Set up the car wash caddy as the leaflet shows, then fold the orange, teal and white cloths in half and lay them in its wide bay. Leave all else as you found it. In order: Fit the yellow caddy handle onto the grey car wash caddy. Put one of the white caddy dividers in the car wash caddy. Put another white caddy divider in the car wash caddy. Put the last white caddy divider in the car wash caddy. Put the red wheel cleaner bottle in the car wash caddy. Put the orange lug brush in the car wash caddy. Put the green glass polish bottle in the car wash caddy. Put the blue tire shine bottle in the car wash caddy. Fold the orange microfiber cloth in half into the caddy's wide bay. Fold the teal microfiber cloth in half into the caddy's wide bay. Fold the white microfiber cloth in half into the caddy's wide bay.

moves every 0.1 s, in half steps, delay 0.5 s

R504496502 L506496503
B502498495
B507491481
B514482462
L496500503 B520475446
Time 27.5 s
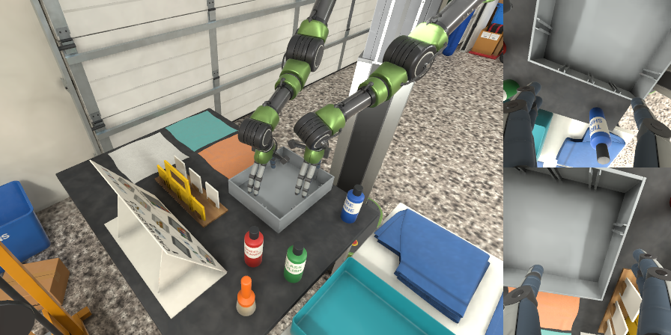C541 R514673433500600500450500413126t500425646i512574647m488574647e547586488 L551663422500600500550500587126t500575645i512426647m488426647e611575450

B523471438
B524469436
B522472441
B517478453
B510487470
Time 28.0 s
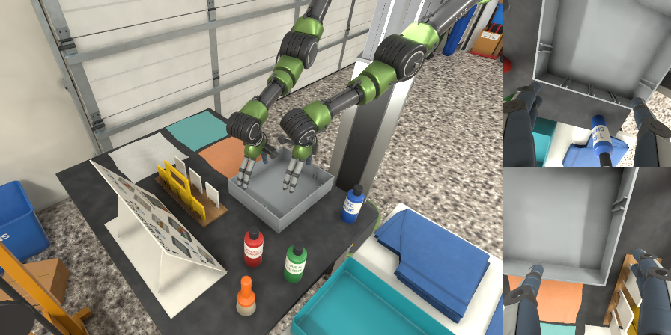C541 R503672441499600500444500417126t500425646i512574647m488574647e540586492 L539662428499600500556500583126t500575645i512426647m488426647e602575451

hold
hold
hold
hold
hold
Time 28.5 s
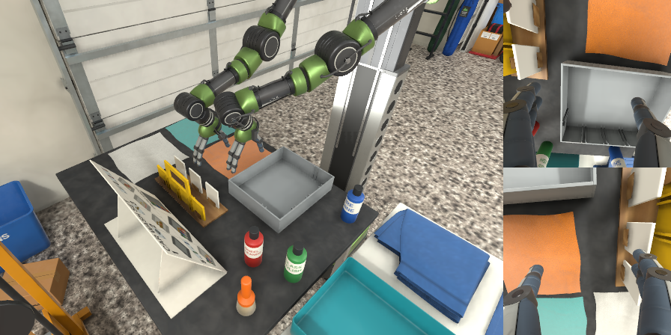C541 R465673470501600500428500431126t500425646i512574647m488574647e513587515 L497663450501600500572499569126t500575645i512426647m488426647e564576460

R493502505
hold
hold
hold
hold
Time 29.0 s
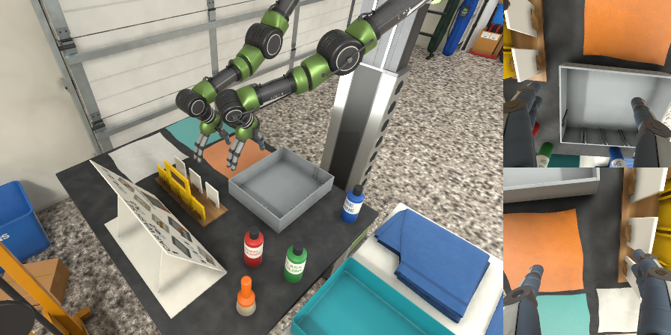C541 R467672470500600500428500431126t500425646i512574647m488574647e513586514 L500663449500600500572500569126t500575645i512426647m488426647e564575460

hold
hold
R488498498497500508500 L503496492498496502500
R472496496494498517500 L502496482496492503500
R453492492490496529500 L504494468493484505500
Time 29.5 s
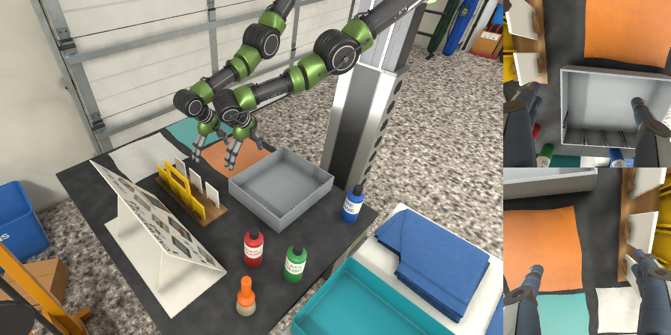C541 R467672470500600500428500431126t500425646i512574647m488574647e513586514 L499663450500600500572500569126t500575645i512426647m488426647e564575460

R437486488487496537500 L506492456491478505500
R429482485486496543500 L507490448489476505500
R423476484486496545500 L507490446489474505500
R423470486486494545500 L507490448489474505500
R421464486486494545500 L509490449489474507500
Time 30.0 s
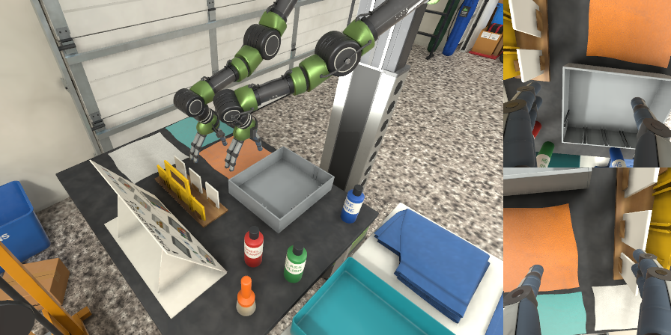C541 R462672469492600497429493430126t500425646i512574647m488574647e514588515 L498663447499600498569502572126t500575645i512426647m488426647e565577459

R423456488486494547500 L510488451489474507500
R423450488488494547500 L515488449489474505500
R425440486488492547500 L514486451491474505500
R425436484490492545500 L516486452491472505500
R426428482490490545500 L516486452491472505500
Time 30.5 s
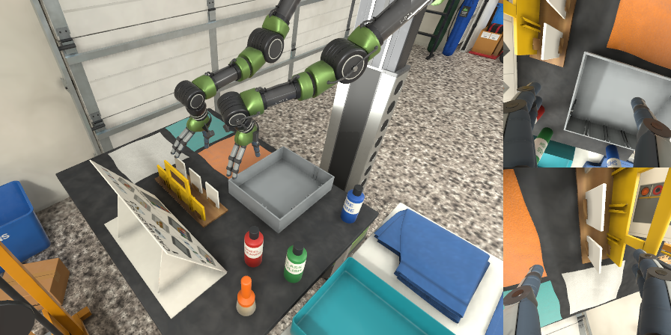C541 R445667466463592487438465430126t500425646i512574647m488574647e517592519 L499661436496599490555510583126t500575645i512426647m488426647e570581456

R426424482492490545500 L518484452491472505500
R428418483492490547500 L518484452493474505500
R430414483494490548500 L520484454493474505500
R434410481494488548500 L522482454493474505500
R440406480494488546500 L524484457494472503500
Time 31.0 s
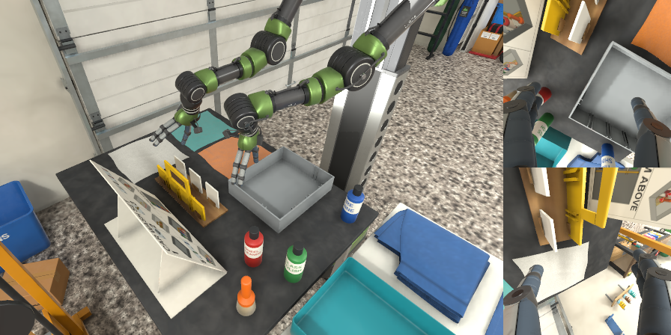C541 R427655463436574478457442431126t500425646i512574647m488574647e519595522 L501659425495598483537518591126t500575645i512426647m488426647e575585453

R446404479496486546500 L526482457494472503500
R452402480496486546500 L525482459494472503500
R456400480498484546500 L525482459494472503500
R462400479498484544500 L525482459496472503500
R469398478500484544500 L527480459495472505500
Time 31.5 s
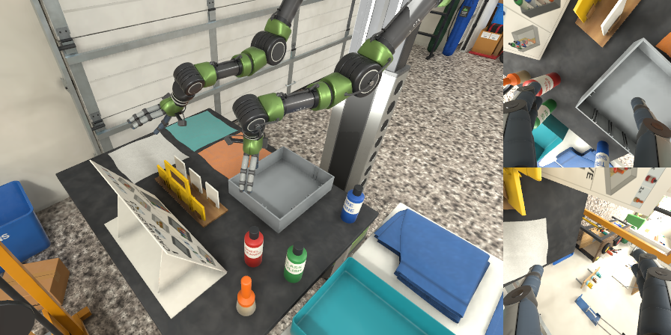C541 R413639459419550470482430431126t500425646i512574647m488574647e519595522 L504656416496597478519523595126t500575645i512426647m488426647e579588451

R475398477500484544500 L529480461495472505500
R483400478502482545500 L529480461496472503500
R489406476503482541500 L527480465496474503500
R496434483502486529500 L519484474498482502500
R499464492 L511492489498490502500
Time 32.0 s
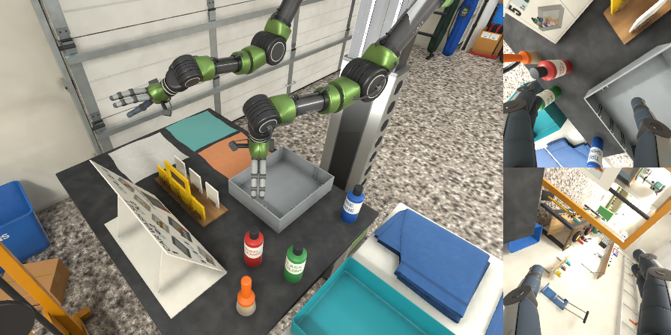C541 R401615454411519459516429432126t500425646i512574647m488574647e519595523 L509652406499596473497527596126t500575645i512426647m488426647e585591449

R502488500501498506500
R502498502
hold
L504498501
R503482494501496508500t500508500i500492500m500492500 L509494493500496500500
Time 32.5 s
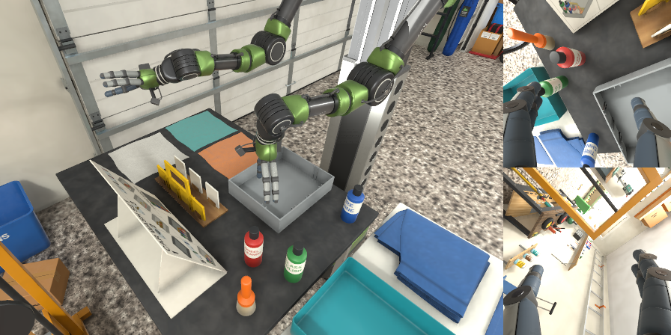C541 R398599450414499450540437433126t500425646i512574647m488574647e519595523 L513649399501596471481529594126t500575645i512426647m488426647e588593448

R502454484501490520500t500512500i500488500m500488500 L516488482500486502500
R505430476506484533500t500511500i500489500m500489500 L524484471499478504500
R510418471507480537500t500510499i500490499m500490499 L529480465498474504500
R514422468511478540500t500511500i500489500m500489500 L531478466498472504500
R520426466513478540500t500511500i500489500m500489500 L530476468498472504500
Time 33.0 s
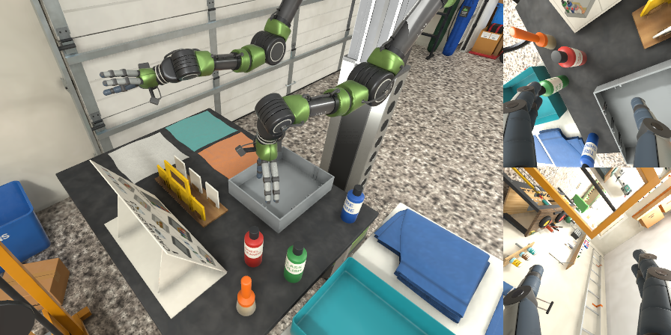C541 R398598450414498449541438433126t500425646i512574647m488574647e519595523 L514649399501595470480529593126t500575645i512426647m488426647e589593448

R525434465515476538500t500512500i500488500m500488500 L530476468499472504500
R529442463515476536500t500511500i500489500m500489500 L530476468499472504500
R531452464517476537500t500511500i500489500m500489500 L532476468499472504500
R535460462520474535500t500511500i500488500m500488500 L532476470499472506500
R539468461522474533500t500511500i500489500m500489500 L532476470499472506500
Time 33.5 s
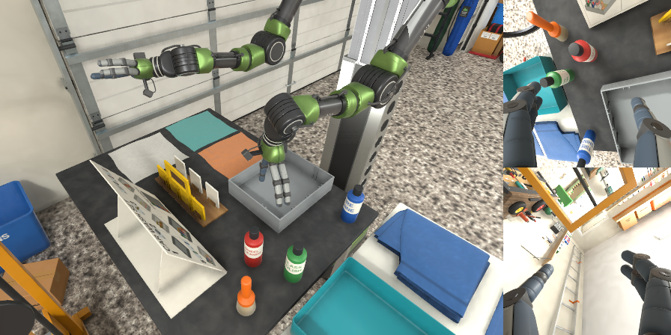C541 R399584443423482438562454437096t500443646i512555647m488555647e519595523 L518645392504595470465530589126t500575645i512426647m488426647e591594446

R542476459522474531500t500508499i500494499m500494499 L532474470499472504500
R544484459524474531500t500502500i500498500m500498500 L532474472499472504500
R544490459524472529500t500507499i500494499m500494499 L532476472499472504500
R546494459527472528500t500516496i500487498m500487498 L532476474501472506500
R547500462527472526500t500505500i500497500m500497500 L532476474501472506500
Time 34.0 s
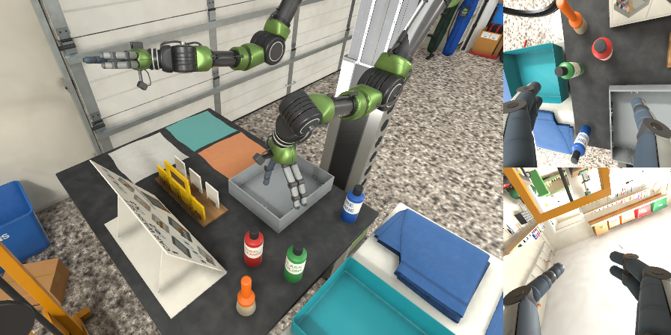C541 R405573435442473423581481445063t500459646i512539647m488539647e518595524 L524640385507595471446528579126t500575645i512426647m488426647e595595444

R547504464529474526500t500496501i500503501m500503501 L533476476501472506500
R547510466529474524500i500506501m500506501 L533476476501472504500
R547516468531474522500 L535478478501472504500
R544522471531472522500 L533478478503472504500
R544526475534472520500 L535478478503472506500
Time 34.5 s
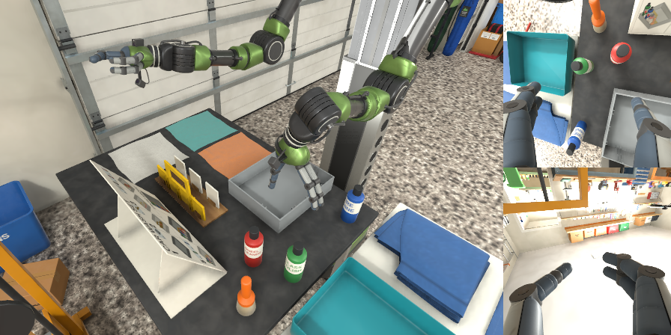C541 R415571424466480408592511463035t500475643i512527645m488527645e517595524 L531635379510596473428525565126t500575645i512426647m488426647e599596442

R541530477534474518500 L533476480503472506500
R539536481536476517500 L533478480503472506500
R538542487536476517500 L533478482503472506500
R535548492538476515500 L535478482503472506500
R533552496539476513500 L535478482503472506500
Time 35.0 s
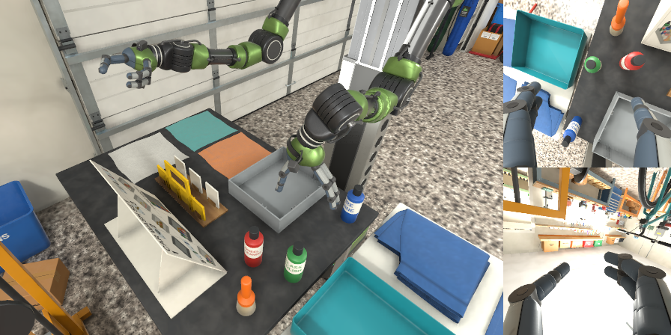C541 R424576417485496401594530484049t500466646i512533646m488533646e516594524 L537631374511597477417522551126t500575645i512426647m488426647e601597440

R528556500539476511500 L532478484503474506500
R526558505539476509500 L532480484505474507500
R523560513541478509500 L532480484505474507500
R522562519541480507500 L534480484505472507500
R519564525544480506500 L532480486505472507500
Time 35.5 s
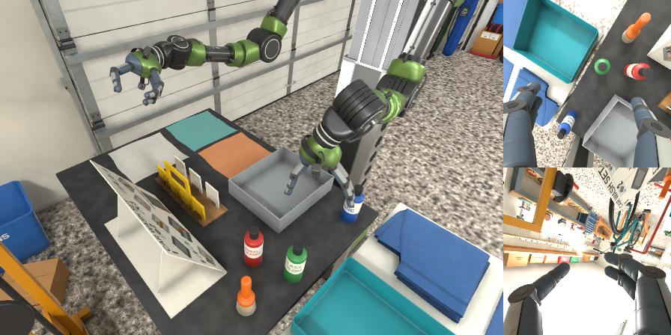C541 R433587413503525403589543513050t500466646i512533646m488533646e514592523 L545626369511598482406516531126t500575645i512426647m488426647e605597439

R516564530544482504500 L534480486505472507500
R514562536544482502500 L532482488507474507500
R513562542544484502500 L532482488507474507500
R512560548544484500500 L532482488507474509500
R509558554545486498500 L532482488507474509500
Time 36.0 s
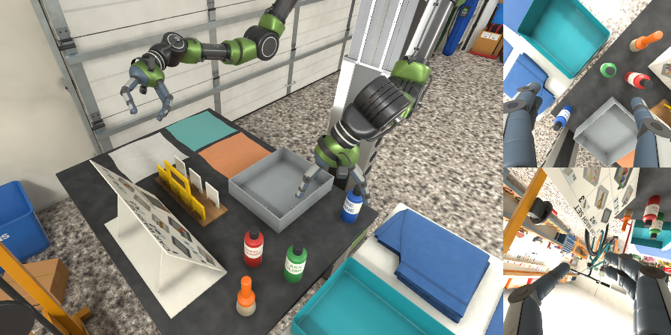C541 R437599414514550414584540537050t500466646i512533646m488533646e512590522 L551623366509599487402511515126t500575645i512426647m488426647e608598437

R509556558545486498500 L532482488507474509500
R508556564545488496500 L530482490507474507500
R508548560541490495500 L527484491507476507500
R505536553535492496500 L523488493505480505500
R505522537525494497500 L517492496503486504500
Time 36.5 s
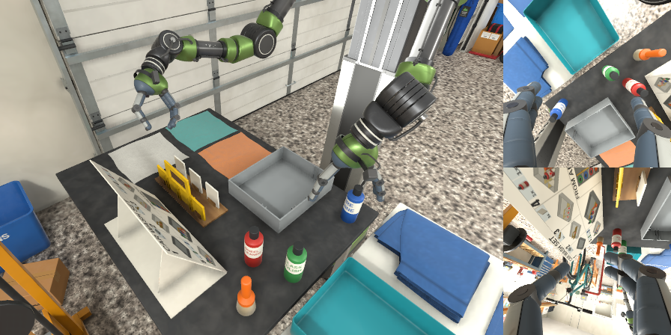C541 R440615424524576440577523560050t500466646i512533646m488533646e509587521 L558619362505600495400504493126t500575645i512426647m488426647e612598435

R503510523 L510496499502492502500
L504498501
hold
hold
hold
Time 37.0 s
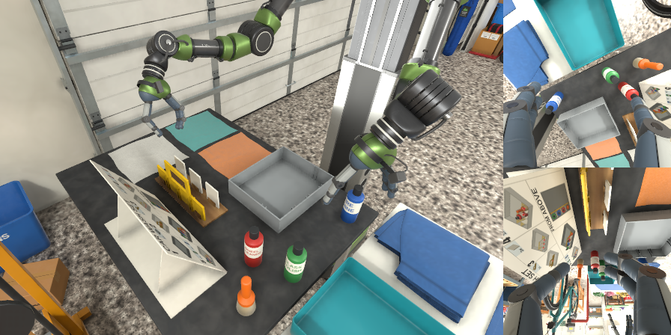C541 R442625435530588463573504568050t500466646i512533646m488533646e507585520 L562616360501600500402500478126t500575645i512426647m488426647e614598434

hold
R504498502 L501496504
hold
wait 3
R502506502e497504496 L502508502e498508498
R502522502e497520496 L502522502e498522498
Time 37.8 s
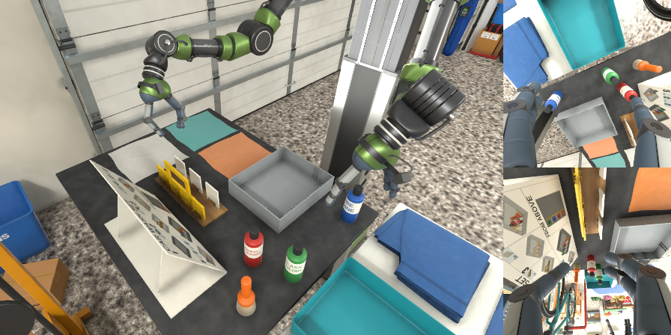C541 R442626437531589467572501569050t500466646i512533646m488533646e506585520 L563616360500600500403500476126t500575645i512426647m488426647e615598434

R504542502e496536498 L502542502e498540498
R502558502e496546498 L502558502e500550500
R502562502e496548498 L502562502e500554502
R502556502e496548498 L502556502e498552500
R501552504e496548498 L502552502e498550498
R501548504e496546498 L502548502e497550496
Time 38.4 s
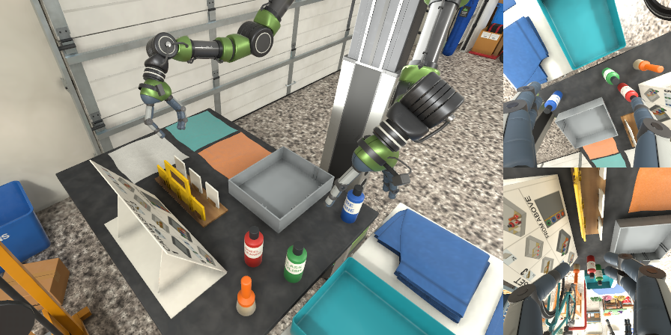C541 R442629437531589467572501569050t500466646i512533646m488533646e507588520 L563619360500600500403500476126t500575645i512426647m488426647e615601434

R501546504e497546496 L502546502e497548496
R502536502e495544495 L502536502e495546491
hold
hold
hold
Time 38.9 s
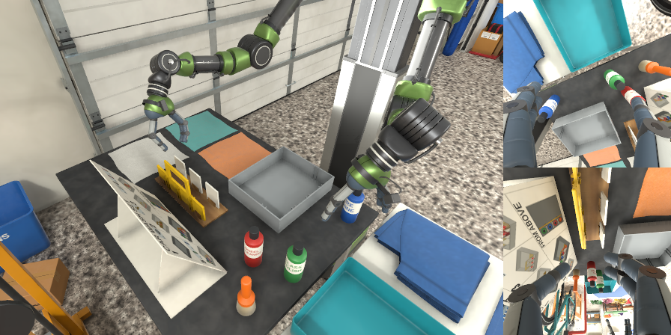C541 R442641437531589467572501569050t500466646i512533646m488533646e507600520 L563632360500600500403500476126t500575645i512426647m488426647e615613435

hold
hold
hold
R502502500 L500500502
R498512498
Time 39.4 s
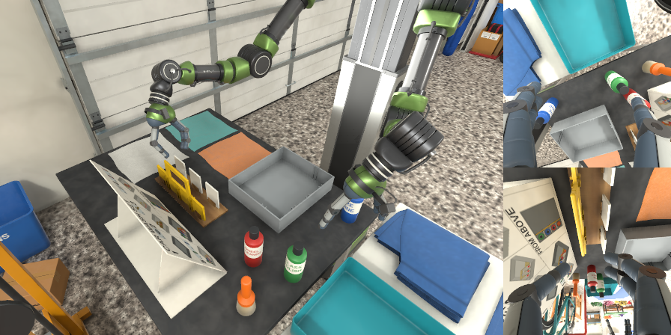C541 R442646437531589467572501569050t500466646i512533646m488533646e507606520 L563636360500600500403500476126t500575645i512426647m488426647e615619434

R495528495
R491550493502502498500
R491568491
R493580493
R498582498
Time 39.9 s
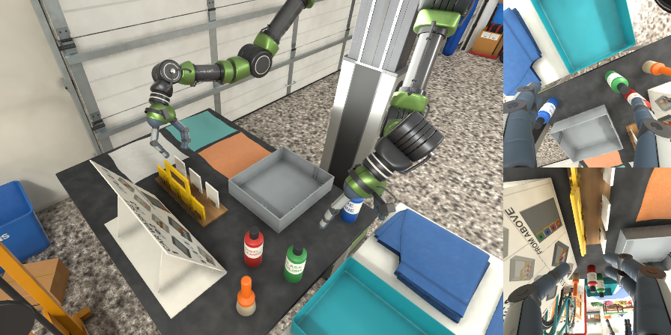C541 R442647437531589467572501569050t500466646i512533646m488533646e507606520 L563636360500600500403500476126t500575645i512426647m488426647e615619434

R500570502
R501554504
R501532504
hold
R502502502
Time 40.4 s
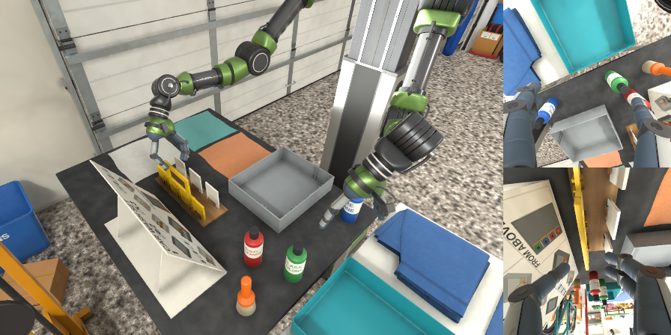C541 R440661435532589467572499569050t500466646i512533646m488533646e504602517 L563636360500600500403500476126t500575645i512426647m488426647e615619434

hold
hold
Rt500505500i500495500m500495500
hold
Rt500505500
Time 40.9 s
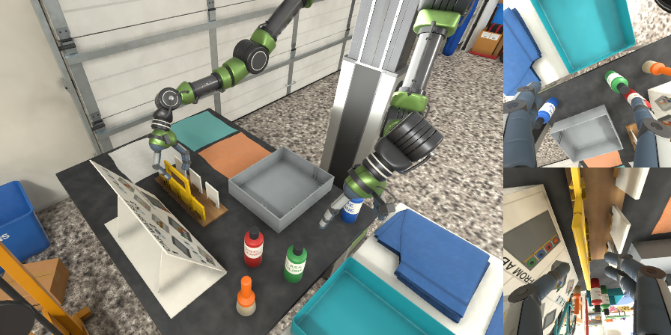C541 R440668435532589467573499569050t500466646i512533646m488533646e503601517 L563636360500600500403500476126t500575645i512426647m488426647e615619434

Rt500505500i500495500m500495500
Rt500505500i500495500m500495500
Rt500505500i500495500m500495500
Rt500505500i500495500m500495500
Rt500505500i500495500m500495500
Rt500505500i500495500m500495500
Rt500505500i500495500m500495500
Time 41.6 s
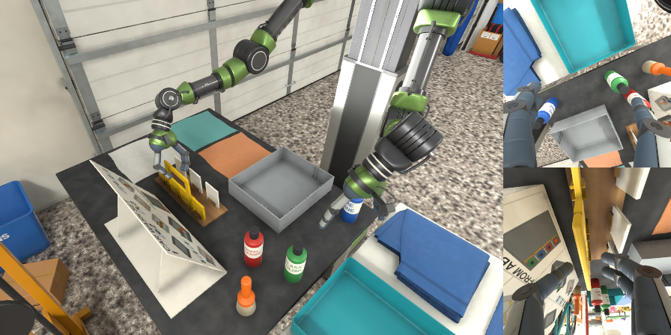C541 R440668435532589467573499569039t500471646i512528646m488528646e503601517 L563636360500600500403500476126t500575645i512426647m488426647e615619434

Rt500505500i500495500m500495500
Rt500505500i500495500m500495500
Rt500505500i500495500m500495500
Rt500505500i500495500m500495500
Rt500505500i500495500m500495500
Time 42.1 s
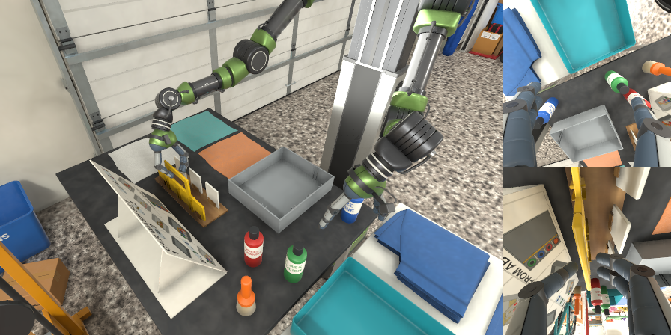C541 R440668435532589467573499569023t500480646i512520646m488520646e503601517 L563636360500600500403500476126t500575645i512426647m488426647e615619434

Rt500505500i500495500m500495500
Rt500505500i500495500m500495500
Rt500501500i500499500m500499500
Rt500511494i500492496m500492496
Rt500522488i500484492m500484492
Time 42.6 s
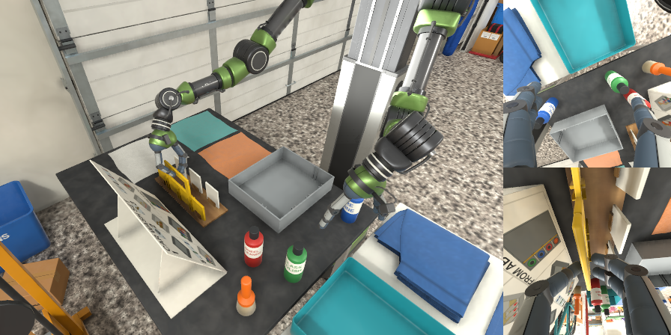C541 R440668435532589467573499569009t500487646i512513647m488513647e503601517 L563636360500600500403500476126t500575645i512426647m488426647e615619434

Rt500529482i500478488m500478488
Rt500527483
Rt500526484
hold
hold
hold
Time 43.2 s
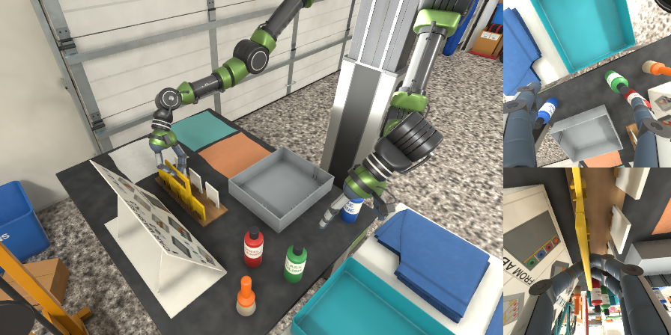C541 R440668435532589467573499569003t500490645i512510646m488510646e503601517 L563636360500600500403500476126t500575645i512426647m488426647e615619434

hold
hold
R501494504
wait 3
R504478502
R504460502
R504434502
R503414504
R505402507498500502500
R511400509
R532416516500492500500
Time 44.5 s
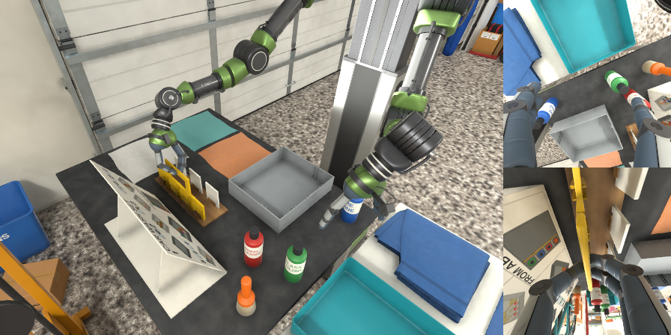C541 R440667435532589467573499569002t500491644i512510646m488510646e504601517 L563636360500600500403500476126t500575645i512426647m488426647e615619434

R554434521500482500500
R574456522500472500500
R584474521500470500500
R587486517500466498500
R583494511500464498500
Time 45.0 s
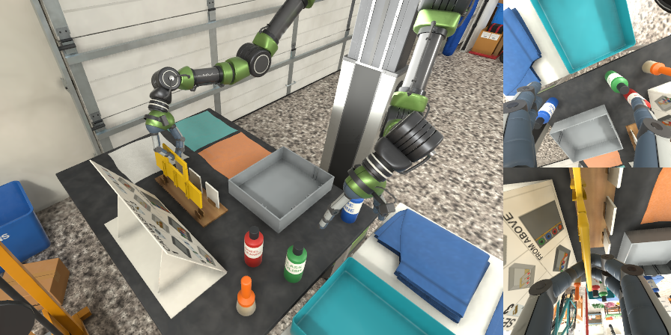C541 R441649436531589467573501569002t500491644i512510646m488510646e506605519 L563636360500600500403500476126t500575645i512426647m488426647e615619434

R582498506500462498500
R578498502500462500500
R579498500500462500500
R579498496500462500500
R579500496500462498500
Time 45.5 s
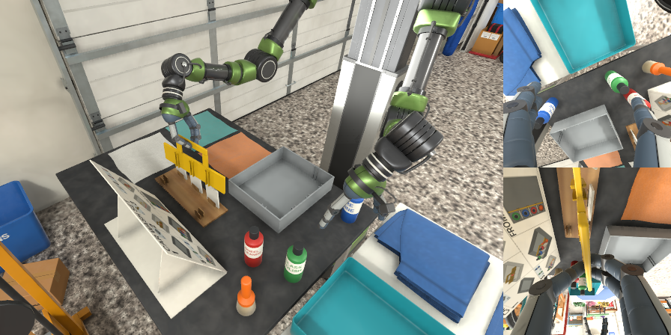C541 R457642440536589473558501582002t500491644i512510646m488510646e512611522 L563636360500600500403500476126t500575645i512426647m488426647e615619434

R579500494500462498500
R579500494500462500500
R579500494500462500500
R579500496500462500500t500525486i500478489m500478489
R581500496500462498500
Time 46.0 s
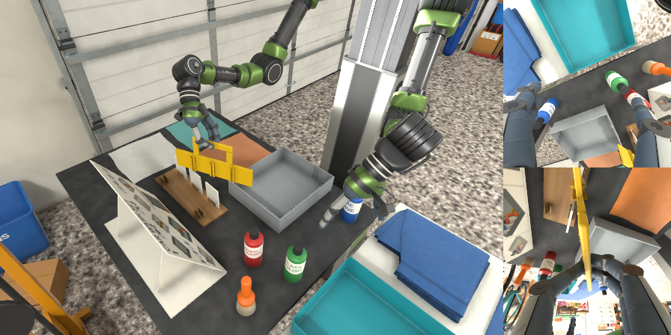C541 R473643439542589485533500594002t500491644i512510646m488510646e518614521 L563636360500600500403500476126t500575645i512426647m488426647e615619434

R583500497500462498500
R585500497500462500500
R589500497500462500500
R591500496500462500500
R593502496500462500500
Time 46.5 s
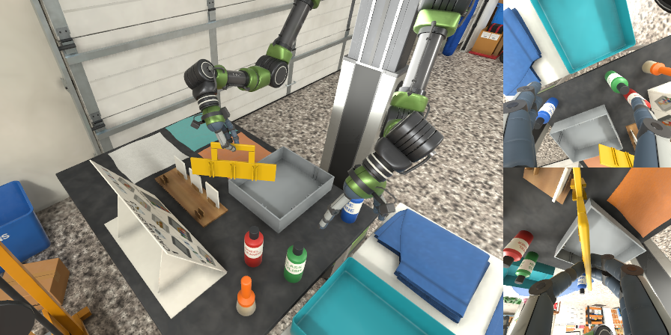C541 R490643438545589497506500600002t500491644i512510646m488510646e522616519 L563636360500600500403500476126t500575645i512426647m488426647e615619434

R593502496500462498500
R591502496500462498500
R589504497500462498500
R587506499498464500500
R585508501498464500500
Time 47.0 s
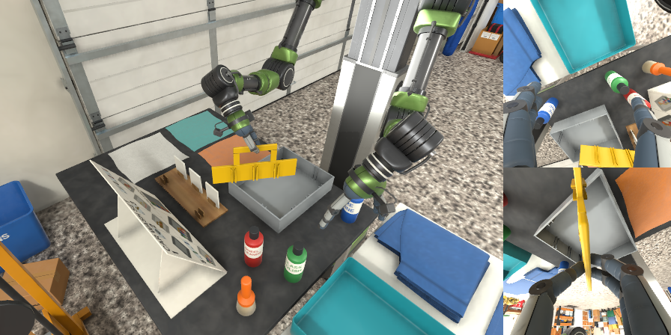C541 R511644436543589511475500597002t500491644i512510646m488510646e530617516 L563636360500600500403500476126t500575645i512426647m488426647e615619434

R578508504500462500500
R570510507500464500500
R554516507500468500500
R539524509500476500500
R521518507500486498500
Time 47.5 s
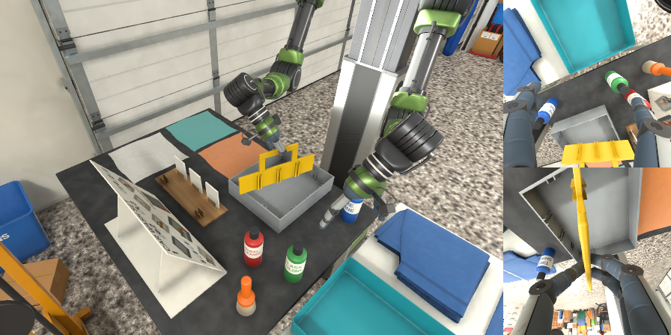C541 R529646435539589523450500586002t500491644i512510646m488510646e537618513 L563636360500600500403500476126t500575645i512426647m488426647e615619434

hold
hold
hold
hold
hold
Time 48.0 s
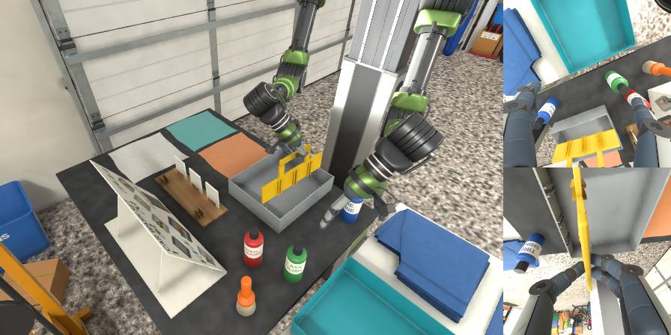C541 R540649436533589530433499574002t500491644i512510646m488510646e541618511 L563636360500600500403500476126t500575645i512426647m488426647e615619434

R499498504
R499500504
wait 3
R500498502502498502500t500524486i500477488m500477488
R502500502503496504500
R504502502505496507500
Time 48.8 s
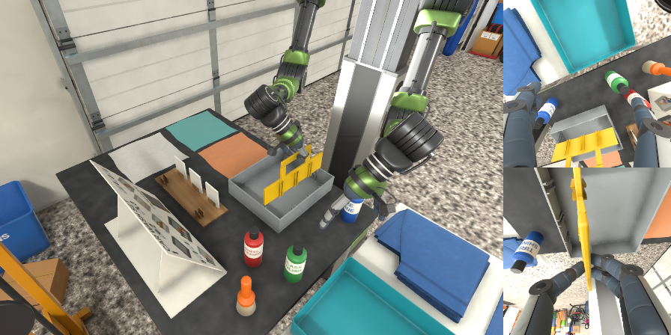C541 R541650436533589531432500573002t500491644i512510646m488510646e541618511 L563636360500600500403500476126t500575645i512426647m488426647e615619434

R503506504507494509500
R503506504509496509500
R502504502507496507500
R502500502
R502498502502498502500
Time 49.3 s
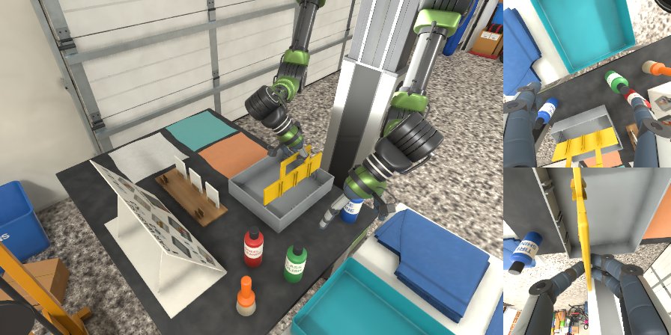C541 R541651436532589533431498572002t500491644i512510646m488510646e541617510 L563636360500600500403500476126t500575645i512426647m488426647e615619434

hold
hold
hold
hold
R501498504
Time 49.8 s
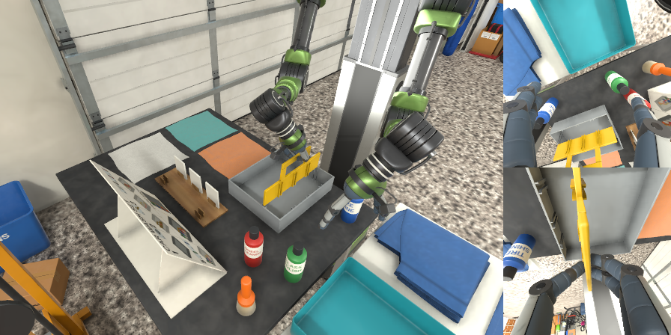C541 R541652436526589538429491570002t500491644i512510646m488510646e542616508 L563636360500600500403500476126t500575645i512426647m488426647e615619434

hold
R501500504
R502500502
R500502502
R500502502
R500504502
hold
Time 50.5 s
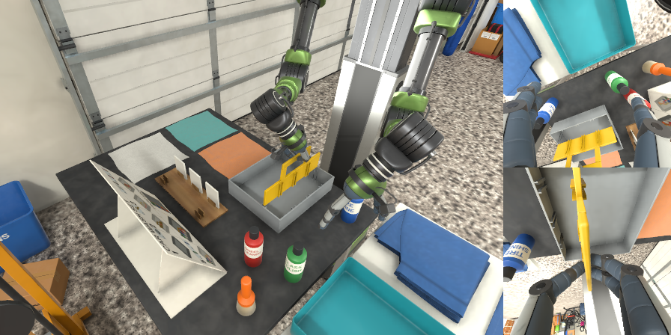C541 R541652436526589538429491570002t500491644i512510646m488510646e543616508 L563636360500600500403500476126t500575645i512426647m488426647e615619434

R499504504
R499504504
R499504504
R500506502
R500506502
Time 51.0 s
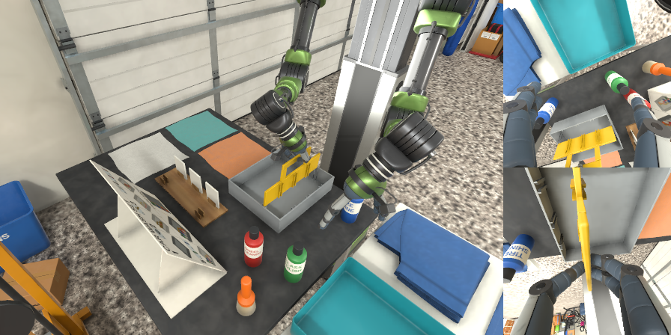C541 R541653436526589538429491570002t500491644i512510646m488510646e543616508 L563636360500600500403500476126t500575645i512426647m488426647e615619434

R500508502
R501510504
R501512504
R501512504
R500512502
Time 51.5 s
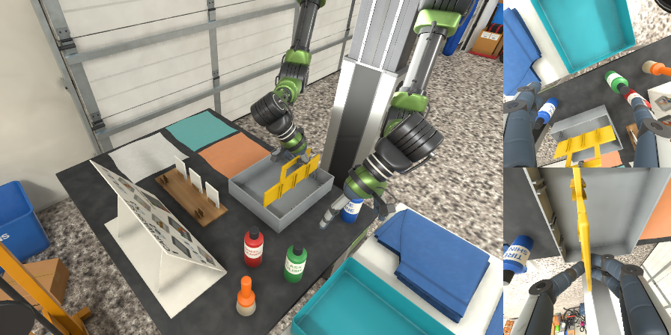C541 R541655436526589538429491570002t500491644i512510646m488510646e543617508 L563636360500600500403500476126t500575645i512426647m488426647e615619434

R500510502
R500512502t500524487i500477487
R499512504
R499512504
R499510504
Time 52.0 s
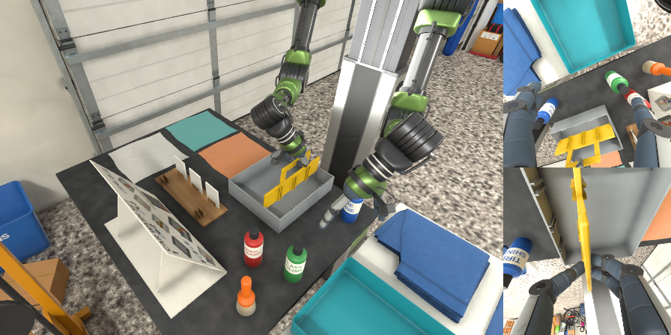C541 R541658436526589538429491570002t500491644i512510646m488510646e543617509 L563636360500600500403500476126t500575645i512426647m488426647e615619434

R500510502
R502512502
R502512502
R501512504
R499512504
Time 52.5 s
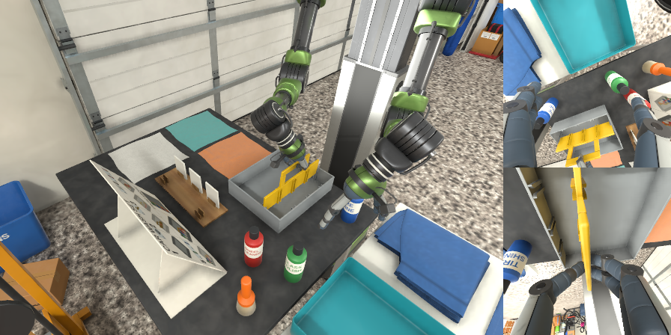C541 R541661436526589538429491570002t500491645i512509646m488510646e543617509 L563636360500600500403500476126t500575645i512426647m488426647e615619434

R499512504
R500512502
R500512502
R500510502
R500496502
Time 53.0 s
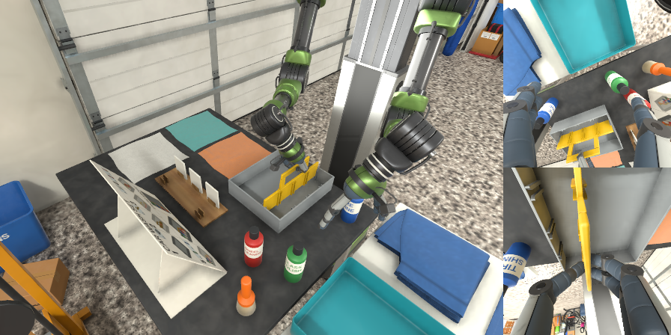C541 R541664436526589538429491570002t500491645i512509646m488510646e543617509 L563636360500600500403500476126t500575645i512426647m488426647e615619434

hold
hold
hold
hold
hold
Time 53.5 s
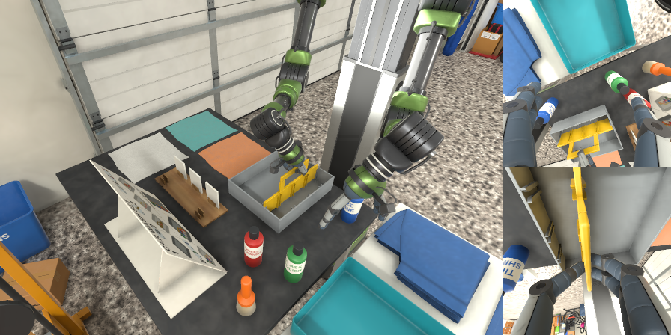C541 R541667436526589538429491570002t500491645i512510646m488510646e543617509 L563636360500600500403500476126t500575645i512426647m488426647e615619434

hold
R502500502
hold
R502502502
R500502502
R500502502
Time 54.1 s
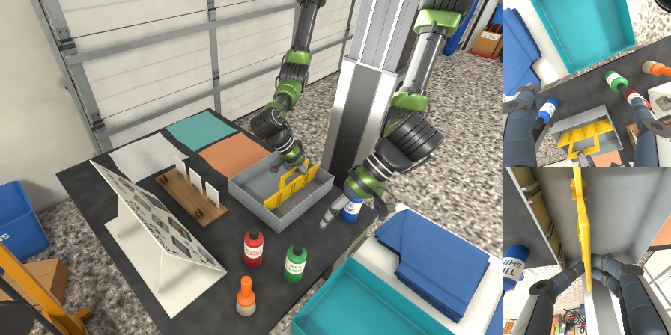C541 R541666436526589538429491570002t500491645i512509646m488510646e543617509 L563636360500600500403500476126t500575645i512426647m488426647e615619434

R500502502
R499502504
R499504504
hold
R499504504
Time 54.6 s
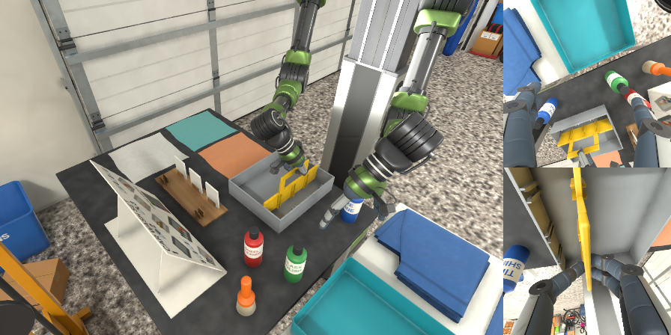C541 R541667436526589538429491570002t500491645i512509646m488510646e543617509 L563636360500600500403500476126t500575645i512426647m488426647e615619434

hold
R501504504
R502502502
R502504502t500523488m500477487
R499506504
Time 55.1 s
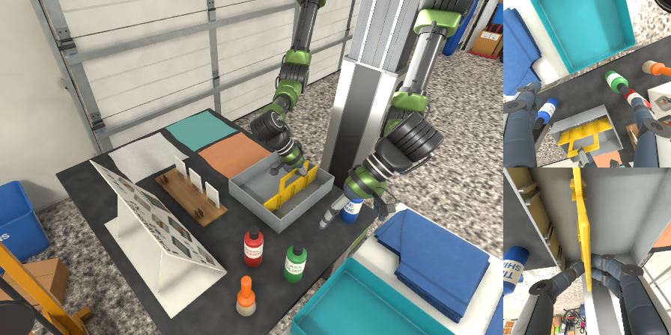C541 R541668436526589538429491570002t500491645i512509646m488510646e543617509 L563636360500600500403500476126t500575645i512426647m488426647e615619434

R499508504
R499510504
R502512502
hold
hold
hold
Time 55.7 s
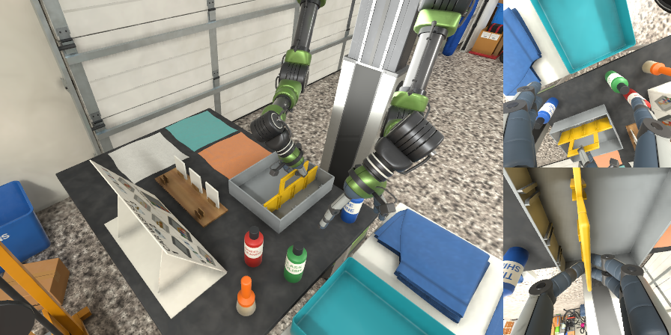C541 R541669436526589538429491570001t500491645i512509646m488509646e543617509 L563636360500600500403500476126t500575645i512426647m488426647e615619434

hold
hold
hold
hold
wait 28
R501510506
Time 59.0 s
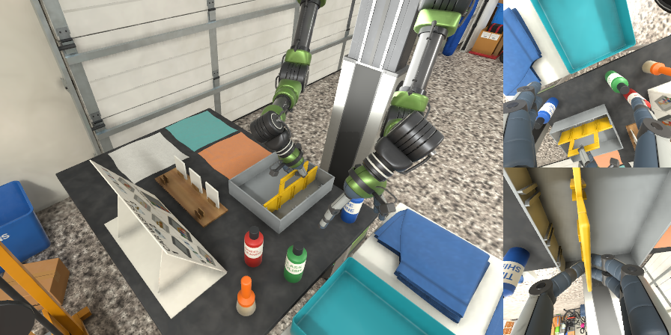C541 R541669436526589538429491570001t500491644i512509646m488510646e543617509 L563636360500600500403500476126t500575645i512426647m488426647e614619434

R501508506
R501504506
R501500506
R501498504
R501496504
R501494504
hold
R501492504
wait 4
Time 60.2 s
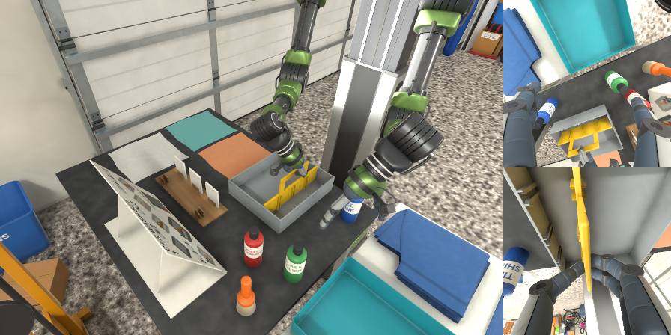C541 R541669436526589538429491570002t500491645i512509646m488509646e543617509 L563636360500600500403500476126t500575645i512426647m488426647e615619434

hold
R500494502
R500488502
R500484502
R499482504
R499486504
R499490504
R500494502
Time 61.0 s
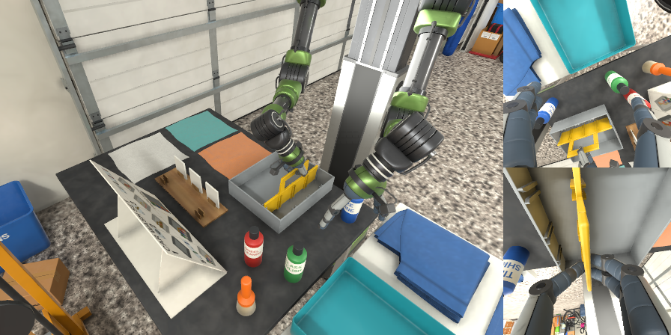C541 R542668436526589538429491570002t500491645i512509646m488509646e543617509 L563636360500600500403500476126t500575645i512426647m488426647e615619434

hold
R500496502
hold
hold
hold
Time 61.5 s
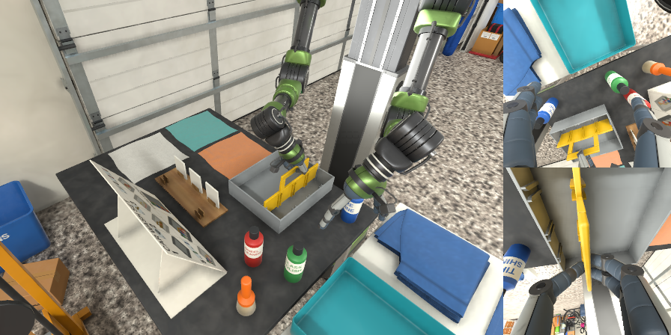C541 R541665436526589538429491570002t500491645i512509646m488509646e543617509 L563636360500600500403500476126t500575645i512426647m488426647e615619434

R499498504
R499500504
hold
R500502502
hold
R502500502
R501500504
R499500504
R499500504
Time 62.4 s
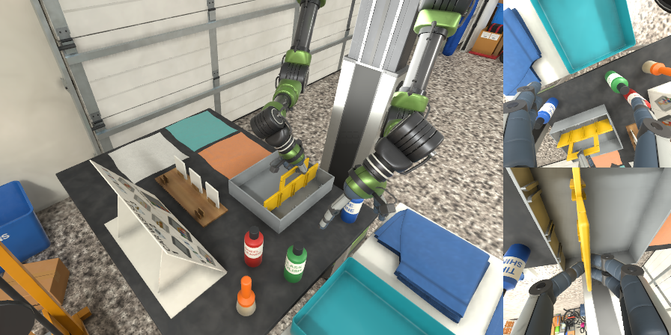C541 R541665436526589538429491570002t500491645i512509646m488509646e543617509 L563636360500600500403500476126t500575645i512426647m488426647e615619434

R500500502
R500502502
hold
hold
R499500504
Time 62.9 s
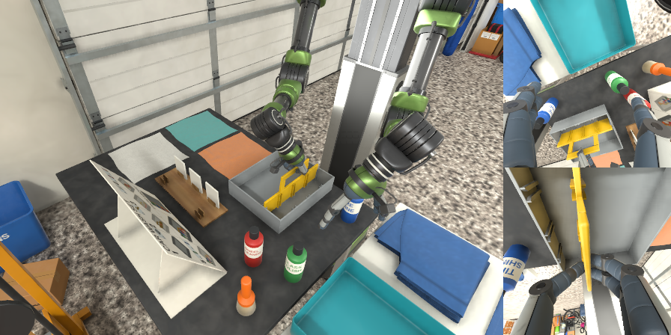C541 R541666436526589538429491570002t500491645i512509646m488509646e543617509 L563636360500600500403500476126t500575645i512426647m488426647e615619434

hold
R501502504
hold
R500502502
hold
R500500502
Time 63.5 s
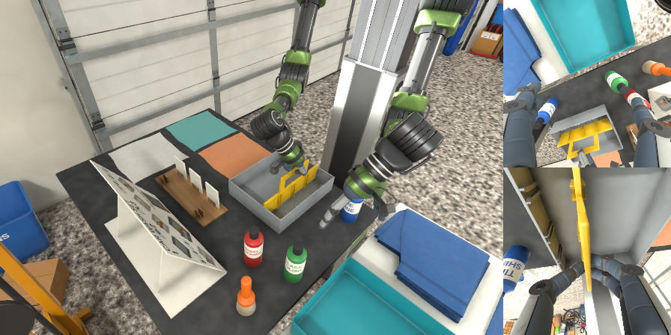C541 R541667436526589538429491570002t500491645i512509646m488509646e543617509 L563636360500600500403500476126t500575645i512426647m488426647e615619434

R499500504
hold
R499502504
hold
R500502502
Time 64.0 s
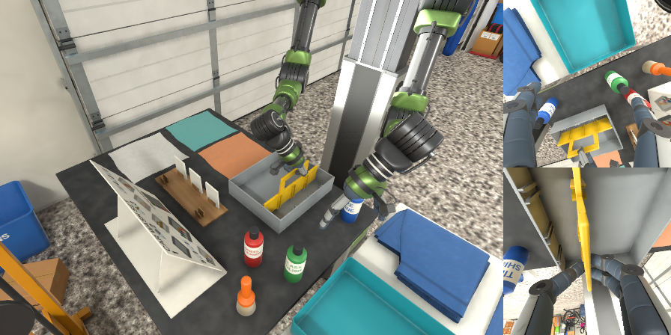C541 R541668436526589538429491570002t500491645i512509646m488509646e543617509 L563636360500600500403500476126t500575645i512426647m488426647e615619434

hold
R500496502
hold
hold
hold
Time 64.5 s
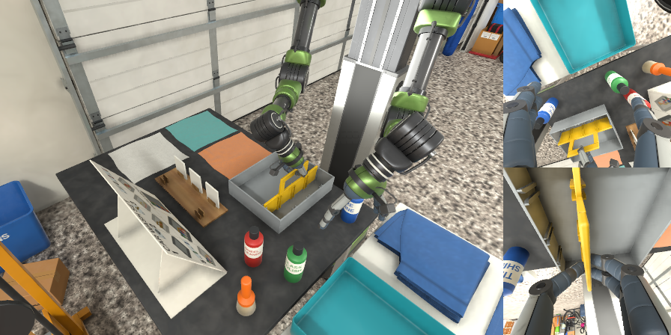C541 R541669436526589538429491570002t500491645i512509646m488509646e543617509 L563636360500600500403500476126t500575645i512426647m488426647e615619434

R501498504
hold
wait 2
R499502504
R499504504
R499508504
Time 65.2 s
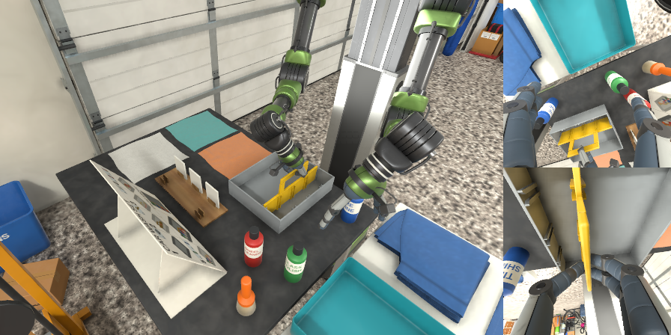C541 R541669436526589538429491570002t500491645i512509646m488509646e543617509 L563636360500600500403500476126t500575645i512426647m488426647e615619434

R500510502
R500512502
R499516504
R499518504t500522489i500476487m500476487
R499520504t500526484i500479490m500479490
R501522504
hold
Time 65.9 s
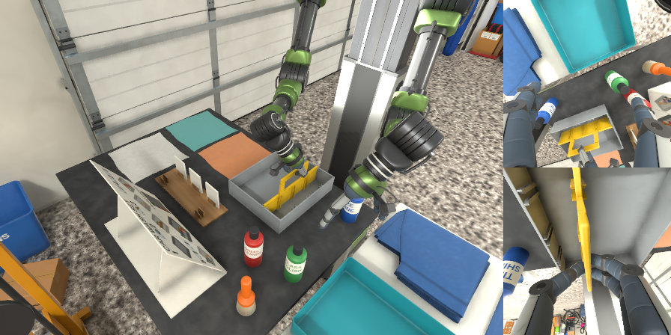C541 R541669436526589538429491570002t500491645i512509646m488510646e543617509 L563636360500600500403500476126t500575645i512426647m488426647e615619434

R501524506
R501526506
R501528506
hold
hold
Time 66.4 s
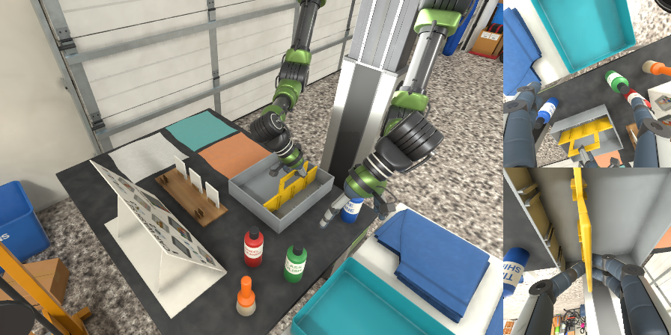C541 R541669436526589538429491570001t500492644i512510646m488510646e543616508 L563636360500600500403500476126t500575645i512426647m488426647e614619434

R503526508
hold
hold
hold
hold
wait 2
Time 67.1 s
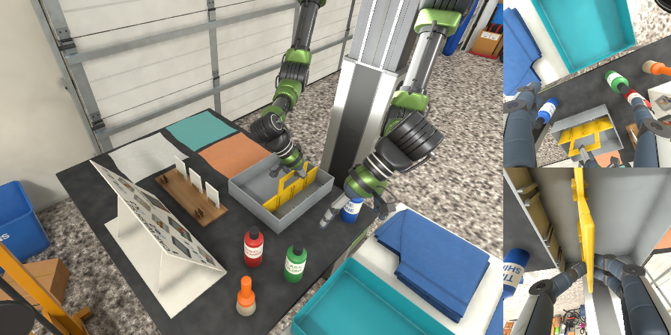C541 R541670435526589538429491570001t500494642i512512646m488512646e542616508 L563636360500600500403500476126t500575645i512426647m488426647e614619434

hold
R503516508
R503508508
R503500508
R503494506
R503492506
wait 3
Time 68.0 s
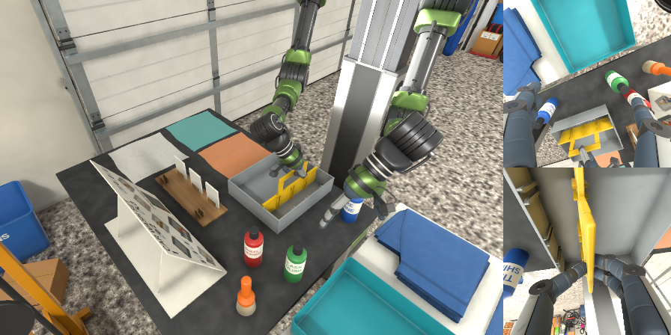C541 R541669436526589538429490570001t500494642i512512646m488512646e543616508 L563636360500600500403500476126t500575645i512426647m488426647e614619434

hold
hold
R501500504t500512494i500488495m500488495
Rt500501500i500499500m500499500
Rt500499500i500501500m500501500
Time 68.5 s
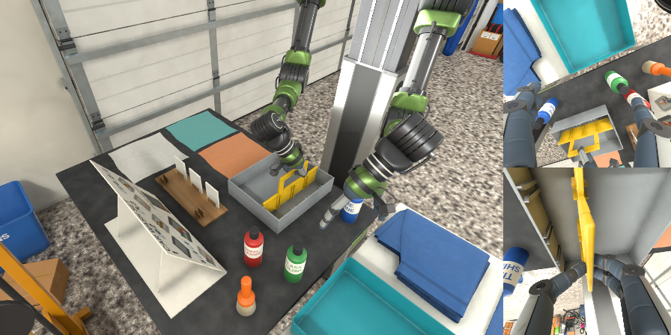C541 R541668436526589538429491570001t500493643i512512646m488512647e543617509 L563636360500600500403500476126t500575645i512426647m488426647e615619434

Rt500498500i500503500m500503500
Rt500497499i500503499m500503499
Rt500491500i500508499m500508499
Rt500483502i500512500m500512500
Rt500486502i500510500m500510500
hold
Rt500496501
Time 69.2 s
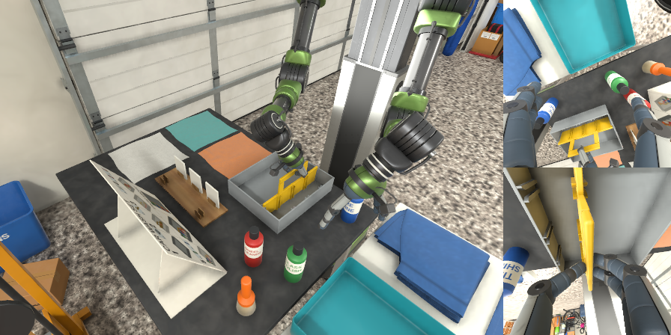C541 R541669436526589538429491570007t500491643i512514647m488514647e543617509 L563636360500600500403500476126t500575645i512426647m488426647e615619434

R500498502
R500494502
R500486502
R499476504
R499464504
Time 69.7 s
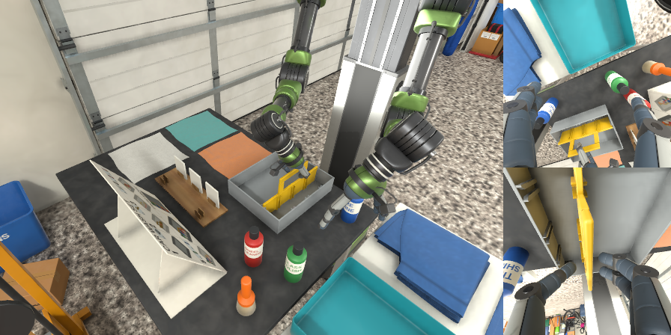C541 R541669436526589538429491570034t500474645i512526646m488526646e543617509 L563636360500600500403500476126t500575645i512426647m488426647e615619434

R499452504
R502446502499504494500
R504446502500508484500
R506448501500516468500
R506448499500522452500
R504442497500526439500
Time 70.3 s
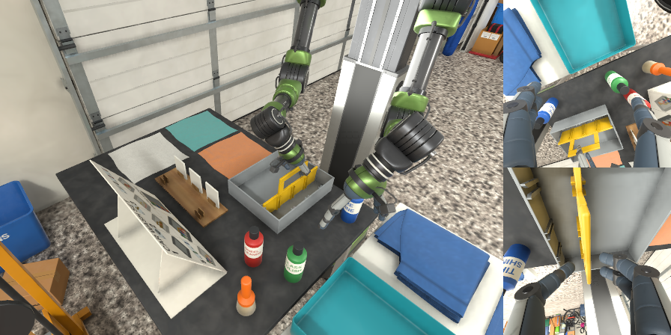C541 R541663436526589538429491570035t500474646i512526646m488526646e543617509 L563636360500600500403500476126t500575645i512426647m488426647e615619434

R501432494499528433500
R497422492497528431500
R493414491497528431500
R489408493497524431500
R485402492495522431500
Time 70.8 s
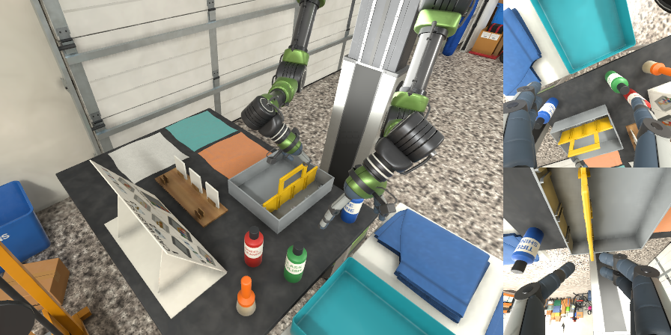C541 R543652435551580533438507578035t500474646i512526646m488526646e539616510 L563636360500600500403500476126t500575645i512426647m488426647e615619434

R479396491493520429500
R475392493493518427500
R473390492493516427500
R471390492493514427500
R469394492493512427500
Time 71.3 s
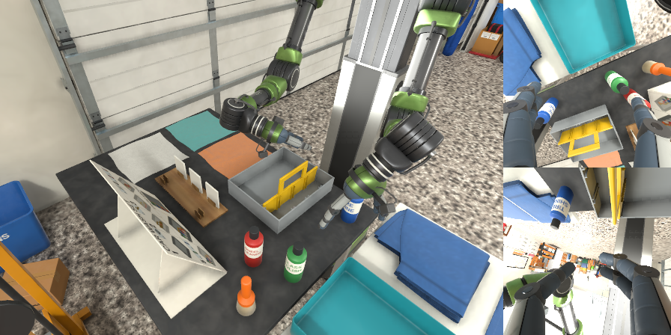C541 R542633433587545518464535587035t500474646i512526646m488526646e532616512 L563636360500600500403500476126t500575645i512426647m488426647e615619434

R469396492493510427500
R467402492493506427500
R465406491494504425500
R461414493494500425500
R456422494494498425500
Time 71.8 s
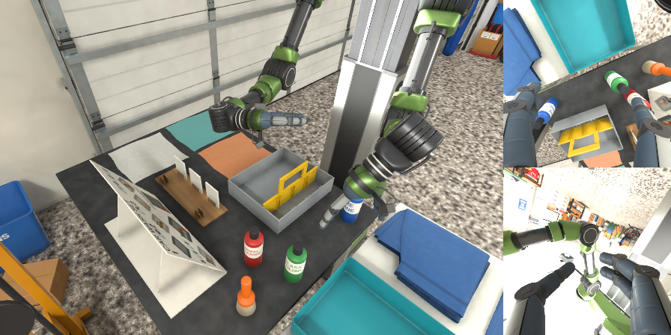C541 R537612430600500506495550587035t500474646i512526646m488526646e530616514 L563636360500600500403500476126t500575645i512426647m488426647e615619434

R450430496493496427500
R448438495493494427500
R444448497493490427500
R444458499493488427500
R439470500491484426500
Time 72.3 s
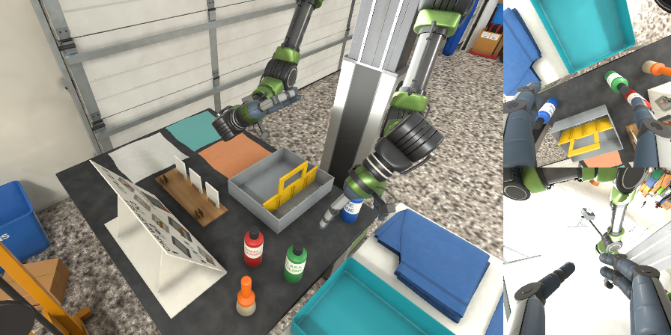C541 R529590428586449504525549584035t500474646i512526646m488526646e531616514 L563636360500600500403500476126t500575645i512426647m488426647e615619434

R439480502489484428500
R437488502485482428500
R437498504483482429500
R436508508479482431500
R436518510477484430500
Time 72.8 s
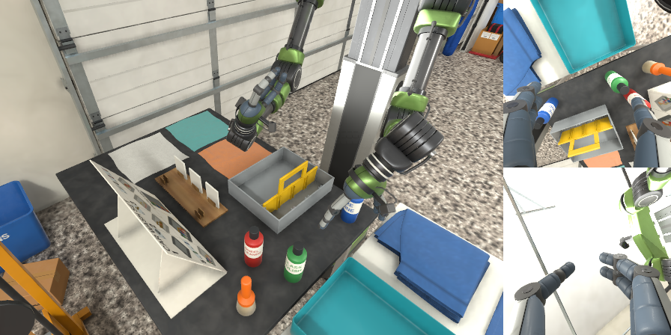C541 R517578427548413512543535583035t500474646i512526646m488526646e535616511 L563636360500600500403500476126t500575645i512426647m488426647e615619434

R438528510475486430500
R438538510472486432500
R440548510470488432500
R442558511468490431500
R446570509468494431500
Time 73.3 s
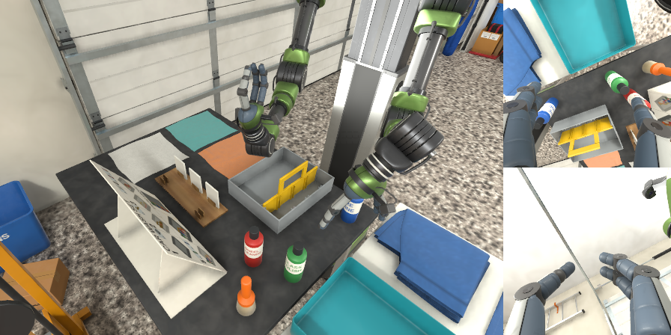C541 R502577427497404527546522586035t500474646i512526646m488526646e541615508 L563636360500600500403500476126t500575645i512426647m488426647e615619434

R450580510468496431500
R457588509468498431500
R459598509468498431500
R463602507468500431500
R465610506468502431500
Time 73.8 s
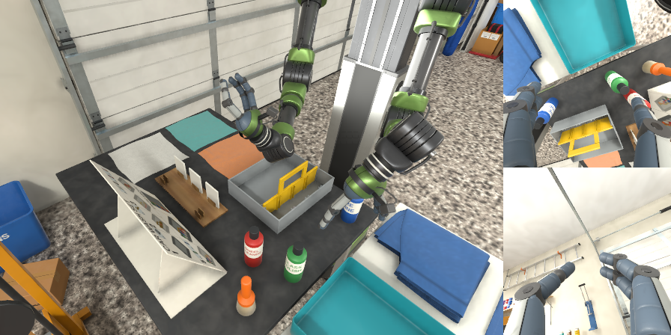C541 R488587429450424543548517586035t500474646i512526646m488526646e545613503 L563636360500600500403500476126t500575645i512426647m488426647e615619434

R469614506470504432500
R469618506468506431500
R471618506468508431500
R475620505466510433500
R479616503464510435500
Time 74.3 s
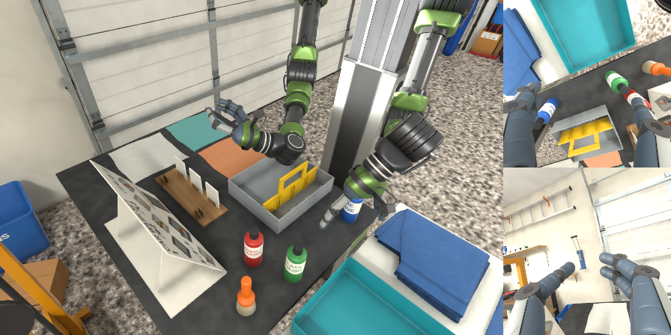C541 R478608431423468555554512583035t500474646i512526646m488526646e548610498 L563636360500600500403500476126t500575645i512426647m488426647e615619434

R481614504462512437500
R486608502460514436500
R488600498460516438500
R493592495457518440500
R497584492455520444500
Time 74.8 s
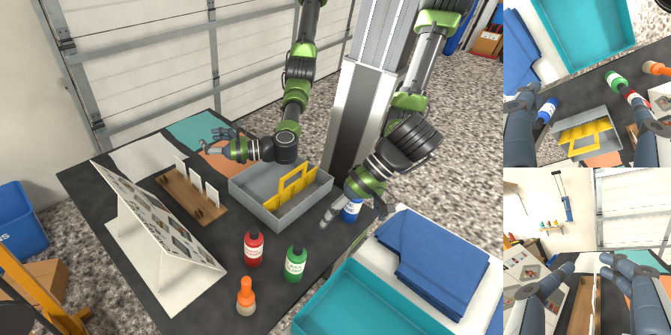C541 R471637431425525561563501578035t500474646i512526646m488526646e545605494 L563636360500600500403500476126t500575645i512426647m488426647e615619434

R501570490458520450500
R503552490465518459500
R503532492476514471500
hold
hold
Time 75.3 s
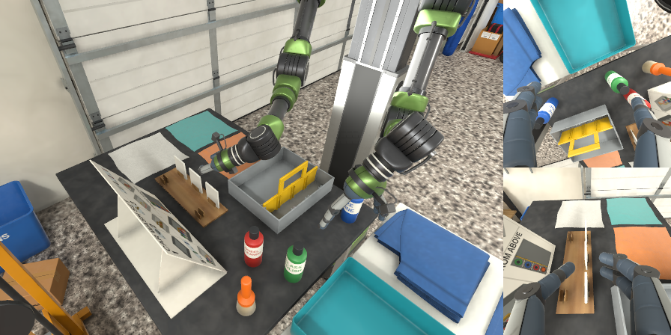C541 R469660430453570553571495570035t500474646i512526646m488526646e537602493 L563636360500600500403500476126t500575645i512426647m488426647e615619434

hold
hold
hold
hold
hold
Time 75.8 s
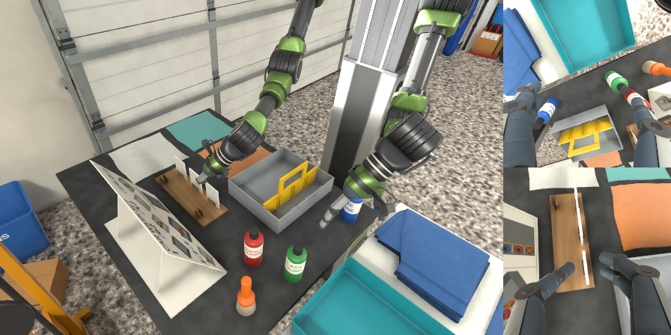C541 R470668428473586543576492564035t500474646i512526646m488526646e532600493 L563636360500600500403500476126t500575645i512426647m488426647e615619434

R499504504e496500498 L499496504
R499514504e496510498 Le495508491
R499524504e496522498 Le494518487
R499532504e496530498 Le492522485
R501536504e498534498 Le492526483
R501534504e499532496 Le492524483
R501528504e499526496 L502498502e492520485
R499516504
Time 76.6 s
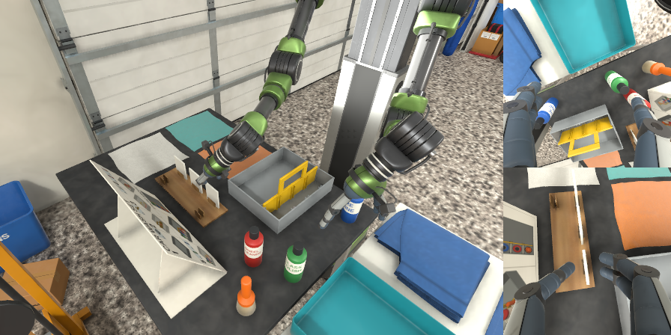C541 R470669428473586543576492564035t500474646i512526646m488526646e532601493 L563636360500600500403500476126t500575645i512426647m488426647e614619434

hold
hold
L499498504
hold
hold
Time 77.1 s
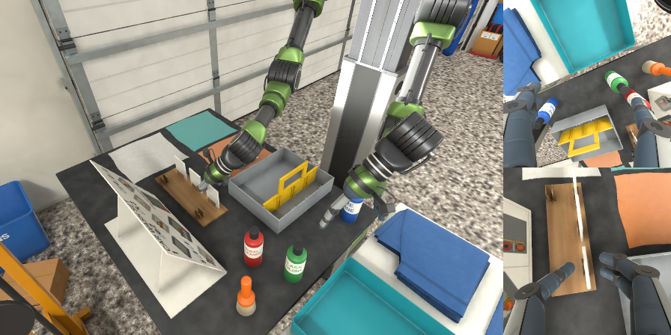C541 R470677428473586543576492564035t500474646i512526646m488526646e532610494 L563636360500600500403500476126t500575645i512426647m488426647e613626431

hold
R502508502t500504500i500496500m500495500
R502518502
R502526500498498500500t500501500i500499500m500499500
R502528502t500508498i500495499m500495499
Rt500501500i500498500m500499500
R499508504t500507498i500496499m500495499
Rt500498501i500500501m500501501
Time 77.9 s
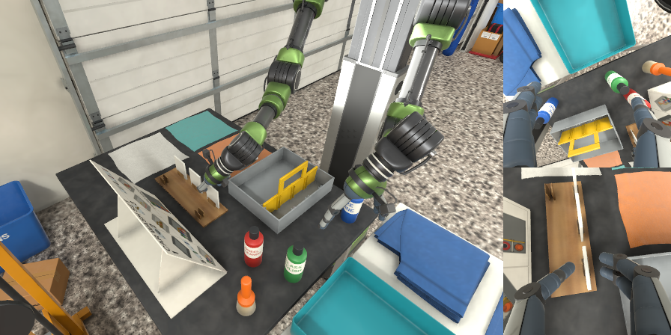C541 R470678428473586543576492564032t500475646i512524646m488524646e532609493 L563636360500600500403500476126t500575645i512426647m488426647e613626431

hold
R501498504
Rm500501500
Rt500505500i500495500m500494500
Rm500494500
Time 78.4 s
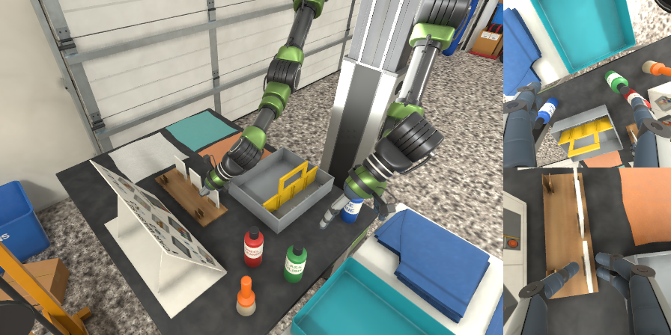C541 R470682427473586542575492565022t500481645i512520646m488520646e531607492 L563636360500600500403500476126t500575645i512426647m488426647e613626431

Rt500505500i500494500
Rt500505500i500494500m500494500
Rt500505500i500495500m500494500
Rt500505500i500494500m500494500
Rt500505500i500494500m500494500
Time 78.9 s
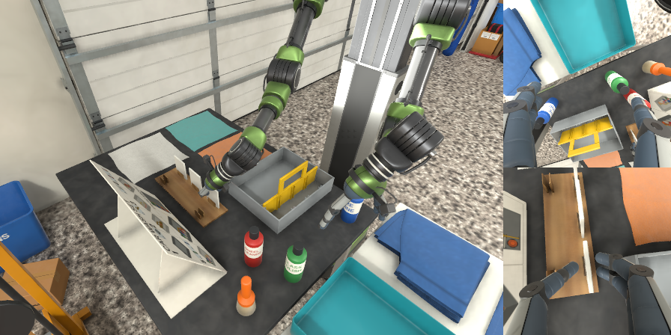C541 R470683427473586542576492565019t500482646i512518647m488518647e531607492 L563636360500600500403500476126t500575645i512426647m488426647e613626431

Rt500505500i500494500m500494500
Rt500503500i500494500m500494500
Rt500506498i500495498m500495498
Rt500517491i500488493m500487493
Rt500526484i500481489m500480488
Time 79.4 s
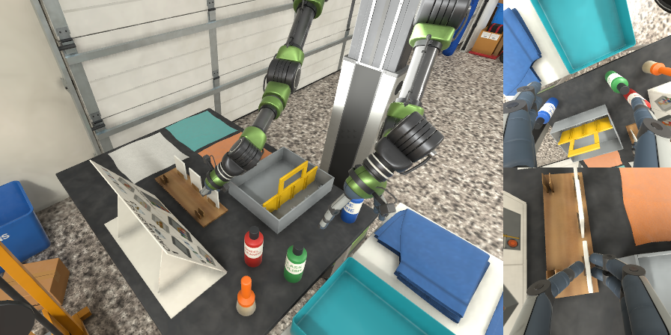C541 R470683427473586542576492565006t500488646i512511647m488511647e531607492 L563636360500600500403500476126t500575645i512426647m488426647e613626431

Rt500528482i500479488m500478487
Ri500478488
Rt500526484m500477488
hold
hold
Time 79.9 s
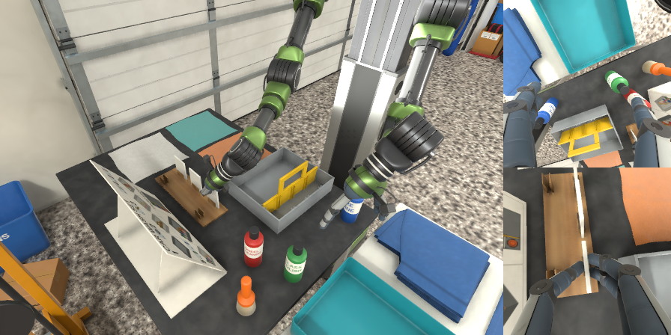C541 R470683427473586542576492565000t500491645i512508646m488508647e531607492 L563636360500600500403500476126t500575645i512426647m488426647e613626431

hold
hold
hold
R501496506
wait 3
R501480504
R501460504
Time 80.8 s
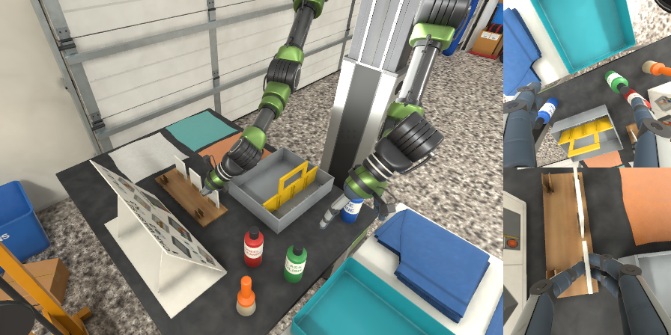C541 R470683427473586542576492565000t500492644i512508646m488508647e531607492 L563636360500600500403500476126t500575645i512426647m488426647e613626431

R503430504
R510412503
R526406499
R547416496
R569436485
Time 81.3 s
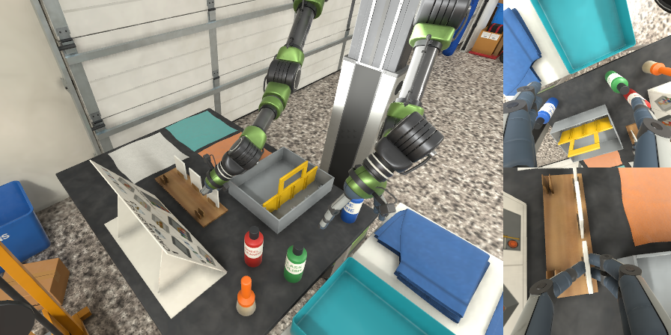C541 R470681427473586542576492565000t500492644i512508646m488508647e532608492 L563636360500600500403500476126t500575645i512426647m488426647e613626431

R584456475502502500500
R593472466
R596480462
R596488462500502498500
R598494462
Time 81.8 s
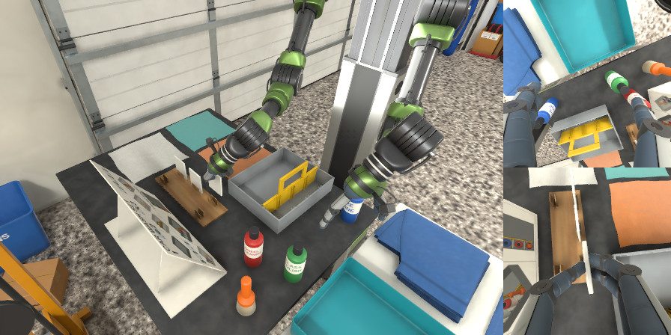C541 R477663426473587542575492565000t500492644i512508646m488508647e536613496 L563636360500600500403500476126t500575645i512426647m488426647e613626431

R596498460
R596498458
R596498460
R599496464
R602498479
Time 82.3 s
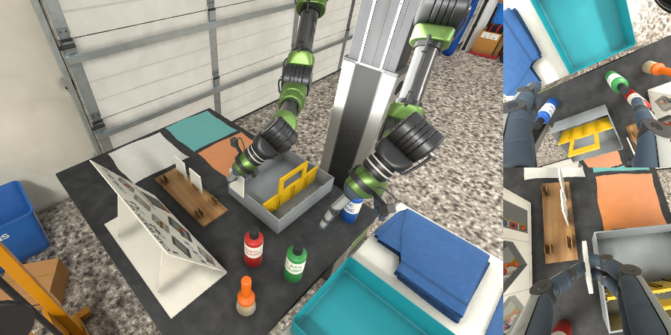C541 R497659417473586543576492564000t500492644i512508646m488508647e545610490 L563636360500600500403500476126t500575645i512426647m488426647e613626431

R604498493
R601500515
R599500531
R590500550
R585502563
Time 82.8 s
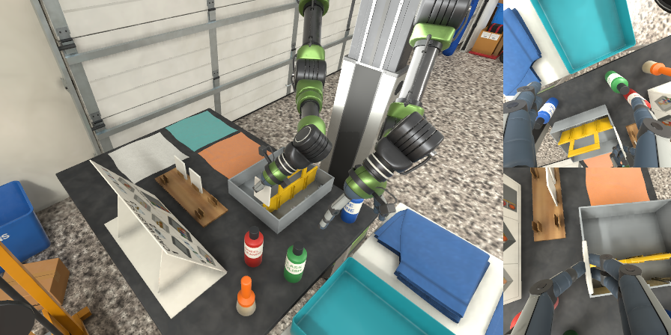C541 R515659409474586543576491564000t500492644i512508646m488508647e552603483 L563636360500600500403500476126t500575645i512426647m488426647e613626431

R579502573
R577502576
R575502578
R575504578t500525485i500477488m500476487
R567506573
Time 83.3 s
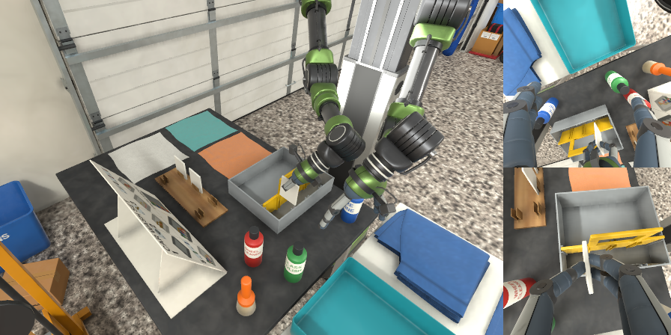C541 R538660414474587542576492564000t500492644i512508646m488508647e563610489 L563636360500600500403500476126t500575645i512426647m488426647e613626431

R546506552
R522504529
hold
hold
hold
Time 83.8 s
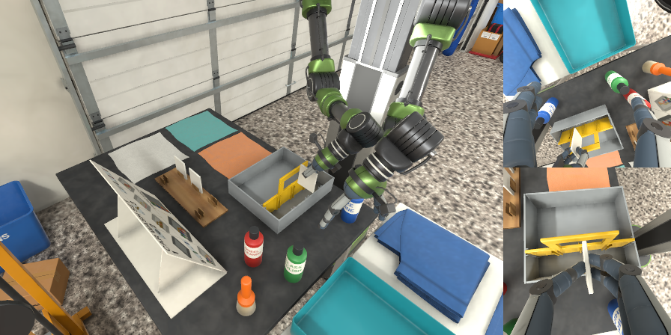C541 R554661429474587542576492564000t500492644i512508646m488508646e570623502 L563636360500600500403500476126t500575645i512426647m488426647e613626431

hold
hold
L512498498502498500500
L526498489504494501500
R503498506 L545498480506488503500
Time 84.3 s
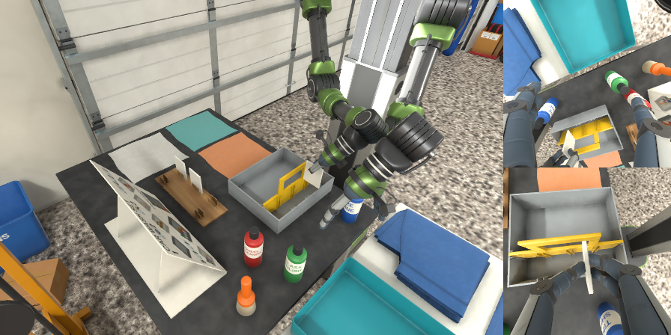C541 R557661432474586543576491564000t500492644i512508646m488508646e571625504 L563636360500600500403500476126t500575645i512426647m488426647e613625431

R507500511 L560498471508484503500
R510502515500500502500 L569500468509484505500
R513504522 L573500467512482504500
R513506524 L573500467512482504500
R515506526 L571498467510482503500
R513506526 L562498472508486503500
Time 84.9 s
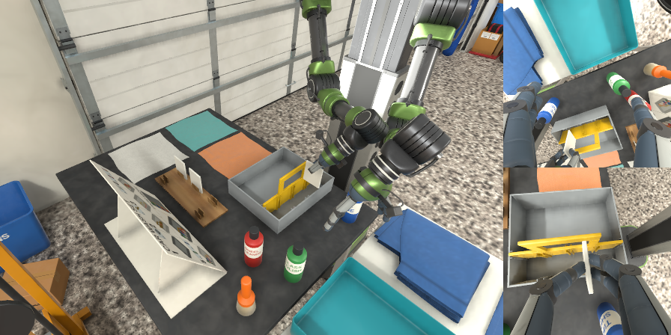C541 R557661433474586543576491564000t500492644i512508646m488508646e571625505 L568636357499600503404500472126t500575645i512426647m488426647e615625429

R513508526 L547498480506488503500
R509506523 L528498489
R506504519
R502502512
hold
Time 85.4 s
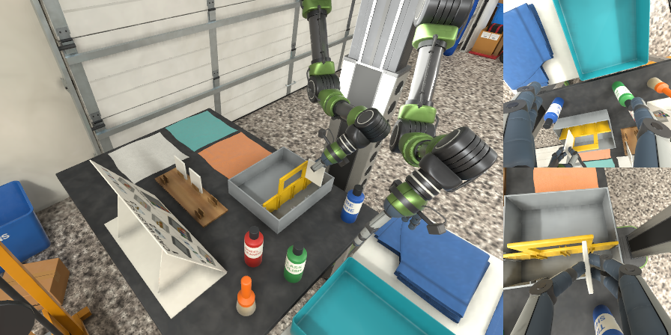C541 R560662436473586543576492564000t500492644i512508646m488508646e571627508 L581637350496599510408500461126t500575645i512426647m488426647e621623425

hold
hold
R502498502
L501498504
R502500502
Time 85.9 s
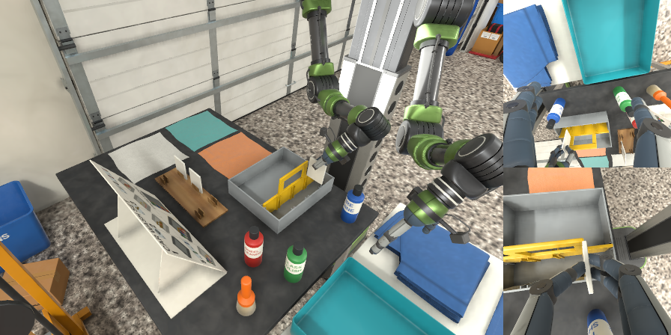C541 R562664440473586543576492564000t500492644i512508646m488508646e572629511 L587637347494599512410500456126t500575645i512426647m488426647e624622422

hold
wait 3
R500502502
R499508504
R499512504500500498500
R498512504
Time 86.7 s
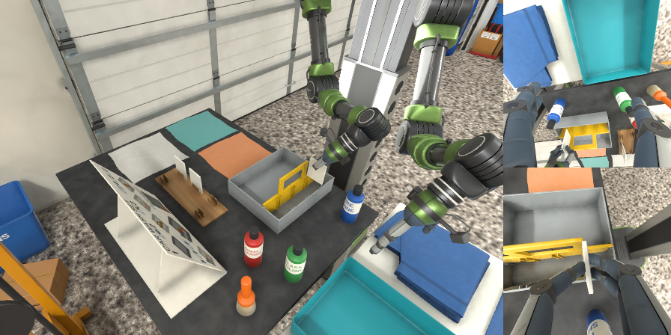C541 R562664440473586543576492564000t500492644i512508646m488508646e572629511 L588637347494599512410500456126t500575645i512426647m488426647e624622423

R498508504
R497504506
hold
R497500506
Rt500524486i500477487
R498500504
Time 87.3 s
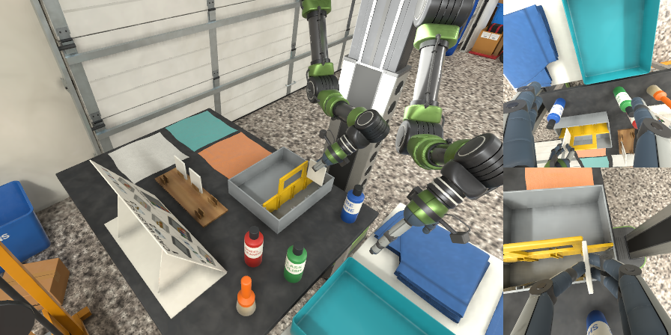C541 R562666440474586543576491564000t500492644i512508646m488508646e572629511 L588637347494599512410500456126t500575645i512426647m488426647e624622423

R499502504
R499504504
R499506504
R499506504
R500506502
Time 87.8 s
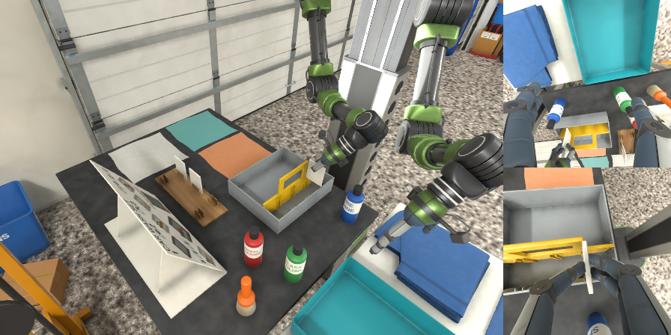C541 R561667440474586543576491564000t500491645i512508646m488508646e571629512 L588637347494599512410500456126t500575645i512426647m488426647e624622423

R500506502
R500508502
R500510502
R499512504
R499512504
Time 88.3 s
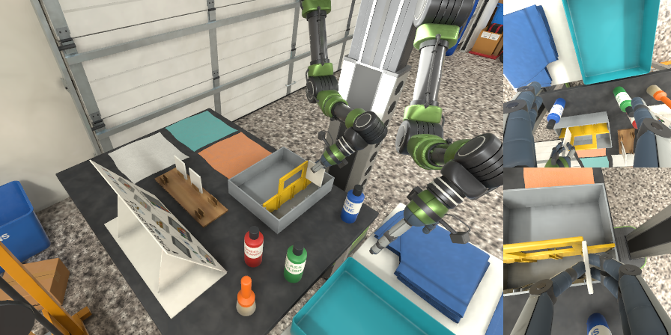C541 R561668441474586543576491564000t500491645i512508646m488508646e571630512 L588637347494599512410500456126t500575645i512426647m488426647e624622423

R499512504
R502512502
R502514502
R500514502
R500514502
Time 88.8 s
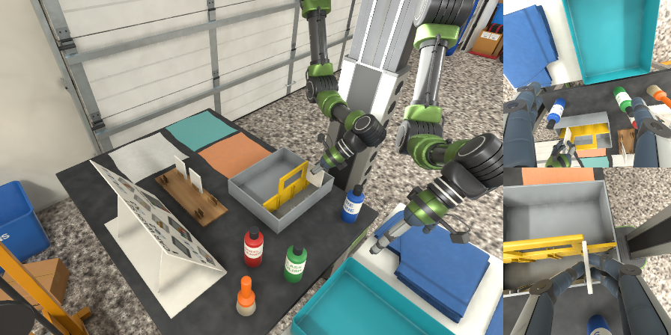C541 R561671441474586543576491564000t500491645i512508646m488508646e571630512 L588637347494599512410500456126t500575645i512426647m488426647e624622423

R500512502
R500512502
R499512504
R499514504
R499514504
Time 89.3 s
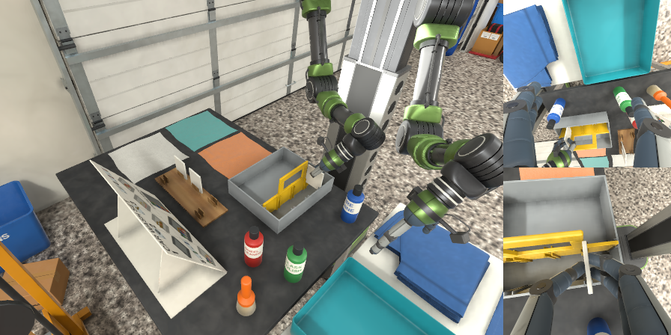C541 R561674441474586543576491564000t500491645i512508646m488508646e571630512 L588637347494599512410500456126t500575645i512426647m488426647e624622423

R500514502
R500514502
R500512502
R500512502
R500512502
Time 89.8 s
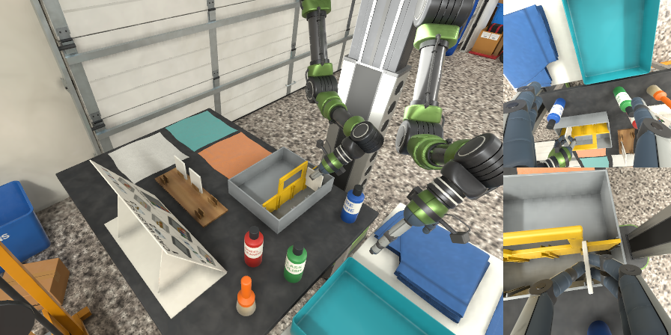C541 R561676441474586543576491564000t500491645i512508646m488508646e571630513 L588637347494599512410500456126t500575645i512426647m488426647e624622423

R500514502
R500512502
R500510502
R500508502
hold
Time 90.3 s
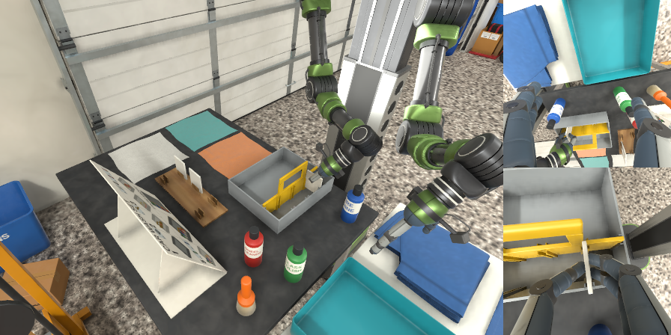C541 R561680440474586543576491564000t500491645i512508646m488508646e571630513 L588637347494599512410500456126t500575645i512426647m488426647e624622423

R500504502
R500504502m500475486
R500504502
R500504502
R500506502
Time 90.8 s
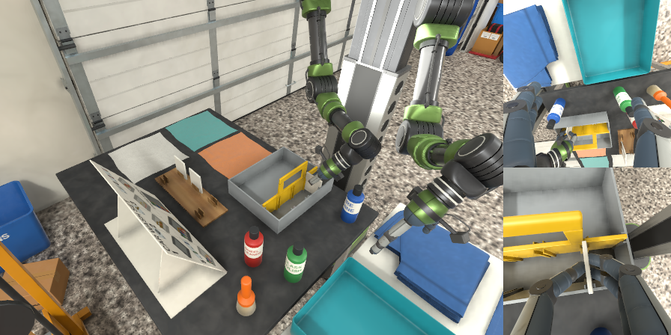C541 R561682440474586543576491564000t500491645i512508646m488508646e571630512 L588637347494599512410500456126t500575645i512426647m488426647e624622423

R500498502
hold
hold
hold
hold
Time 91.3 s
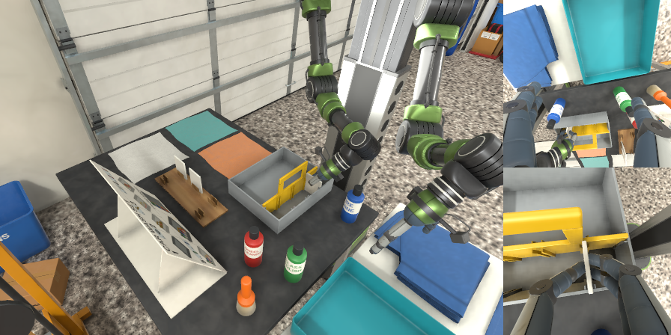C541 R561683440474586543576491564000t500491644i512508646m488508646e571630512 L588637347494599512410500456126t500575645i512426647m488426647e624622423

hold
Rt500519490i500482491m500481490
Rt500506497i500494497m500493497
Rt500499500i500501500m500501500
Rt500498500i500502500m500502500
Rt500497500i500503500m500503500
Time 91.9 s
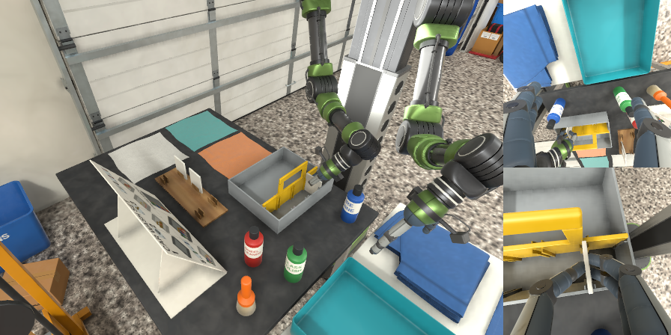C541 R561683440474586543576491564002t500490645i512509646m488509647e571630512 L588637347494599512410500456126t500575645i512426647m488426647e624622423

Rt500496500i500504500m500504500
Rt500487500i500513499m500513499
Rt500489501i500511500m500511500
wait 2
R499496504t500499500
R499480504
R499458504
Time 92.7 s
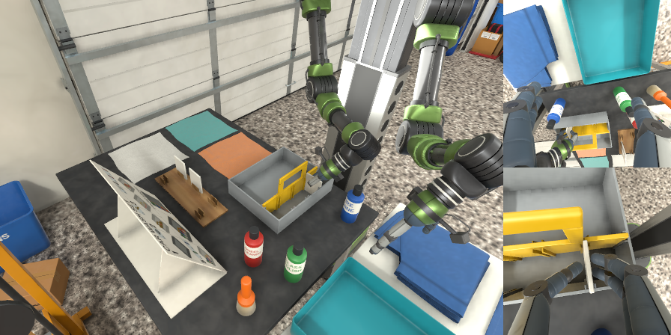C541 R561683440474586543576491564022t500480645i512519646m488519646e571630512 L588637347494599512410500456126t500575645i512426647m488426647e624622423

R500426502
R496402501
R484392500
R464398499
R433422501
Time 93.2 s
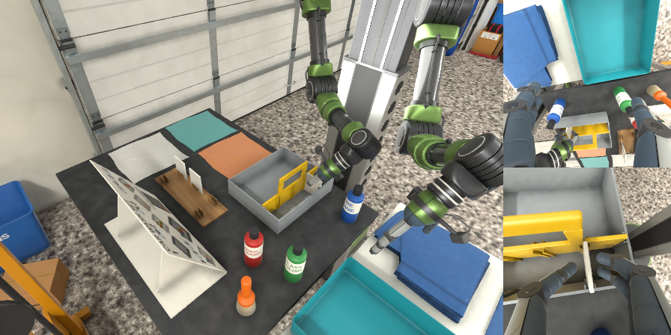C541 R561681440474586543576491564028t500477646i512522646m488522647e571630513 L588637347494599512410500456126t500575645i512426647m488426647e624622423

R407448504
R390472508
R382486509
R380494509
R380500511
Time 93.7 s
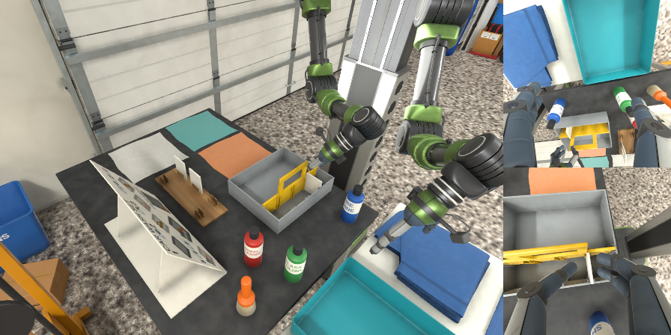C541 R558662440474587543576491564029t500477646i512522646m488522647e570629511 L588637347494599512410500456126t500575645i512426647m488426647e624622423

R382502511
R382504511500498502500
R382504511
R381506513
R381508513500500502500
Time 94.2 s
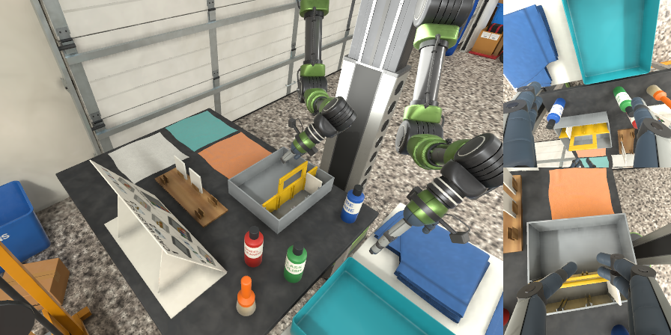C541 R532657442474586543576491564029t500477646i512522646m488522647e560630512 L587637347494599512410500456126t500575645i512426647m488426647e624622423

R381508513
R382510511
R382512511
R382512509
R382514507498498502500
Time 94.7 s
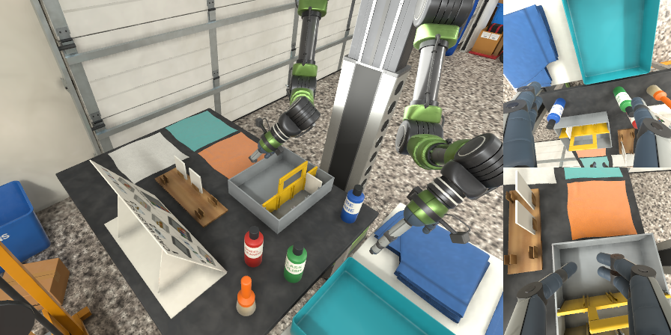C541 R506658444474586543576491564029t500477646i512522646m488522647e551630513 L588637347494599512410500456126t500575645i512426647m488426647e624622423

R382518505
R384522505
R387530502
R393540500
R411562501
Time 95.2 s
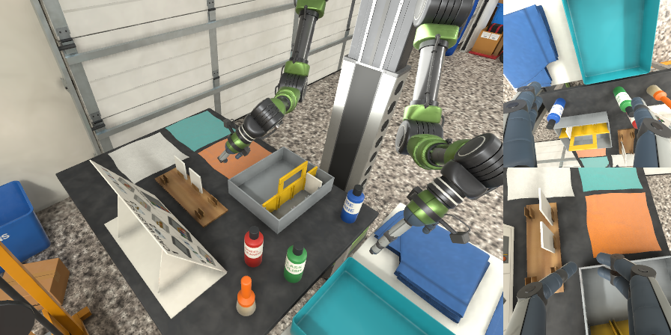C541 R484661445473586544576491564029t500477646i512522646m488522647e543629512 L588637347494599512410500456126t500575645i512426647m488426647e624623423

R436580500
R464582501
R486570502
R498544504
hold
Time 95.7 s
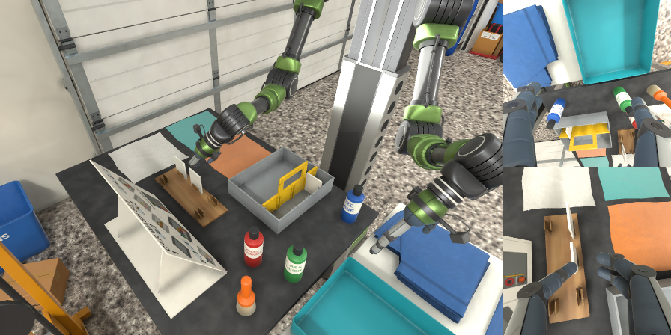C541 R458669446473586543576491565029t500477646i512522646m488522647e530622508 L587637347494599512410500456126t500575645i512426647m488426647e624623423

hold
R500500502500500500500
hold
R500498502
hold
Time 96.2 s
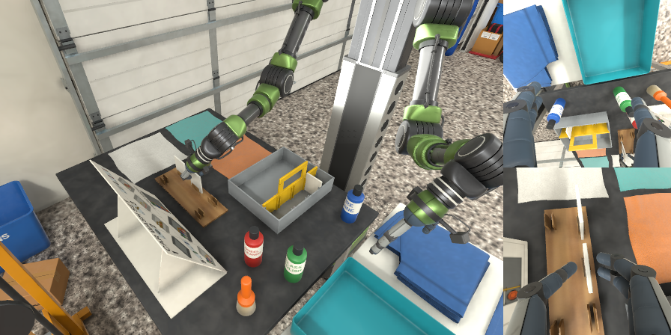C541 R453682446473586543576492565029t500477646i512522646m488522647e527619506 L588637347494599512410500456126t500575645i512426647m488426647e624623423

hold
Rt500504500i500496500m500496500
Rt500505500m500495500
Rt500505500i500496500m500495500
Rt500505500i500496500m500495500
Rt500505500i500496500m500495500
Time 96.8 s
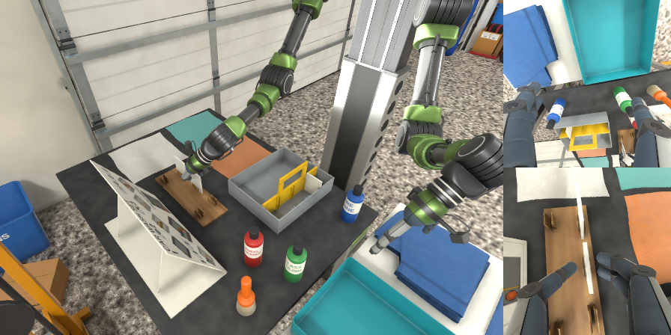C541 R453682446473586543576492565029t500477646i512522646m488522647e527619506 L587637347494599512410500456126t500575645i512426647m488426647e624623423

Rt500505500i500496500m500495500
Rt500505500i500496500m500495500
Rt500505500i500496500m500495500
Rt500505500i500496500m500495500
Rt500505500i500495500m500494500
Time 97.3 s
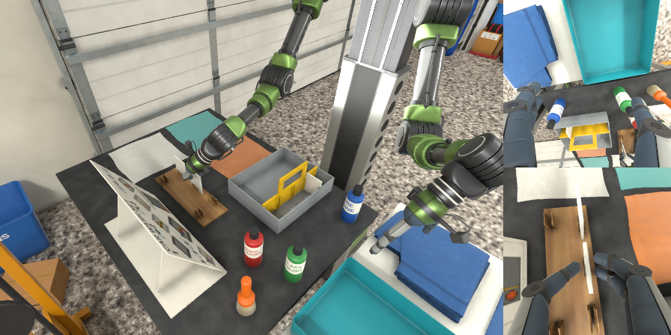C541 R453682446473586543576492565017t500483646i512517646m488517647e527619506 L588637347494599512410500456126t500575645i512426647m488426647e624623423

Rt500503500i500495500m500497500
Rt500500499i500495500m500499499
Rt500507497i500496498m500494497
Rt500518490i500489494m500485493
Rt500528484i500482490m500478489
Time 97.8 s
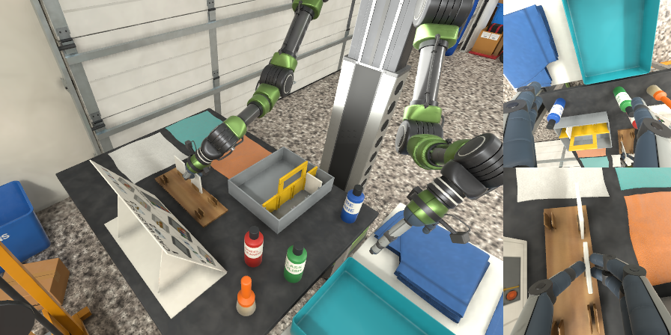C541 R453682446473586543576492565004t500490646i512511647m488510647e527619506 L588637347494599512410500456126t500575645i512426647m488426647e624623423

Rt500528482i500480489m500477488
Rt500527484
hold
Ri500480490
Rm500476488
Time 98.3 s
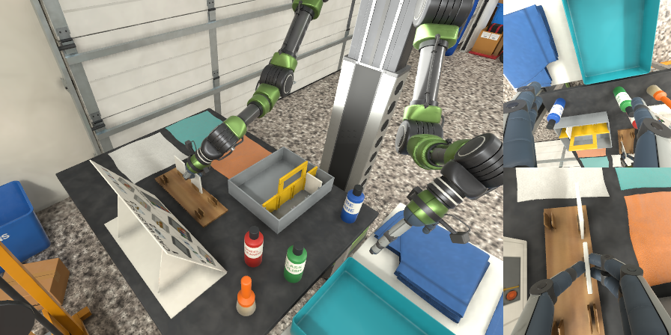C541 R453682446473586543576492565001t500491645i512509646m488509647e527619506 L587637347494599512410500456126t500575645i512426647m488426647e624623423

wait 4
R499498504
hold
hold
R499480504
R500458502
R504430502
R512412502
R533410496
R554418489
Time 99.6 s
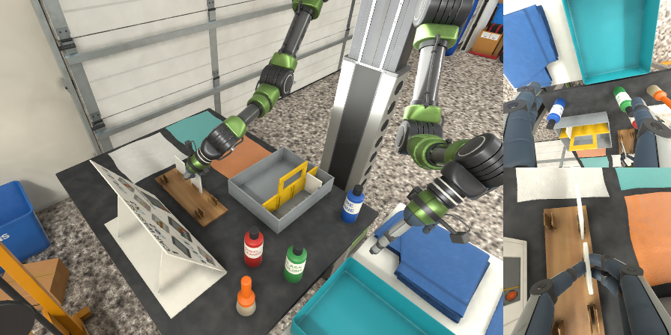C541 R453682446473586543576492565000t500492644i512509646m488509647e527619506 L588637347494599512410500456126t500575645i512426647m488426647e624623423

R574440475
R587460465
R592478455502502498500
R595486452
R595490450
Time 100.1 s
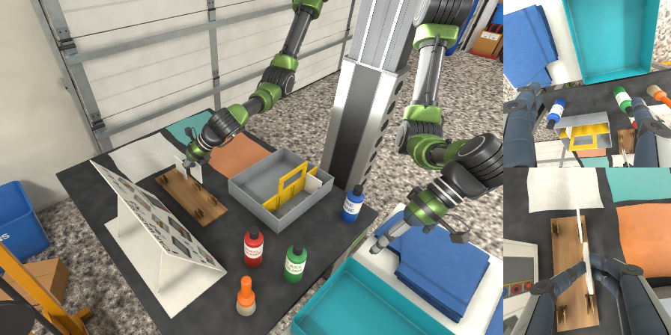C541 R457665445472586543576492565000t500492644i512509646m488509647e530621507 L587637347494599512410500456126t500575645i512426647m488426647e624623423

R595492450
R595494450t500525485i500479489m500476487
R595496450
R594496446
R592498443
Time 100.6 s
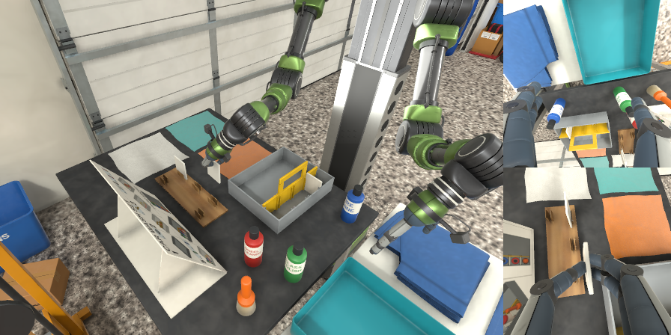C541 R474660436473586544576491564000t500492644i512509646m488509647e535620503 L588637347494599512410500456126t500575645i512426647m488426647e624623423

R592498441
R592498443498500498500
R593498447
R595498452
R598498462
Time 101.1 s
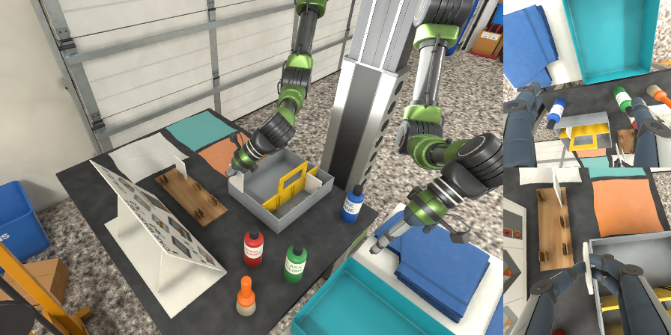C541 R494659424473586544576491564000t500492644i512509646m488509647e543616496 L588637347494599512410500456126t500575645i512426647m488426647e624623423

R602498475
R605500495
R605502517
R595504544
R584506567
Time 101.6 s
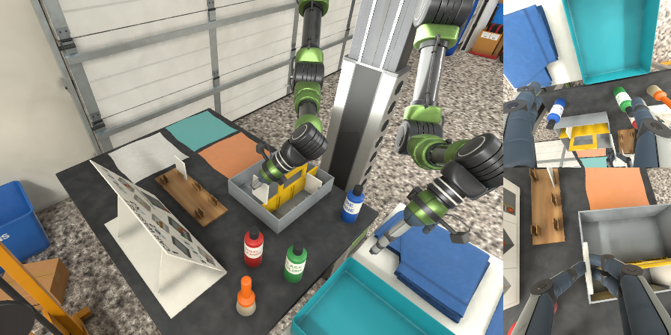C541 R515659410474586544576491564000t500492644i512509646m488509647e553604484 L588637347494599512410500456126t500575645i512426647m488426647e624623423

R572510582
R566514585
R553516575
R541514560
R523510537
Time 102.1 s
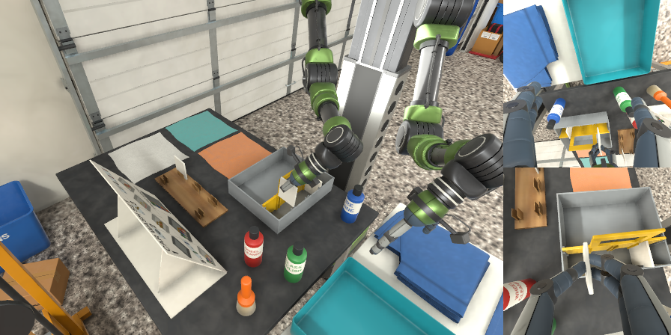C541 R536660414474586543576491564000t500492644i512509646m488509647e563610488 L588637347494599512410500456126t500575645i512426647m488426647e624623423

hold
hold
hold
R500498502502500500500
R500502502
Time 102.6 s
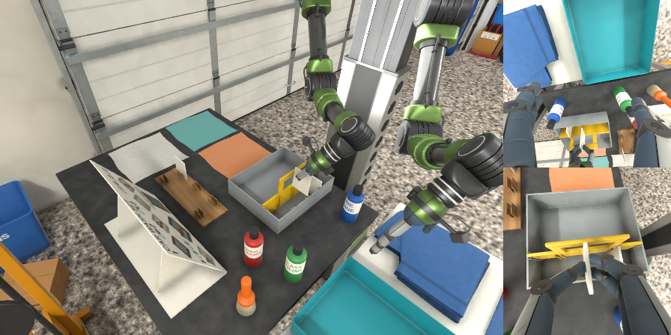C541 R547663427474586543576491564000t500492644i512509646m488509647e566621500 L588637347494599512410500456126t500575645i512426647m488426647e624623423

R499506504502498498500
R499510504
R499512504
R499508504500500500500
hold
R497500506
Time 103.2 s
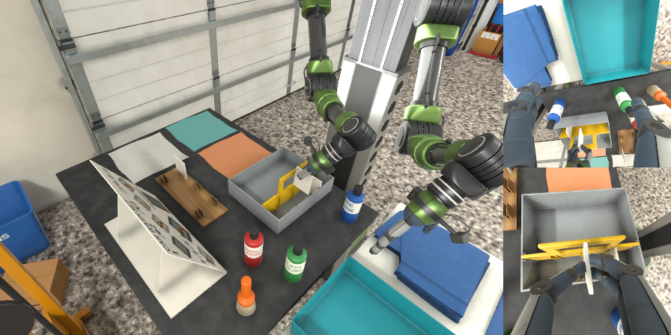C541 R548664428474586544576490564000t500492644i512509646m488509647e567622501 L588637347494599512410500456126t500575645i512426647m488426647e624623423

hold
hold
R499500504
R499502504
R499504504
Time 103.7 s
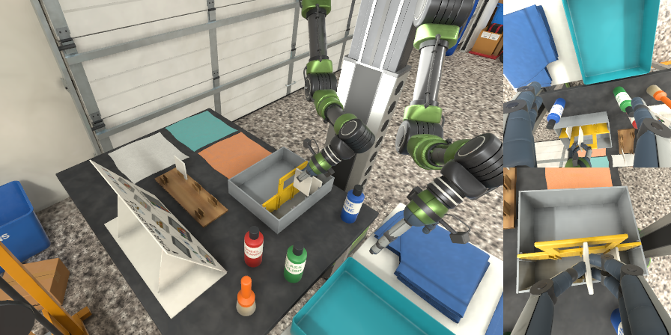C541 R548666428474586544576489565000t500492644i512509646m488509647e567622501 L588637347494599512410500456126t500575645i512426647m488426647e624623423

R500506502t500524486i500478488
R500506502
R500506502
R501506504
R501506504
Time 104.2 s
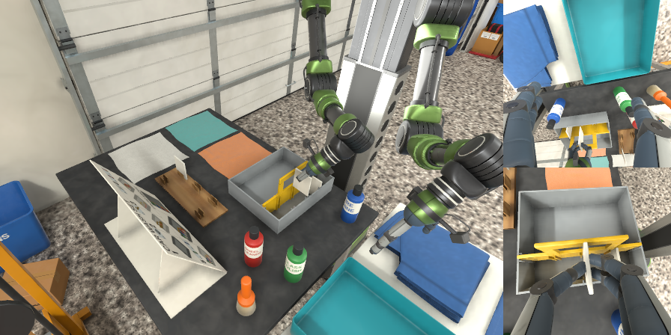C541 R547666429474586544576489565000t500492644i512509646m488509647e567623501 L588637347494599512410500456126t500575645i512426647m488426647e624623423

R501508504
R499510504
R499512504
R499514504
R499514504
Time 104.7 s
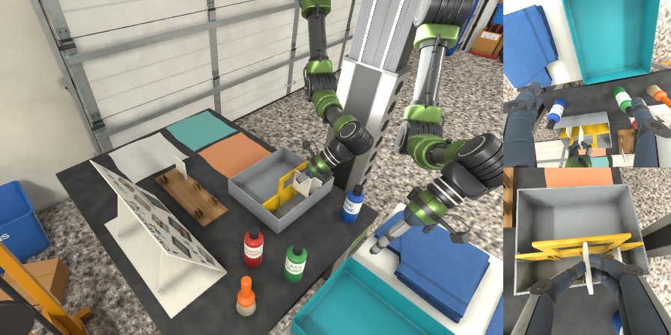C541 R547668428474586544576489564000t500492644i512509646m488508646e567623501 L588637347494599512410500456126t500575645i512426647m488426647e624623423

R500514502
R500512502
R500512502
R499512504
R499514504
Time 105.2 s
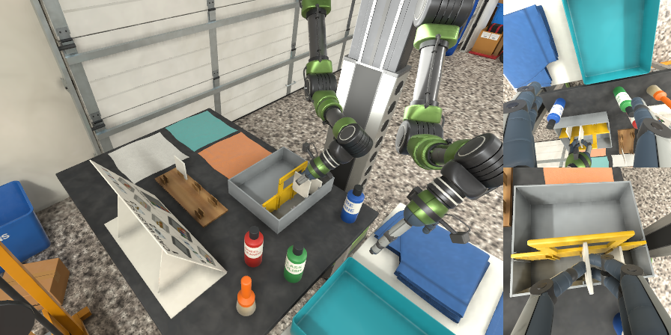C541 R547670429474586544576489565000t500492644i512509646m488508646e567623502 L588637347494599512410500456126t500575645i512426647m488426647e624623423

R501514504
R501514504
R501512504
R499512504
R500512502
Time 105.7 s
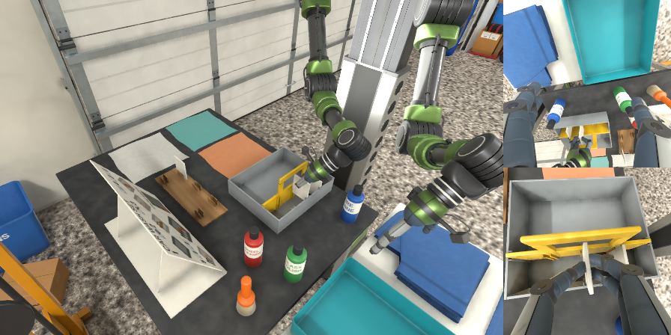C541 R547674428474586544576489565000t500492644i512509646m488508646e567623502 L588637347494599512410500456126t500575645i512426647m488426647e624623423

R500514502
R499514504
R499514504
R499512504
R501512504
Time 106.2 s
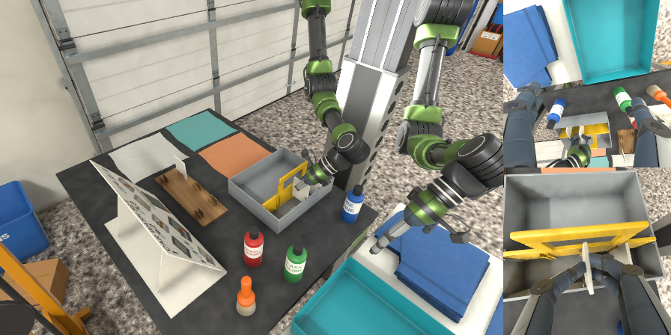C541 R547677429474586544576489565000t500492644i512509646m488508646e567623502 L588637347494599512410500456126t500575645i512426647m488426647e624623423

R501510504
R502508502
R500504502
R499504504
R499504504
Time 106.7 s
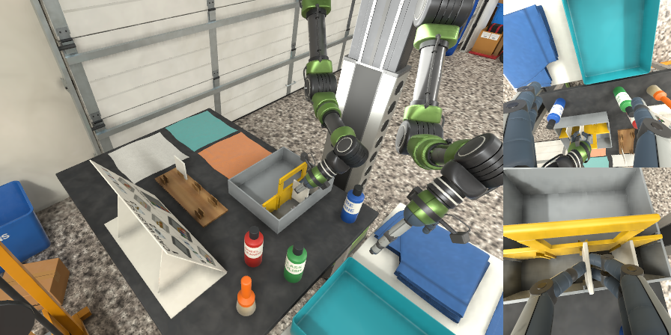C541 R547680429474586544576489564000t500492644i512509646m488508646e567623501 L588637347494599512410500456126t500575645i512426647m488426647e624623423

R499504504
R499504504
R501504504
R501506504
R500498502
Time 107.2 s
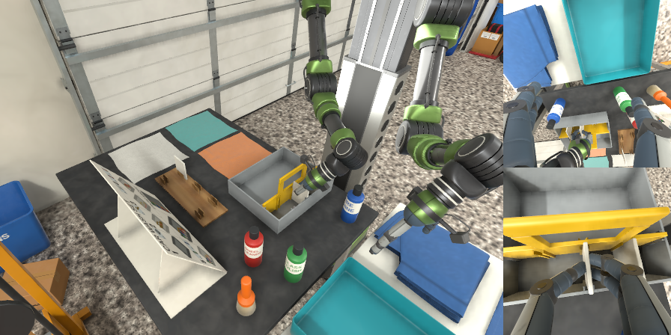C541 R547682428474586544576489565000t500492644i512509646m488508646e567622501 L588637347494599512410500456126t500575645i512426647m488426647e624623423

hold
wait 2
Rt500524487
hold
R501498504t500518491i500483491m500481491
Rt500506497i500494497m500493497
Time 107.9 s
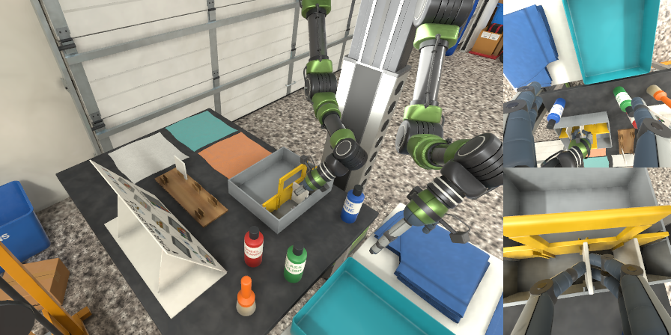C541 R547682428474586544576489565000t500492644i512509646m488508646e567622501 L588637347494599512410500456126t500575645i512426647m488426647e624622423

Rt500499500i500501500m500501500
Rt500498500i500502500m500502500
R499500504t500497500i500503500m500503500
Rt500497500i500504500m500504500
Rt500487500i500512500m500512500
Ri500510500
Rt500491500
hold
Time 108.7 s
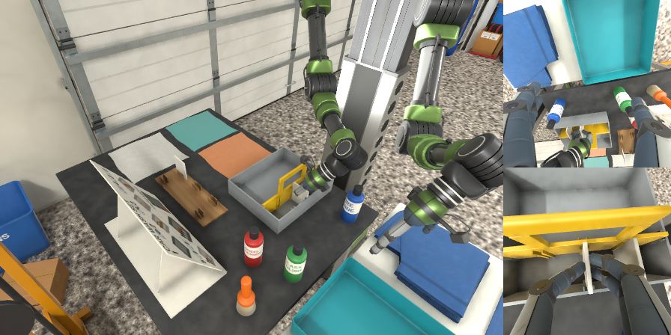C541 R547682429474586544576489565004t500490645i512511646m488510647e567622501 L588637347494599512410500456126t500575645i512426647m488426647e624622423

R500494502i500501501
R500478502
R500456502
R499424504
R496402503
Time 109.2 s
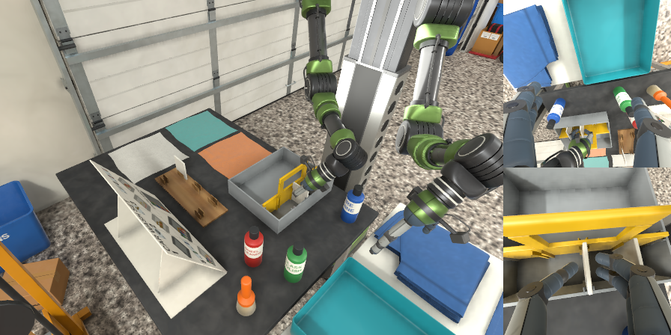C541 R547682429474586544576489565027t500477645i512522646m488522647e567622501 L588637347494599512410500456126t500575645i512426647m488426647e624623423

R482392502
R462400499
R432422499
R405450502
R388472512
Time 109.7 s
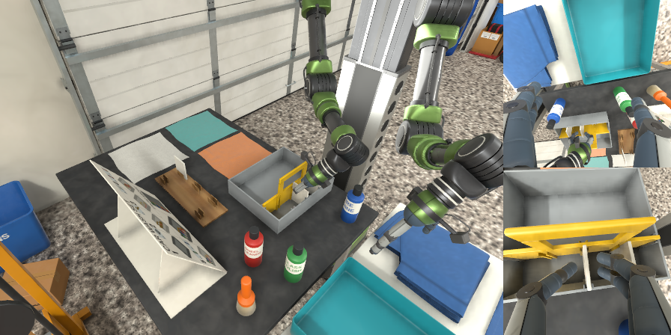C541 R547674428474586544576490565029t500477645i512522647m488522647e567623502 L588637347494599512410500456126t500575645i512426647m488426647e624622423

R382486521
R385494536
R387500546
R390502554500500502500
R392502559
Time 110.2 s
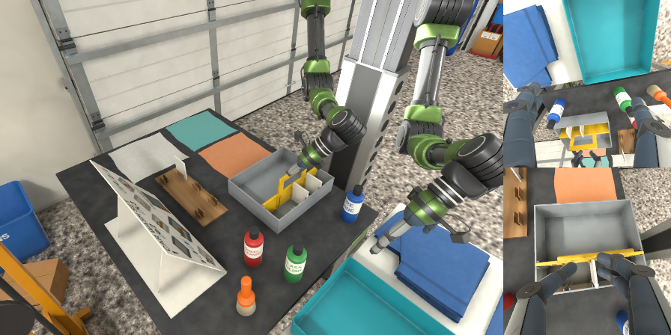C541 R538658428474586544576489565029t500477645i512522647m488522647e563622501 L588637347494599512410500456126t500575645i512426647m488426647e624622423

R395504561
R397506563498500502500
R397506565
R397508567
R397508565
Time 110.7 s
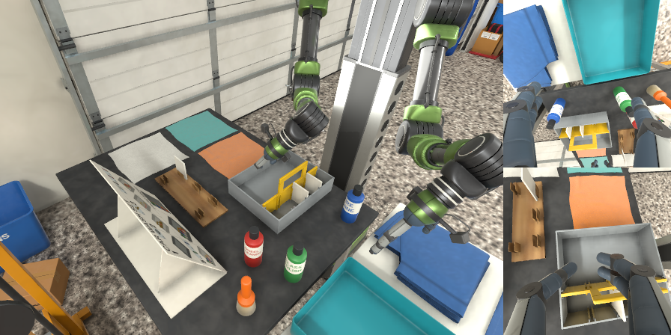C541 R513657435474586544576489564029t500477645i512522647m488522647e553626506 L587637347494599512410500456126t500575645i512426647m488426647e624623423

R397510565
R395510561
R394512559
R390512552498498502500
R387516544
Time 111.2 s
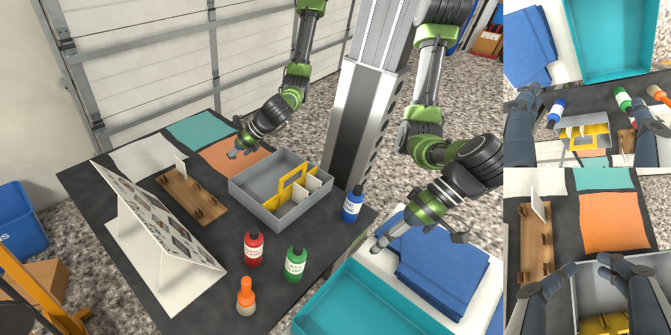C541 R491658448474586544576490564029t500477645i512522647m488522647e546631515 L588637347494599512410500456126t500575645i512426647m488426647e624622423

R385518532
R385524519500500502500
R386532508
R391542500
R410562496
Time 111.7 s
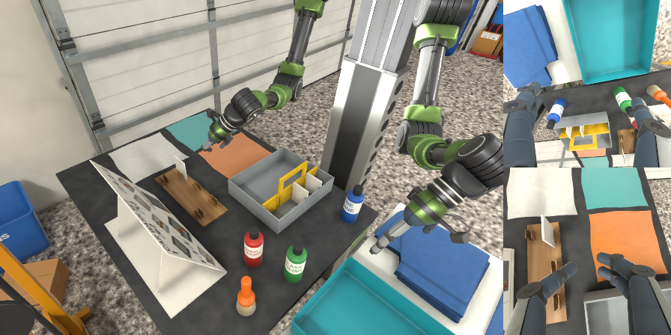C541 R469661461474586544576490564029t500477645i512522647m488522647e539632521 L588637347494599512410500456126t500575645i512426647m488426647e624622423

R436580496
R464582497
R486570500
R496544501
R502522502
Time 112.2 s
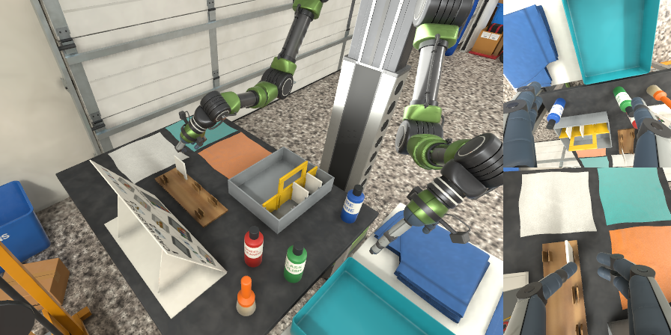C541 R443668465473586544576491565029t500477645i512522647m488522647e525626518 L587637347494599512410500456126t500575645i512426647m488426647e624622423

hold
hold
hold
Rt500503501i500495500m500495500
Rt500504501i500494500
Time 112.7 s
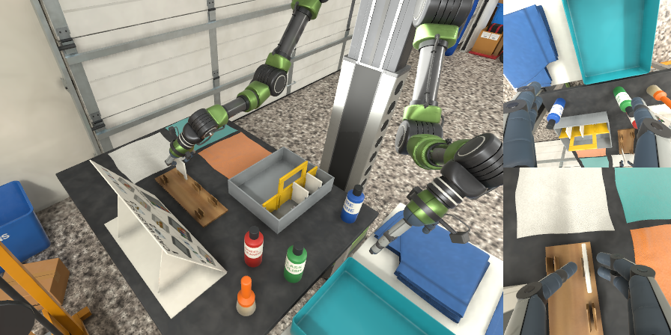C541 R436682464473586543576491565029t500477645i512522647m488522647e522623516 L587637347494599512410500456126t500575645i512426647m488426647e624623423

Rt500504500m500495500
Rt500506500i500494500m500494500
Rt500506500i500494500m500495500
Ri500494500m500495500
Rt500506500i500494500m500494500
Rt500506500i500494500m500494500
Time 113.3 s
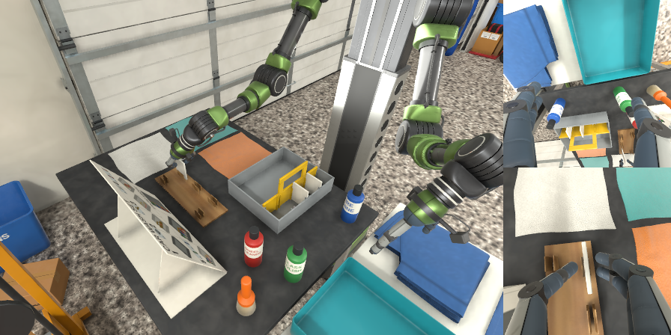C541 R436683464473586543576492565024t500479646i512519647m488520647e522623516 L587637347494599512410500456126t500575645i512426647m488426647e624623423

Rt500506500i500494500m500494500
Ri500494500m500494500
Rt500506497i500495497m500496498
Rt500517491i500487493m500488494
Rt500527484i500480488m500481489
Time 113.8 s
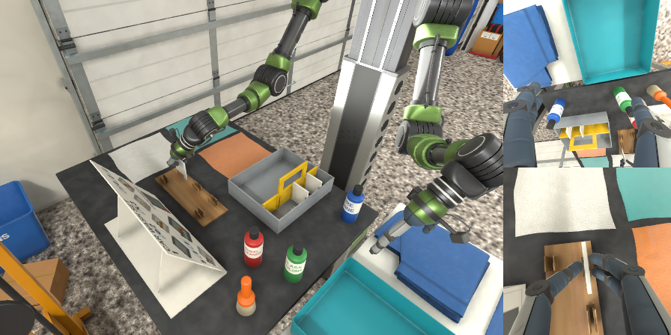C541 R436683464473586543576492565009t500486646i512511647m488513647e522623516 L587637347494599512410500456126t500575645i512426647m488426647e624623423

Rt500528482i500477487m500478488
Rt500527483
hold
Rt500526484
Rm500478488
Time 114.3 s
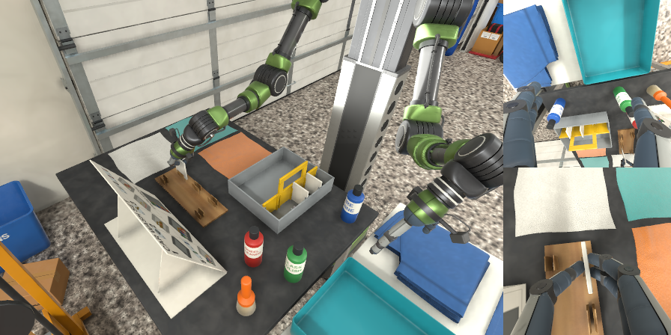C541 R436682464473586543576492565001t500490646i512508647m488509647e522623516 L588637347494599512410500456126t500575645i512426647m488426647e624623423

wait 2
R500480502
R500460502
R504432502
R512416502
R529412496
R548420488
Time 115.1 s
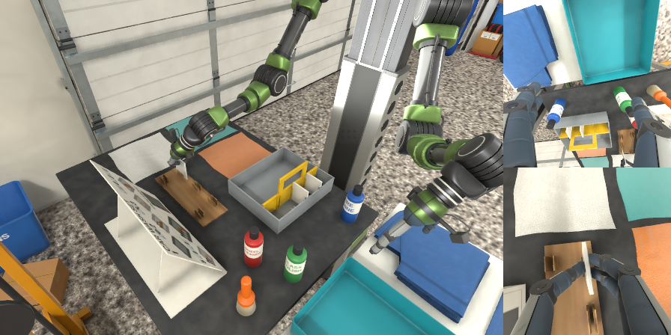C541 R436682464473586543576491565000t500491645i512508647m488508646e522623516 L587637347494599512410500456126t500575645i512426647m488426647e624623423

R568440474
R580460462
R587476453
R589482449500502498500
R589488449
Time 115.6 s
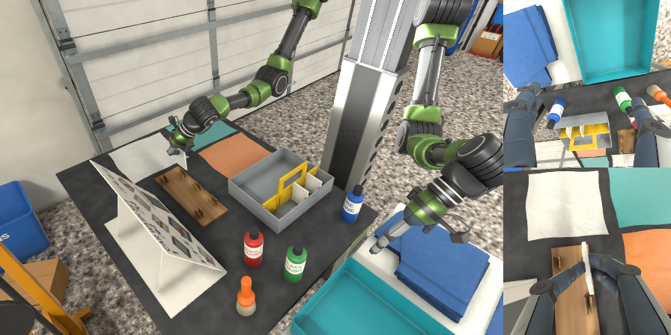C541 R440666463473586543576492565000t500491645i512508647m488508646e524625517 L587637347494599512410500456126t500575645i512426647m488426647e624623423

R588490447
R588492447
R588492445
R588494447
R588496445502502498500
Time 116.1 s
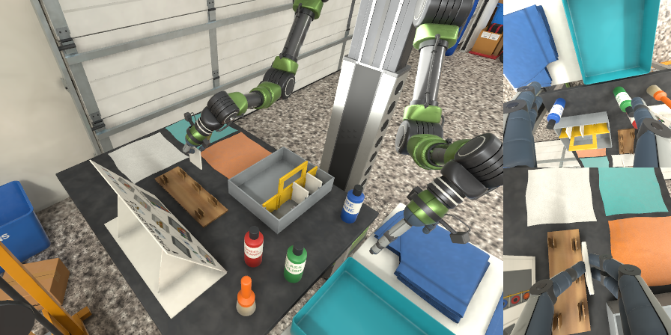C541 R455661454473586543576491565000t500491645i512508647m488508646e530625514 L588637347494599512410500456126t500575645i512426647m488426647e624622423

R588498447
R588498445
R588498445
R586496443498500500500
R586496443
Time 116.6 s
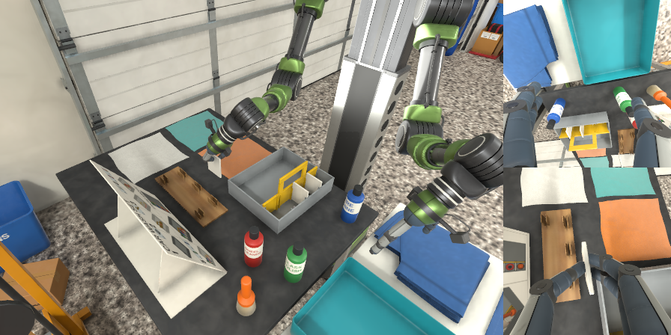C541 R476659440474586543576491564000t500491645i512508647m488508646e538623506 L588637347494599512410500456126t500575645i512426647m488426647e624623423

R586498444
R586498444
R588498447
R589498447
R591498451
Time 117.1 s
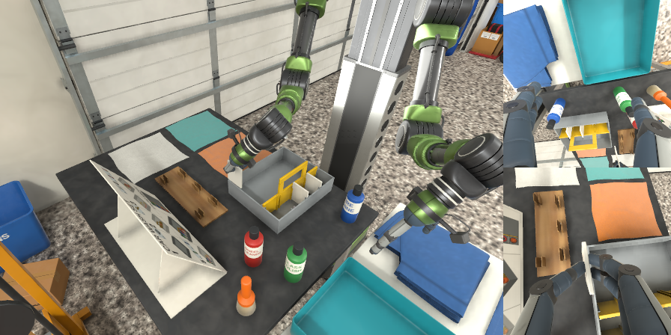C541 R492659429474586544576490564000t500491645i512508647m488508646e543619499 L588637347494599512410500456126t500575645i512426647m488426647e624623423

R592500455
R593502464
R592508488
R585516513
R568520535t500525485i500477487m500477487
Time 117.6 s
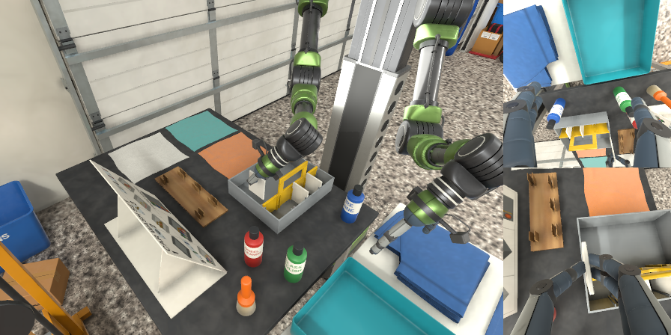C541 R512659415474586544576490564000t500491645i512508647m488508646e552609488 L588637347494599512410500456126t500575645i512426647m488426647e624623423

R545518540
R524512531
hold
hold
hold
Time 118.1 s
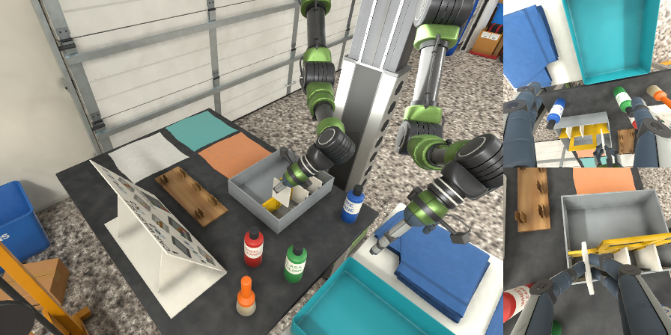C541 R530661411474586544576491564000t500491645i512508647m488508646e559605484 L588637347494599512410500456126t500575645i512426647m488426647e624623423

hold
hold
R501500504
R501504504502502500500
R503510504
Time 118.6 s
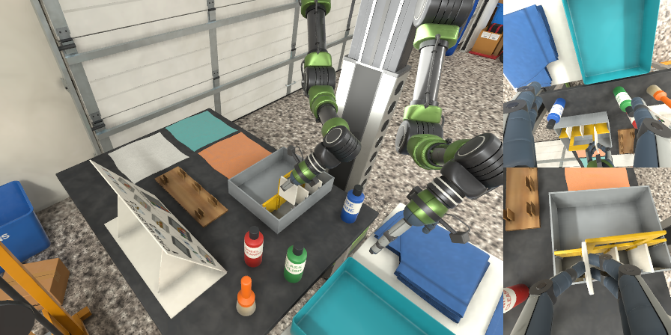C541 R534664415474586544576491564000t500491645i512508646m488508646e561611489 L587637347494599512410500456126t500575645i512426647m488426647e624623423

R501512504
R501512504500502500500
hold
R498502504
hold
R497498506
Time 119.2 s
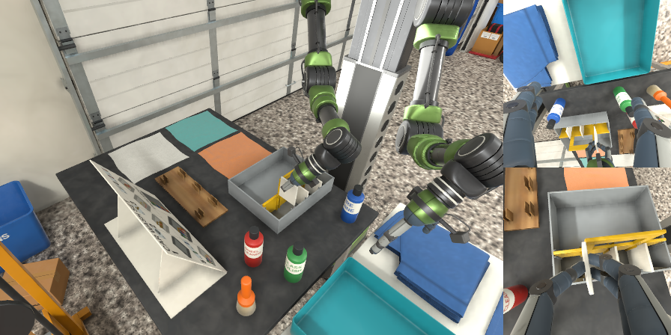C541 R534664415475586545577490563000t500491645i512508646m488508646e561611489 L588637347494599512410500456126t500575645i512426647m488426647e624623423

R499500506
R499502506
R499502504
R499504504
R499504504
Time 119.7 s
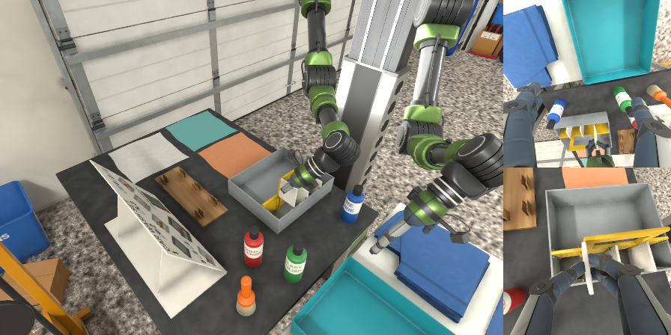C541 R534666416475586545577490562000t500491645i512508646m488508646e561610488 L588637347494599512410500456126t500575645i512426647m488426647e624623423

R499504504
R499506504
R499506504
R499508504
R501508504
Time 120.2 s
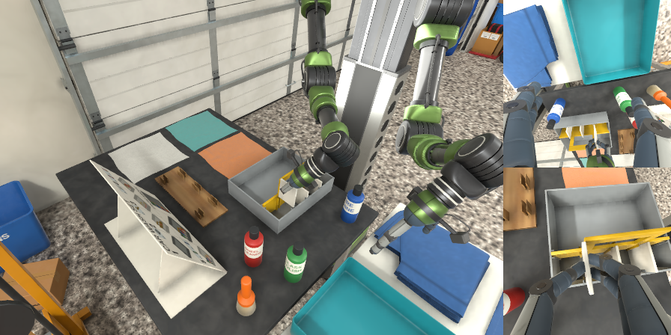C541 R534667416475586545577490562000t500491645i512508646m488508646e561611489 L588637347494599512410500456126t500575645i512426647m488426647e624623423

R502510502
R502512502
R500512502
R499512504
R499512504
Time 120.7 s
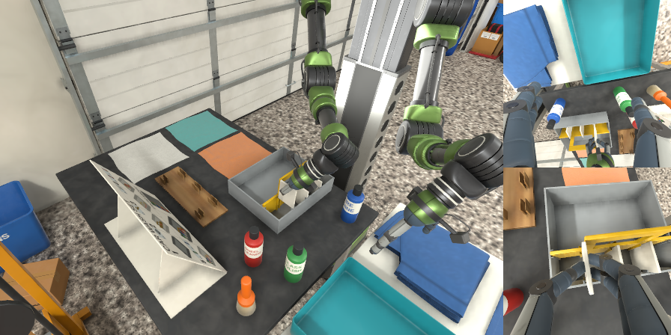C541 R534669416475586545577490562000t500491645i512508646m488508646e561610488 L588637347494599512410500456126t500575645i512426647m488426647e624623423

R499512504
R499512504
R499512504
R499512504
R499512504
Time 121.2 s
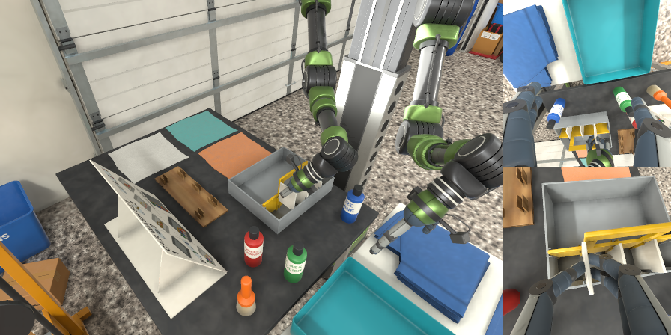C541 R534672416475586545577490562000t500491645i512508646m488508646e561610488 L588637347494599512410500456126t500575645i512426647m488426647e624623423

R499512504
R499514504
R499514504
R501512504
R501512504
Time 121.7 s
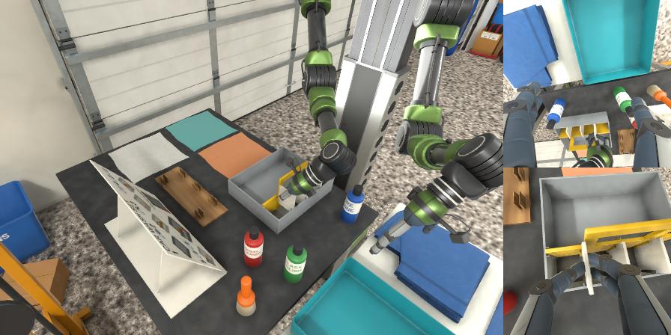C541 R534675416475586545577490562000t500491645i512508646m488508646e561609487 L588637347494599512410500456126t500575645i512426647m488426647e624623423

R501510504
R499512504
R499512504
R499510504
R499508504
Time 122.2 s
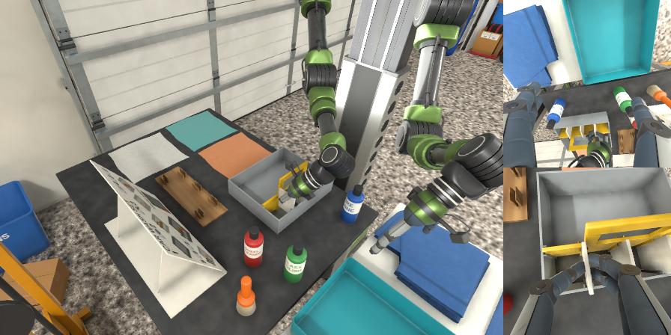C541 R534678416475586545578490562000t500491645i512508646m488508646e561608486 L588637347494599512410500456126t500575645i512426647m488426647e624623423

R499506504
R499504504
R501504504
R501504504
hold
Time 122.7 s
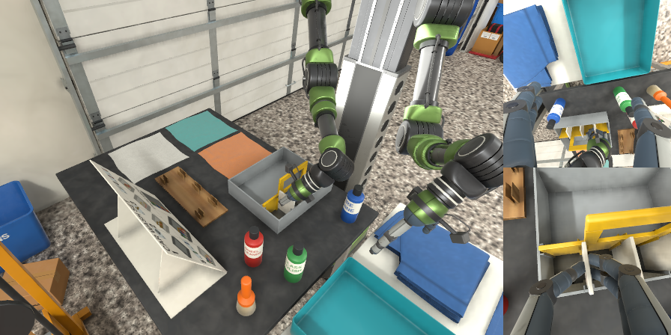C541 R534681416475586545577490562000t500491645i512508646m488508646e561606485 L588637347494599512410500456126t500575645i512426647m488426647e624623423

R499502504
R499502504t500525486i500476487m500476486
R499504504
R501506506
R501498504
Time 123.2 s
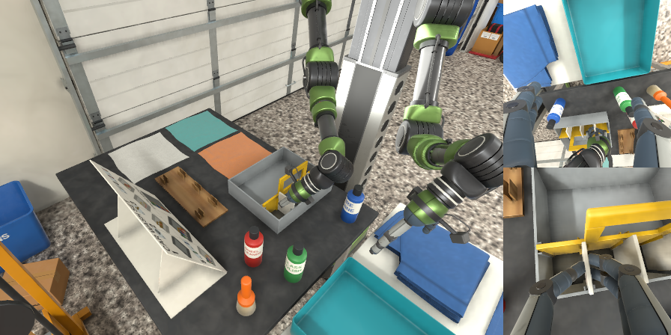C541 R534683416475586545578490562000t500491645i512508646m488508646e561605484 L588637347494599512410500456126t500575645i512426647m488426647e624623423

hold
hold
hold
hold
hold
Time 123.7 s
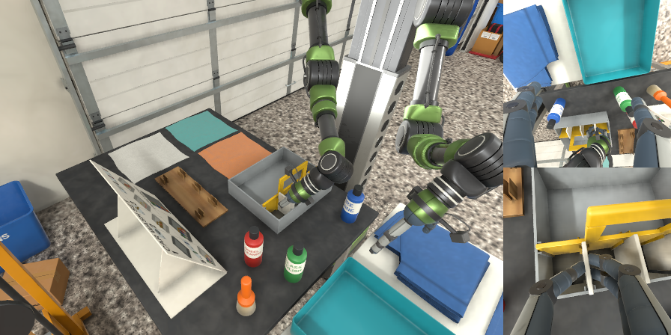C541 R534683416475586545577490562000t500491645i512507646m488508646e561603483 L588637347494599512410500456126t500575645i512426647m488426647e624622423

R499498504
hold
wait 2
Rt500515493i500485493m500485493
Rt500503499i500497499m500497499
Rt500499500i500501500m500501500
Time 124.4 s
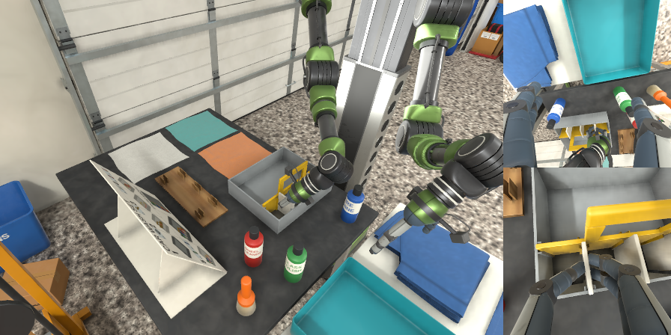C541 R534683416475586545577490562000t500491645i512507646m488508646e561604483 L588637347494599512410500456126t500575645i512426647m488426647e624623423

Rt500498500i500502500m500502500
Rt500497500i500503500m500503500
R501498506t500494500i500507500m500506500
Rt500488500i500512500m500511500
Rt500491500i500510500
Rm500506500
hold
Rm500501500
hold
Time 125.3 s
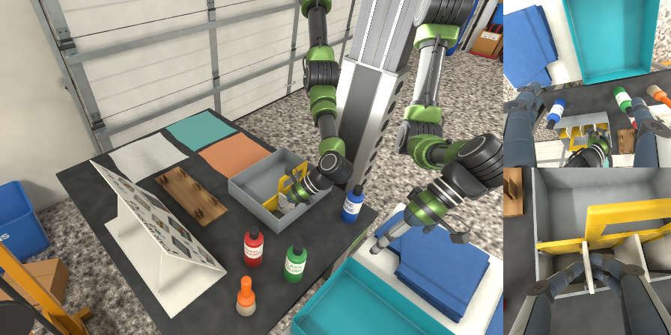C541 R534683415475586545577490562014t500484645i512515647m488515647e561604484 L588637347494599512410500456126t500575645i512426647m488426647e624623423

hold
hold
hold
R499496506
hold
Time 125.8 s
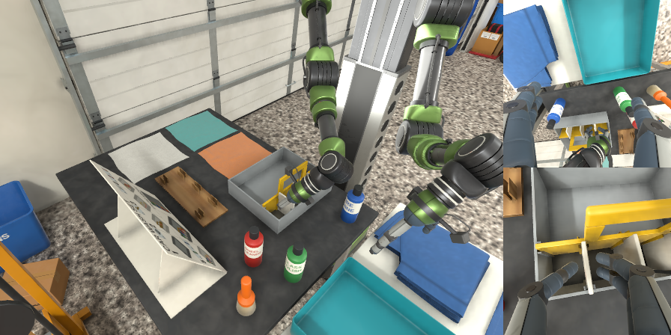C541 R534683416475586545577490562026t500478645i512521647m488521647e561604484 L588637347494599512410500456126t500575645i512426647m488426647e624623423

hold
hold
hold
R499490506e501488494 L499492504
R499478506e501474494 L499478504e498478498
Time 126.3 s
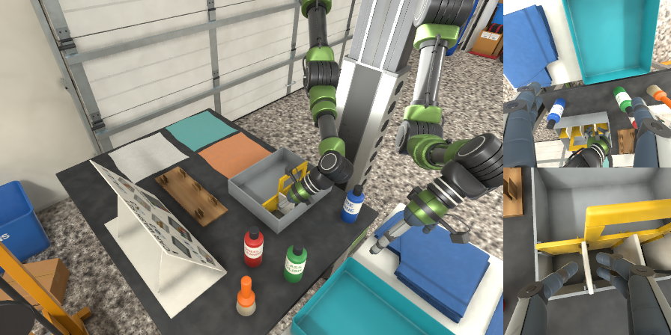C541 R534683416475586545577490562026t500478645i512521647m488521647e561605484 L588637347494599512410500456126t500575645i512426647m488426647e624623423

R501458506e501456496 L499460504e498460498
R501442506e500446498 L499442504e499446496
R501430506e500446500 L501430504e499438494
R499430506e500444500 L501430504e499438492
R499436506e500442498 L502436502e499440494
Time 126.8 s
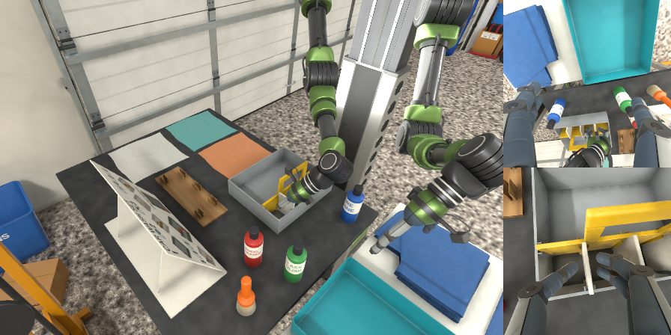C541 R534682416475586545577490562026t500478645i512521647m488521647e561605484 L587636347494599512410500456126t500575645i512426647m488426647e624622423

R499442506e501438494 L500442502e499442496
R499450504e500430488 L500450502e500444500
R499464504e500434486 L500464502e500456502
hold
hold
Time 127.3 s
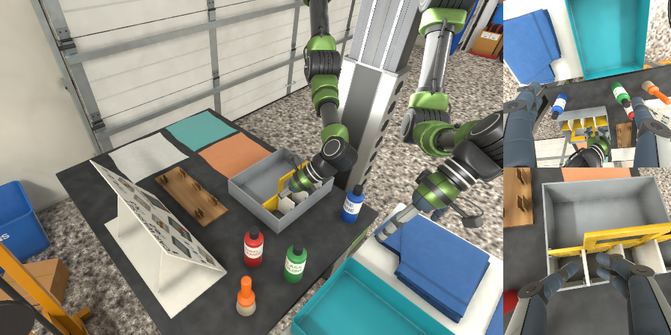C541 R534670416475586545577490562026t500478645i512521647m488521647e561596485 L588624347494599512410500456126t500575645i512426647m488426647e624612422

hold
L499496504
hold
hold
R489490491492498503500t500497500i500503500m500503500 Lt500497500i500504500m500504500
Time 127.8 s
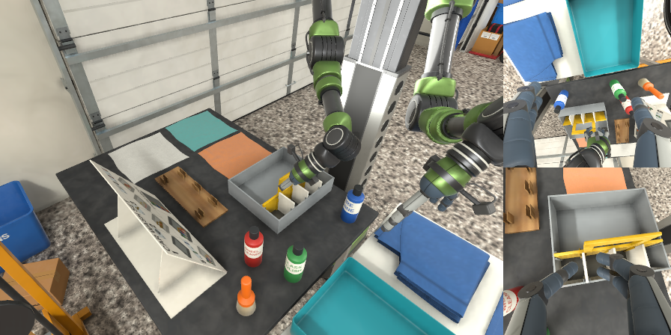C541 R534662416475586545578490562026t500478645i512521647m488521647e561585484 L588616347494599512410500456126t500575645i512426647m488426647e624602423

R475482473483498504500t500488500i500511500m500512500 Lt500488500i500512500m500512500
R453468446471496506500t500486500i500514500m500514500 Lt500488500i500512500m500512500
R437456427461494509500 Lt500489500i500511500m500511500
R426446418454492510500t500494500 Lt500489500i500511500m500511500
R422440417454492510500 Lt500489500i500511500m500511500
R419432421454492512500 Lt500489500i500511500m500511500
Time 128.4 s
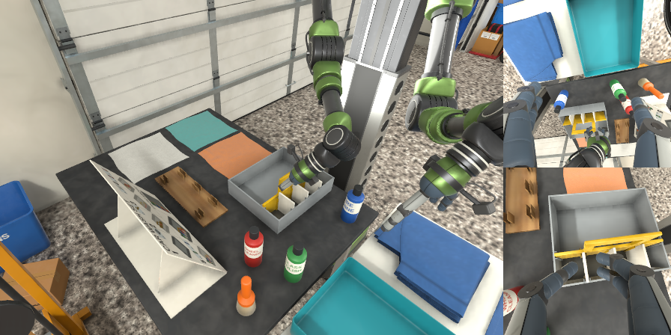C541 R533662415474586543577492563029t500477645i512523647m488522647e561585485 L588616347494599512410500456126t500573646i512428647m488428647e624602423

R417426423454492512500 Lt500489500i500511500m500511500
R418422431454490514500 Lt500489500i500511500m500511500
R418420435456488516500 Lt500489500i500511500m500511500
R415416443457486519500 Lt500498500i500500499m500500499
R412414448457486519500 Lt500492499i500506499m500506499
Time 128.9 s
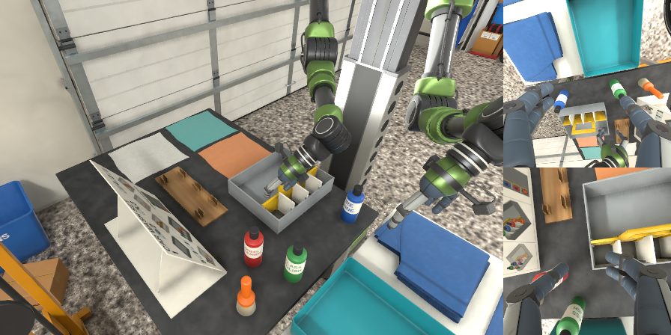C541 R521654400468593519575512565054t500464645i512535647m488535647e557587486 L587616347494599512410500456094t500557646i512445647m488445647e624602423

R409412458457484519500 Lt500497500i500503500m500503500
R408412464459484521500 Lt500495499i500505500m500505500
R404412476461482523500 Lt500494499i500505500m500505500
R403414484462480525500 Lt500482496i500513498m500513498
R405420498466476526500 Lt500495500i500504500m500504500
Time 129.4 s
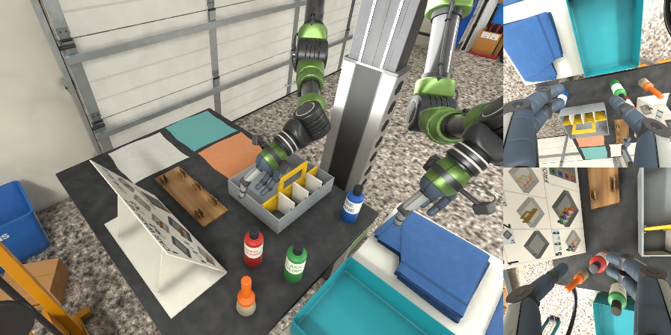C541 R501636382456589484566544562055t500463645i512536647m488535647e549589488 L588616347494599512410500456067t500542646i512458647m488458647e624602423

R410422507468474528500 Lt500504501i500499500m500499500
R417430520472472529500
R426436527476470529500 Li500496501m500496501
R439448535484466530500
R455456539488464529500
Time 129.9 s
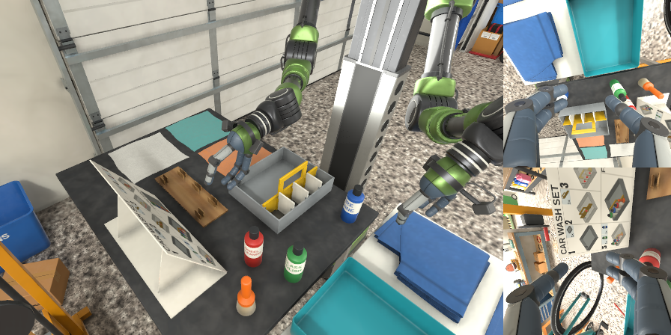C541 R482620375448574457551567554055t500463645i512536647m488535647e543592492 L588616347494599512410500456050t500533644i512466646m488466646e624602423

R473470539493466525500
R489478537497470520500
R500482532500472516500
R512486534504470517500
R522490535506464519500 L499498504
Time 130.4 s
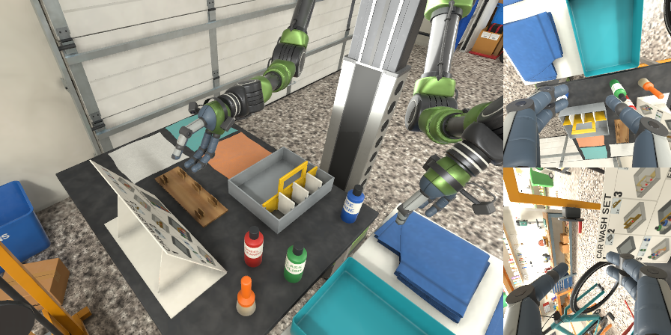C541 R465605377446553434524584548055t500463645i512536647m488535647e535598501 L587616347494599512410500456055t500536645i512464647m488464647e624602423

R533498541510460519500 L487502506
R537506545514460520500 L468506510498504500500
R540514550518460518500 L443514517498506498500
R540524553522460517500 L421520522496508498500
R540534562526462515500 L408524524496508498500
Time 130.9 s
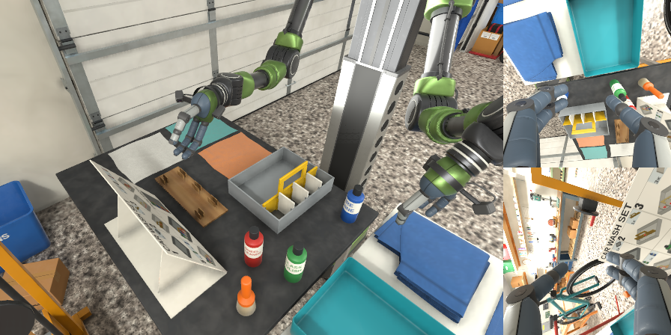C541 R462601383455543422500587549055t500463645i512536647m488535647e531603510 L588616347494599512410500456055t500537645i512464647m488464647e624602423

R538542567528464514500 L402528528494510497500
R537548573533466512500 L402530528494510497500
R536552577535468511500 L404532528494510497500
R534556583537470509500 L406534528496510498500
R531558589539474507500 L406534528496510498500
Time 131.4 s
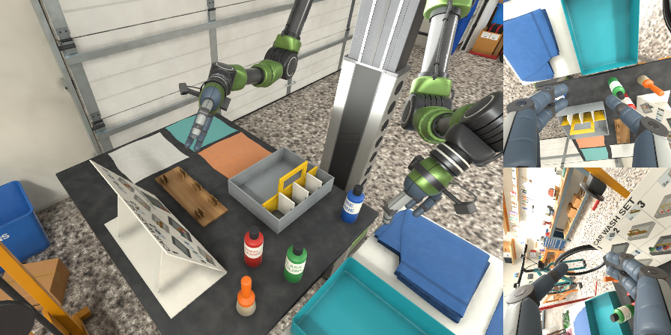C541 R470603391473547416473580554055t500463645i512536647m488535647e530607517 L580618349495599511409500459055t500537645i512464647m488464647e621602424

R528558592542476505500 L405536530496510499500
R526558596544478506500 L405538530494510499500
R523556600544480504500 L407538530494510499500
R523554604546480504500 L407538530494510497500
R523550606546484502500 L407538530496510498500
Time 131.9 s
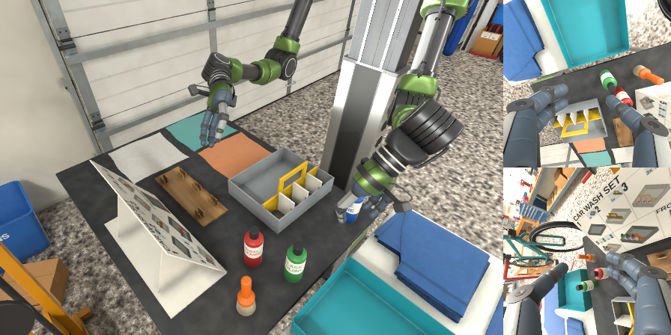C541 R479614406487564424452563561055t500463645i512536647m488535647e531611524 L559625354498600509406501465055t500537645i512464647m488464647e612603428

R522546608546484502500 L407538532496510498500
R522542610546486500500 L407538532496510499500
R520538611548488500500 L409540533496508499500
R520532613548490500500 L411542533496508499500
R520526611548492500500 L415548533496510498500
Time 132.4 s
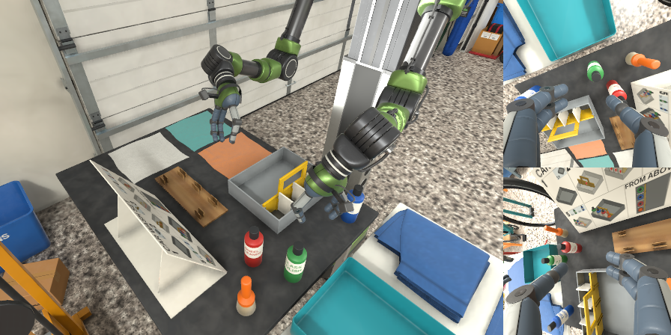C541 R485627427495584446440541569055t500463645i512536647m488535647e533613530 L539634360501600506404502473055t500537645i512464647m488464647e603602431

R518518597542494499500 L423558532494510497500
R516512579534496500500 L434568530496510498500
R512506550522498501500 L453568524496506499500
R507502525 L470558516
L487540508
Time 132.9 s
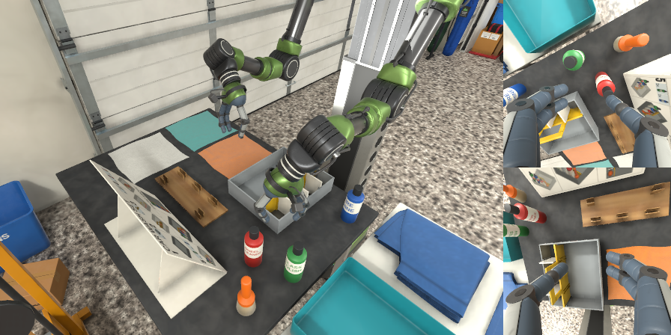C541 R490637453499598481432514572055t500463645i512536647m488535647e536616535 L518644368503600503402503480055t500537645i512464647m488464647e591596433

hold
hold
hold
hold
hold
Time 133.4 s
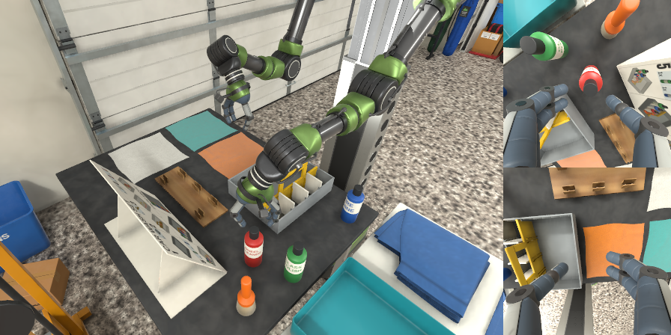C541 R492639466499600500431500572055t500463645i512536647m488535647e537617536 L506657373505600501401505485055t500537645i512464647m488464647e585591433

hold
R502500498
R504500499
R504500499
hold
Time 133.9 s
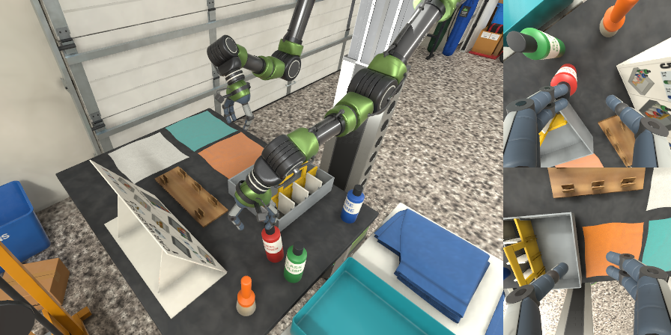C541 R492639466499600500431500572055t500463645i512536647m488535647e537617536 L505659373504600500401504485055t500537645i512464647m488464647e585591433

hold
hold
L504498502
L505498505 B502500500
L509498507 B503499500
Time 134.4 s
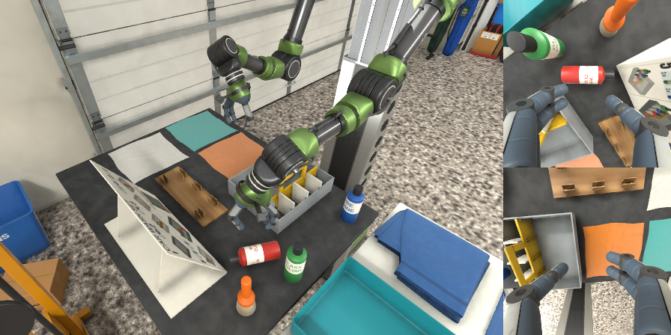C541 R493639466499600500431500572055t500463645i512536647m488535647e537617536 L506659373504600500401504485055t500537645i512464647m488464647e585591433

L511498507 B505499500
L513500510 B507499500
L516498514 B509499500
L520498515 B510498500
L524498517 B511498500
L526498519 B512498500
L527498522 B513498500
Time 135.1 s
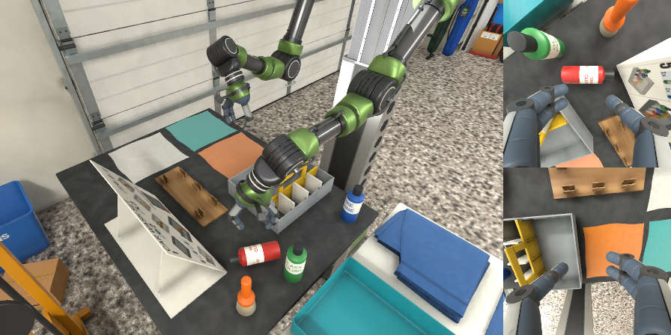C541 R492639465499600500431500572055t500463645i512536647m488535647e536617535 L506659373504600500401504485055t500537645i512464647m488464647e585593433

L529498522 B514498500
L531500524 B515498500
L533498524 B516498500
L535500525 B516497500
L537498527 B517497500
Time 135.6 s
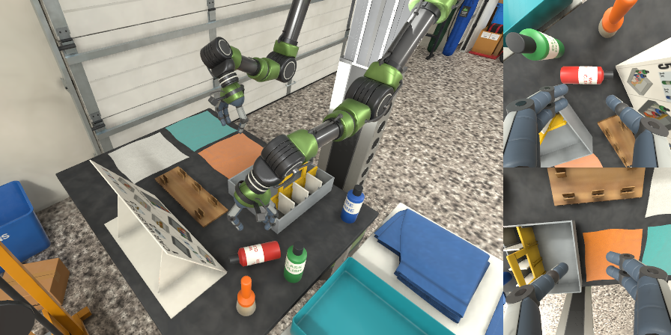C541 R487639462499600500431500572055t500463645i512536647m488535647e532617532 L505659372504600500401504485055t500537645i512464647m488464647e584598433

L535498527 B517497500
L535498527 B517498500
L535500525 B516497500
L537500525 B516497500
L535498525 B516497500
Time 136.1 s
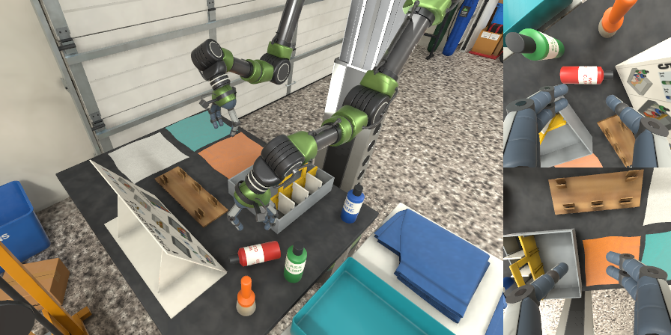C541 R480639457499600500431500572055t500463645i512536647m488535647e523617527 L505659372504600500401504485055t500537645i512464647m488464647e584606434

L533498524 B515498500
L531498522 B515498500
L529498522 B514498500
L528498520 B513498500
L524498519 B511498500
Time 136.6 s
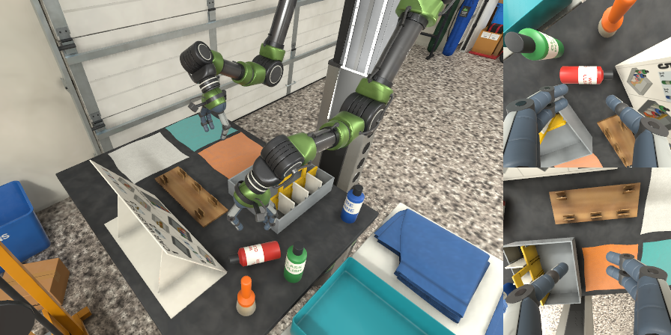C541 R473639452499600500431500572055t500463645i512536647m488535647e518617523 L505659372504600500401504485055t500537645i512464647m488464647e583610434

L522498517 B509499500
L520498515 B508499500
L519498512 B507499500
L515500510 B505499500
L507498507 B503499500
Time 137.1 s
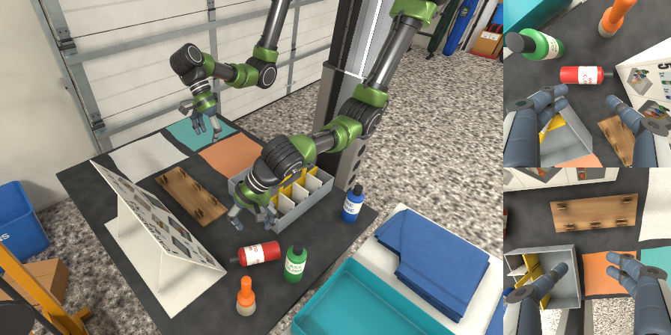C541 R467639448499600500431500572055t500463645i512536647m488535647e511617518 L505659372504600500401504485055t500537645i512464647m488464647e582614435

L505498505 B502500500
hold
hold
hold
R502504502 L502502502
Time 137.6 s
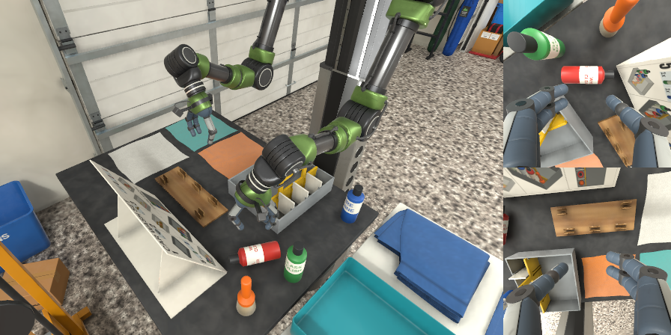C541 R464639446499600500431500572055t500463645i512536647m488535647e508617516 L505659372504600500401504485055t500537645i512464647m488464647e582616435

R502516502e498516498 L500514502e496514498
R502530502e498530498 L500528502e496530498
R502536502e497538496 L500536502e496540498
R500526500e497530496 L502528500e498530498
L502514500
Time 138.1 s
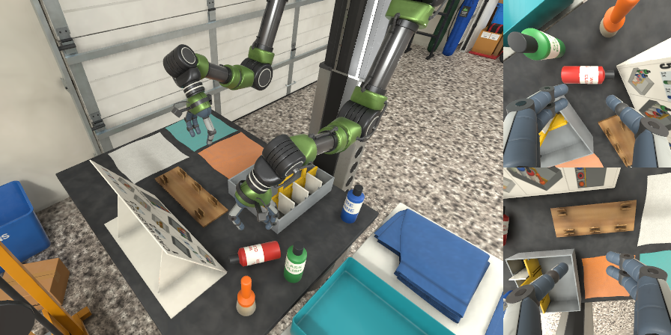C541 R463639445499600500431500572055t500463645i512536647m488535647e508617515 L506659372504600500401504485055t500537645i512464647m488464647e582616435

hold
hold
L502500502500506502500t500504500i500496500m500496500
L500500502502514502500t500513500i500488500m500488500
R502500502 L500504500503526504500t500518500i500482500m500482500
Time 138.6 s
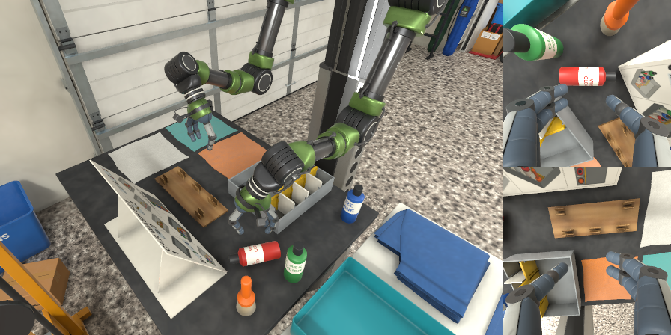C541 R463645445499600500431500572055t500463645i512536647m488535647e508622515 L505664373504600500401504485055t500537645i512464647m488464647e582621435

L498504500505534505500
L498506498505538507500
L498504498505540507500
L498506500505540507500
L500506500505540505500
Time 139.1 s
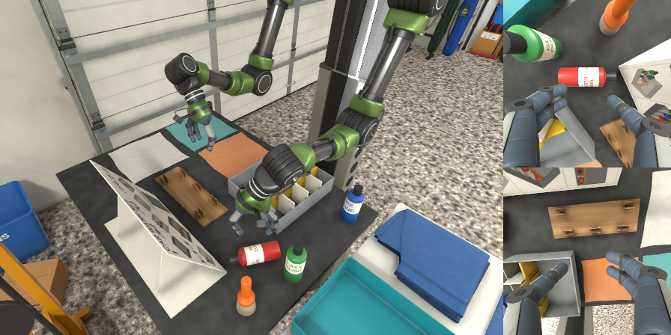C541 R463645445499600500431500572055t500463645i512536647m488535647e508623515 L506665373504600500401504488063t500540645i512461647m488461647e582622435

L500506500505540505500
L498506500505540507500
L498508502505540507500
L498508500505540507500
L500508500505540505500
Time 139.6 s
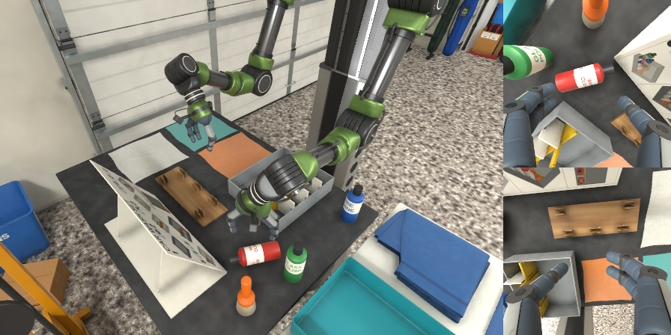C541 R463645445499600500431500572055t500463645i512536647m488535647e508623515 L505666372500600503401500514091t500555645i512446647m488446647e581620431

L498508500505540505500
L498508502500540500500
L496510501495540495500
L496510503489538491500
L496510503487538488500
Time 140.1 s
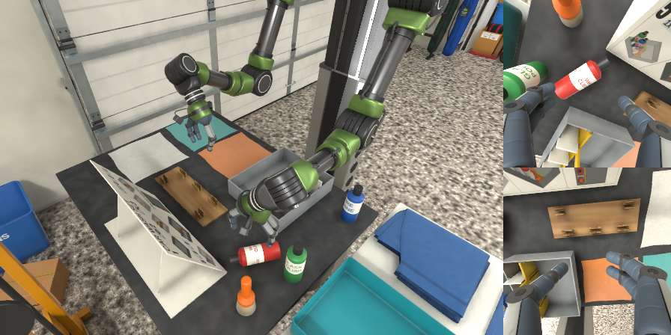C541 R463645445499600500431500572055t500463645i512536647m488535647e508623515 L504668372498600508410495543092t500555645i512446647m488446647e578617426

L498510504488538486500
L498510504487538488500
L498512504487536488500
L498512504487536488500
L496512503487538488500
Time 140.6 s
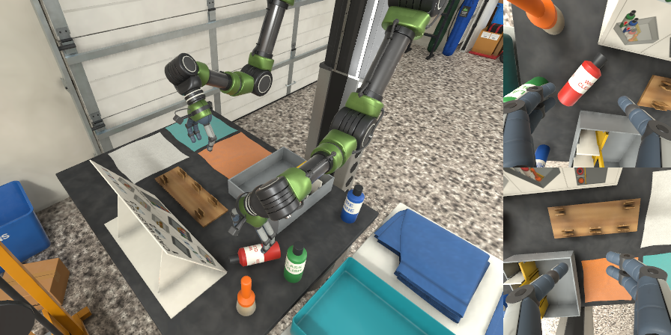C541 R463645445499600500431500572055t500463645i512536647m488535647e508623515 L503671372502600506428497569092t500555645i512446647m488446647e572613421

L498512504487538488500
L497514506487538488500
L498514504489536489500
L498512504491532489500
L499508504493524491500
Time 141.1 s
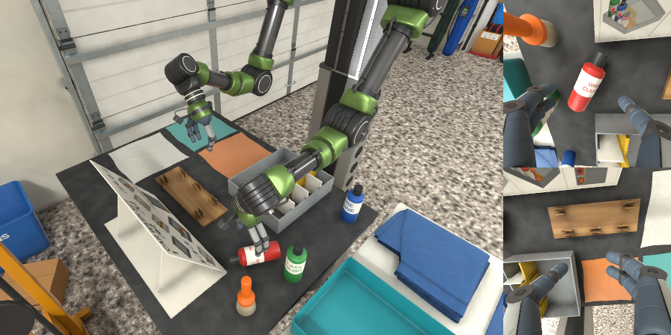C541 R463645445499600500431500572055t500463645i512536647m488535647e508623515 L503673372511599495450510586092t500555645i512446647m488446647e567610420

L501504504495514495500
L500500502
hold
hold
hold
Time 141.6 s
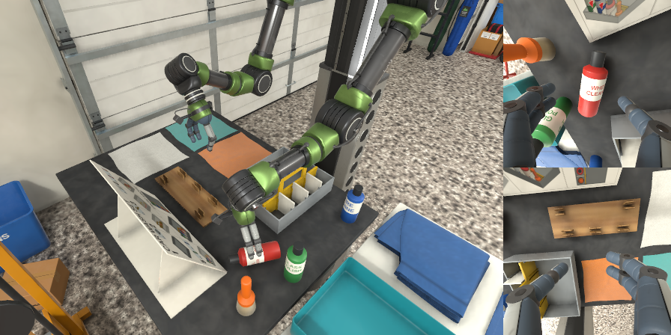C541 R463645446499600500431500572055t500463645i512536647m488535647e508623515 L502676372516597484473520594092t500555645i512446647m488446647e563608421

L502508500
L502518500
L502530500500498500500
L500540498500496500500
L500548498
L500550500500496500500
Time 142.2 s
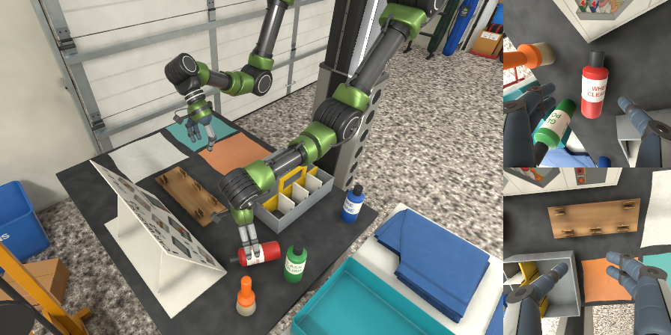C541 R463645446499600500431500572055t500463645i512536647m488535647e508623515 L502677372517597481479523595092t500555645i512446647m488446647e562608422

L502550502
L502548502
L504542502
L502530502
L502518502
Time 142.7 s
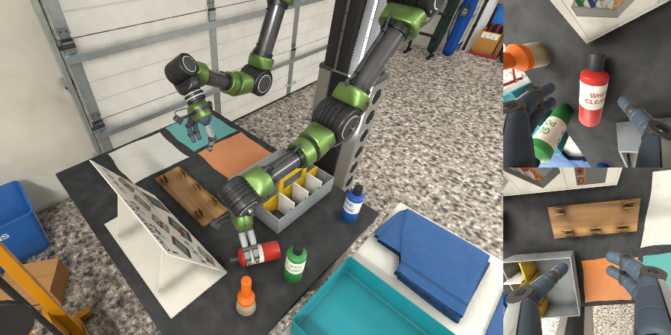C541 R463645445499600500431500572055t500463645i512536647m488535647e508623515 L502685372517597481477522595092t500555645i512446647m488446647e560605419

L502506502
hold
hold
hold
hold
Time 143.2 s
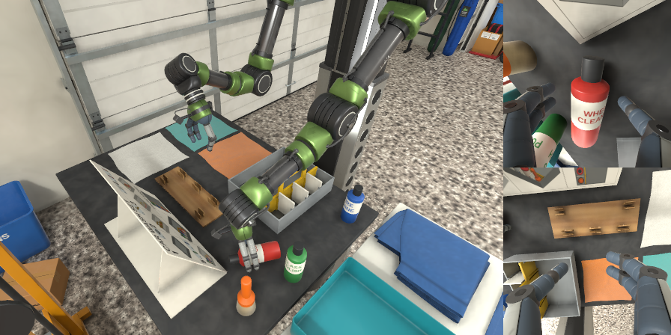C541 R463645445499600500431500572055t500463645i512536647m488535647e508623516 L501694372518597481477522595092t500555645i512446647m488446647e557601417

L504496502
hold
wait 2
Lt500496500i500503500m500503500
Lt500495500i500504500m500504500
Lt500495500
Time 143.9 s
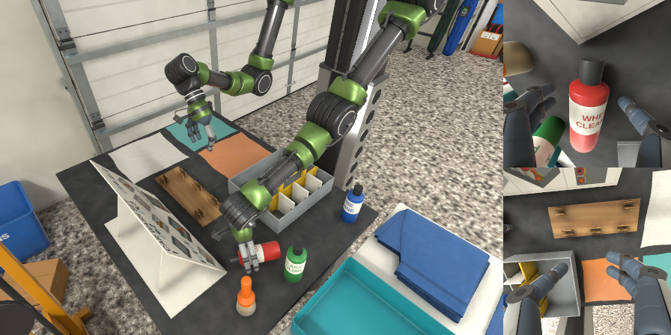C541 R463645445499600500431500572055t500463645i512536647m488535647e508623516 L501695372517597481477522595092t500555645i512446647m488446647e556600416

Lt500495500i500504500m500504500
Lt500495500i500504500m500504500
Lt500495500i500504500m500504500
Lt500495500i500504500m500504500
Lt500495500i500504500m500504500
Lt500495500i500505500m500505500
Lt500495500i500505500m500505500
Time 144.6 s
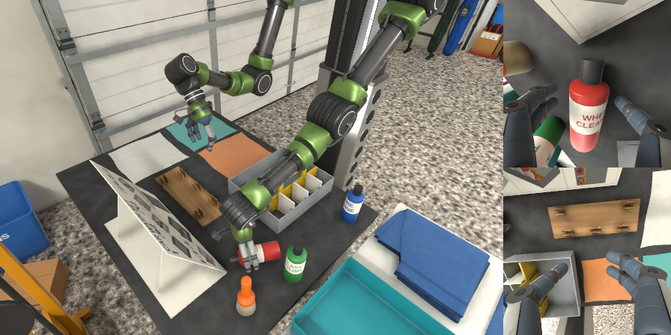C541 R463645445499600500431500572055t500463645i512536647m488535647e508623515 L501695372518597481477522595081t500549645i512450647m488450647e556600416

Lt500495500i500505500m500505500
Lt500495500i500505500m500505500
Lt500495500i500505500m500505500
Lt500495500i500505500m500505500
Lt500495500i500505500m500505500
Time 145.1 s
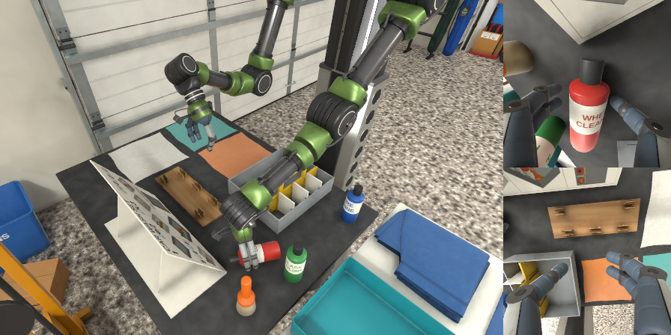C541 R463645445499600500431500572055t500463645i512536647m488535647e508623515 L501695372518597481477522595067t500541645i512457647m488457647e556600416

Lt500499500i500505500m500505500
Lt500501500i500505500m500505500
Li500501500m500505500
Lt500494499i500503499m500503499
Lt500484497i500508498m500507498
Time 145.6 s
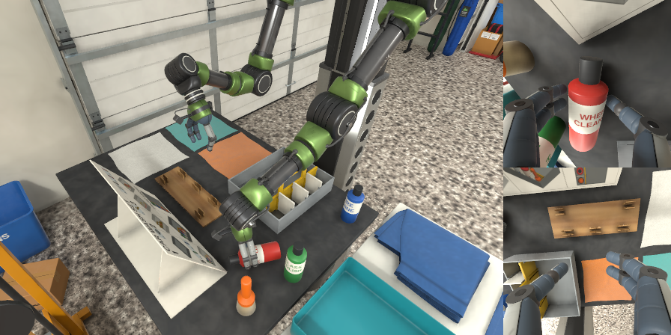C541 R463645445499600500431500572055t500463645i512536647m488535647e508623515 L501695372518597481477522595055t500535645i512463647m488463647e556600416

Lt500477494i500515497m500513497
Lt500477493i500517496m500516496
Li500519496m500518496
hold
hold
L504486502499500506500
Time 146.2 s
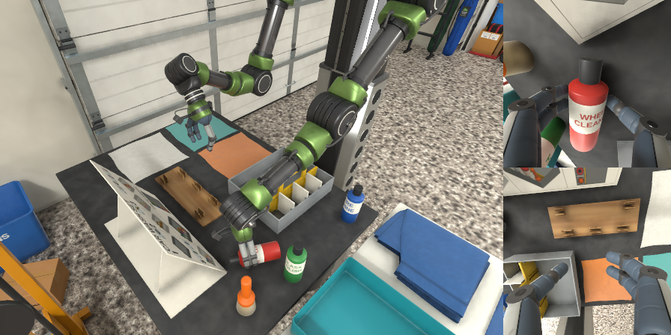C541 R463645445499600500431500572055t500463645i512536647m488535647e508623515 L501695372518597481477522595049t500532645i512467647m488467647e556600416

L504472502496500512500
L506456503495500520500
L506442503493500525500
L508442503492500529500
L507444505490498529500
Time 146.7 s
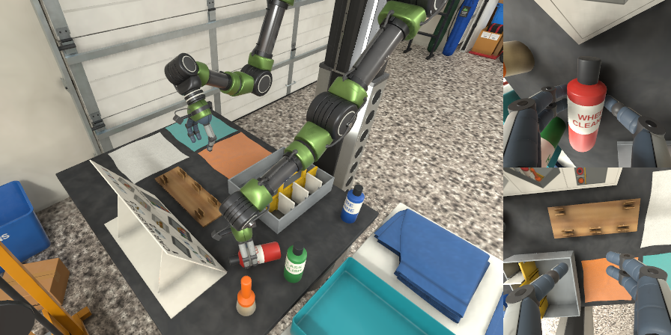C541 R463645445499600500431500572055t500463645i512536647m488535647e508623516 L501695371517597481477522595047t500531644i512467647m488467647e556600416

L506454503490496529500
L504462502490494529500
L504470501490494529500
L504472499488494529500
L504474499488494529500
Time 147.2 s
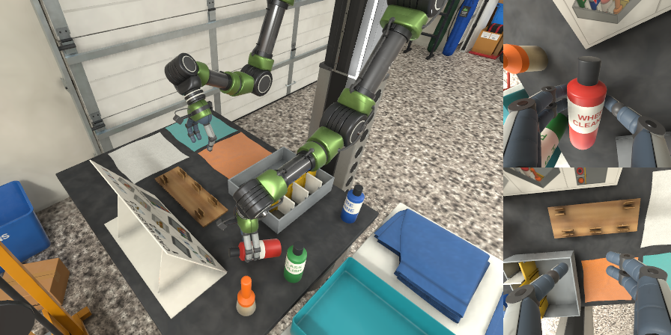C541 R463645446499600500431500572055t500463645i512536647m488535647e508623516 L502685372499597477472522594047t500531644i512467646m488467647e571614426

L502474498488494529500
L502474496490494529500
L503476494490492529500
L503478494490492529500
L503480494488492529500
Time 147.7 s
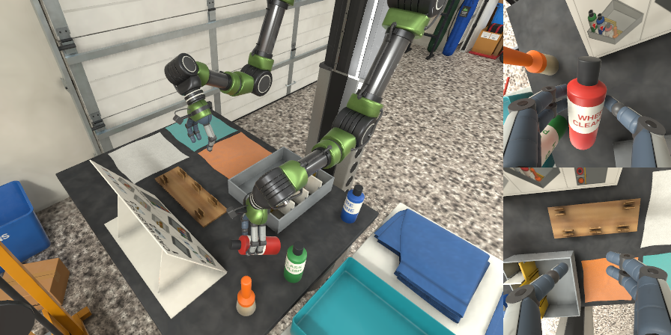C541 R463645445499600500431500572055t500463645i512536647m488535647e508623515 L502679371482594470464522591047t500531644i512467646m488467647e579620432

L503482494488494531500
L503482494488494531500
L501486494488494529500
L501488494488494529500
L501492494490494529500
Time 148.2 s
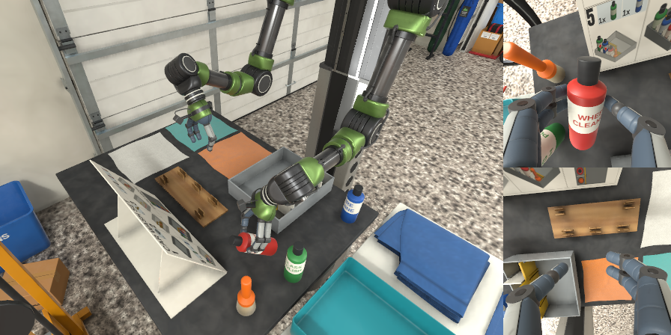C541 R463645445499600500431500572055t500463645i512536647m488535647e508623515 L502674370464586463455519587047t500531644i512467646m488467647e588624438

L501496496490494529500
L501498496488494529500
L501500496486494528500
L502500496484494528500
L502502496484494528500
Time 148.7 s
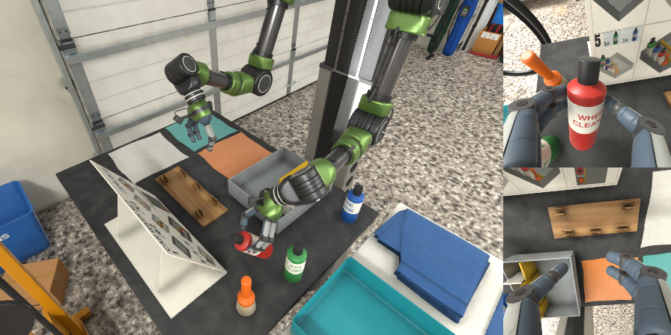C541 R463645445499600500431500572055t500463645i512536647m488535647e508623515 L501671368449573454448516584047t500531644i512467646m488467647e595627444

L501502496484494528500
L501504496486494528500
L501504494486494528500
L501506494486494528500
L501508494484494528500
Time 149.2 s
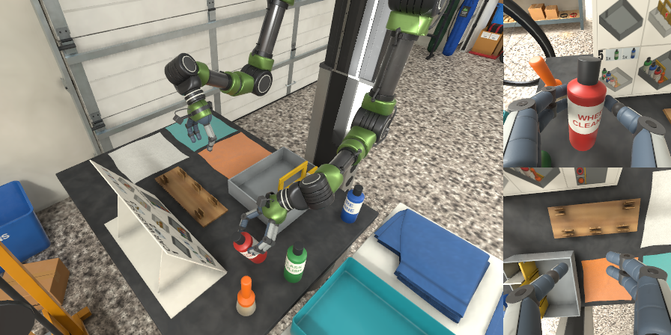C541 R463645445499600500431500572055t500463645i512536647m488535647e508623515 L501671366437556446441511580047t500531644i512467646m488467647e599628449

L499508494484494528500
L499510494485494526500
L499510494485494526500
L499510496487496523500
L501506496490496519500
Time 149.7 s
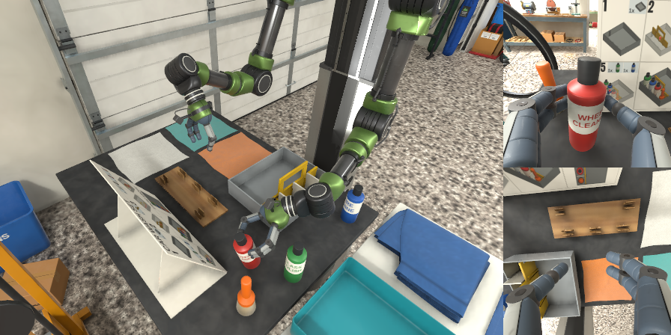C541 R463645445499600500431500572055t500463645i512536647m488535647e508623515 L500672365430536439436506577047t500531644i512467647m488467647e602628452

L500502498
L502500500
hold
hold
hold
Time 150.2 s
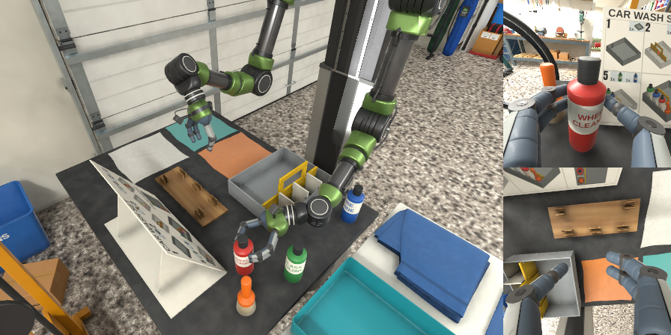C541 R463645445499600500431500572055t500463645i512536647m488535647e508623515 L500674363427514433432501574047t500530644i512467647m488467647e600628449

hold
hold
L500498500
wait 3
L500498502
L500502502
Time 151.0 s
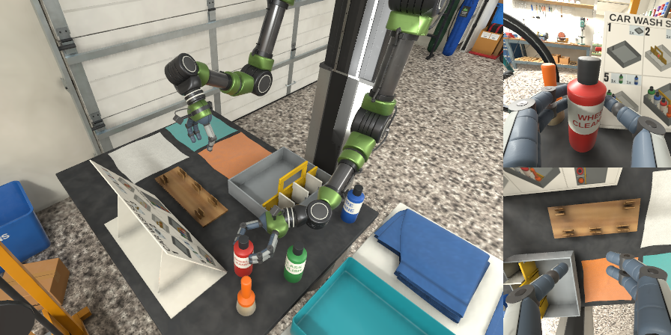C541 R463645445499600500431500572055t500463645i512536647m488535647e508623515 L500674363427512432432500573046t500530644i512467647m488467647e599628449

L502506502
L502510502
L502510502
L502512502t500481495i500519495m500518495
L502510502
L502508502
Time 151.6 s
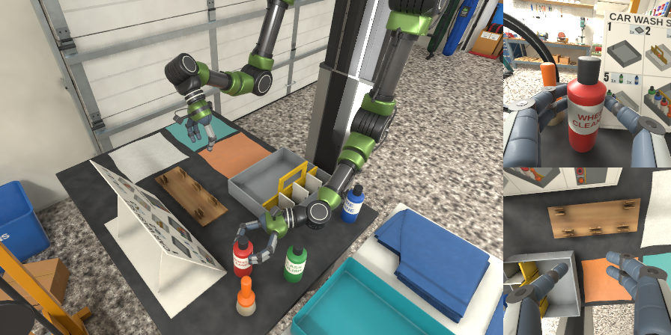C541 R463645445499600500431500572055t500463645i512536647m488535647e508623515 L499675363427512432432500573046t500530644i512467647m488467647e599628448

L502508502
L500506502
L500504502
L500502502
L502502502
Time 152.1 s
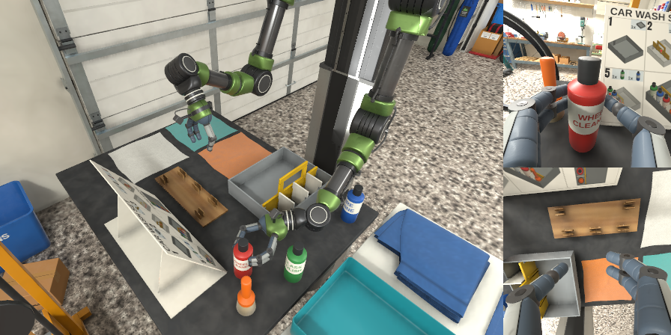C541 R463645445499600500431500572055t500463645i512536647m488535647e508623515 L499678363427512432432500573046t500531645i512467646m488468646e598627447

L502502500
L502502500
L502504502
L502498502
hold
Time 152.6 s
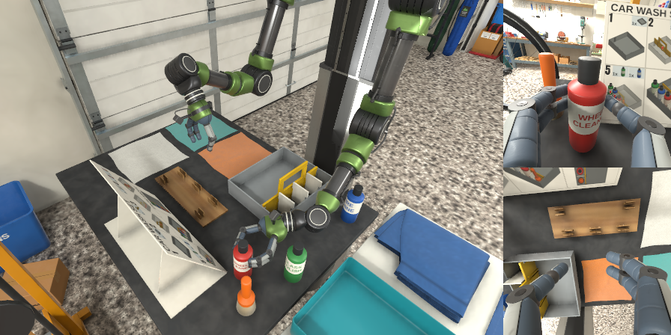C541 R463645445499600500431500572055t500463645i512536647m488535647e508623515 L499679363427512432432500573046t500531645i512467646m488468646e597627446

hold
hold
hold
hold
Lt500482495i500517496m500516496
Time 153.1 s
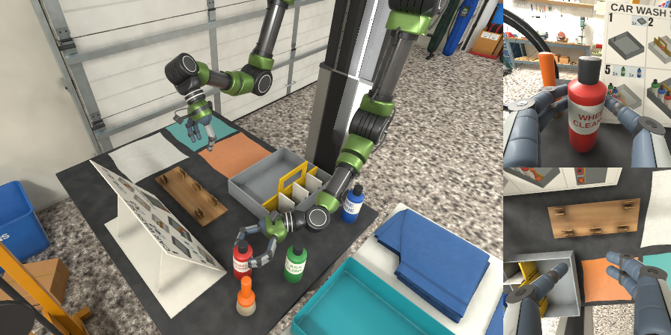C541 R463645446499600500431500572055t500463645i512536647m488535647e508623515 L499680363427512432432500573046t500531645i512467646m488468646e597627446

Lt500492499i500508499m500507499
Lt500501500i500499500m500499500
Lt500502500i500498500m500498500
Lt500502500i500497500m500497500
Lt500503500i500496500m500496500
Lt500510500i500491500m500491500
Lt500517500i500487500m500487500
Lt500514500
Lt500507500
hold
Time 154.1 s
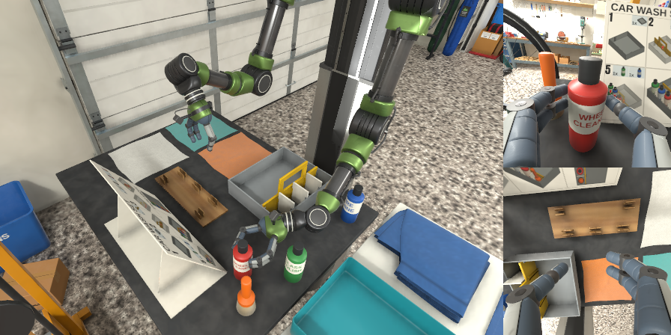C541 R463645445499600500431500572055t500463645i512536647m488535647e508623515 L499680363427512432432500573053t500535645i512465646m488465646e597627446

Li500499500
hold
hold
L502490502504498499500
L502478502508494497500
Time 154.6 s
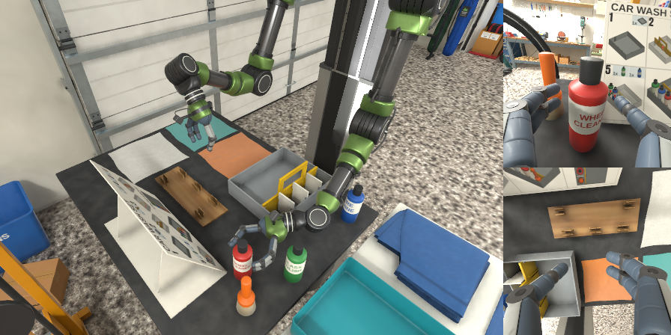C541 R463645445499600500431500572055t500463645i512536647m488535647e508623515 L499679363427512432432500573081t500550645i512452646m488452646e597627446

L501464504517490494500
L501456504523486493500
L501458504530484490500
L499464504532482490500
L500468502532480490500
L498474502532480490500
L498476500532480488500
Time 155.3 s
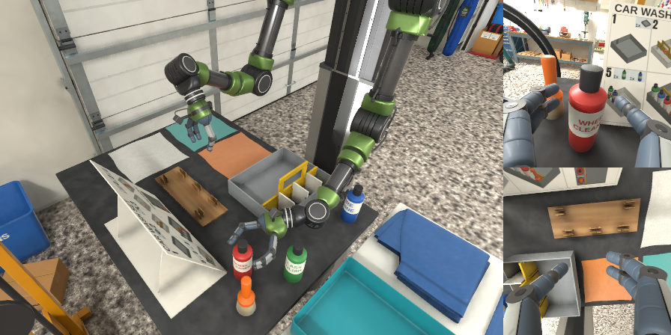C541 R463645445499600500431500572055t500463645i512536647m488535647e508623515 L499676363430518431429497571081t500550645i512452646m488452646e599628449

L498478502534482488500
L500480502534482490500
L500484500534480490500
L500488500532480490500
L498490500532480488500
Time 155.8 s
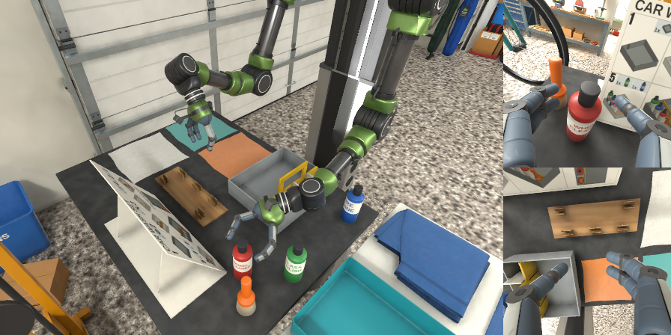C541 R463645445499600500431500572055t500463645i512536647m488535647e508623515 L499669363443542429419488557081t500550645i512452646m488452646e603629454

L500492500534480488500
L498492500534480488500
L500492500534480488500
L500492500534482488500
L500492498532482488500
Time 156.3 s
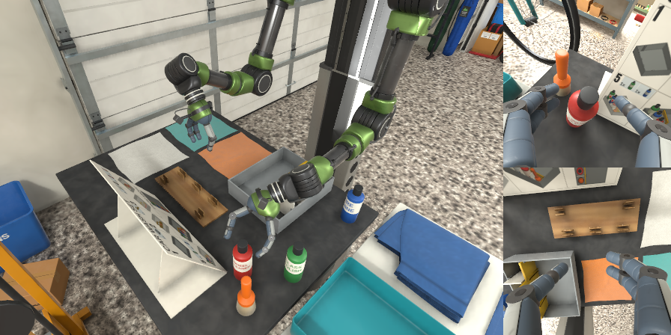C541 R463645445499600500431500572055t500463645i512536647m488535647e508623515 L499667363456560433412484544081t500550645i512452646m488452646e601628453

L498494498532482488500
L498494498532480488500
L498496498534480490500
L498496498534480490500
L498496498534482490500
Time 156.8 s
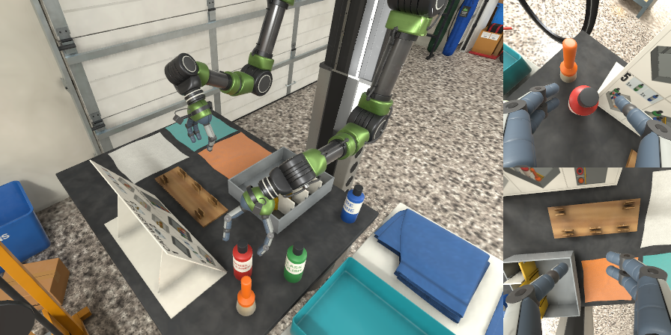C541 R463645445499600500431500572055t500463645i512536647m488535647e508623515 L499666363471578445405483527081t500550645i512452646m488452646e596627449

L498496498532482488500
L498496498532482488500
L498498498532480488500
L498498498534480488500
L498498498532482488500
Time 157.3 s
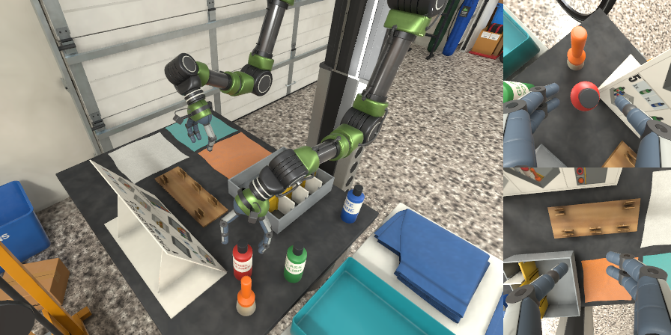C541 R463645445499600500431500572055t500463645i512536647m488535647e508623515 L499666362484591462401487510081t500550645i512452646m488452646e588625442

L499498496532482488500
L500500498527486491500
L500500498521488493500
hold
hold
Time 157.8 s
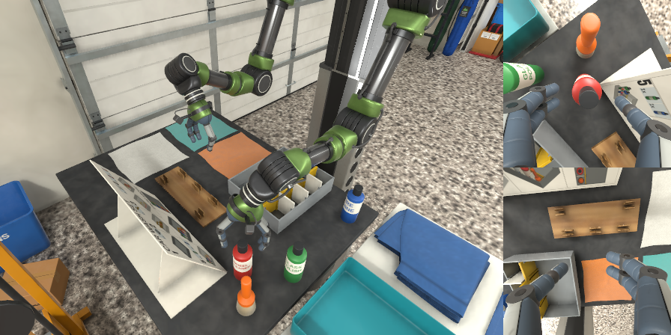C541 R463645445499600500431500572055t500463645i512536647m488535647e508623515 L498666362498599486400497492081t500550645i512452646m488452646e579620431

L502498502502498500500
hold
hold
hold
L498498500t500494500i500505500m500505500
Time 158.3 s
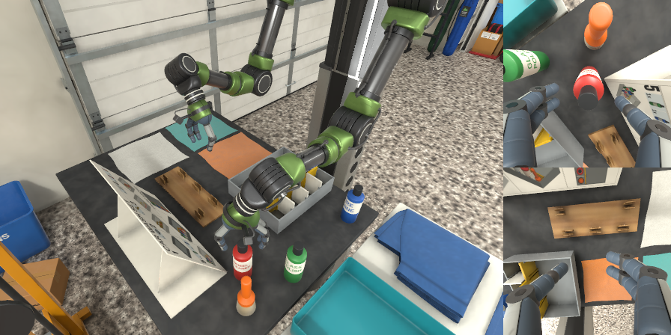C541 R463645445499600500431500572055t500463645i512536647m488535647e508623515 L498666362504600500401504485081t500550645i512452646m488452646e574616426

hold
Li500505500m500506500
L500500502t500495500i500505500m500505500
Lt500495500i500505500m500505500
Lt500495500i500505500m500505500
Lt500495500i500505500m500505500
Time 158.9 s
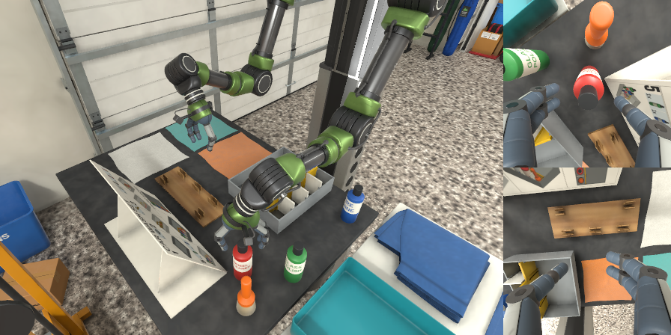C541 R463645445499600500431500572055t500463645i512536647m488535647e508623515 L498666362504600501401504484077t500547645i512453646m488454646e574616426

Lt500495500i500505500m500505500
Lt500495500i500505500m500505500
Lt500495500i500505500m500505500
Lt500495500i500505500m500505500
Lt500495500i500505500m500505500
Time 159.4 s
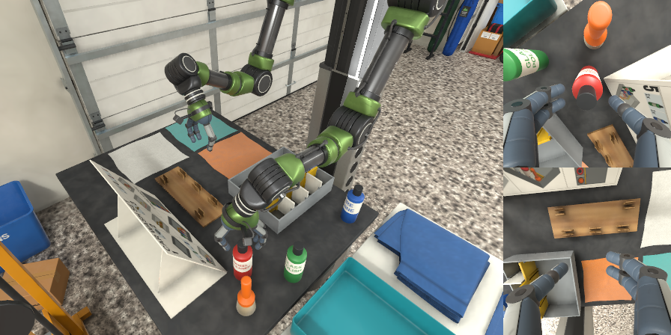C541 R463645445499600500431500572055t500463645i512536647m488535647e508623515 L498666362504600501401504484062t500540645i512460646m488461646e574616426

Lt500495500i500505500m500505500
Lt500495500i500505500m500505500
Lt500495500i500505500m500505500
Lt500495500i500505500m500505500
Lt500495500i500505500m500505500
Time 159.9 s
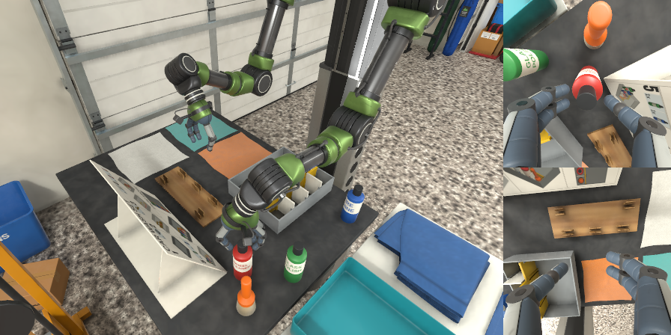C541 R463645445499600500431500572055t500463645i512536647m488535647e508623515 L498666362504600501401504484047t500532645i512468647m488468646e574616426

Lt500495500i500505500m500505500
Lt500495500i500505500m500505500
Lt500495500i500505500m500505500
Lt500496500i500505500m500505500
Lt500501500i500505500m500505500
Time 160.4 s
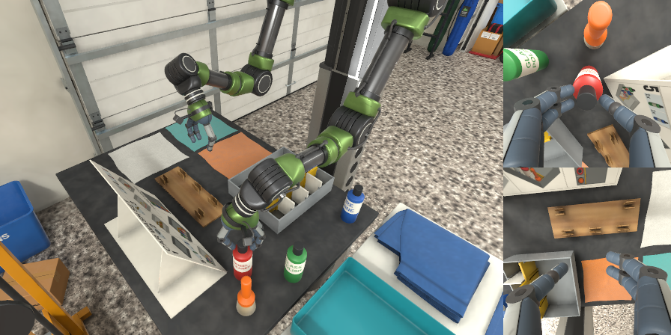C541 R463645445499600500431500572055t500463645i512536647m488535647e508623515 L498666362504600501401504484034t500526645i512474647m488475646e574616426

Li500501500m500505500
Li500499500m500505500
Lm500505500
Lt500492497i500507498m500505498
Lt500485495i500512496m500508496
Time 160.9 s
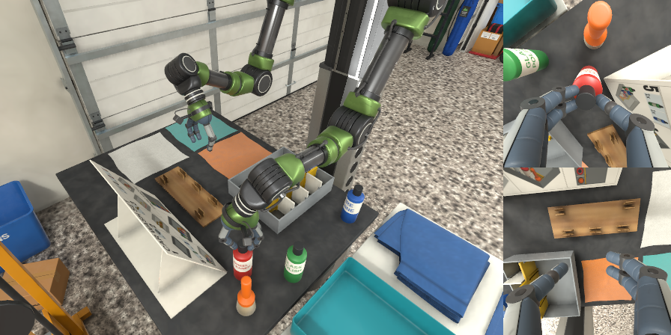C541 R463645445499600500431500572055t500463645i512536647m488535647e508623515 L498666362504600501401504484022t500520646i512480647m488482646e574616426

Lt500488496i500510497m500506497
Lt500487496i500509497m500508497
Lt500486495i500511496m500511496
Lt500485494i500512496
R502494502 L502492502
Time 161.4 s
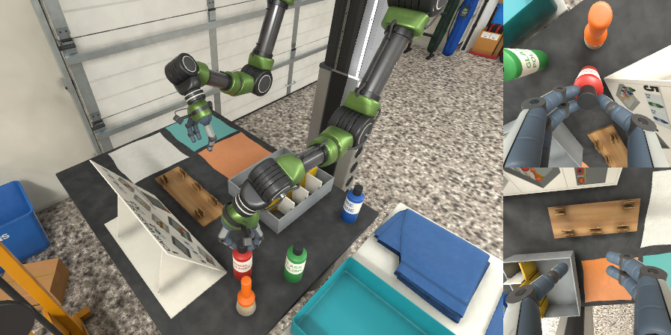C541 R463645445499600500431500572055t500463645i512536647m488535647e508623515 L498666362504600501401504484020t500521645i512482646m488485647e574616426

R502482502e498482498 L502480502e496482498
R502466502e498464498 L502462500t500486495e496462498
R502446502e496448498 L500444500t500484494i500514495m500514495e497446496
R502434502e495442495 L502430502t500482493i500516494m500515494e497442496
R502434502e495442495 L502430502t500479491i500518493m500517492e497442496
R502438502e495444495 L502434502e496442498
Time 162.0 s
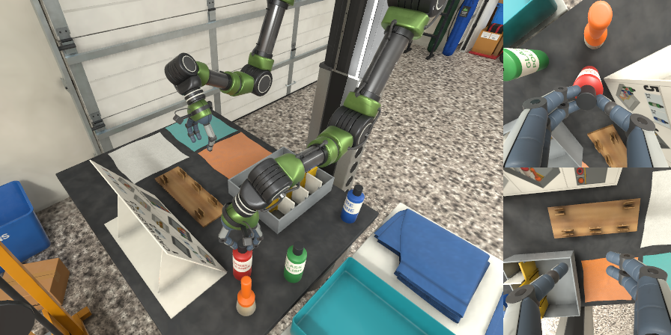C541 R463645445499600500431500572055t500463645i512536647m488535647e508622515 L498666362504600501401504484018t500519644i512482646m488485646e574615426

R502444502e496444498 L502442502t500480491e497444496
R502448502e498446498 L502446502m500516493e496444498
R502454502e500446500 L502452502e496444498
R502468502e502456500 L502466502e496452498
hold
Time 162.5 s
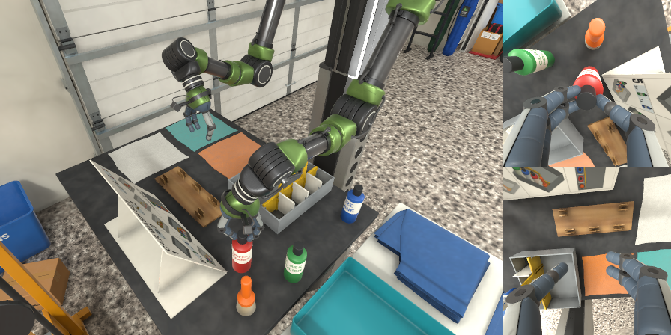C541 R463632445499600500431500572055t500463645i512536647m488535647e507611515 L498653362503600501401504484018t500519644i512483646m488486646e574604426

hold
hold
hold
hold
hold
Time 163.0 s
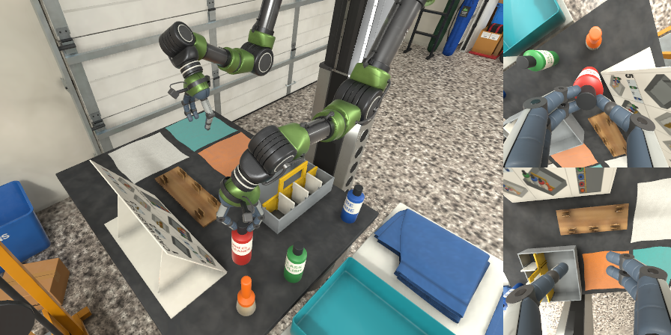C541 R463624445499600500431500572055t500463645i512536647m488535647e508601516 L498645362504600501401504484018t500519644i512483646m488486646e574594426

B499500500
B490501500
B476504499
B462506499
B456507498
B461506499
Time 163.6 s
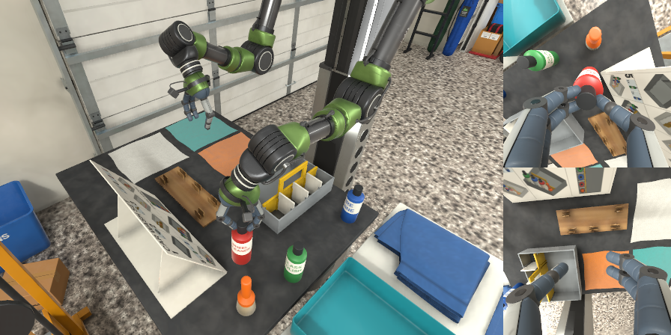C541 R463624445499600500431500572055t500463645i512536647m488535647e508601516 L498645362504600501401504484018t500519644i512483646m488486646e574594426

B475504499
hold
hold
hold
hold
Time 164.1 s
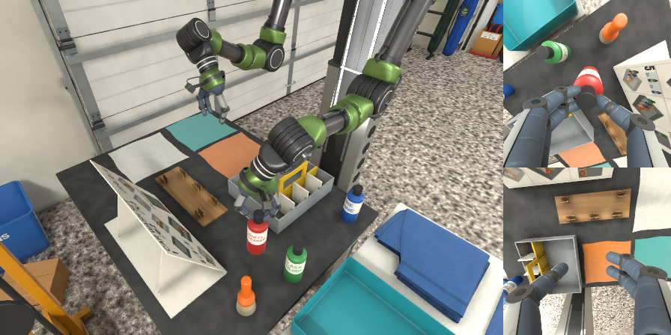C541 R476624455499600500431500573055t500463645i512536647m488535647e519601524 L510645371504600501401504485017t500519644i512483646m488486646e585595434

hold
hold
hold
hold
hold
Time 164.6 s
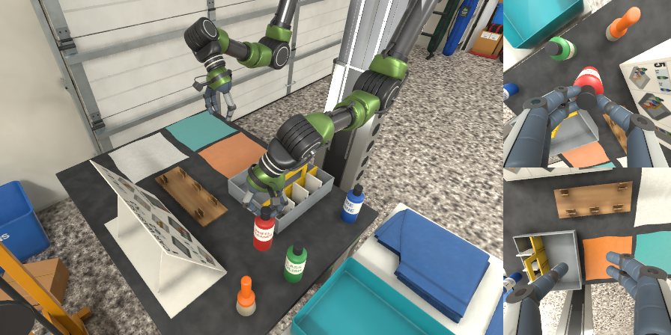C541 R478625456500600500431500573055t500463645i512536647m488535647e524601527 L512646372504600501401504485017t500519644i512483646m488486646e589594436

hold
hold
hold
L516490514t500481492i500519492
L529486526500502500500
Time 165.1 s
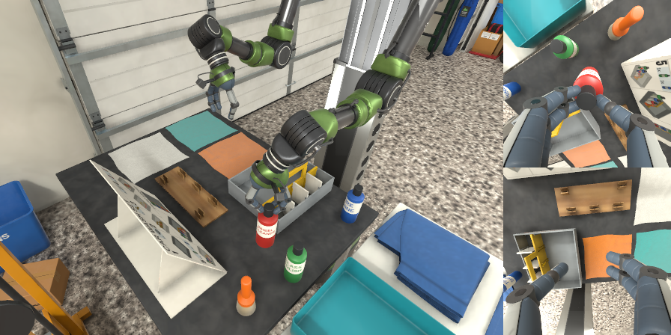C541 R480623458499600500431500573055t500463645i512536647m488535647e524601527 L514644374503600501401503485017t500519644i512483646m488486646e590594437

L546484538
L556486550500504500500
L563486557500504500500
L565486561500506500500
L567486563500506500500
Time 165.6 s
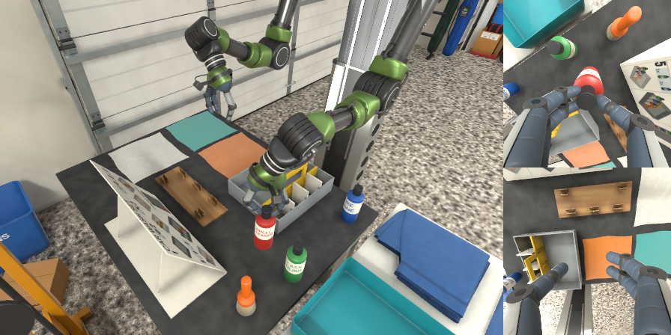C541 R479624457499600500431500573055t500463645i512536647m488535647e524601527 L514645374504600501401504485018t500519644i512483646m488486646e590595437

R502498502 L566488565
L564492569500506498500
L560494570500506498500
L551496575500506498500
L546498579500506500500
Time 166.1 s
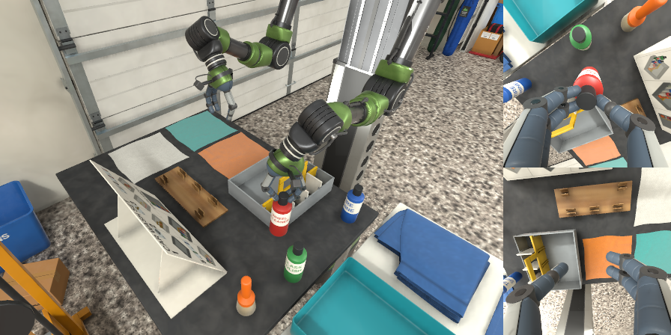C541 R479624457499600500431500573055t500463645i512536647m488535647e524601527 L527642385503600500401503488017t500519644i512483646m488486646e602602449

L542498582500506500500
L540498584500506500500
L538496583500506500500
L535496585502506500500
L533498585
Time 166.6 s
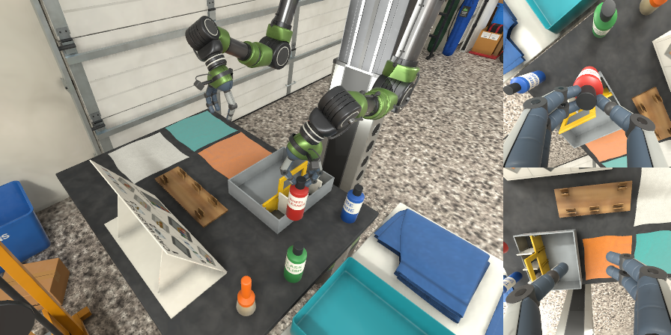C541 R479624457499600500431500573055t500463645i512536647m488535647e524601527 L539641398504600500400504492017t500519644i512483646m488486646e612606459

L533500585
L531500585
L529500584
L525500574
L519500557
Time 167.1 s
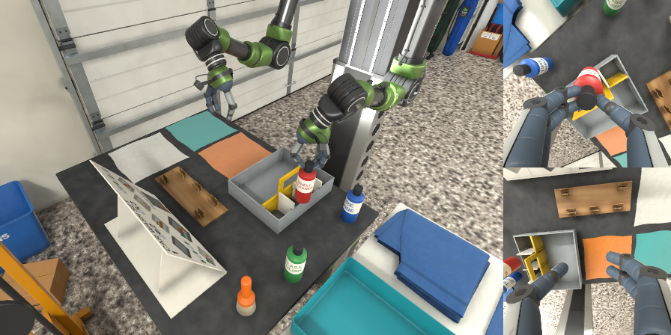C541 R479624457499600500431500573055t500463645i512536647m488535647e524601527 L547641418503600500400503497017t500519644i512483646m488486646e626607473

L512498534
L506498517500500500500
hold
hold
hold
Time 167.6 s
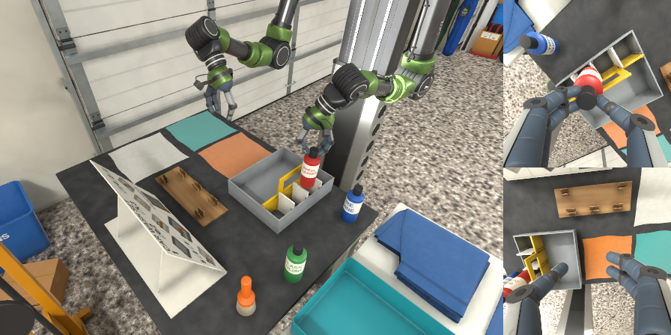C541 R479624457499600500431500573055t500463645i512536647m488535647e524601527 L553641433504600500400504497017t500519644i512483646m488486646e637606480

hold
hold
hold
L502498502
hold
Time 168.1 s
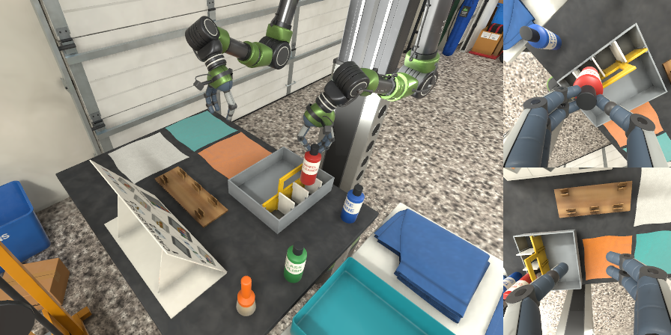C541 R479624457499600500431500573055t500463645i512536647m488535647e524601527 L554642435504600500400504497017t500519644i512483646m488486646e640605482

hold
L502500500
L504504501
L504508499
L502510500
L502512500t500482493i500519491m500517492
L502512502
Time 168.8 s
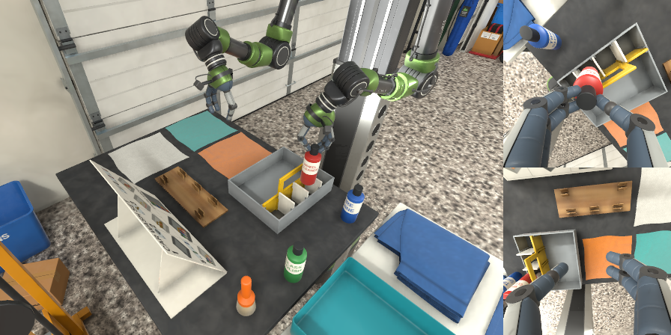C541 R479624457499600500431500573055t500463645i512536647m488535647e524601527 L554642436504600500400504497017t500519644i512483646m488486646e640605482

L502512502
L502512502
L502512502
L502512502
L500512500
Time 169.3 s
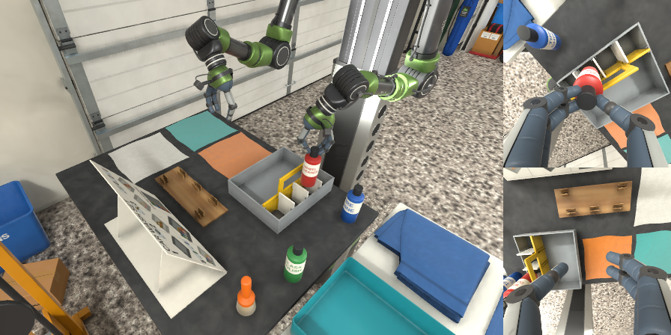C541 R479624457499600500431500573055t500463645i512536647m488535647e524601527 L554644435504600500400504497017t500519644i512483646m488486646e641605482

L500512500
L502512500
L502512502
L502512502
L502510502
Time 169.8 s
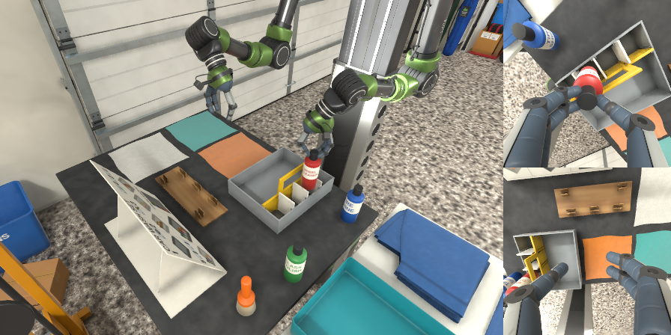C541 R479624457499600500431500573055t500463645i512536647m488535647e524601527 L554648435504600500400504497017t500519645i512484646m488486646e641605482

L502510502
L502512502
L502512502
L502512502
L502512502
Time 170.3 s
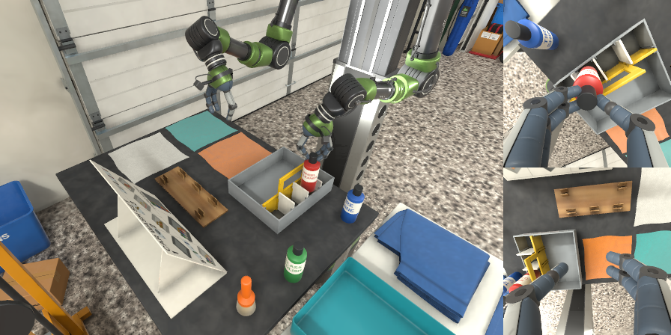C541 R479624457499600500431500573055t500463645i512536647m488535647e524601527 L554651435504600500400504497017t500519645i512484646m488486646e642605483

L502512502
L502512502
L500512502
L500512500
L502512500
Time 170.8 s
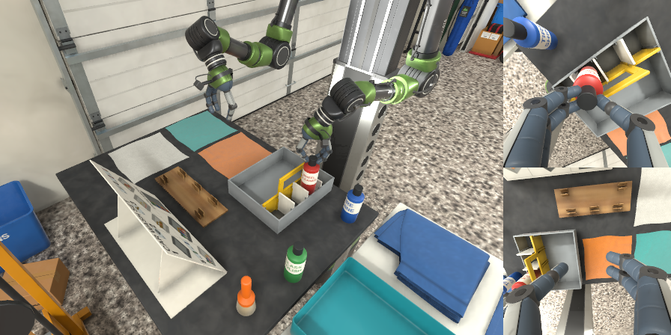C541 R479624457499600500431500573055t500463645i512536647m488535647e524601527 L554654435504600500400504497017t500519645i512484646m488486646e642605483

L502512500
L502512502
L502512502
L502512502
L502512502
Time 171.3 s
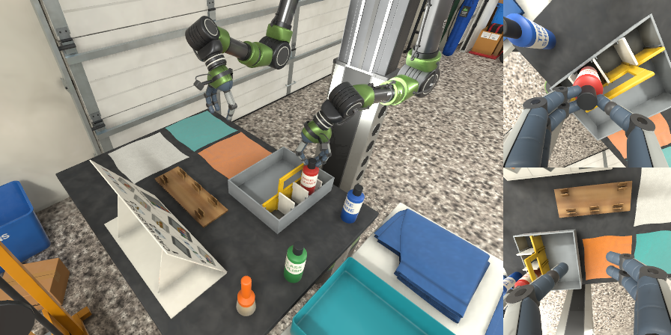C541 R479624457499600500431500573055t500463645i512536647m488535647e524601527 L554657435504600500400504497017t500519645i512484646m488486646e642605483

L502512502
L502512502
L502510502
L502508500
L502506500
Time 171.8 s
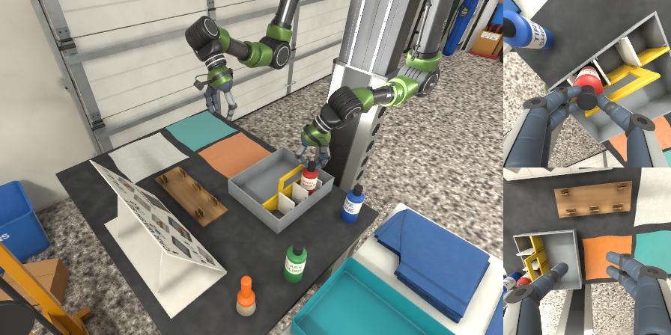C541 R479624457499600500431500573055t500463645i512536647m488535647e524601527 L554660435504600500400504497017t500519645i512484646m488486646e642605483

L502506500
L500504502
L500504502
L500504502
L502504502
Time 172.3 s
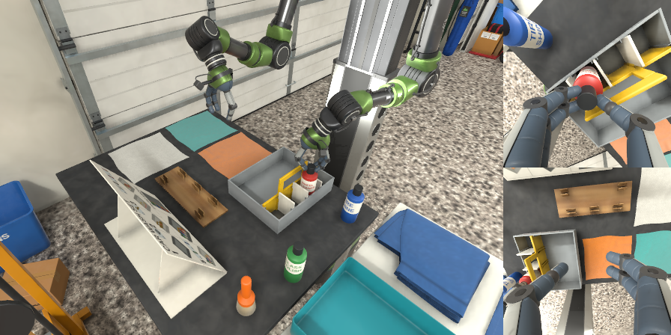C541 R479624457499600500431500573055t500463645i512536647m488535647e524601527 L554662435504600500400504497017t500519645i512484646m488486646e642605483

L502504500
L502504502
L502506500
L502506502
L502498502
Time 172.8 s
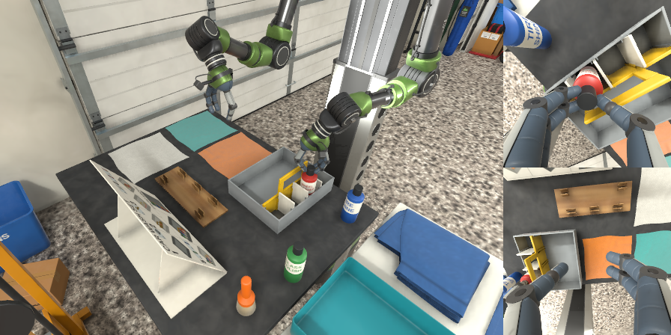C541 R479624457499600500431500573055t500463645i512536647m488535647e524601527 L554664435504600500400504497017t500519645i512484646m488486646e642605483

hold
hold
L502498500
hold
hold
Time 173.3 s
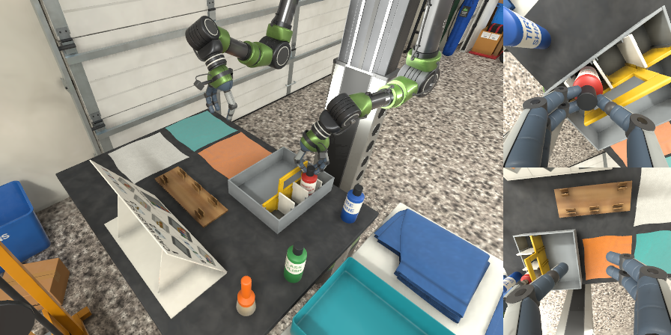C541 R479624458499600500431500573055t500463645i512536647m488535647e524601527 L554665435503600500400503497017t500519645i512484645m488486645e642605483

Lt500486495i500513495m500511495
Lt500496499i500504499m500503499
Lt500501500i500499500m500499500
Lt500502500i500498500m500498500
Lt500503500i500497500m500497500
Lt500504500i500496500m500495500
Lt500509500i500490500m500487500
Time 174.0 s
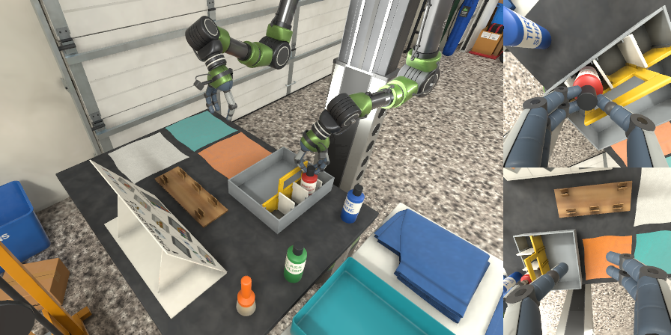C541 R479624457499600500431500573055t500463645i512536647m488535647e524601527 L554665435504600500400504497019t500520645i512483646m488486646e642605483

Lt500506500i500490500m500486500
Li500494500m500487500
Lm500495501
Li500500501m500501501
hold
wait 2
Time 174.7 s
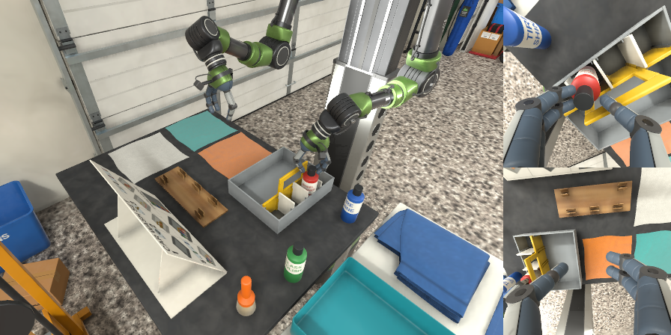C541 R479624457499600500431500573055t500463645i512536647m488535647e524601527 L554665435504600500400504497037t500529645i512474646m488474646e642605483

L502496502
L502480502
L500456500
L496426487
L488408470
L475406444500496500500
L466416423500492500500
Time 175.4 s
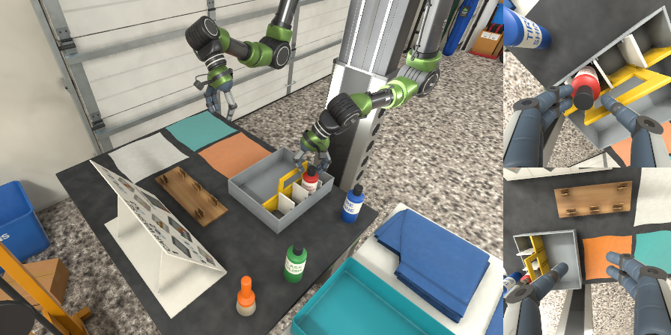C541 R479624457499600500431500573055t500463645i512536647m488535647e524601527 L554664435504600500400504497041t500529645i512471647m488471647e642605483

L457432408500490498500
L452444399500490498500
L451454397500490498500
L449460395500488500500
L449464395498488500500
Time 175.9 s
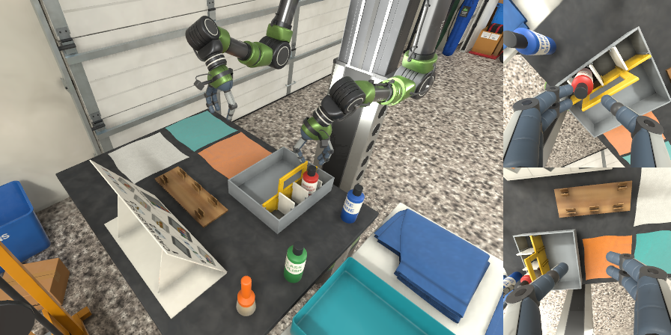C541 R479624458499600500431500573055t500463645i512536647m488535647e524601527 L550647428503600500400503495041t500529645i512471647m488471647e634606479

L447468392498490500500
L445472392498490500500
L445474392500490500500
L443476392500490502500
L443476392498490502500
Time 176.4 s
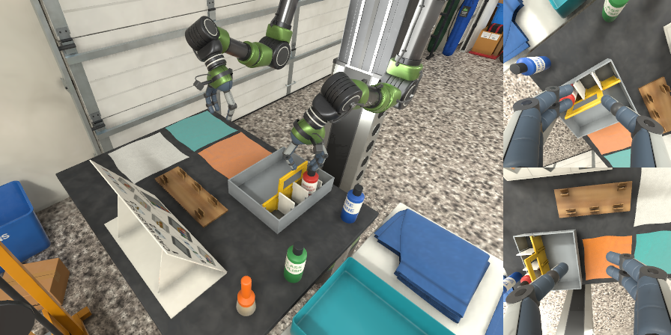C541 R479624457499600500431500573055t500463645i512536647m488535647e524601527 L540638408504600501401504488041t500529645i512471647m488471647e619607467

L443478392498490502500
L445478392498490500500
L443480392498492500500
L443480394498492500500
L441482394498492502500
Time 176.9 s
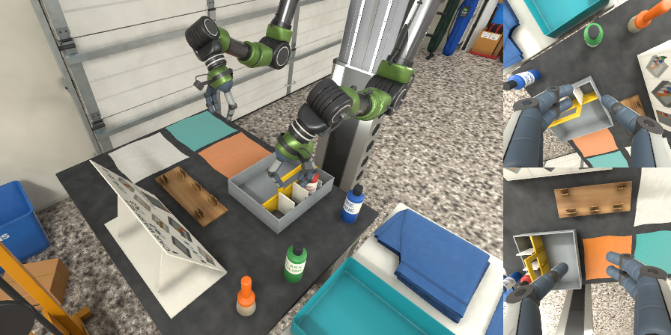C541 R479624457499600500431500573055t500463645i512536647m488535647e524601527 L528633385504600502402505480041t500529645i512471647m488471647e602602449

L441484394498492502500
L441486394498492502500
L443488396500492502500
L451490411500494502500
L462492433498494502500
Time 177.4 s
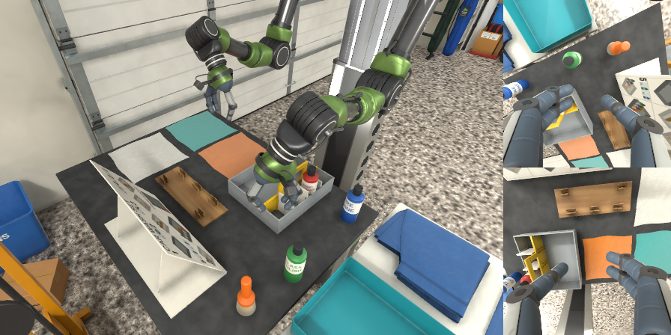C541 R479624457499600500431500573055t500463645i512536647m488535647e524601527 L514628359505600501404505473041t500529645i512472647m488471647e585587427

L479494463
hold
L500498500
hold
hold
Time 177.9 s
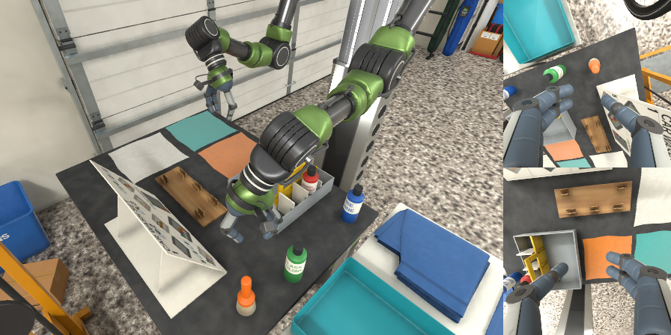C541 R479624457499600500431500573055t500463645i512536647m488535647e524601527 L502627339504600502405505469041t500529645i512472647m488471647e572563410

hold
R500502502 L503500504
R502510502e496510498 L503508504e497500496
R502522502e496522498 L503520504e497512496
R502538502e496538498 L503536504e495526495
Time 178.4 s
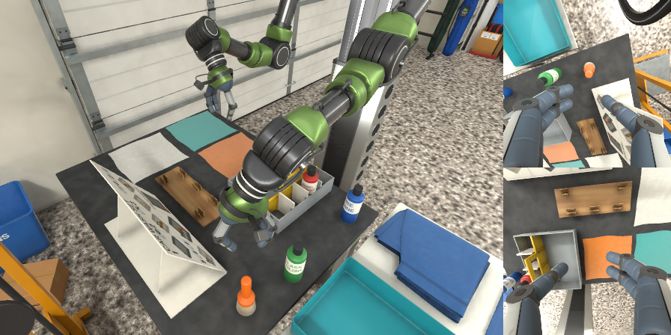C541 R479624457499600500431500573055t500463645i512536647m488535647e524601527 L500627336504600501405504468041t500529645i512472647m488471647e570558408

R502550502e498546498 L503548504e495532493
R500558502e498550498 L501556504e495534493
R502558502e498550498 L501556504e495536493
R502554502e498550498 L501554504e495538495
R502548502e496550498 L503548504e497540496
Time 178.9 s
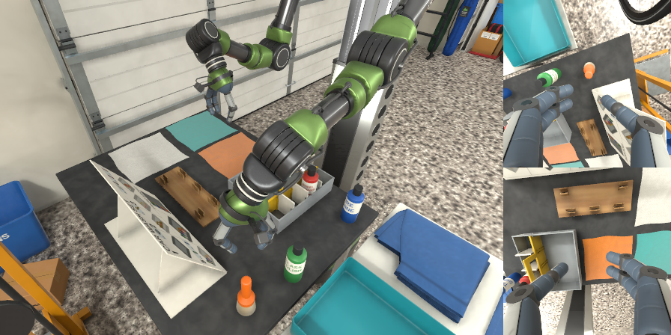C541 R479626457499600500431500573055t500463645i512536647m488535647e524602527 L500629336504600501405504468041t500529645i512472647m488471647e570559408

R502548502e497550496 L503546504e497540496
R502550502e497550496 L505548505e497542496
R502550502e497550496 L503546504e497542496
R502550502e497550496 L503548504e497542496
R500550502e497550496 L503548504e497540496
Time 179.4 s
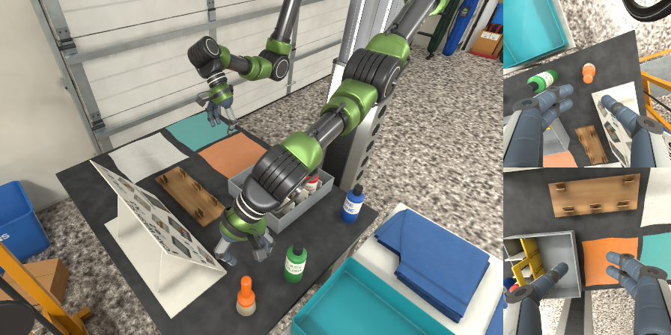C541 R479639457499600500431500573055t500463645i512536647m488535647e524615528 L500642336504600501405504468041t500529645i512472647m488471647e570571407

R500550502e496550498 L503548504e497540496
R502548502e497550496 L503546504e497540496
R502548502e497550496 L503546504e497540496
R502548502e497550496 L503546504e497542496
R502548502e497550496 L503546504e497542496
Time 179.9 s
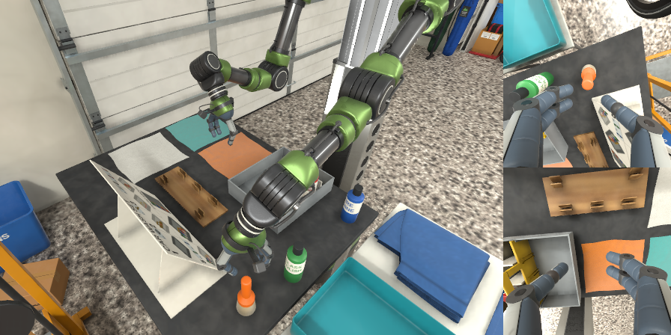C541 R479650457499600500431500573055t500463645i512536647m488535647e524626528 L500653336504600501405504468041t500529645i512472647m488471647e570582407

R502546502e497550496 L503544504e497544496
R502538502e495548493 L503538504e498546498
R502528500e493540493 L503526504e498538498
Le499522496
hold
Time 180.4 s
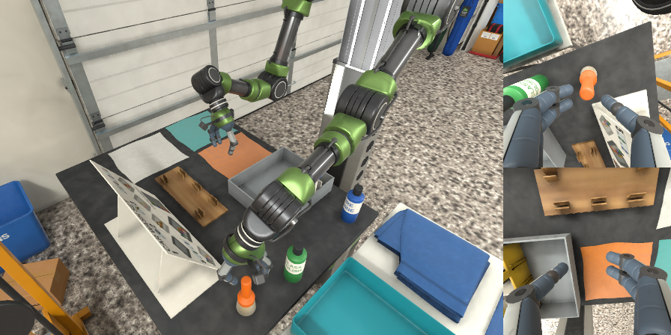C541 R479660457499600500431500573055t500463645i512536647m488535647e524634528 L500663336504600501405504468041t500529645i512472647m488471647e570590407

hold
hold
hold
R500500502
Lt500499501i500502500m500502500
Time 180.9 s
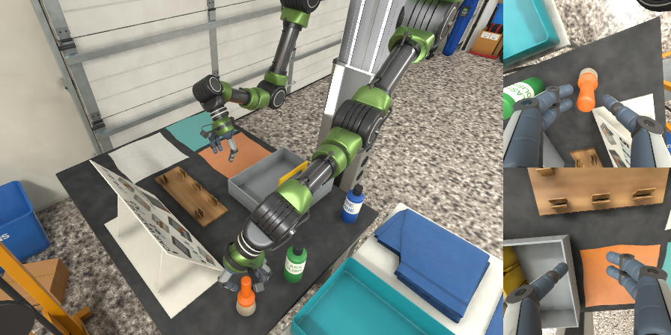C541 R479666457499600500431500573055t500463645i512536647m488535647e524644527 L500669336504600501405504468041t500529645i512472647m488471647e570601408

Lt500496501i500506500m500506500
hold
Lt500495500i500506500m500506500
Lt500494500i500506500m500506500
Lt500494500i500506500m500506500
Lt500494500i500506500m500506500
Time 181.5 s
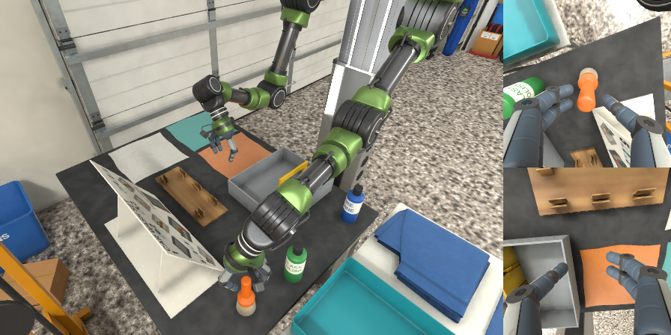C541 R479667457499600500431500573055t500463645i512536647m488535647e524644527 L500669336504600501405504468040t500529645i512472647m488472647e570601408

Lt500494500i500506500m500506500
Lt500499500i500506500m500506500
Li500506499m500501499
Lt500495498i500502499m500504498
Lt500485494i500507496m500509496
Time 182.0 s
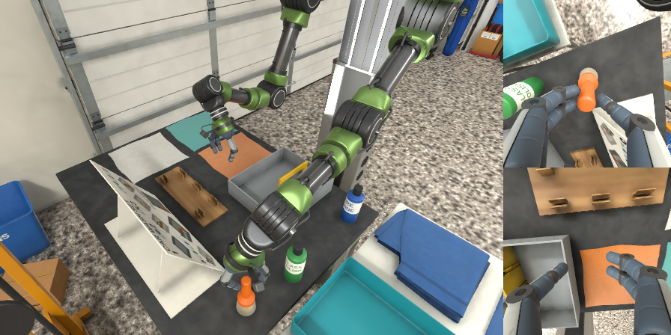C541 R479666457499600500431500573055t500463645i512536647m488535647e524644527 L500669336504600501405504468023t500521646i512481647m488481647e571601408

Lt500479491i500511495m500514495
Lt500481492i500512495
Lt500483493m500515494
hold
hold
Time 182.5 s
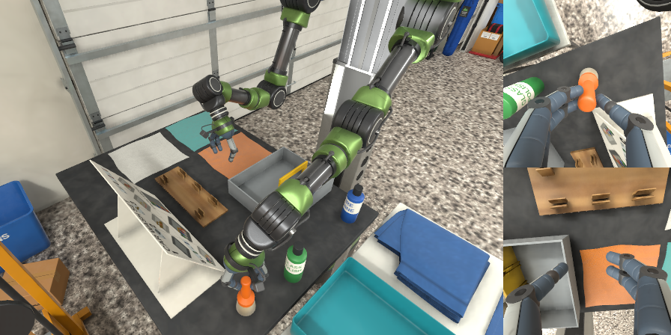C541 R479667457499600500431500573055t500463645i512536647m488535647e524644527 L501669336504600501405504468018t500520646i512486647m488483647e571601408

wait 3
L501496504
hold
hold
R502498502 L503494504
R502490502e496492498 L503488504e497484496
R502478502e496480498 L503476504e497472496
R502464502e496464498 L501460504e497454496
R502450502e496452498 L503446504e497444496
R502438502e495444495 L503434504t500482493i500514495m500517494e498440498
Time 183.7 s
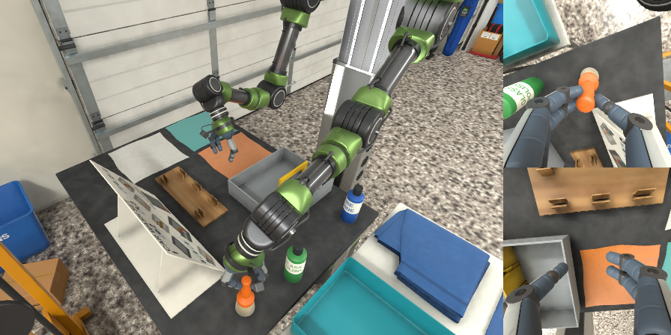C541 R479667457499600500431500573055t500463645i512536647m488535647e524644527 L500669336504600501405504468015t500517645i512486646m488483647e570601408

R502432502e495442493 L503432504t500481492i500515494m500518493e498438498
R500434502e495442493 L503432504t500478490i500516493m500520492e496438498
R500440502e495442495 L503438504t500477490i500517493e497436496
R500444502e496442498 L501442504m500521492e497434496
R502444502e498444498 L501442504t500478490m500521491e497432496
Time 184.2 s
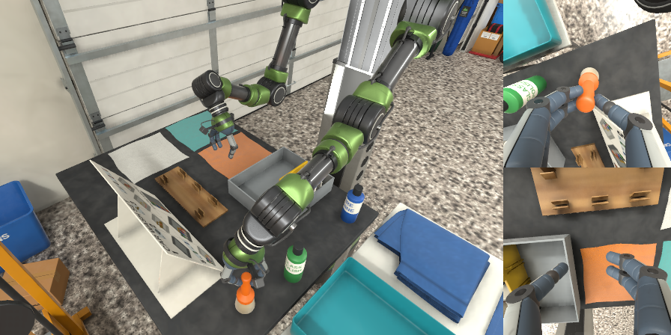C541 R479660457499600500431500573055t500463645i512536647m488535647e524637527 L500663336504600501405504468015t500517645i512486646m488483647e571594408

R502444502e498444498 L501442504e497432496
R502442502e496444498 L503440504e497434496
R502444502e496444498 L503442504e497434496
R502444502e496444498 L503442504e497434496
R502442502e496444498 L503440504e497434496
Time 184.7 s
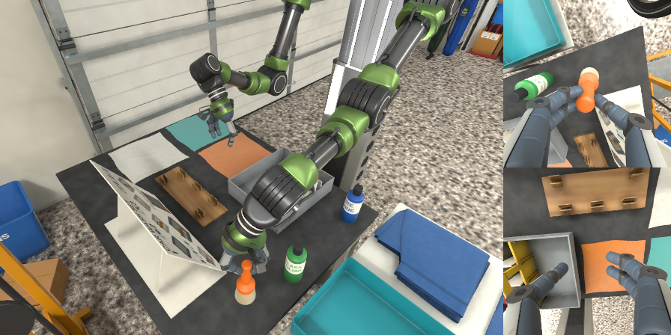C541 R479648457499600500431500573055t500463645i512536647m488535647e523627527 L500651336504600501405504468015t500517645i512486646m488483647e571585408

R502444502e496444498 L503440504e497434496
R502444502e496444498 L503442504e497434496
R502450502e498444498 L503448504e495432493
R502460502e500448500 L501458504e495432493
R502474502e500464500 L501472504e495448493
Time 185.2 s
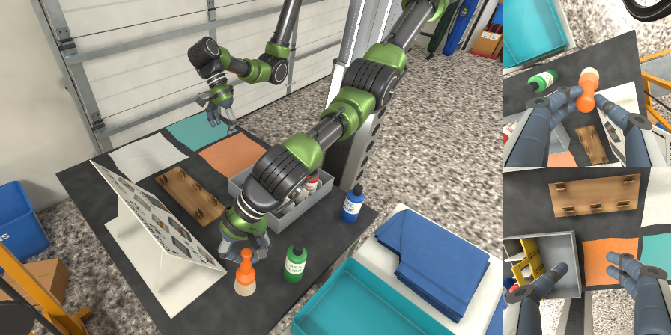C541 R479636457499600500431500573055t500463645i512536647m488535647e524615527 L500639337504600501405504468015t500517645i512486646m488483647e571573408

Le493470493
hold
hold
L504494502
hold
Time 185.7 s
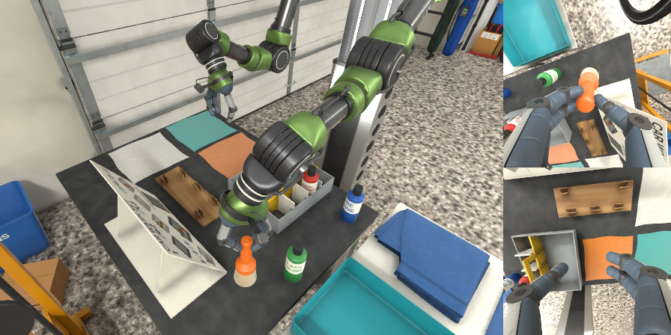C541 R479625457499600500431500573055t500463645i512536647m488535647e524602527 L500627337504600501405504468015t500517645i512486646m488483647e571559408

hold
B499500500
B491500501
B477501502
B467502503
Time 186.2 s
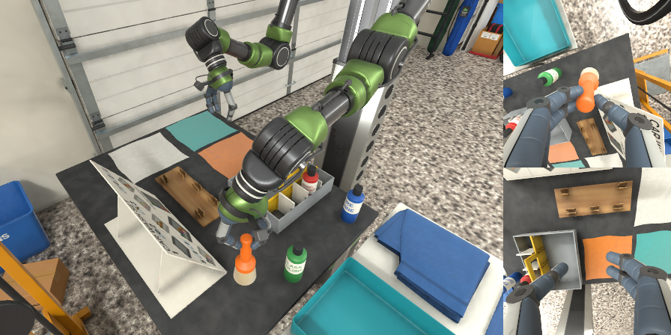C541 R479624457499600500431500573055t500463645i512536647m488535647e524601527 L500627336504600501405504468015t500517645i512486646m488483647e571559408

B468502503
B480501502
hold
hold
hold
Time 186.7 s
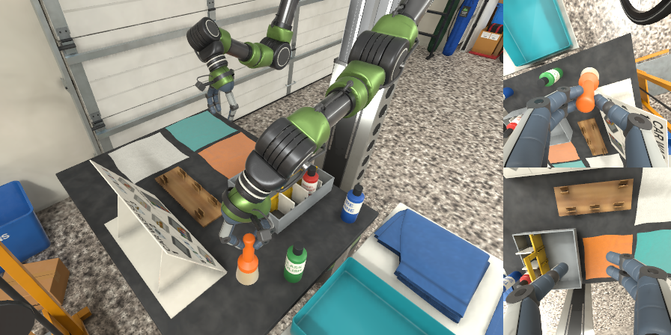C541 R481625458500600500431500572055t500463645i512536647m488535647e527601530 L503628338504600501406505467015t500517645i512486646m488483647e574559411

hold
hold
hold
hold
hold
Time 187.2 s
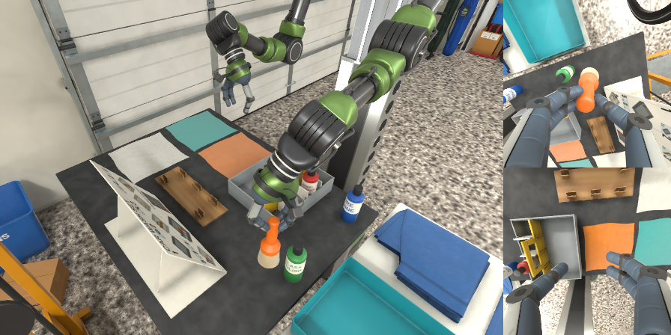C541 R491624465499600500431500572055t500463645i512536647m488535647e534601535 L513626345504600501406504467015t500517645i512486646m488483647e581558416

hold
hold
R494502497
hold
L507494511
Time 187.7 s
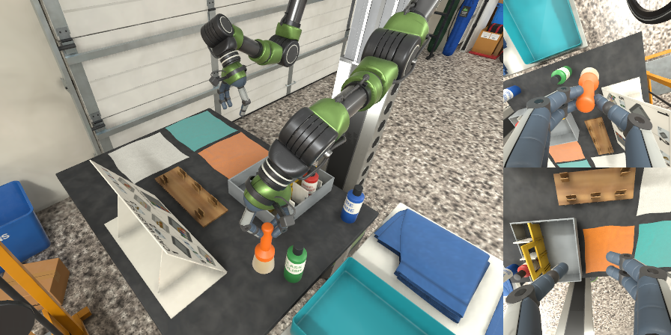C541 R490624465499600500431500572055t500463645i512536647m488535647e534602535 L512626344504600501406504467015t500517645i512486646m488483647e582560416

L511494528500502500500
L512494546500506500500
L515500571500510500500
L519502587500514500500
L524504598500514500500
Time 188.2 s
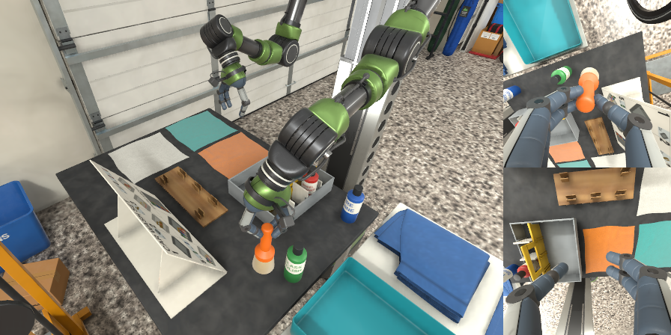C541 R489624464499600500431500572055t500463645i512536647m488535647e534601535 L511627343504600501406504467015t500517645i512486646m488483647e581559416

L529504601500516500500
L538504598500516500500
L544506594502518500500
L553508589502518500500
L558510584502520498500t500479491i500517492m500522490
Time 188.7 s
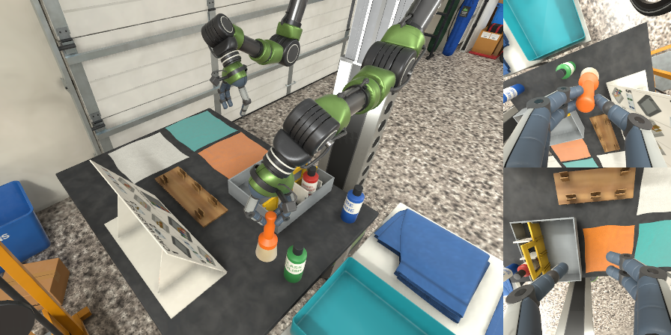C541 R490624465499600500431500572055t500463645i512536647m488535647e534601535 L514627355504600501404504472015t500517645i512486646m488483647e587576427

L562514579500520498500
L567518575500522498500
L569524575502522500500
L569526573502524500500
L567528573502524500500
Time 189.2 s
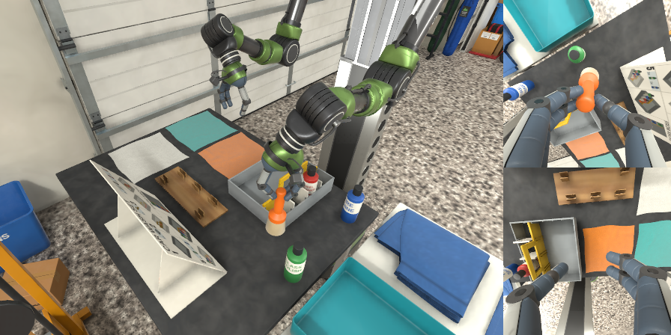C541 R490624465499600500431500572055t500463645i512536647m488535647e534601535 L523628375503600500401503485015t500517645i512486646m488483647e598591441

L567526571500524498500
L567526571500522498500
L567526571500522500500
L569524573502524500500
L569520575500524500500
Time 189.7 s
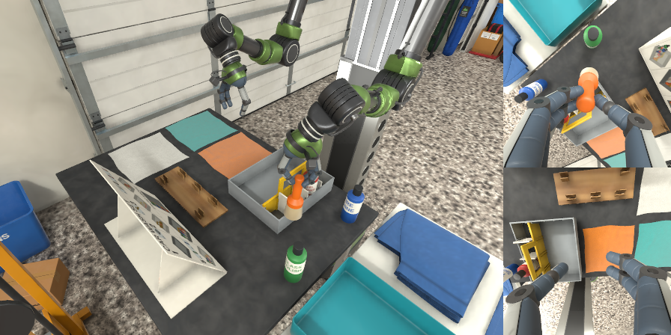C541 R489624465499600500431500572055t500463645i512536647m488535647e534601535 L536632389503600500400503499015t500517645i512487646m488484647e608599451

L569518575500524498500
L569516575500522498500
L569516575502522498500
L569514575502524500500
L567512577500524500500
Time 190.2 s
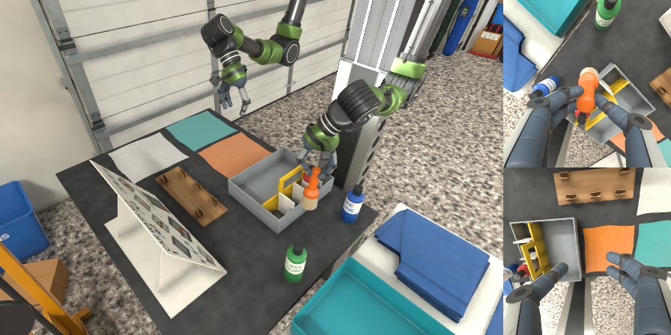C541 R489624465499600500431500572055t500463645i512536647m488535647e534601535 L550638404503600499401504516015t500517645i512487646m488484647e621605464

L560510580500522500500
L543508588500520500500
L522506594502516500500
L494504596500512500500
L474502589500508498500
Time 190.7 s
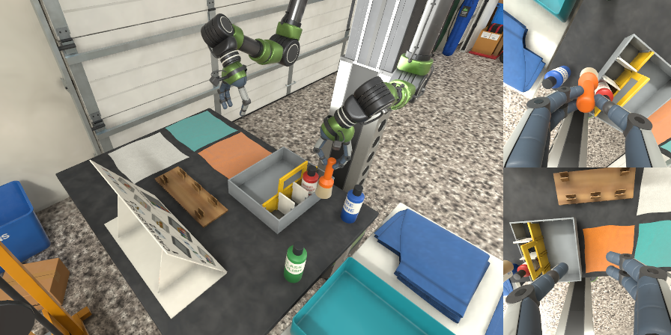C541 R489624465499600500431500572055t500463645i512536647m488535647e533601535 L566642421503600498406504535015t500517645i512487646m488484647e636607482

L465500572
L469500550
L480498528
hold
L499498504502500502500
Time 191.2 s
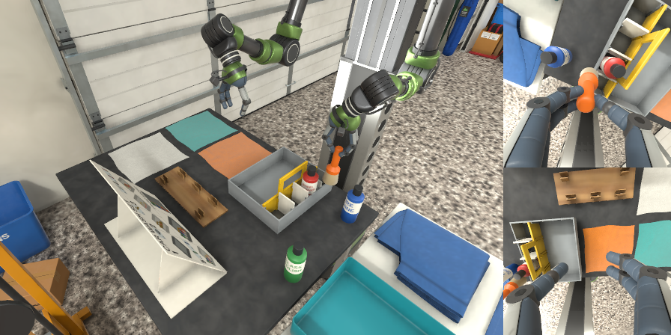C541 R490624465499600500431500572055t500463645i512536647m488535647e533601535 L573644437503600498411504545015t500517645i512487646m488484647e645606491

hold
hold
hold
L500502502
L498506504
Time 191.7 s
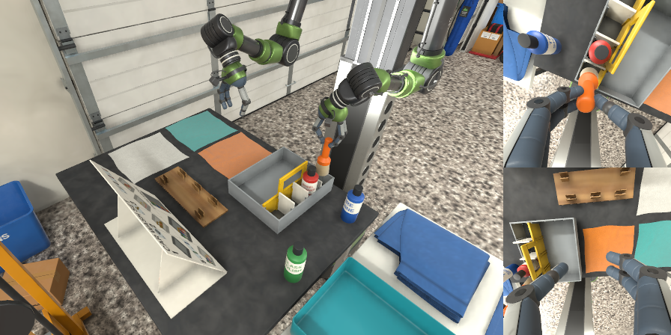C541 R489624465499600500431500572055t500463645i512536647m488535647e533601535 L567644448504600498412505547015t500517645i512487646m488484647e649606491

L498510504
L499512504
L502512502
L502512502
L502512500
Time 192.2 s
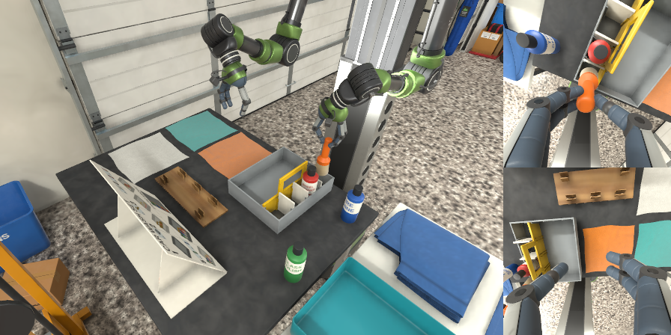C541 R489624465499600500431500572055t500463645i512536647m488535647e533601535 L567645448503600498412504547015t500517645i512487646m488484647e649606491

L502514500
L502514502
L502514502
L502512502
L502512502
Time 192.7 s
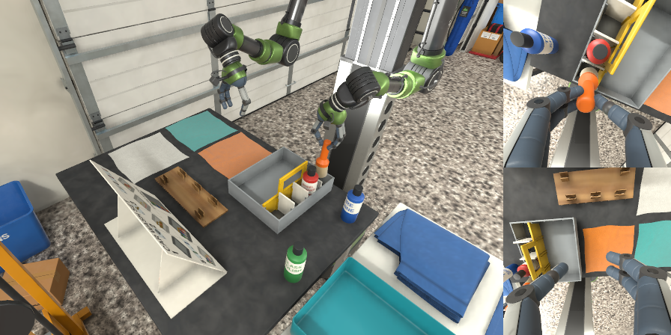C541 R489624465499600500431500572055t500463645i512536647m488535647e533601535 L567647448503600498412504547015t500517645i512487646m488484647e649606491

L502514502
L502514502
L502514502
L502512500
L502512500
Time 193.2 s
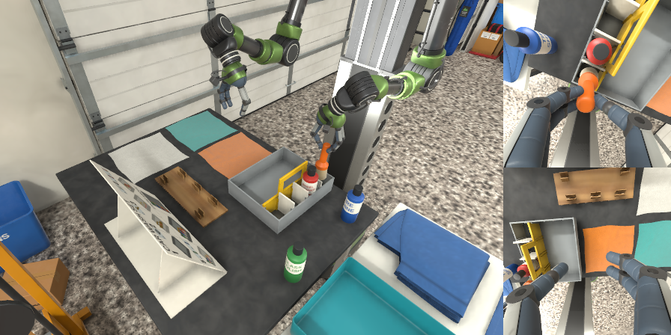C541 R489624465499600500431500572055t500463645i512536647m488535647e533601535 L567650448503600498412504547015t500517645i512487646m488484647e650605491

L502512500
L502514502
L502514502
L502514502
L500512502
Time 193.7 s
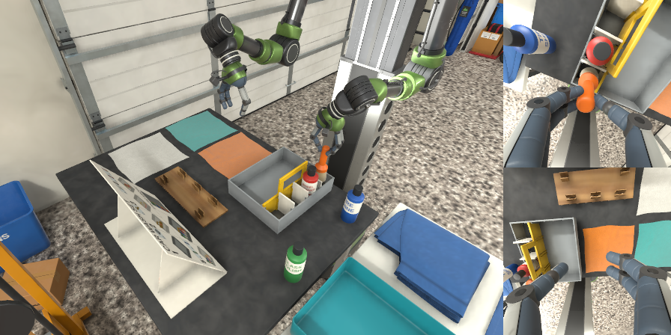C541 R489624465499600500431500572055t500463645i512536647m488535647e533601535 L567654448503600498412504547015t500517645i512487646m488484647e650605491

L500512502
L500512502
L502514500
L502514500
L502514500
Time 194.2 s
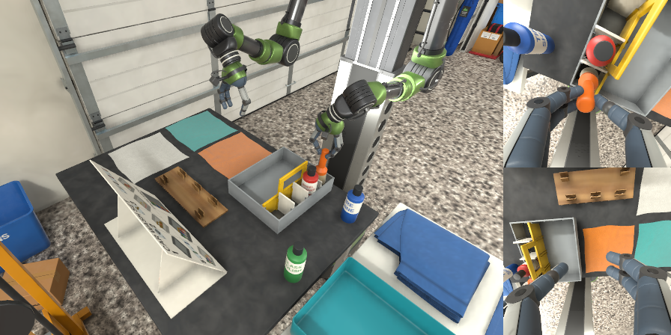C541 R489624465499600500431500572055t500463645i512536647m488535647e533601535 L567657448503600498412504547015t500517645i512487646m488484647e650605492

L502512502
L502512502
L502512502
L502514502
L502514502
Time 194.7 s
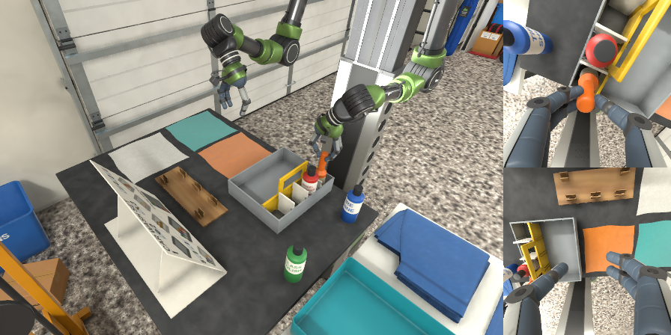C541 R489624465499600500431500572055t500463645i512536647m488535647e533601535 L567660448504600498412504547015t500517645i512487646m488484647e650605492

L500512500
L500512500
L502510500
L502508502
L502506502
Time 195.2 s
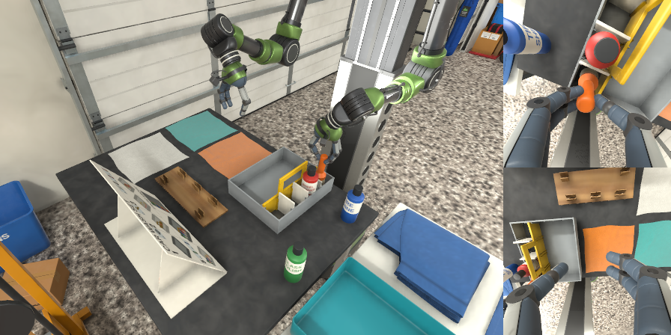C541 R489624465499600500431500572055t500463645i512536647m488535647e533601535 L567663448504600498412504547015t500517645i512487646m488484647e650605492

L502504502
L502504502
L502506502
L502506502
L502506502
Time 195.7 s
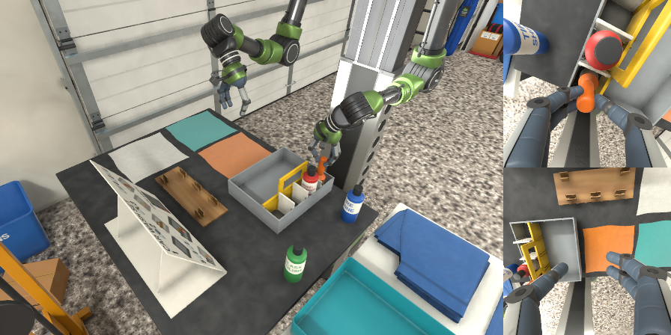C541 R489624465499600500431500572055t500463645i512536647m488535647e533601535 L567666448503600498412504547015t500517645i512487646m488484647e650605492

L502506500
L502506500
L502506500
L502498502
hold
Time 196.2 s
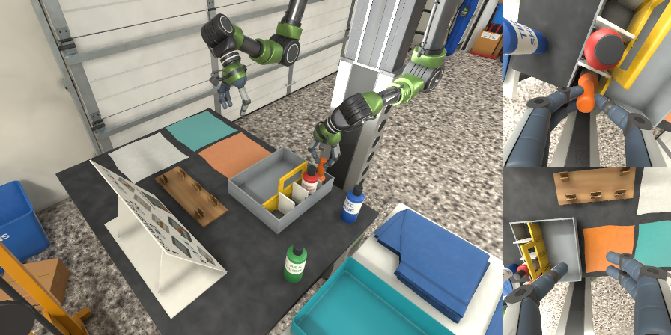C541 R489624465499600500431500572055t500463645i512536647m488535647e533601535 L567667448503600498412504547015t500517645i512487646m488484647e650605492

hold
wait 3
Lt500484494i500512495m500517493
Lt500494498i500504499m500506498
Lt500501500i500499500m500499500
Lt500502500i500498500m500498500
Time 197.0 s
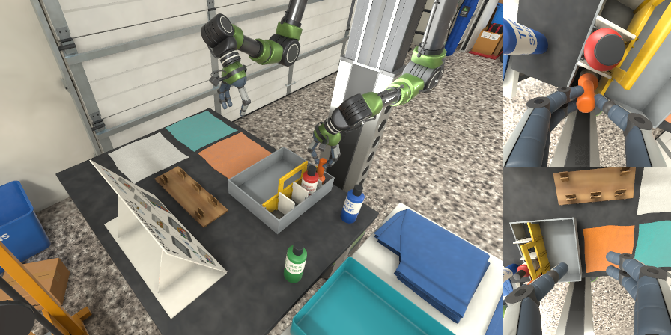C541 R489624465499600500431500572055t500463645i512536647m488535647e533601535 L567667448503600498412504547015t500517645i512487646m488484646e650605491

Lt500503500i500497500m500497500
L502500502t500504500i500496500m500496500
Lt500510500i500487500m500490500
Lt500508500m500492500
Li500491500
hold
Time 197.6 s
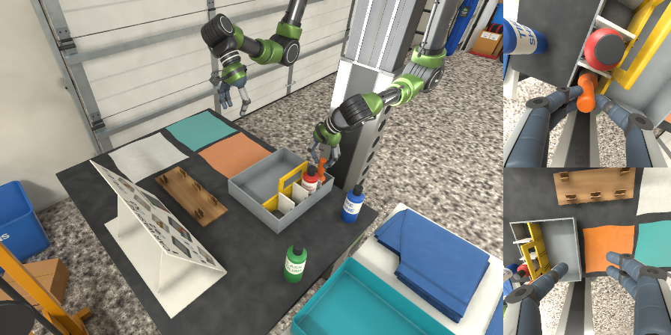C541 R489624465499600500431500572055t500463645i512536647m488535647e533601535 L567667448503600498412504547019t500519645i512485646m488482647e650605491

hold
hold
hold
hold
L500500498
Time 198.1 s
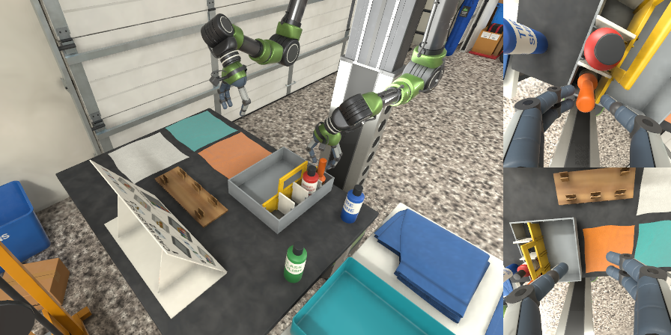C541 R489624465499600500431500572055t500463645i512536647m488535647e533601535 L567667448503600498412504547038t500529646i512473646m488473647e650605492

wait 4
L502480502t500507500i500493500m500493500
L502456502
L500424498
L498404488500498500500t500502500
L489406460500492500500
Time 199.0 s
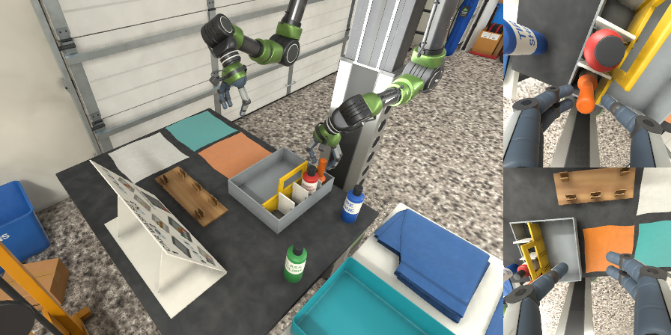C541 R489624465499600500431500572055t500463645i512536647m488535647e533601535 L567668448503600498412504547040t500529645i512472646m488472647e650605491

L478424433500486500500
L470452407500478498500
L463472394500474498500
L460484388498474500500
L460488388498474500500
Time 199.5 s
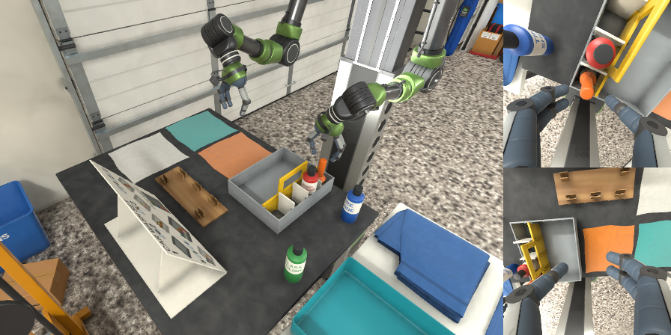C541 R490624465499600500431500572055t500463645i512536647m488535647e533601535 L566655446503600498412504547053t500535645i512466646m488466647e650605491

L460490388498474500500
L460492388500474500500
L460496386500474500500
L460498386498474500500
L460498386498474500500
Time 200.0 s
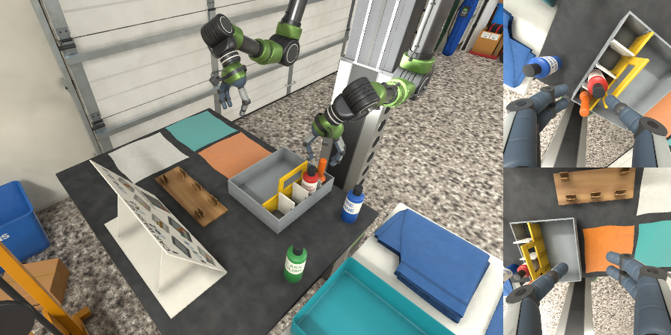C541 R489624465499600500431500572055t500463645i512536647m488535647e533601535 L558647424504600499405504530053t500535645i512466646m488466647e633608479

L460498386498476502500
L462500386498476502500
L464502387498476502500
L464504387498476500500
L464508387498476500500
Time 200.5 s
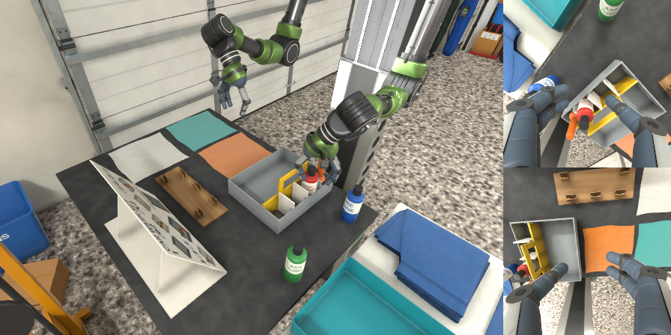C541 R489624465499600500431500572055t500463645i512536647m488535647e533601535 L550646402505600500401505513053t500535645i512466646m488466647e622606466

L466518391498478500500
L471530399498480502500
L477542426498486502500
L488546454
L494534481
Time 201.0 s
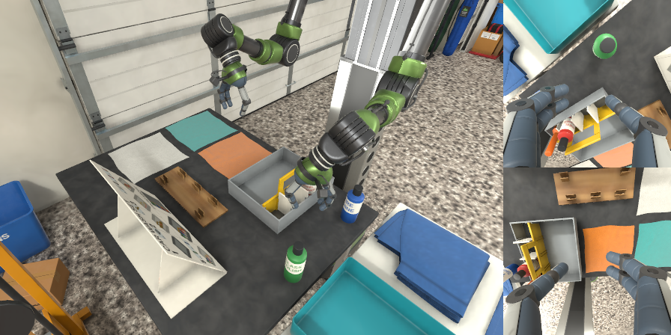C541 R489624465499600500431500572055t500463645i512536647m488535647e534601535 L541647378505600501400505496053t500535645i512466646m488466647e610599448

hold
hold
L501500504
hold
hold
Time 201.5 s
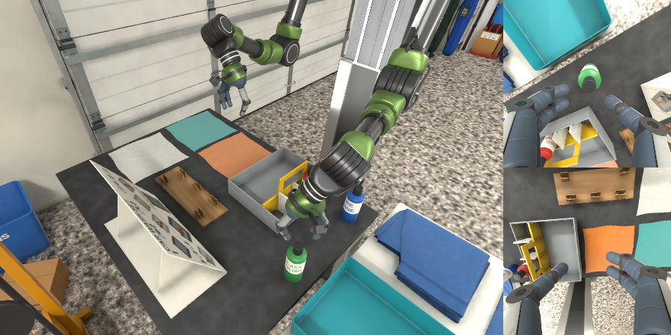C541 R489624465499600500431500572055t500463645i512536647m488535647e534601535 L535655360504600501401505484053t500535645i512466646m488466647e600588433

L502508502
L500520502
L500536502
L500548502
L501548504
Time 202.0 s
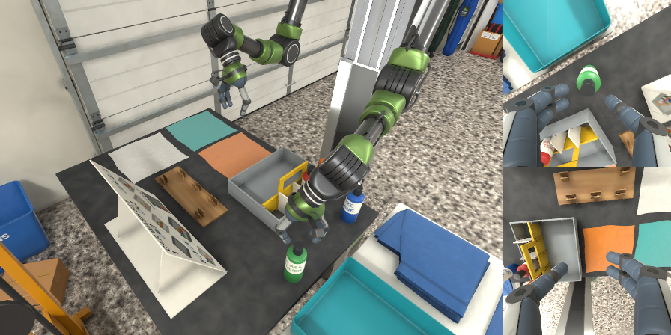C541 R490624465499600500431500572055t500463645i512536647m488535647e534601535 L535656360504600500401504484053t500535645i512466646m488466647e600588432

L501538504500500500500
L501520504
L502508502
hold
L502498502
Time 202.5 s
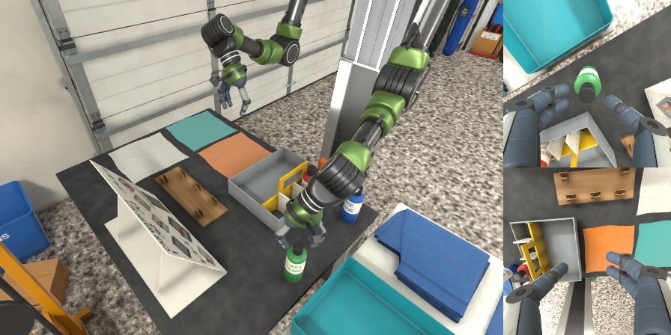C541 R490624465499600500431500572055t500463645i512536647m488535647e534601535 L535662360504600501401504484053t500535645i512466646m488466647e599587431

hold
hold
hold
hold
hold
L499496504
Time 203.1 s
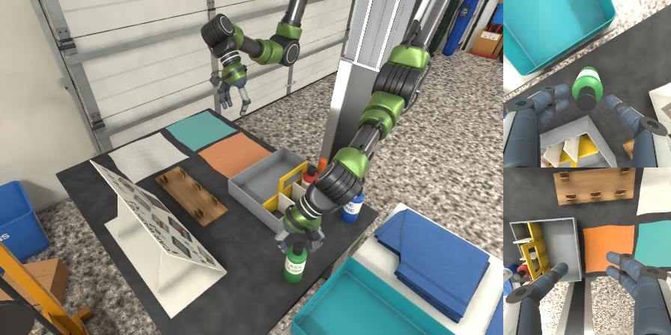C541 R489624465499600500431500572055t500463645i512536647m488535647e534601535 L535667360504600501401504484053t500535645i512466646m488466647e598585430

hold
hold
L502498502
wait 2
Lt500495500i500505500m500505500
hold
Lt500495500m500505500
Lt500495500i500505500m500505500
Lt500495500i500504500m500505500
Lt500495500i500504500m500505500
Lt500495500i500504500m500505500
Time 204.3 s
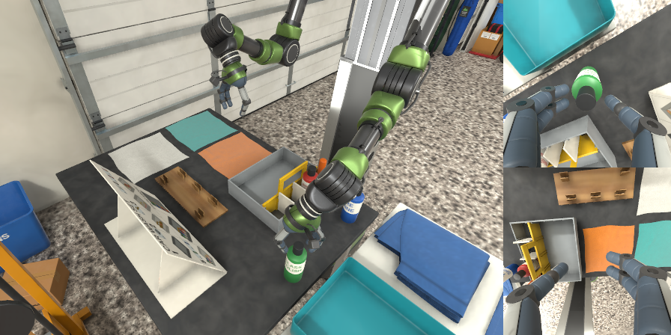C541 R489624465499600500431500572055t500463645i512536647m488535647e534601535 L534666360504600501401504484049t500533646i512467646m488467647e598585430

Lt500495500i500504500m500505500
Lt500495500i500504500m500505500
Lt500495500i500504500m500505500
Lt500495500i500504500m500505500
Lt500495500i500504500m500505500
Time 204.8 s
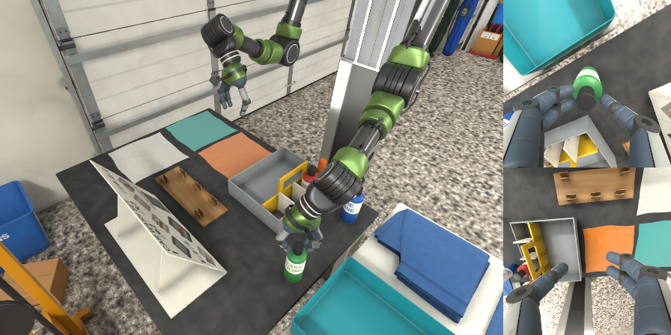C541 R489624465499600500431500572055t500463645i512536647m488535647e534601535 L534666360504600501401504484035t500526646i512473646m488474647e598585430

Lt500501500i500504500m500505500
Lt500501500i500504501m500500499
Li500504500m500500499
Li500502500
Lt500490497i500506498m500509498
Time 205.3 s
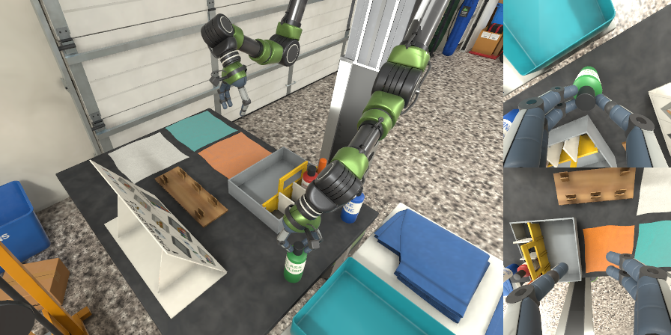C541 R489624465499600500431500572055t500463645i512536647m488535647e534601535 L534666360504600501401504484023t500520646i512479646m488481647e598585430

Lt500483494i500511496m500514496
Lt500485494m500513496
Lt500484493i500512495m500513495
hold
hold
L502484502
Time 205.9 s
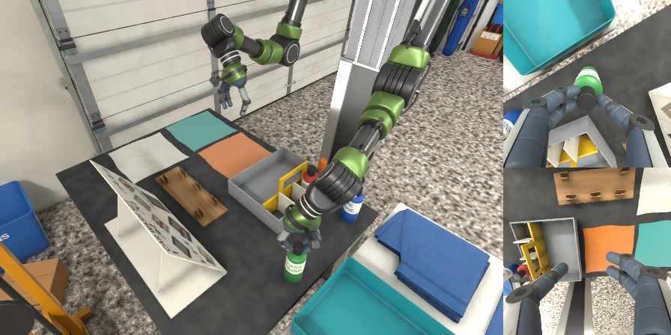C541 R490624465499600500431500572055t500463645i512536647m488535647e534601535 L534666360504600501401504484021t500520646i512482647m488482646e598585430

L502468502
L502446502t500484493i500513495m500514495
L501430506t500483493i500514495m500515495
L500420514t500482492i500515494m500516494
L499420526t500480491i500516493m500518493
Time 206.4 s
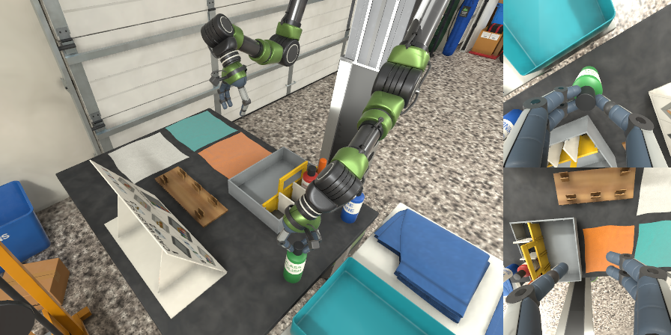C541 R489624465499600500431500572055t500463645i512536647m488535647e534601535 L534666360504600501401504484018t500518645i512483646m488483646e598585430

L495426538t500479490i500517493m500519492
L494434548
L490448559500502500500
L489462569502506500500
L488474577
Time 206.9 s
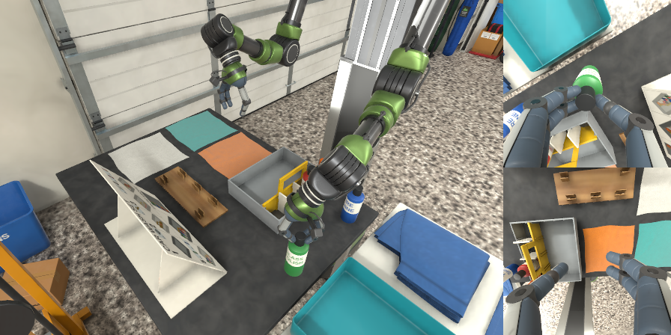C541 R490624465499600500431500572055t500463645i512536647m488535647e534601535 L534653362504600500401504484018t500518645i512483646m488483646e601589434

L488480579500508500500
L488486581500506500500
L486488581500508500500
L488490581
L488492579500506500500
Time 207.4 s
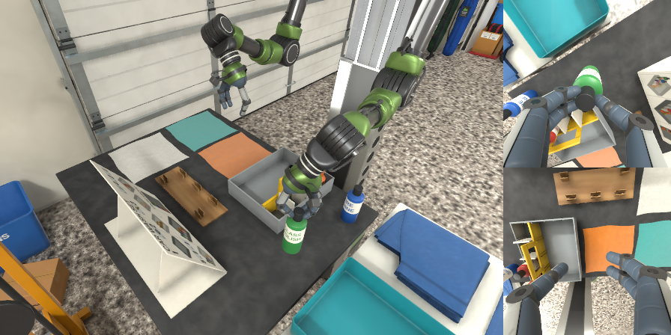C541 R489624465499600500431500572055t500463645i512536647m488535647e534601535 L532643374504600501401504487017t500518644i512483646m488483646e603594442

L486494579500506500500
L486496579
L486498581
L488498579
L489500567
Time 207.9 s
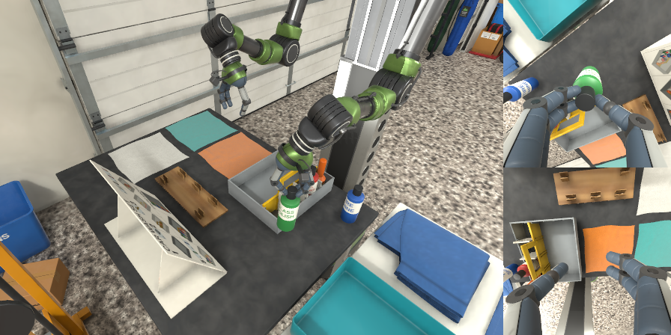C541 R489624465499600500431500572055t500463645i512536647m488535647e534601535 L530641389504600500401504491017t500518644i512483646m488483646e605598450

L493500552
L496498532t500480492i500518493m500520492
hold
hold
hold
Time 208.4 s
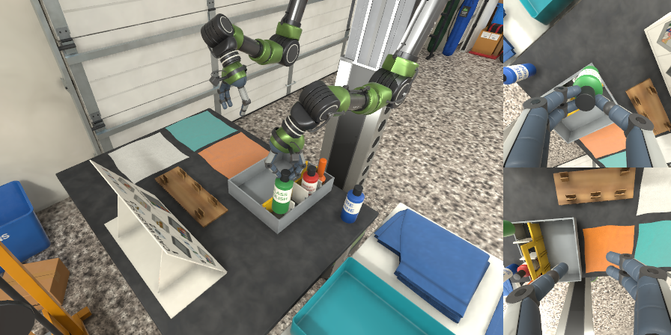C541 R489624465499600500431500572055t500463645i512536647m488535647e534601535 L527641405504600500400504493017t500518644i512483646m488483646e609602459

hold
hold
hold
L502498500
hold
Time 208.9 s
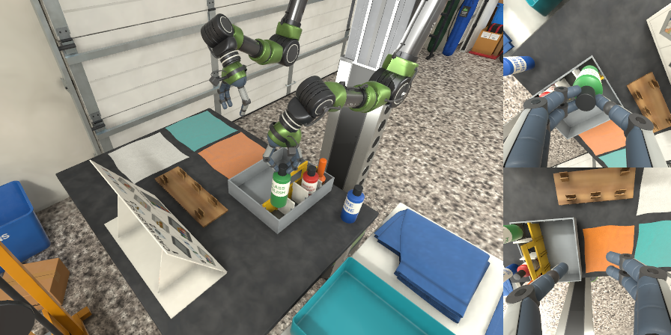C541 R489624465499600500431500572055t500463645i512536647m488535647e534601535 L526641410504600500400504493018t500518645i512483646m488484646e610603462

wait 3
L506500503
L510502503
L510506501
L508508501
L504510501
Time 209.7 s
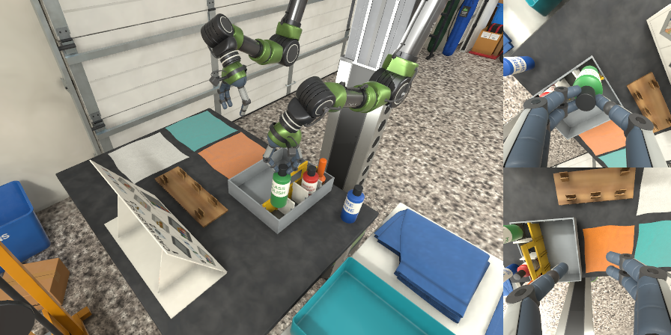C541 R489624465499600500431500572055t500463645i512536647m488535647e534601535 L526642410504600500400504493018t500518645i512483646m488484646e610603462

L502512502
L502512502
L502512502
L502512502
L502512502
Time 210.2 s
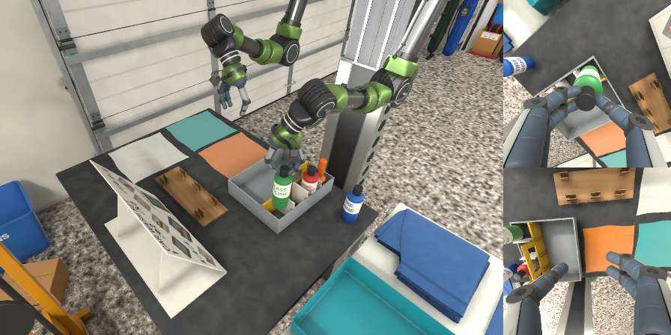C541 R489624465499600500431500572055t500463645i512536647m488535647e534601535 L527643410504600500400504493018t500518645i512483646m488484646e611603462

L502512502
L502510502
L502512502
L502512502
L502512502
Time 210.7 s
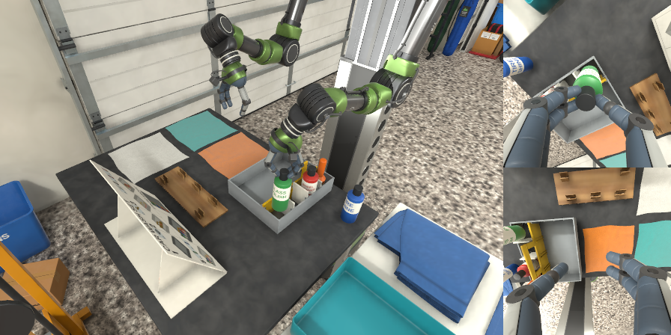C541 R489624465499600500431500572055t500463645i512536647m488535647e534601535 L527647410504600500400504493018t500518645i512483646m488484646e611603463

L502510502
L502510500
L502512500
L502512500
L502512502
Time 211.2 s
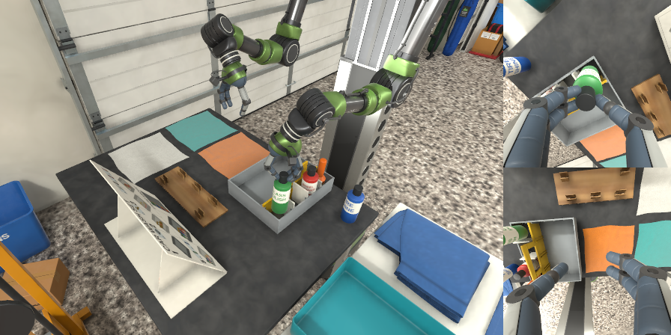C541 R489624465499600500431500572055t500463645i512536647m488535647e534601535 L527650410504600500400504493018t500518645i512483646m488484646e612603463

L502512502
L502512502
L502512502
L502512502
L502510502
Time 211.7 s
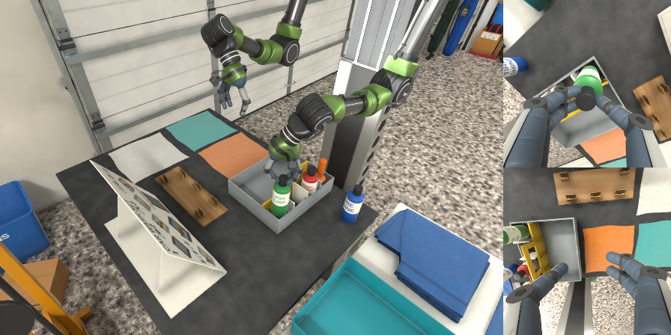C541 R489624465499600500431500572055t500463645i512536647m488535647e534601535 L527653410504600500400504493018t500518645i512483646m488484646e612603463

L502510502t500480492m500520491
L502510500
L502512500
L502512500
L502512502
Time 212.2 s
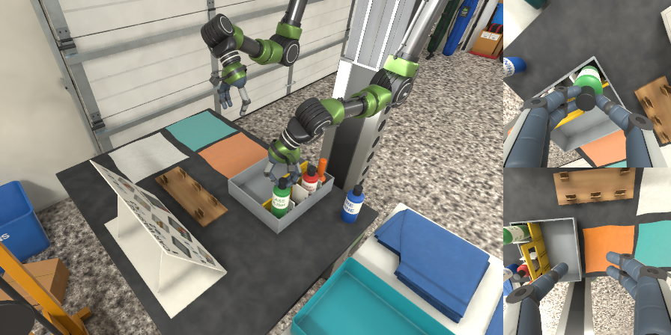C541 R489624465499600500431500572055t500463645i512536647m488535647e534601535 L527656410504600500400504493018t500518645i512483646m488484646e612604463

L502512502
L502512502
L502510502
L502508502
L502506502
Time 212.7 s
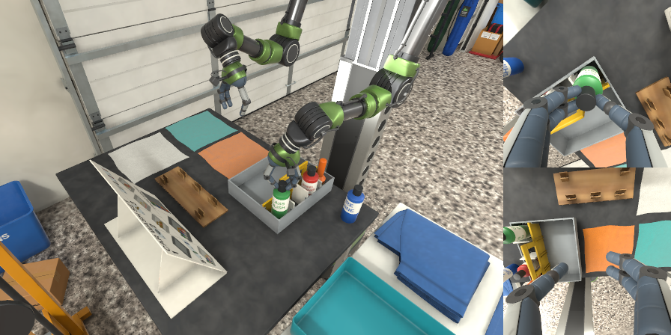C541 R489624465499600500431500572055t500463645i512536647m488535647e534601535 L527659410504600500400504493018t500518645i512484646m488484646e612604463

L502506502
L502506502
L502504502
L502504500
L502504500
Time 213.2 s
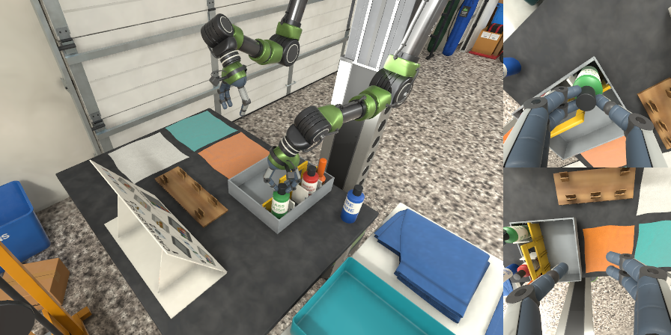C541 R489624465499600500431500572055t500463645i512536647m488535647e534601535 L527662410504600500400504493018t500518645i512484646m488484646e612604463

L502504500
L500504502
L500504502
L502504502
L502504502
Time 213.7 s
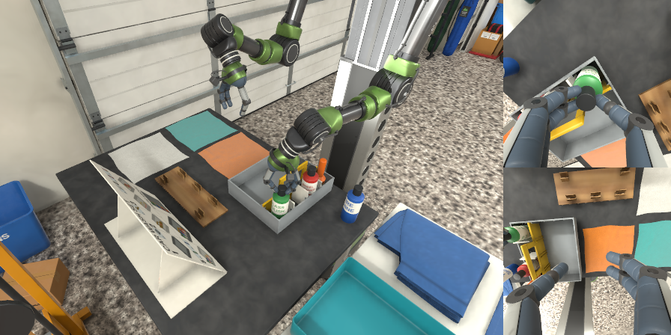C541 R489624465499600500431500572055t500463645i512536647m488535647e534601535 L527663410504600500400504493018t500518645i512484646m488484646e612604464

L504506502
L502496502
hold
hold
hold
hold
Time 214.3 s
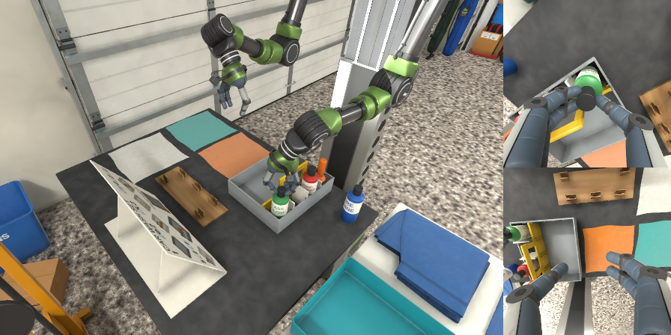C541 R489624465499600500431500572055t500463645i512536647m488535647e534601535 L527665410504600500400504493017t500518645i512484646m488484646e612603463

hold
L504498502t500489496i500510496m500511495
Lt500499500i500501500m500501500
Lt500501500i500499500m500499500
Lt500502500i500497500m500497500
Lt500503500i500496500m500496500
Lt500507500i500492500m500492500
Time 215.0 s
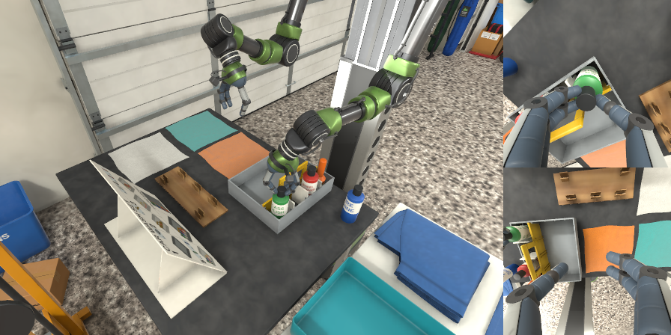C541 R489624465499600500431500572055t500463645i512536647m488535647e534601535 L527664410504600500400504493018t500519645i512484646m488484646e612604463

Lt500511500i500490500m500490500
Lt500508500
Lt500504500
hold
Lt500499500
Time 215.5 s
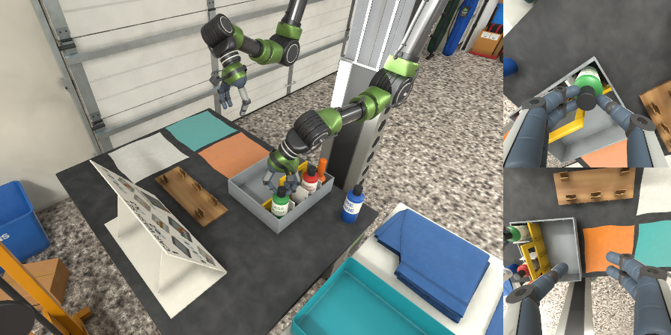C541 R489624465499600500431500572055t500463645i512536647m488535647e534601535 L527664410504600500400504493025t500522646i512480646m488481646e612604463

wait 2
L500480500t500505500i500495500m500494500
L502458500
L508428499
L524414501
L552426503
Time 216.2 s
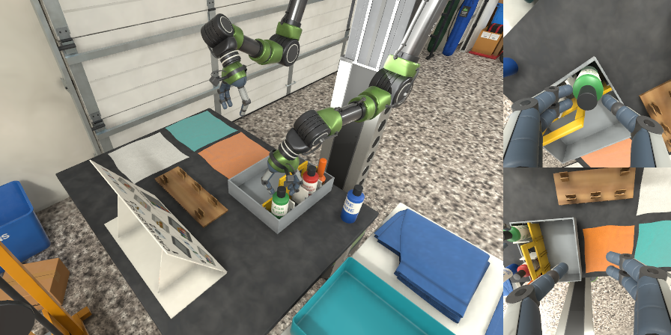C541 R489624465499600500431500572055t500463645i512536647m488535647e534601535 L527664410504600500400504493042t500530646i512471646m488471646e612604463

L582452505
L604478507
L612492510
L615498513
L615500513
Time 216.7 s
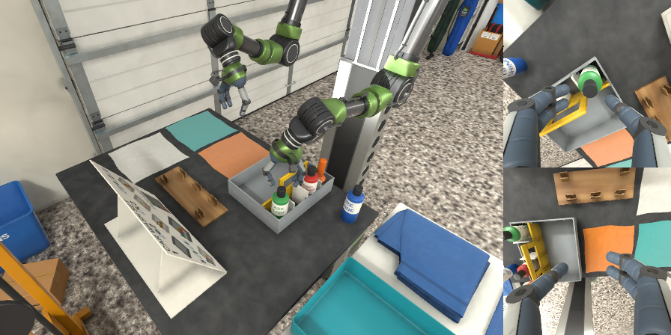C541 R489624465499600500431500572055t500463645i512536647m488535647e534601535 L529653410504600500400504493052t500535646i512466646m488466646e613604464

L613500515
L613500515
L613500515
L615502513500502498500
L612512510
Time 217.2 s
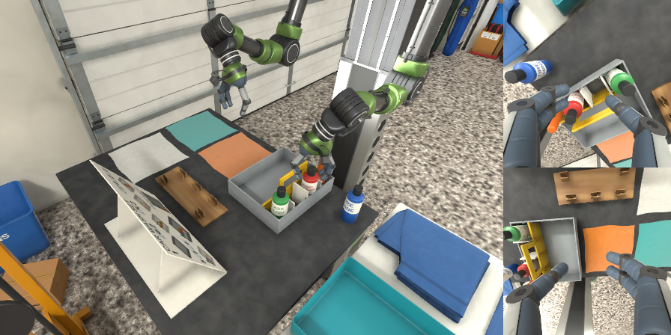C541 R490624465499600500431500572055t500463645i512536647m488535647e534601535 L553649412503600500400503493052t500535646i512466646m488466646e628607474

L604522509
L582534506
L558536505
L532528502
hold
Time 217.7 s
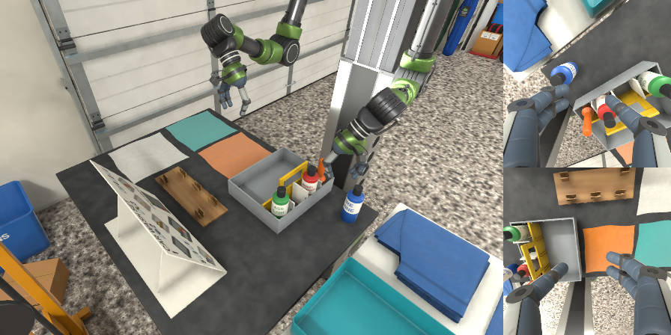C541 R489624465499600500431500572055t500463645i512536647m488535647e533601535 L577650414503600500400503494052t500535646i512466646m488466646e638607487

hold
L502500502
hold
hold
L502508502
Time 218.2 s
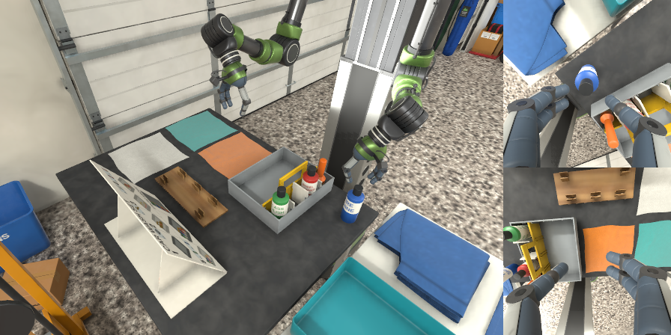C541 R489624465499600500431500572055t500463645i512536647m488535647e533601535 L589656414504600500400504494052t500535646i512466646m488466646e640606493

L502520502
L502536502
L502546502500498500500
L501546504
L501538504
L501524504
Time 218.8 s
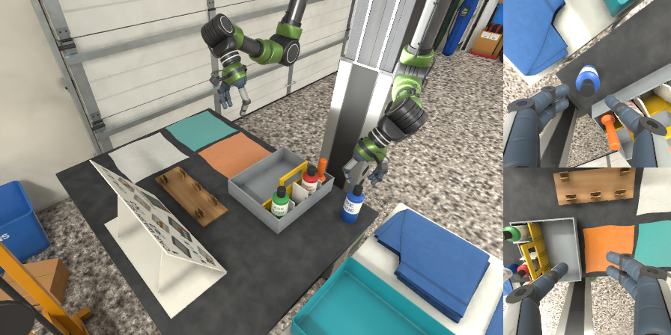C541 R490624465499600500431500572055t500463645i512536647m488535647e533601535 L589657414504600500400504494052t500535646i512466646m488466646e640606494

L502510502500500502500
hold
hold
L502500502
hold
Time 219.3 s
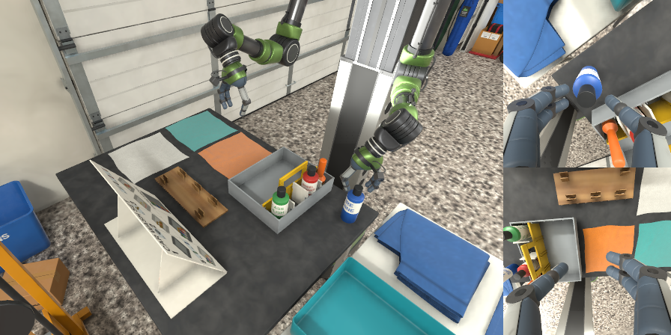C541 R489624465499600500431500572055t500463645i512536647m488535647e533601535 L589665414504600501400504493052t500535646i512466646m488466646e640606494

hold
Lt500496500i500504500m500504500
Lt500495500i500505500m500505500
Lt500495500
Lt500495500i500505500m500505500
Lt500495500i500505500m500504500
Lt500495500i500505500m500504500
Lt500495500i500505500m500504500
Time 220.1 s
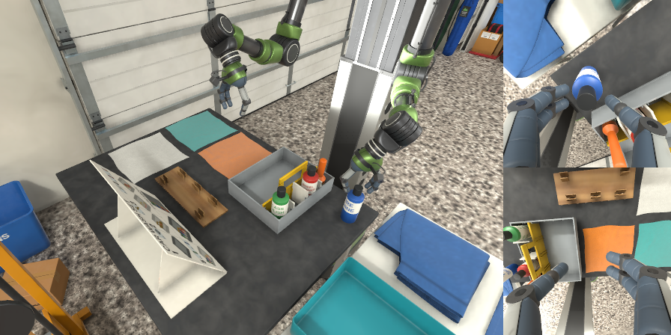C541 R489624465499600500431500572055t500463645i512536647m488535647e533601535 L589666415504600500400504493049t500534646i512468646m488467646e640606494

Lt500495500i500505500m500504500
Lt500495500i500505500m500504500
Lt500495500i500504500m500504500
Lt500495500i500505500m500504500
Lt500499500i500504500m500504500
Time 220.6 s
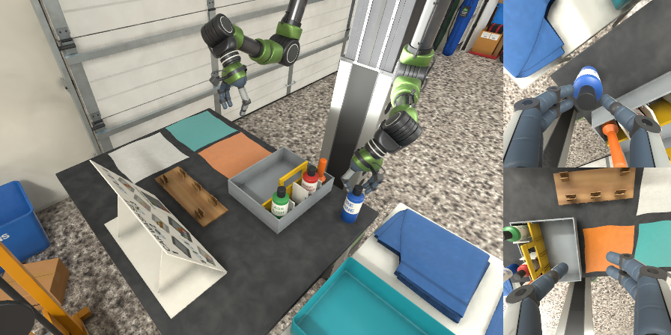C541 R489624465499600500431500572055t500463645i512536647m488535647e533601535 L589666415504600500400504493036t500527646i512474646m488473646e640606494

Li500505500m500504500
Li500499500m500504501
Lm500504501
Li500498500m500505500
Lm500503500
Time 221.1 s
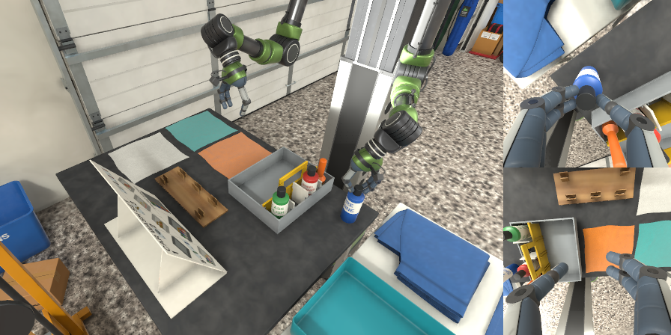C541 R489624465499600500431500572055t500463645i512536647m488535647e533601535 L589666415504600500400504493023t500520646i512481647m488479646e640606494

Lt500492497i500506498m500505498
Lt500485494i500511496m500509496
Lt500481492i500514495m500513494
Lm500514494
Lt500485494i500512496m500513495
hold
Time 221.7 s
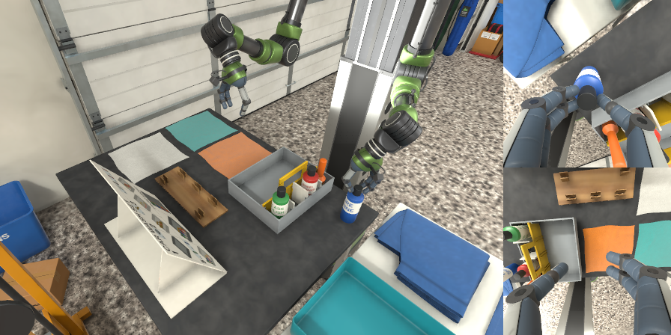C541 R489624465499600500431500572055t500463645i512536647m488535647e533601535 L589666415504600500400504493023t500522646i512480647m488484647e640606494

hold
L502484500
L502468500
L500446500t500484494i500513496m500513495
L494430499t500485495i500512496
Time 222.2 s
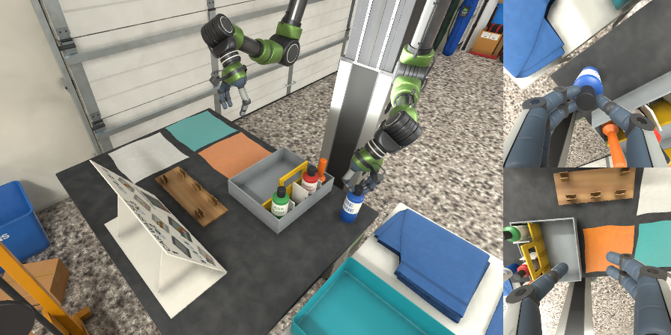C541 R489624465499600500431500572055t500463645i512536647m488535647e533601535 L589666415504600501400504493018t500519644i512482646m488484646e640606494

L484422496t500484494i500513496
L471422490t500482493i500515495m500515494
L458430482t500479491i500517494m500517493
L446440481i500518493
L436454480500498500500m500518493
L430464481t500479491
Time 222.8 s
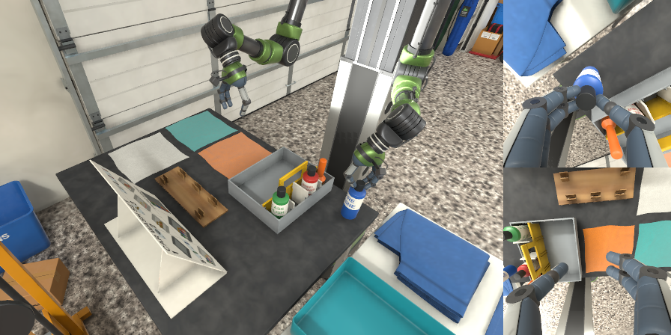C541 R490624465499600500431500572055t500463645i512536647m488535647e533601535 L589658414503600500400503493018t500519645i512483646m488484646e640606494

L425474484500498500500
L423478488500498500500
L420480492500496500500
L420484498
L420488510
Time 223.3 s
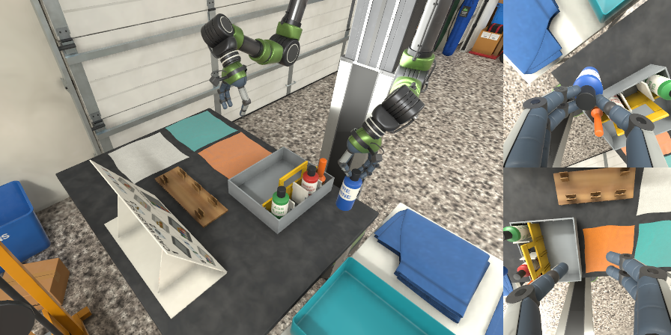C541 R489624465499600500431500572055t500463645i512536647m488535647e533601535 L578645411504600500400504493018t500518645i512483646m488485646e636607483

L423492522
L427496535500498502500
L430498543
L437500552
L442500555
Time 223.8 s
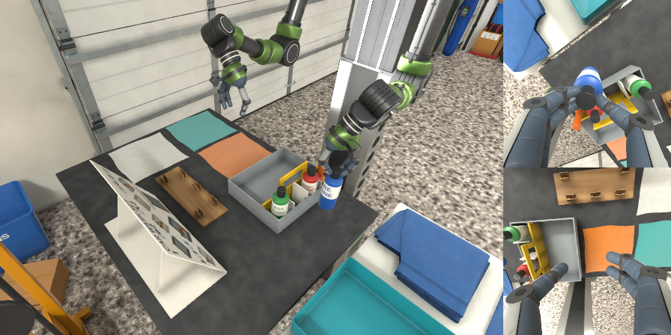C541 R489624465499600500431500572055t500463645i512536647m488535647e533601535 L562641408505600501401505491018t500518645i512483646m488485646e629607474

L451498548
L463496540
L479496523
hold
hold
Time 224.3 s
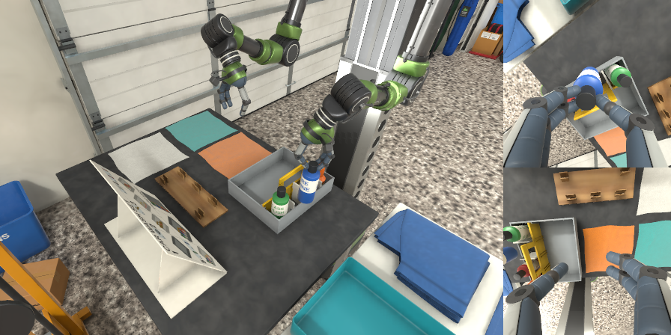C541 R489624465499600500431500572055t500463645i512536647m488535647e534601535 L548641415504600501401504489018t500518645i512483646m488485647e626607472

hold
L502498502
L498498504501500496500
L495500505499500494500
L496500503499500494500
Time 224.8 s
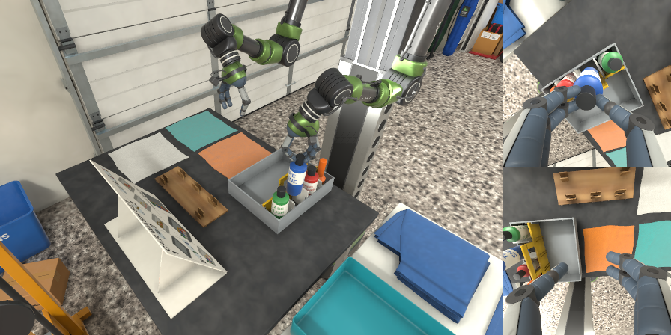C541 R489624465499600500431500572055t500463645i512536647m488535647e534601535 L540641423504600501401504489018t500518645i512483646m488485647e624607473

L500504502
L502506502
L502510502
L502512502
L502512502
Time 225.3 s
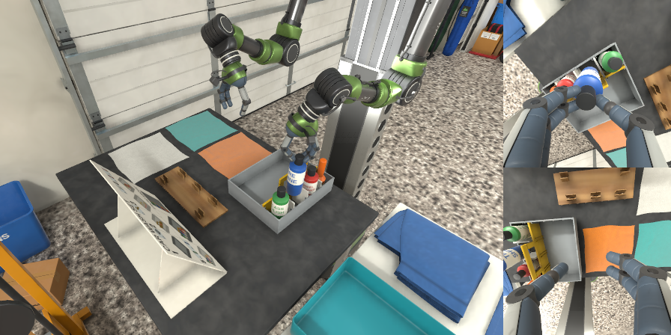C541 R489624465499600500431500572055t500463645i512536647m488535647e534601535 L539642423506600500401506490018t500518645i512483646m488485647e623607472

L502512502
L502512502
L502512500
L502512500
L502512500
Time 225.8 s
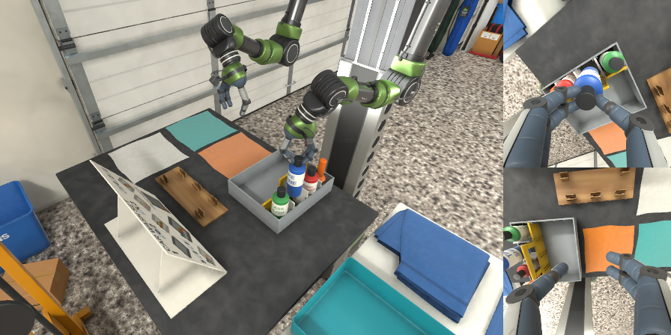C541 R489624465499600500431500572055t500463645i512536647m488535647e534601535 L539644423507600500401507489018t500518645i512483646m488485647e623607472

L502512502
L502512502
L502510502
L502510502
L502512502t500480492i500519492m500518492
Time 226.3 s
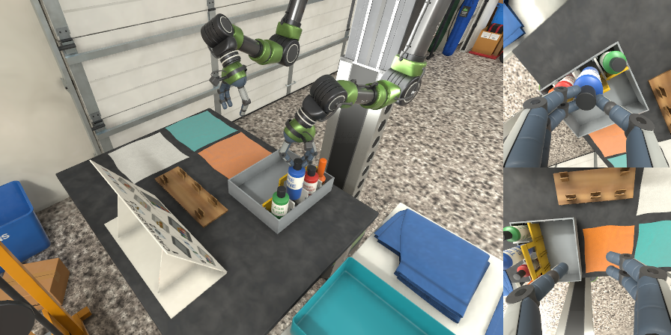C541 R489624465499600500431500572055t500463645i512536647m488535647e534601535 L539647423507600500401507489018t500518645i512483646m488485647e623607472

L502512502
L502512500
L502512500
L502512500
L502512502
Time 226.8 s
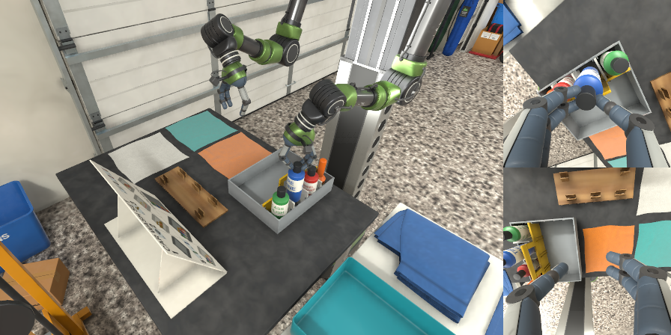C541 R489624465499600500431500572055t500463645i512536647m488535647e534601535 L539650423507600500401507489018t500518645i512483646m488485647e624607473

L502510502
L502510502
L502510502
L502512500
L502512500
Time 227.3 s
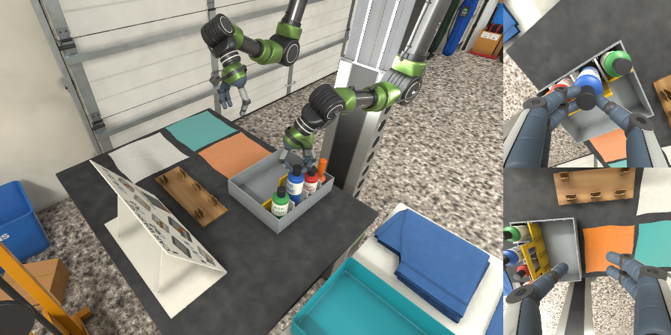C541 R489624465499600500431500572055t500463645i512536647m488535647e534601535 L539654423507600500401507489018t500519645i512483646m488485646e624607473

L502512500
L502512502
L502512502
L502512502
L502512502
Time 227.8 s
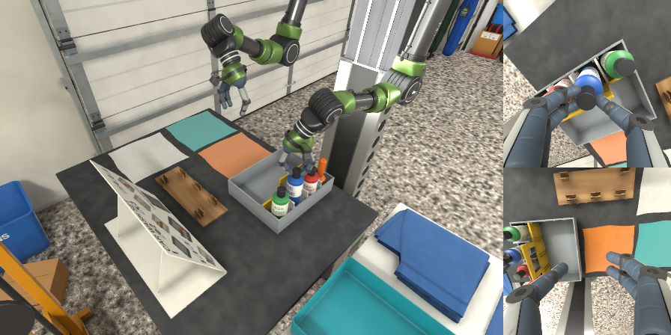C541 R489624465499600500431500572055t500463645i512536647m488535647e534601535 L539656423507600500401507489018t500519645i512483646m488485646e625607473

L502512502
L502512502
L500508500
L500506500
L502504500
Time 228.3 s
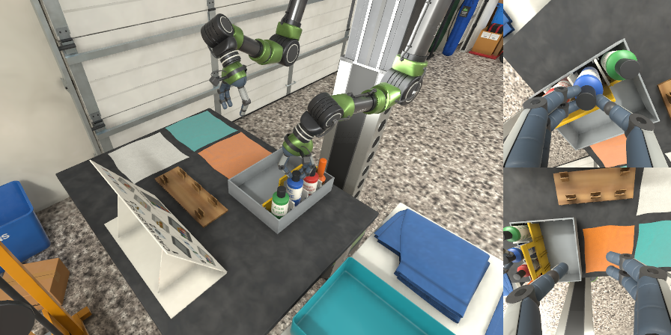C541 R489624465499600500431500572055t500463645i512536647m488535647e534601535 L539659423507600500401507489018t500519645i512483646m488485646e625607473

L502504502
L502504502
L502504502
L502504500
L502504500
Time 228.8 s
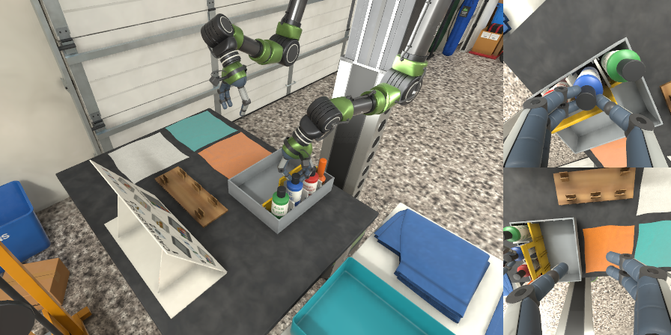C541 R489624465499600500431500572055t500463645i512536647m488535647e534601535 L539662423507600500401507490018t500519645i512483646m488485646e625607473

L502506500
L502504502
L502504502
L502498502
hold
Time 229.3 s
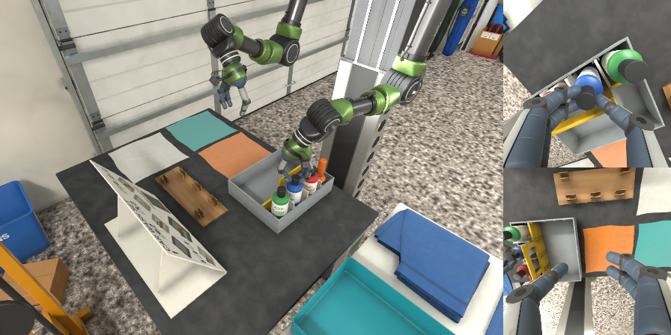C541 R489624465499600500431500572055t500463645i512536647m488535647e534601535 L539664423507600500401507489018t500519645i512483646m488485646e625607473

hold
hold
hold
hold
Lt500487495i500513495m500512495
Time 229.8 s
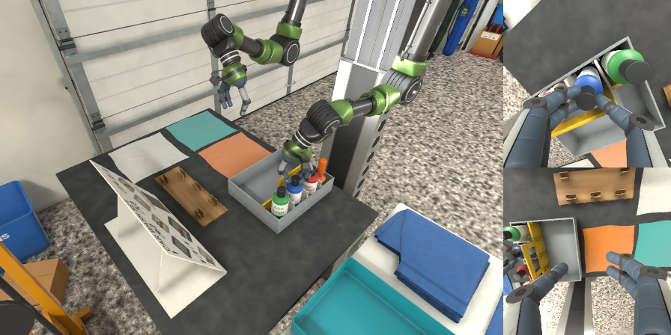C541 R490624465499600500431500572055t500463645i512536647m488535647e533601535 L540664423507600500401507489018t500519645i512483646m488485646e625607473

Lt500497499i500503499m500503499
Lt500501500i500499500m500499500
Lt500502500i500497500m500498500
Lt500503500i500497500m500497500
Lt500505500i500495500m500493500
Lt500508500i500491500m500488500
Lt500506500i500493500m500487499
Li500495500m500492499
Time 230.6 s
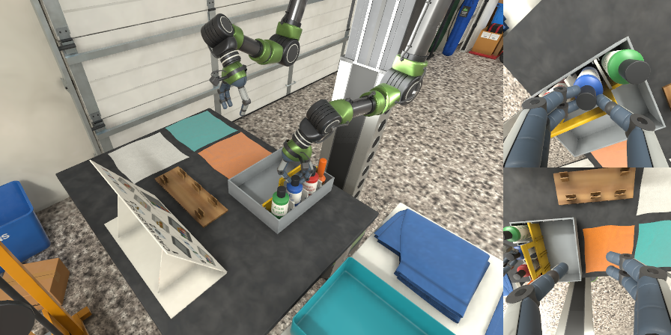C541 R489624465499600500431500572055t500463645i512536647m488535647e533601535 L539664423507600500401507489022t500521645i512481646m488483647e625607473

Li500498500m500498500
Lm500502500
hold
hold
L502484502
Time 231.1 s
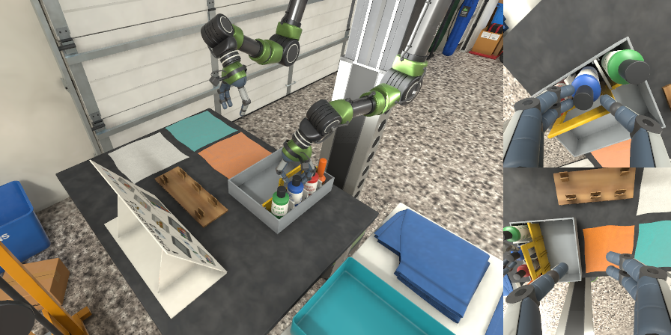C541 R489624465499600500431500572055t500463645i512536647m488535647e533601535 L539664423507600500401507489039t500528645i512473646m488472646e625607473

L502466502
L502442500
L502428500
L502428500
L502440502
L500462502
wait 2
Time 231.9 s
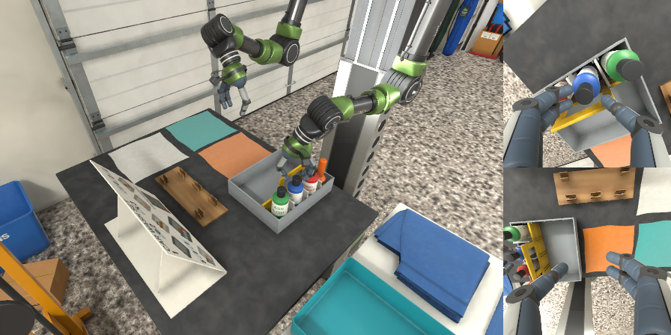C541 R489624465499600500431500572055t500463645i512536647m488535647e533601535 L539658423507600500401507489040t500529645i512472646m488472646e625607473

hold
hold
B500496500
B500484500
B500469500
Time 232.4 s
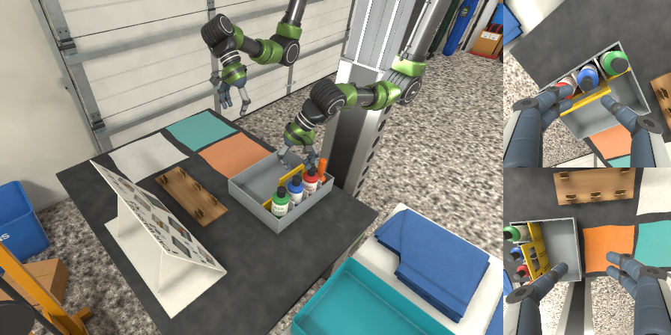C541 R489624465499600500431500572055t500463645i512536647m488535647e533601535 L539649423507600500401507489040t500529645i512472646m488472646e624607473

B499457500
B499453499
B499457499
B500469499
B500486500
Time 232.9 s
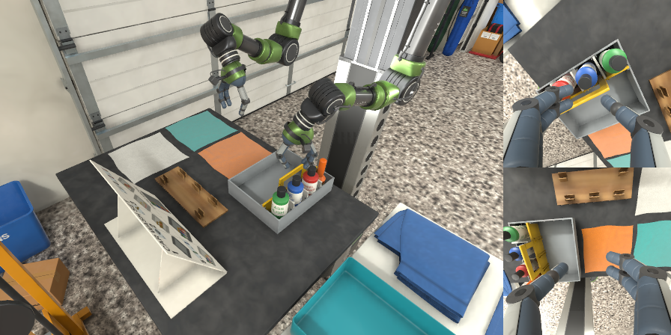C541 R488624466499600500431499572055t500463645i512536647m488535647e532601537 L538649425506600501401506489040t500529645i512472646m488472646e622607474

hold
L518502484
hold
hold
hold
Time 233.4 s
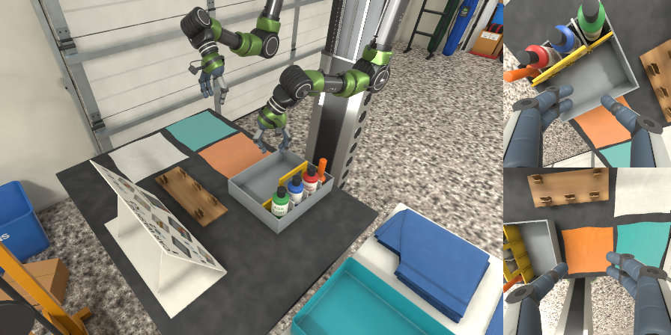C541 R470624485500600499431501572055t500463645i512536647m488535647e517601553 L520649443508600499401508490040t500529645i512472646m488472646e607607491

hold
hold
hold
hold
hold
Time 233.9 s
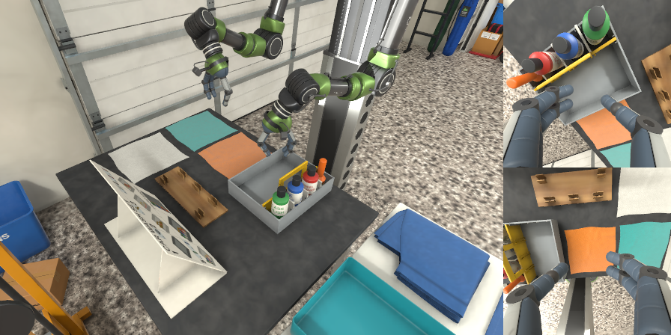C541 R474624482499600500431499572055t500463645i512536647m488535647e517601552 L524649440507600500401507490040t500529645i512472646m488472646e607607490

hold
hold
R499510504t500501500i500499500m500499500 L497498520500506500500t500503500i500497500m500497500
R499522504t500509499i500493499m500493499 L495500538500514502500
R501540504500502500500t500503500i500496500m500496500 L492502563499526504500
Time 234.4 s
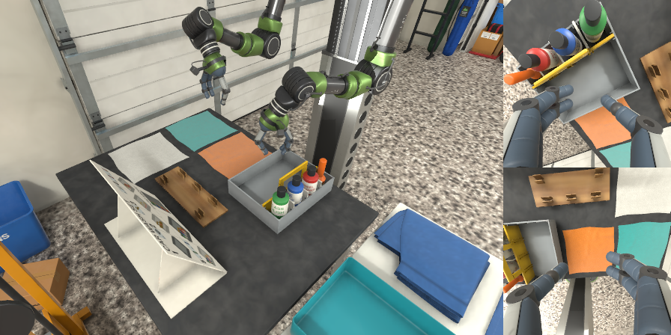C541 R473624483499600500431500572055t500463645i512536647m488535647e517601553 L523649441507600500401507490040t500529645i512472646m488472646e607607490

R501550504t500509499i500492499m500493499 L489504583501534506500
R501558504t500499500i500499500m500499500 L488506595501538506500
R499562504 L487508601501540506500
R499564504500502502500i500502500 L484512605501538504500
R499564504m500501500 L484516605502536502500
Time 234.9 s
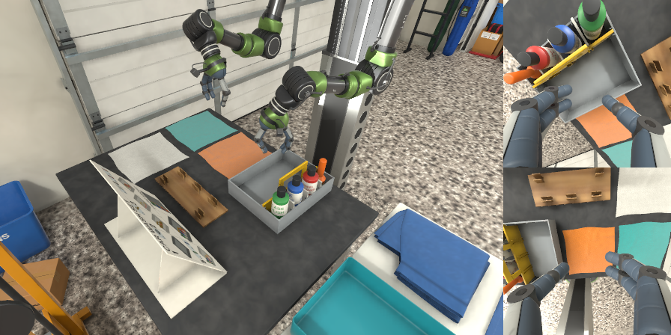C541 R473627482499600500431500572046t500468645i512532647m488532646e518602553 L522649445506600500400506496045t500531645i512469646m488470646e609607492

R499564504500502500500 L484522605502534502500
R499562504500502500500 L488528605502534500500
R499562504 L489534603502534500500
R499562504502502502500 L487536601502534500500
R499562504 L483538599502534502500
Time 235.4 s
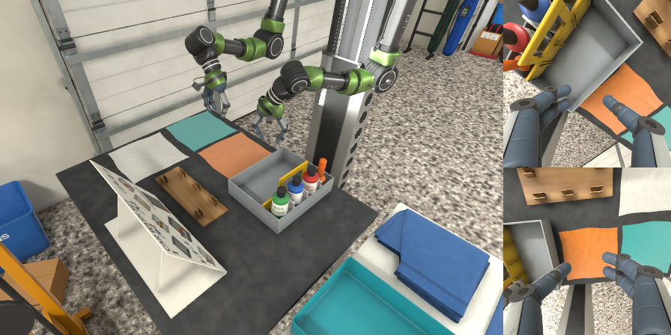C541 R472639483499600500432499573045t500468645i512530646m488530646e520603555 L519651464503600499402503522045t500532645i512469646m488469646e613607495

R501562504500504500500 L481542598502534502500
R501562504 L476542596500534502500
R499564506 L472544595500534500500
R499562504500502502500 L466546592500534500500
R499560504 L465548586502534500500
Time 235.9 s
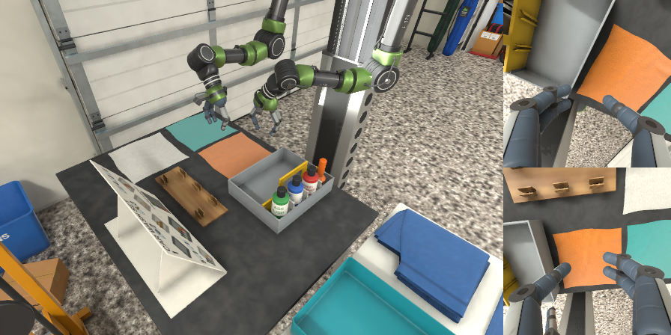C541 R472653484499600501433499574046t500468645i512531646m488531646e521603557 L516658486502600499411503545045t500532645i512469646m488469646e615607497

R499552504 L467544570502530500500
R502540502 L473534553502524500500
R502522502500502500500 L484520532
R502510500
hold
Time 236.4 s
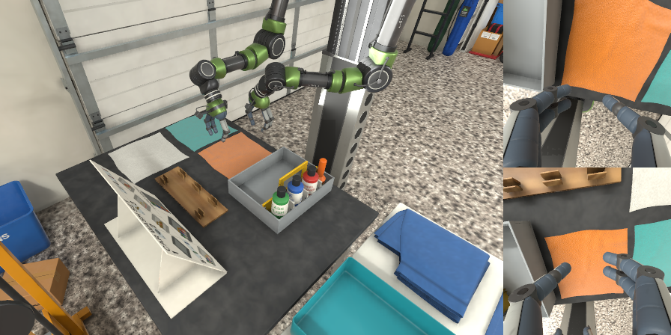C541 R472668484499600501434498575046t500468645i512531646m488531646e522604558 L510668508502600498427503568045t500532645i512469646m488469646e608607497

hold
hold
hold
hold
L502500498
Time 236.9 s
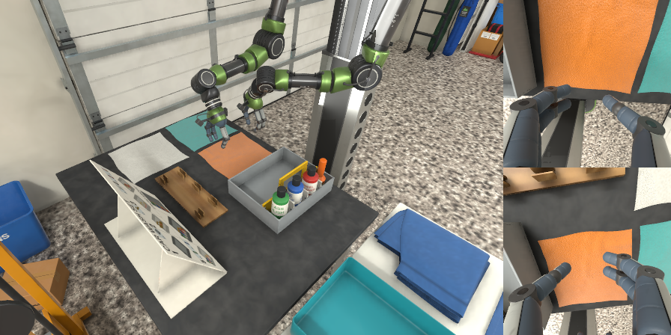C541 R471673485499600501435498576046t500468645i512531646m488531646e521604557 L506673515502600498434503575045t500532645i512469646m488469646e603606498

hold
hold
L502500500
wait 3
R502502500 L502502500
R502514500e498516498 L502516500e498516500
R502532500e498534498 L502534500e498534500
R502552500e498550498 L502552500e498550500
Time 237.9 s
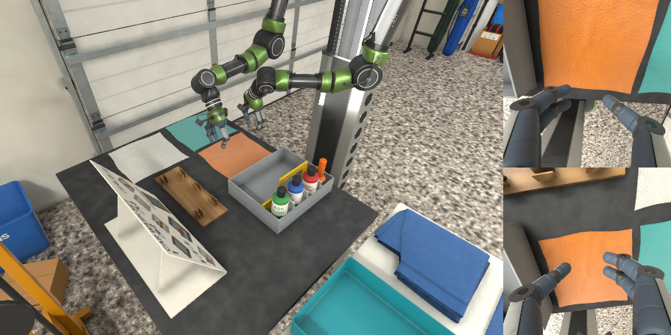C541 R471673485499600501435498576046t500468645i512531646m488531646e521603557 L506673515502600498434502575045t500532645i512469646m488469646e603606498

R502562500e498554498 L502562500e498554500
R502560500e498554498 L502560500e498554500
R502556500e498552498 L502556500e498554500
R502546502e500552500 L502546500e500554500
R502530502e500546500 L502530502e500546500
hold
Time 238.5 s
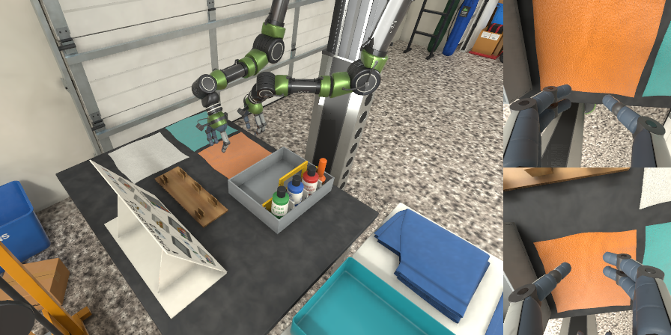C541 R471680485499600501435498576046t500468645i512531646m488531646e521608557 L506680515502600498434502575045t500532645i512469646m488469646e602611498

R502502500
L502500500500502500500
hold
hold
hold
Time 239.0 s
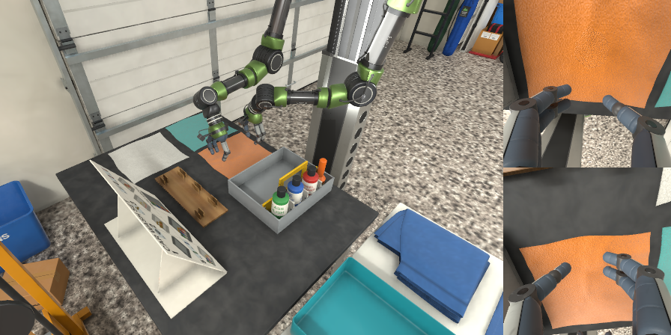C541 R471690485499600501435498576046t500468645i512531646m488531646e521620558 L506690515502600498434502575045t500532645i512469646m488469646e603623498

R502506500 L504508501
R504516501 L504516501
R504528499 L504528501
R504534499 L502536502
R504534499502498500500 L502536502
R502528498 L502528502
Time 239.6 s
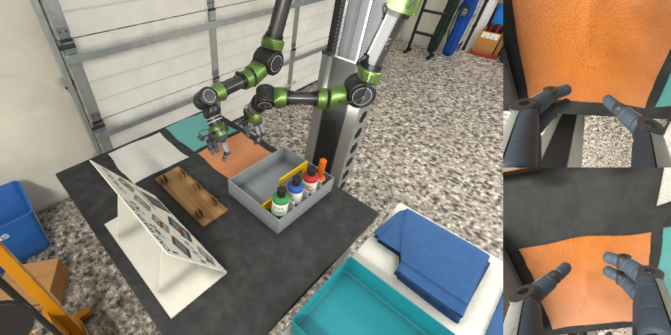C541 R471690485499600501435498576046t500468645i512531646m488531646e521621557 L506690515502600498435502576045t500532645i512469646m488469646e602623498

R502516500 L502516500
R502508500500500502500
L502502500500498502500
hold
hold
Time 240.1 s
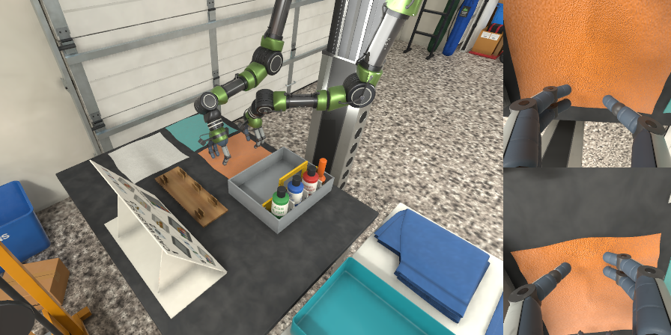C541 R472696485499600502435498576046t500468645i512531646m488531646e521620557 L506696515502600498435502576045t500532645i512469646m488469646e601623498

hold
hold
R502502500 L502502500
R502504500 L504504501
R502506502 L504506501
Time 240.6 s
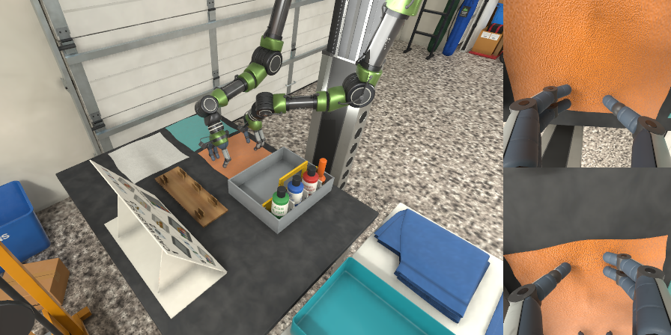C541 R472698484498600502434497575046t500468645i512531646m488531646e520620556 L506698515501600498434502575045t500532645i512469646m488469646e601623498

R502506502 L502506500
R502506502 L502506500
R502506500 L500506500
R502506500 L502504500
Rt500500501 Lt500501501
Lt500502501
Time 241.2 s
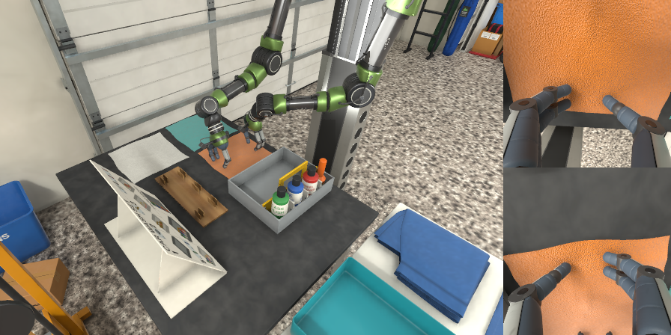C541 R472699484498600502434497575046t500468645i512531646m488531646e520620556 L506699515501600498434502575045t500532645i512469646m488469646e601623498

Rt500499501
hold
hold
R502506502500500500500 Lt500503501
R502506502498500498500t500498501 L502504498502500500500
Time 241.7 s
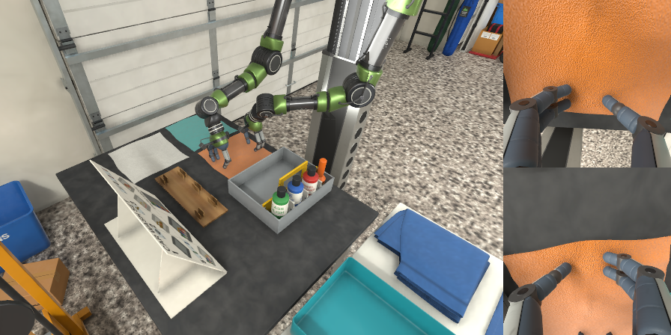C541 R472699484499600501434498575045t500469645i512531646m488531646e520620556 L506699515501600499434501575045t500531645i512469646m488469646e601623498

R502506502497500496500
L502504500502500502500
Rm500501501 Lt500503501
L502506500
Rt500498500i500500501 Lm500499501
hold
Lt500504501
Rt500498500 Li500499501
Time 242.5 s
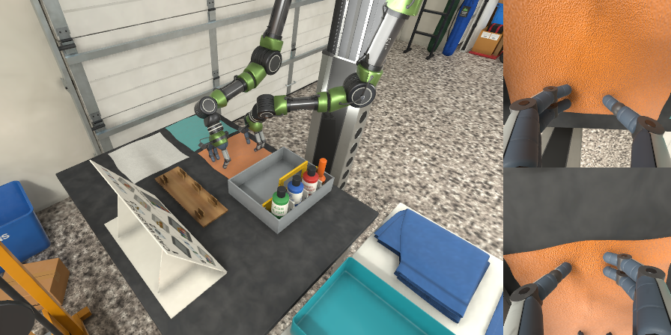C541 R472699484500600500434501575045t500468646i512531646m488530646e519620556 L506699515500600500434500575045t500531645i512469646m488469646e602623498

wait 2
R502506502500500500500
Rm500502501 L500504500t500504500
R502504500 Lm500498501
R502504500500500500500
hold
L502504500t500498500
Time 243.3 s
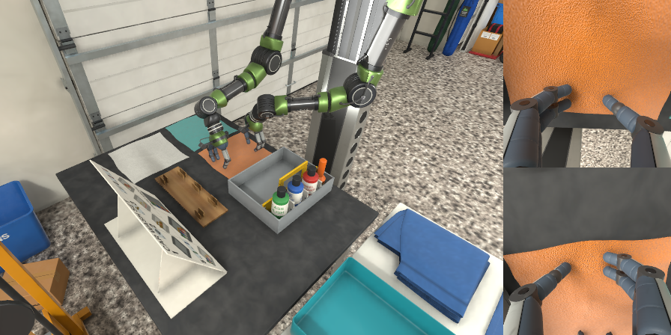C541 R472699484500600500434500575046t500468646i512531646m488530646e519620555 L506699515499600500434500575045t500532646i512469647m488470646e602623498

hold
Lt500497500
Li500499500
Rm500503501
R502506502t500503500i500496500m500497500 Lt500495500i500504500m500504500
Rt500505500i500495500m500495500 Lt500494500i500505500m500505500
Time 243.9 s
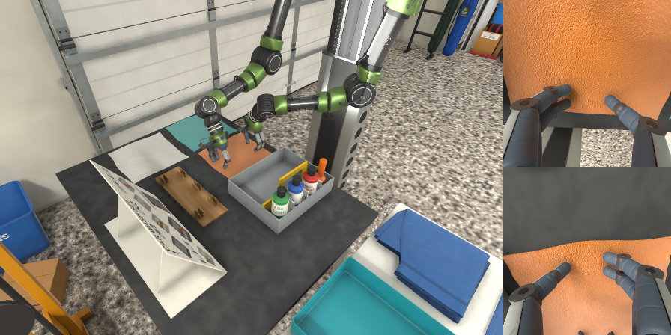C541 R472699484500600501435499576046t500468646i512531647m488531647e519620555 L506699515500600500434500575048t500534646i512469647m488469647e602623498

L502506500
Rt500505500i500495500m500495500 Lt500494500i500506500m500505500
Rt500505500i500495500m500495500 Lt500494500m500505500
Rt500505500i500494500m500494500 Lt500494500
Rt500505500m500499500 L500504502t500494500i500501500m500506500
Rt500505500i500498500 Lt500493499m500501499
Rt500505500 Lt500493499
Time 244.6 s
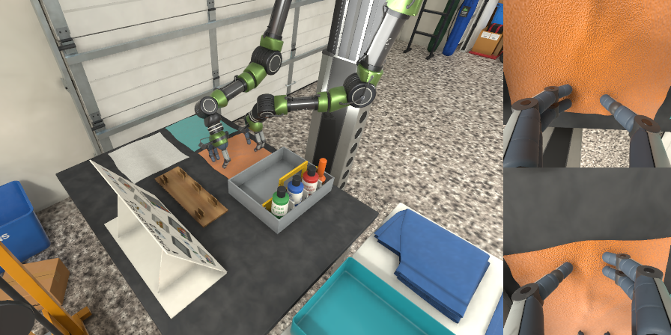C541 R472699484499600501435499576041t500471646i512530647m488529647e519620556 L506699515500600499434500575040t500527646i512470647m488470647e602623498

R504504501t500506500 Lt500494499
Ri500498499 Lt500495500
R502506500t500506499i500498499 L502504500t500495500
Rt500506499 Lt500496500m500499500
R502506502t500506500 Lt500495500i500501500
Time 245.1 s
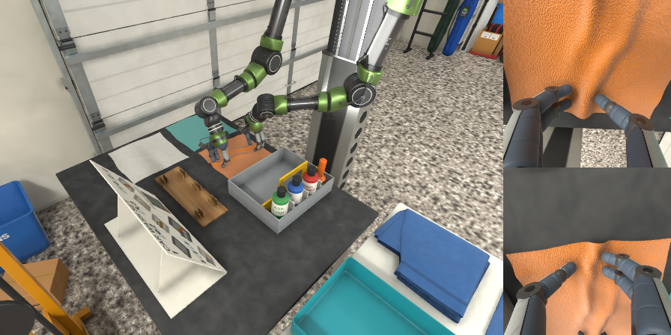C541 R472699484499600501435499576036t500476646i512530647m488529647e519620556 L506699515500600499434501575032t500519646i512470647m488470647e602623498

Rt500505500m500499500 Lt500495500
Rt500505500 Lt500495500
Rt500506500 L502506500t500494500
Lt500494500
Rt500507499 Lt500498499
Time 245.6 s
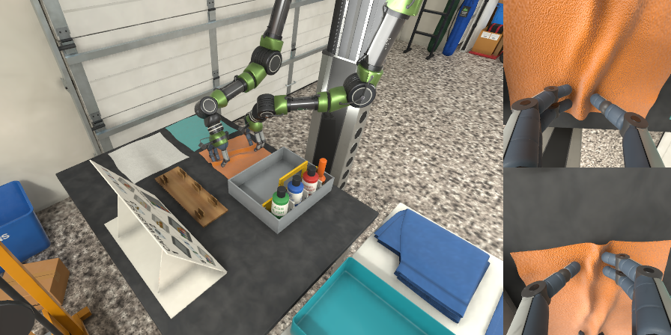C541 R472699484500600501435499576029t500484645i512529646m488530647e519620555 L506699515500600499434500575025t500512646i512470647m488471646e602623498

Rt500507499 Lt500488494i500510498m500509499
Rt500508499 Lt500478487i500519495m500518496
Lt500472482i500525492m500524493
Rt500507499 Lt500480487i500521493
Rt500507499 Lt500485491m500518494
Rt500507499 L500502502i500515495
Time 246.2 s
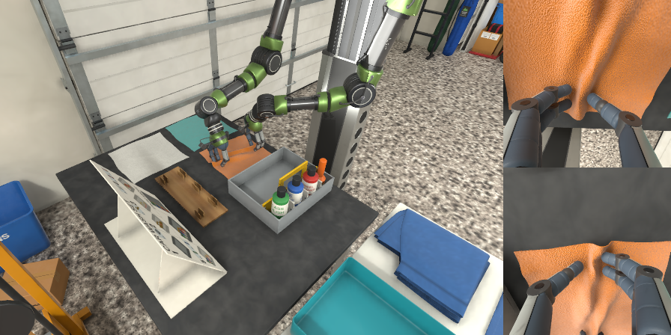C541 R472699484500600500434500575026t500487647i512529646m488530647e519620555 L506699515499600500434499575021t500508647i512470647m488471646e602623498

Rt500506497i500496500m500495499 L502504502
Rt500516491i500487497m500486497 Li500516495
Rt500524484i500479494m500478493 L502506502t500487491m500517494
R502506502t500523484i500478493m500477493 Li500517494
Rt500516489i500482494m500482494
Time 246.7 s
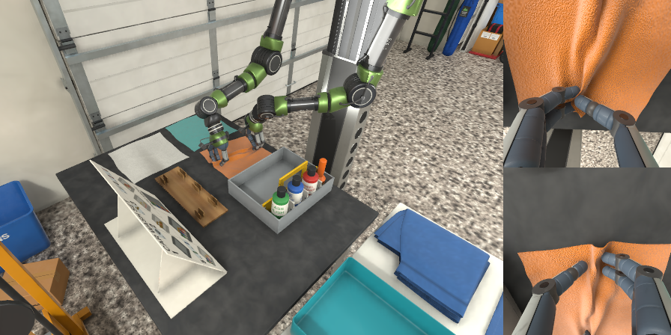C541 R472699484500600500434500575019t500494646i512529646m488530647e519620556 L506700515500600500434500575000t500492638i512482644m488481644e602623498

R502504500 L502504502
Rt500514491
R502506500
hold
Ri500483494m500483494
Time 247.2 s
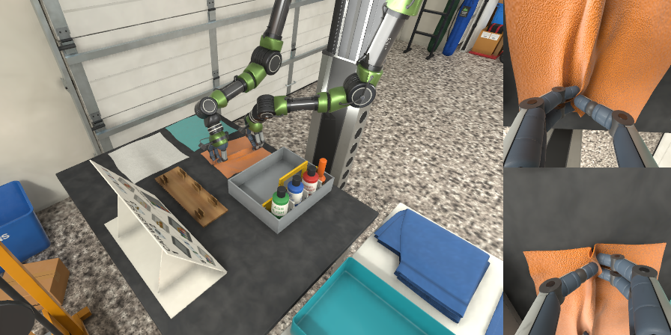C541 R472700485500600501435499576000t500508638i512521644m488520644e519620556 L506700515500600499434500575000t500491638i512481644m488481644e602623498

Rt500514491
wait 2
Ri500482494
hold
R502502500m500482494 L502500502
R502496500 L502494502
R502486500 L502484502
R502474500t500514490 L502474500t500486491
R502464500t500515490 L502464500500500500500
R504460501m500482493 L504462501i500517494m500517494
R504460501i500482493 L502460502
R502462500m500481493 L502462500t500486490i500518493
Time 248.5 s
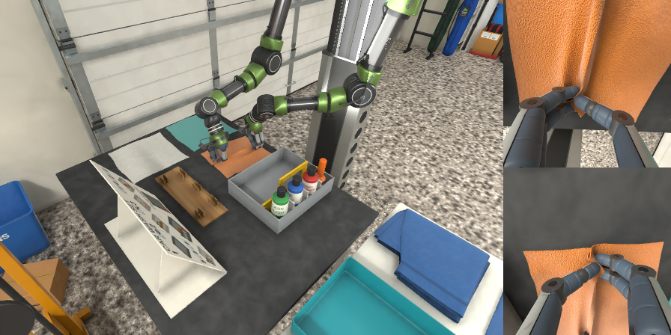C541 R472700484499600501435499576000t500509639i512520645m488520645e519620556 L506700515500600500434500575000t500491638i512482644m488482645e602623498

R500462500 L500462500t500485490m500518493
R500462500 L502462500
R502462500 L502462500
R502462502 L504462501
R502462500 L502462500
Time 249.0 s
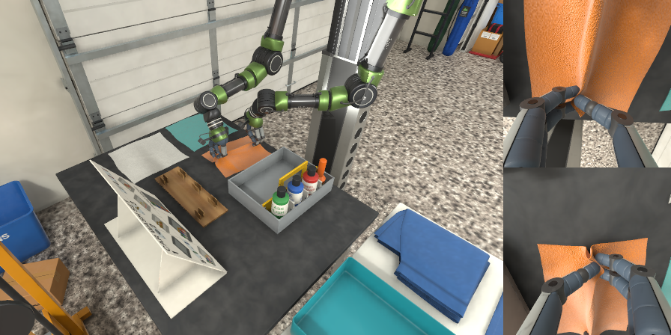C541 R472693484500600500435499576000t500509639i512520645m488520645e521620557 L506692515500600500434500576000t500491639i512482645m488482645e604624498

R502462500 L502464500
R502462500 L502464500
R502462500 L502462500
R502462500 L502462502
R502462500 L502462502
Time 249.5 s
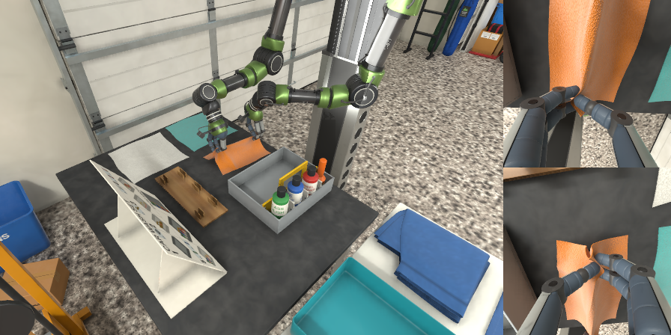C541 R472686484500600500434500576000t500509639i512520645m488520645e522621558 L506685515500600500434500576000t500491639i512482645m488482645e604624498

R502460500 L502462502
R502460500 L502462500
R502462500 L502462500
R502462500 L502462500
R502466500 L502466500
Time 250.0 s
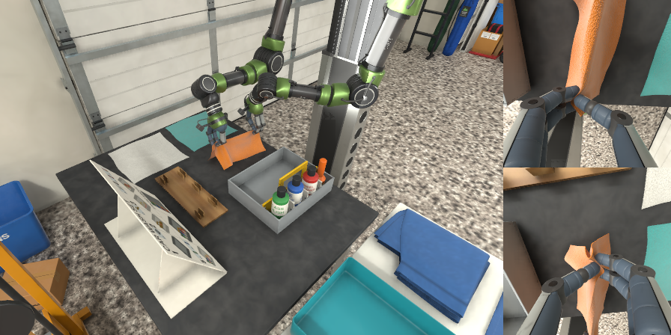C541 R472677484500600500434500576000t500509639i512520645m488520645e522621558 L506677515500600500434500576000t500491639i512481645m488482645e604624498

R502470500 L502472500
R502480502 L502480500
hold
hold
hold
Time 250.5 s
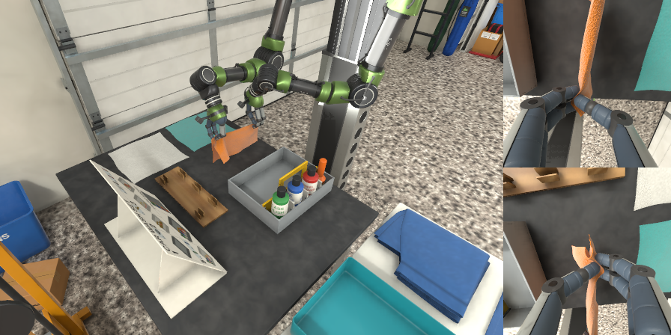C541 R472669484500600500434500576000t500509639i512520645m488520645e522621558 L506669515500600500434500576000t500491639i512481645m488482645e604624498

hold
hold
hold
hold
hold
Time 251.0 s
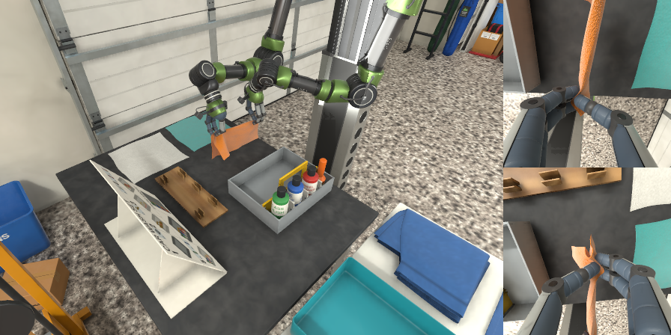C541 R472666485500600500434500576000t500509639i512520645m488520645e522621558 L506666515500600500434500576000t500491639i512481645m488482645e603624498

hold
hold
hold
hold
R507498493 L507500495
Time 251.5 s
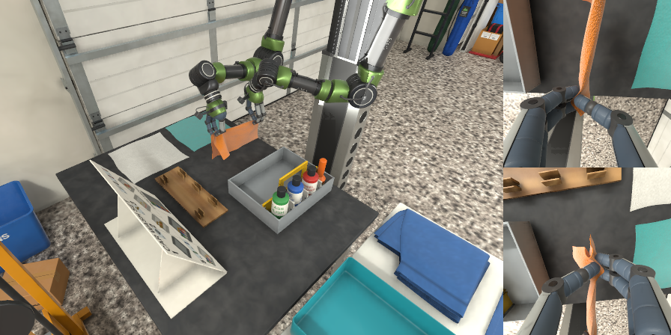C541 R472666485500600500434500576000t500509639i512520645m488520645e521621558 L506666515500600500434500576000t500491639i512481645m488482645e603623498

R512498485 L510500487
R517498474 L517500478498500498500
R522500467498500500500 L520498468
R527500461496500498500 L525500465496500498500
R527500459 L525500463
R527498459 L525502463496500498500
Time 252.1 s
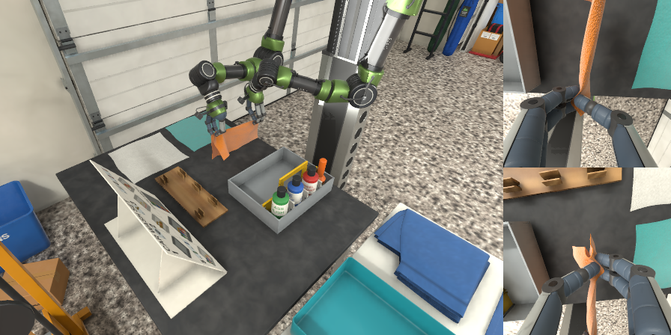C541 R472666484500600500434500576000t500509639i512520645m488520645e521621558 L506666514500600500434500576000t500491639i512481645m488482645e603624498

R527498459498500498500 L525500463
R529500461496500498500 L527502465497500496500
R529500461 L527504465
R529500461496500498500 L527504465497500496500
R529500461 L527504465
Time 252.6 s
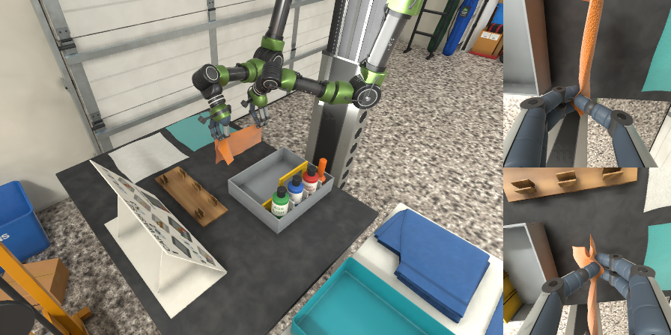C541 R476666476501600499434501576000t500509639i512520645m488520645e521620555 L510666507501600498434502576000t500491639i512481645m488482645e606624497

R529502461496500498500 L527504465496500498500
R531502462496500498500 L527508465495498495500
R531502464494500497500 L526512467495498495500
R531504464494498497500 L526514469495498495500
R529508465495498495500 L526516469495498495500
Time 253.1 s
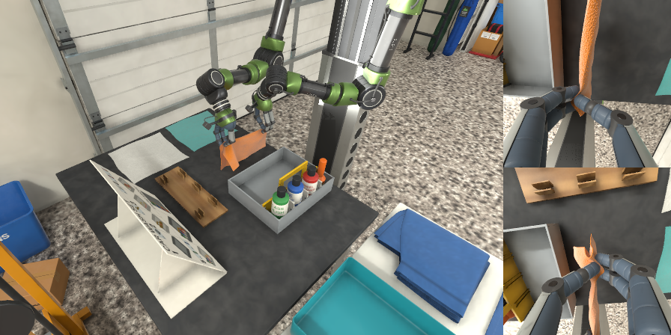C541 R482666468502600498435503576000t500509639i512520645m488520645e521619551 L515667499504600496435505575000t500491639i512481645m488482645e610624496

R529512463495498495500 L526516469495498495500
R529516465495498495500 L526518469495498495500
R529516465 L526520471
R528516467495498495500 L528520473495498495500
R528518469495498495500 L527520475495498495500i500519493
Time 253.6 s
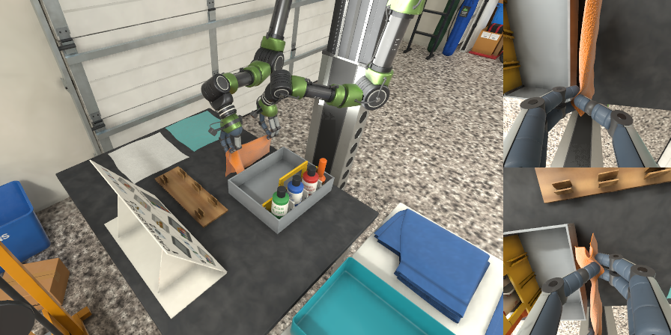C541 R489667459505600494434507575000t500509639i512520645m488520645e522618547 L521669491507600493434510574000t500491639i512482645m488482645e613624496

R530520472495498495500 L527522475495498495500
R532520472495498495500 L527524475495500495500
R532522472495498495500 L527526477495500495500
R530524472493500495500 L527526477495500495500
R528526473493500495500 L525526477495500495500
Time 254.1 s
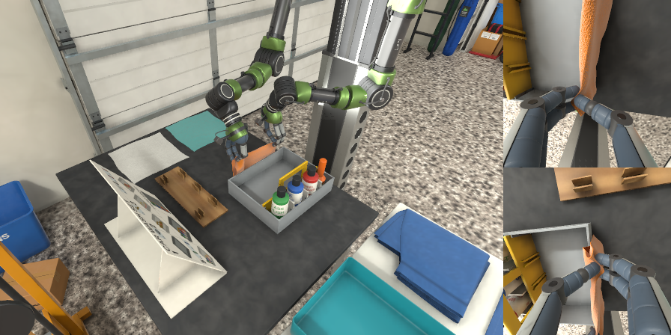C541 R494671451508599491434512574000t500509639i512520645m488520645e522617544 L526674485510599490433514573000t500491639i512481645m488482645e616625497

R527528475493500495500 L525526477493500495500
R527528475493500495500 L525526479493500495500
R527528475493500495500 L525528479495500495500
R527528475495500495500 L525528477495500495500
R527528475495500495500 L525528477
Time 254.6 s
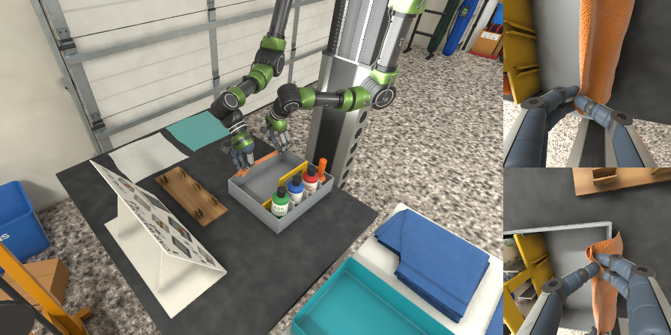C541 R501676444512598487433517573000t500509639i512520645m488520645e522615541 L532679479513598486434519572000t500491639i512482645m488482645e619625497

R525528475495500495500 L525526479496500498500
R527530475495500495500 L525526479496500498500
R527528475 L525526479497500496500
R527528475496500498500 L525528477497500496500
R525528475496500498500 L525528477496500498500
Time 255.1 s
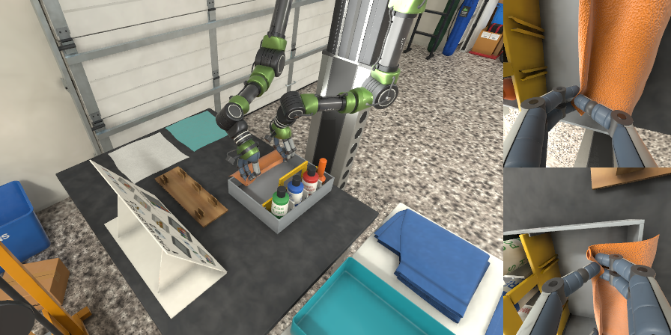C541 R506683439515597483434523572000t500509639i512520645m488520645e522614537 L537685474517597482435525571000t500491639i512482645m488482645e621624498

R525528477496500498500 L525528479496500498500
R523526481496500498500 L522524483496500498500
R518518486496500498500 L516518488
R511510493 L509510493
hold
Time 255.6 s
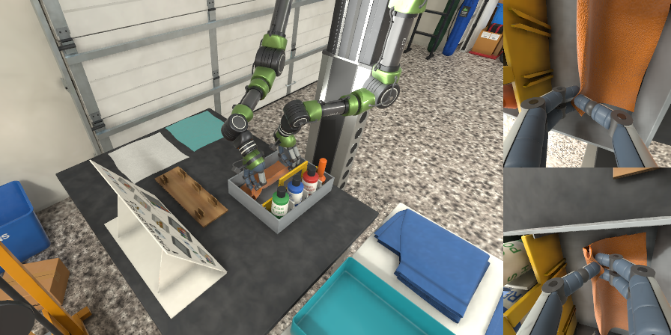C541 R511689433518596480435527571000t500509639i512520645m488520645e522611531 L542691468519596480435528571000t500491639i512482645m488482645e622624499

hold
L502498502
hold
hold
hold
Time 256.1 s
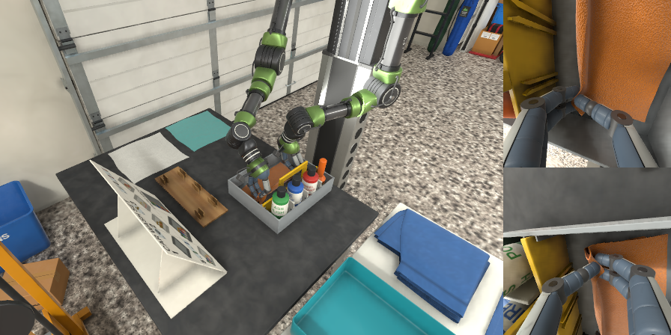C541 R515693430519596479435529570000t500509639i512520645m488520645e521608527 L545695465520596479435529571000t500491639i512482645m488482645e623624500

hold
L499498504
R500498502
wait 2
R502496500 L502498500
R504494499 L504496501
R505490495502500500500 L506492497
R507486495 L506488497500500502500
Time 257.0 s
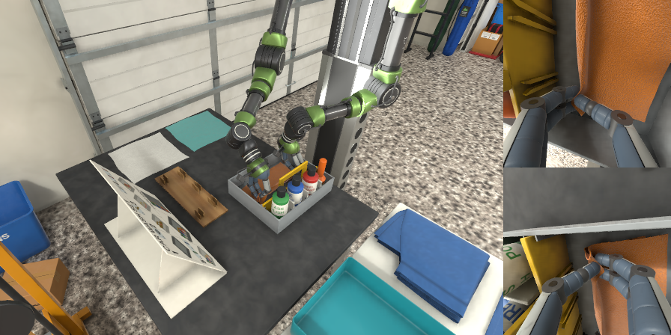C541 R515693430520596479435529570000t500509639i512520645m488520645e521608527 L545695466520596479435529570000t500491639i512482645m488482645e623624500

R507484495 L509486495502500502500
R509484495500500502500 L509486495
R507486495 L509488495
R504490497 L506492497
R502494498502500500500
hold
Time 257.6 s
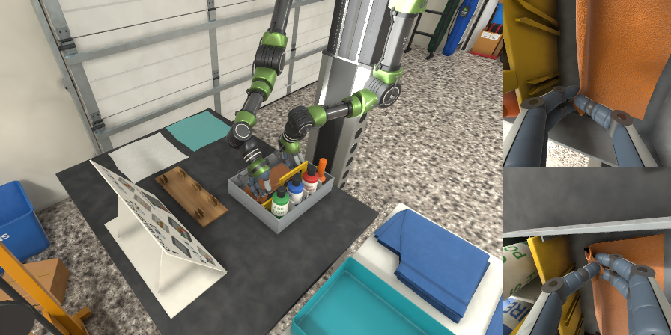C541 R516692429519596479435528571000t500509639i512520645m488520645e521608526 L545693465520596479435529570000t500491639i512482645m488482645e624624500

L502498502500500502500
hold
hold
hold
Rt500511492i500483494m500482494 Lt500488492i500517494m500517494
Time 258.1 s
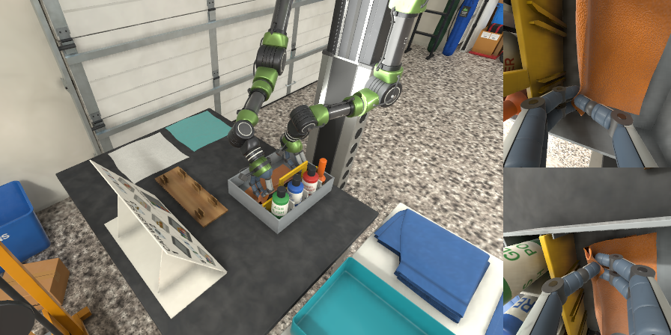C541 R517690427519596480435527571000t500509639i512520645m488520645e522608526 L546692464519596480435528571000t500491639i512482645m488482645e625624501

Rt500496500i500489498m500489497 Lt500504500i500510497m500510497
Rt500477505i500497500m500497500 Lt500520505i500502500m500502500
Rt500474506i500501501m500500501 Lt500526506i500499501m500498501
Rt500471506i500503502 Lt500529506i500497501
Rt500485503 Lt500517503
Rt500494501i500501501 Lt500507501
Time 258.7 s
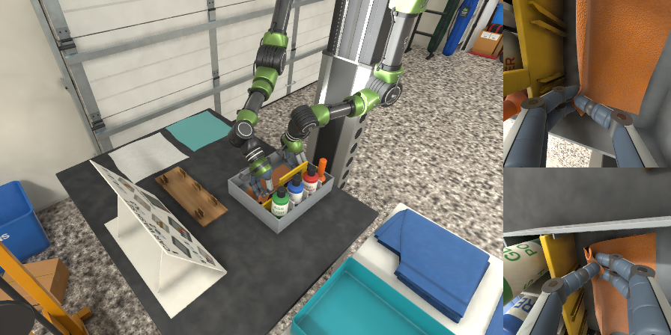C541 R517690427519596480435527571000t500509639i512519645m488520645e522608526 L547692464518596480435527571000t500491639i512482645m488482645e625624501

Rt500497500 Lt500499500
R504492501t500497500 L500494500
R504480501 L500484500t500499500
R504464502t500496501 L500468500
R502446502500500502500 L502454502502498500500
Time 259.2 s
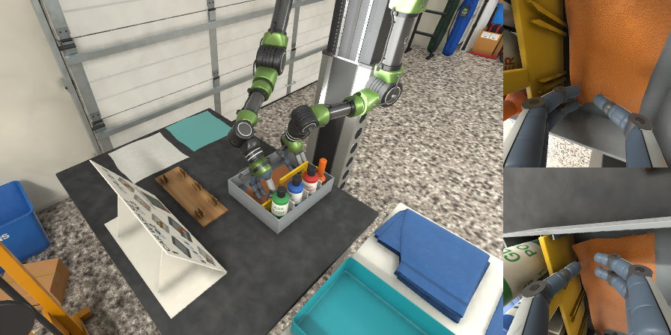C541 R516690428519596480435527571021t500481645i512519647m488518646e522608526 L547692464518596480435527571024t500522646i512481646m488481646e625624501

R501436506t500499500 L500444502
R499430506502500502500t500501500 L500438502
R494432513503500504500t500502500 L495438505502500502500
R485436522505500507500 L493440511503500504500
R476448533505500507500 L485446520505502505500
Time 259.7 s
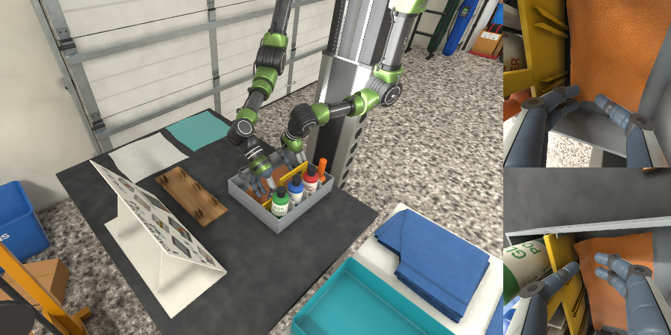C541 R517686427519596480435527571023t500479645i512519647m488519646e523609528 L546689464518596480435527571022t500520646i512481646m488481646e625624501

R467456540505500507500 L476452529507502505500
R462464546507500505500 L469460536505500505500
R459470549507502505500 L466466542505500505500
R457478551507502505500 L464472544505500505500
R457486555507502507500 L464478546505500505500
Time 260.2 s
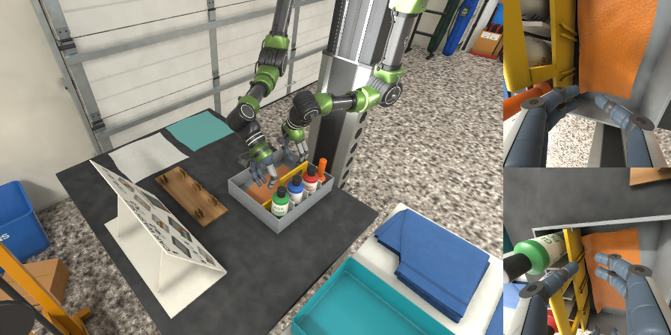C541 R515673430516597482434524571022t500479646i512519647m488519646e525613534 L546676465516597482434525571022t500520646i512481646m488481646e625624501

R457492553507500507500 L462482546505500505500
R457498555507500507500 L462490547507500507500
R457500555507500505500 L462494547507502507500
R457502555507502505500 L462500547509502507500
R457506555507502507500 L464502548509502507500
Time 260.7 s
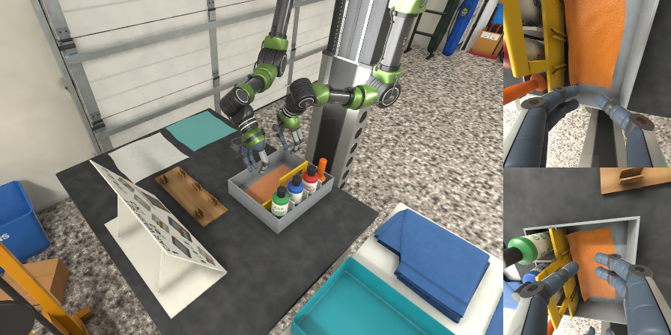C541 R508666438512598486434519573022t500480646i512519647m488519646e524615538 L540669471513598485434520572022t500520646i512481646m488481646e623624499

R457508555507502507500 L463506550509502507500
R457508553507502507500 L463508550507502509500
R459510555507502507500 L463510550507502509500
R459510553507502507500 L464510548507502509500
R461512553507500507500 L466512548509502507500
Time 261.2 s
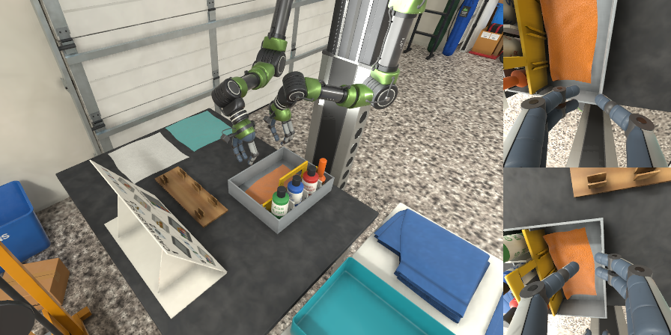C541 R497666451508599491434511574022t500480646i512519647m488519646e523617545 L531667482509599491433513574022t500520646i512481646m488481646e619625497

R461516553505500505500 L466516548507502507500
R461518553505502505500 L468522546505502505500
R461524551503502504500 L470528543503500504500
R466534548 L473534539
R470546543 L475542535
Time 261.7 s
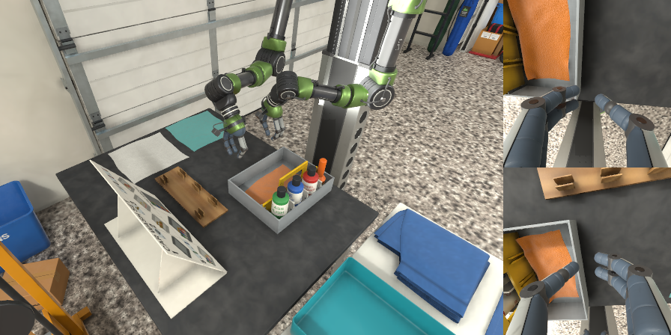C541 R488668463503600496435505575022t500480646i512519647m488519646e523619550 L523669493503600496434505575022t500520646i512481646m488481646e616625497

R475552537 L478546531
R480550530 L482544528
R485542524 L487538523
R492528517 L492526515
R497514510 L497514508
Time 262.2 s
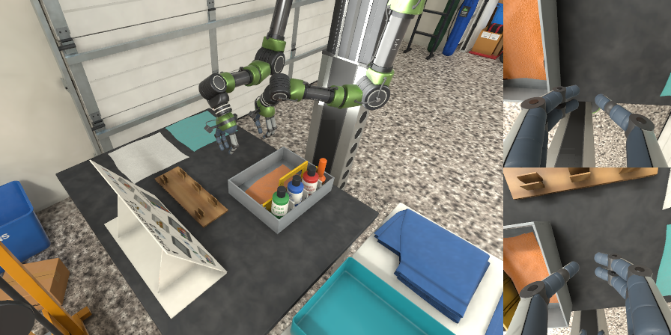C541 R480674474500600499435501576022t500480646i512519647m488519646e523620555 L516675502501600499434501575022t500520646i512481646m488481646e613624497

hold
hold
hold
hold
hold
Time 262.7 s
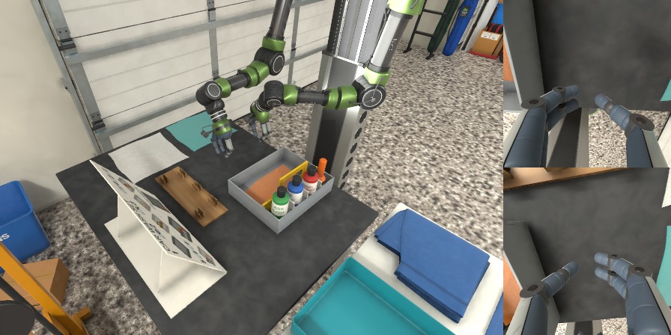C541 R476683479500600499435500576022t500480646i512519647m488519646e523621557 L512683507501600499434501575022t500520646i512481646m488481646e610624497

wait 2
B500497500
B500490500
B499480500
R497500506 B499469500
B499458500
B499450499
B498444499
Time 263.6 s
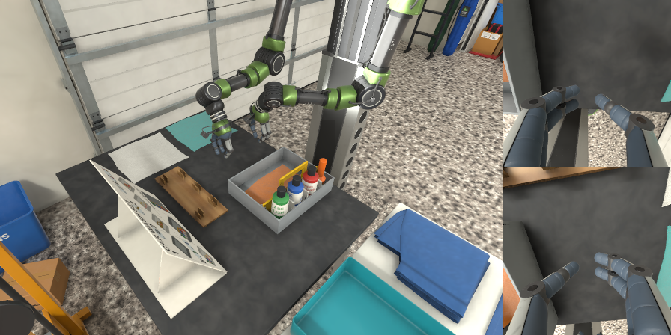C541 R476683479500600499435500576022t500480646i512519647m488519646e523621557 L512683507500600500434500575022t500520646i512481646m488481646e610624497

B498439499
B498436500
B498436500
B498438500
B499441499
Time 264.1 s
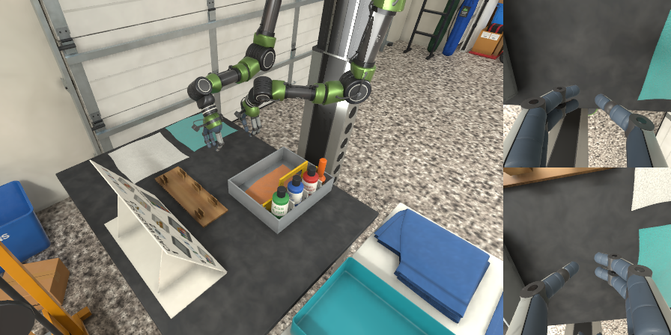C541 R464683492499600499435500576022t500480646i512519647m488519646e511621570 L500683520500600500434500575022t500520646i512481646m488481646e598624510

B499445499
B499452499
L504498497 B499460500
B499470500
B499480500
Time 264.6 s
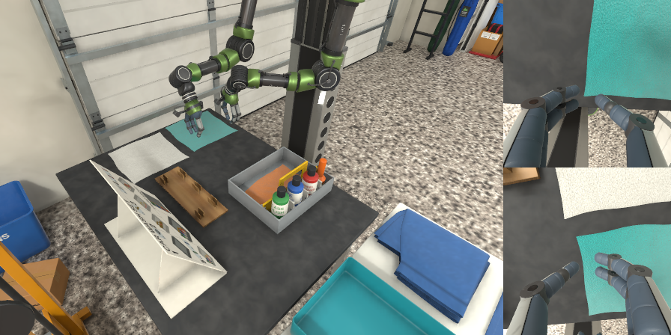C541 R442683517500600499435500576022t500480646i512519647m488519646e489621595 L478683545500600499435501576022t500520646i512481646m488481646e576624534

R506498497502500500500
hold
hold
hold
hold
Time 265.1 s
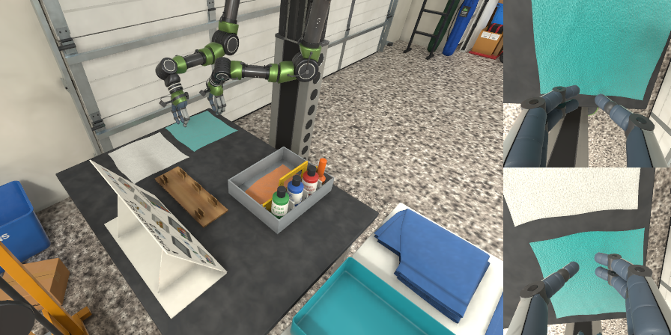C541 R425683535500600499435501576022t500480646i512519647m488519646e473621612 L462683563501600499435501576022t500520646i512481646m488481646e560624552

R497498506
hold
hold
hold
hold
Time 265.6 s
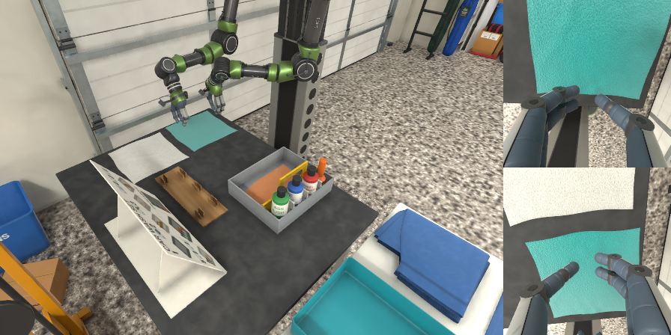C541 R425683536500600500435500576022t500480646i512519647m488519646e471621613 L461683563500600500435500576022t500520646i512481646m488481646e559624553

R502504500t500493500i500507500m500508500 L502504500t500508500i500492500m500492500
R502512500t500488500i500512500m500513500 L500512502t500512500i500488500m500488500
R500520500 L500522502
R500528500m500507500 L500528502
R500532500 L500532502
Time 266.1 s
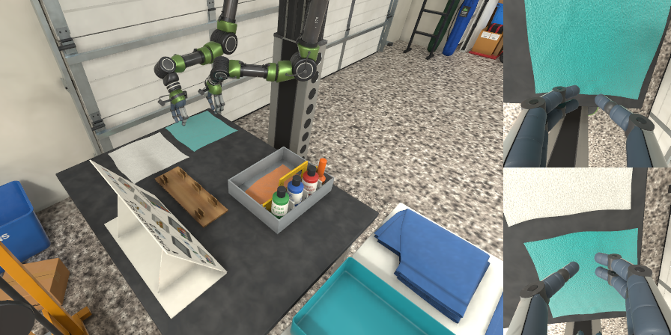C541 R424683537500600500435500576022t500480646i512519647m488519646e471621614 L461683564500600499435501576022t500520646i512481646m488481646e558624553

R500534500 L500534502
R500532498 L500534502
R500534498 L500534502
R500534498500498502500 L498534502
R500534500 L498534502
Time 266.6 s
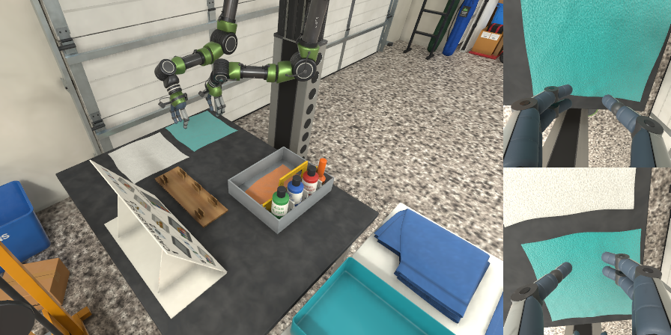C541 R424686536500600500435500576045t500469646i512530647m488530647e471620613 L461686564500600499435501576045t500532646i512470646m488470646e558624553

R500528500 L500528502
R500520500502500500500 L500522502
R500512500
R500504500500500500500 L502506500
hold
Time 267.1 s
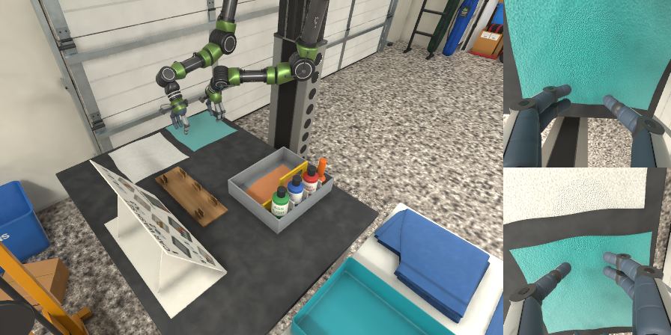C541 R424694536500600500435500576046t500468646i512531647m488531647e470620612 L460694564500600500435501576046t500532646i512469646m488469646e557624553

hold
hold
hold
R502502500 L502500502
R502504500 L502502502
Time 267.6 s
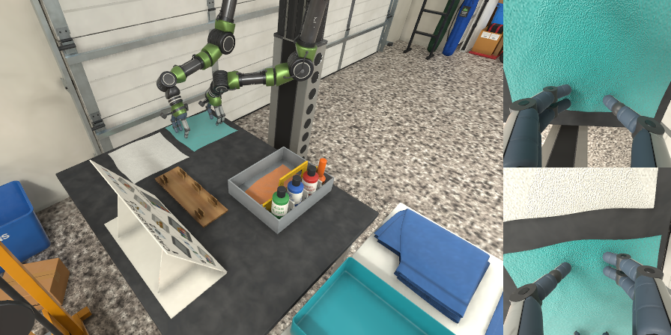C541 R423698536500600501435499576046t500468646i512531647m488531647e469619610 L459698564500600500435501576046t500532646i512469646m488469646e555624553

R502506500 L502504500
R502506500
L502502500
hold
hold
hold
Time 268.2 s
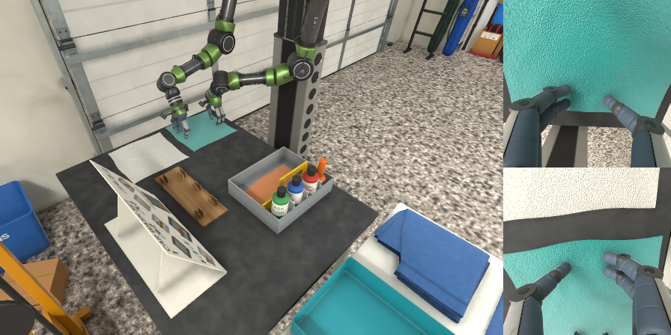C541 R423699536500600500435500576046t500468646i512531647m488531647e468619610 L460699564500600500435501576046t500532646i512469646m488469646e555624553

hold
R502504502i500500499 L500502500
hold
L502504500
L502504500
R502506502 L502506500
Ri500500501
hold
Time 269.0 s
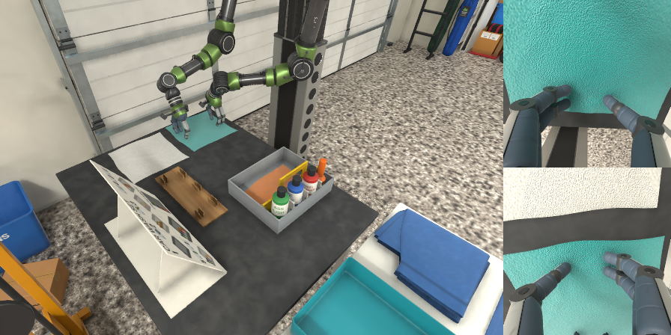C541 R423699536500600500435500576046t500468645i512531646m488531647e468619610 L460699564500600500435501576046t500532646i512469646m488469646e555624553

L502504500
Li500500501m500501501
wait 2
Rt500505500i500495500m500495500 Lt500495500i500505500m500505500
hold
R502504502 Lt500495500i500505500m500505500
Rt500499500i500495500m500495500 Lt500495500i500506500m500505500
R502506502t500499500i500495500m500495500 Lt500495500m500505500
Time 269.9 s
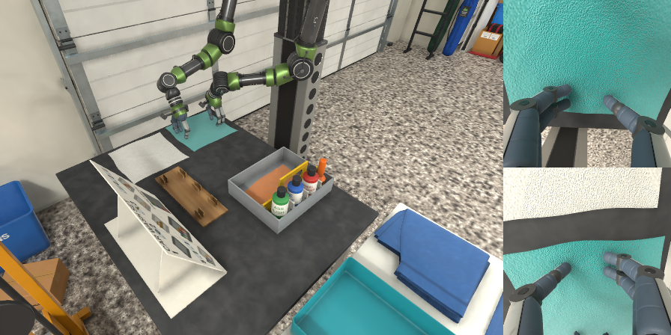C541 R423699536500600500435500576046t500468645i512531647m488531646e468619610 L460699564500600499435501576046t500532646i512469647m488469647e555624553

Ri500494500 Lt500495500i500506500m500506500
Rm500495500 Lt500494500i500501500
Rm500495500 L500504502t500494500m500501500
Ri500499500m500495500 Lt500494499
Rm500495500 Lt500494499
R502504502m500495500 Lt500495500
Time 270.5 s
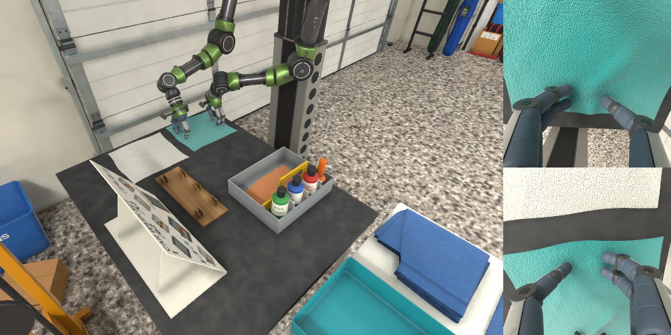C541 R423699536499600500435500576041t500469646i512529647m488525646e468619610 L460699564501600499435501576039t500526646i512471647m488470647e555624553

Rm500495500 Lt500496500
Rm500495500 Lt500496500
R502506502m500495500 Lt500495500
Rm500495500 Lt500495500
Rm500494500 Lt500495500
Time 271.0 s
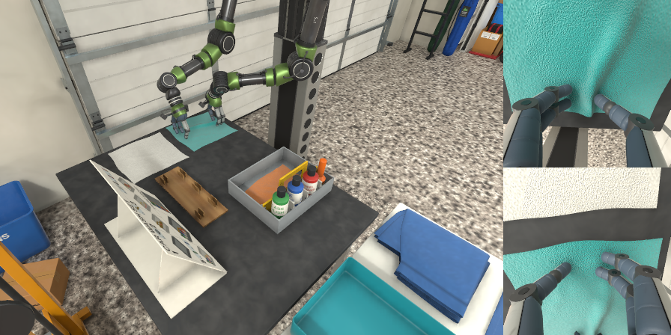C541 R423699536499600500435499576038t500468645i512529647m488518647e468619610 L460699564501600499435501576031t500518645i512470647m488470647e555624553

Rt500511498i500491498m500492497 Lt500494500
R504506501t500523493i500483495m500484493 Lm500502499
Rt500531487i500476491m500476488 L504506499t500489495i500510498m500510498
Rt500526489i500479493m500480491 Lt500479488i500519494m500519494
Rt500516493i500485495m500485494 Lt500473482i500525491m500525492
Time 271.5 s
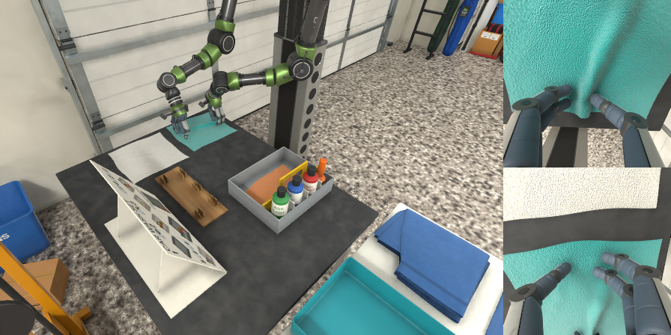C541 R423699536499600500435499576036t500468646i512528647m488514647e468619610 L459699564500600499435501576026t500513646i512470647m488469647e555624553

R502500500t500513495 Lt500480487
R502504502t500514495i500494499m500484494 Lt500486492i500515495
R502506502t500515493i500493498m500483492 L502502502m500514496
R502508502t500516493i500492498 L502504502i500515495
Rt500517492m500482491 Lt500487492i500516495m500515495
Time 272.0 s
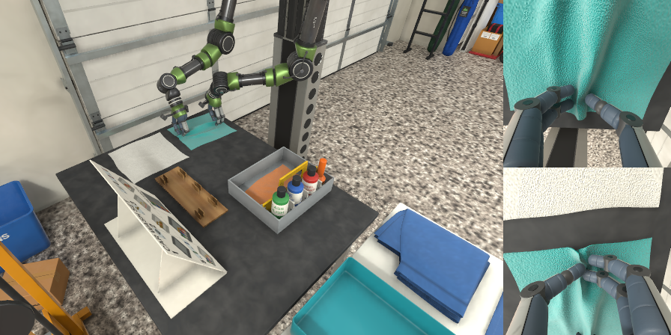C541 R423700536500600500435499576000t500490639i512507640m488500641e468619610 L459700564500600499435501576009t500502642i512476646m488476645e555624553

R502508500i500492497 L502506500t500486491i500517494
R502506500i500491497 Lm500516494
Rt500518491
Ri500491496m500481490
R502506502 L502504502
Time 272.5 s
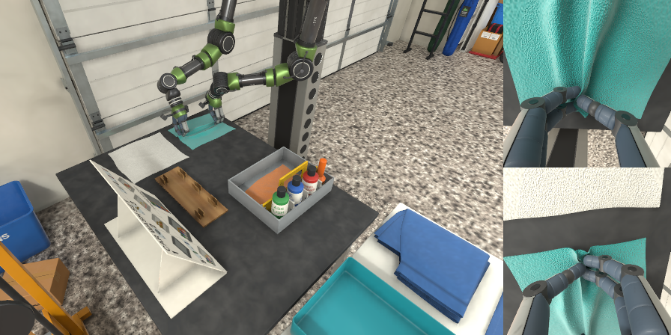C541 R423700536499600500435500576000t500490640i512504641m488499643e468619610 L460700564500600499435501576000t500495638i512484644m488483644e555624553

hold
Ri500491496
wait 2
R502500500 L502500502
R502496500 L502494502
R502486500m500481490 L502486502
R502478502i500491496 L502478500
R502472502t500519490i500491496 L504472501t500485491
R502470502m500481489 L504472501
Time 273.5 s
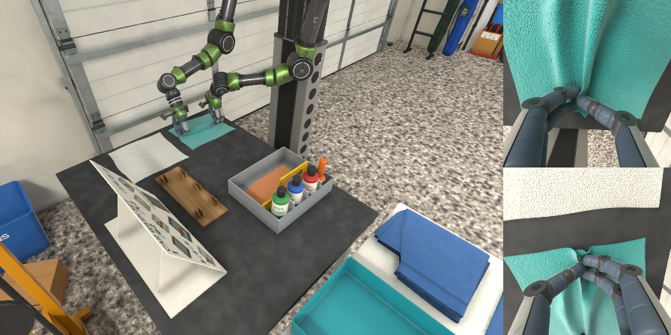C541 R423700536500600500435500576000t500490641i512503641m488499644e468619610 L460700564500600499435501576000t500495639i512484644m488483644e555624553

R502470500 L504472501m500516494
R502470500m500480489 L502472500t500485490i500518493
R502470500t500520490i500492496 L502472500m500517493
R502472500 L502472500
R502476500i500492496 L502476500t500484490
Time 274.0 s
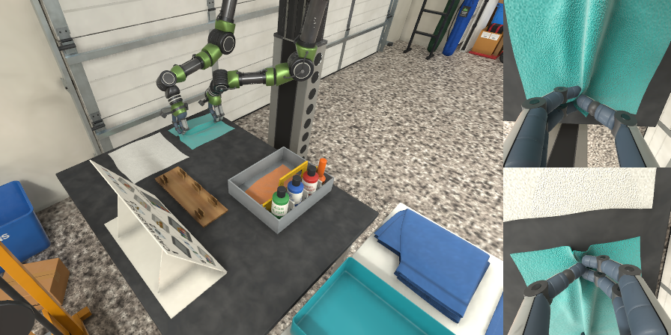C541 R423697536500600500435500576000t500490642i512502641m488499645e469619611 L459696564500600500435501576000t500495639i512484645m488484644e556624553

R502482500t500520489i500493496 L502482502
R502488500 L502488502
Li500519492
Lm500518493
hold
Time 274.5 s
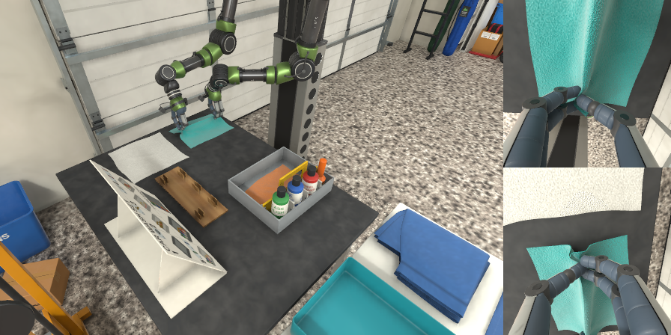C541 R423691536500600500435499576000t500491642i512500641m488499645e470620612 L460691564500600500435501576000t500494639i512484645m488484645e557624553

Lt500484489
hold
R502496500 L502498500
R502490500 L502492500
R502480500 L502484500
R500472500 L502476500
R500466500 L504470501
R502462500 L502466500
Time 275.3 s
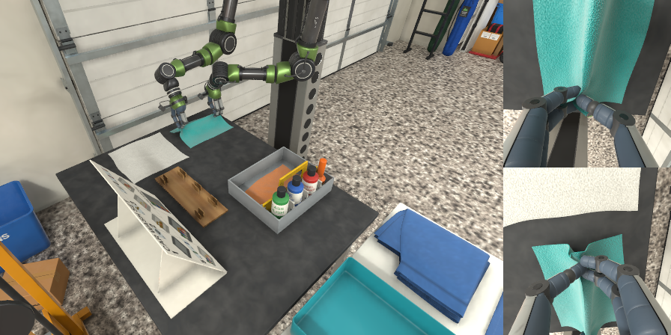C541 R424689536500600500435500576000t500491642i512499641m488499645e470620612 L460689564500600500435501576000t500494640i512483645m488484645e557624553

R502460500 L502466502
R502460500 L502466502
R502462500 L502466502
R502462500 L502466500
R502462500 L502466500
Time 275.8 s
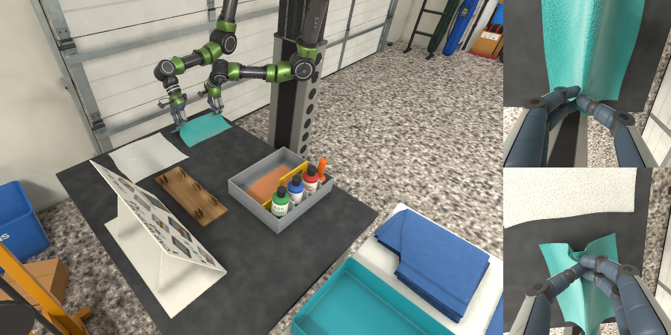C541 R423684536500600500435500576000t500491642i512499641m488499645e471620613 L460685564500600500435500576000t500494640i512483645m488484645e557624553

R500462500 L502466500
R500462500 L504466501
R502462500 L502466502
R502460500 L502468502
R502460500 L502468502
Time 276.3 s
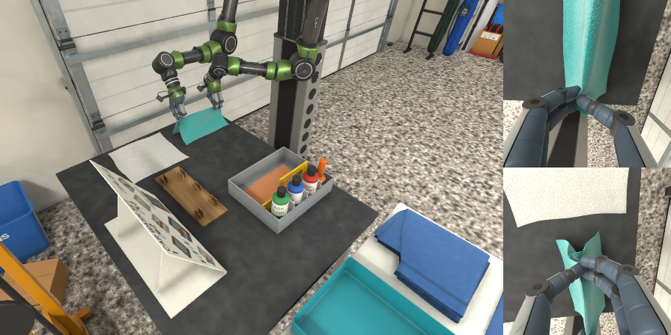C541 R424676536500600500435500576000t500491642i512499641m488499645e471620613 L459678564500600500435501576000t500494640i512483645m488484645e557624553

R502464500 L504470501
R502472502 L502474500
R502480502 L502482500
hold
hold
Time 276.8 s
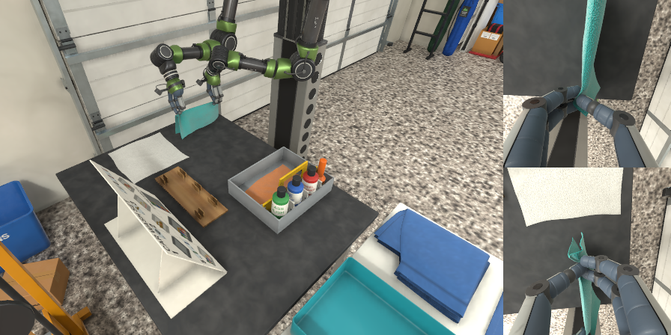C541 R423668536499600500435500576000t500491642i512499641m488499645e470620612 L459671564500600500435500576000t500494640i512483645m488484645e557624553

R502498500
hold
hold
hold
hold
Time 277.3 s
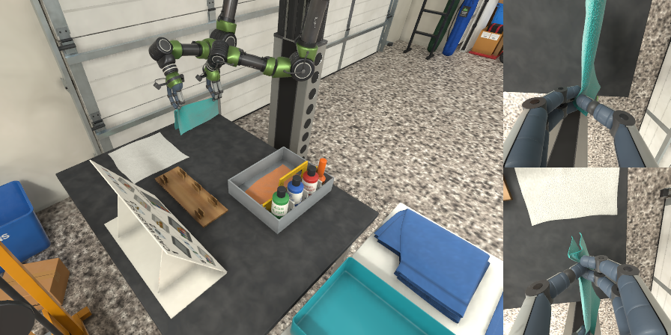C541 R423664536500600500435500576000t500491642i512499641m488499645e470620612 L460667564500600500435501576000t500494640i512483645m488484645e556624553

hold
hold
hold
hold
hold
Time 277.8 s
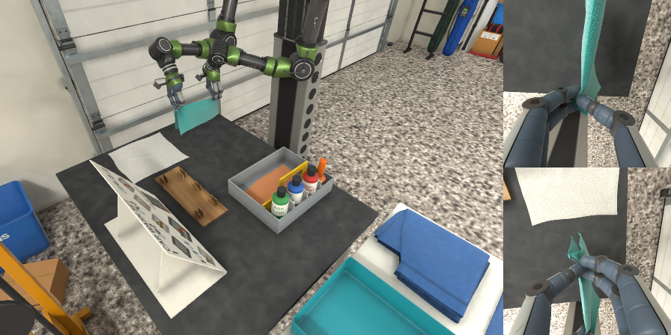C541 R424664536500600500435500576000t500491642i512499641m488499645e470620612 L460667564500600500435501576000t500494640i512483645m488484645e556624553

hold
hold
hold
hold
B500501500
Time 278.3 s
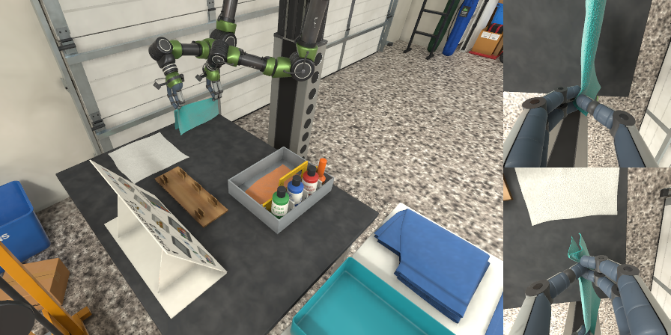C541 R423664536500600500435500576000t500491642i512499641m488499645e470620612 L460667564500600500435501576000t500494640i512483645m488484645e556624553

B500507500
B500517500
B501530500
B501541501
B501551501
B501558501
L504498501 B502564501
B502566501
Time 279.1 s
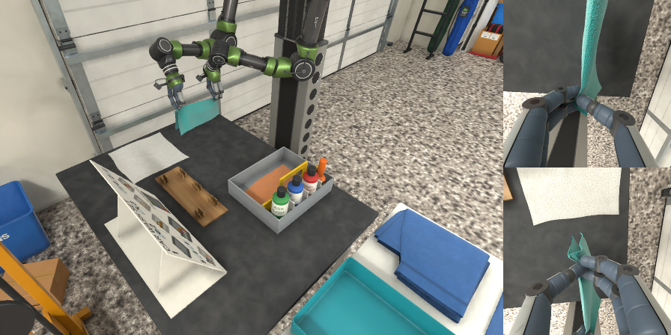C541 R425664534500600500435500576000t500491642i512499641m488499645e472620610 L461667563501600499435501576000t500494640i512483645m488484645e558624551

B502566501
B502564501
B501560501
B501554501
B501545501
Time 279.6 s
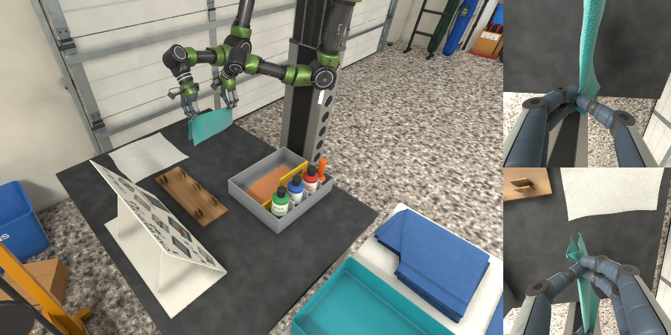C541 R444664513500600500434499575000t500491642i512499641m488499645e490620590 L480667542500600500434501576000t500494640i512483645m488484645e577624531

B501535500
B501524500
B500512500
hold
hold
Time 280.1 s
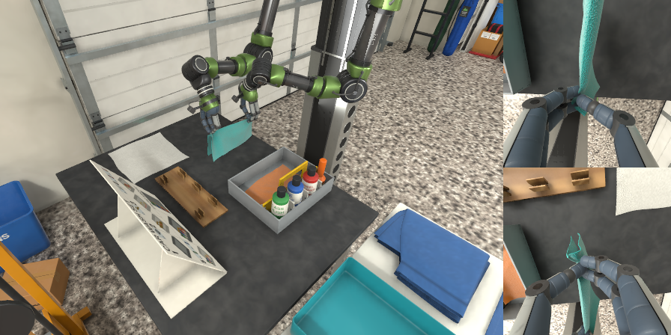C541 R467664488499600501434499575000t500491642i512499641m488499645e512620565 L502667517500600500434500575000t500494640i512483645m488484645e599624507

hold
hold
hold
hold
hold
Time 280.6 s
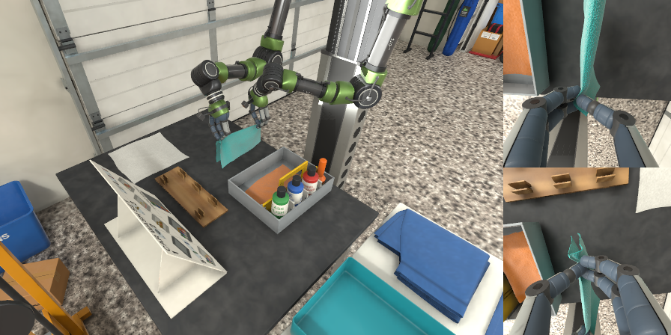C541 R474664480499600501434499575000t500491642i512499641m488499645e520620557 L510667509500600500434500575000t500494640i512483645m488484645e606624499

hold
hold
hold
hold
hold
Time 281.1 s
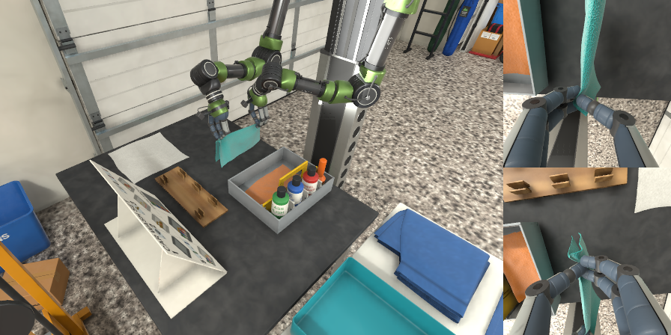C541 R474664481500600500434499575000t500491642i512499641m488499645e520620557 L510667509500600500434501575000t500494640i512483645m488484645e606624499

hold
hold
R507500495 L505500495
R512500487 L509500489
R517500476498498498500 L515502480498498498500
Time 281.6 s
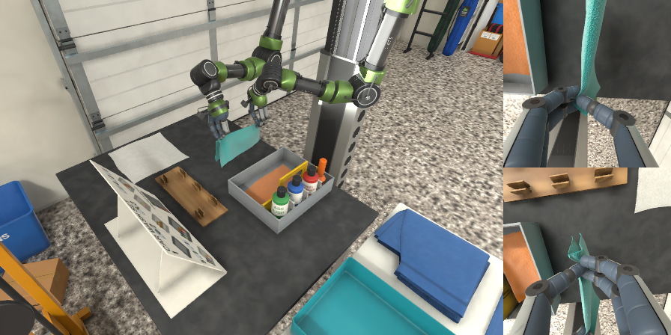C541 R474664481500600500434500575000t500491642i512499641m488499645e520620557 L509667509500600499434501575000t500494640i512483645m488484645e606624499

R522502469 L520502472
R525502463496498498500 L520504466496498498500
R527504461496498498500 L522506467496498498500
R527504463 L522506467
R529506463496498498500 L524506467496498498500
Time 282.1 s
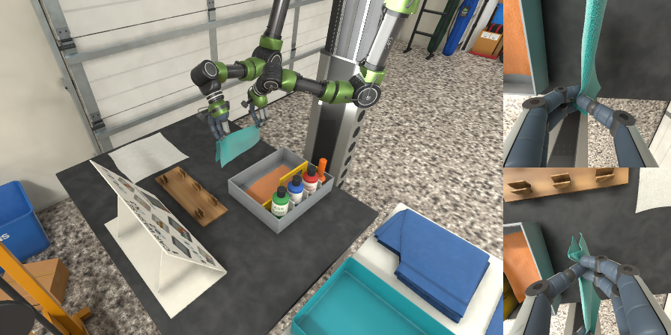C541 R475664479500600500434500575000t500491642i512499641m488499645e520620556 L510667508500600500434501575000t500494640i512483645m488484645e607624499

R529506463 L524506467496498498500
R529506463496498498500 L526508469
R529508463496498498500 L526510469498498498500
R529508465 L526510469498498498500
R529508465496500498500 L526510469497500496500
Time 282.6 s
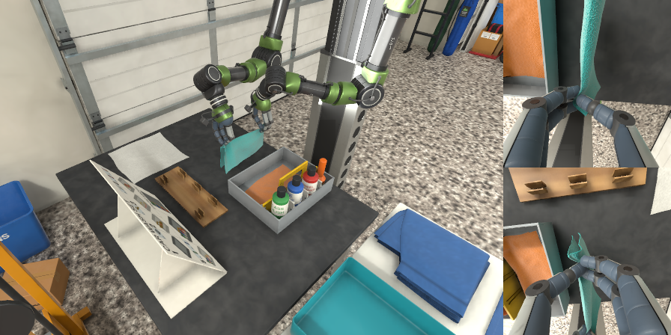C541 R479665472501600498433502574000t500491642i512499641m488499645e519619554 L514668502502600498433503574000t500494640i512483645m488484645e609624499

R529508465497500496500 L524510471
R529510465 L524512471496500498500
R528512467496500498500 L526514473496500498500
R528514467496500498500 L526514473
R530514468496500498500 L528514473496500498500
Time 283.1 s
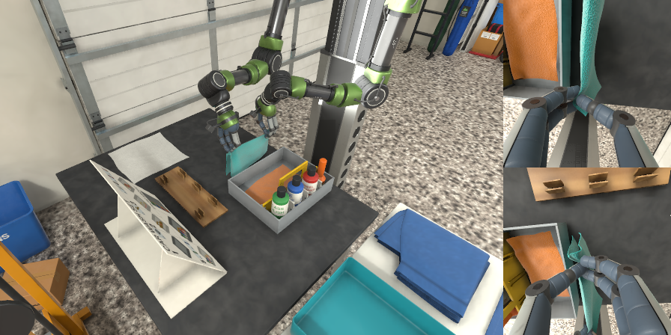C541 R485667463503600496432505573000t500491642i512499641m488499645e520618550 L519670494504600496432506573000t500494640i512483645m488484645e614625499

R528514467496500498500 L528516473496500498500
R530516470496500498500 L527518475
R530518472496500498500 L527520475497500496500
R530518472494500497500 L527520477497500496500
R530520472494500497500 L525522477495500495500
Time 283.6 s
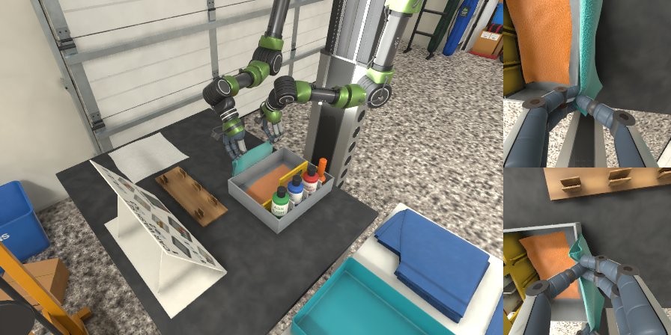C541 R491669456506600494432508573000t500491642i512499641m488499645e520617546 L524673487506600494433509573000t500494640i512483645m488484645e616625500

R528522473495500495500 L525522479
R528524473 L525524479496500498500
R527524475497500496500 L525524479496500498500
R527526475496500498500 L525524479497500496500
R527526475494502497500 L525524479497500496500
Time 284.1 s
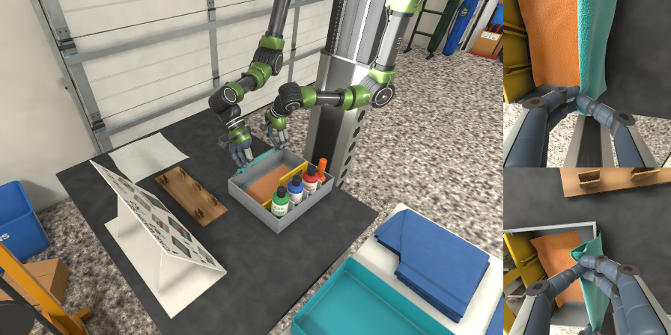C541 R496673450507599492432511573000t500491642i512499641m488499645e521616543 L529676482508599492433511573000t500494640i512483645m488484645e619625500

R527526475 L525524479497500496500
R527524475496500498500 L525524479496500498500
R527524475496500498500 L525522479
R528526473496500498500 L525522479496500499500
R527526475496500498500 L525522479496500498500
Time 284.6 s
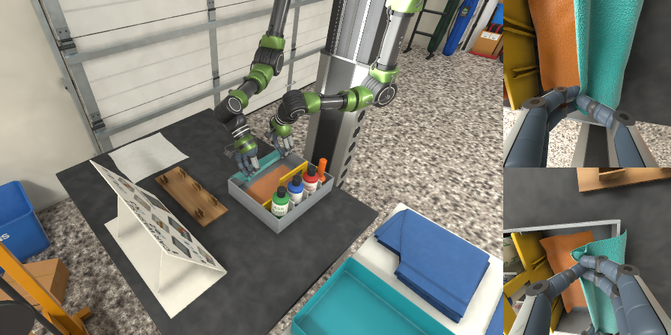C541 R502678444510599490433515572000t500491642i512499641m488499645e521614540 L534682477510599489433515573000t500494640i512483645m488484645e621624501

R525526475 L525524479
R525526475498500498500 L525524479
R525526477498500498500 L525522479498500498500
R523522481 L522518483
R518516486 L518514488
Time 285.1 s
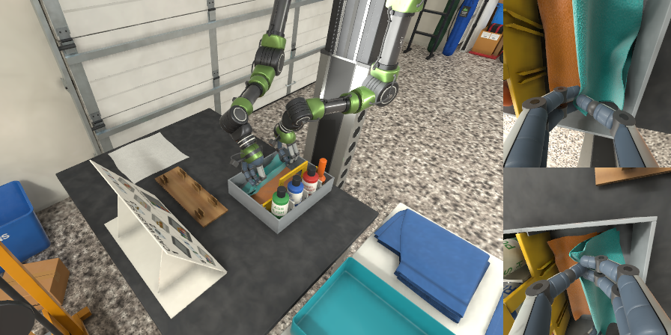C541 R509685437512598487433518572000t500491642i512499641m488499645e522612535 L539687471512598487433518572000t500494640i512483645m488484645e623624503

R511508491498500500500 L511508493
hold
hold
hold
Ri500493497
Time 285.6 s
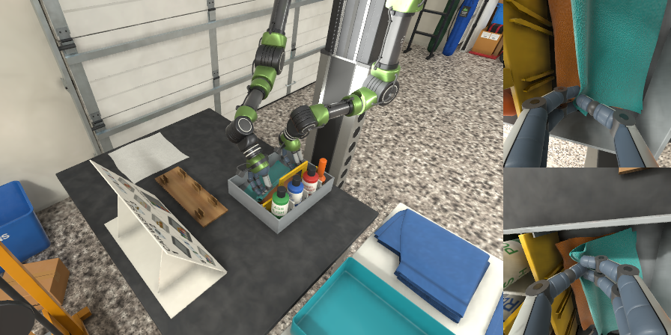C541 R514690432514598486433520572000t500491642i512499641m488499645e521608528 L544692466514598486434520572000t500494640i512483645m488484645e623624504

Rt500512494i500499500m500489493 Lt500494495i500514495m500513495
Rt500499500i500511504m500507499 Lt500513503i500504499m500503499
Rt500489503i500520505m500519501 Lt500524505i500497501m500497501
Rt500486504i500521505m500521501 Lt500528506i500495502m500494502
Rt500486504m500519501 Lt500521504
Rt500494502i500506501m500509501 Lt500509501
Rm500503501 Li500499500m500499500
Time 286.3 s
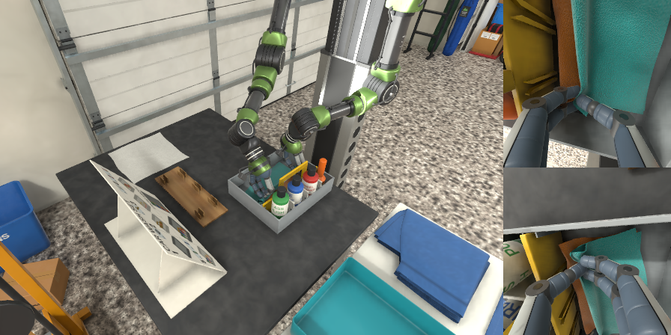C541 R515691431514598485433520572000t500491642i512500641m488499645e521608528 L545693466514598486434520572000t500495640i512484645m488484645e623624504

Rt500501500 L500496502t500499500
R500486502m500499500 L502486502
R500470502 L502472500
R500446502 L502452500
R501430504 L502434500
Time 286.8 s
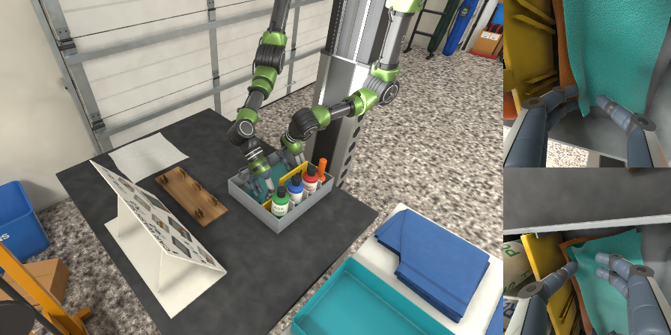C541 R514691431514598485433520572027t500477646i512521646m488521646e521607528 L545693466514598486434520572026t500523645i512480647m488479647e624624504

R497420506 L500424502
R493420511502500502500 L495422505
R477428521504500502500 L484428514502500502500
R462440531505500505500 L471436524503500504500
R449452540 L457446533505500505500
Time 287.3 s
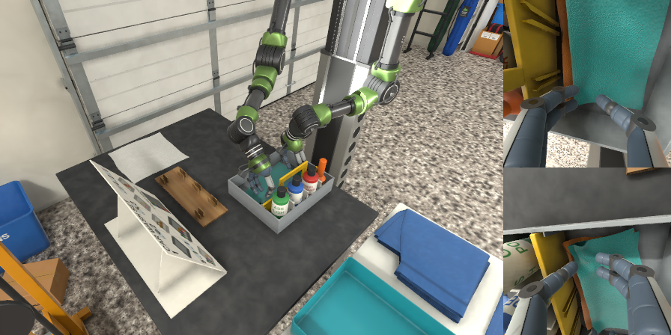C541 R514686431514598485433520572025t500478646i512521646m488521647e522610531 L545688465514598486434520572025t500522645i512480647m488480647e624624504

R442460545505500505500 L449456540
R439470549 L444464543506500503500
R437476548505500505500 L442470545505500505500
R434482546505502505500 L440478543505500507500
R432486544507502507500 L436484540505500507500
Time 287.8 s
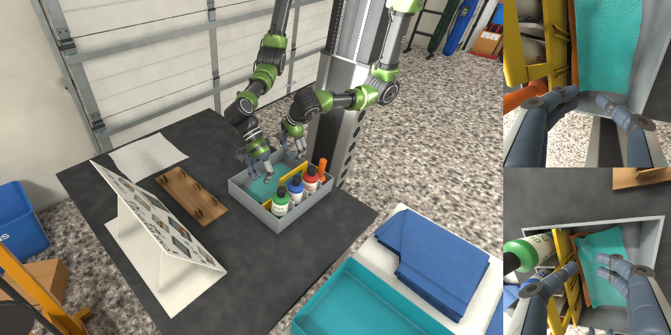C541 R511672434512598487433518572025t500478646i512521646m488521647e523612535 L543674467512598486434518572025t500522645i512480647m488480647e623624503

R430492543507502505500 L433488536507500507500
R428494541507502507500 L431490533507502507500
R426494539505502505500 L429492531507502507500
R427494535505502507500 L428494529507502507500
R427494535505502505500 L428494529507502507500
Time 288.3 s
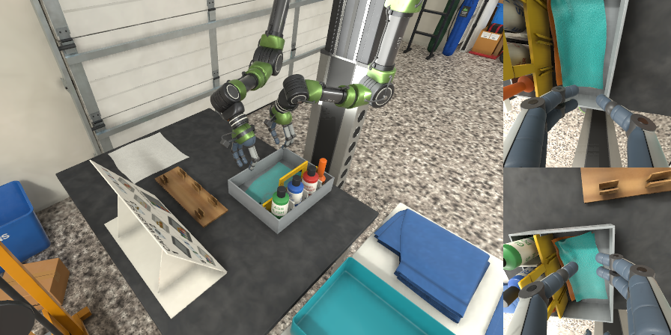C541 R497665444509599490433513573025t500478646i512521646m488521647e519614540 L530666477509599490433513573025t500522645i512480647m488480647e615625499

R427496535507502507500 L428496527507502507500
R425496535507502507500 L428496527507502507500
R425498535507502507500 L428498527505502507500
R425498533 L430498529503502504500
R425498533504502502500 L430500529
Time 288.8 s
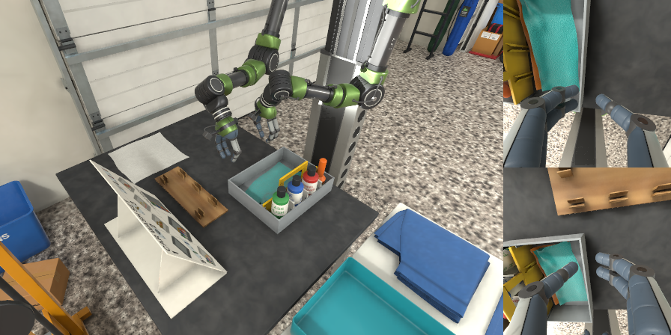C541 R483664452505600494434508574025t500478646i512521646m488521647e515613541 L516665483505600495433508574025t500522645i512480647m488480647e607624497

R425502535 L430502529502500502500
R425502533 L428504529
R425506533 L430506529
R427508533 L430506529
R425510533 L430508529
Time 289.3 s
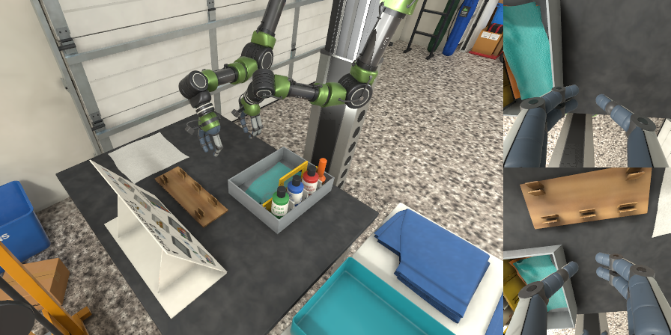C541 R467664459501600499434502575025t500478646i512521646m488521647e509611541 L501664489501600499434502575025t500522645i512480647m488480647e595622495

R427510531 L430510529
R425510531 L430512529
R428510529 L434512528
R438510526 L444510525
R453508518 L457506519
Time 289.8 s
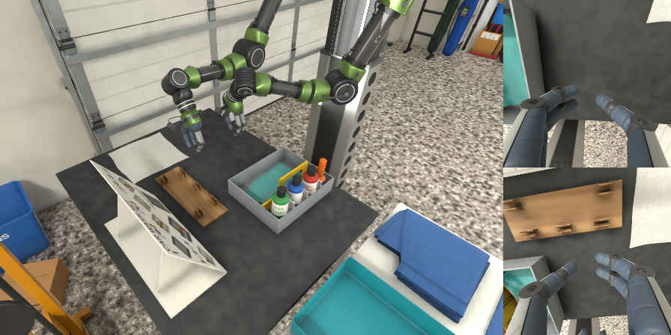C541 R449665467501600500435501576025t500478646i512521646m488521647e499606541 L484666496501600499434501575025t500522645i512480647m488480647e579617495

R474504511 L476502511
L491500505
hold
hold
hold
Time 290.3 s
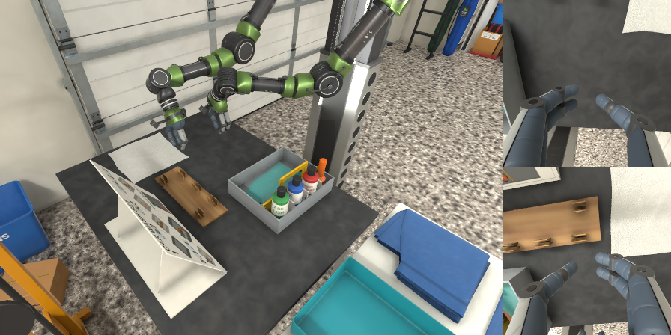C541 R433668473501600499435501576025t500478646i512521646m488521647e489600540 L469668502501600500434501575025t500522645i512480647m488480647e566610496

hold
B502497500
B508489500
B516479500
B524469500
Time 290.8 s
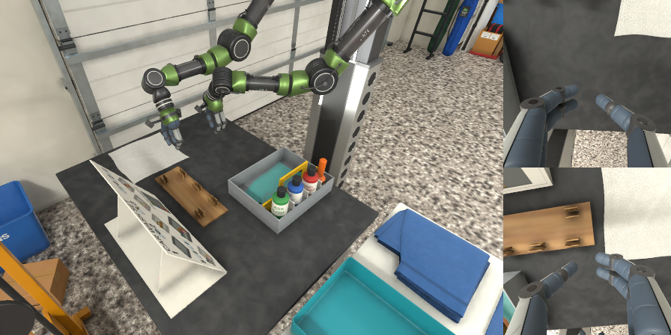C541 R431669474501600500435501576025t500478646i512521646m488521647e487599540 L467669503500600500434501575025t500522645i512480647m488480647e565610496

B531460500
B536453500
B539450500
B539449500
B538451500
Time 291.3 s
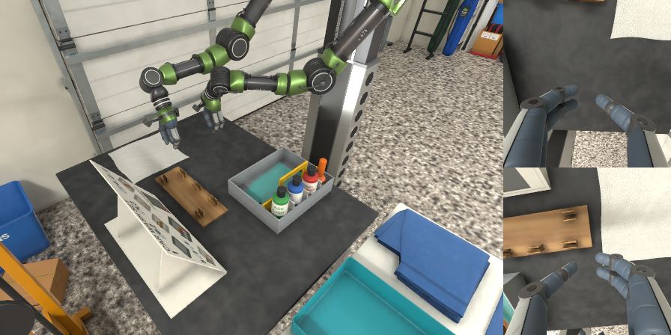C541 R425668475500600500435500576025t500478646i512521646m488521647e478598541 L461668504500600500434500575025t500522645i512480647m488480647e555609497

B534456500
R508494501 B529463500
B522471500
B515481500
hold
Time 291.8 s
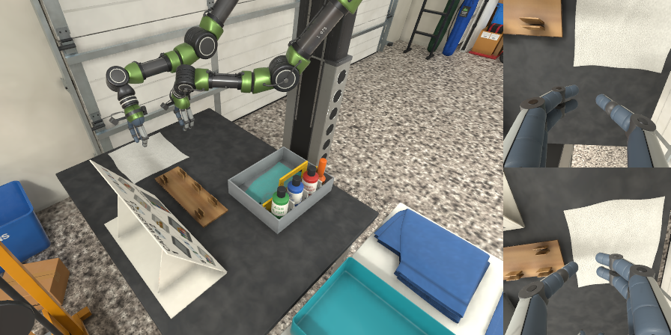C541 R395669479501600500435501576025t500478646i512521646m488521647e452598545 L431669508501600500434501575025t500522645i512480647m488480647e530610501

hold
hold
hold
hold
hold
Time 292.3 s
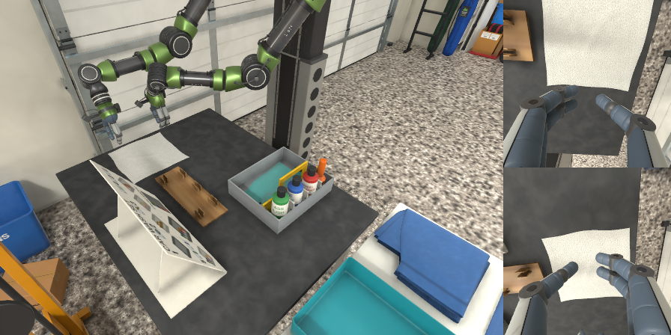C541 R372669483501600500435501576025t500478646i512521646m488521647e430599548 L409669512501600500434501575025t500522645i512480647m488480647e508610504

hold
hold
hold
hold
hold
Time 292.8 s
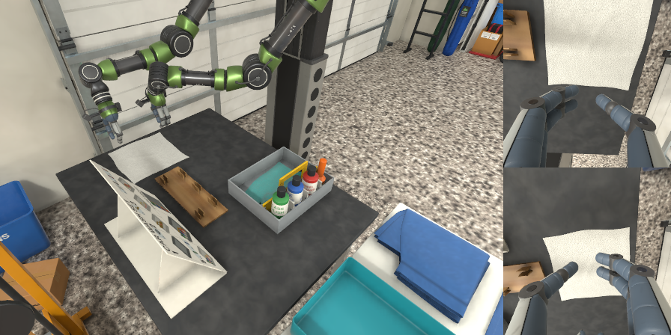C541 R374668483501600500435501576025t500478646i512521646m488521647e429598548 L410668511500600500434500575025t500522645i512480647m488480647e507609504

hold
hold
R502502500 L502502500
R504514501e496512498 L504514501e498514498
R506530501e496530498 L504532501e498532498
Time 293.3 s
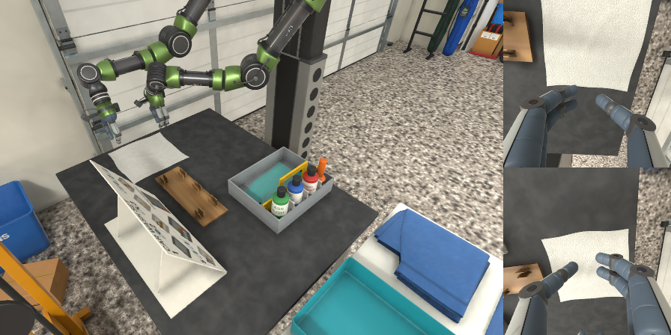C541 R373669483501600500435501576025t500478646i512521646m488521647e430599548 L409669511500600500434501575025t500522645i512480647m488480647e507610504

R506548501e496544498 L504550501e496546499
R504562501e495546495 L502562500e496550499
R502560500e493546495 L502560500e496550499
R502556500e495546495 L502556500e496550498
R502550500e496548498 L504550501e496550498
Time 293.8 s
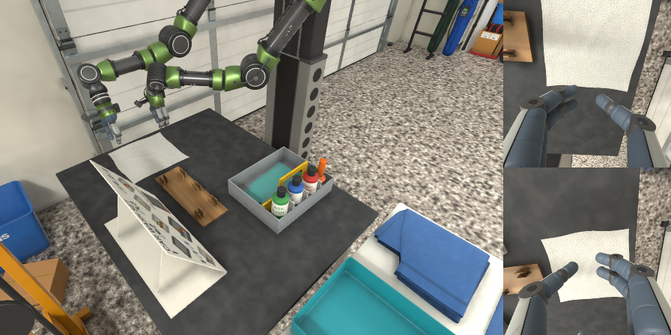C541 R373669483501600500435501576025t500478646i512521646m488521647e429599548 L409669511500600500434501575025t500522645i512480647m488480647e507610504

R504548501e496548498 L504550501e496550498
R504546501e496548498 L504548499e496550498
R504540501e496548498 L504542499e496550498
R502528500e498542498 L502528498e496544498
R502514500 L502514500
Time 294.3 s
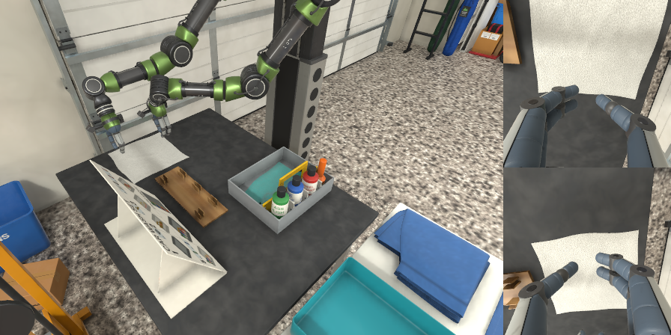C541 R373683483501600500435501576025t500478646i512521646m488521647e429612548 L409683512500600500434501575025t500522645i512480647m488480647e507623504

hold
hold
hold
hold
hold
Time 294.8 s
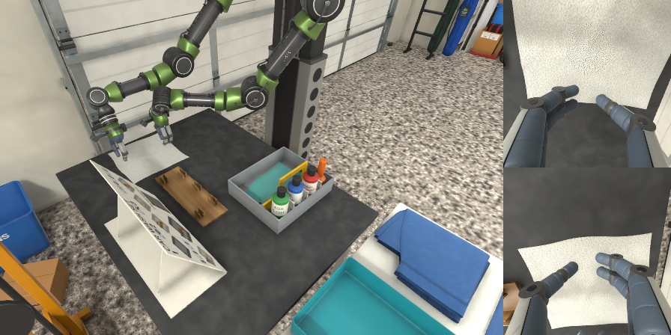C541 R373691483501600500435501576025t500478646i512521646m488521647e429620548 L409691511500600500434501575025t500522645i512480647m488480647e507632504

R504502501t500496500i500504500m500504500 L502502500t500504500i500496500m500496500
R504504502t500489500i500510500m500510500 L504506501t500511500i500489500m500489500
R506510503t500490500i500510500m500510500 L504510502t500510500m500490500
R506514503 L504514502
R506518503500498502500 L504516502
R504518502 L504518502
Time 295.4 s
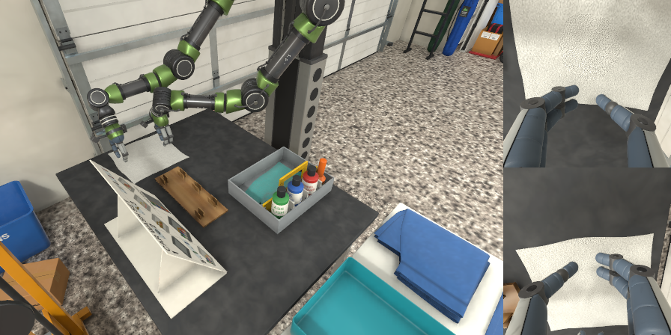C541 R373692483501600500435501576025t500478646i512521646m488521647e429622548 L409692511500600500434501575025t500522645i512480647m488480647e507633504

R506518503 L504518502
R506516503 L503518504
R506514501 L504514502502500502500
R504512501 L504512502
R504506501
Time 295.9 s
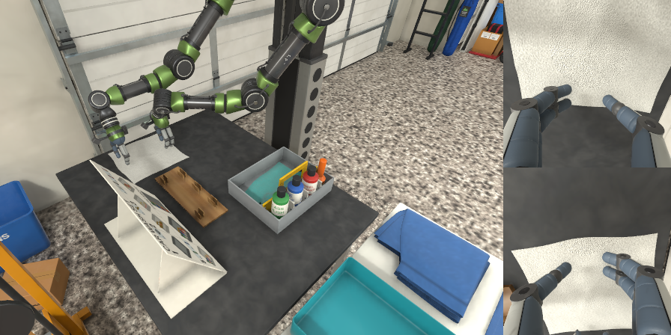C541 R373695483501600500434501576046t500468646i512531646m488531647e430622548 L409695512500600500434501575046t500532646i512469647m488469647e507633505

hold
hold
hold
hold
hold
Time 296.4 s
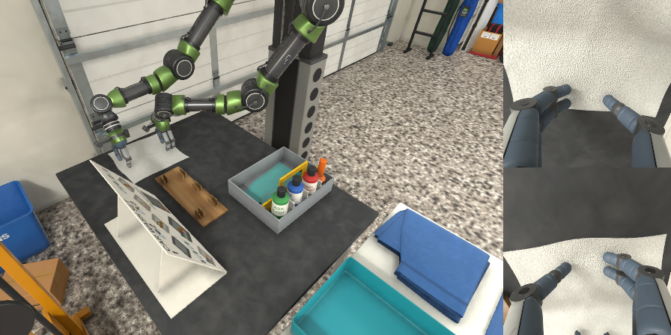C541 R374698483500600500434501575046t500468646i512531646m488531647e429622548 L409698512500600500434500575046t500532646i512469647m488469647e507633505

hold
R504496501
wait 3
R504500501 L504500501
R504502501 L504504501
R504504501 L502506500
R502506500 L502506500
R502508500 L502506500
R502508500
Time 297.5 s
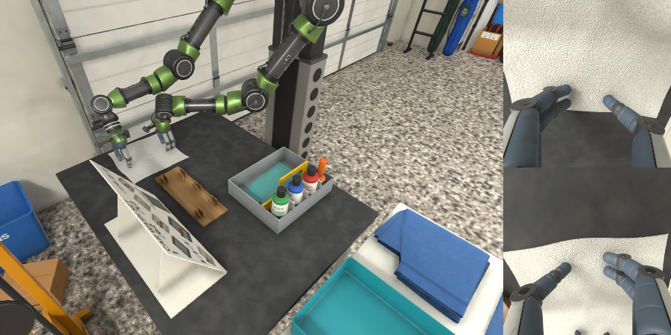C541 R374699483500600500434501575046t500468646i512531646m488531647e430622548 L409699512500600500434500575046t500532646i512469647m488469647e507633505

L502506500500500500500
Li500501500
R502506500
R502504500
Ri500500501
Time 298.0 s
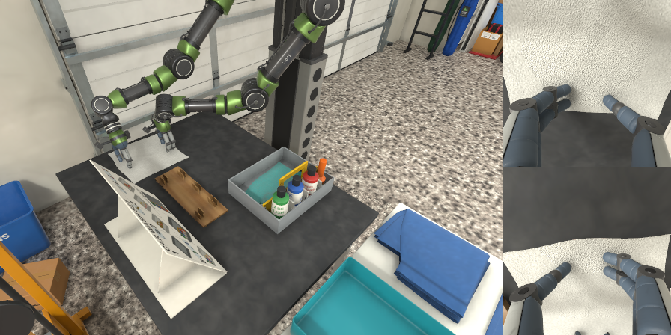C541 R374699483500600500434500575046t500468646i512531646m488531646e429621548 L409699513500600500434500575047t500532646i512468647m488469646e507633505

Rm500500501
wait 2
Rt500505500i500495500m500495500 Lt500495500i500505500m500505500
hold
Rt500505500i500495500 Lt500495500
Rt500505500i500495500m500495500 Lt500495500i500505500
R504504501t500506500i500494500m500495500 Lt500495500m500505500
R504504501500498500500m500495500 Lt500495500i500501500m500501500
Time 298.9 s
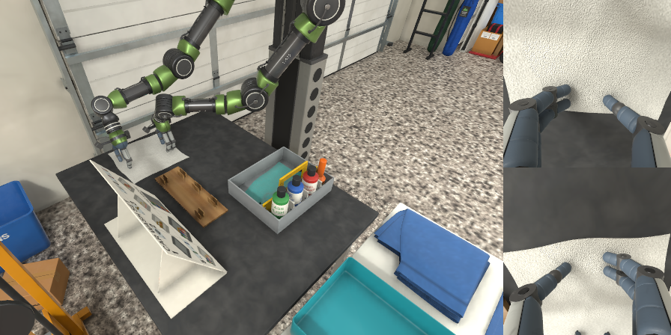C541 R374699483500600500434500575046t500468646i512531647m488531647e429621547 L409699513500600500434500575047t500532646i512468646m488469646e507633505

Rt500506500m500494500 Lt500495500
Rt500506500i500499500m500494500 L502504500t500495500
Rm500494500 Lt500495500i500501500m500501500
Rt500501499i500499499m500494499 Lt500494500m500501500
Rm500494499 Lt500494500
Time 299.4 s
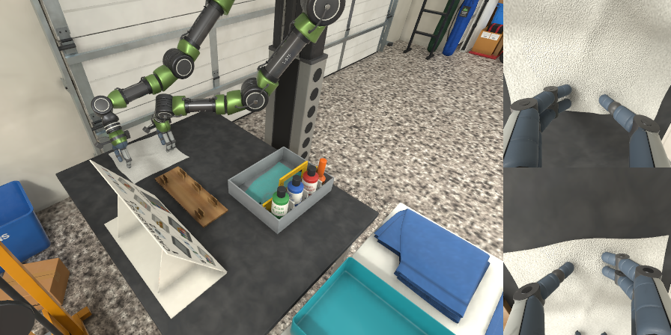C541 R374699483500600500434500575038t500474646i512529647m488528647e429621547 L409699512500600500434500575038t500525646i512469647m488470647e507633505

Rm500494499 L502506500t500494500
Ri500499500m500495500 Lt500494500
Rt500501500 Lt500493499m500501500
R502504502t500500501m500496500 Lt500493499m500501500
Rm500495500 Lt500493499
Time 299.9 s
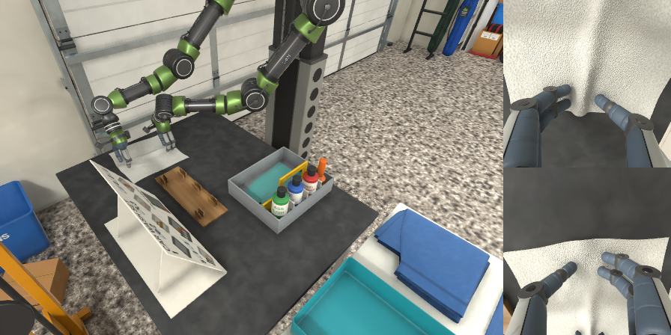C541 R374699483500600500434500575032t500476646i512529647m488521647e429621547 L409699512500600500434500575033t500519646i512469647m488469647e507633505

R504506502 Lt500494500
Rm500495500 Lt500495500
Rm500495500 Lt500495500i500499500
Rm500495500 Lt500494499
R504506501m500494500 Lt500498499i500501500
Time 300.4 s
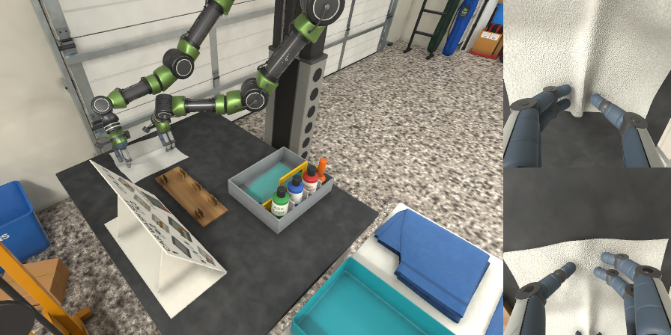C541 R374699483500600500434500575030t500475646i512528646m488516647e429621547 L409699513499600500434500575026t500512646i512469647m488468647e507633505

R504506501t500507498i500496499m500495498 L506508497t500488494i500510498m500510498
Rt500519493i500487497m500487494 Lt500479487i500519495m500519495
R504504501t500529487i500479493m500479489 Lt500474482i500524493m500524493
R504502501t500527487i500479493m500478489 Lt500482487m500522494
R504500501t500518491i500483494m500484492 Lt500488492i500516495
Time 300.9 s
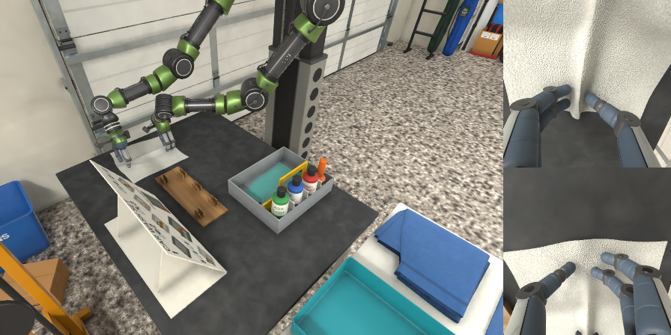C541 R374699483500600499434500575028t500474646i512528647m488512647e429621547 L409699513499600500434499575020t500506646i512469647m488468647e507633505

R504502501m500483492 L504502502m500515496
Ri500492498 L504504502
Rt500516492m500482492 Lt500487492m500516495
Ri500492497 Li500516495
Rt500517492i500492497
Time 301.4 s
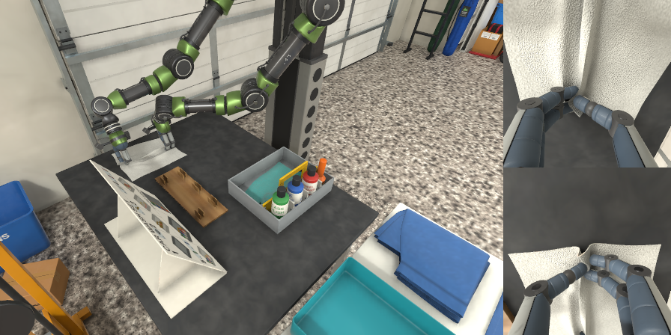C541 R374700483500600500434500575000t500492640i512509641m488502643e429621547 L409700512500600500434500575000t500490637i512481644m488480644e507633505

Rt500518491i500491496m500481491 Lt500487491i500517494
Lm500517494
Ri500490496m500480490
Rt500518490
R502498502e496488498 L504496502e498490500
R502482502e496472498 L504482502e498474500
R502462502t500519490e498456498 L504462501e498458500
R504440501e500448500 L504442501i500517494e498448498
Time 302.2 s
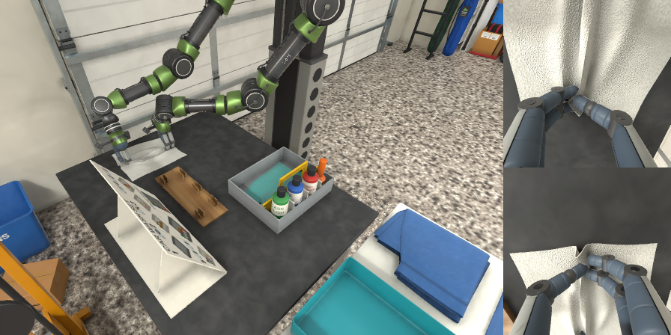C541 R374700483500600500434500575000t500492641i512508643m488502644e429621547 L409700512500600500434500575000t500490638i512480645m488479644e507633505

R506430501m500480489e500446500 L504432501e500444498
R506434501i500490495m500479489e498444498 L504436501e498444500
R504440501t500519489e496442498 L504440501m500517494e496444499
R502446500e495440495 L502446500e496444499
R502448500e495440495 L502446500t500486491e496444499
R502448500e495440495 L502448500i500517494e496444499
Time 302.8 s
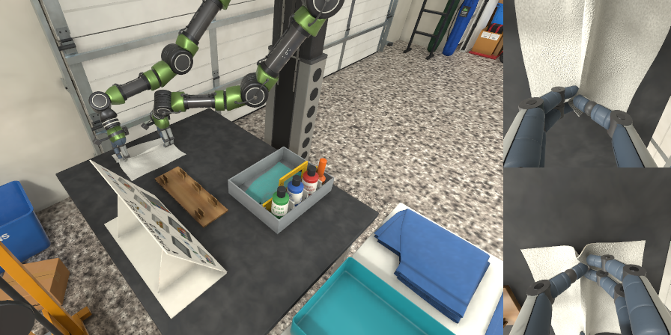C541 R374692483500600500434500575000t500493641i512508643m488502645e429614548 L409692512500600500434500575000t500490638i512481645m488480645e507625505

R504454501e493438495 L504454501e496444499
R504468501e491446493 L504470501i500518493m500518494e494454499
hold
Li500519493
R502496500
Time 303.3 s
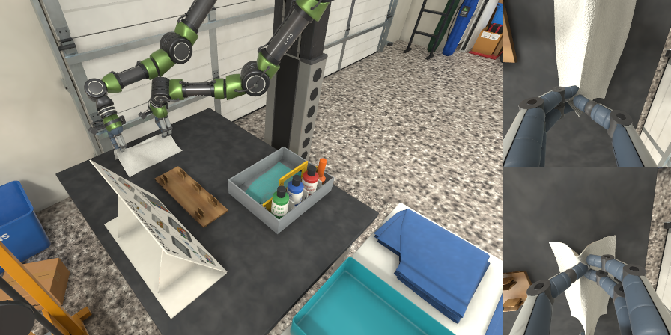C541 R374680483500600500434500575000t500493641i512508643m488502645e429603548 L409680512500600500434500575000t500490639i512480645m488480645e507614505

hold
Lt500486490m500519493
hold
hold
R504488501 L504488501
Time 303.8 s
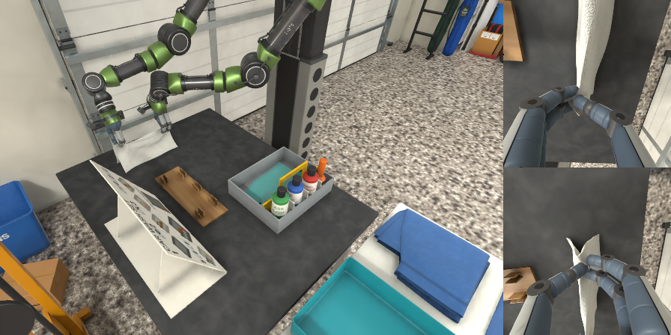C541 R374677483500600500434500575000t500493641i512508643m488502645e429597547 L409677513500600500434500575000t500490639i512481645m488480645e507608505

R504478501 L506480501
R508464503 L510466501
R514454504 L516458502
R524452505 L526456505
R532454504 L535462507
R542464505 L543472508
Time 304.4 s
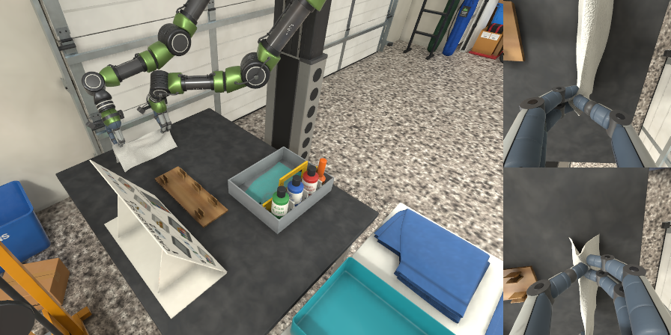C541 R374676483500600500434500575000t500493641i512508643m488502645e429597547 L409676512500600500434500575000t500490639i512481645m488480645e507609505

R548472506 L547478508
R554482505 L551484509
R556488505 L553490509
R556492505 L553494509
R556496505 L555498509
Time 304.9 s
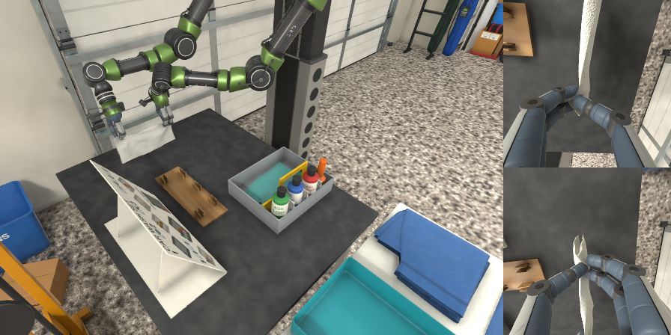C541 R377667484500600500434500575000t500493641i512508642m488502645e434602550 L413668513499600500434499575000t500490639i512481645m488480645e511611505

R556498505 L555498509
R556498507 L555498509
R556498507 L553498509
R556498507 L554500507
R556500507 L554500507
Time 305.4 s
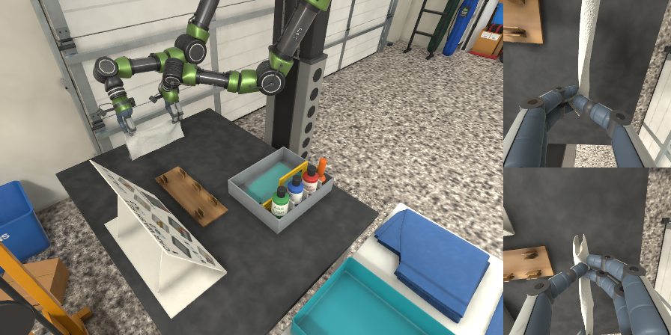C541 R388664485500600500434500575000t500493641i512508642m488502645e442608554 L424666515499600500434500575000t500490639i512481645m488480645e521616506

R555500509 L553500509
R548500506 L545498508
R538498505 L535498507
R522498503 L522498503
hold
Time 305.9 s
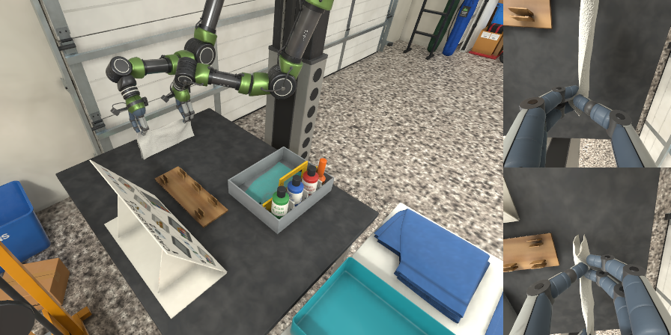C541 R400664486500600500434500575000t500493641i512508642m488502645e450614558 L435666516499600500434500575000t500490639i512481645m488480645e532620507

hold
hold
hold
hold
R504498502
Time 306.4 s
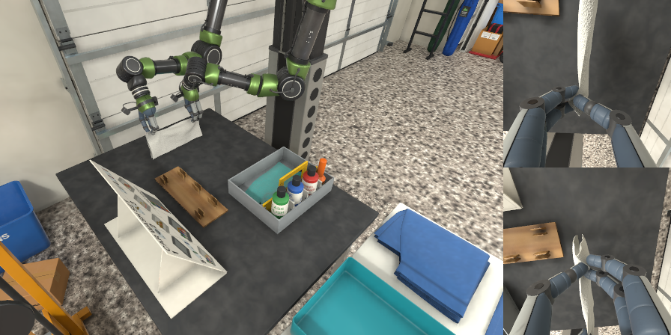C541 R408664487500600500434500575000t500493641i512508642m488502645e456617562 L442666517499600500434500575000t500490639i512481645m488480645e540622507

hold
hold
hold
B499502500
B494509500
B486520500
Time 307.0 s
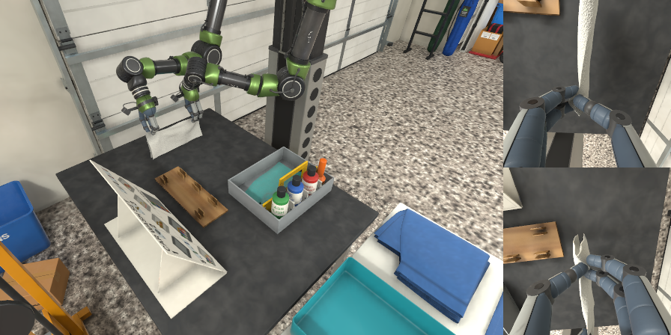C541 R408664487500600500434500575000t500493641i512508642m488502645e456617562 L442666517500600500434500575000t500490639i512481645m488480645e540622507

B479531500
B473540501
B468547501
B464552501
B463554501
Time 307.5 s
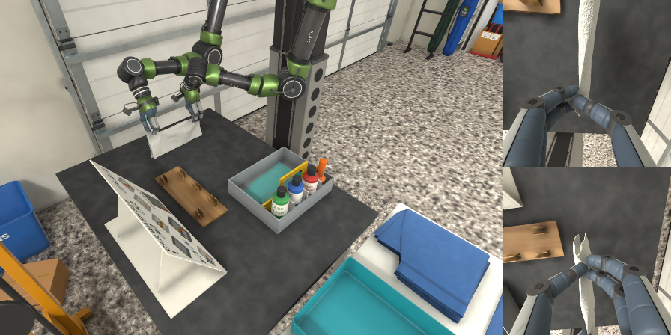C541 R411665487501600500434501575000t500493641i512508642m488502645e461617561 L445666517500600500434500575000t500490639i512481645m488480645e544622506

B463553501
B466550501
L500500502 B470544500
B475536500
B481527500
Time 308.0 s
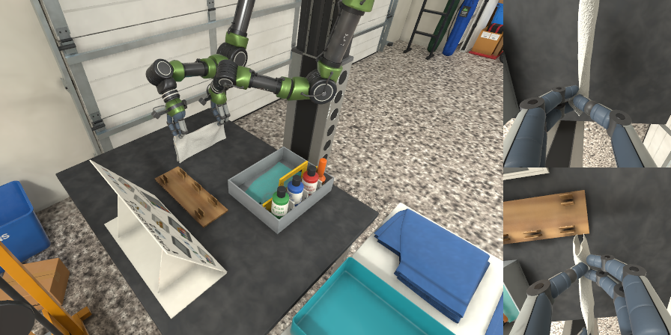C541 R439664481500600500434500575000t500493641i512508642m488502645e484617557 L473665511500600500434500575000t500490639i512481645m488480645e567622502

B489517501
hold
hold
hold
hold
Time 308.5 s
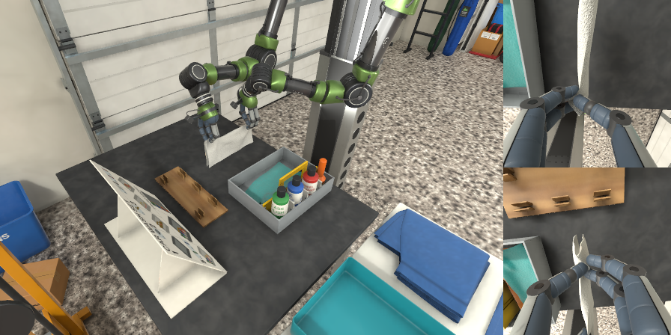C541 R467664475499600500433500575000t500493641i512508642m488502645e513617550 L501665505499600500434499575000t500490639i512481645m488480645e596622496

hold
hold
hold
hold
hold
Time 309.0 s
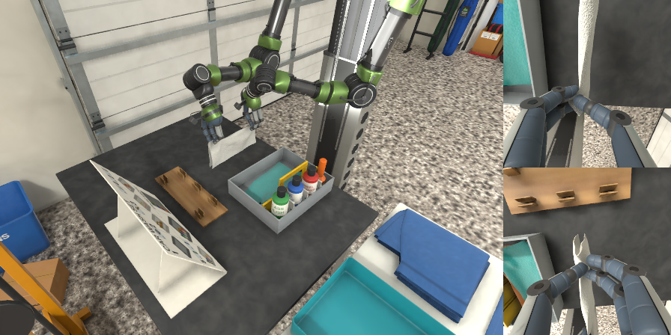C541 R468665474500600500433500575000t500493641i512508642m488502645e517617549 L503666504500600500434500575000t500490639i512481645m488480645e601622495

R498500500
hold
hold
L504498501
hold
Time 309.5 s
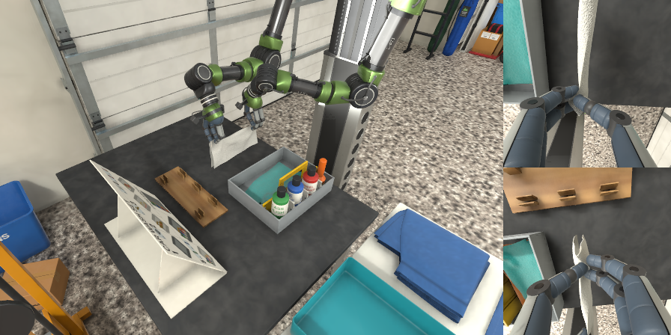C541 R469664474500600500433500575000t500493641i512508642m488502645e518617549 L504666504500600500434500575000t500490639i512481645m488480645e601622495

hold
hold
hold
hold
R508498497 L508500497
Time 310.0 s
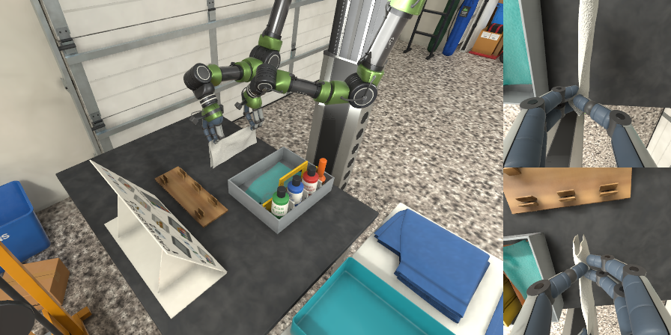C541 R469664474500600500433500575000t500493641i512508642m488502645e518617549 L504666504500600500434500575000t500490639i512481645m488480645e601622495

R515500492 L515502494498500500500
R524502483498500498500 L524504487498498498500
R529504478496498498500 L529504481496498498500
R534504474 L533506478497498496500
R534506472496498498500 L533508478497498496500
R536506472 L533508478497498496500
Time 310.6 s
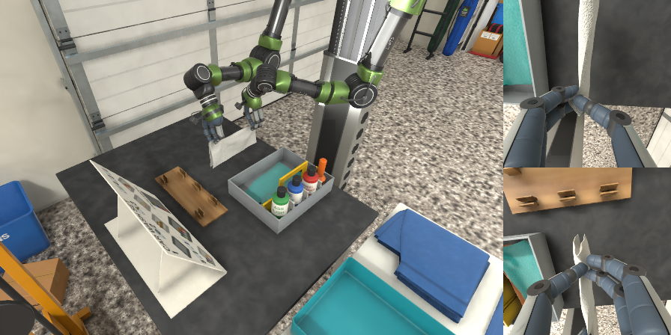C541 R470664473500600500433500575000t500493641i512508642m488502645e518617549 L504666504500600500434500575000t500490639i512481645m488480645e602622495

R534506472496500498500 L533508478496498498500
R534506472496498498500 L533510476496498498500
R534506474496498498500 L533510476496498498500
R534506474496498498500 L531510476496498498500
R534508474496500498500 L531510476496500498500
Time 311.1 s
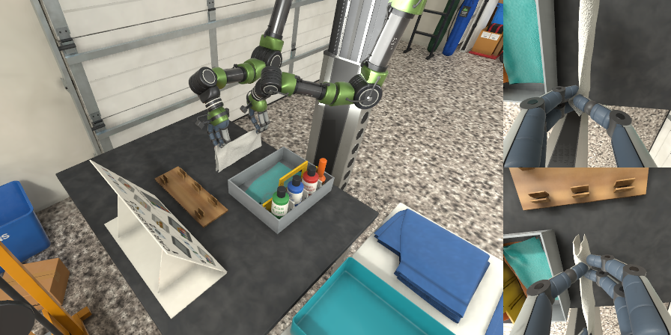C541 R476666468502600498433503574000t500493641i512508642m488502645e519617548 L510667499502600498433503574000t500490639i512481645m488480645e606623494

R532510472496500498500 L531512478496500498500
R532510472496500498500 L531512478496500498500
R532510474 L531512478
R534512474496500498500 L531512476499500496500
R534512474 L529514478499500496500
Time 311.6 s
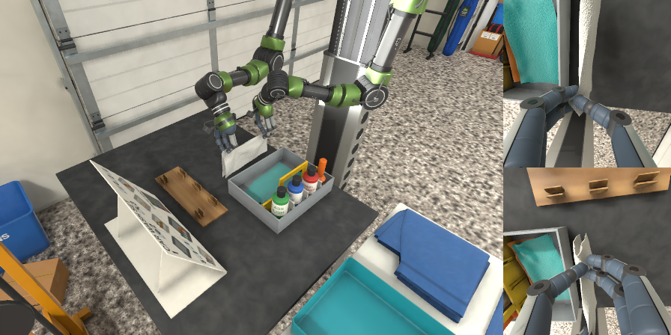C541 R483667462504600496432506573000t500493641i512508642m488502645e521617546 L517670493504600495432506573000t500490639i512481645m488480645e612623494

R532514474496500498500 L529516476497500496500
R532514474497500496500 L529516478496500498500
R530514474 L527516477496500498500
R530516474496500498500 L527518477496500498500
R530518474496500498500 L527520477496500498500
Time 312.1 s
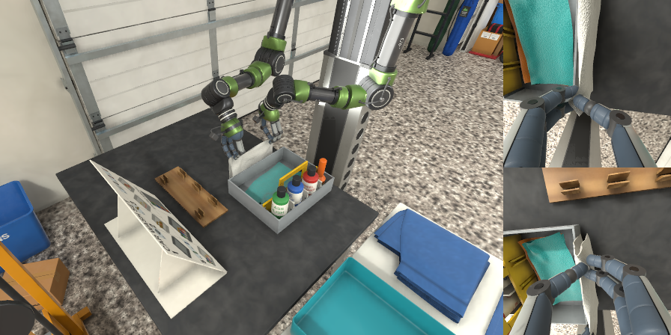C541 R490670456505600494432508573000t500493641i512508642m488502645e522617545 L523672488506600494432509573000t500490639i512481645m488480645e616624495

R529520476496500498500m500479488 L527522477496500498500
R527520475495500495500 L525522479497500496500
R527522475 L525522479495500495500
R527522477495500495500 L525522479
R525524477 L525522479496500498500
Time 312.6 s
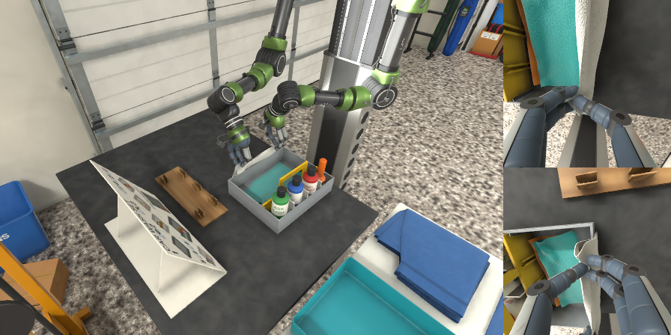C541 R495673451507599492432511573000t500493641i512507642m488502645e523616543 L528676483508599491432512573000t500490639i512481645m488480645e619624495

R527524475496500498500 L525522479496500498500
R527522475496500498500 L525522479496500498500
R527522475496502498500 L525522479496500498500
R525522477496502498500 L525522479
R527522475496500498500 L525522479498500498500
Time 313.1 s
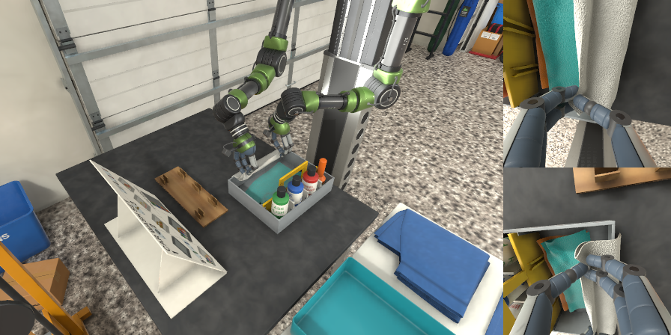C541 R501678445510599489432515572000t500493641i512507642m488502645e524615540 L533681478511599489433515572000t500490639i512481645m488480645e622624496

R525522475 L527522479498500498500
R525524477496500498500 L525522479496500498500
R525524477 L525522479
R525522477 L525520479
R521518480 L520516482498500498500
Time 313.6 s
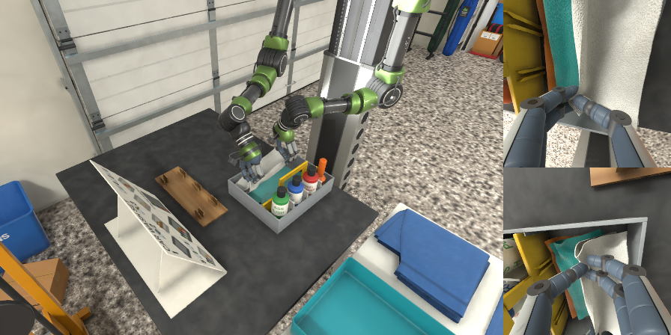C541 R506683439512598487433518572000t500493641i512507642m488502645e524614536 L538686473512598487433518572000t500490639i512481645m488480645e624623497

R518514484498500498500 L516514486
L511508493
hold
hold
hold
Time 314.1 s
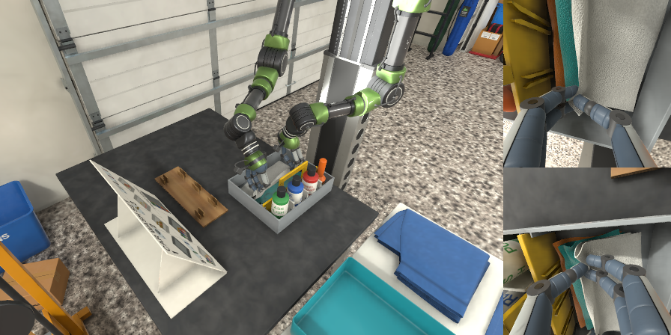C541 R512689434513598485433520572000t500493641i512507642m488502645e524611531 L543690468513598485433520572000t500490639i512481645m488480645e626623498

Ri500490496m500479489 Lt500487490m500518493
Rt500512494i500496498m500489493 Lt500497496i500514495m500514495
Rt500496501i500507502m500507499 Lt500517504i500504499m500505499
Rt500485504i500514504m500516501 Lt500527506i500497501m500498501
Rt500482504i500515504m500519501 Lt500529506i500495501m500495501
Rm500518502 Lt500525504m500494502
Rt500494501i500505501m500510501 Lt500512502i500497501
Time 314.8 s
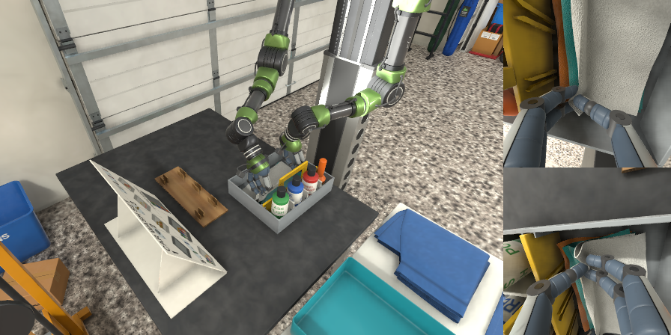C541 R513690432514598485434521572000t500493641i512507642m488501646e524610529 L544692466514598485433521572000t500490639i512481645m488480645e626623499

Rm500504500 Lt500505501
R502498502 L500498500
R502486500 L500488500
R504470501 L502476500
R504448501 L504456501
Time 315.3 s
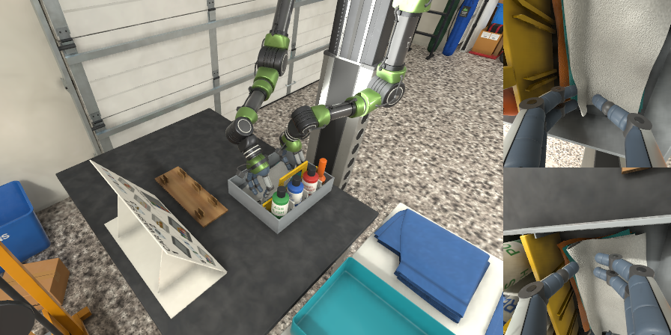C541 R513690432514598485434521572025t500478645i512521646m488519646e524610529 L545692467514598485433521572023t500519645i512479646m488479646e626623499

R504432502 L504444501
R499422504500500502500 L504434501
R495420507502500502500 L502434502
R483430522504500502500 L495434507502500502500
R470438532505500505500 L486438514
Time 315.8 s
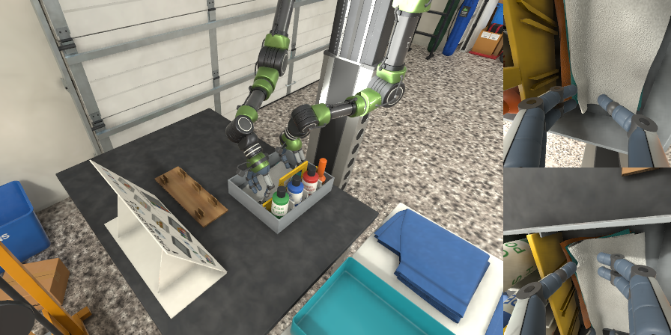C541 R514686432514598485434521572030t500476645i512523647m488523646e525611530 L545689466514598485433521572030t500524646i512477647m488477647e627623499

R458452545 L477446525503500504500
R451460550505500505500 L469454534504500502500
R446470556 L464460542503500504500
R446474556505500505500 L462466546504500502500
R444482559505500505500 L460470547503500504500
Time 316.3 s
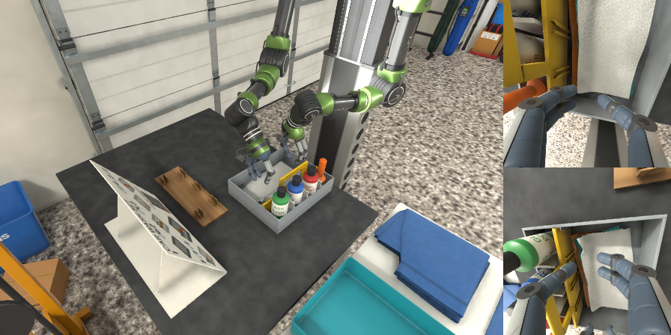C541 R511671434513598486433519572030t500476645i512523647m488523646e526613535 L544675467513598486433519572030t500524646i512477647m488477647e627623499

R444486557505500505500 L459476549505500505500
R446490560505500505500 L457482549505500505500
R446492558505502505500 L457486551505500505500
R444492557505502505500 L457490551505502505500
R444494557505502505500 L459490551505502507500
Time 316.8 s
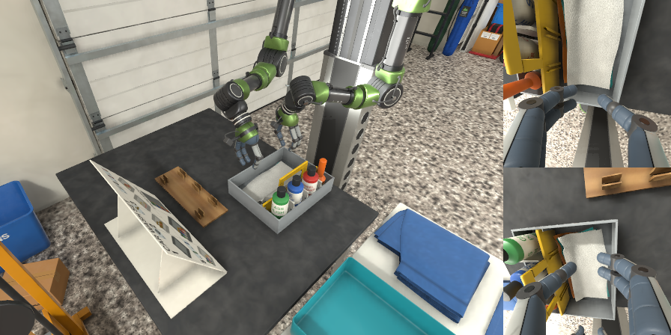C541 R501665444510599489433515573030t500476645i512523647m488523646e524615540 L538667474511599488433517572030t500524646i512477647m488477647e624623497

R444494559505502505500 L459490551507502507500
R446496560505502505500 L459492551
R446494560505500505500 L459492553505502505500
R446496560505500505500 L459492553505502507500
R444496559505500505500 L461494553507502507500
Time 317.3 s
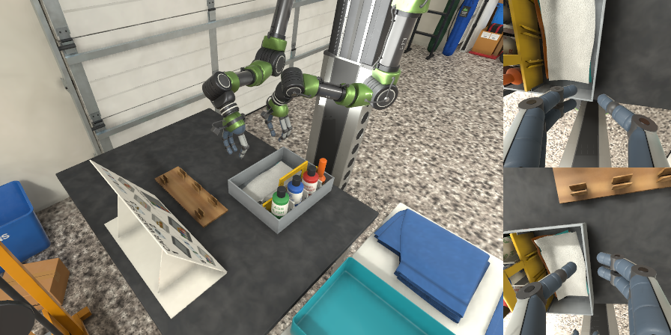C541 R488663458506600493433510574030t500476645i512523647m488523646e522617546 L527664486507599492433511573030t500524646i512477647m488477647e618624495

R444496559505502505500 L459496553
R446496560505502505500 L461496553505500505500
R448498558505502505500 L461498551505502505500
R455500549 L468496544505502505500
R465498538503500504500 L475498535503502504500
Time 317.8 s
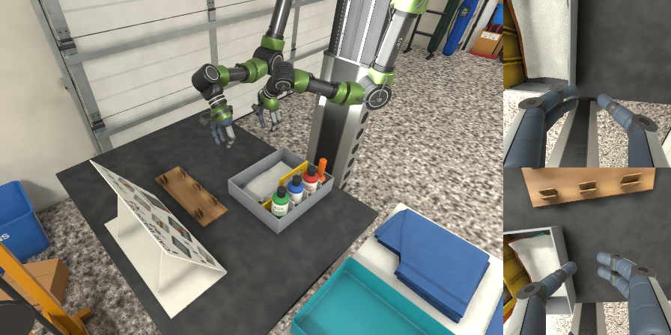C541 R478662469504600496433506574030t500476645i512523647m488523646e521618549 L520662496504600495434506574030t500524646i512477647m488477647e614623495

R481498522
R493498511502500502500 L495500509
L502500502
hold
hold
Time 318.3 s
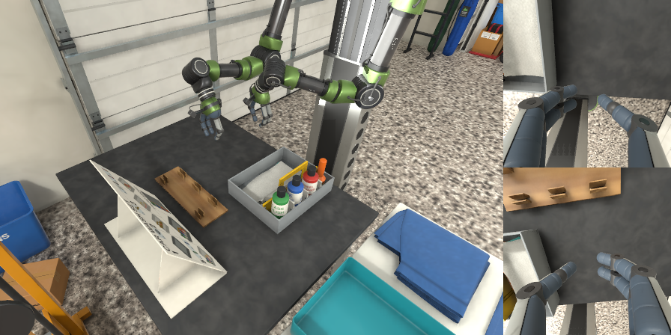C541 R466662482501600499434501575030t500476645i512523647m488523646e518618553 L511662507501600499434501575030t500524646i512477647m488477647e607623495

hold
hold
hold
hold
hold
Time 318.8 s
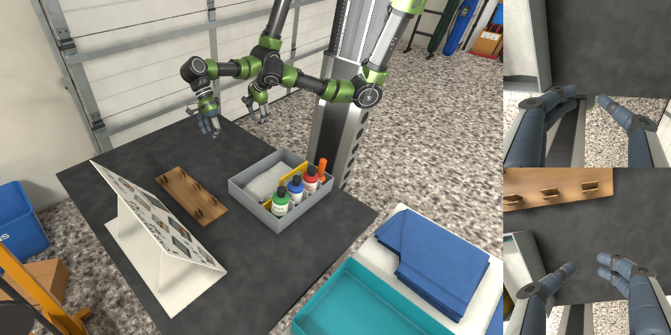C541 R464662483500600500434500575030t500476645i512523647m488523646e518618553 L510662508500600499434500575030t500524646i512477647m488477647e606623496

hold
hold
hold
hold
hold
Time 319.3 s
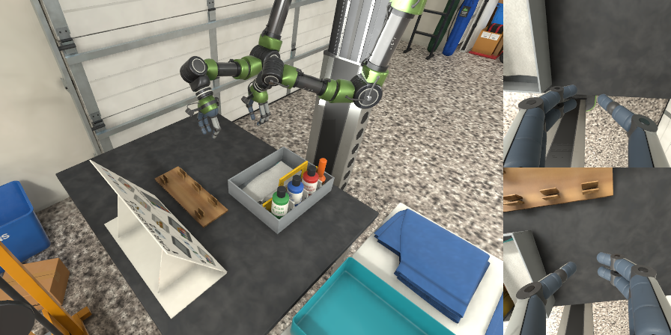C541 R464662483500600500434500575030t500476645i512523647m488523646e518618553 L510662508500600499434500575030t500524646i512477647m488477647e606623495

hold
hold
hold
hold
hold
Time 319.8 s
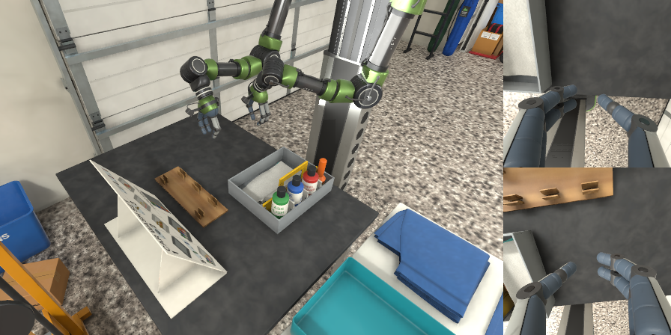C541 R464662483500600500434500575030t500476645i512523647m488523646e518618553 L510662508500600499434500575030t500524646i512477647m488477647e606623495

done
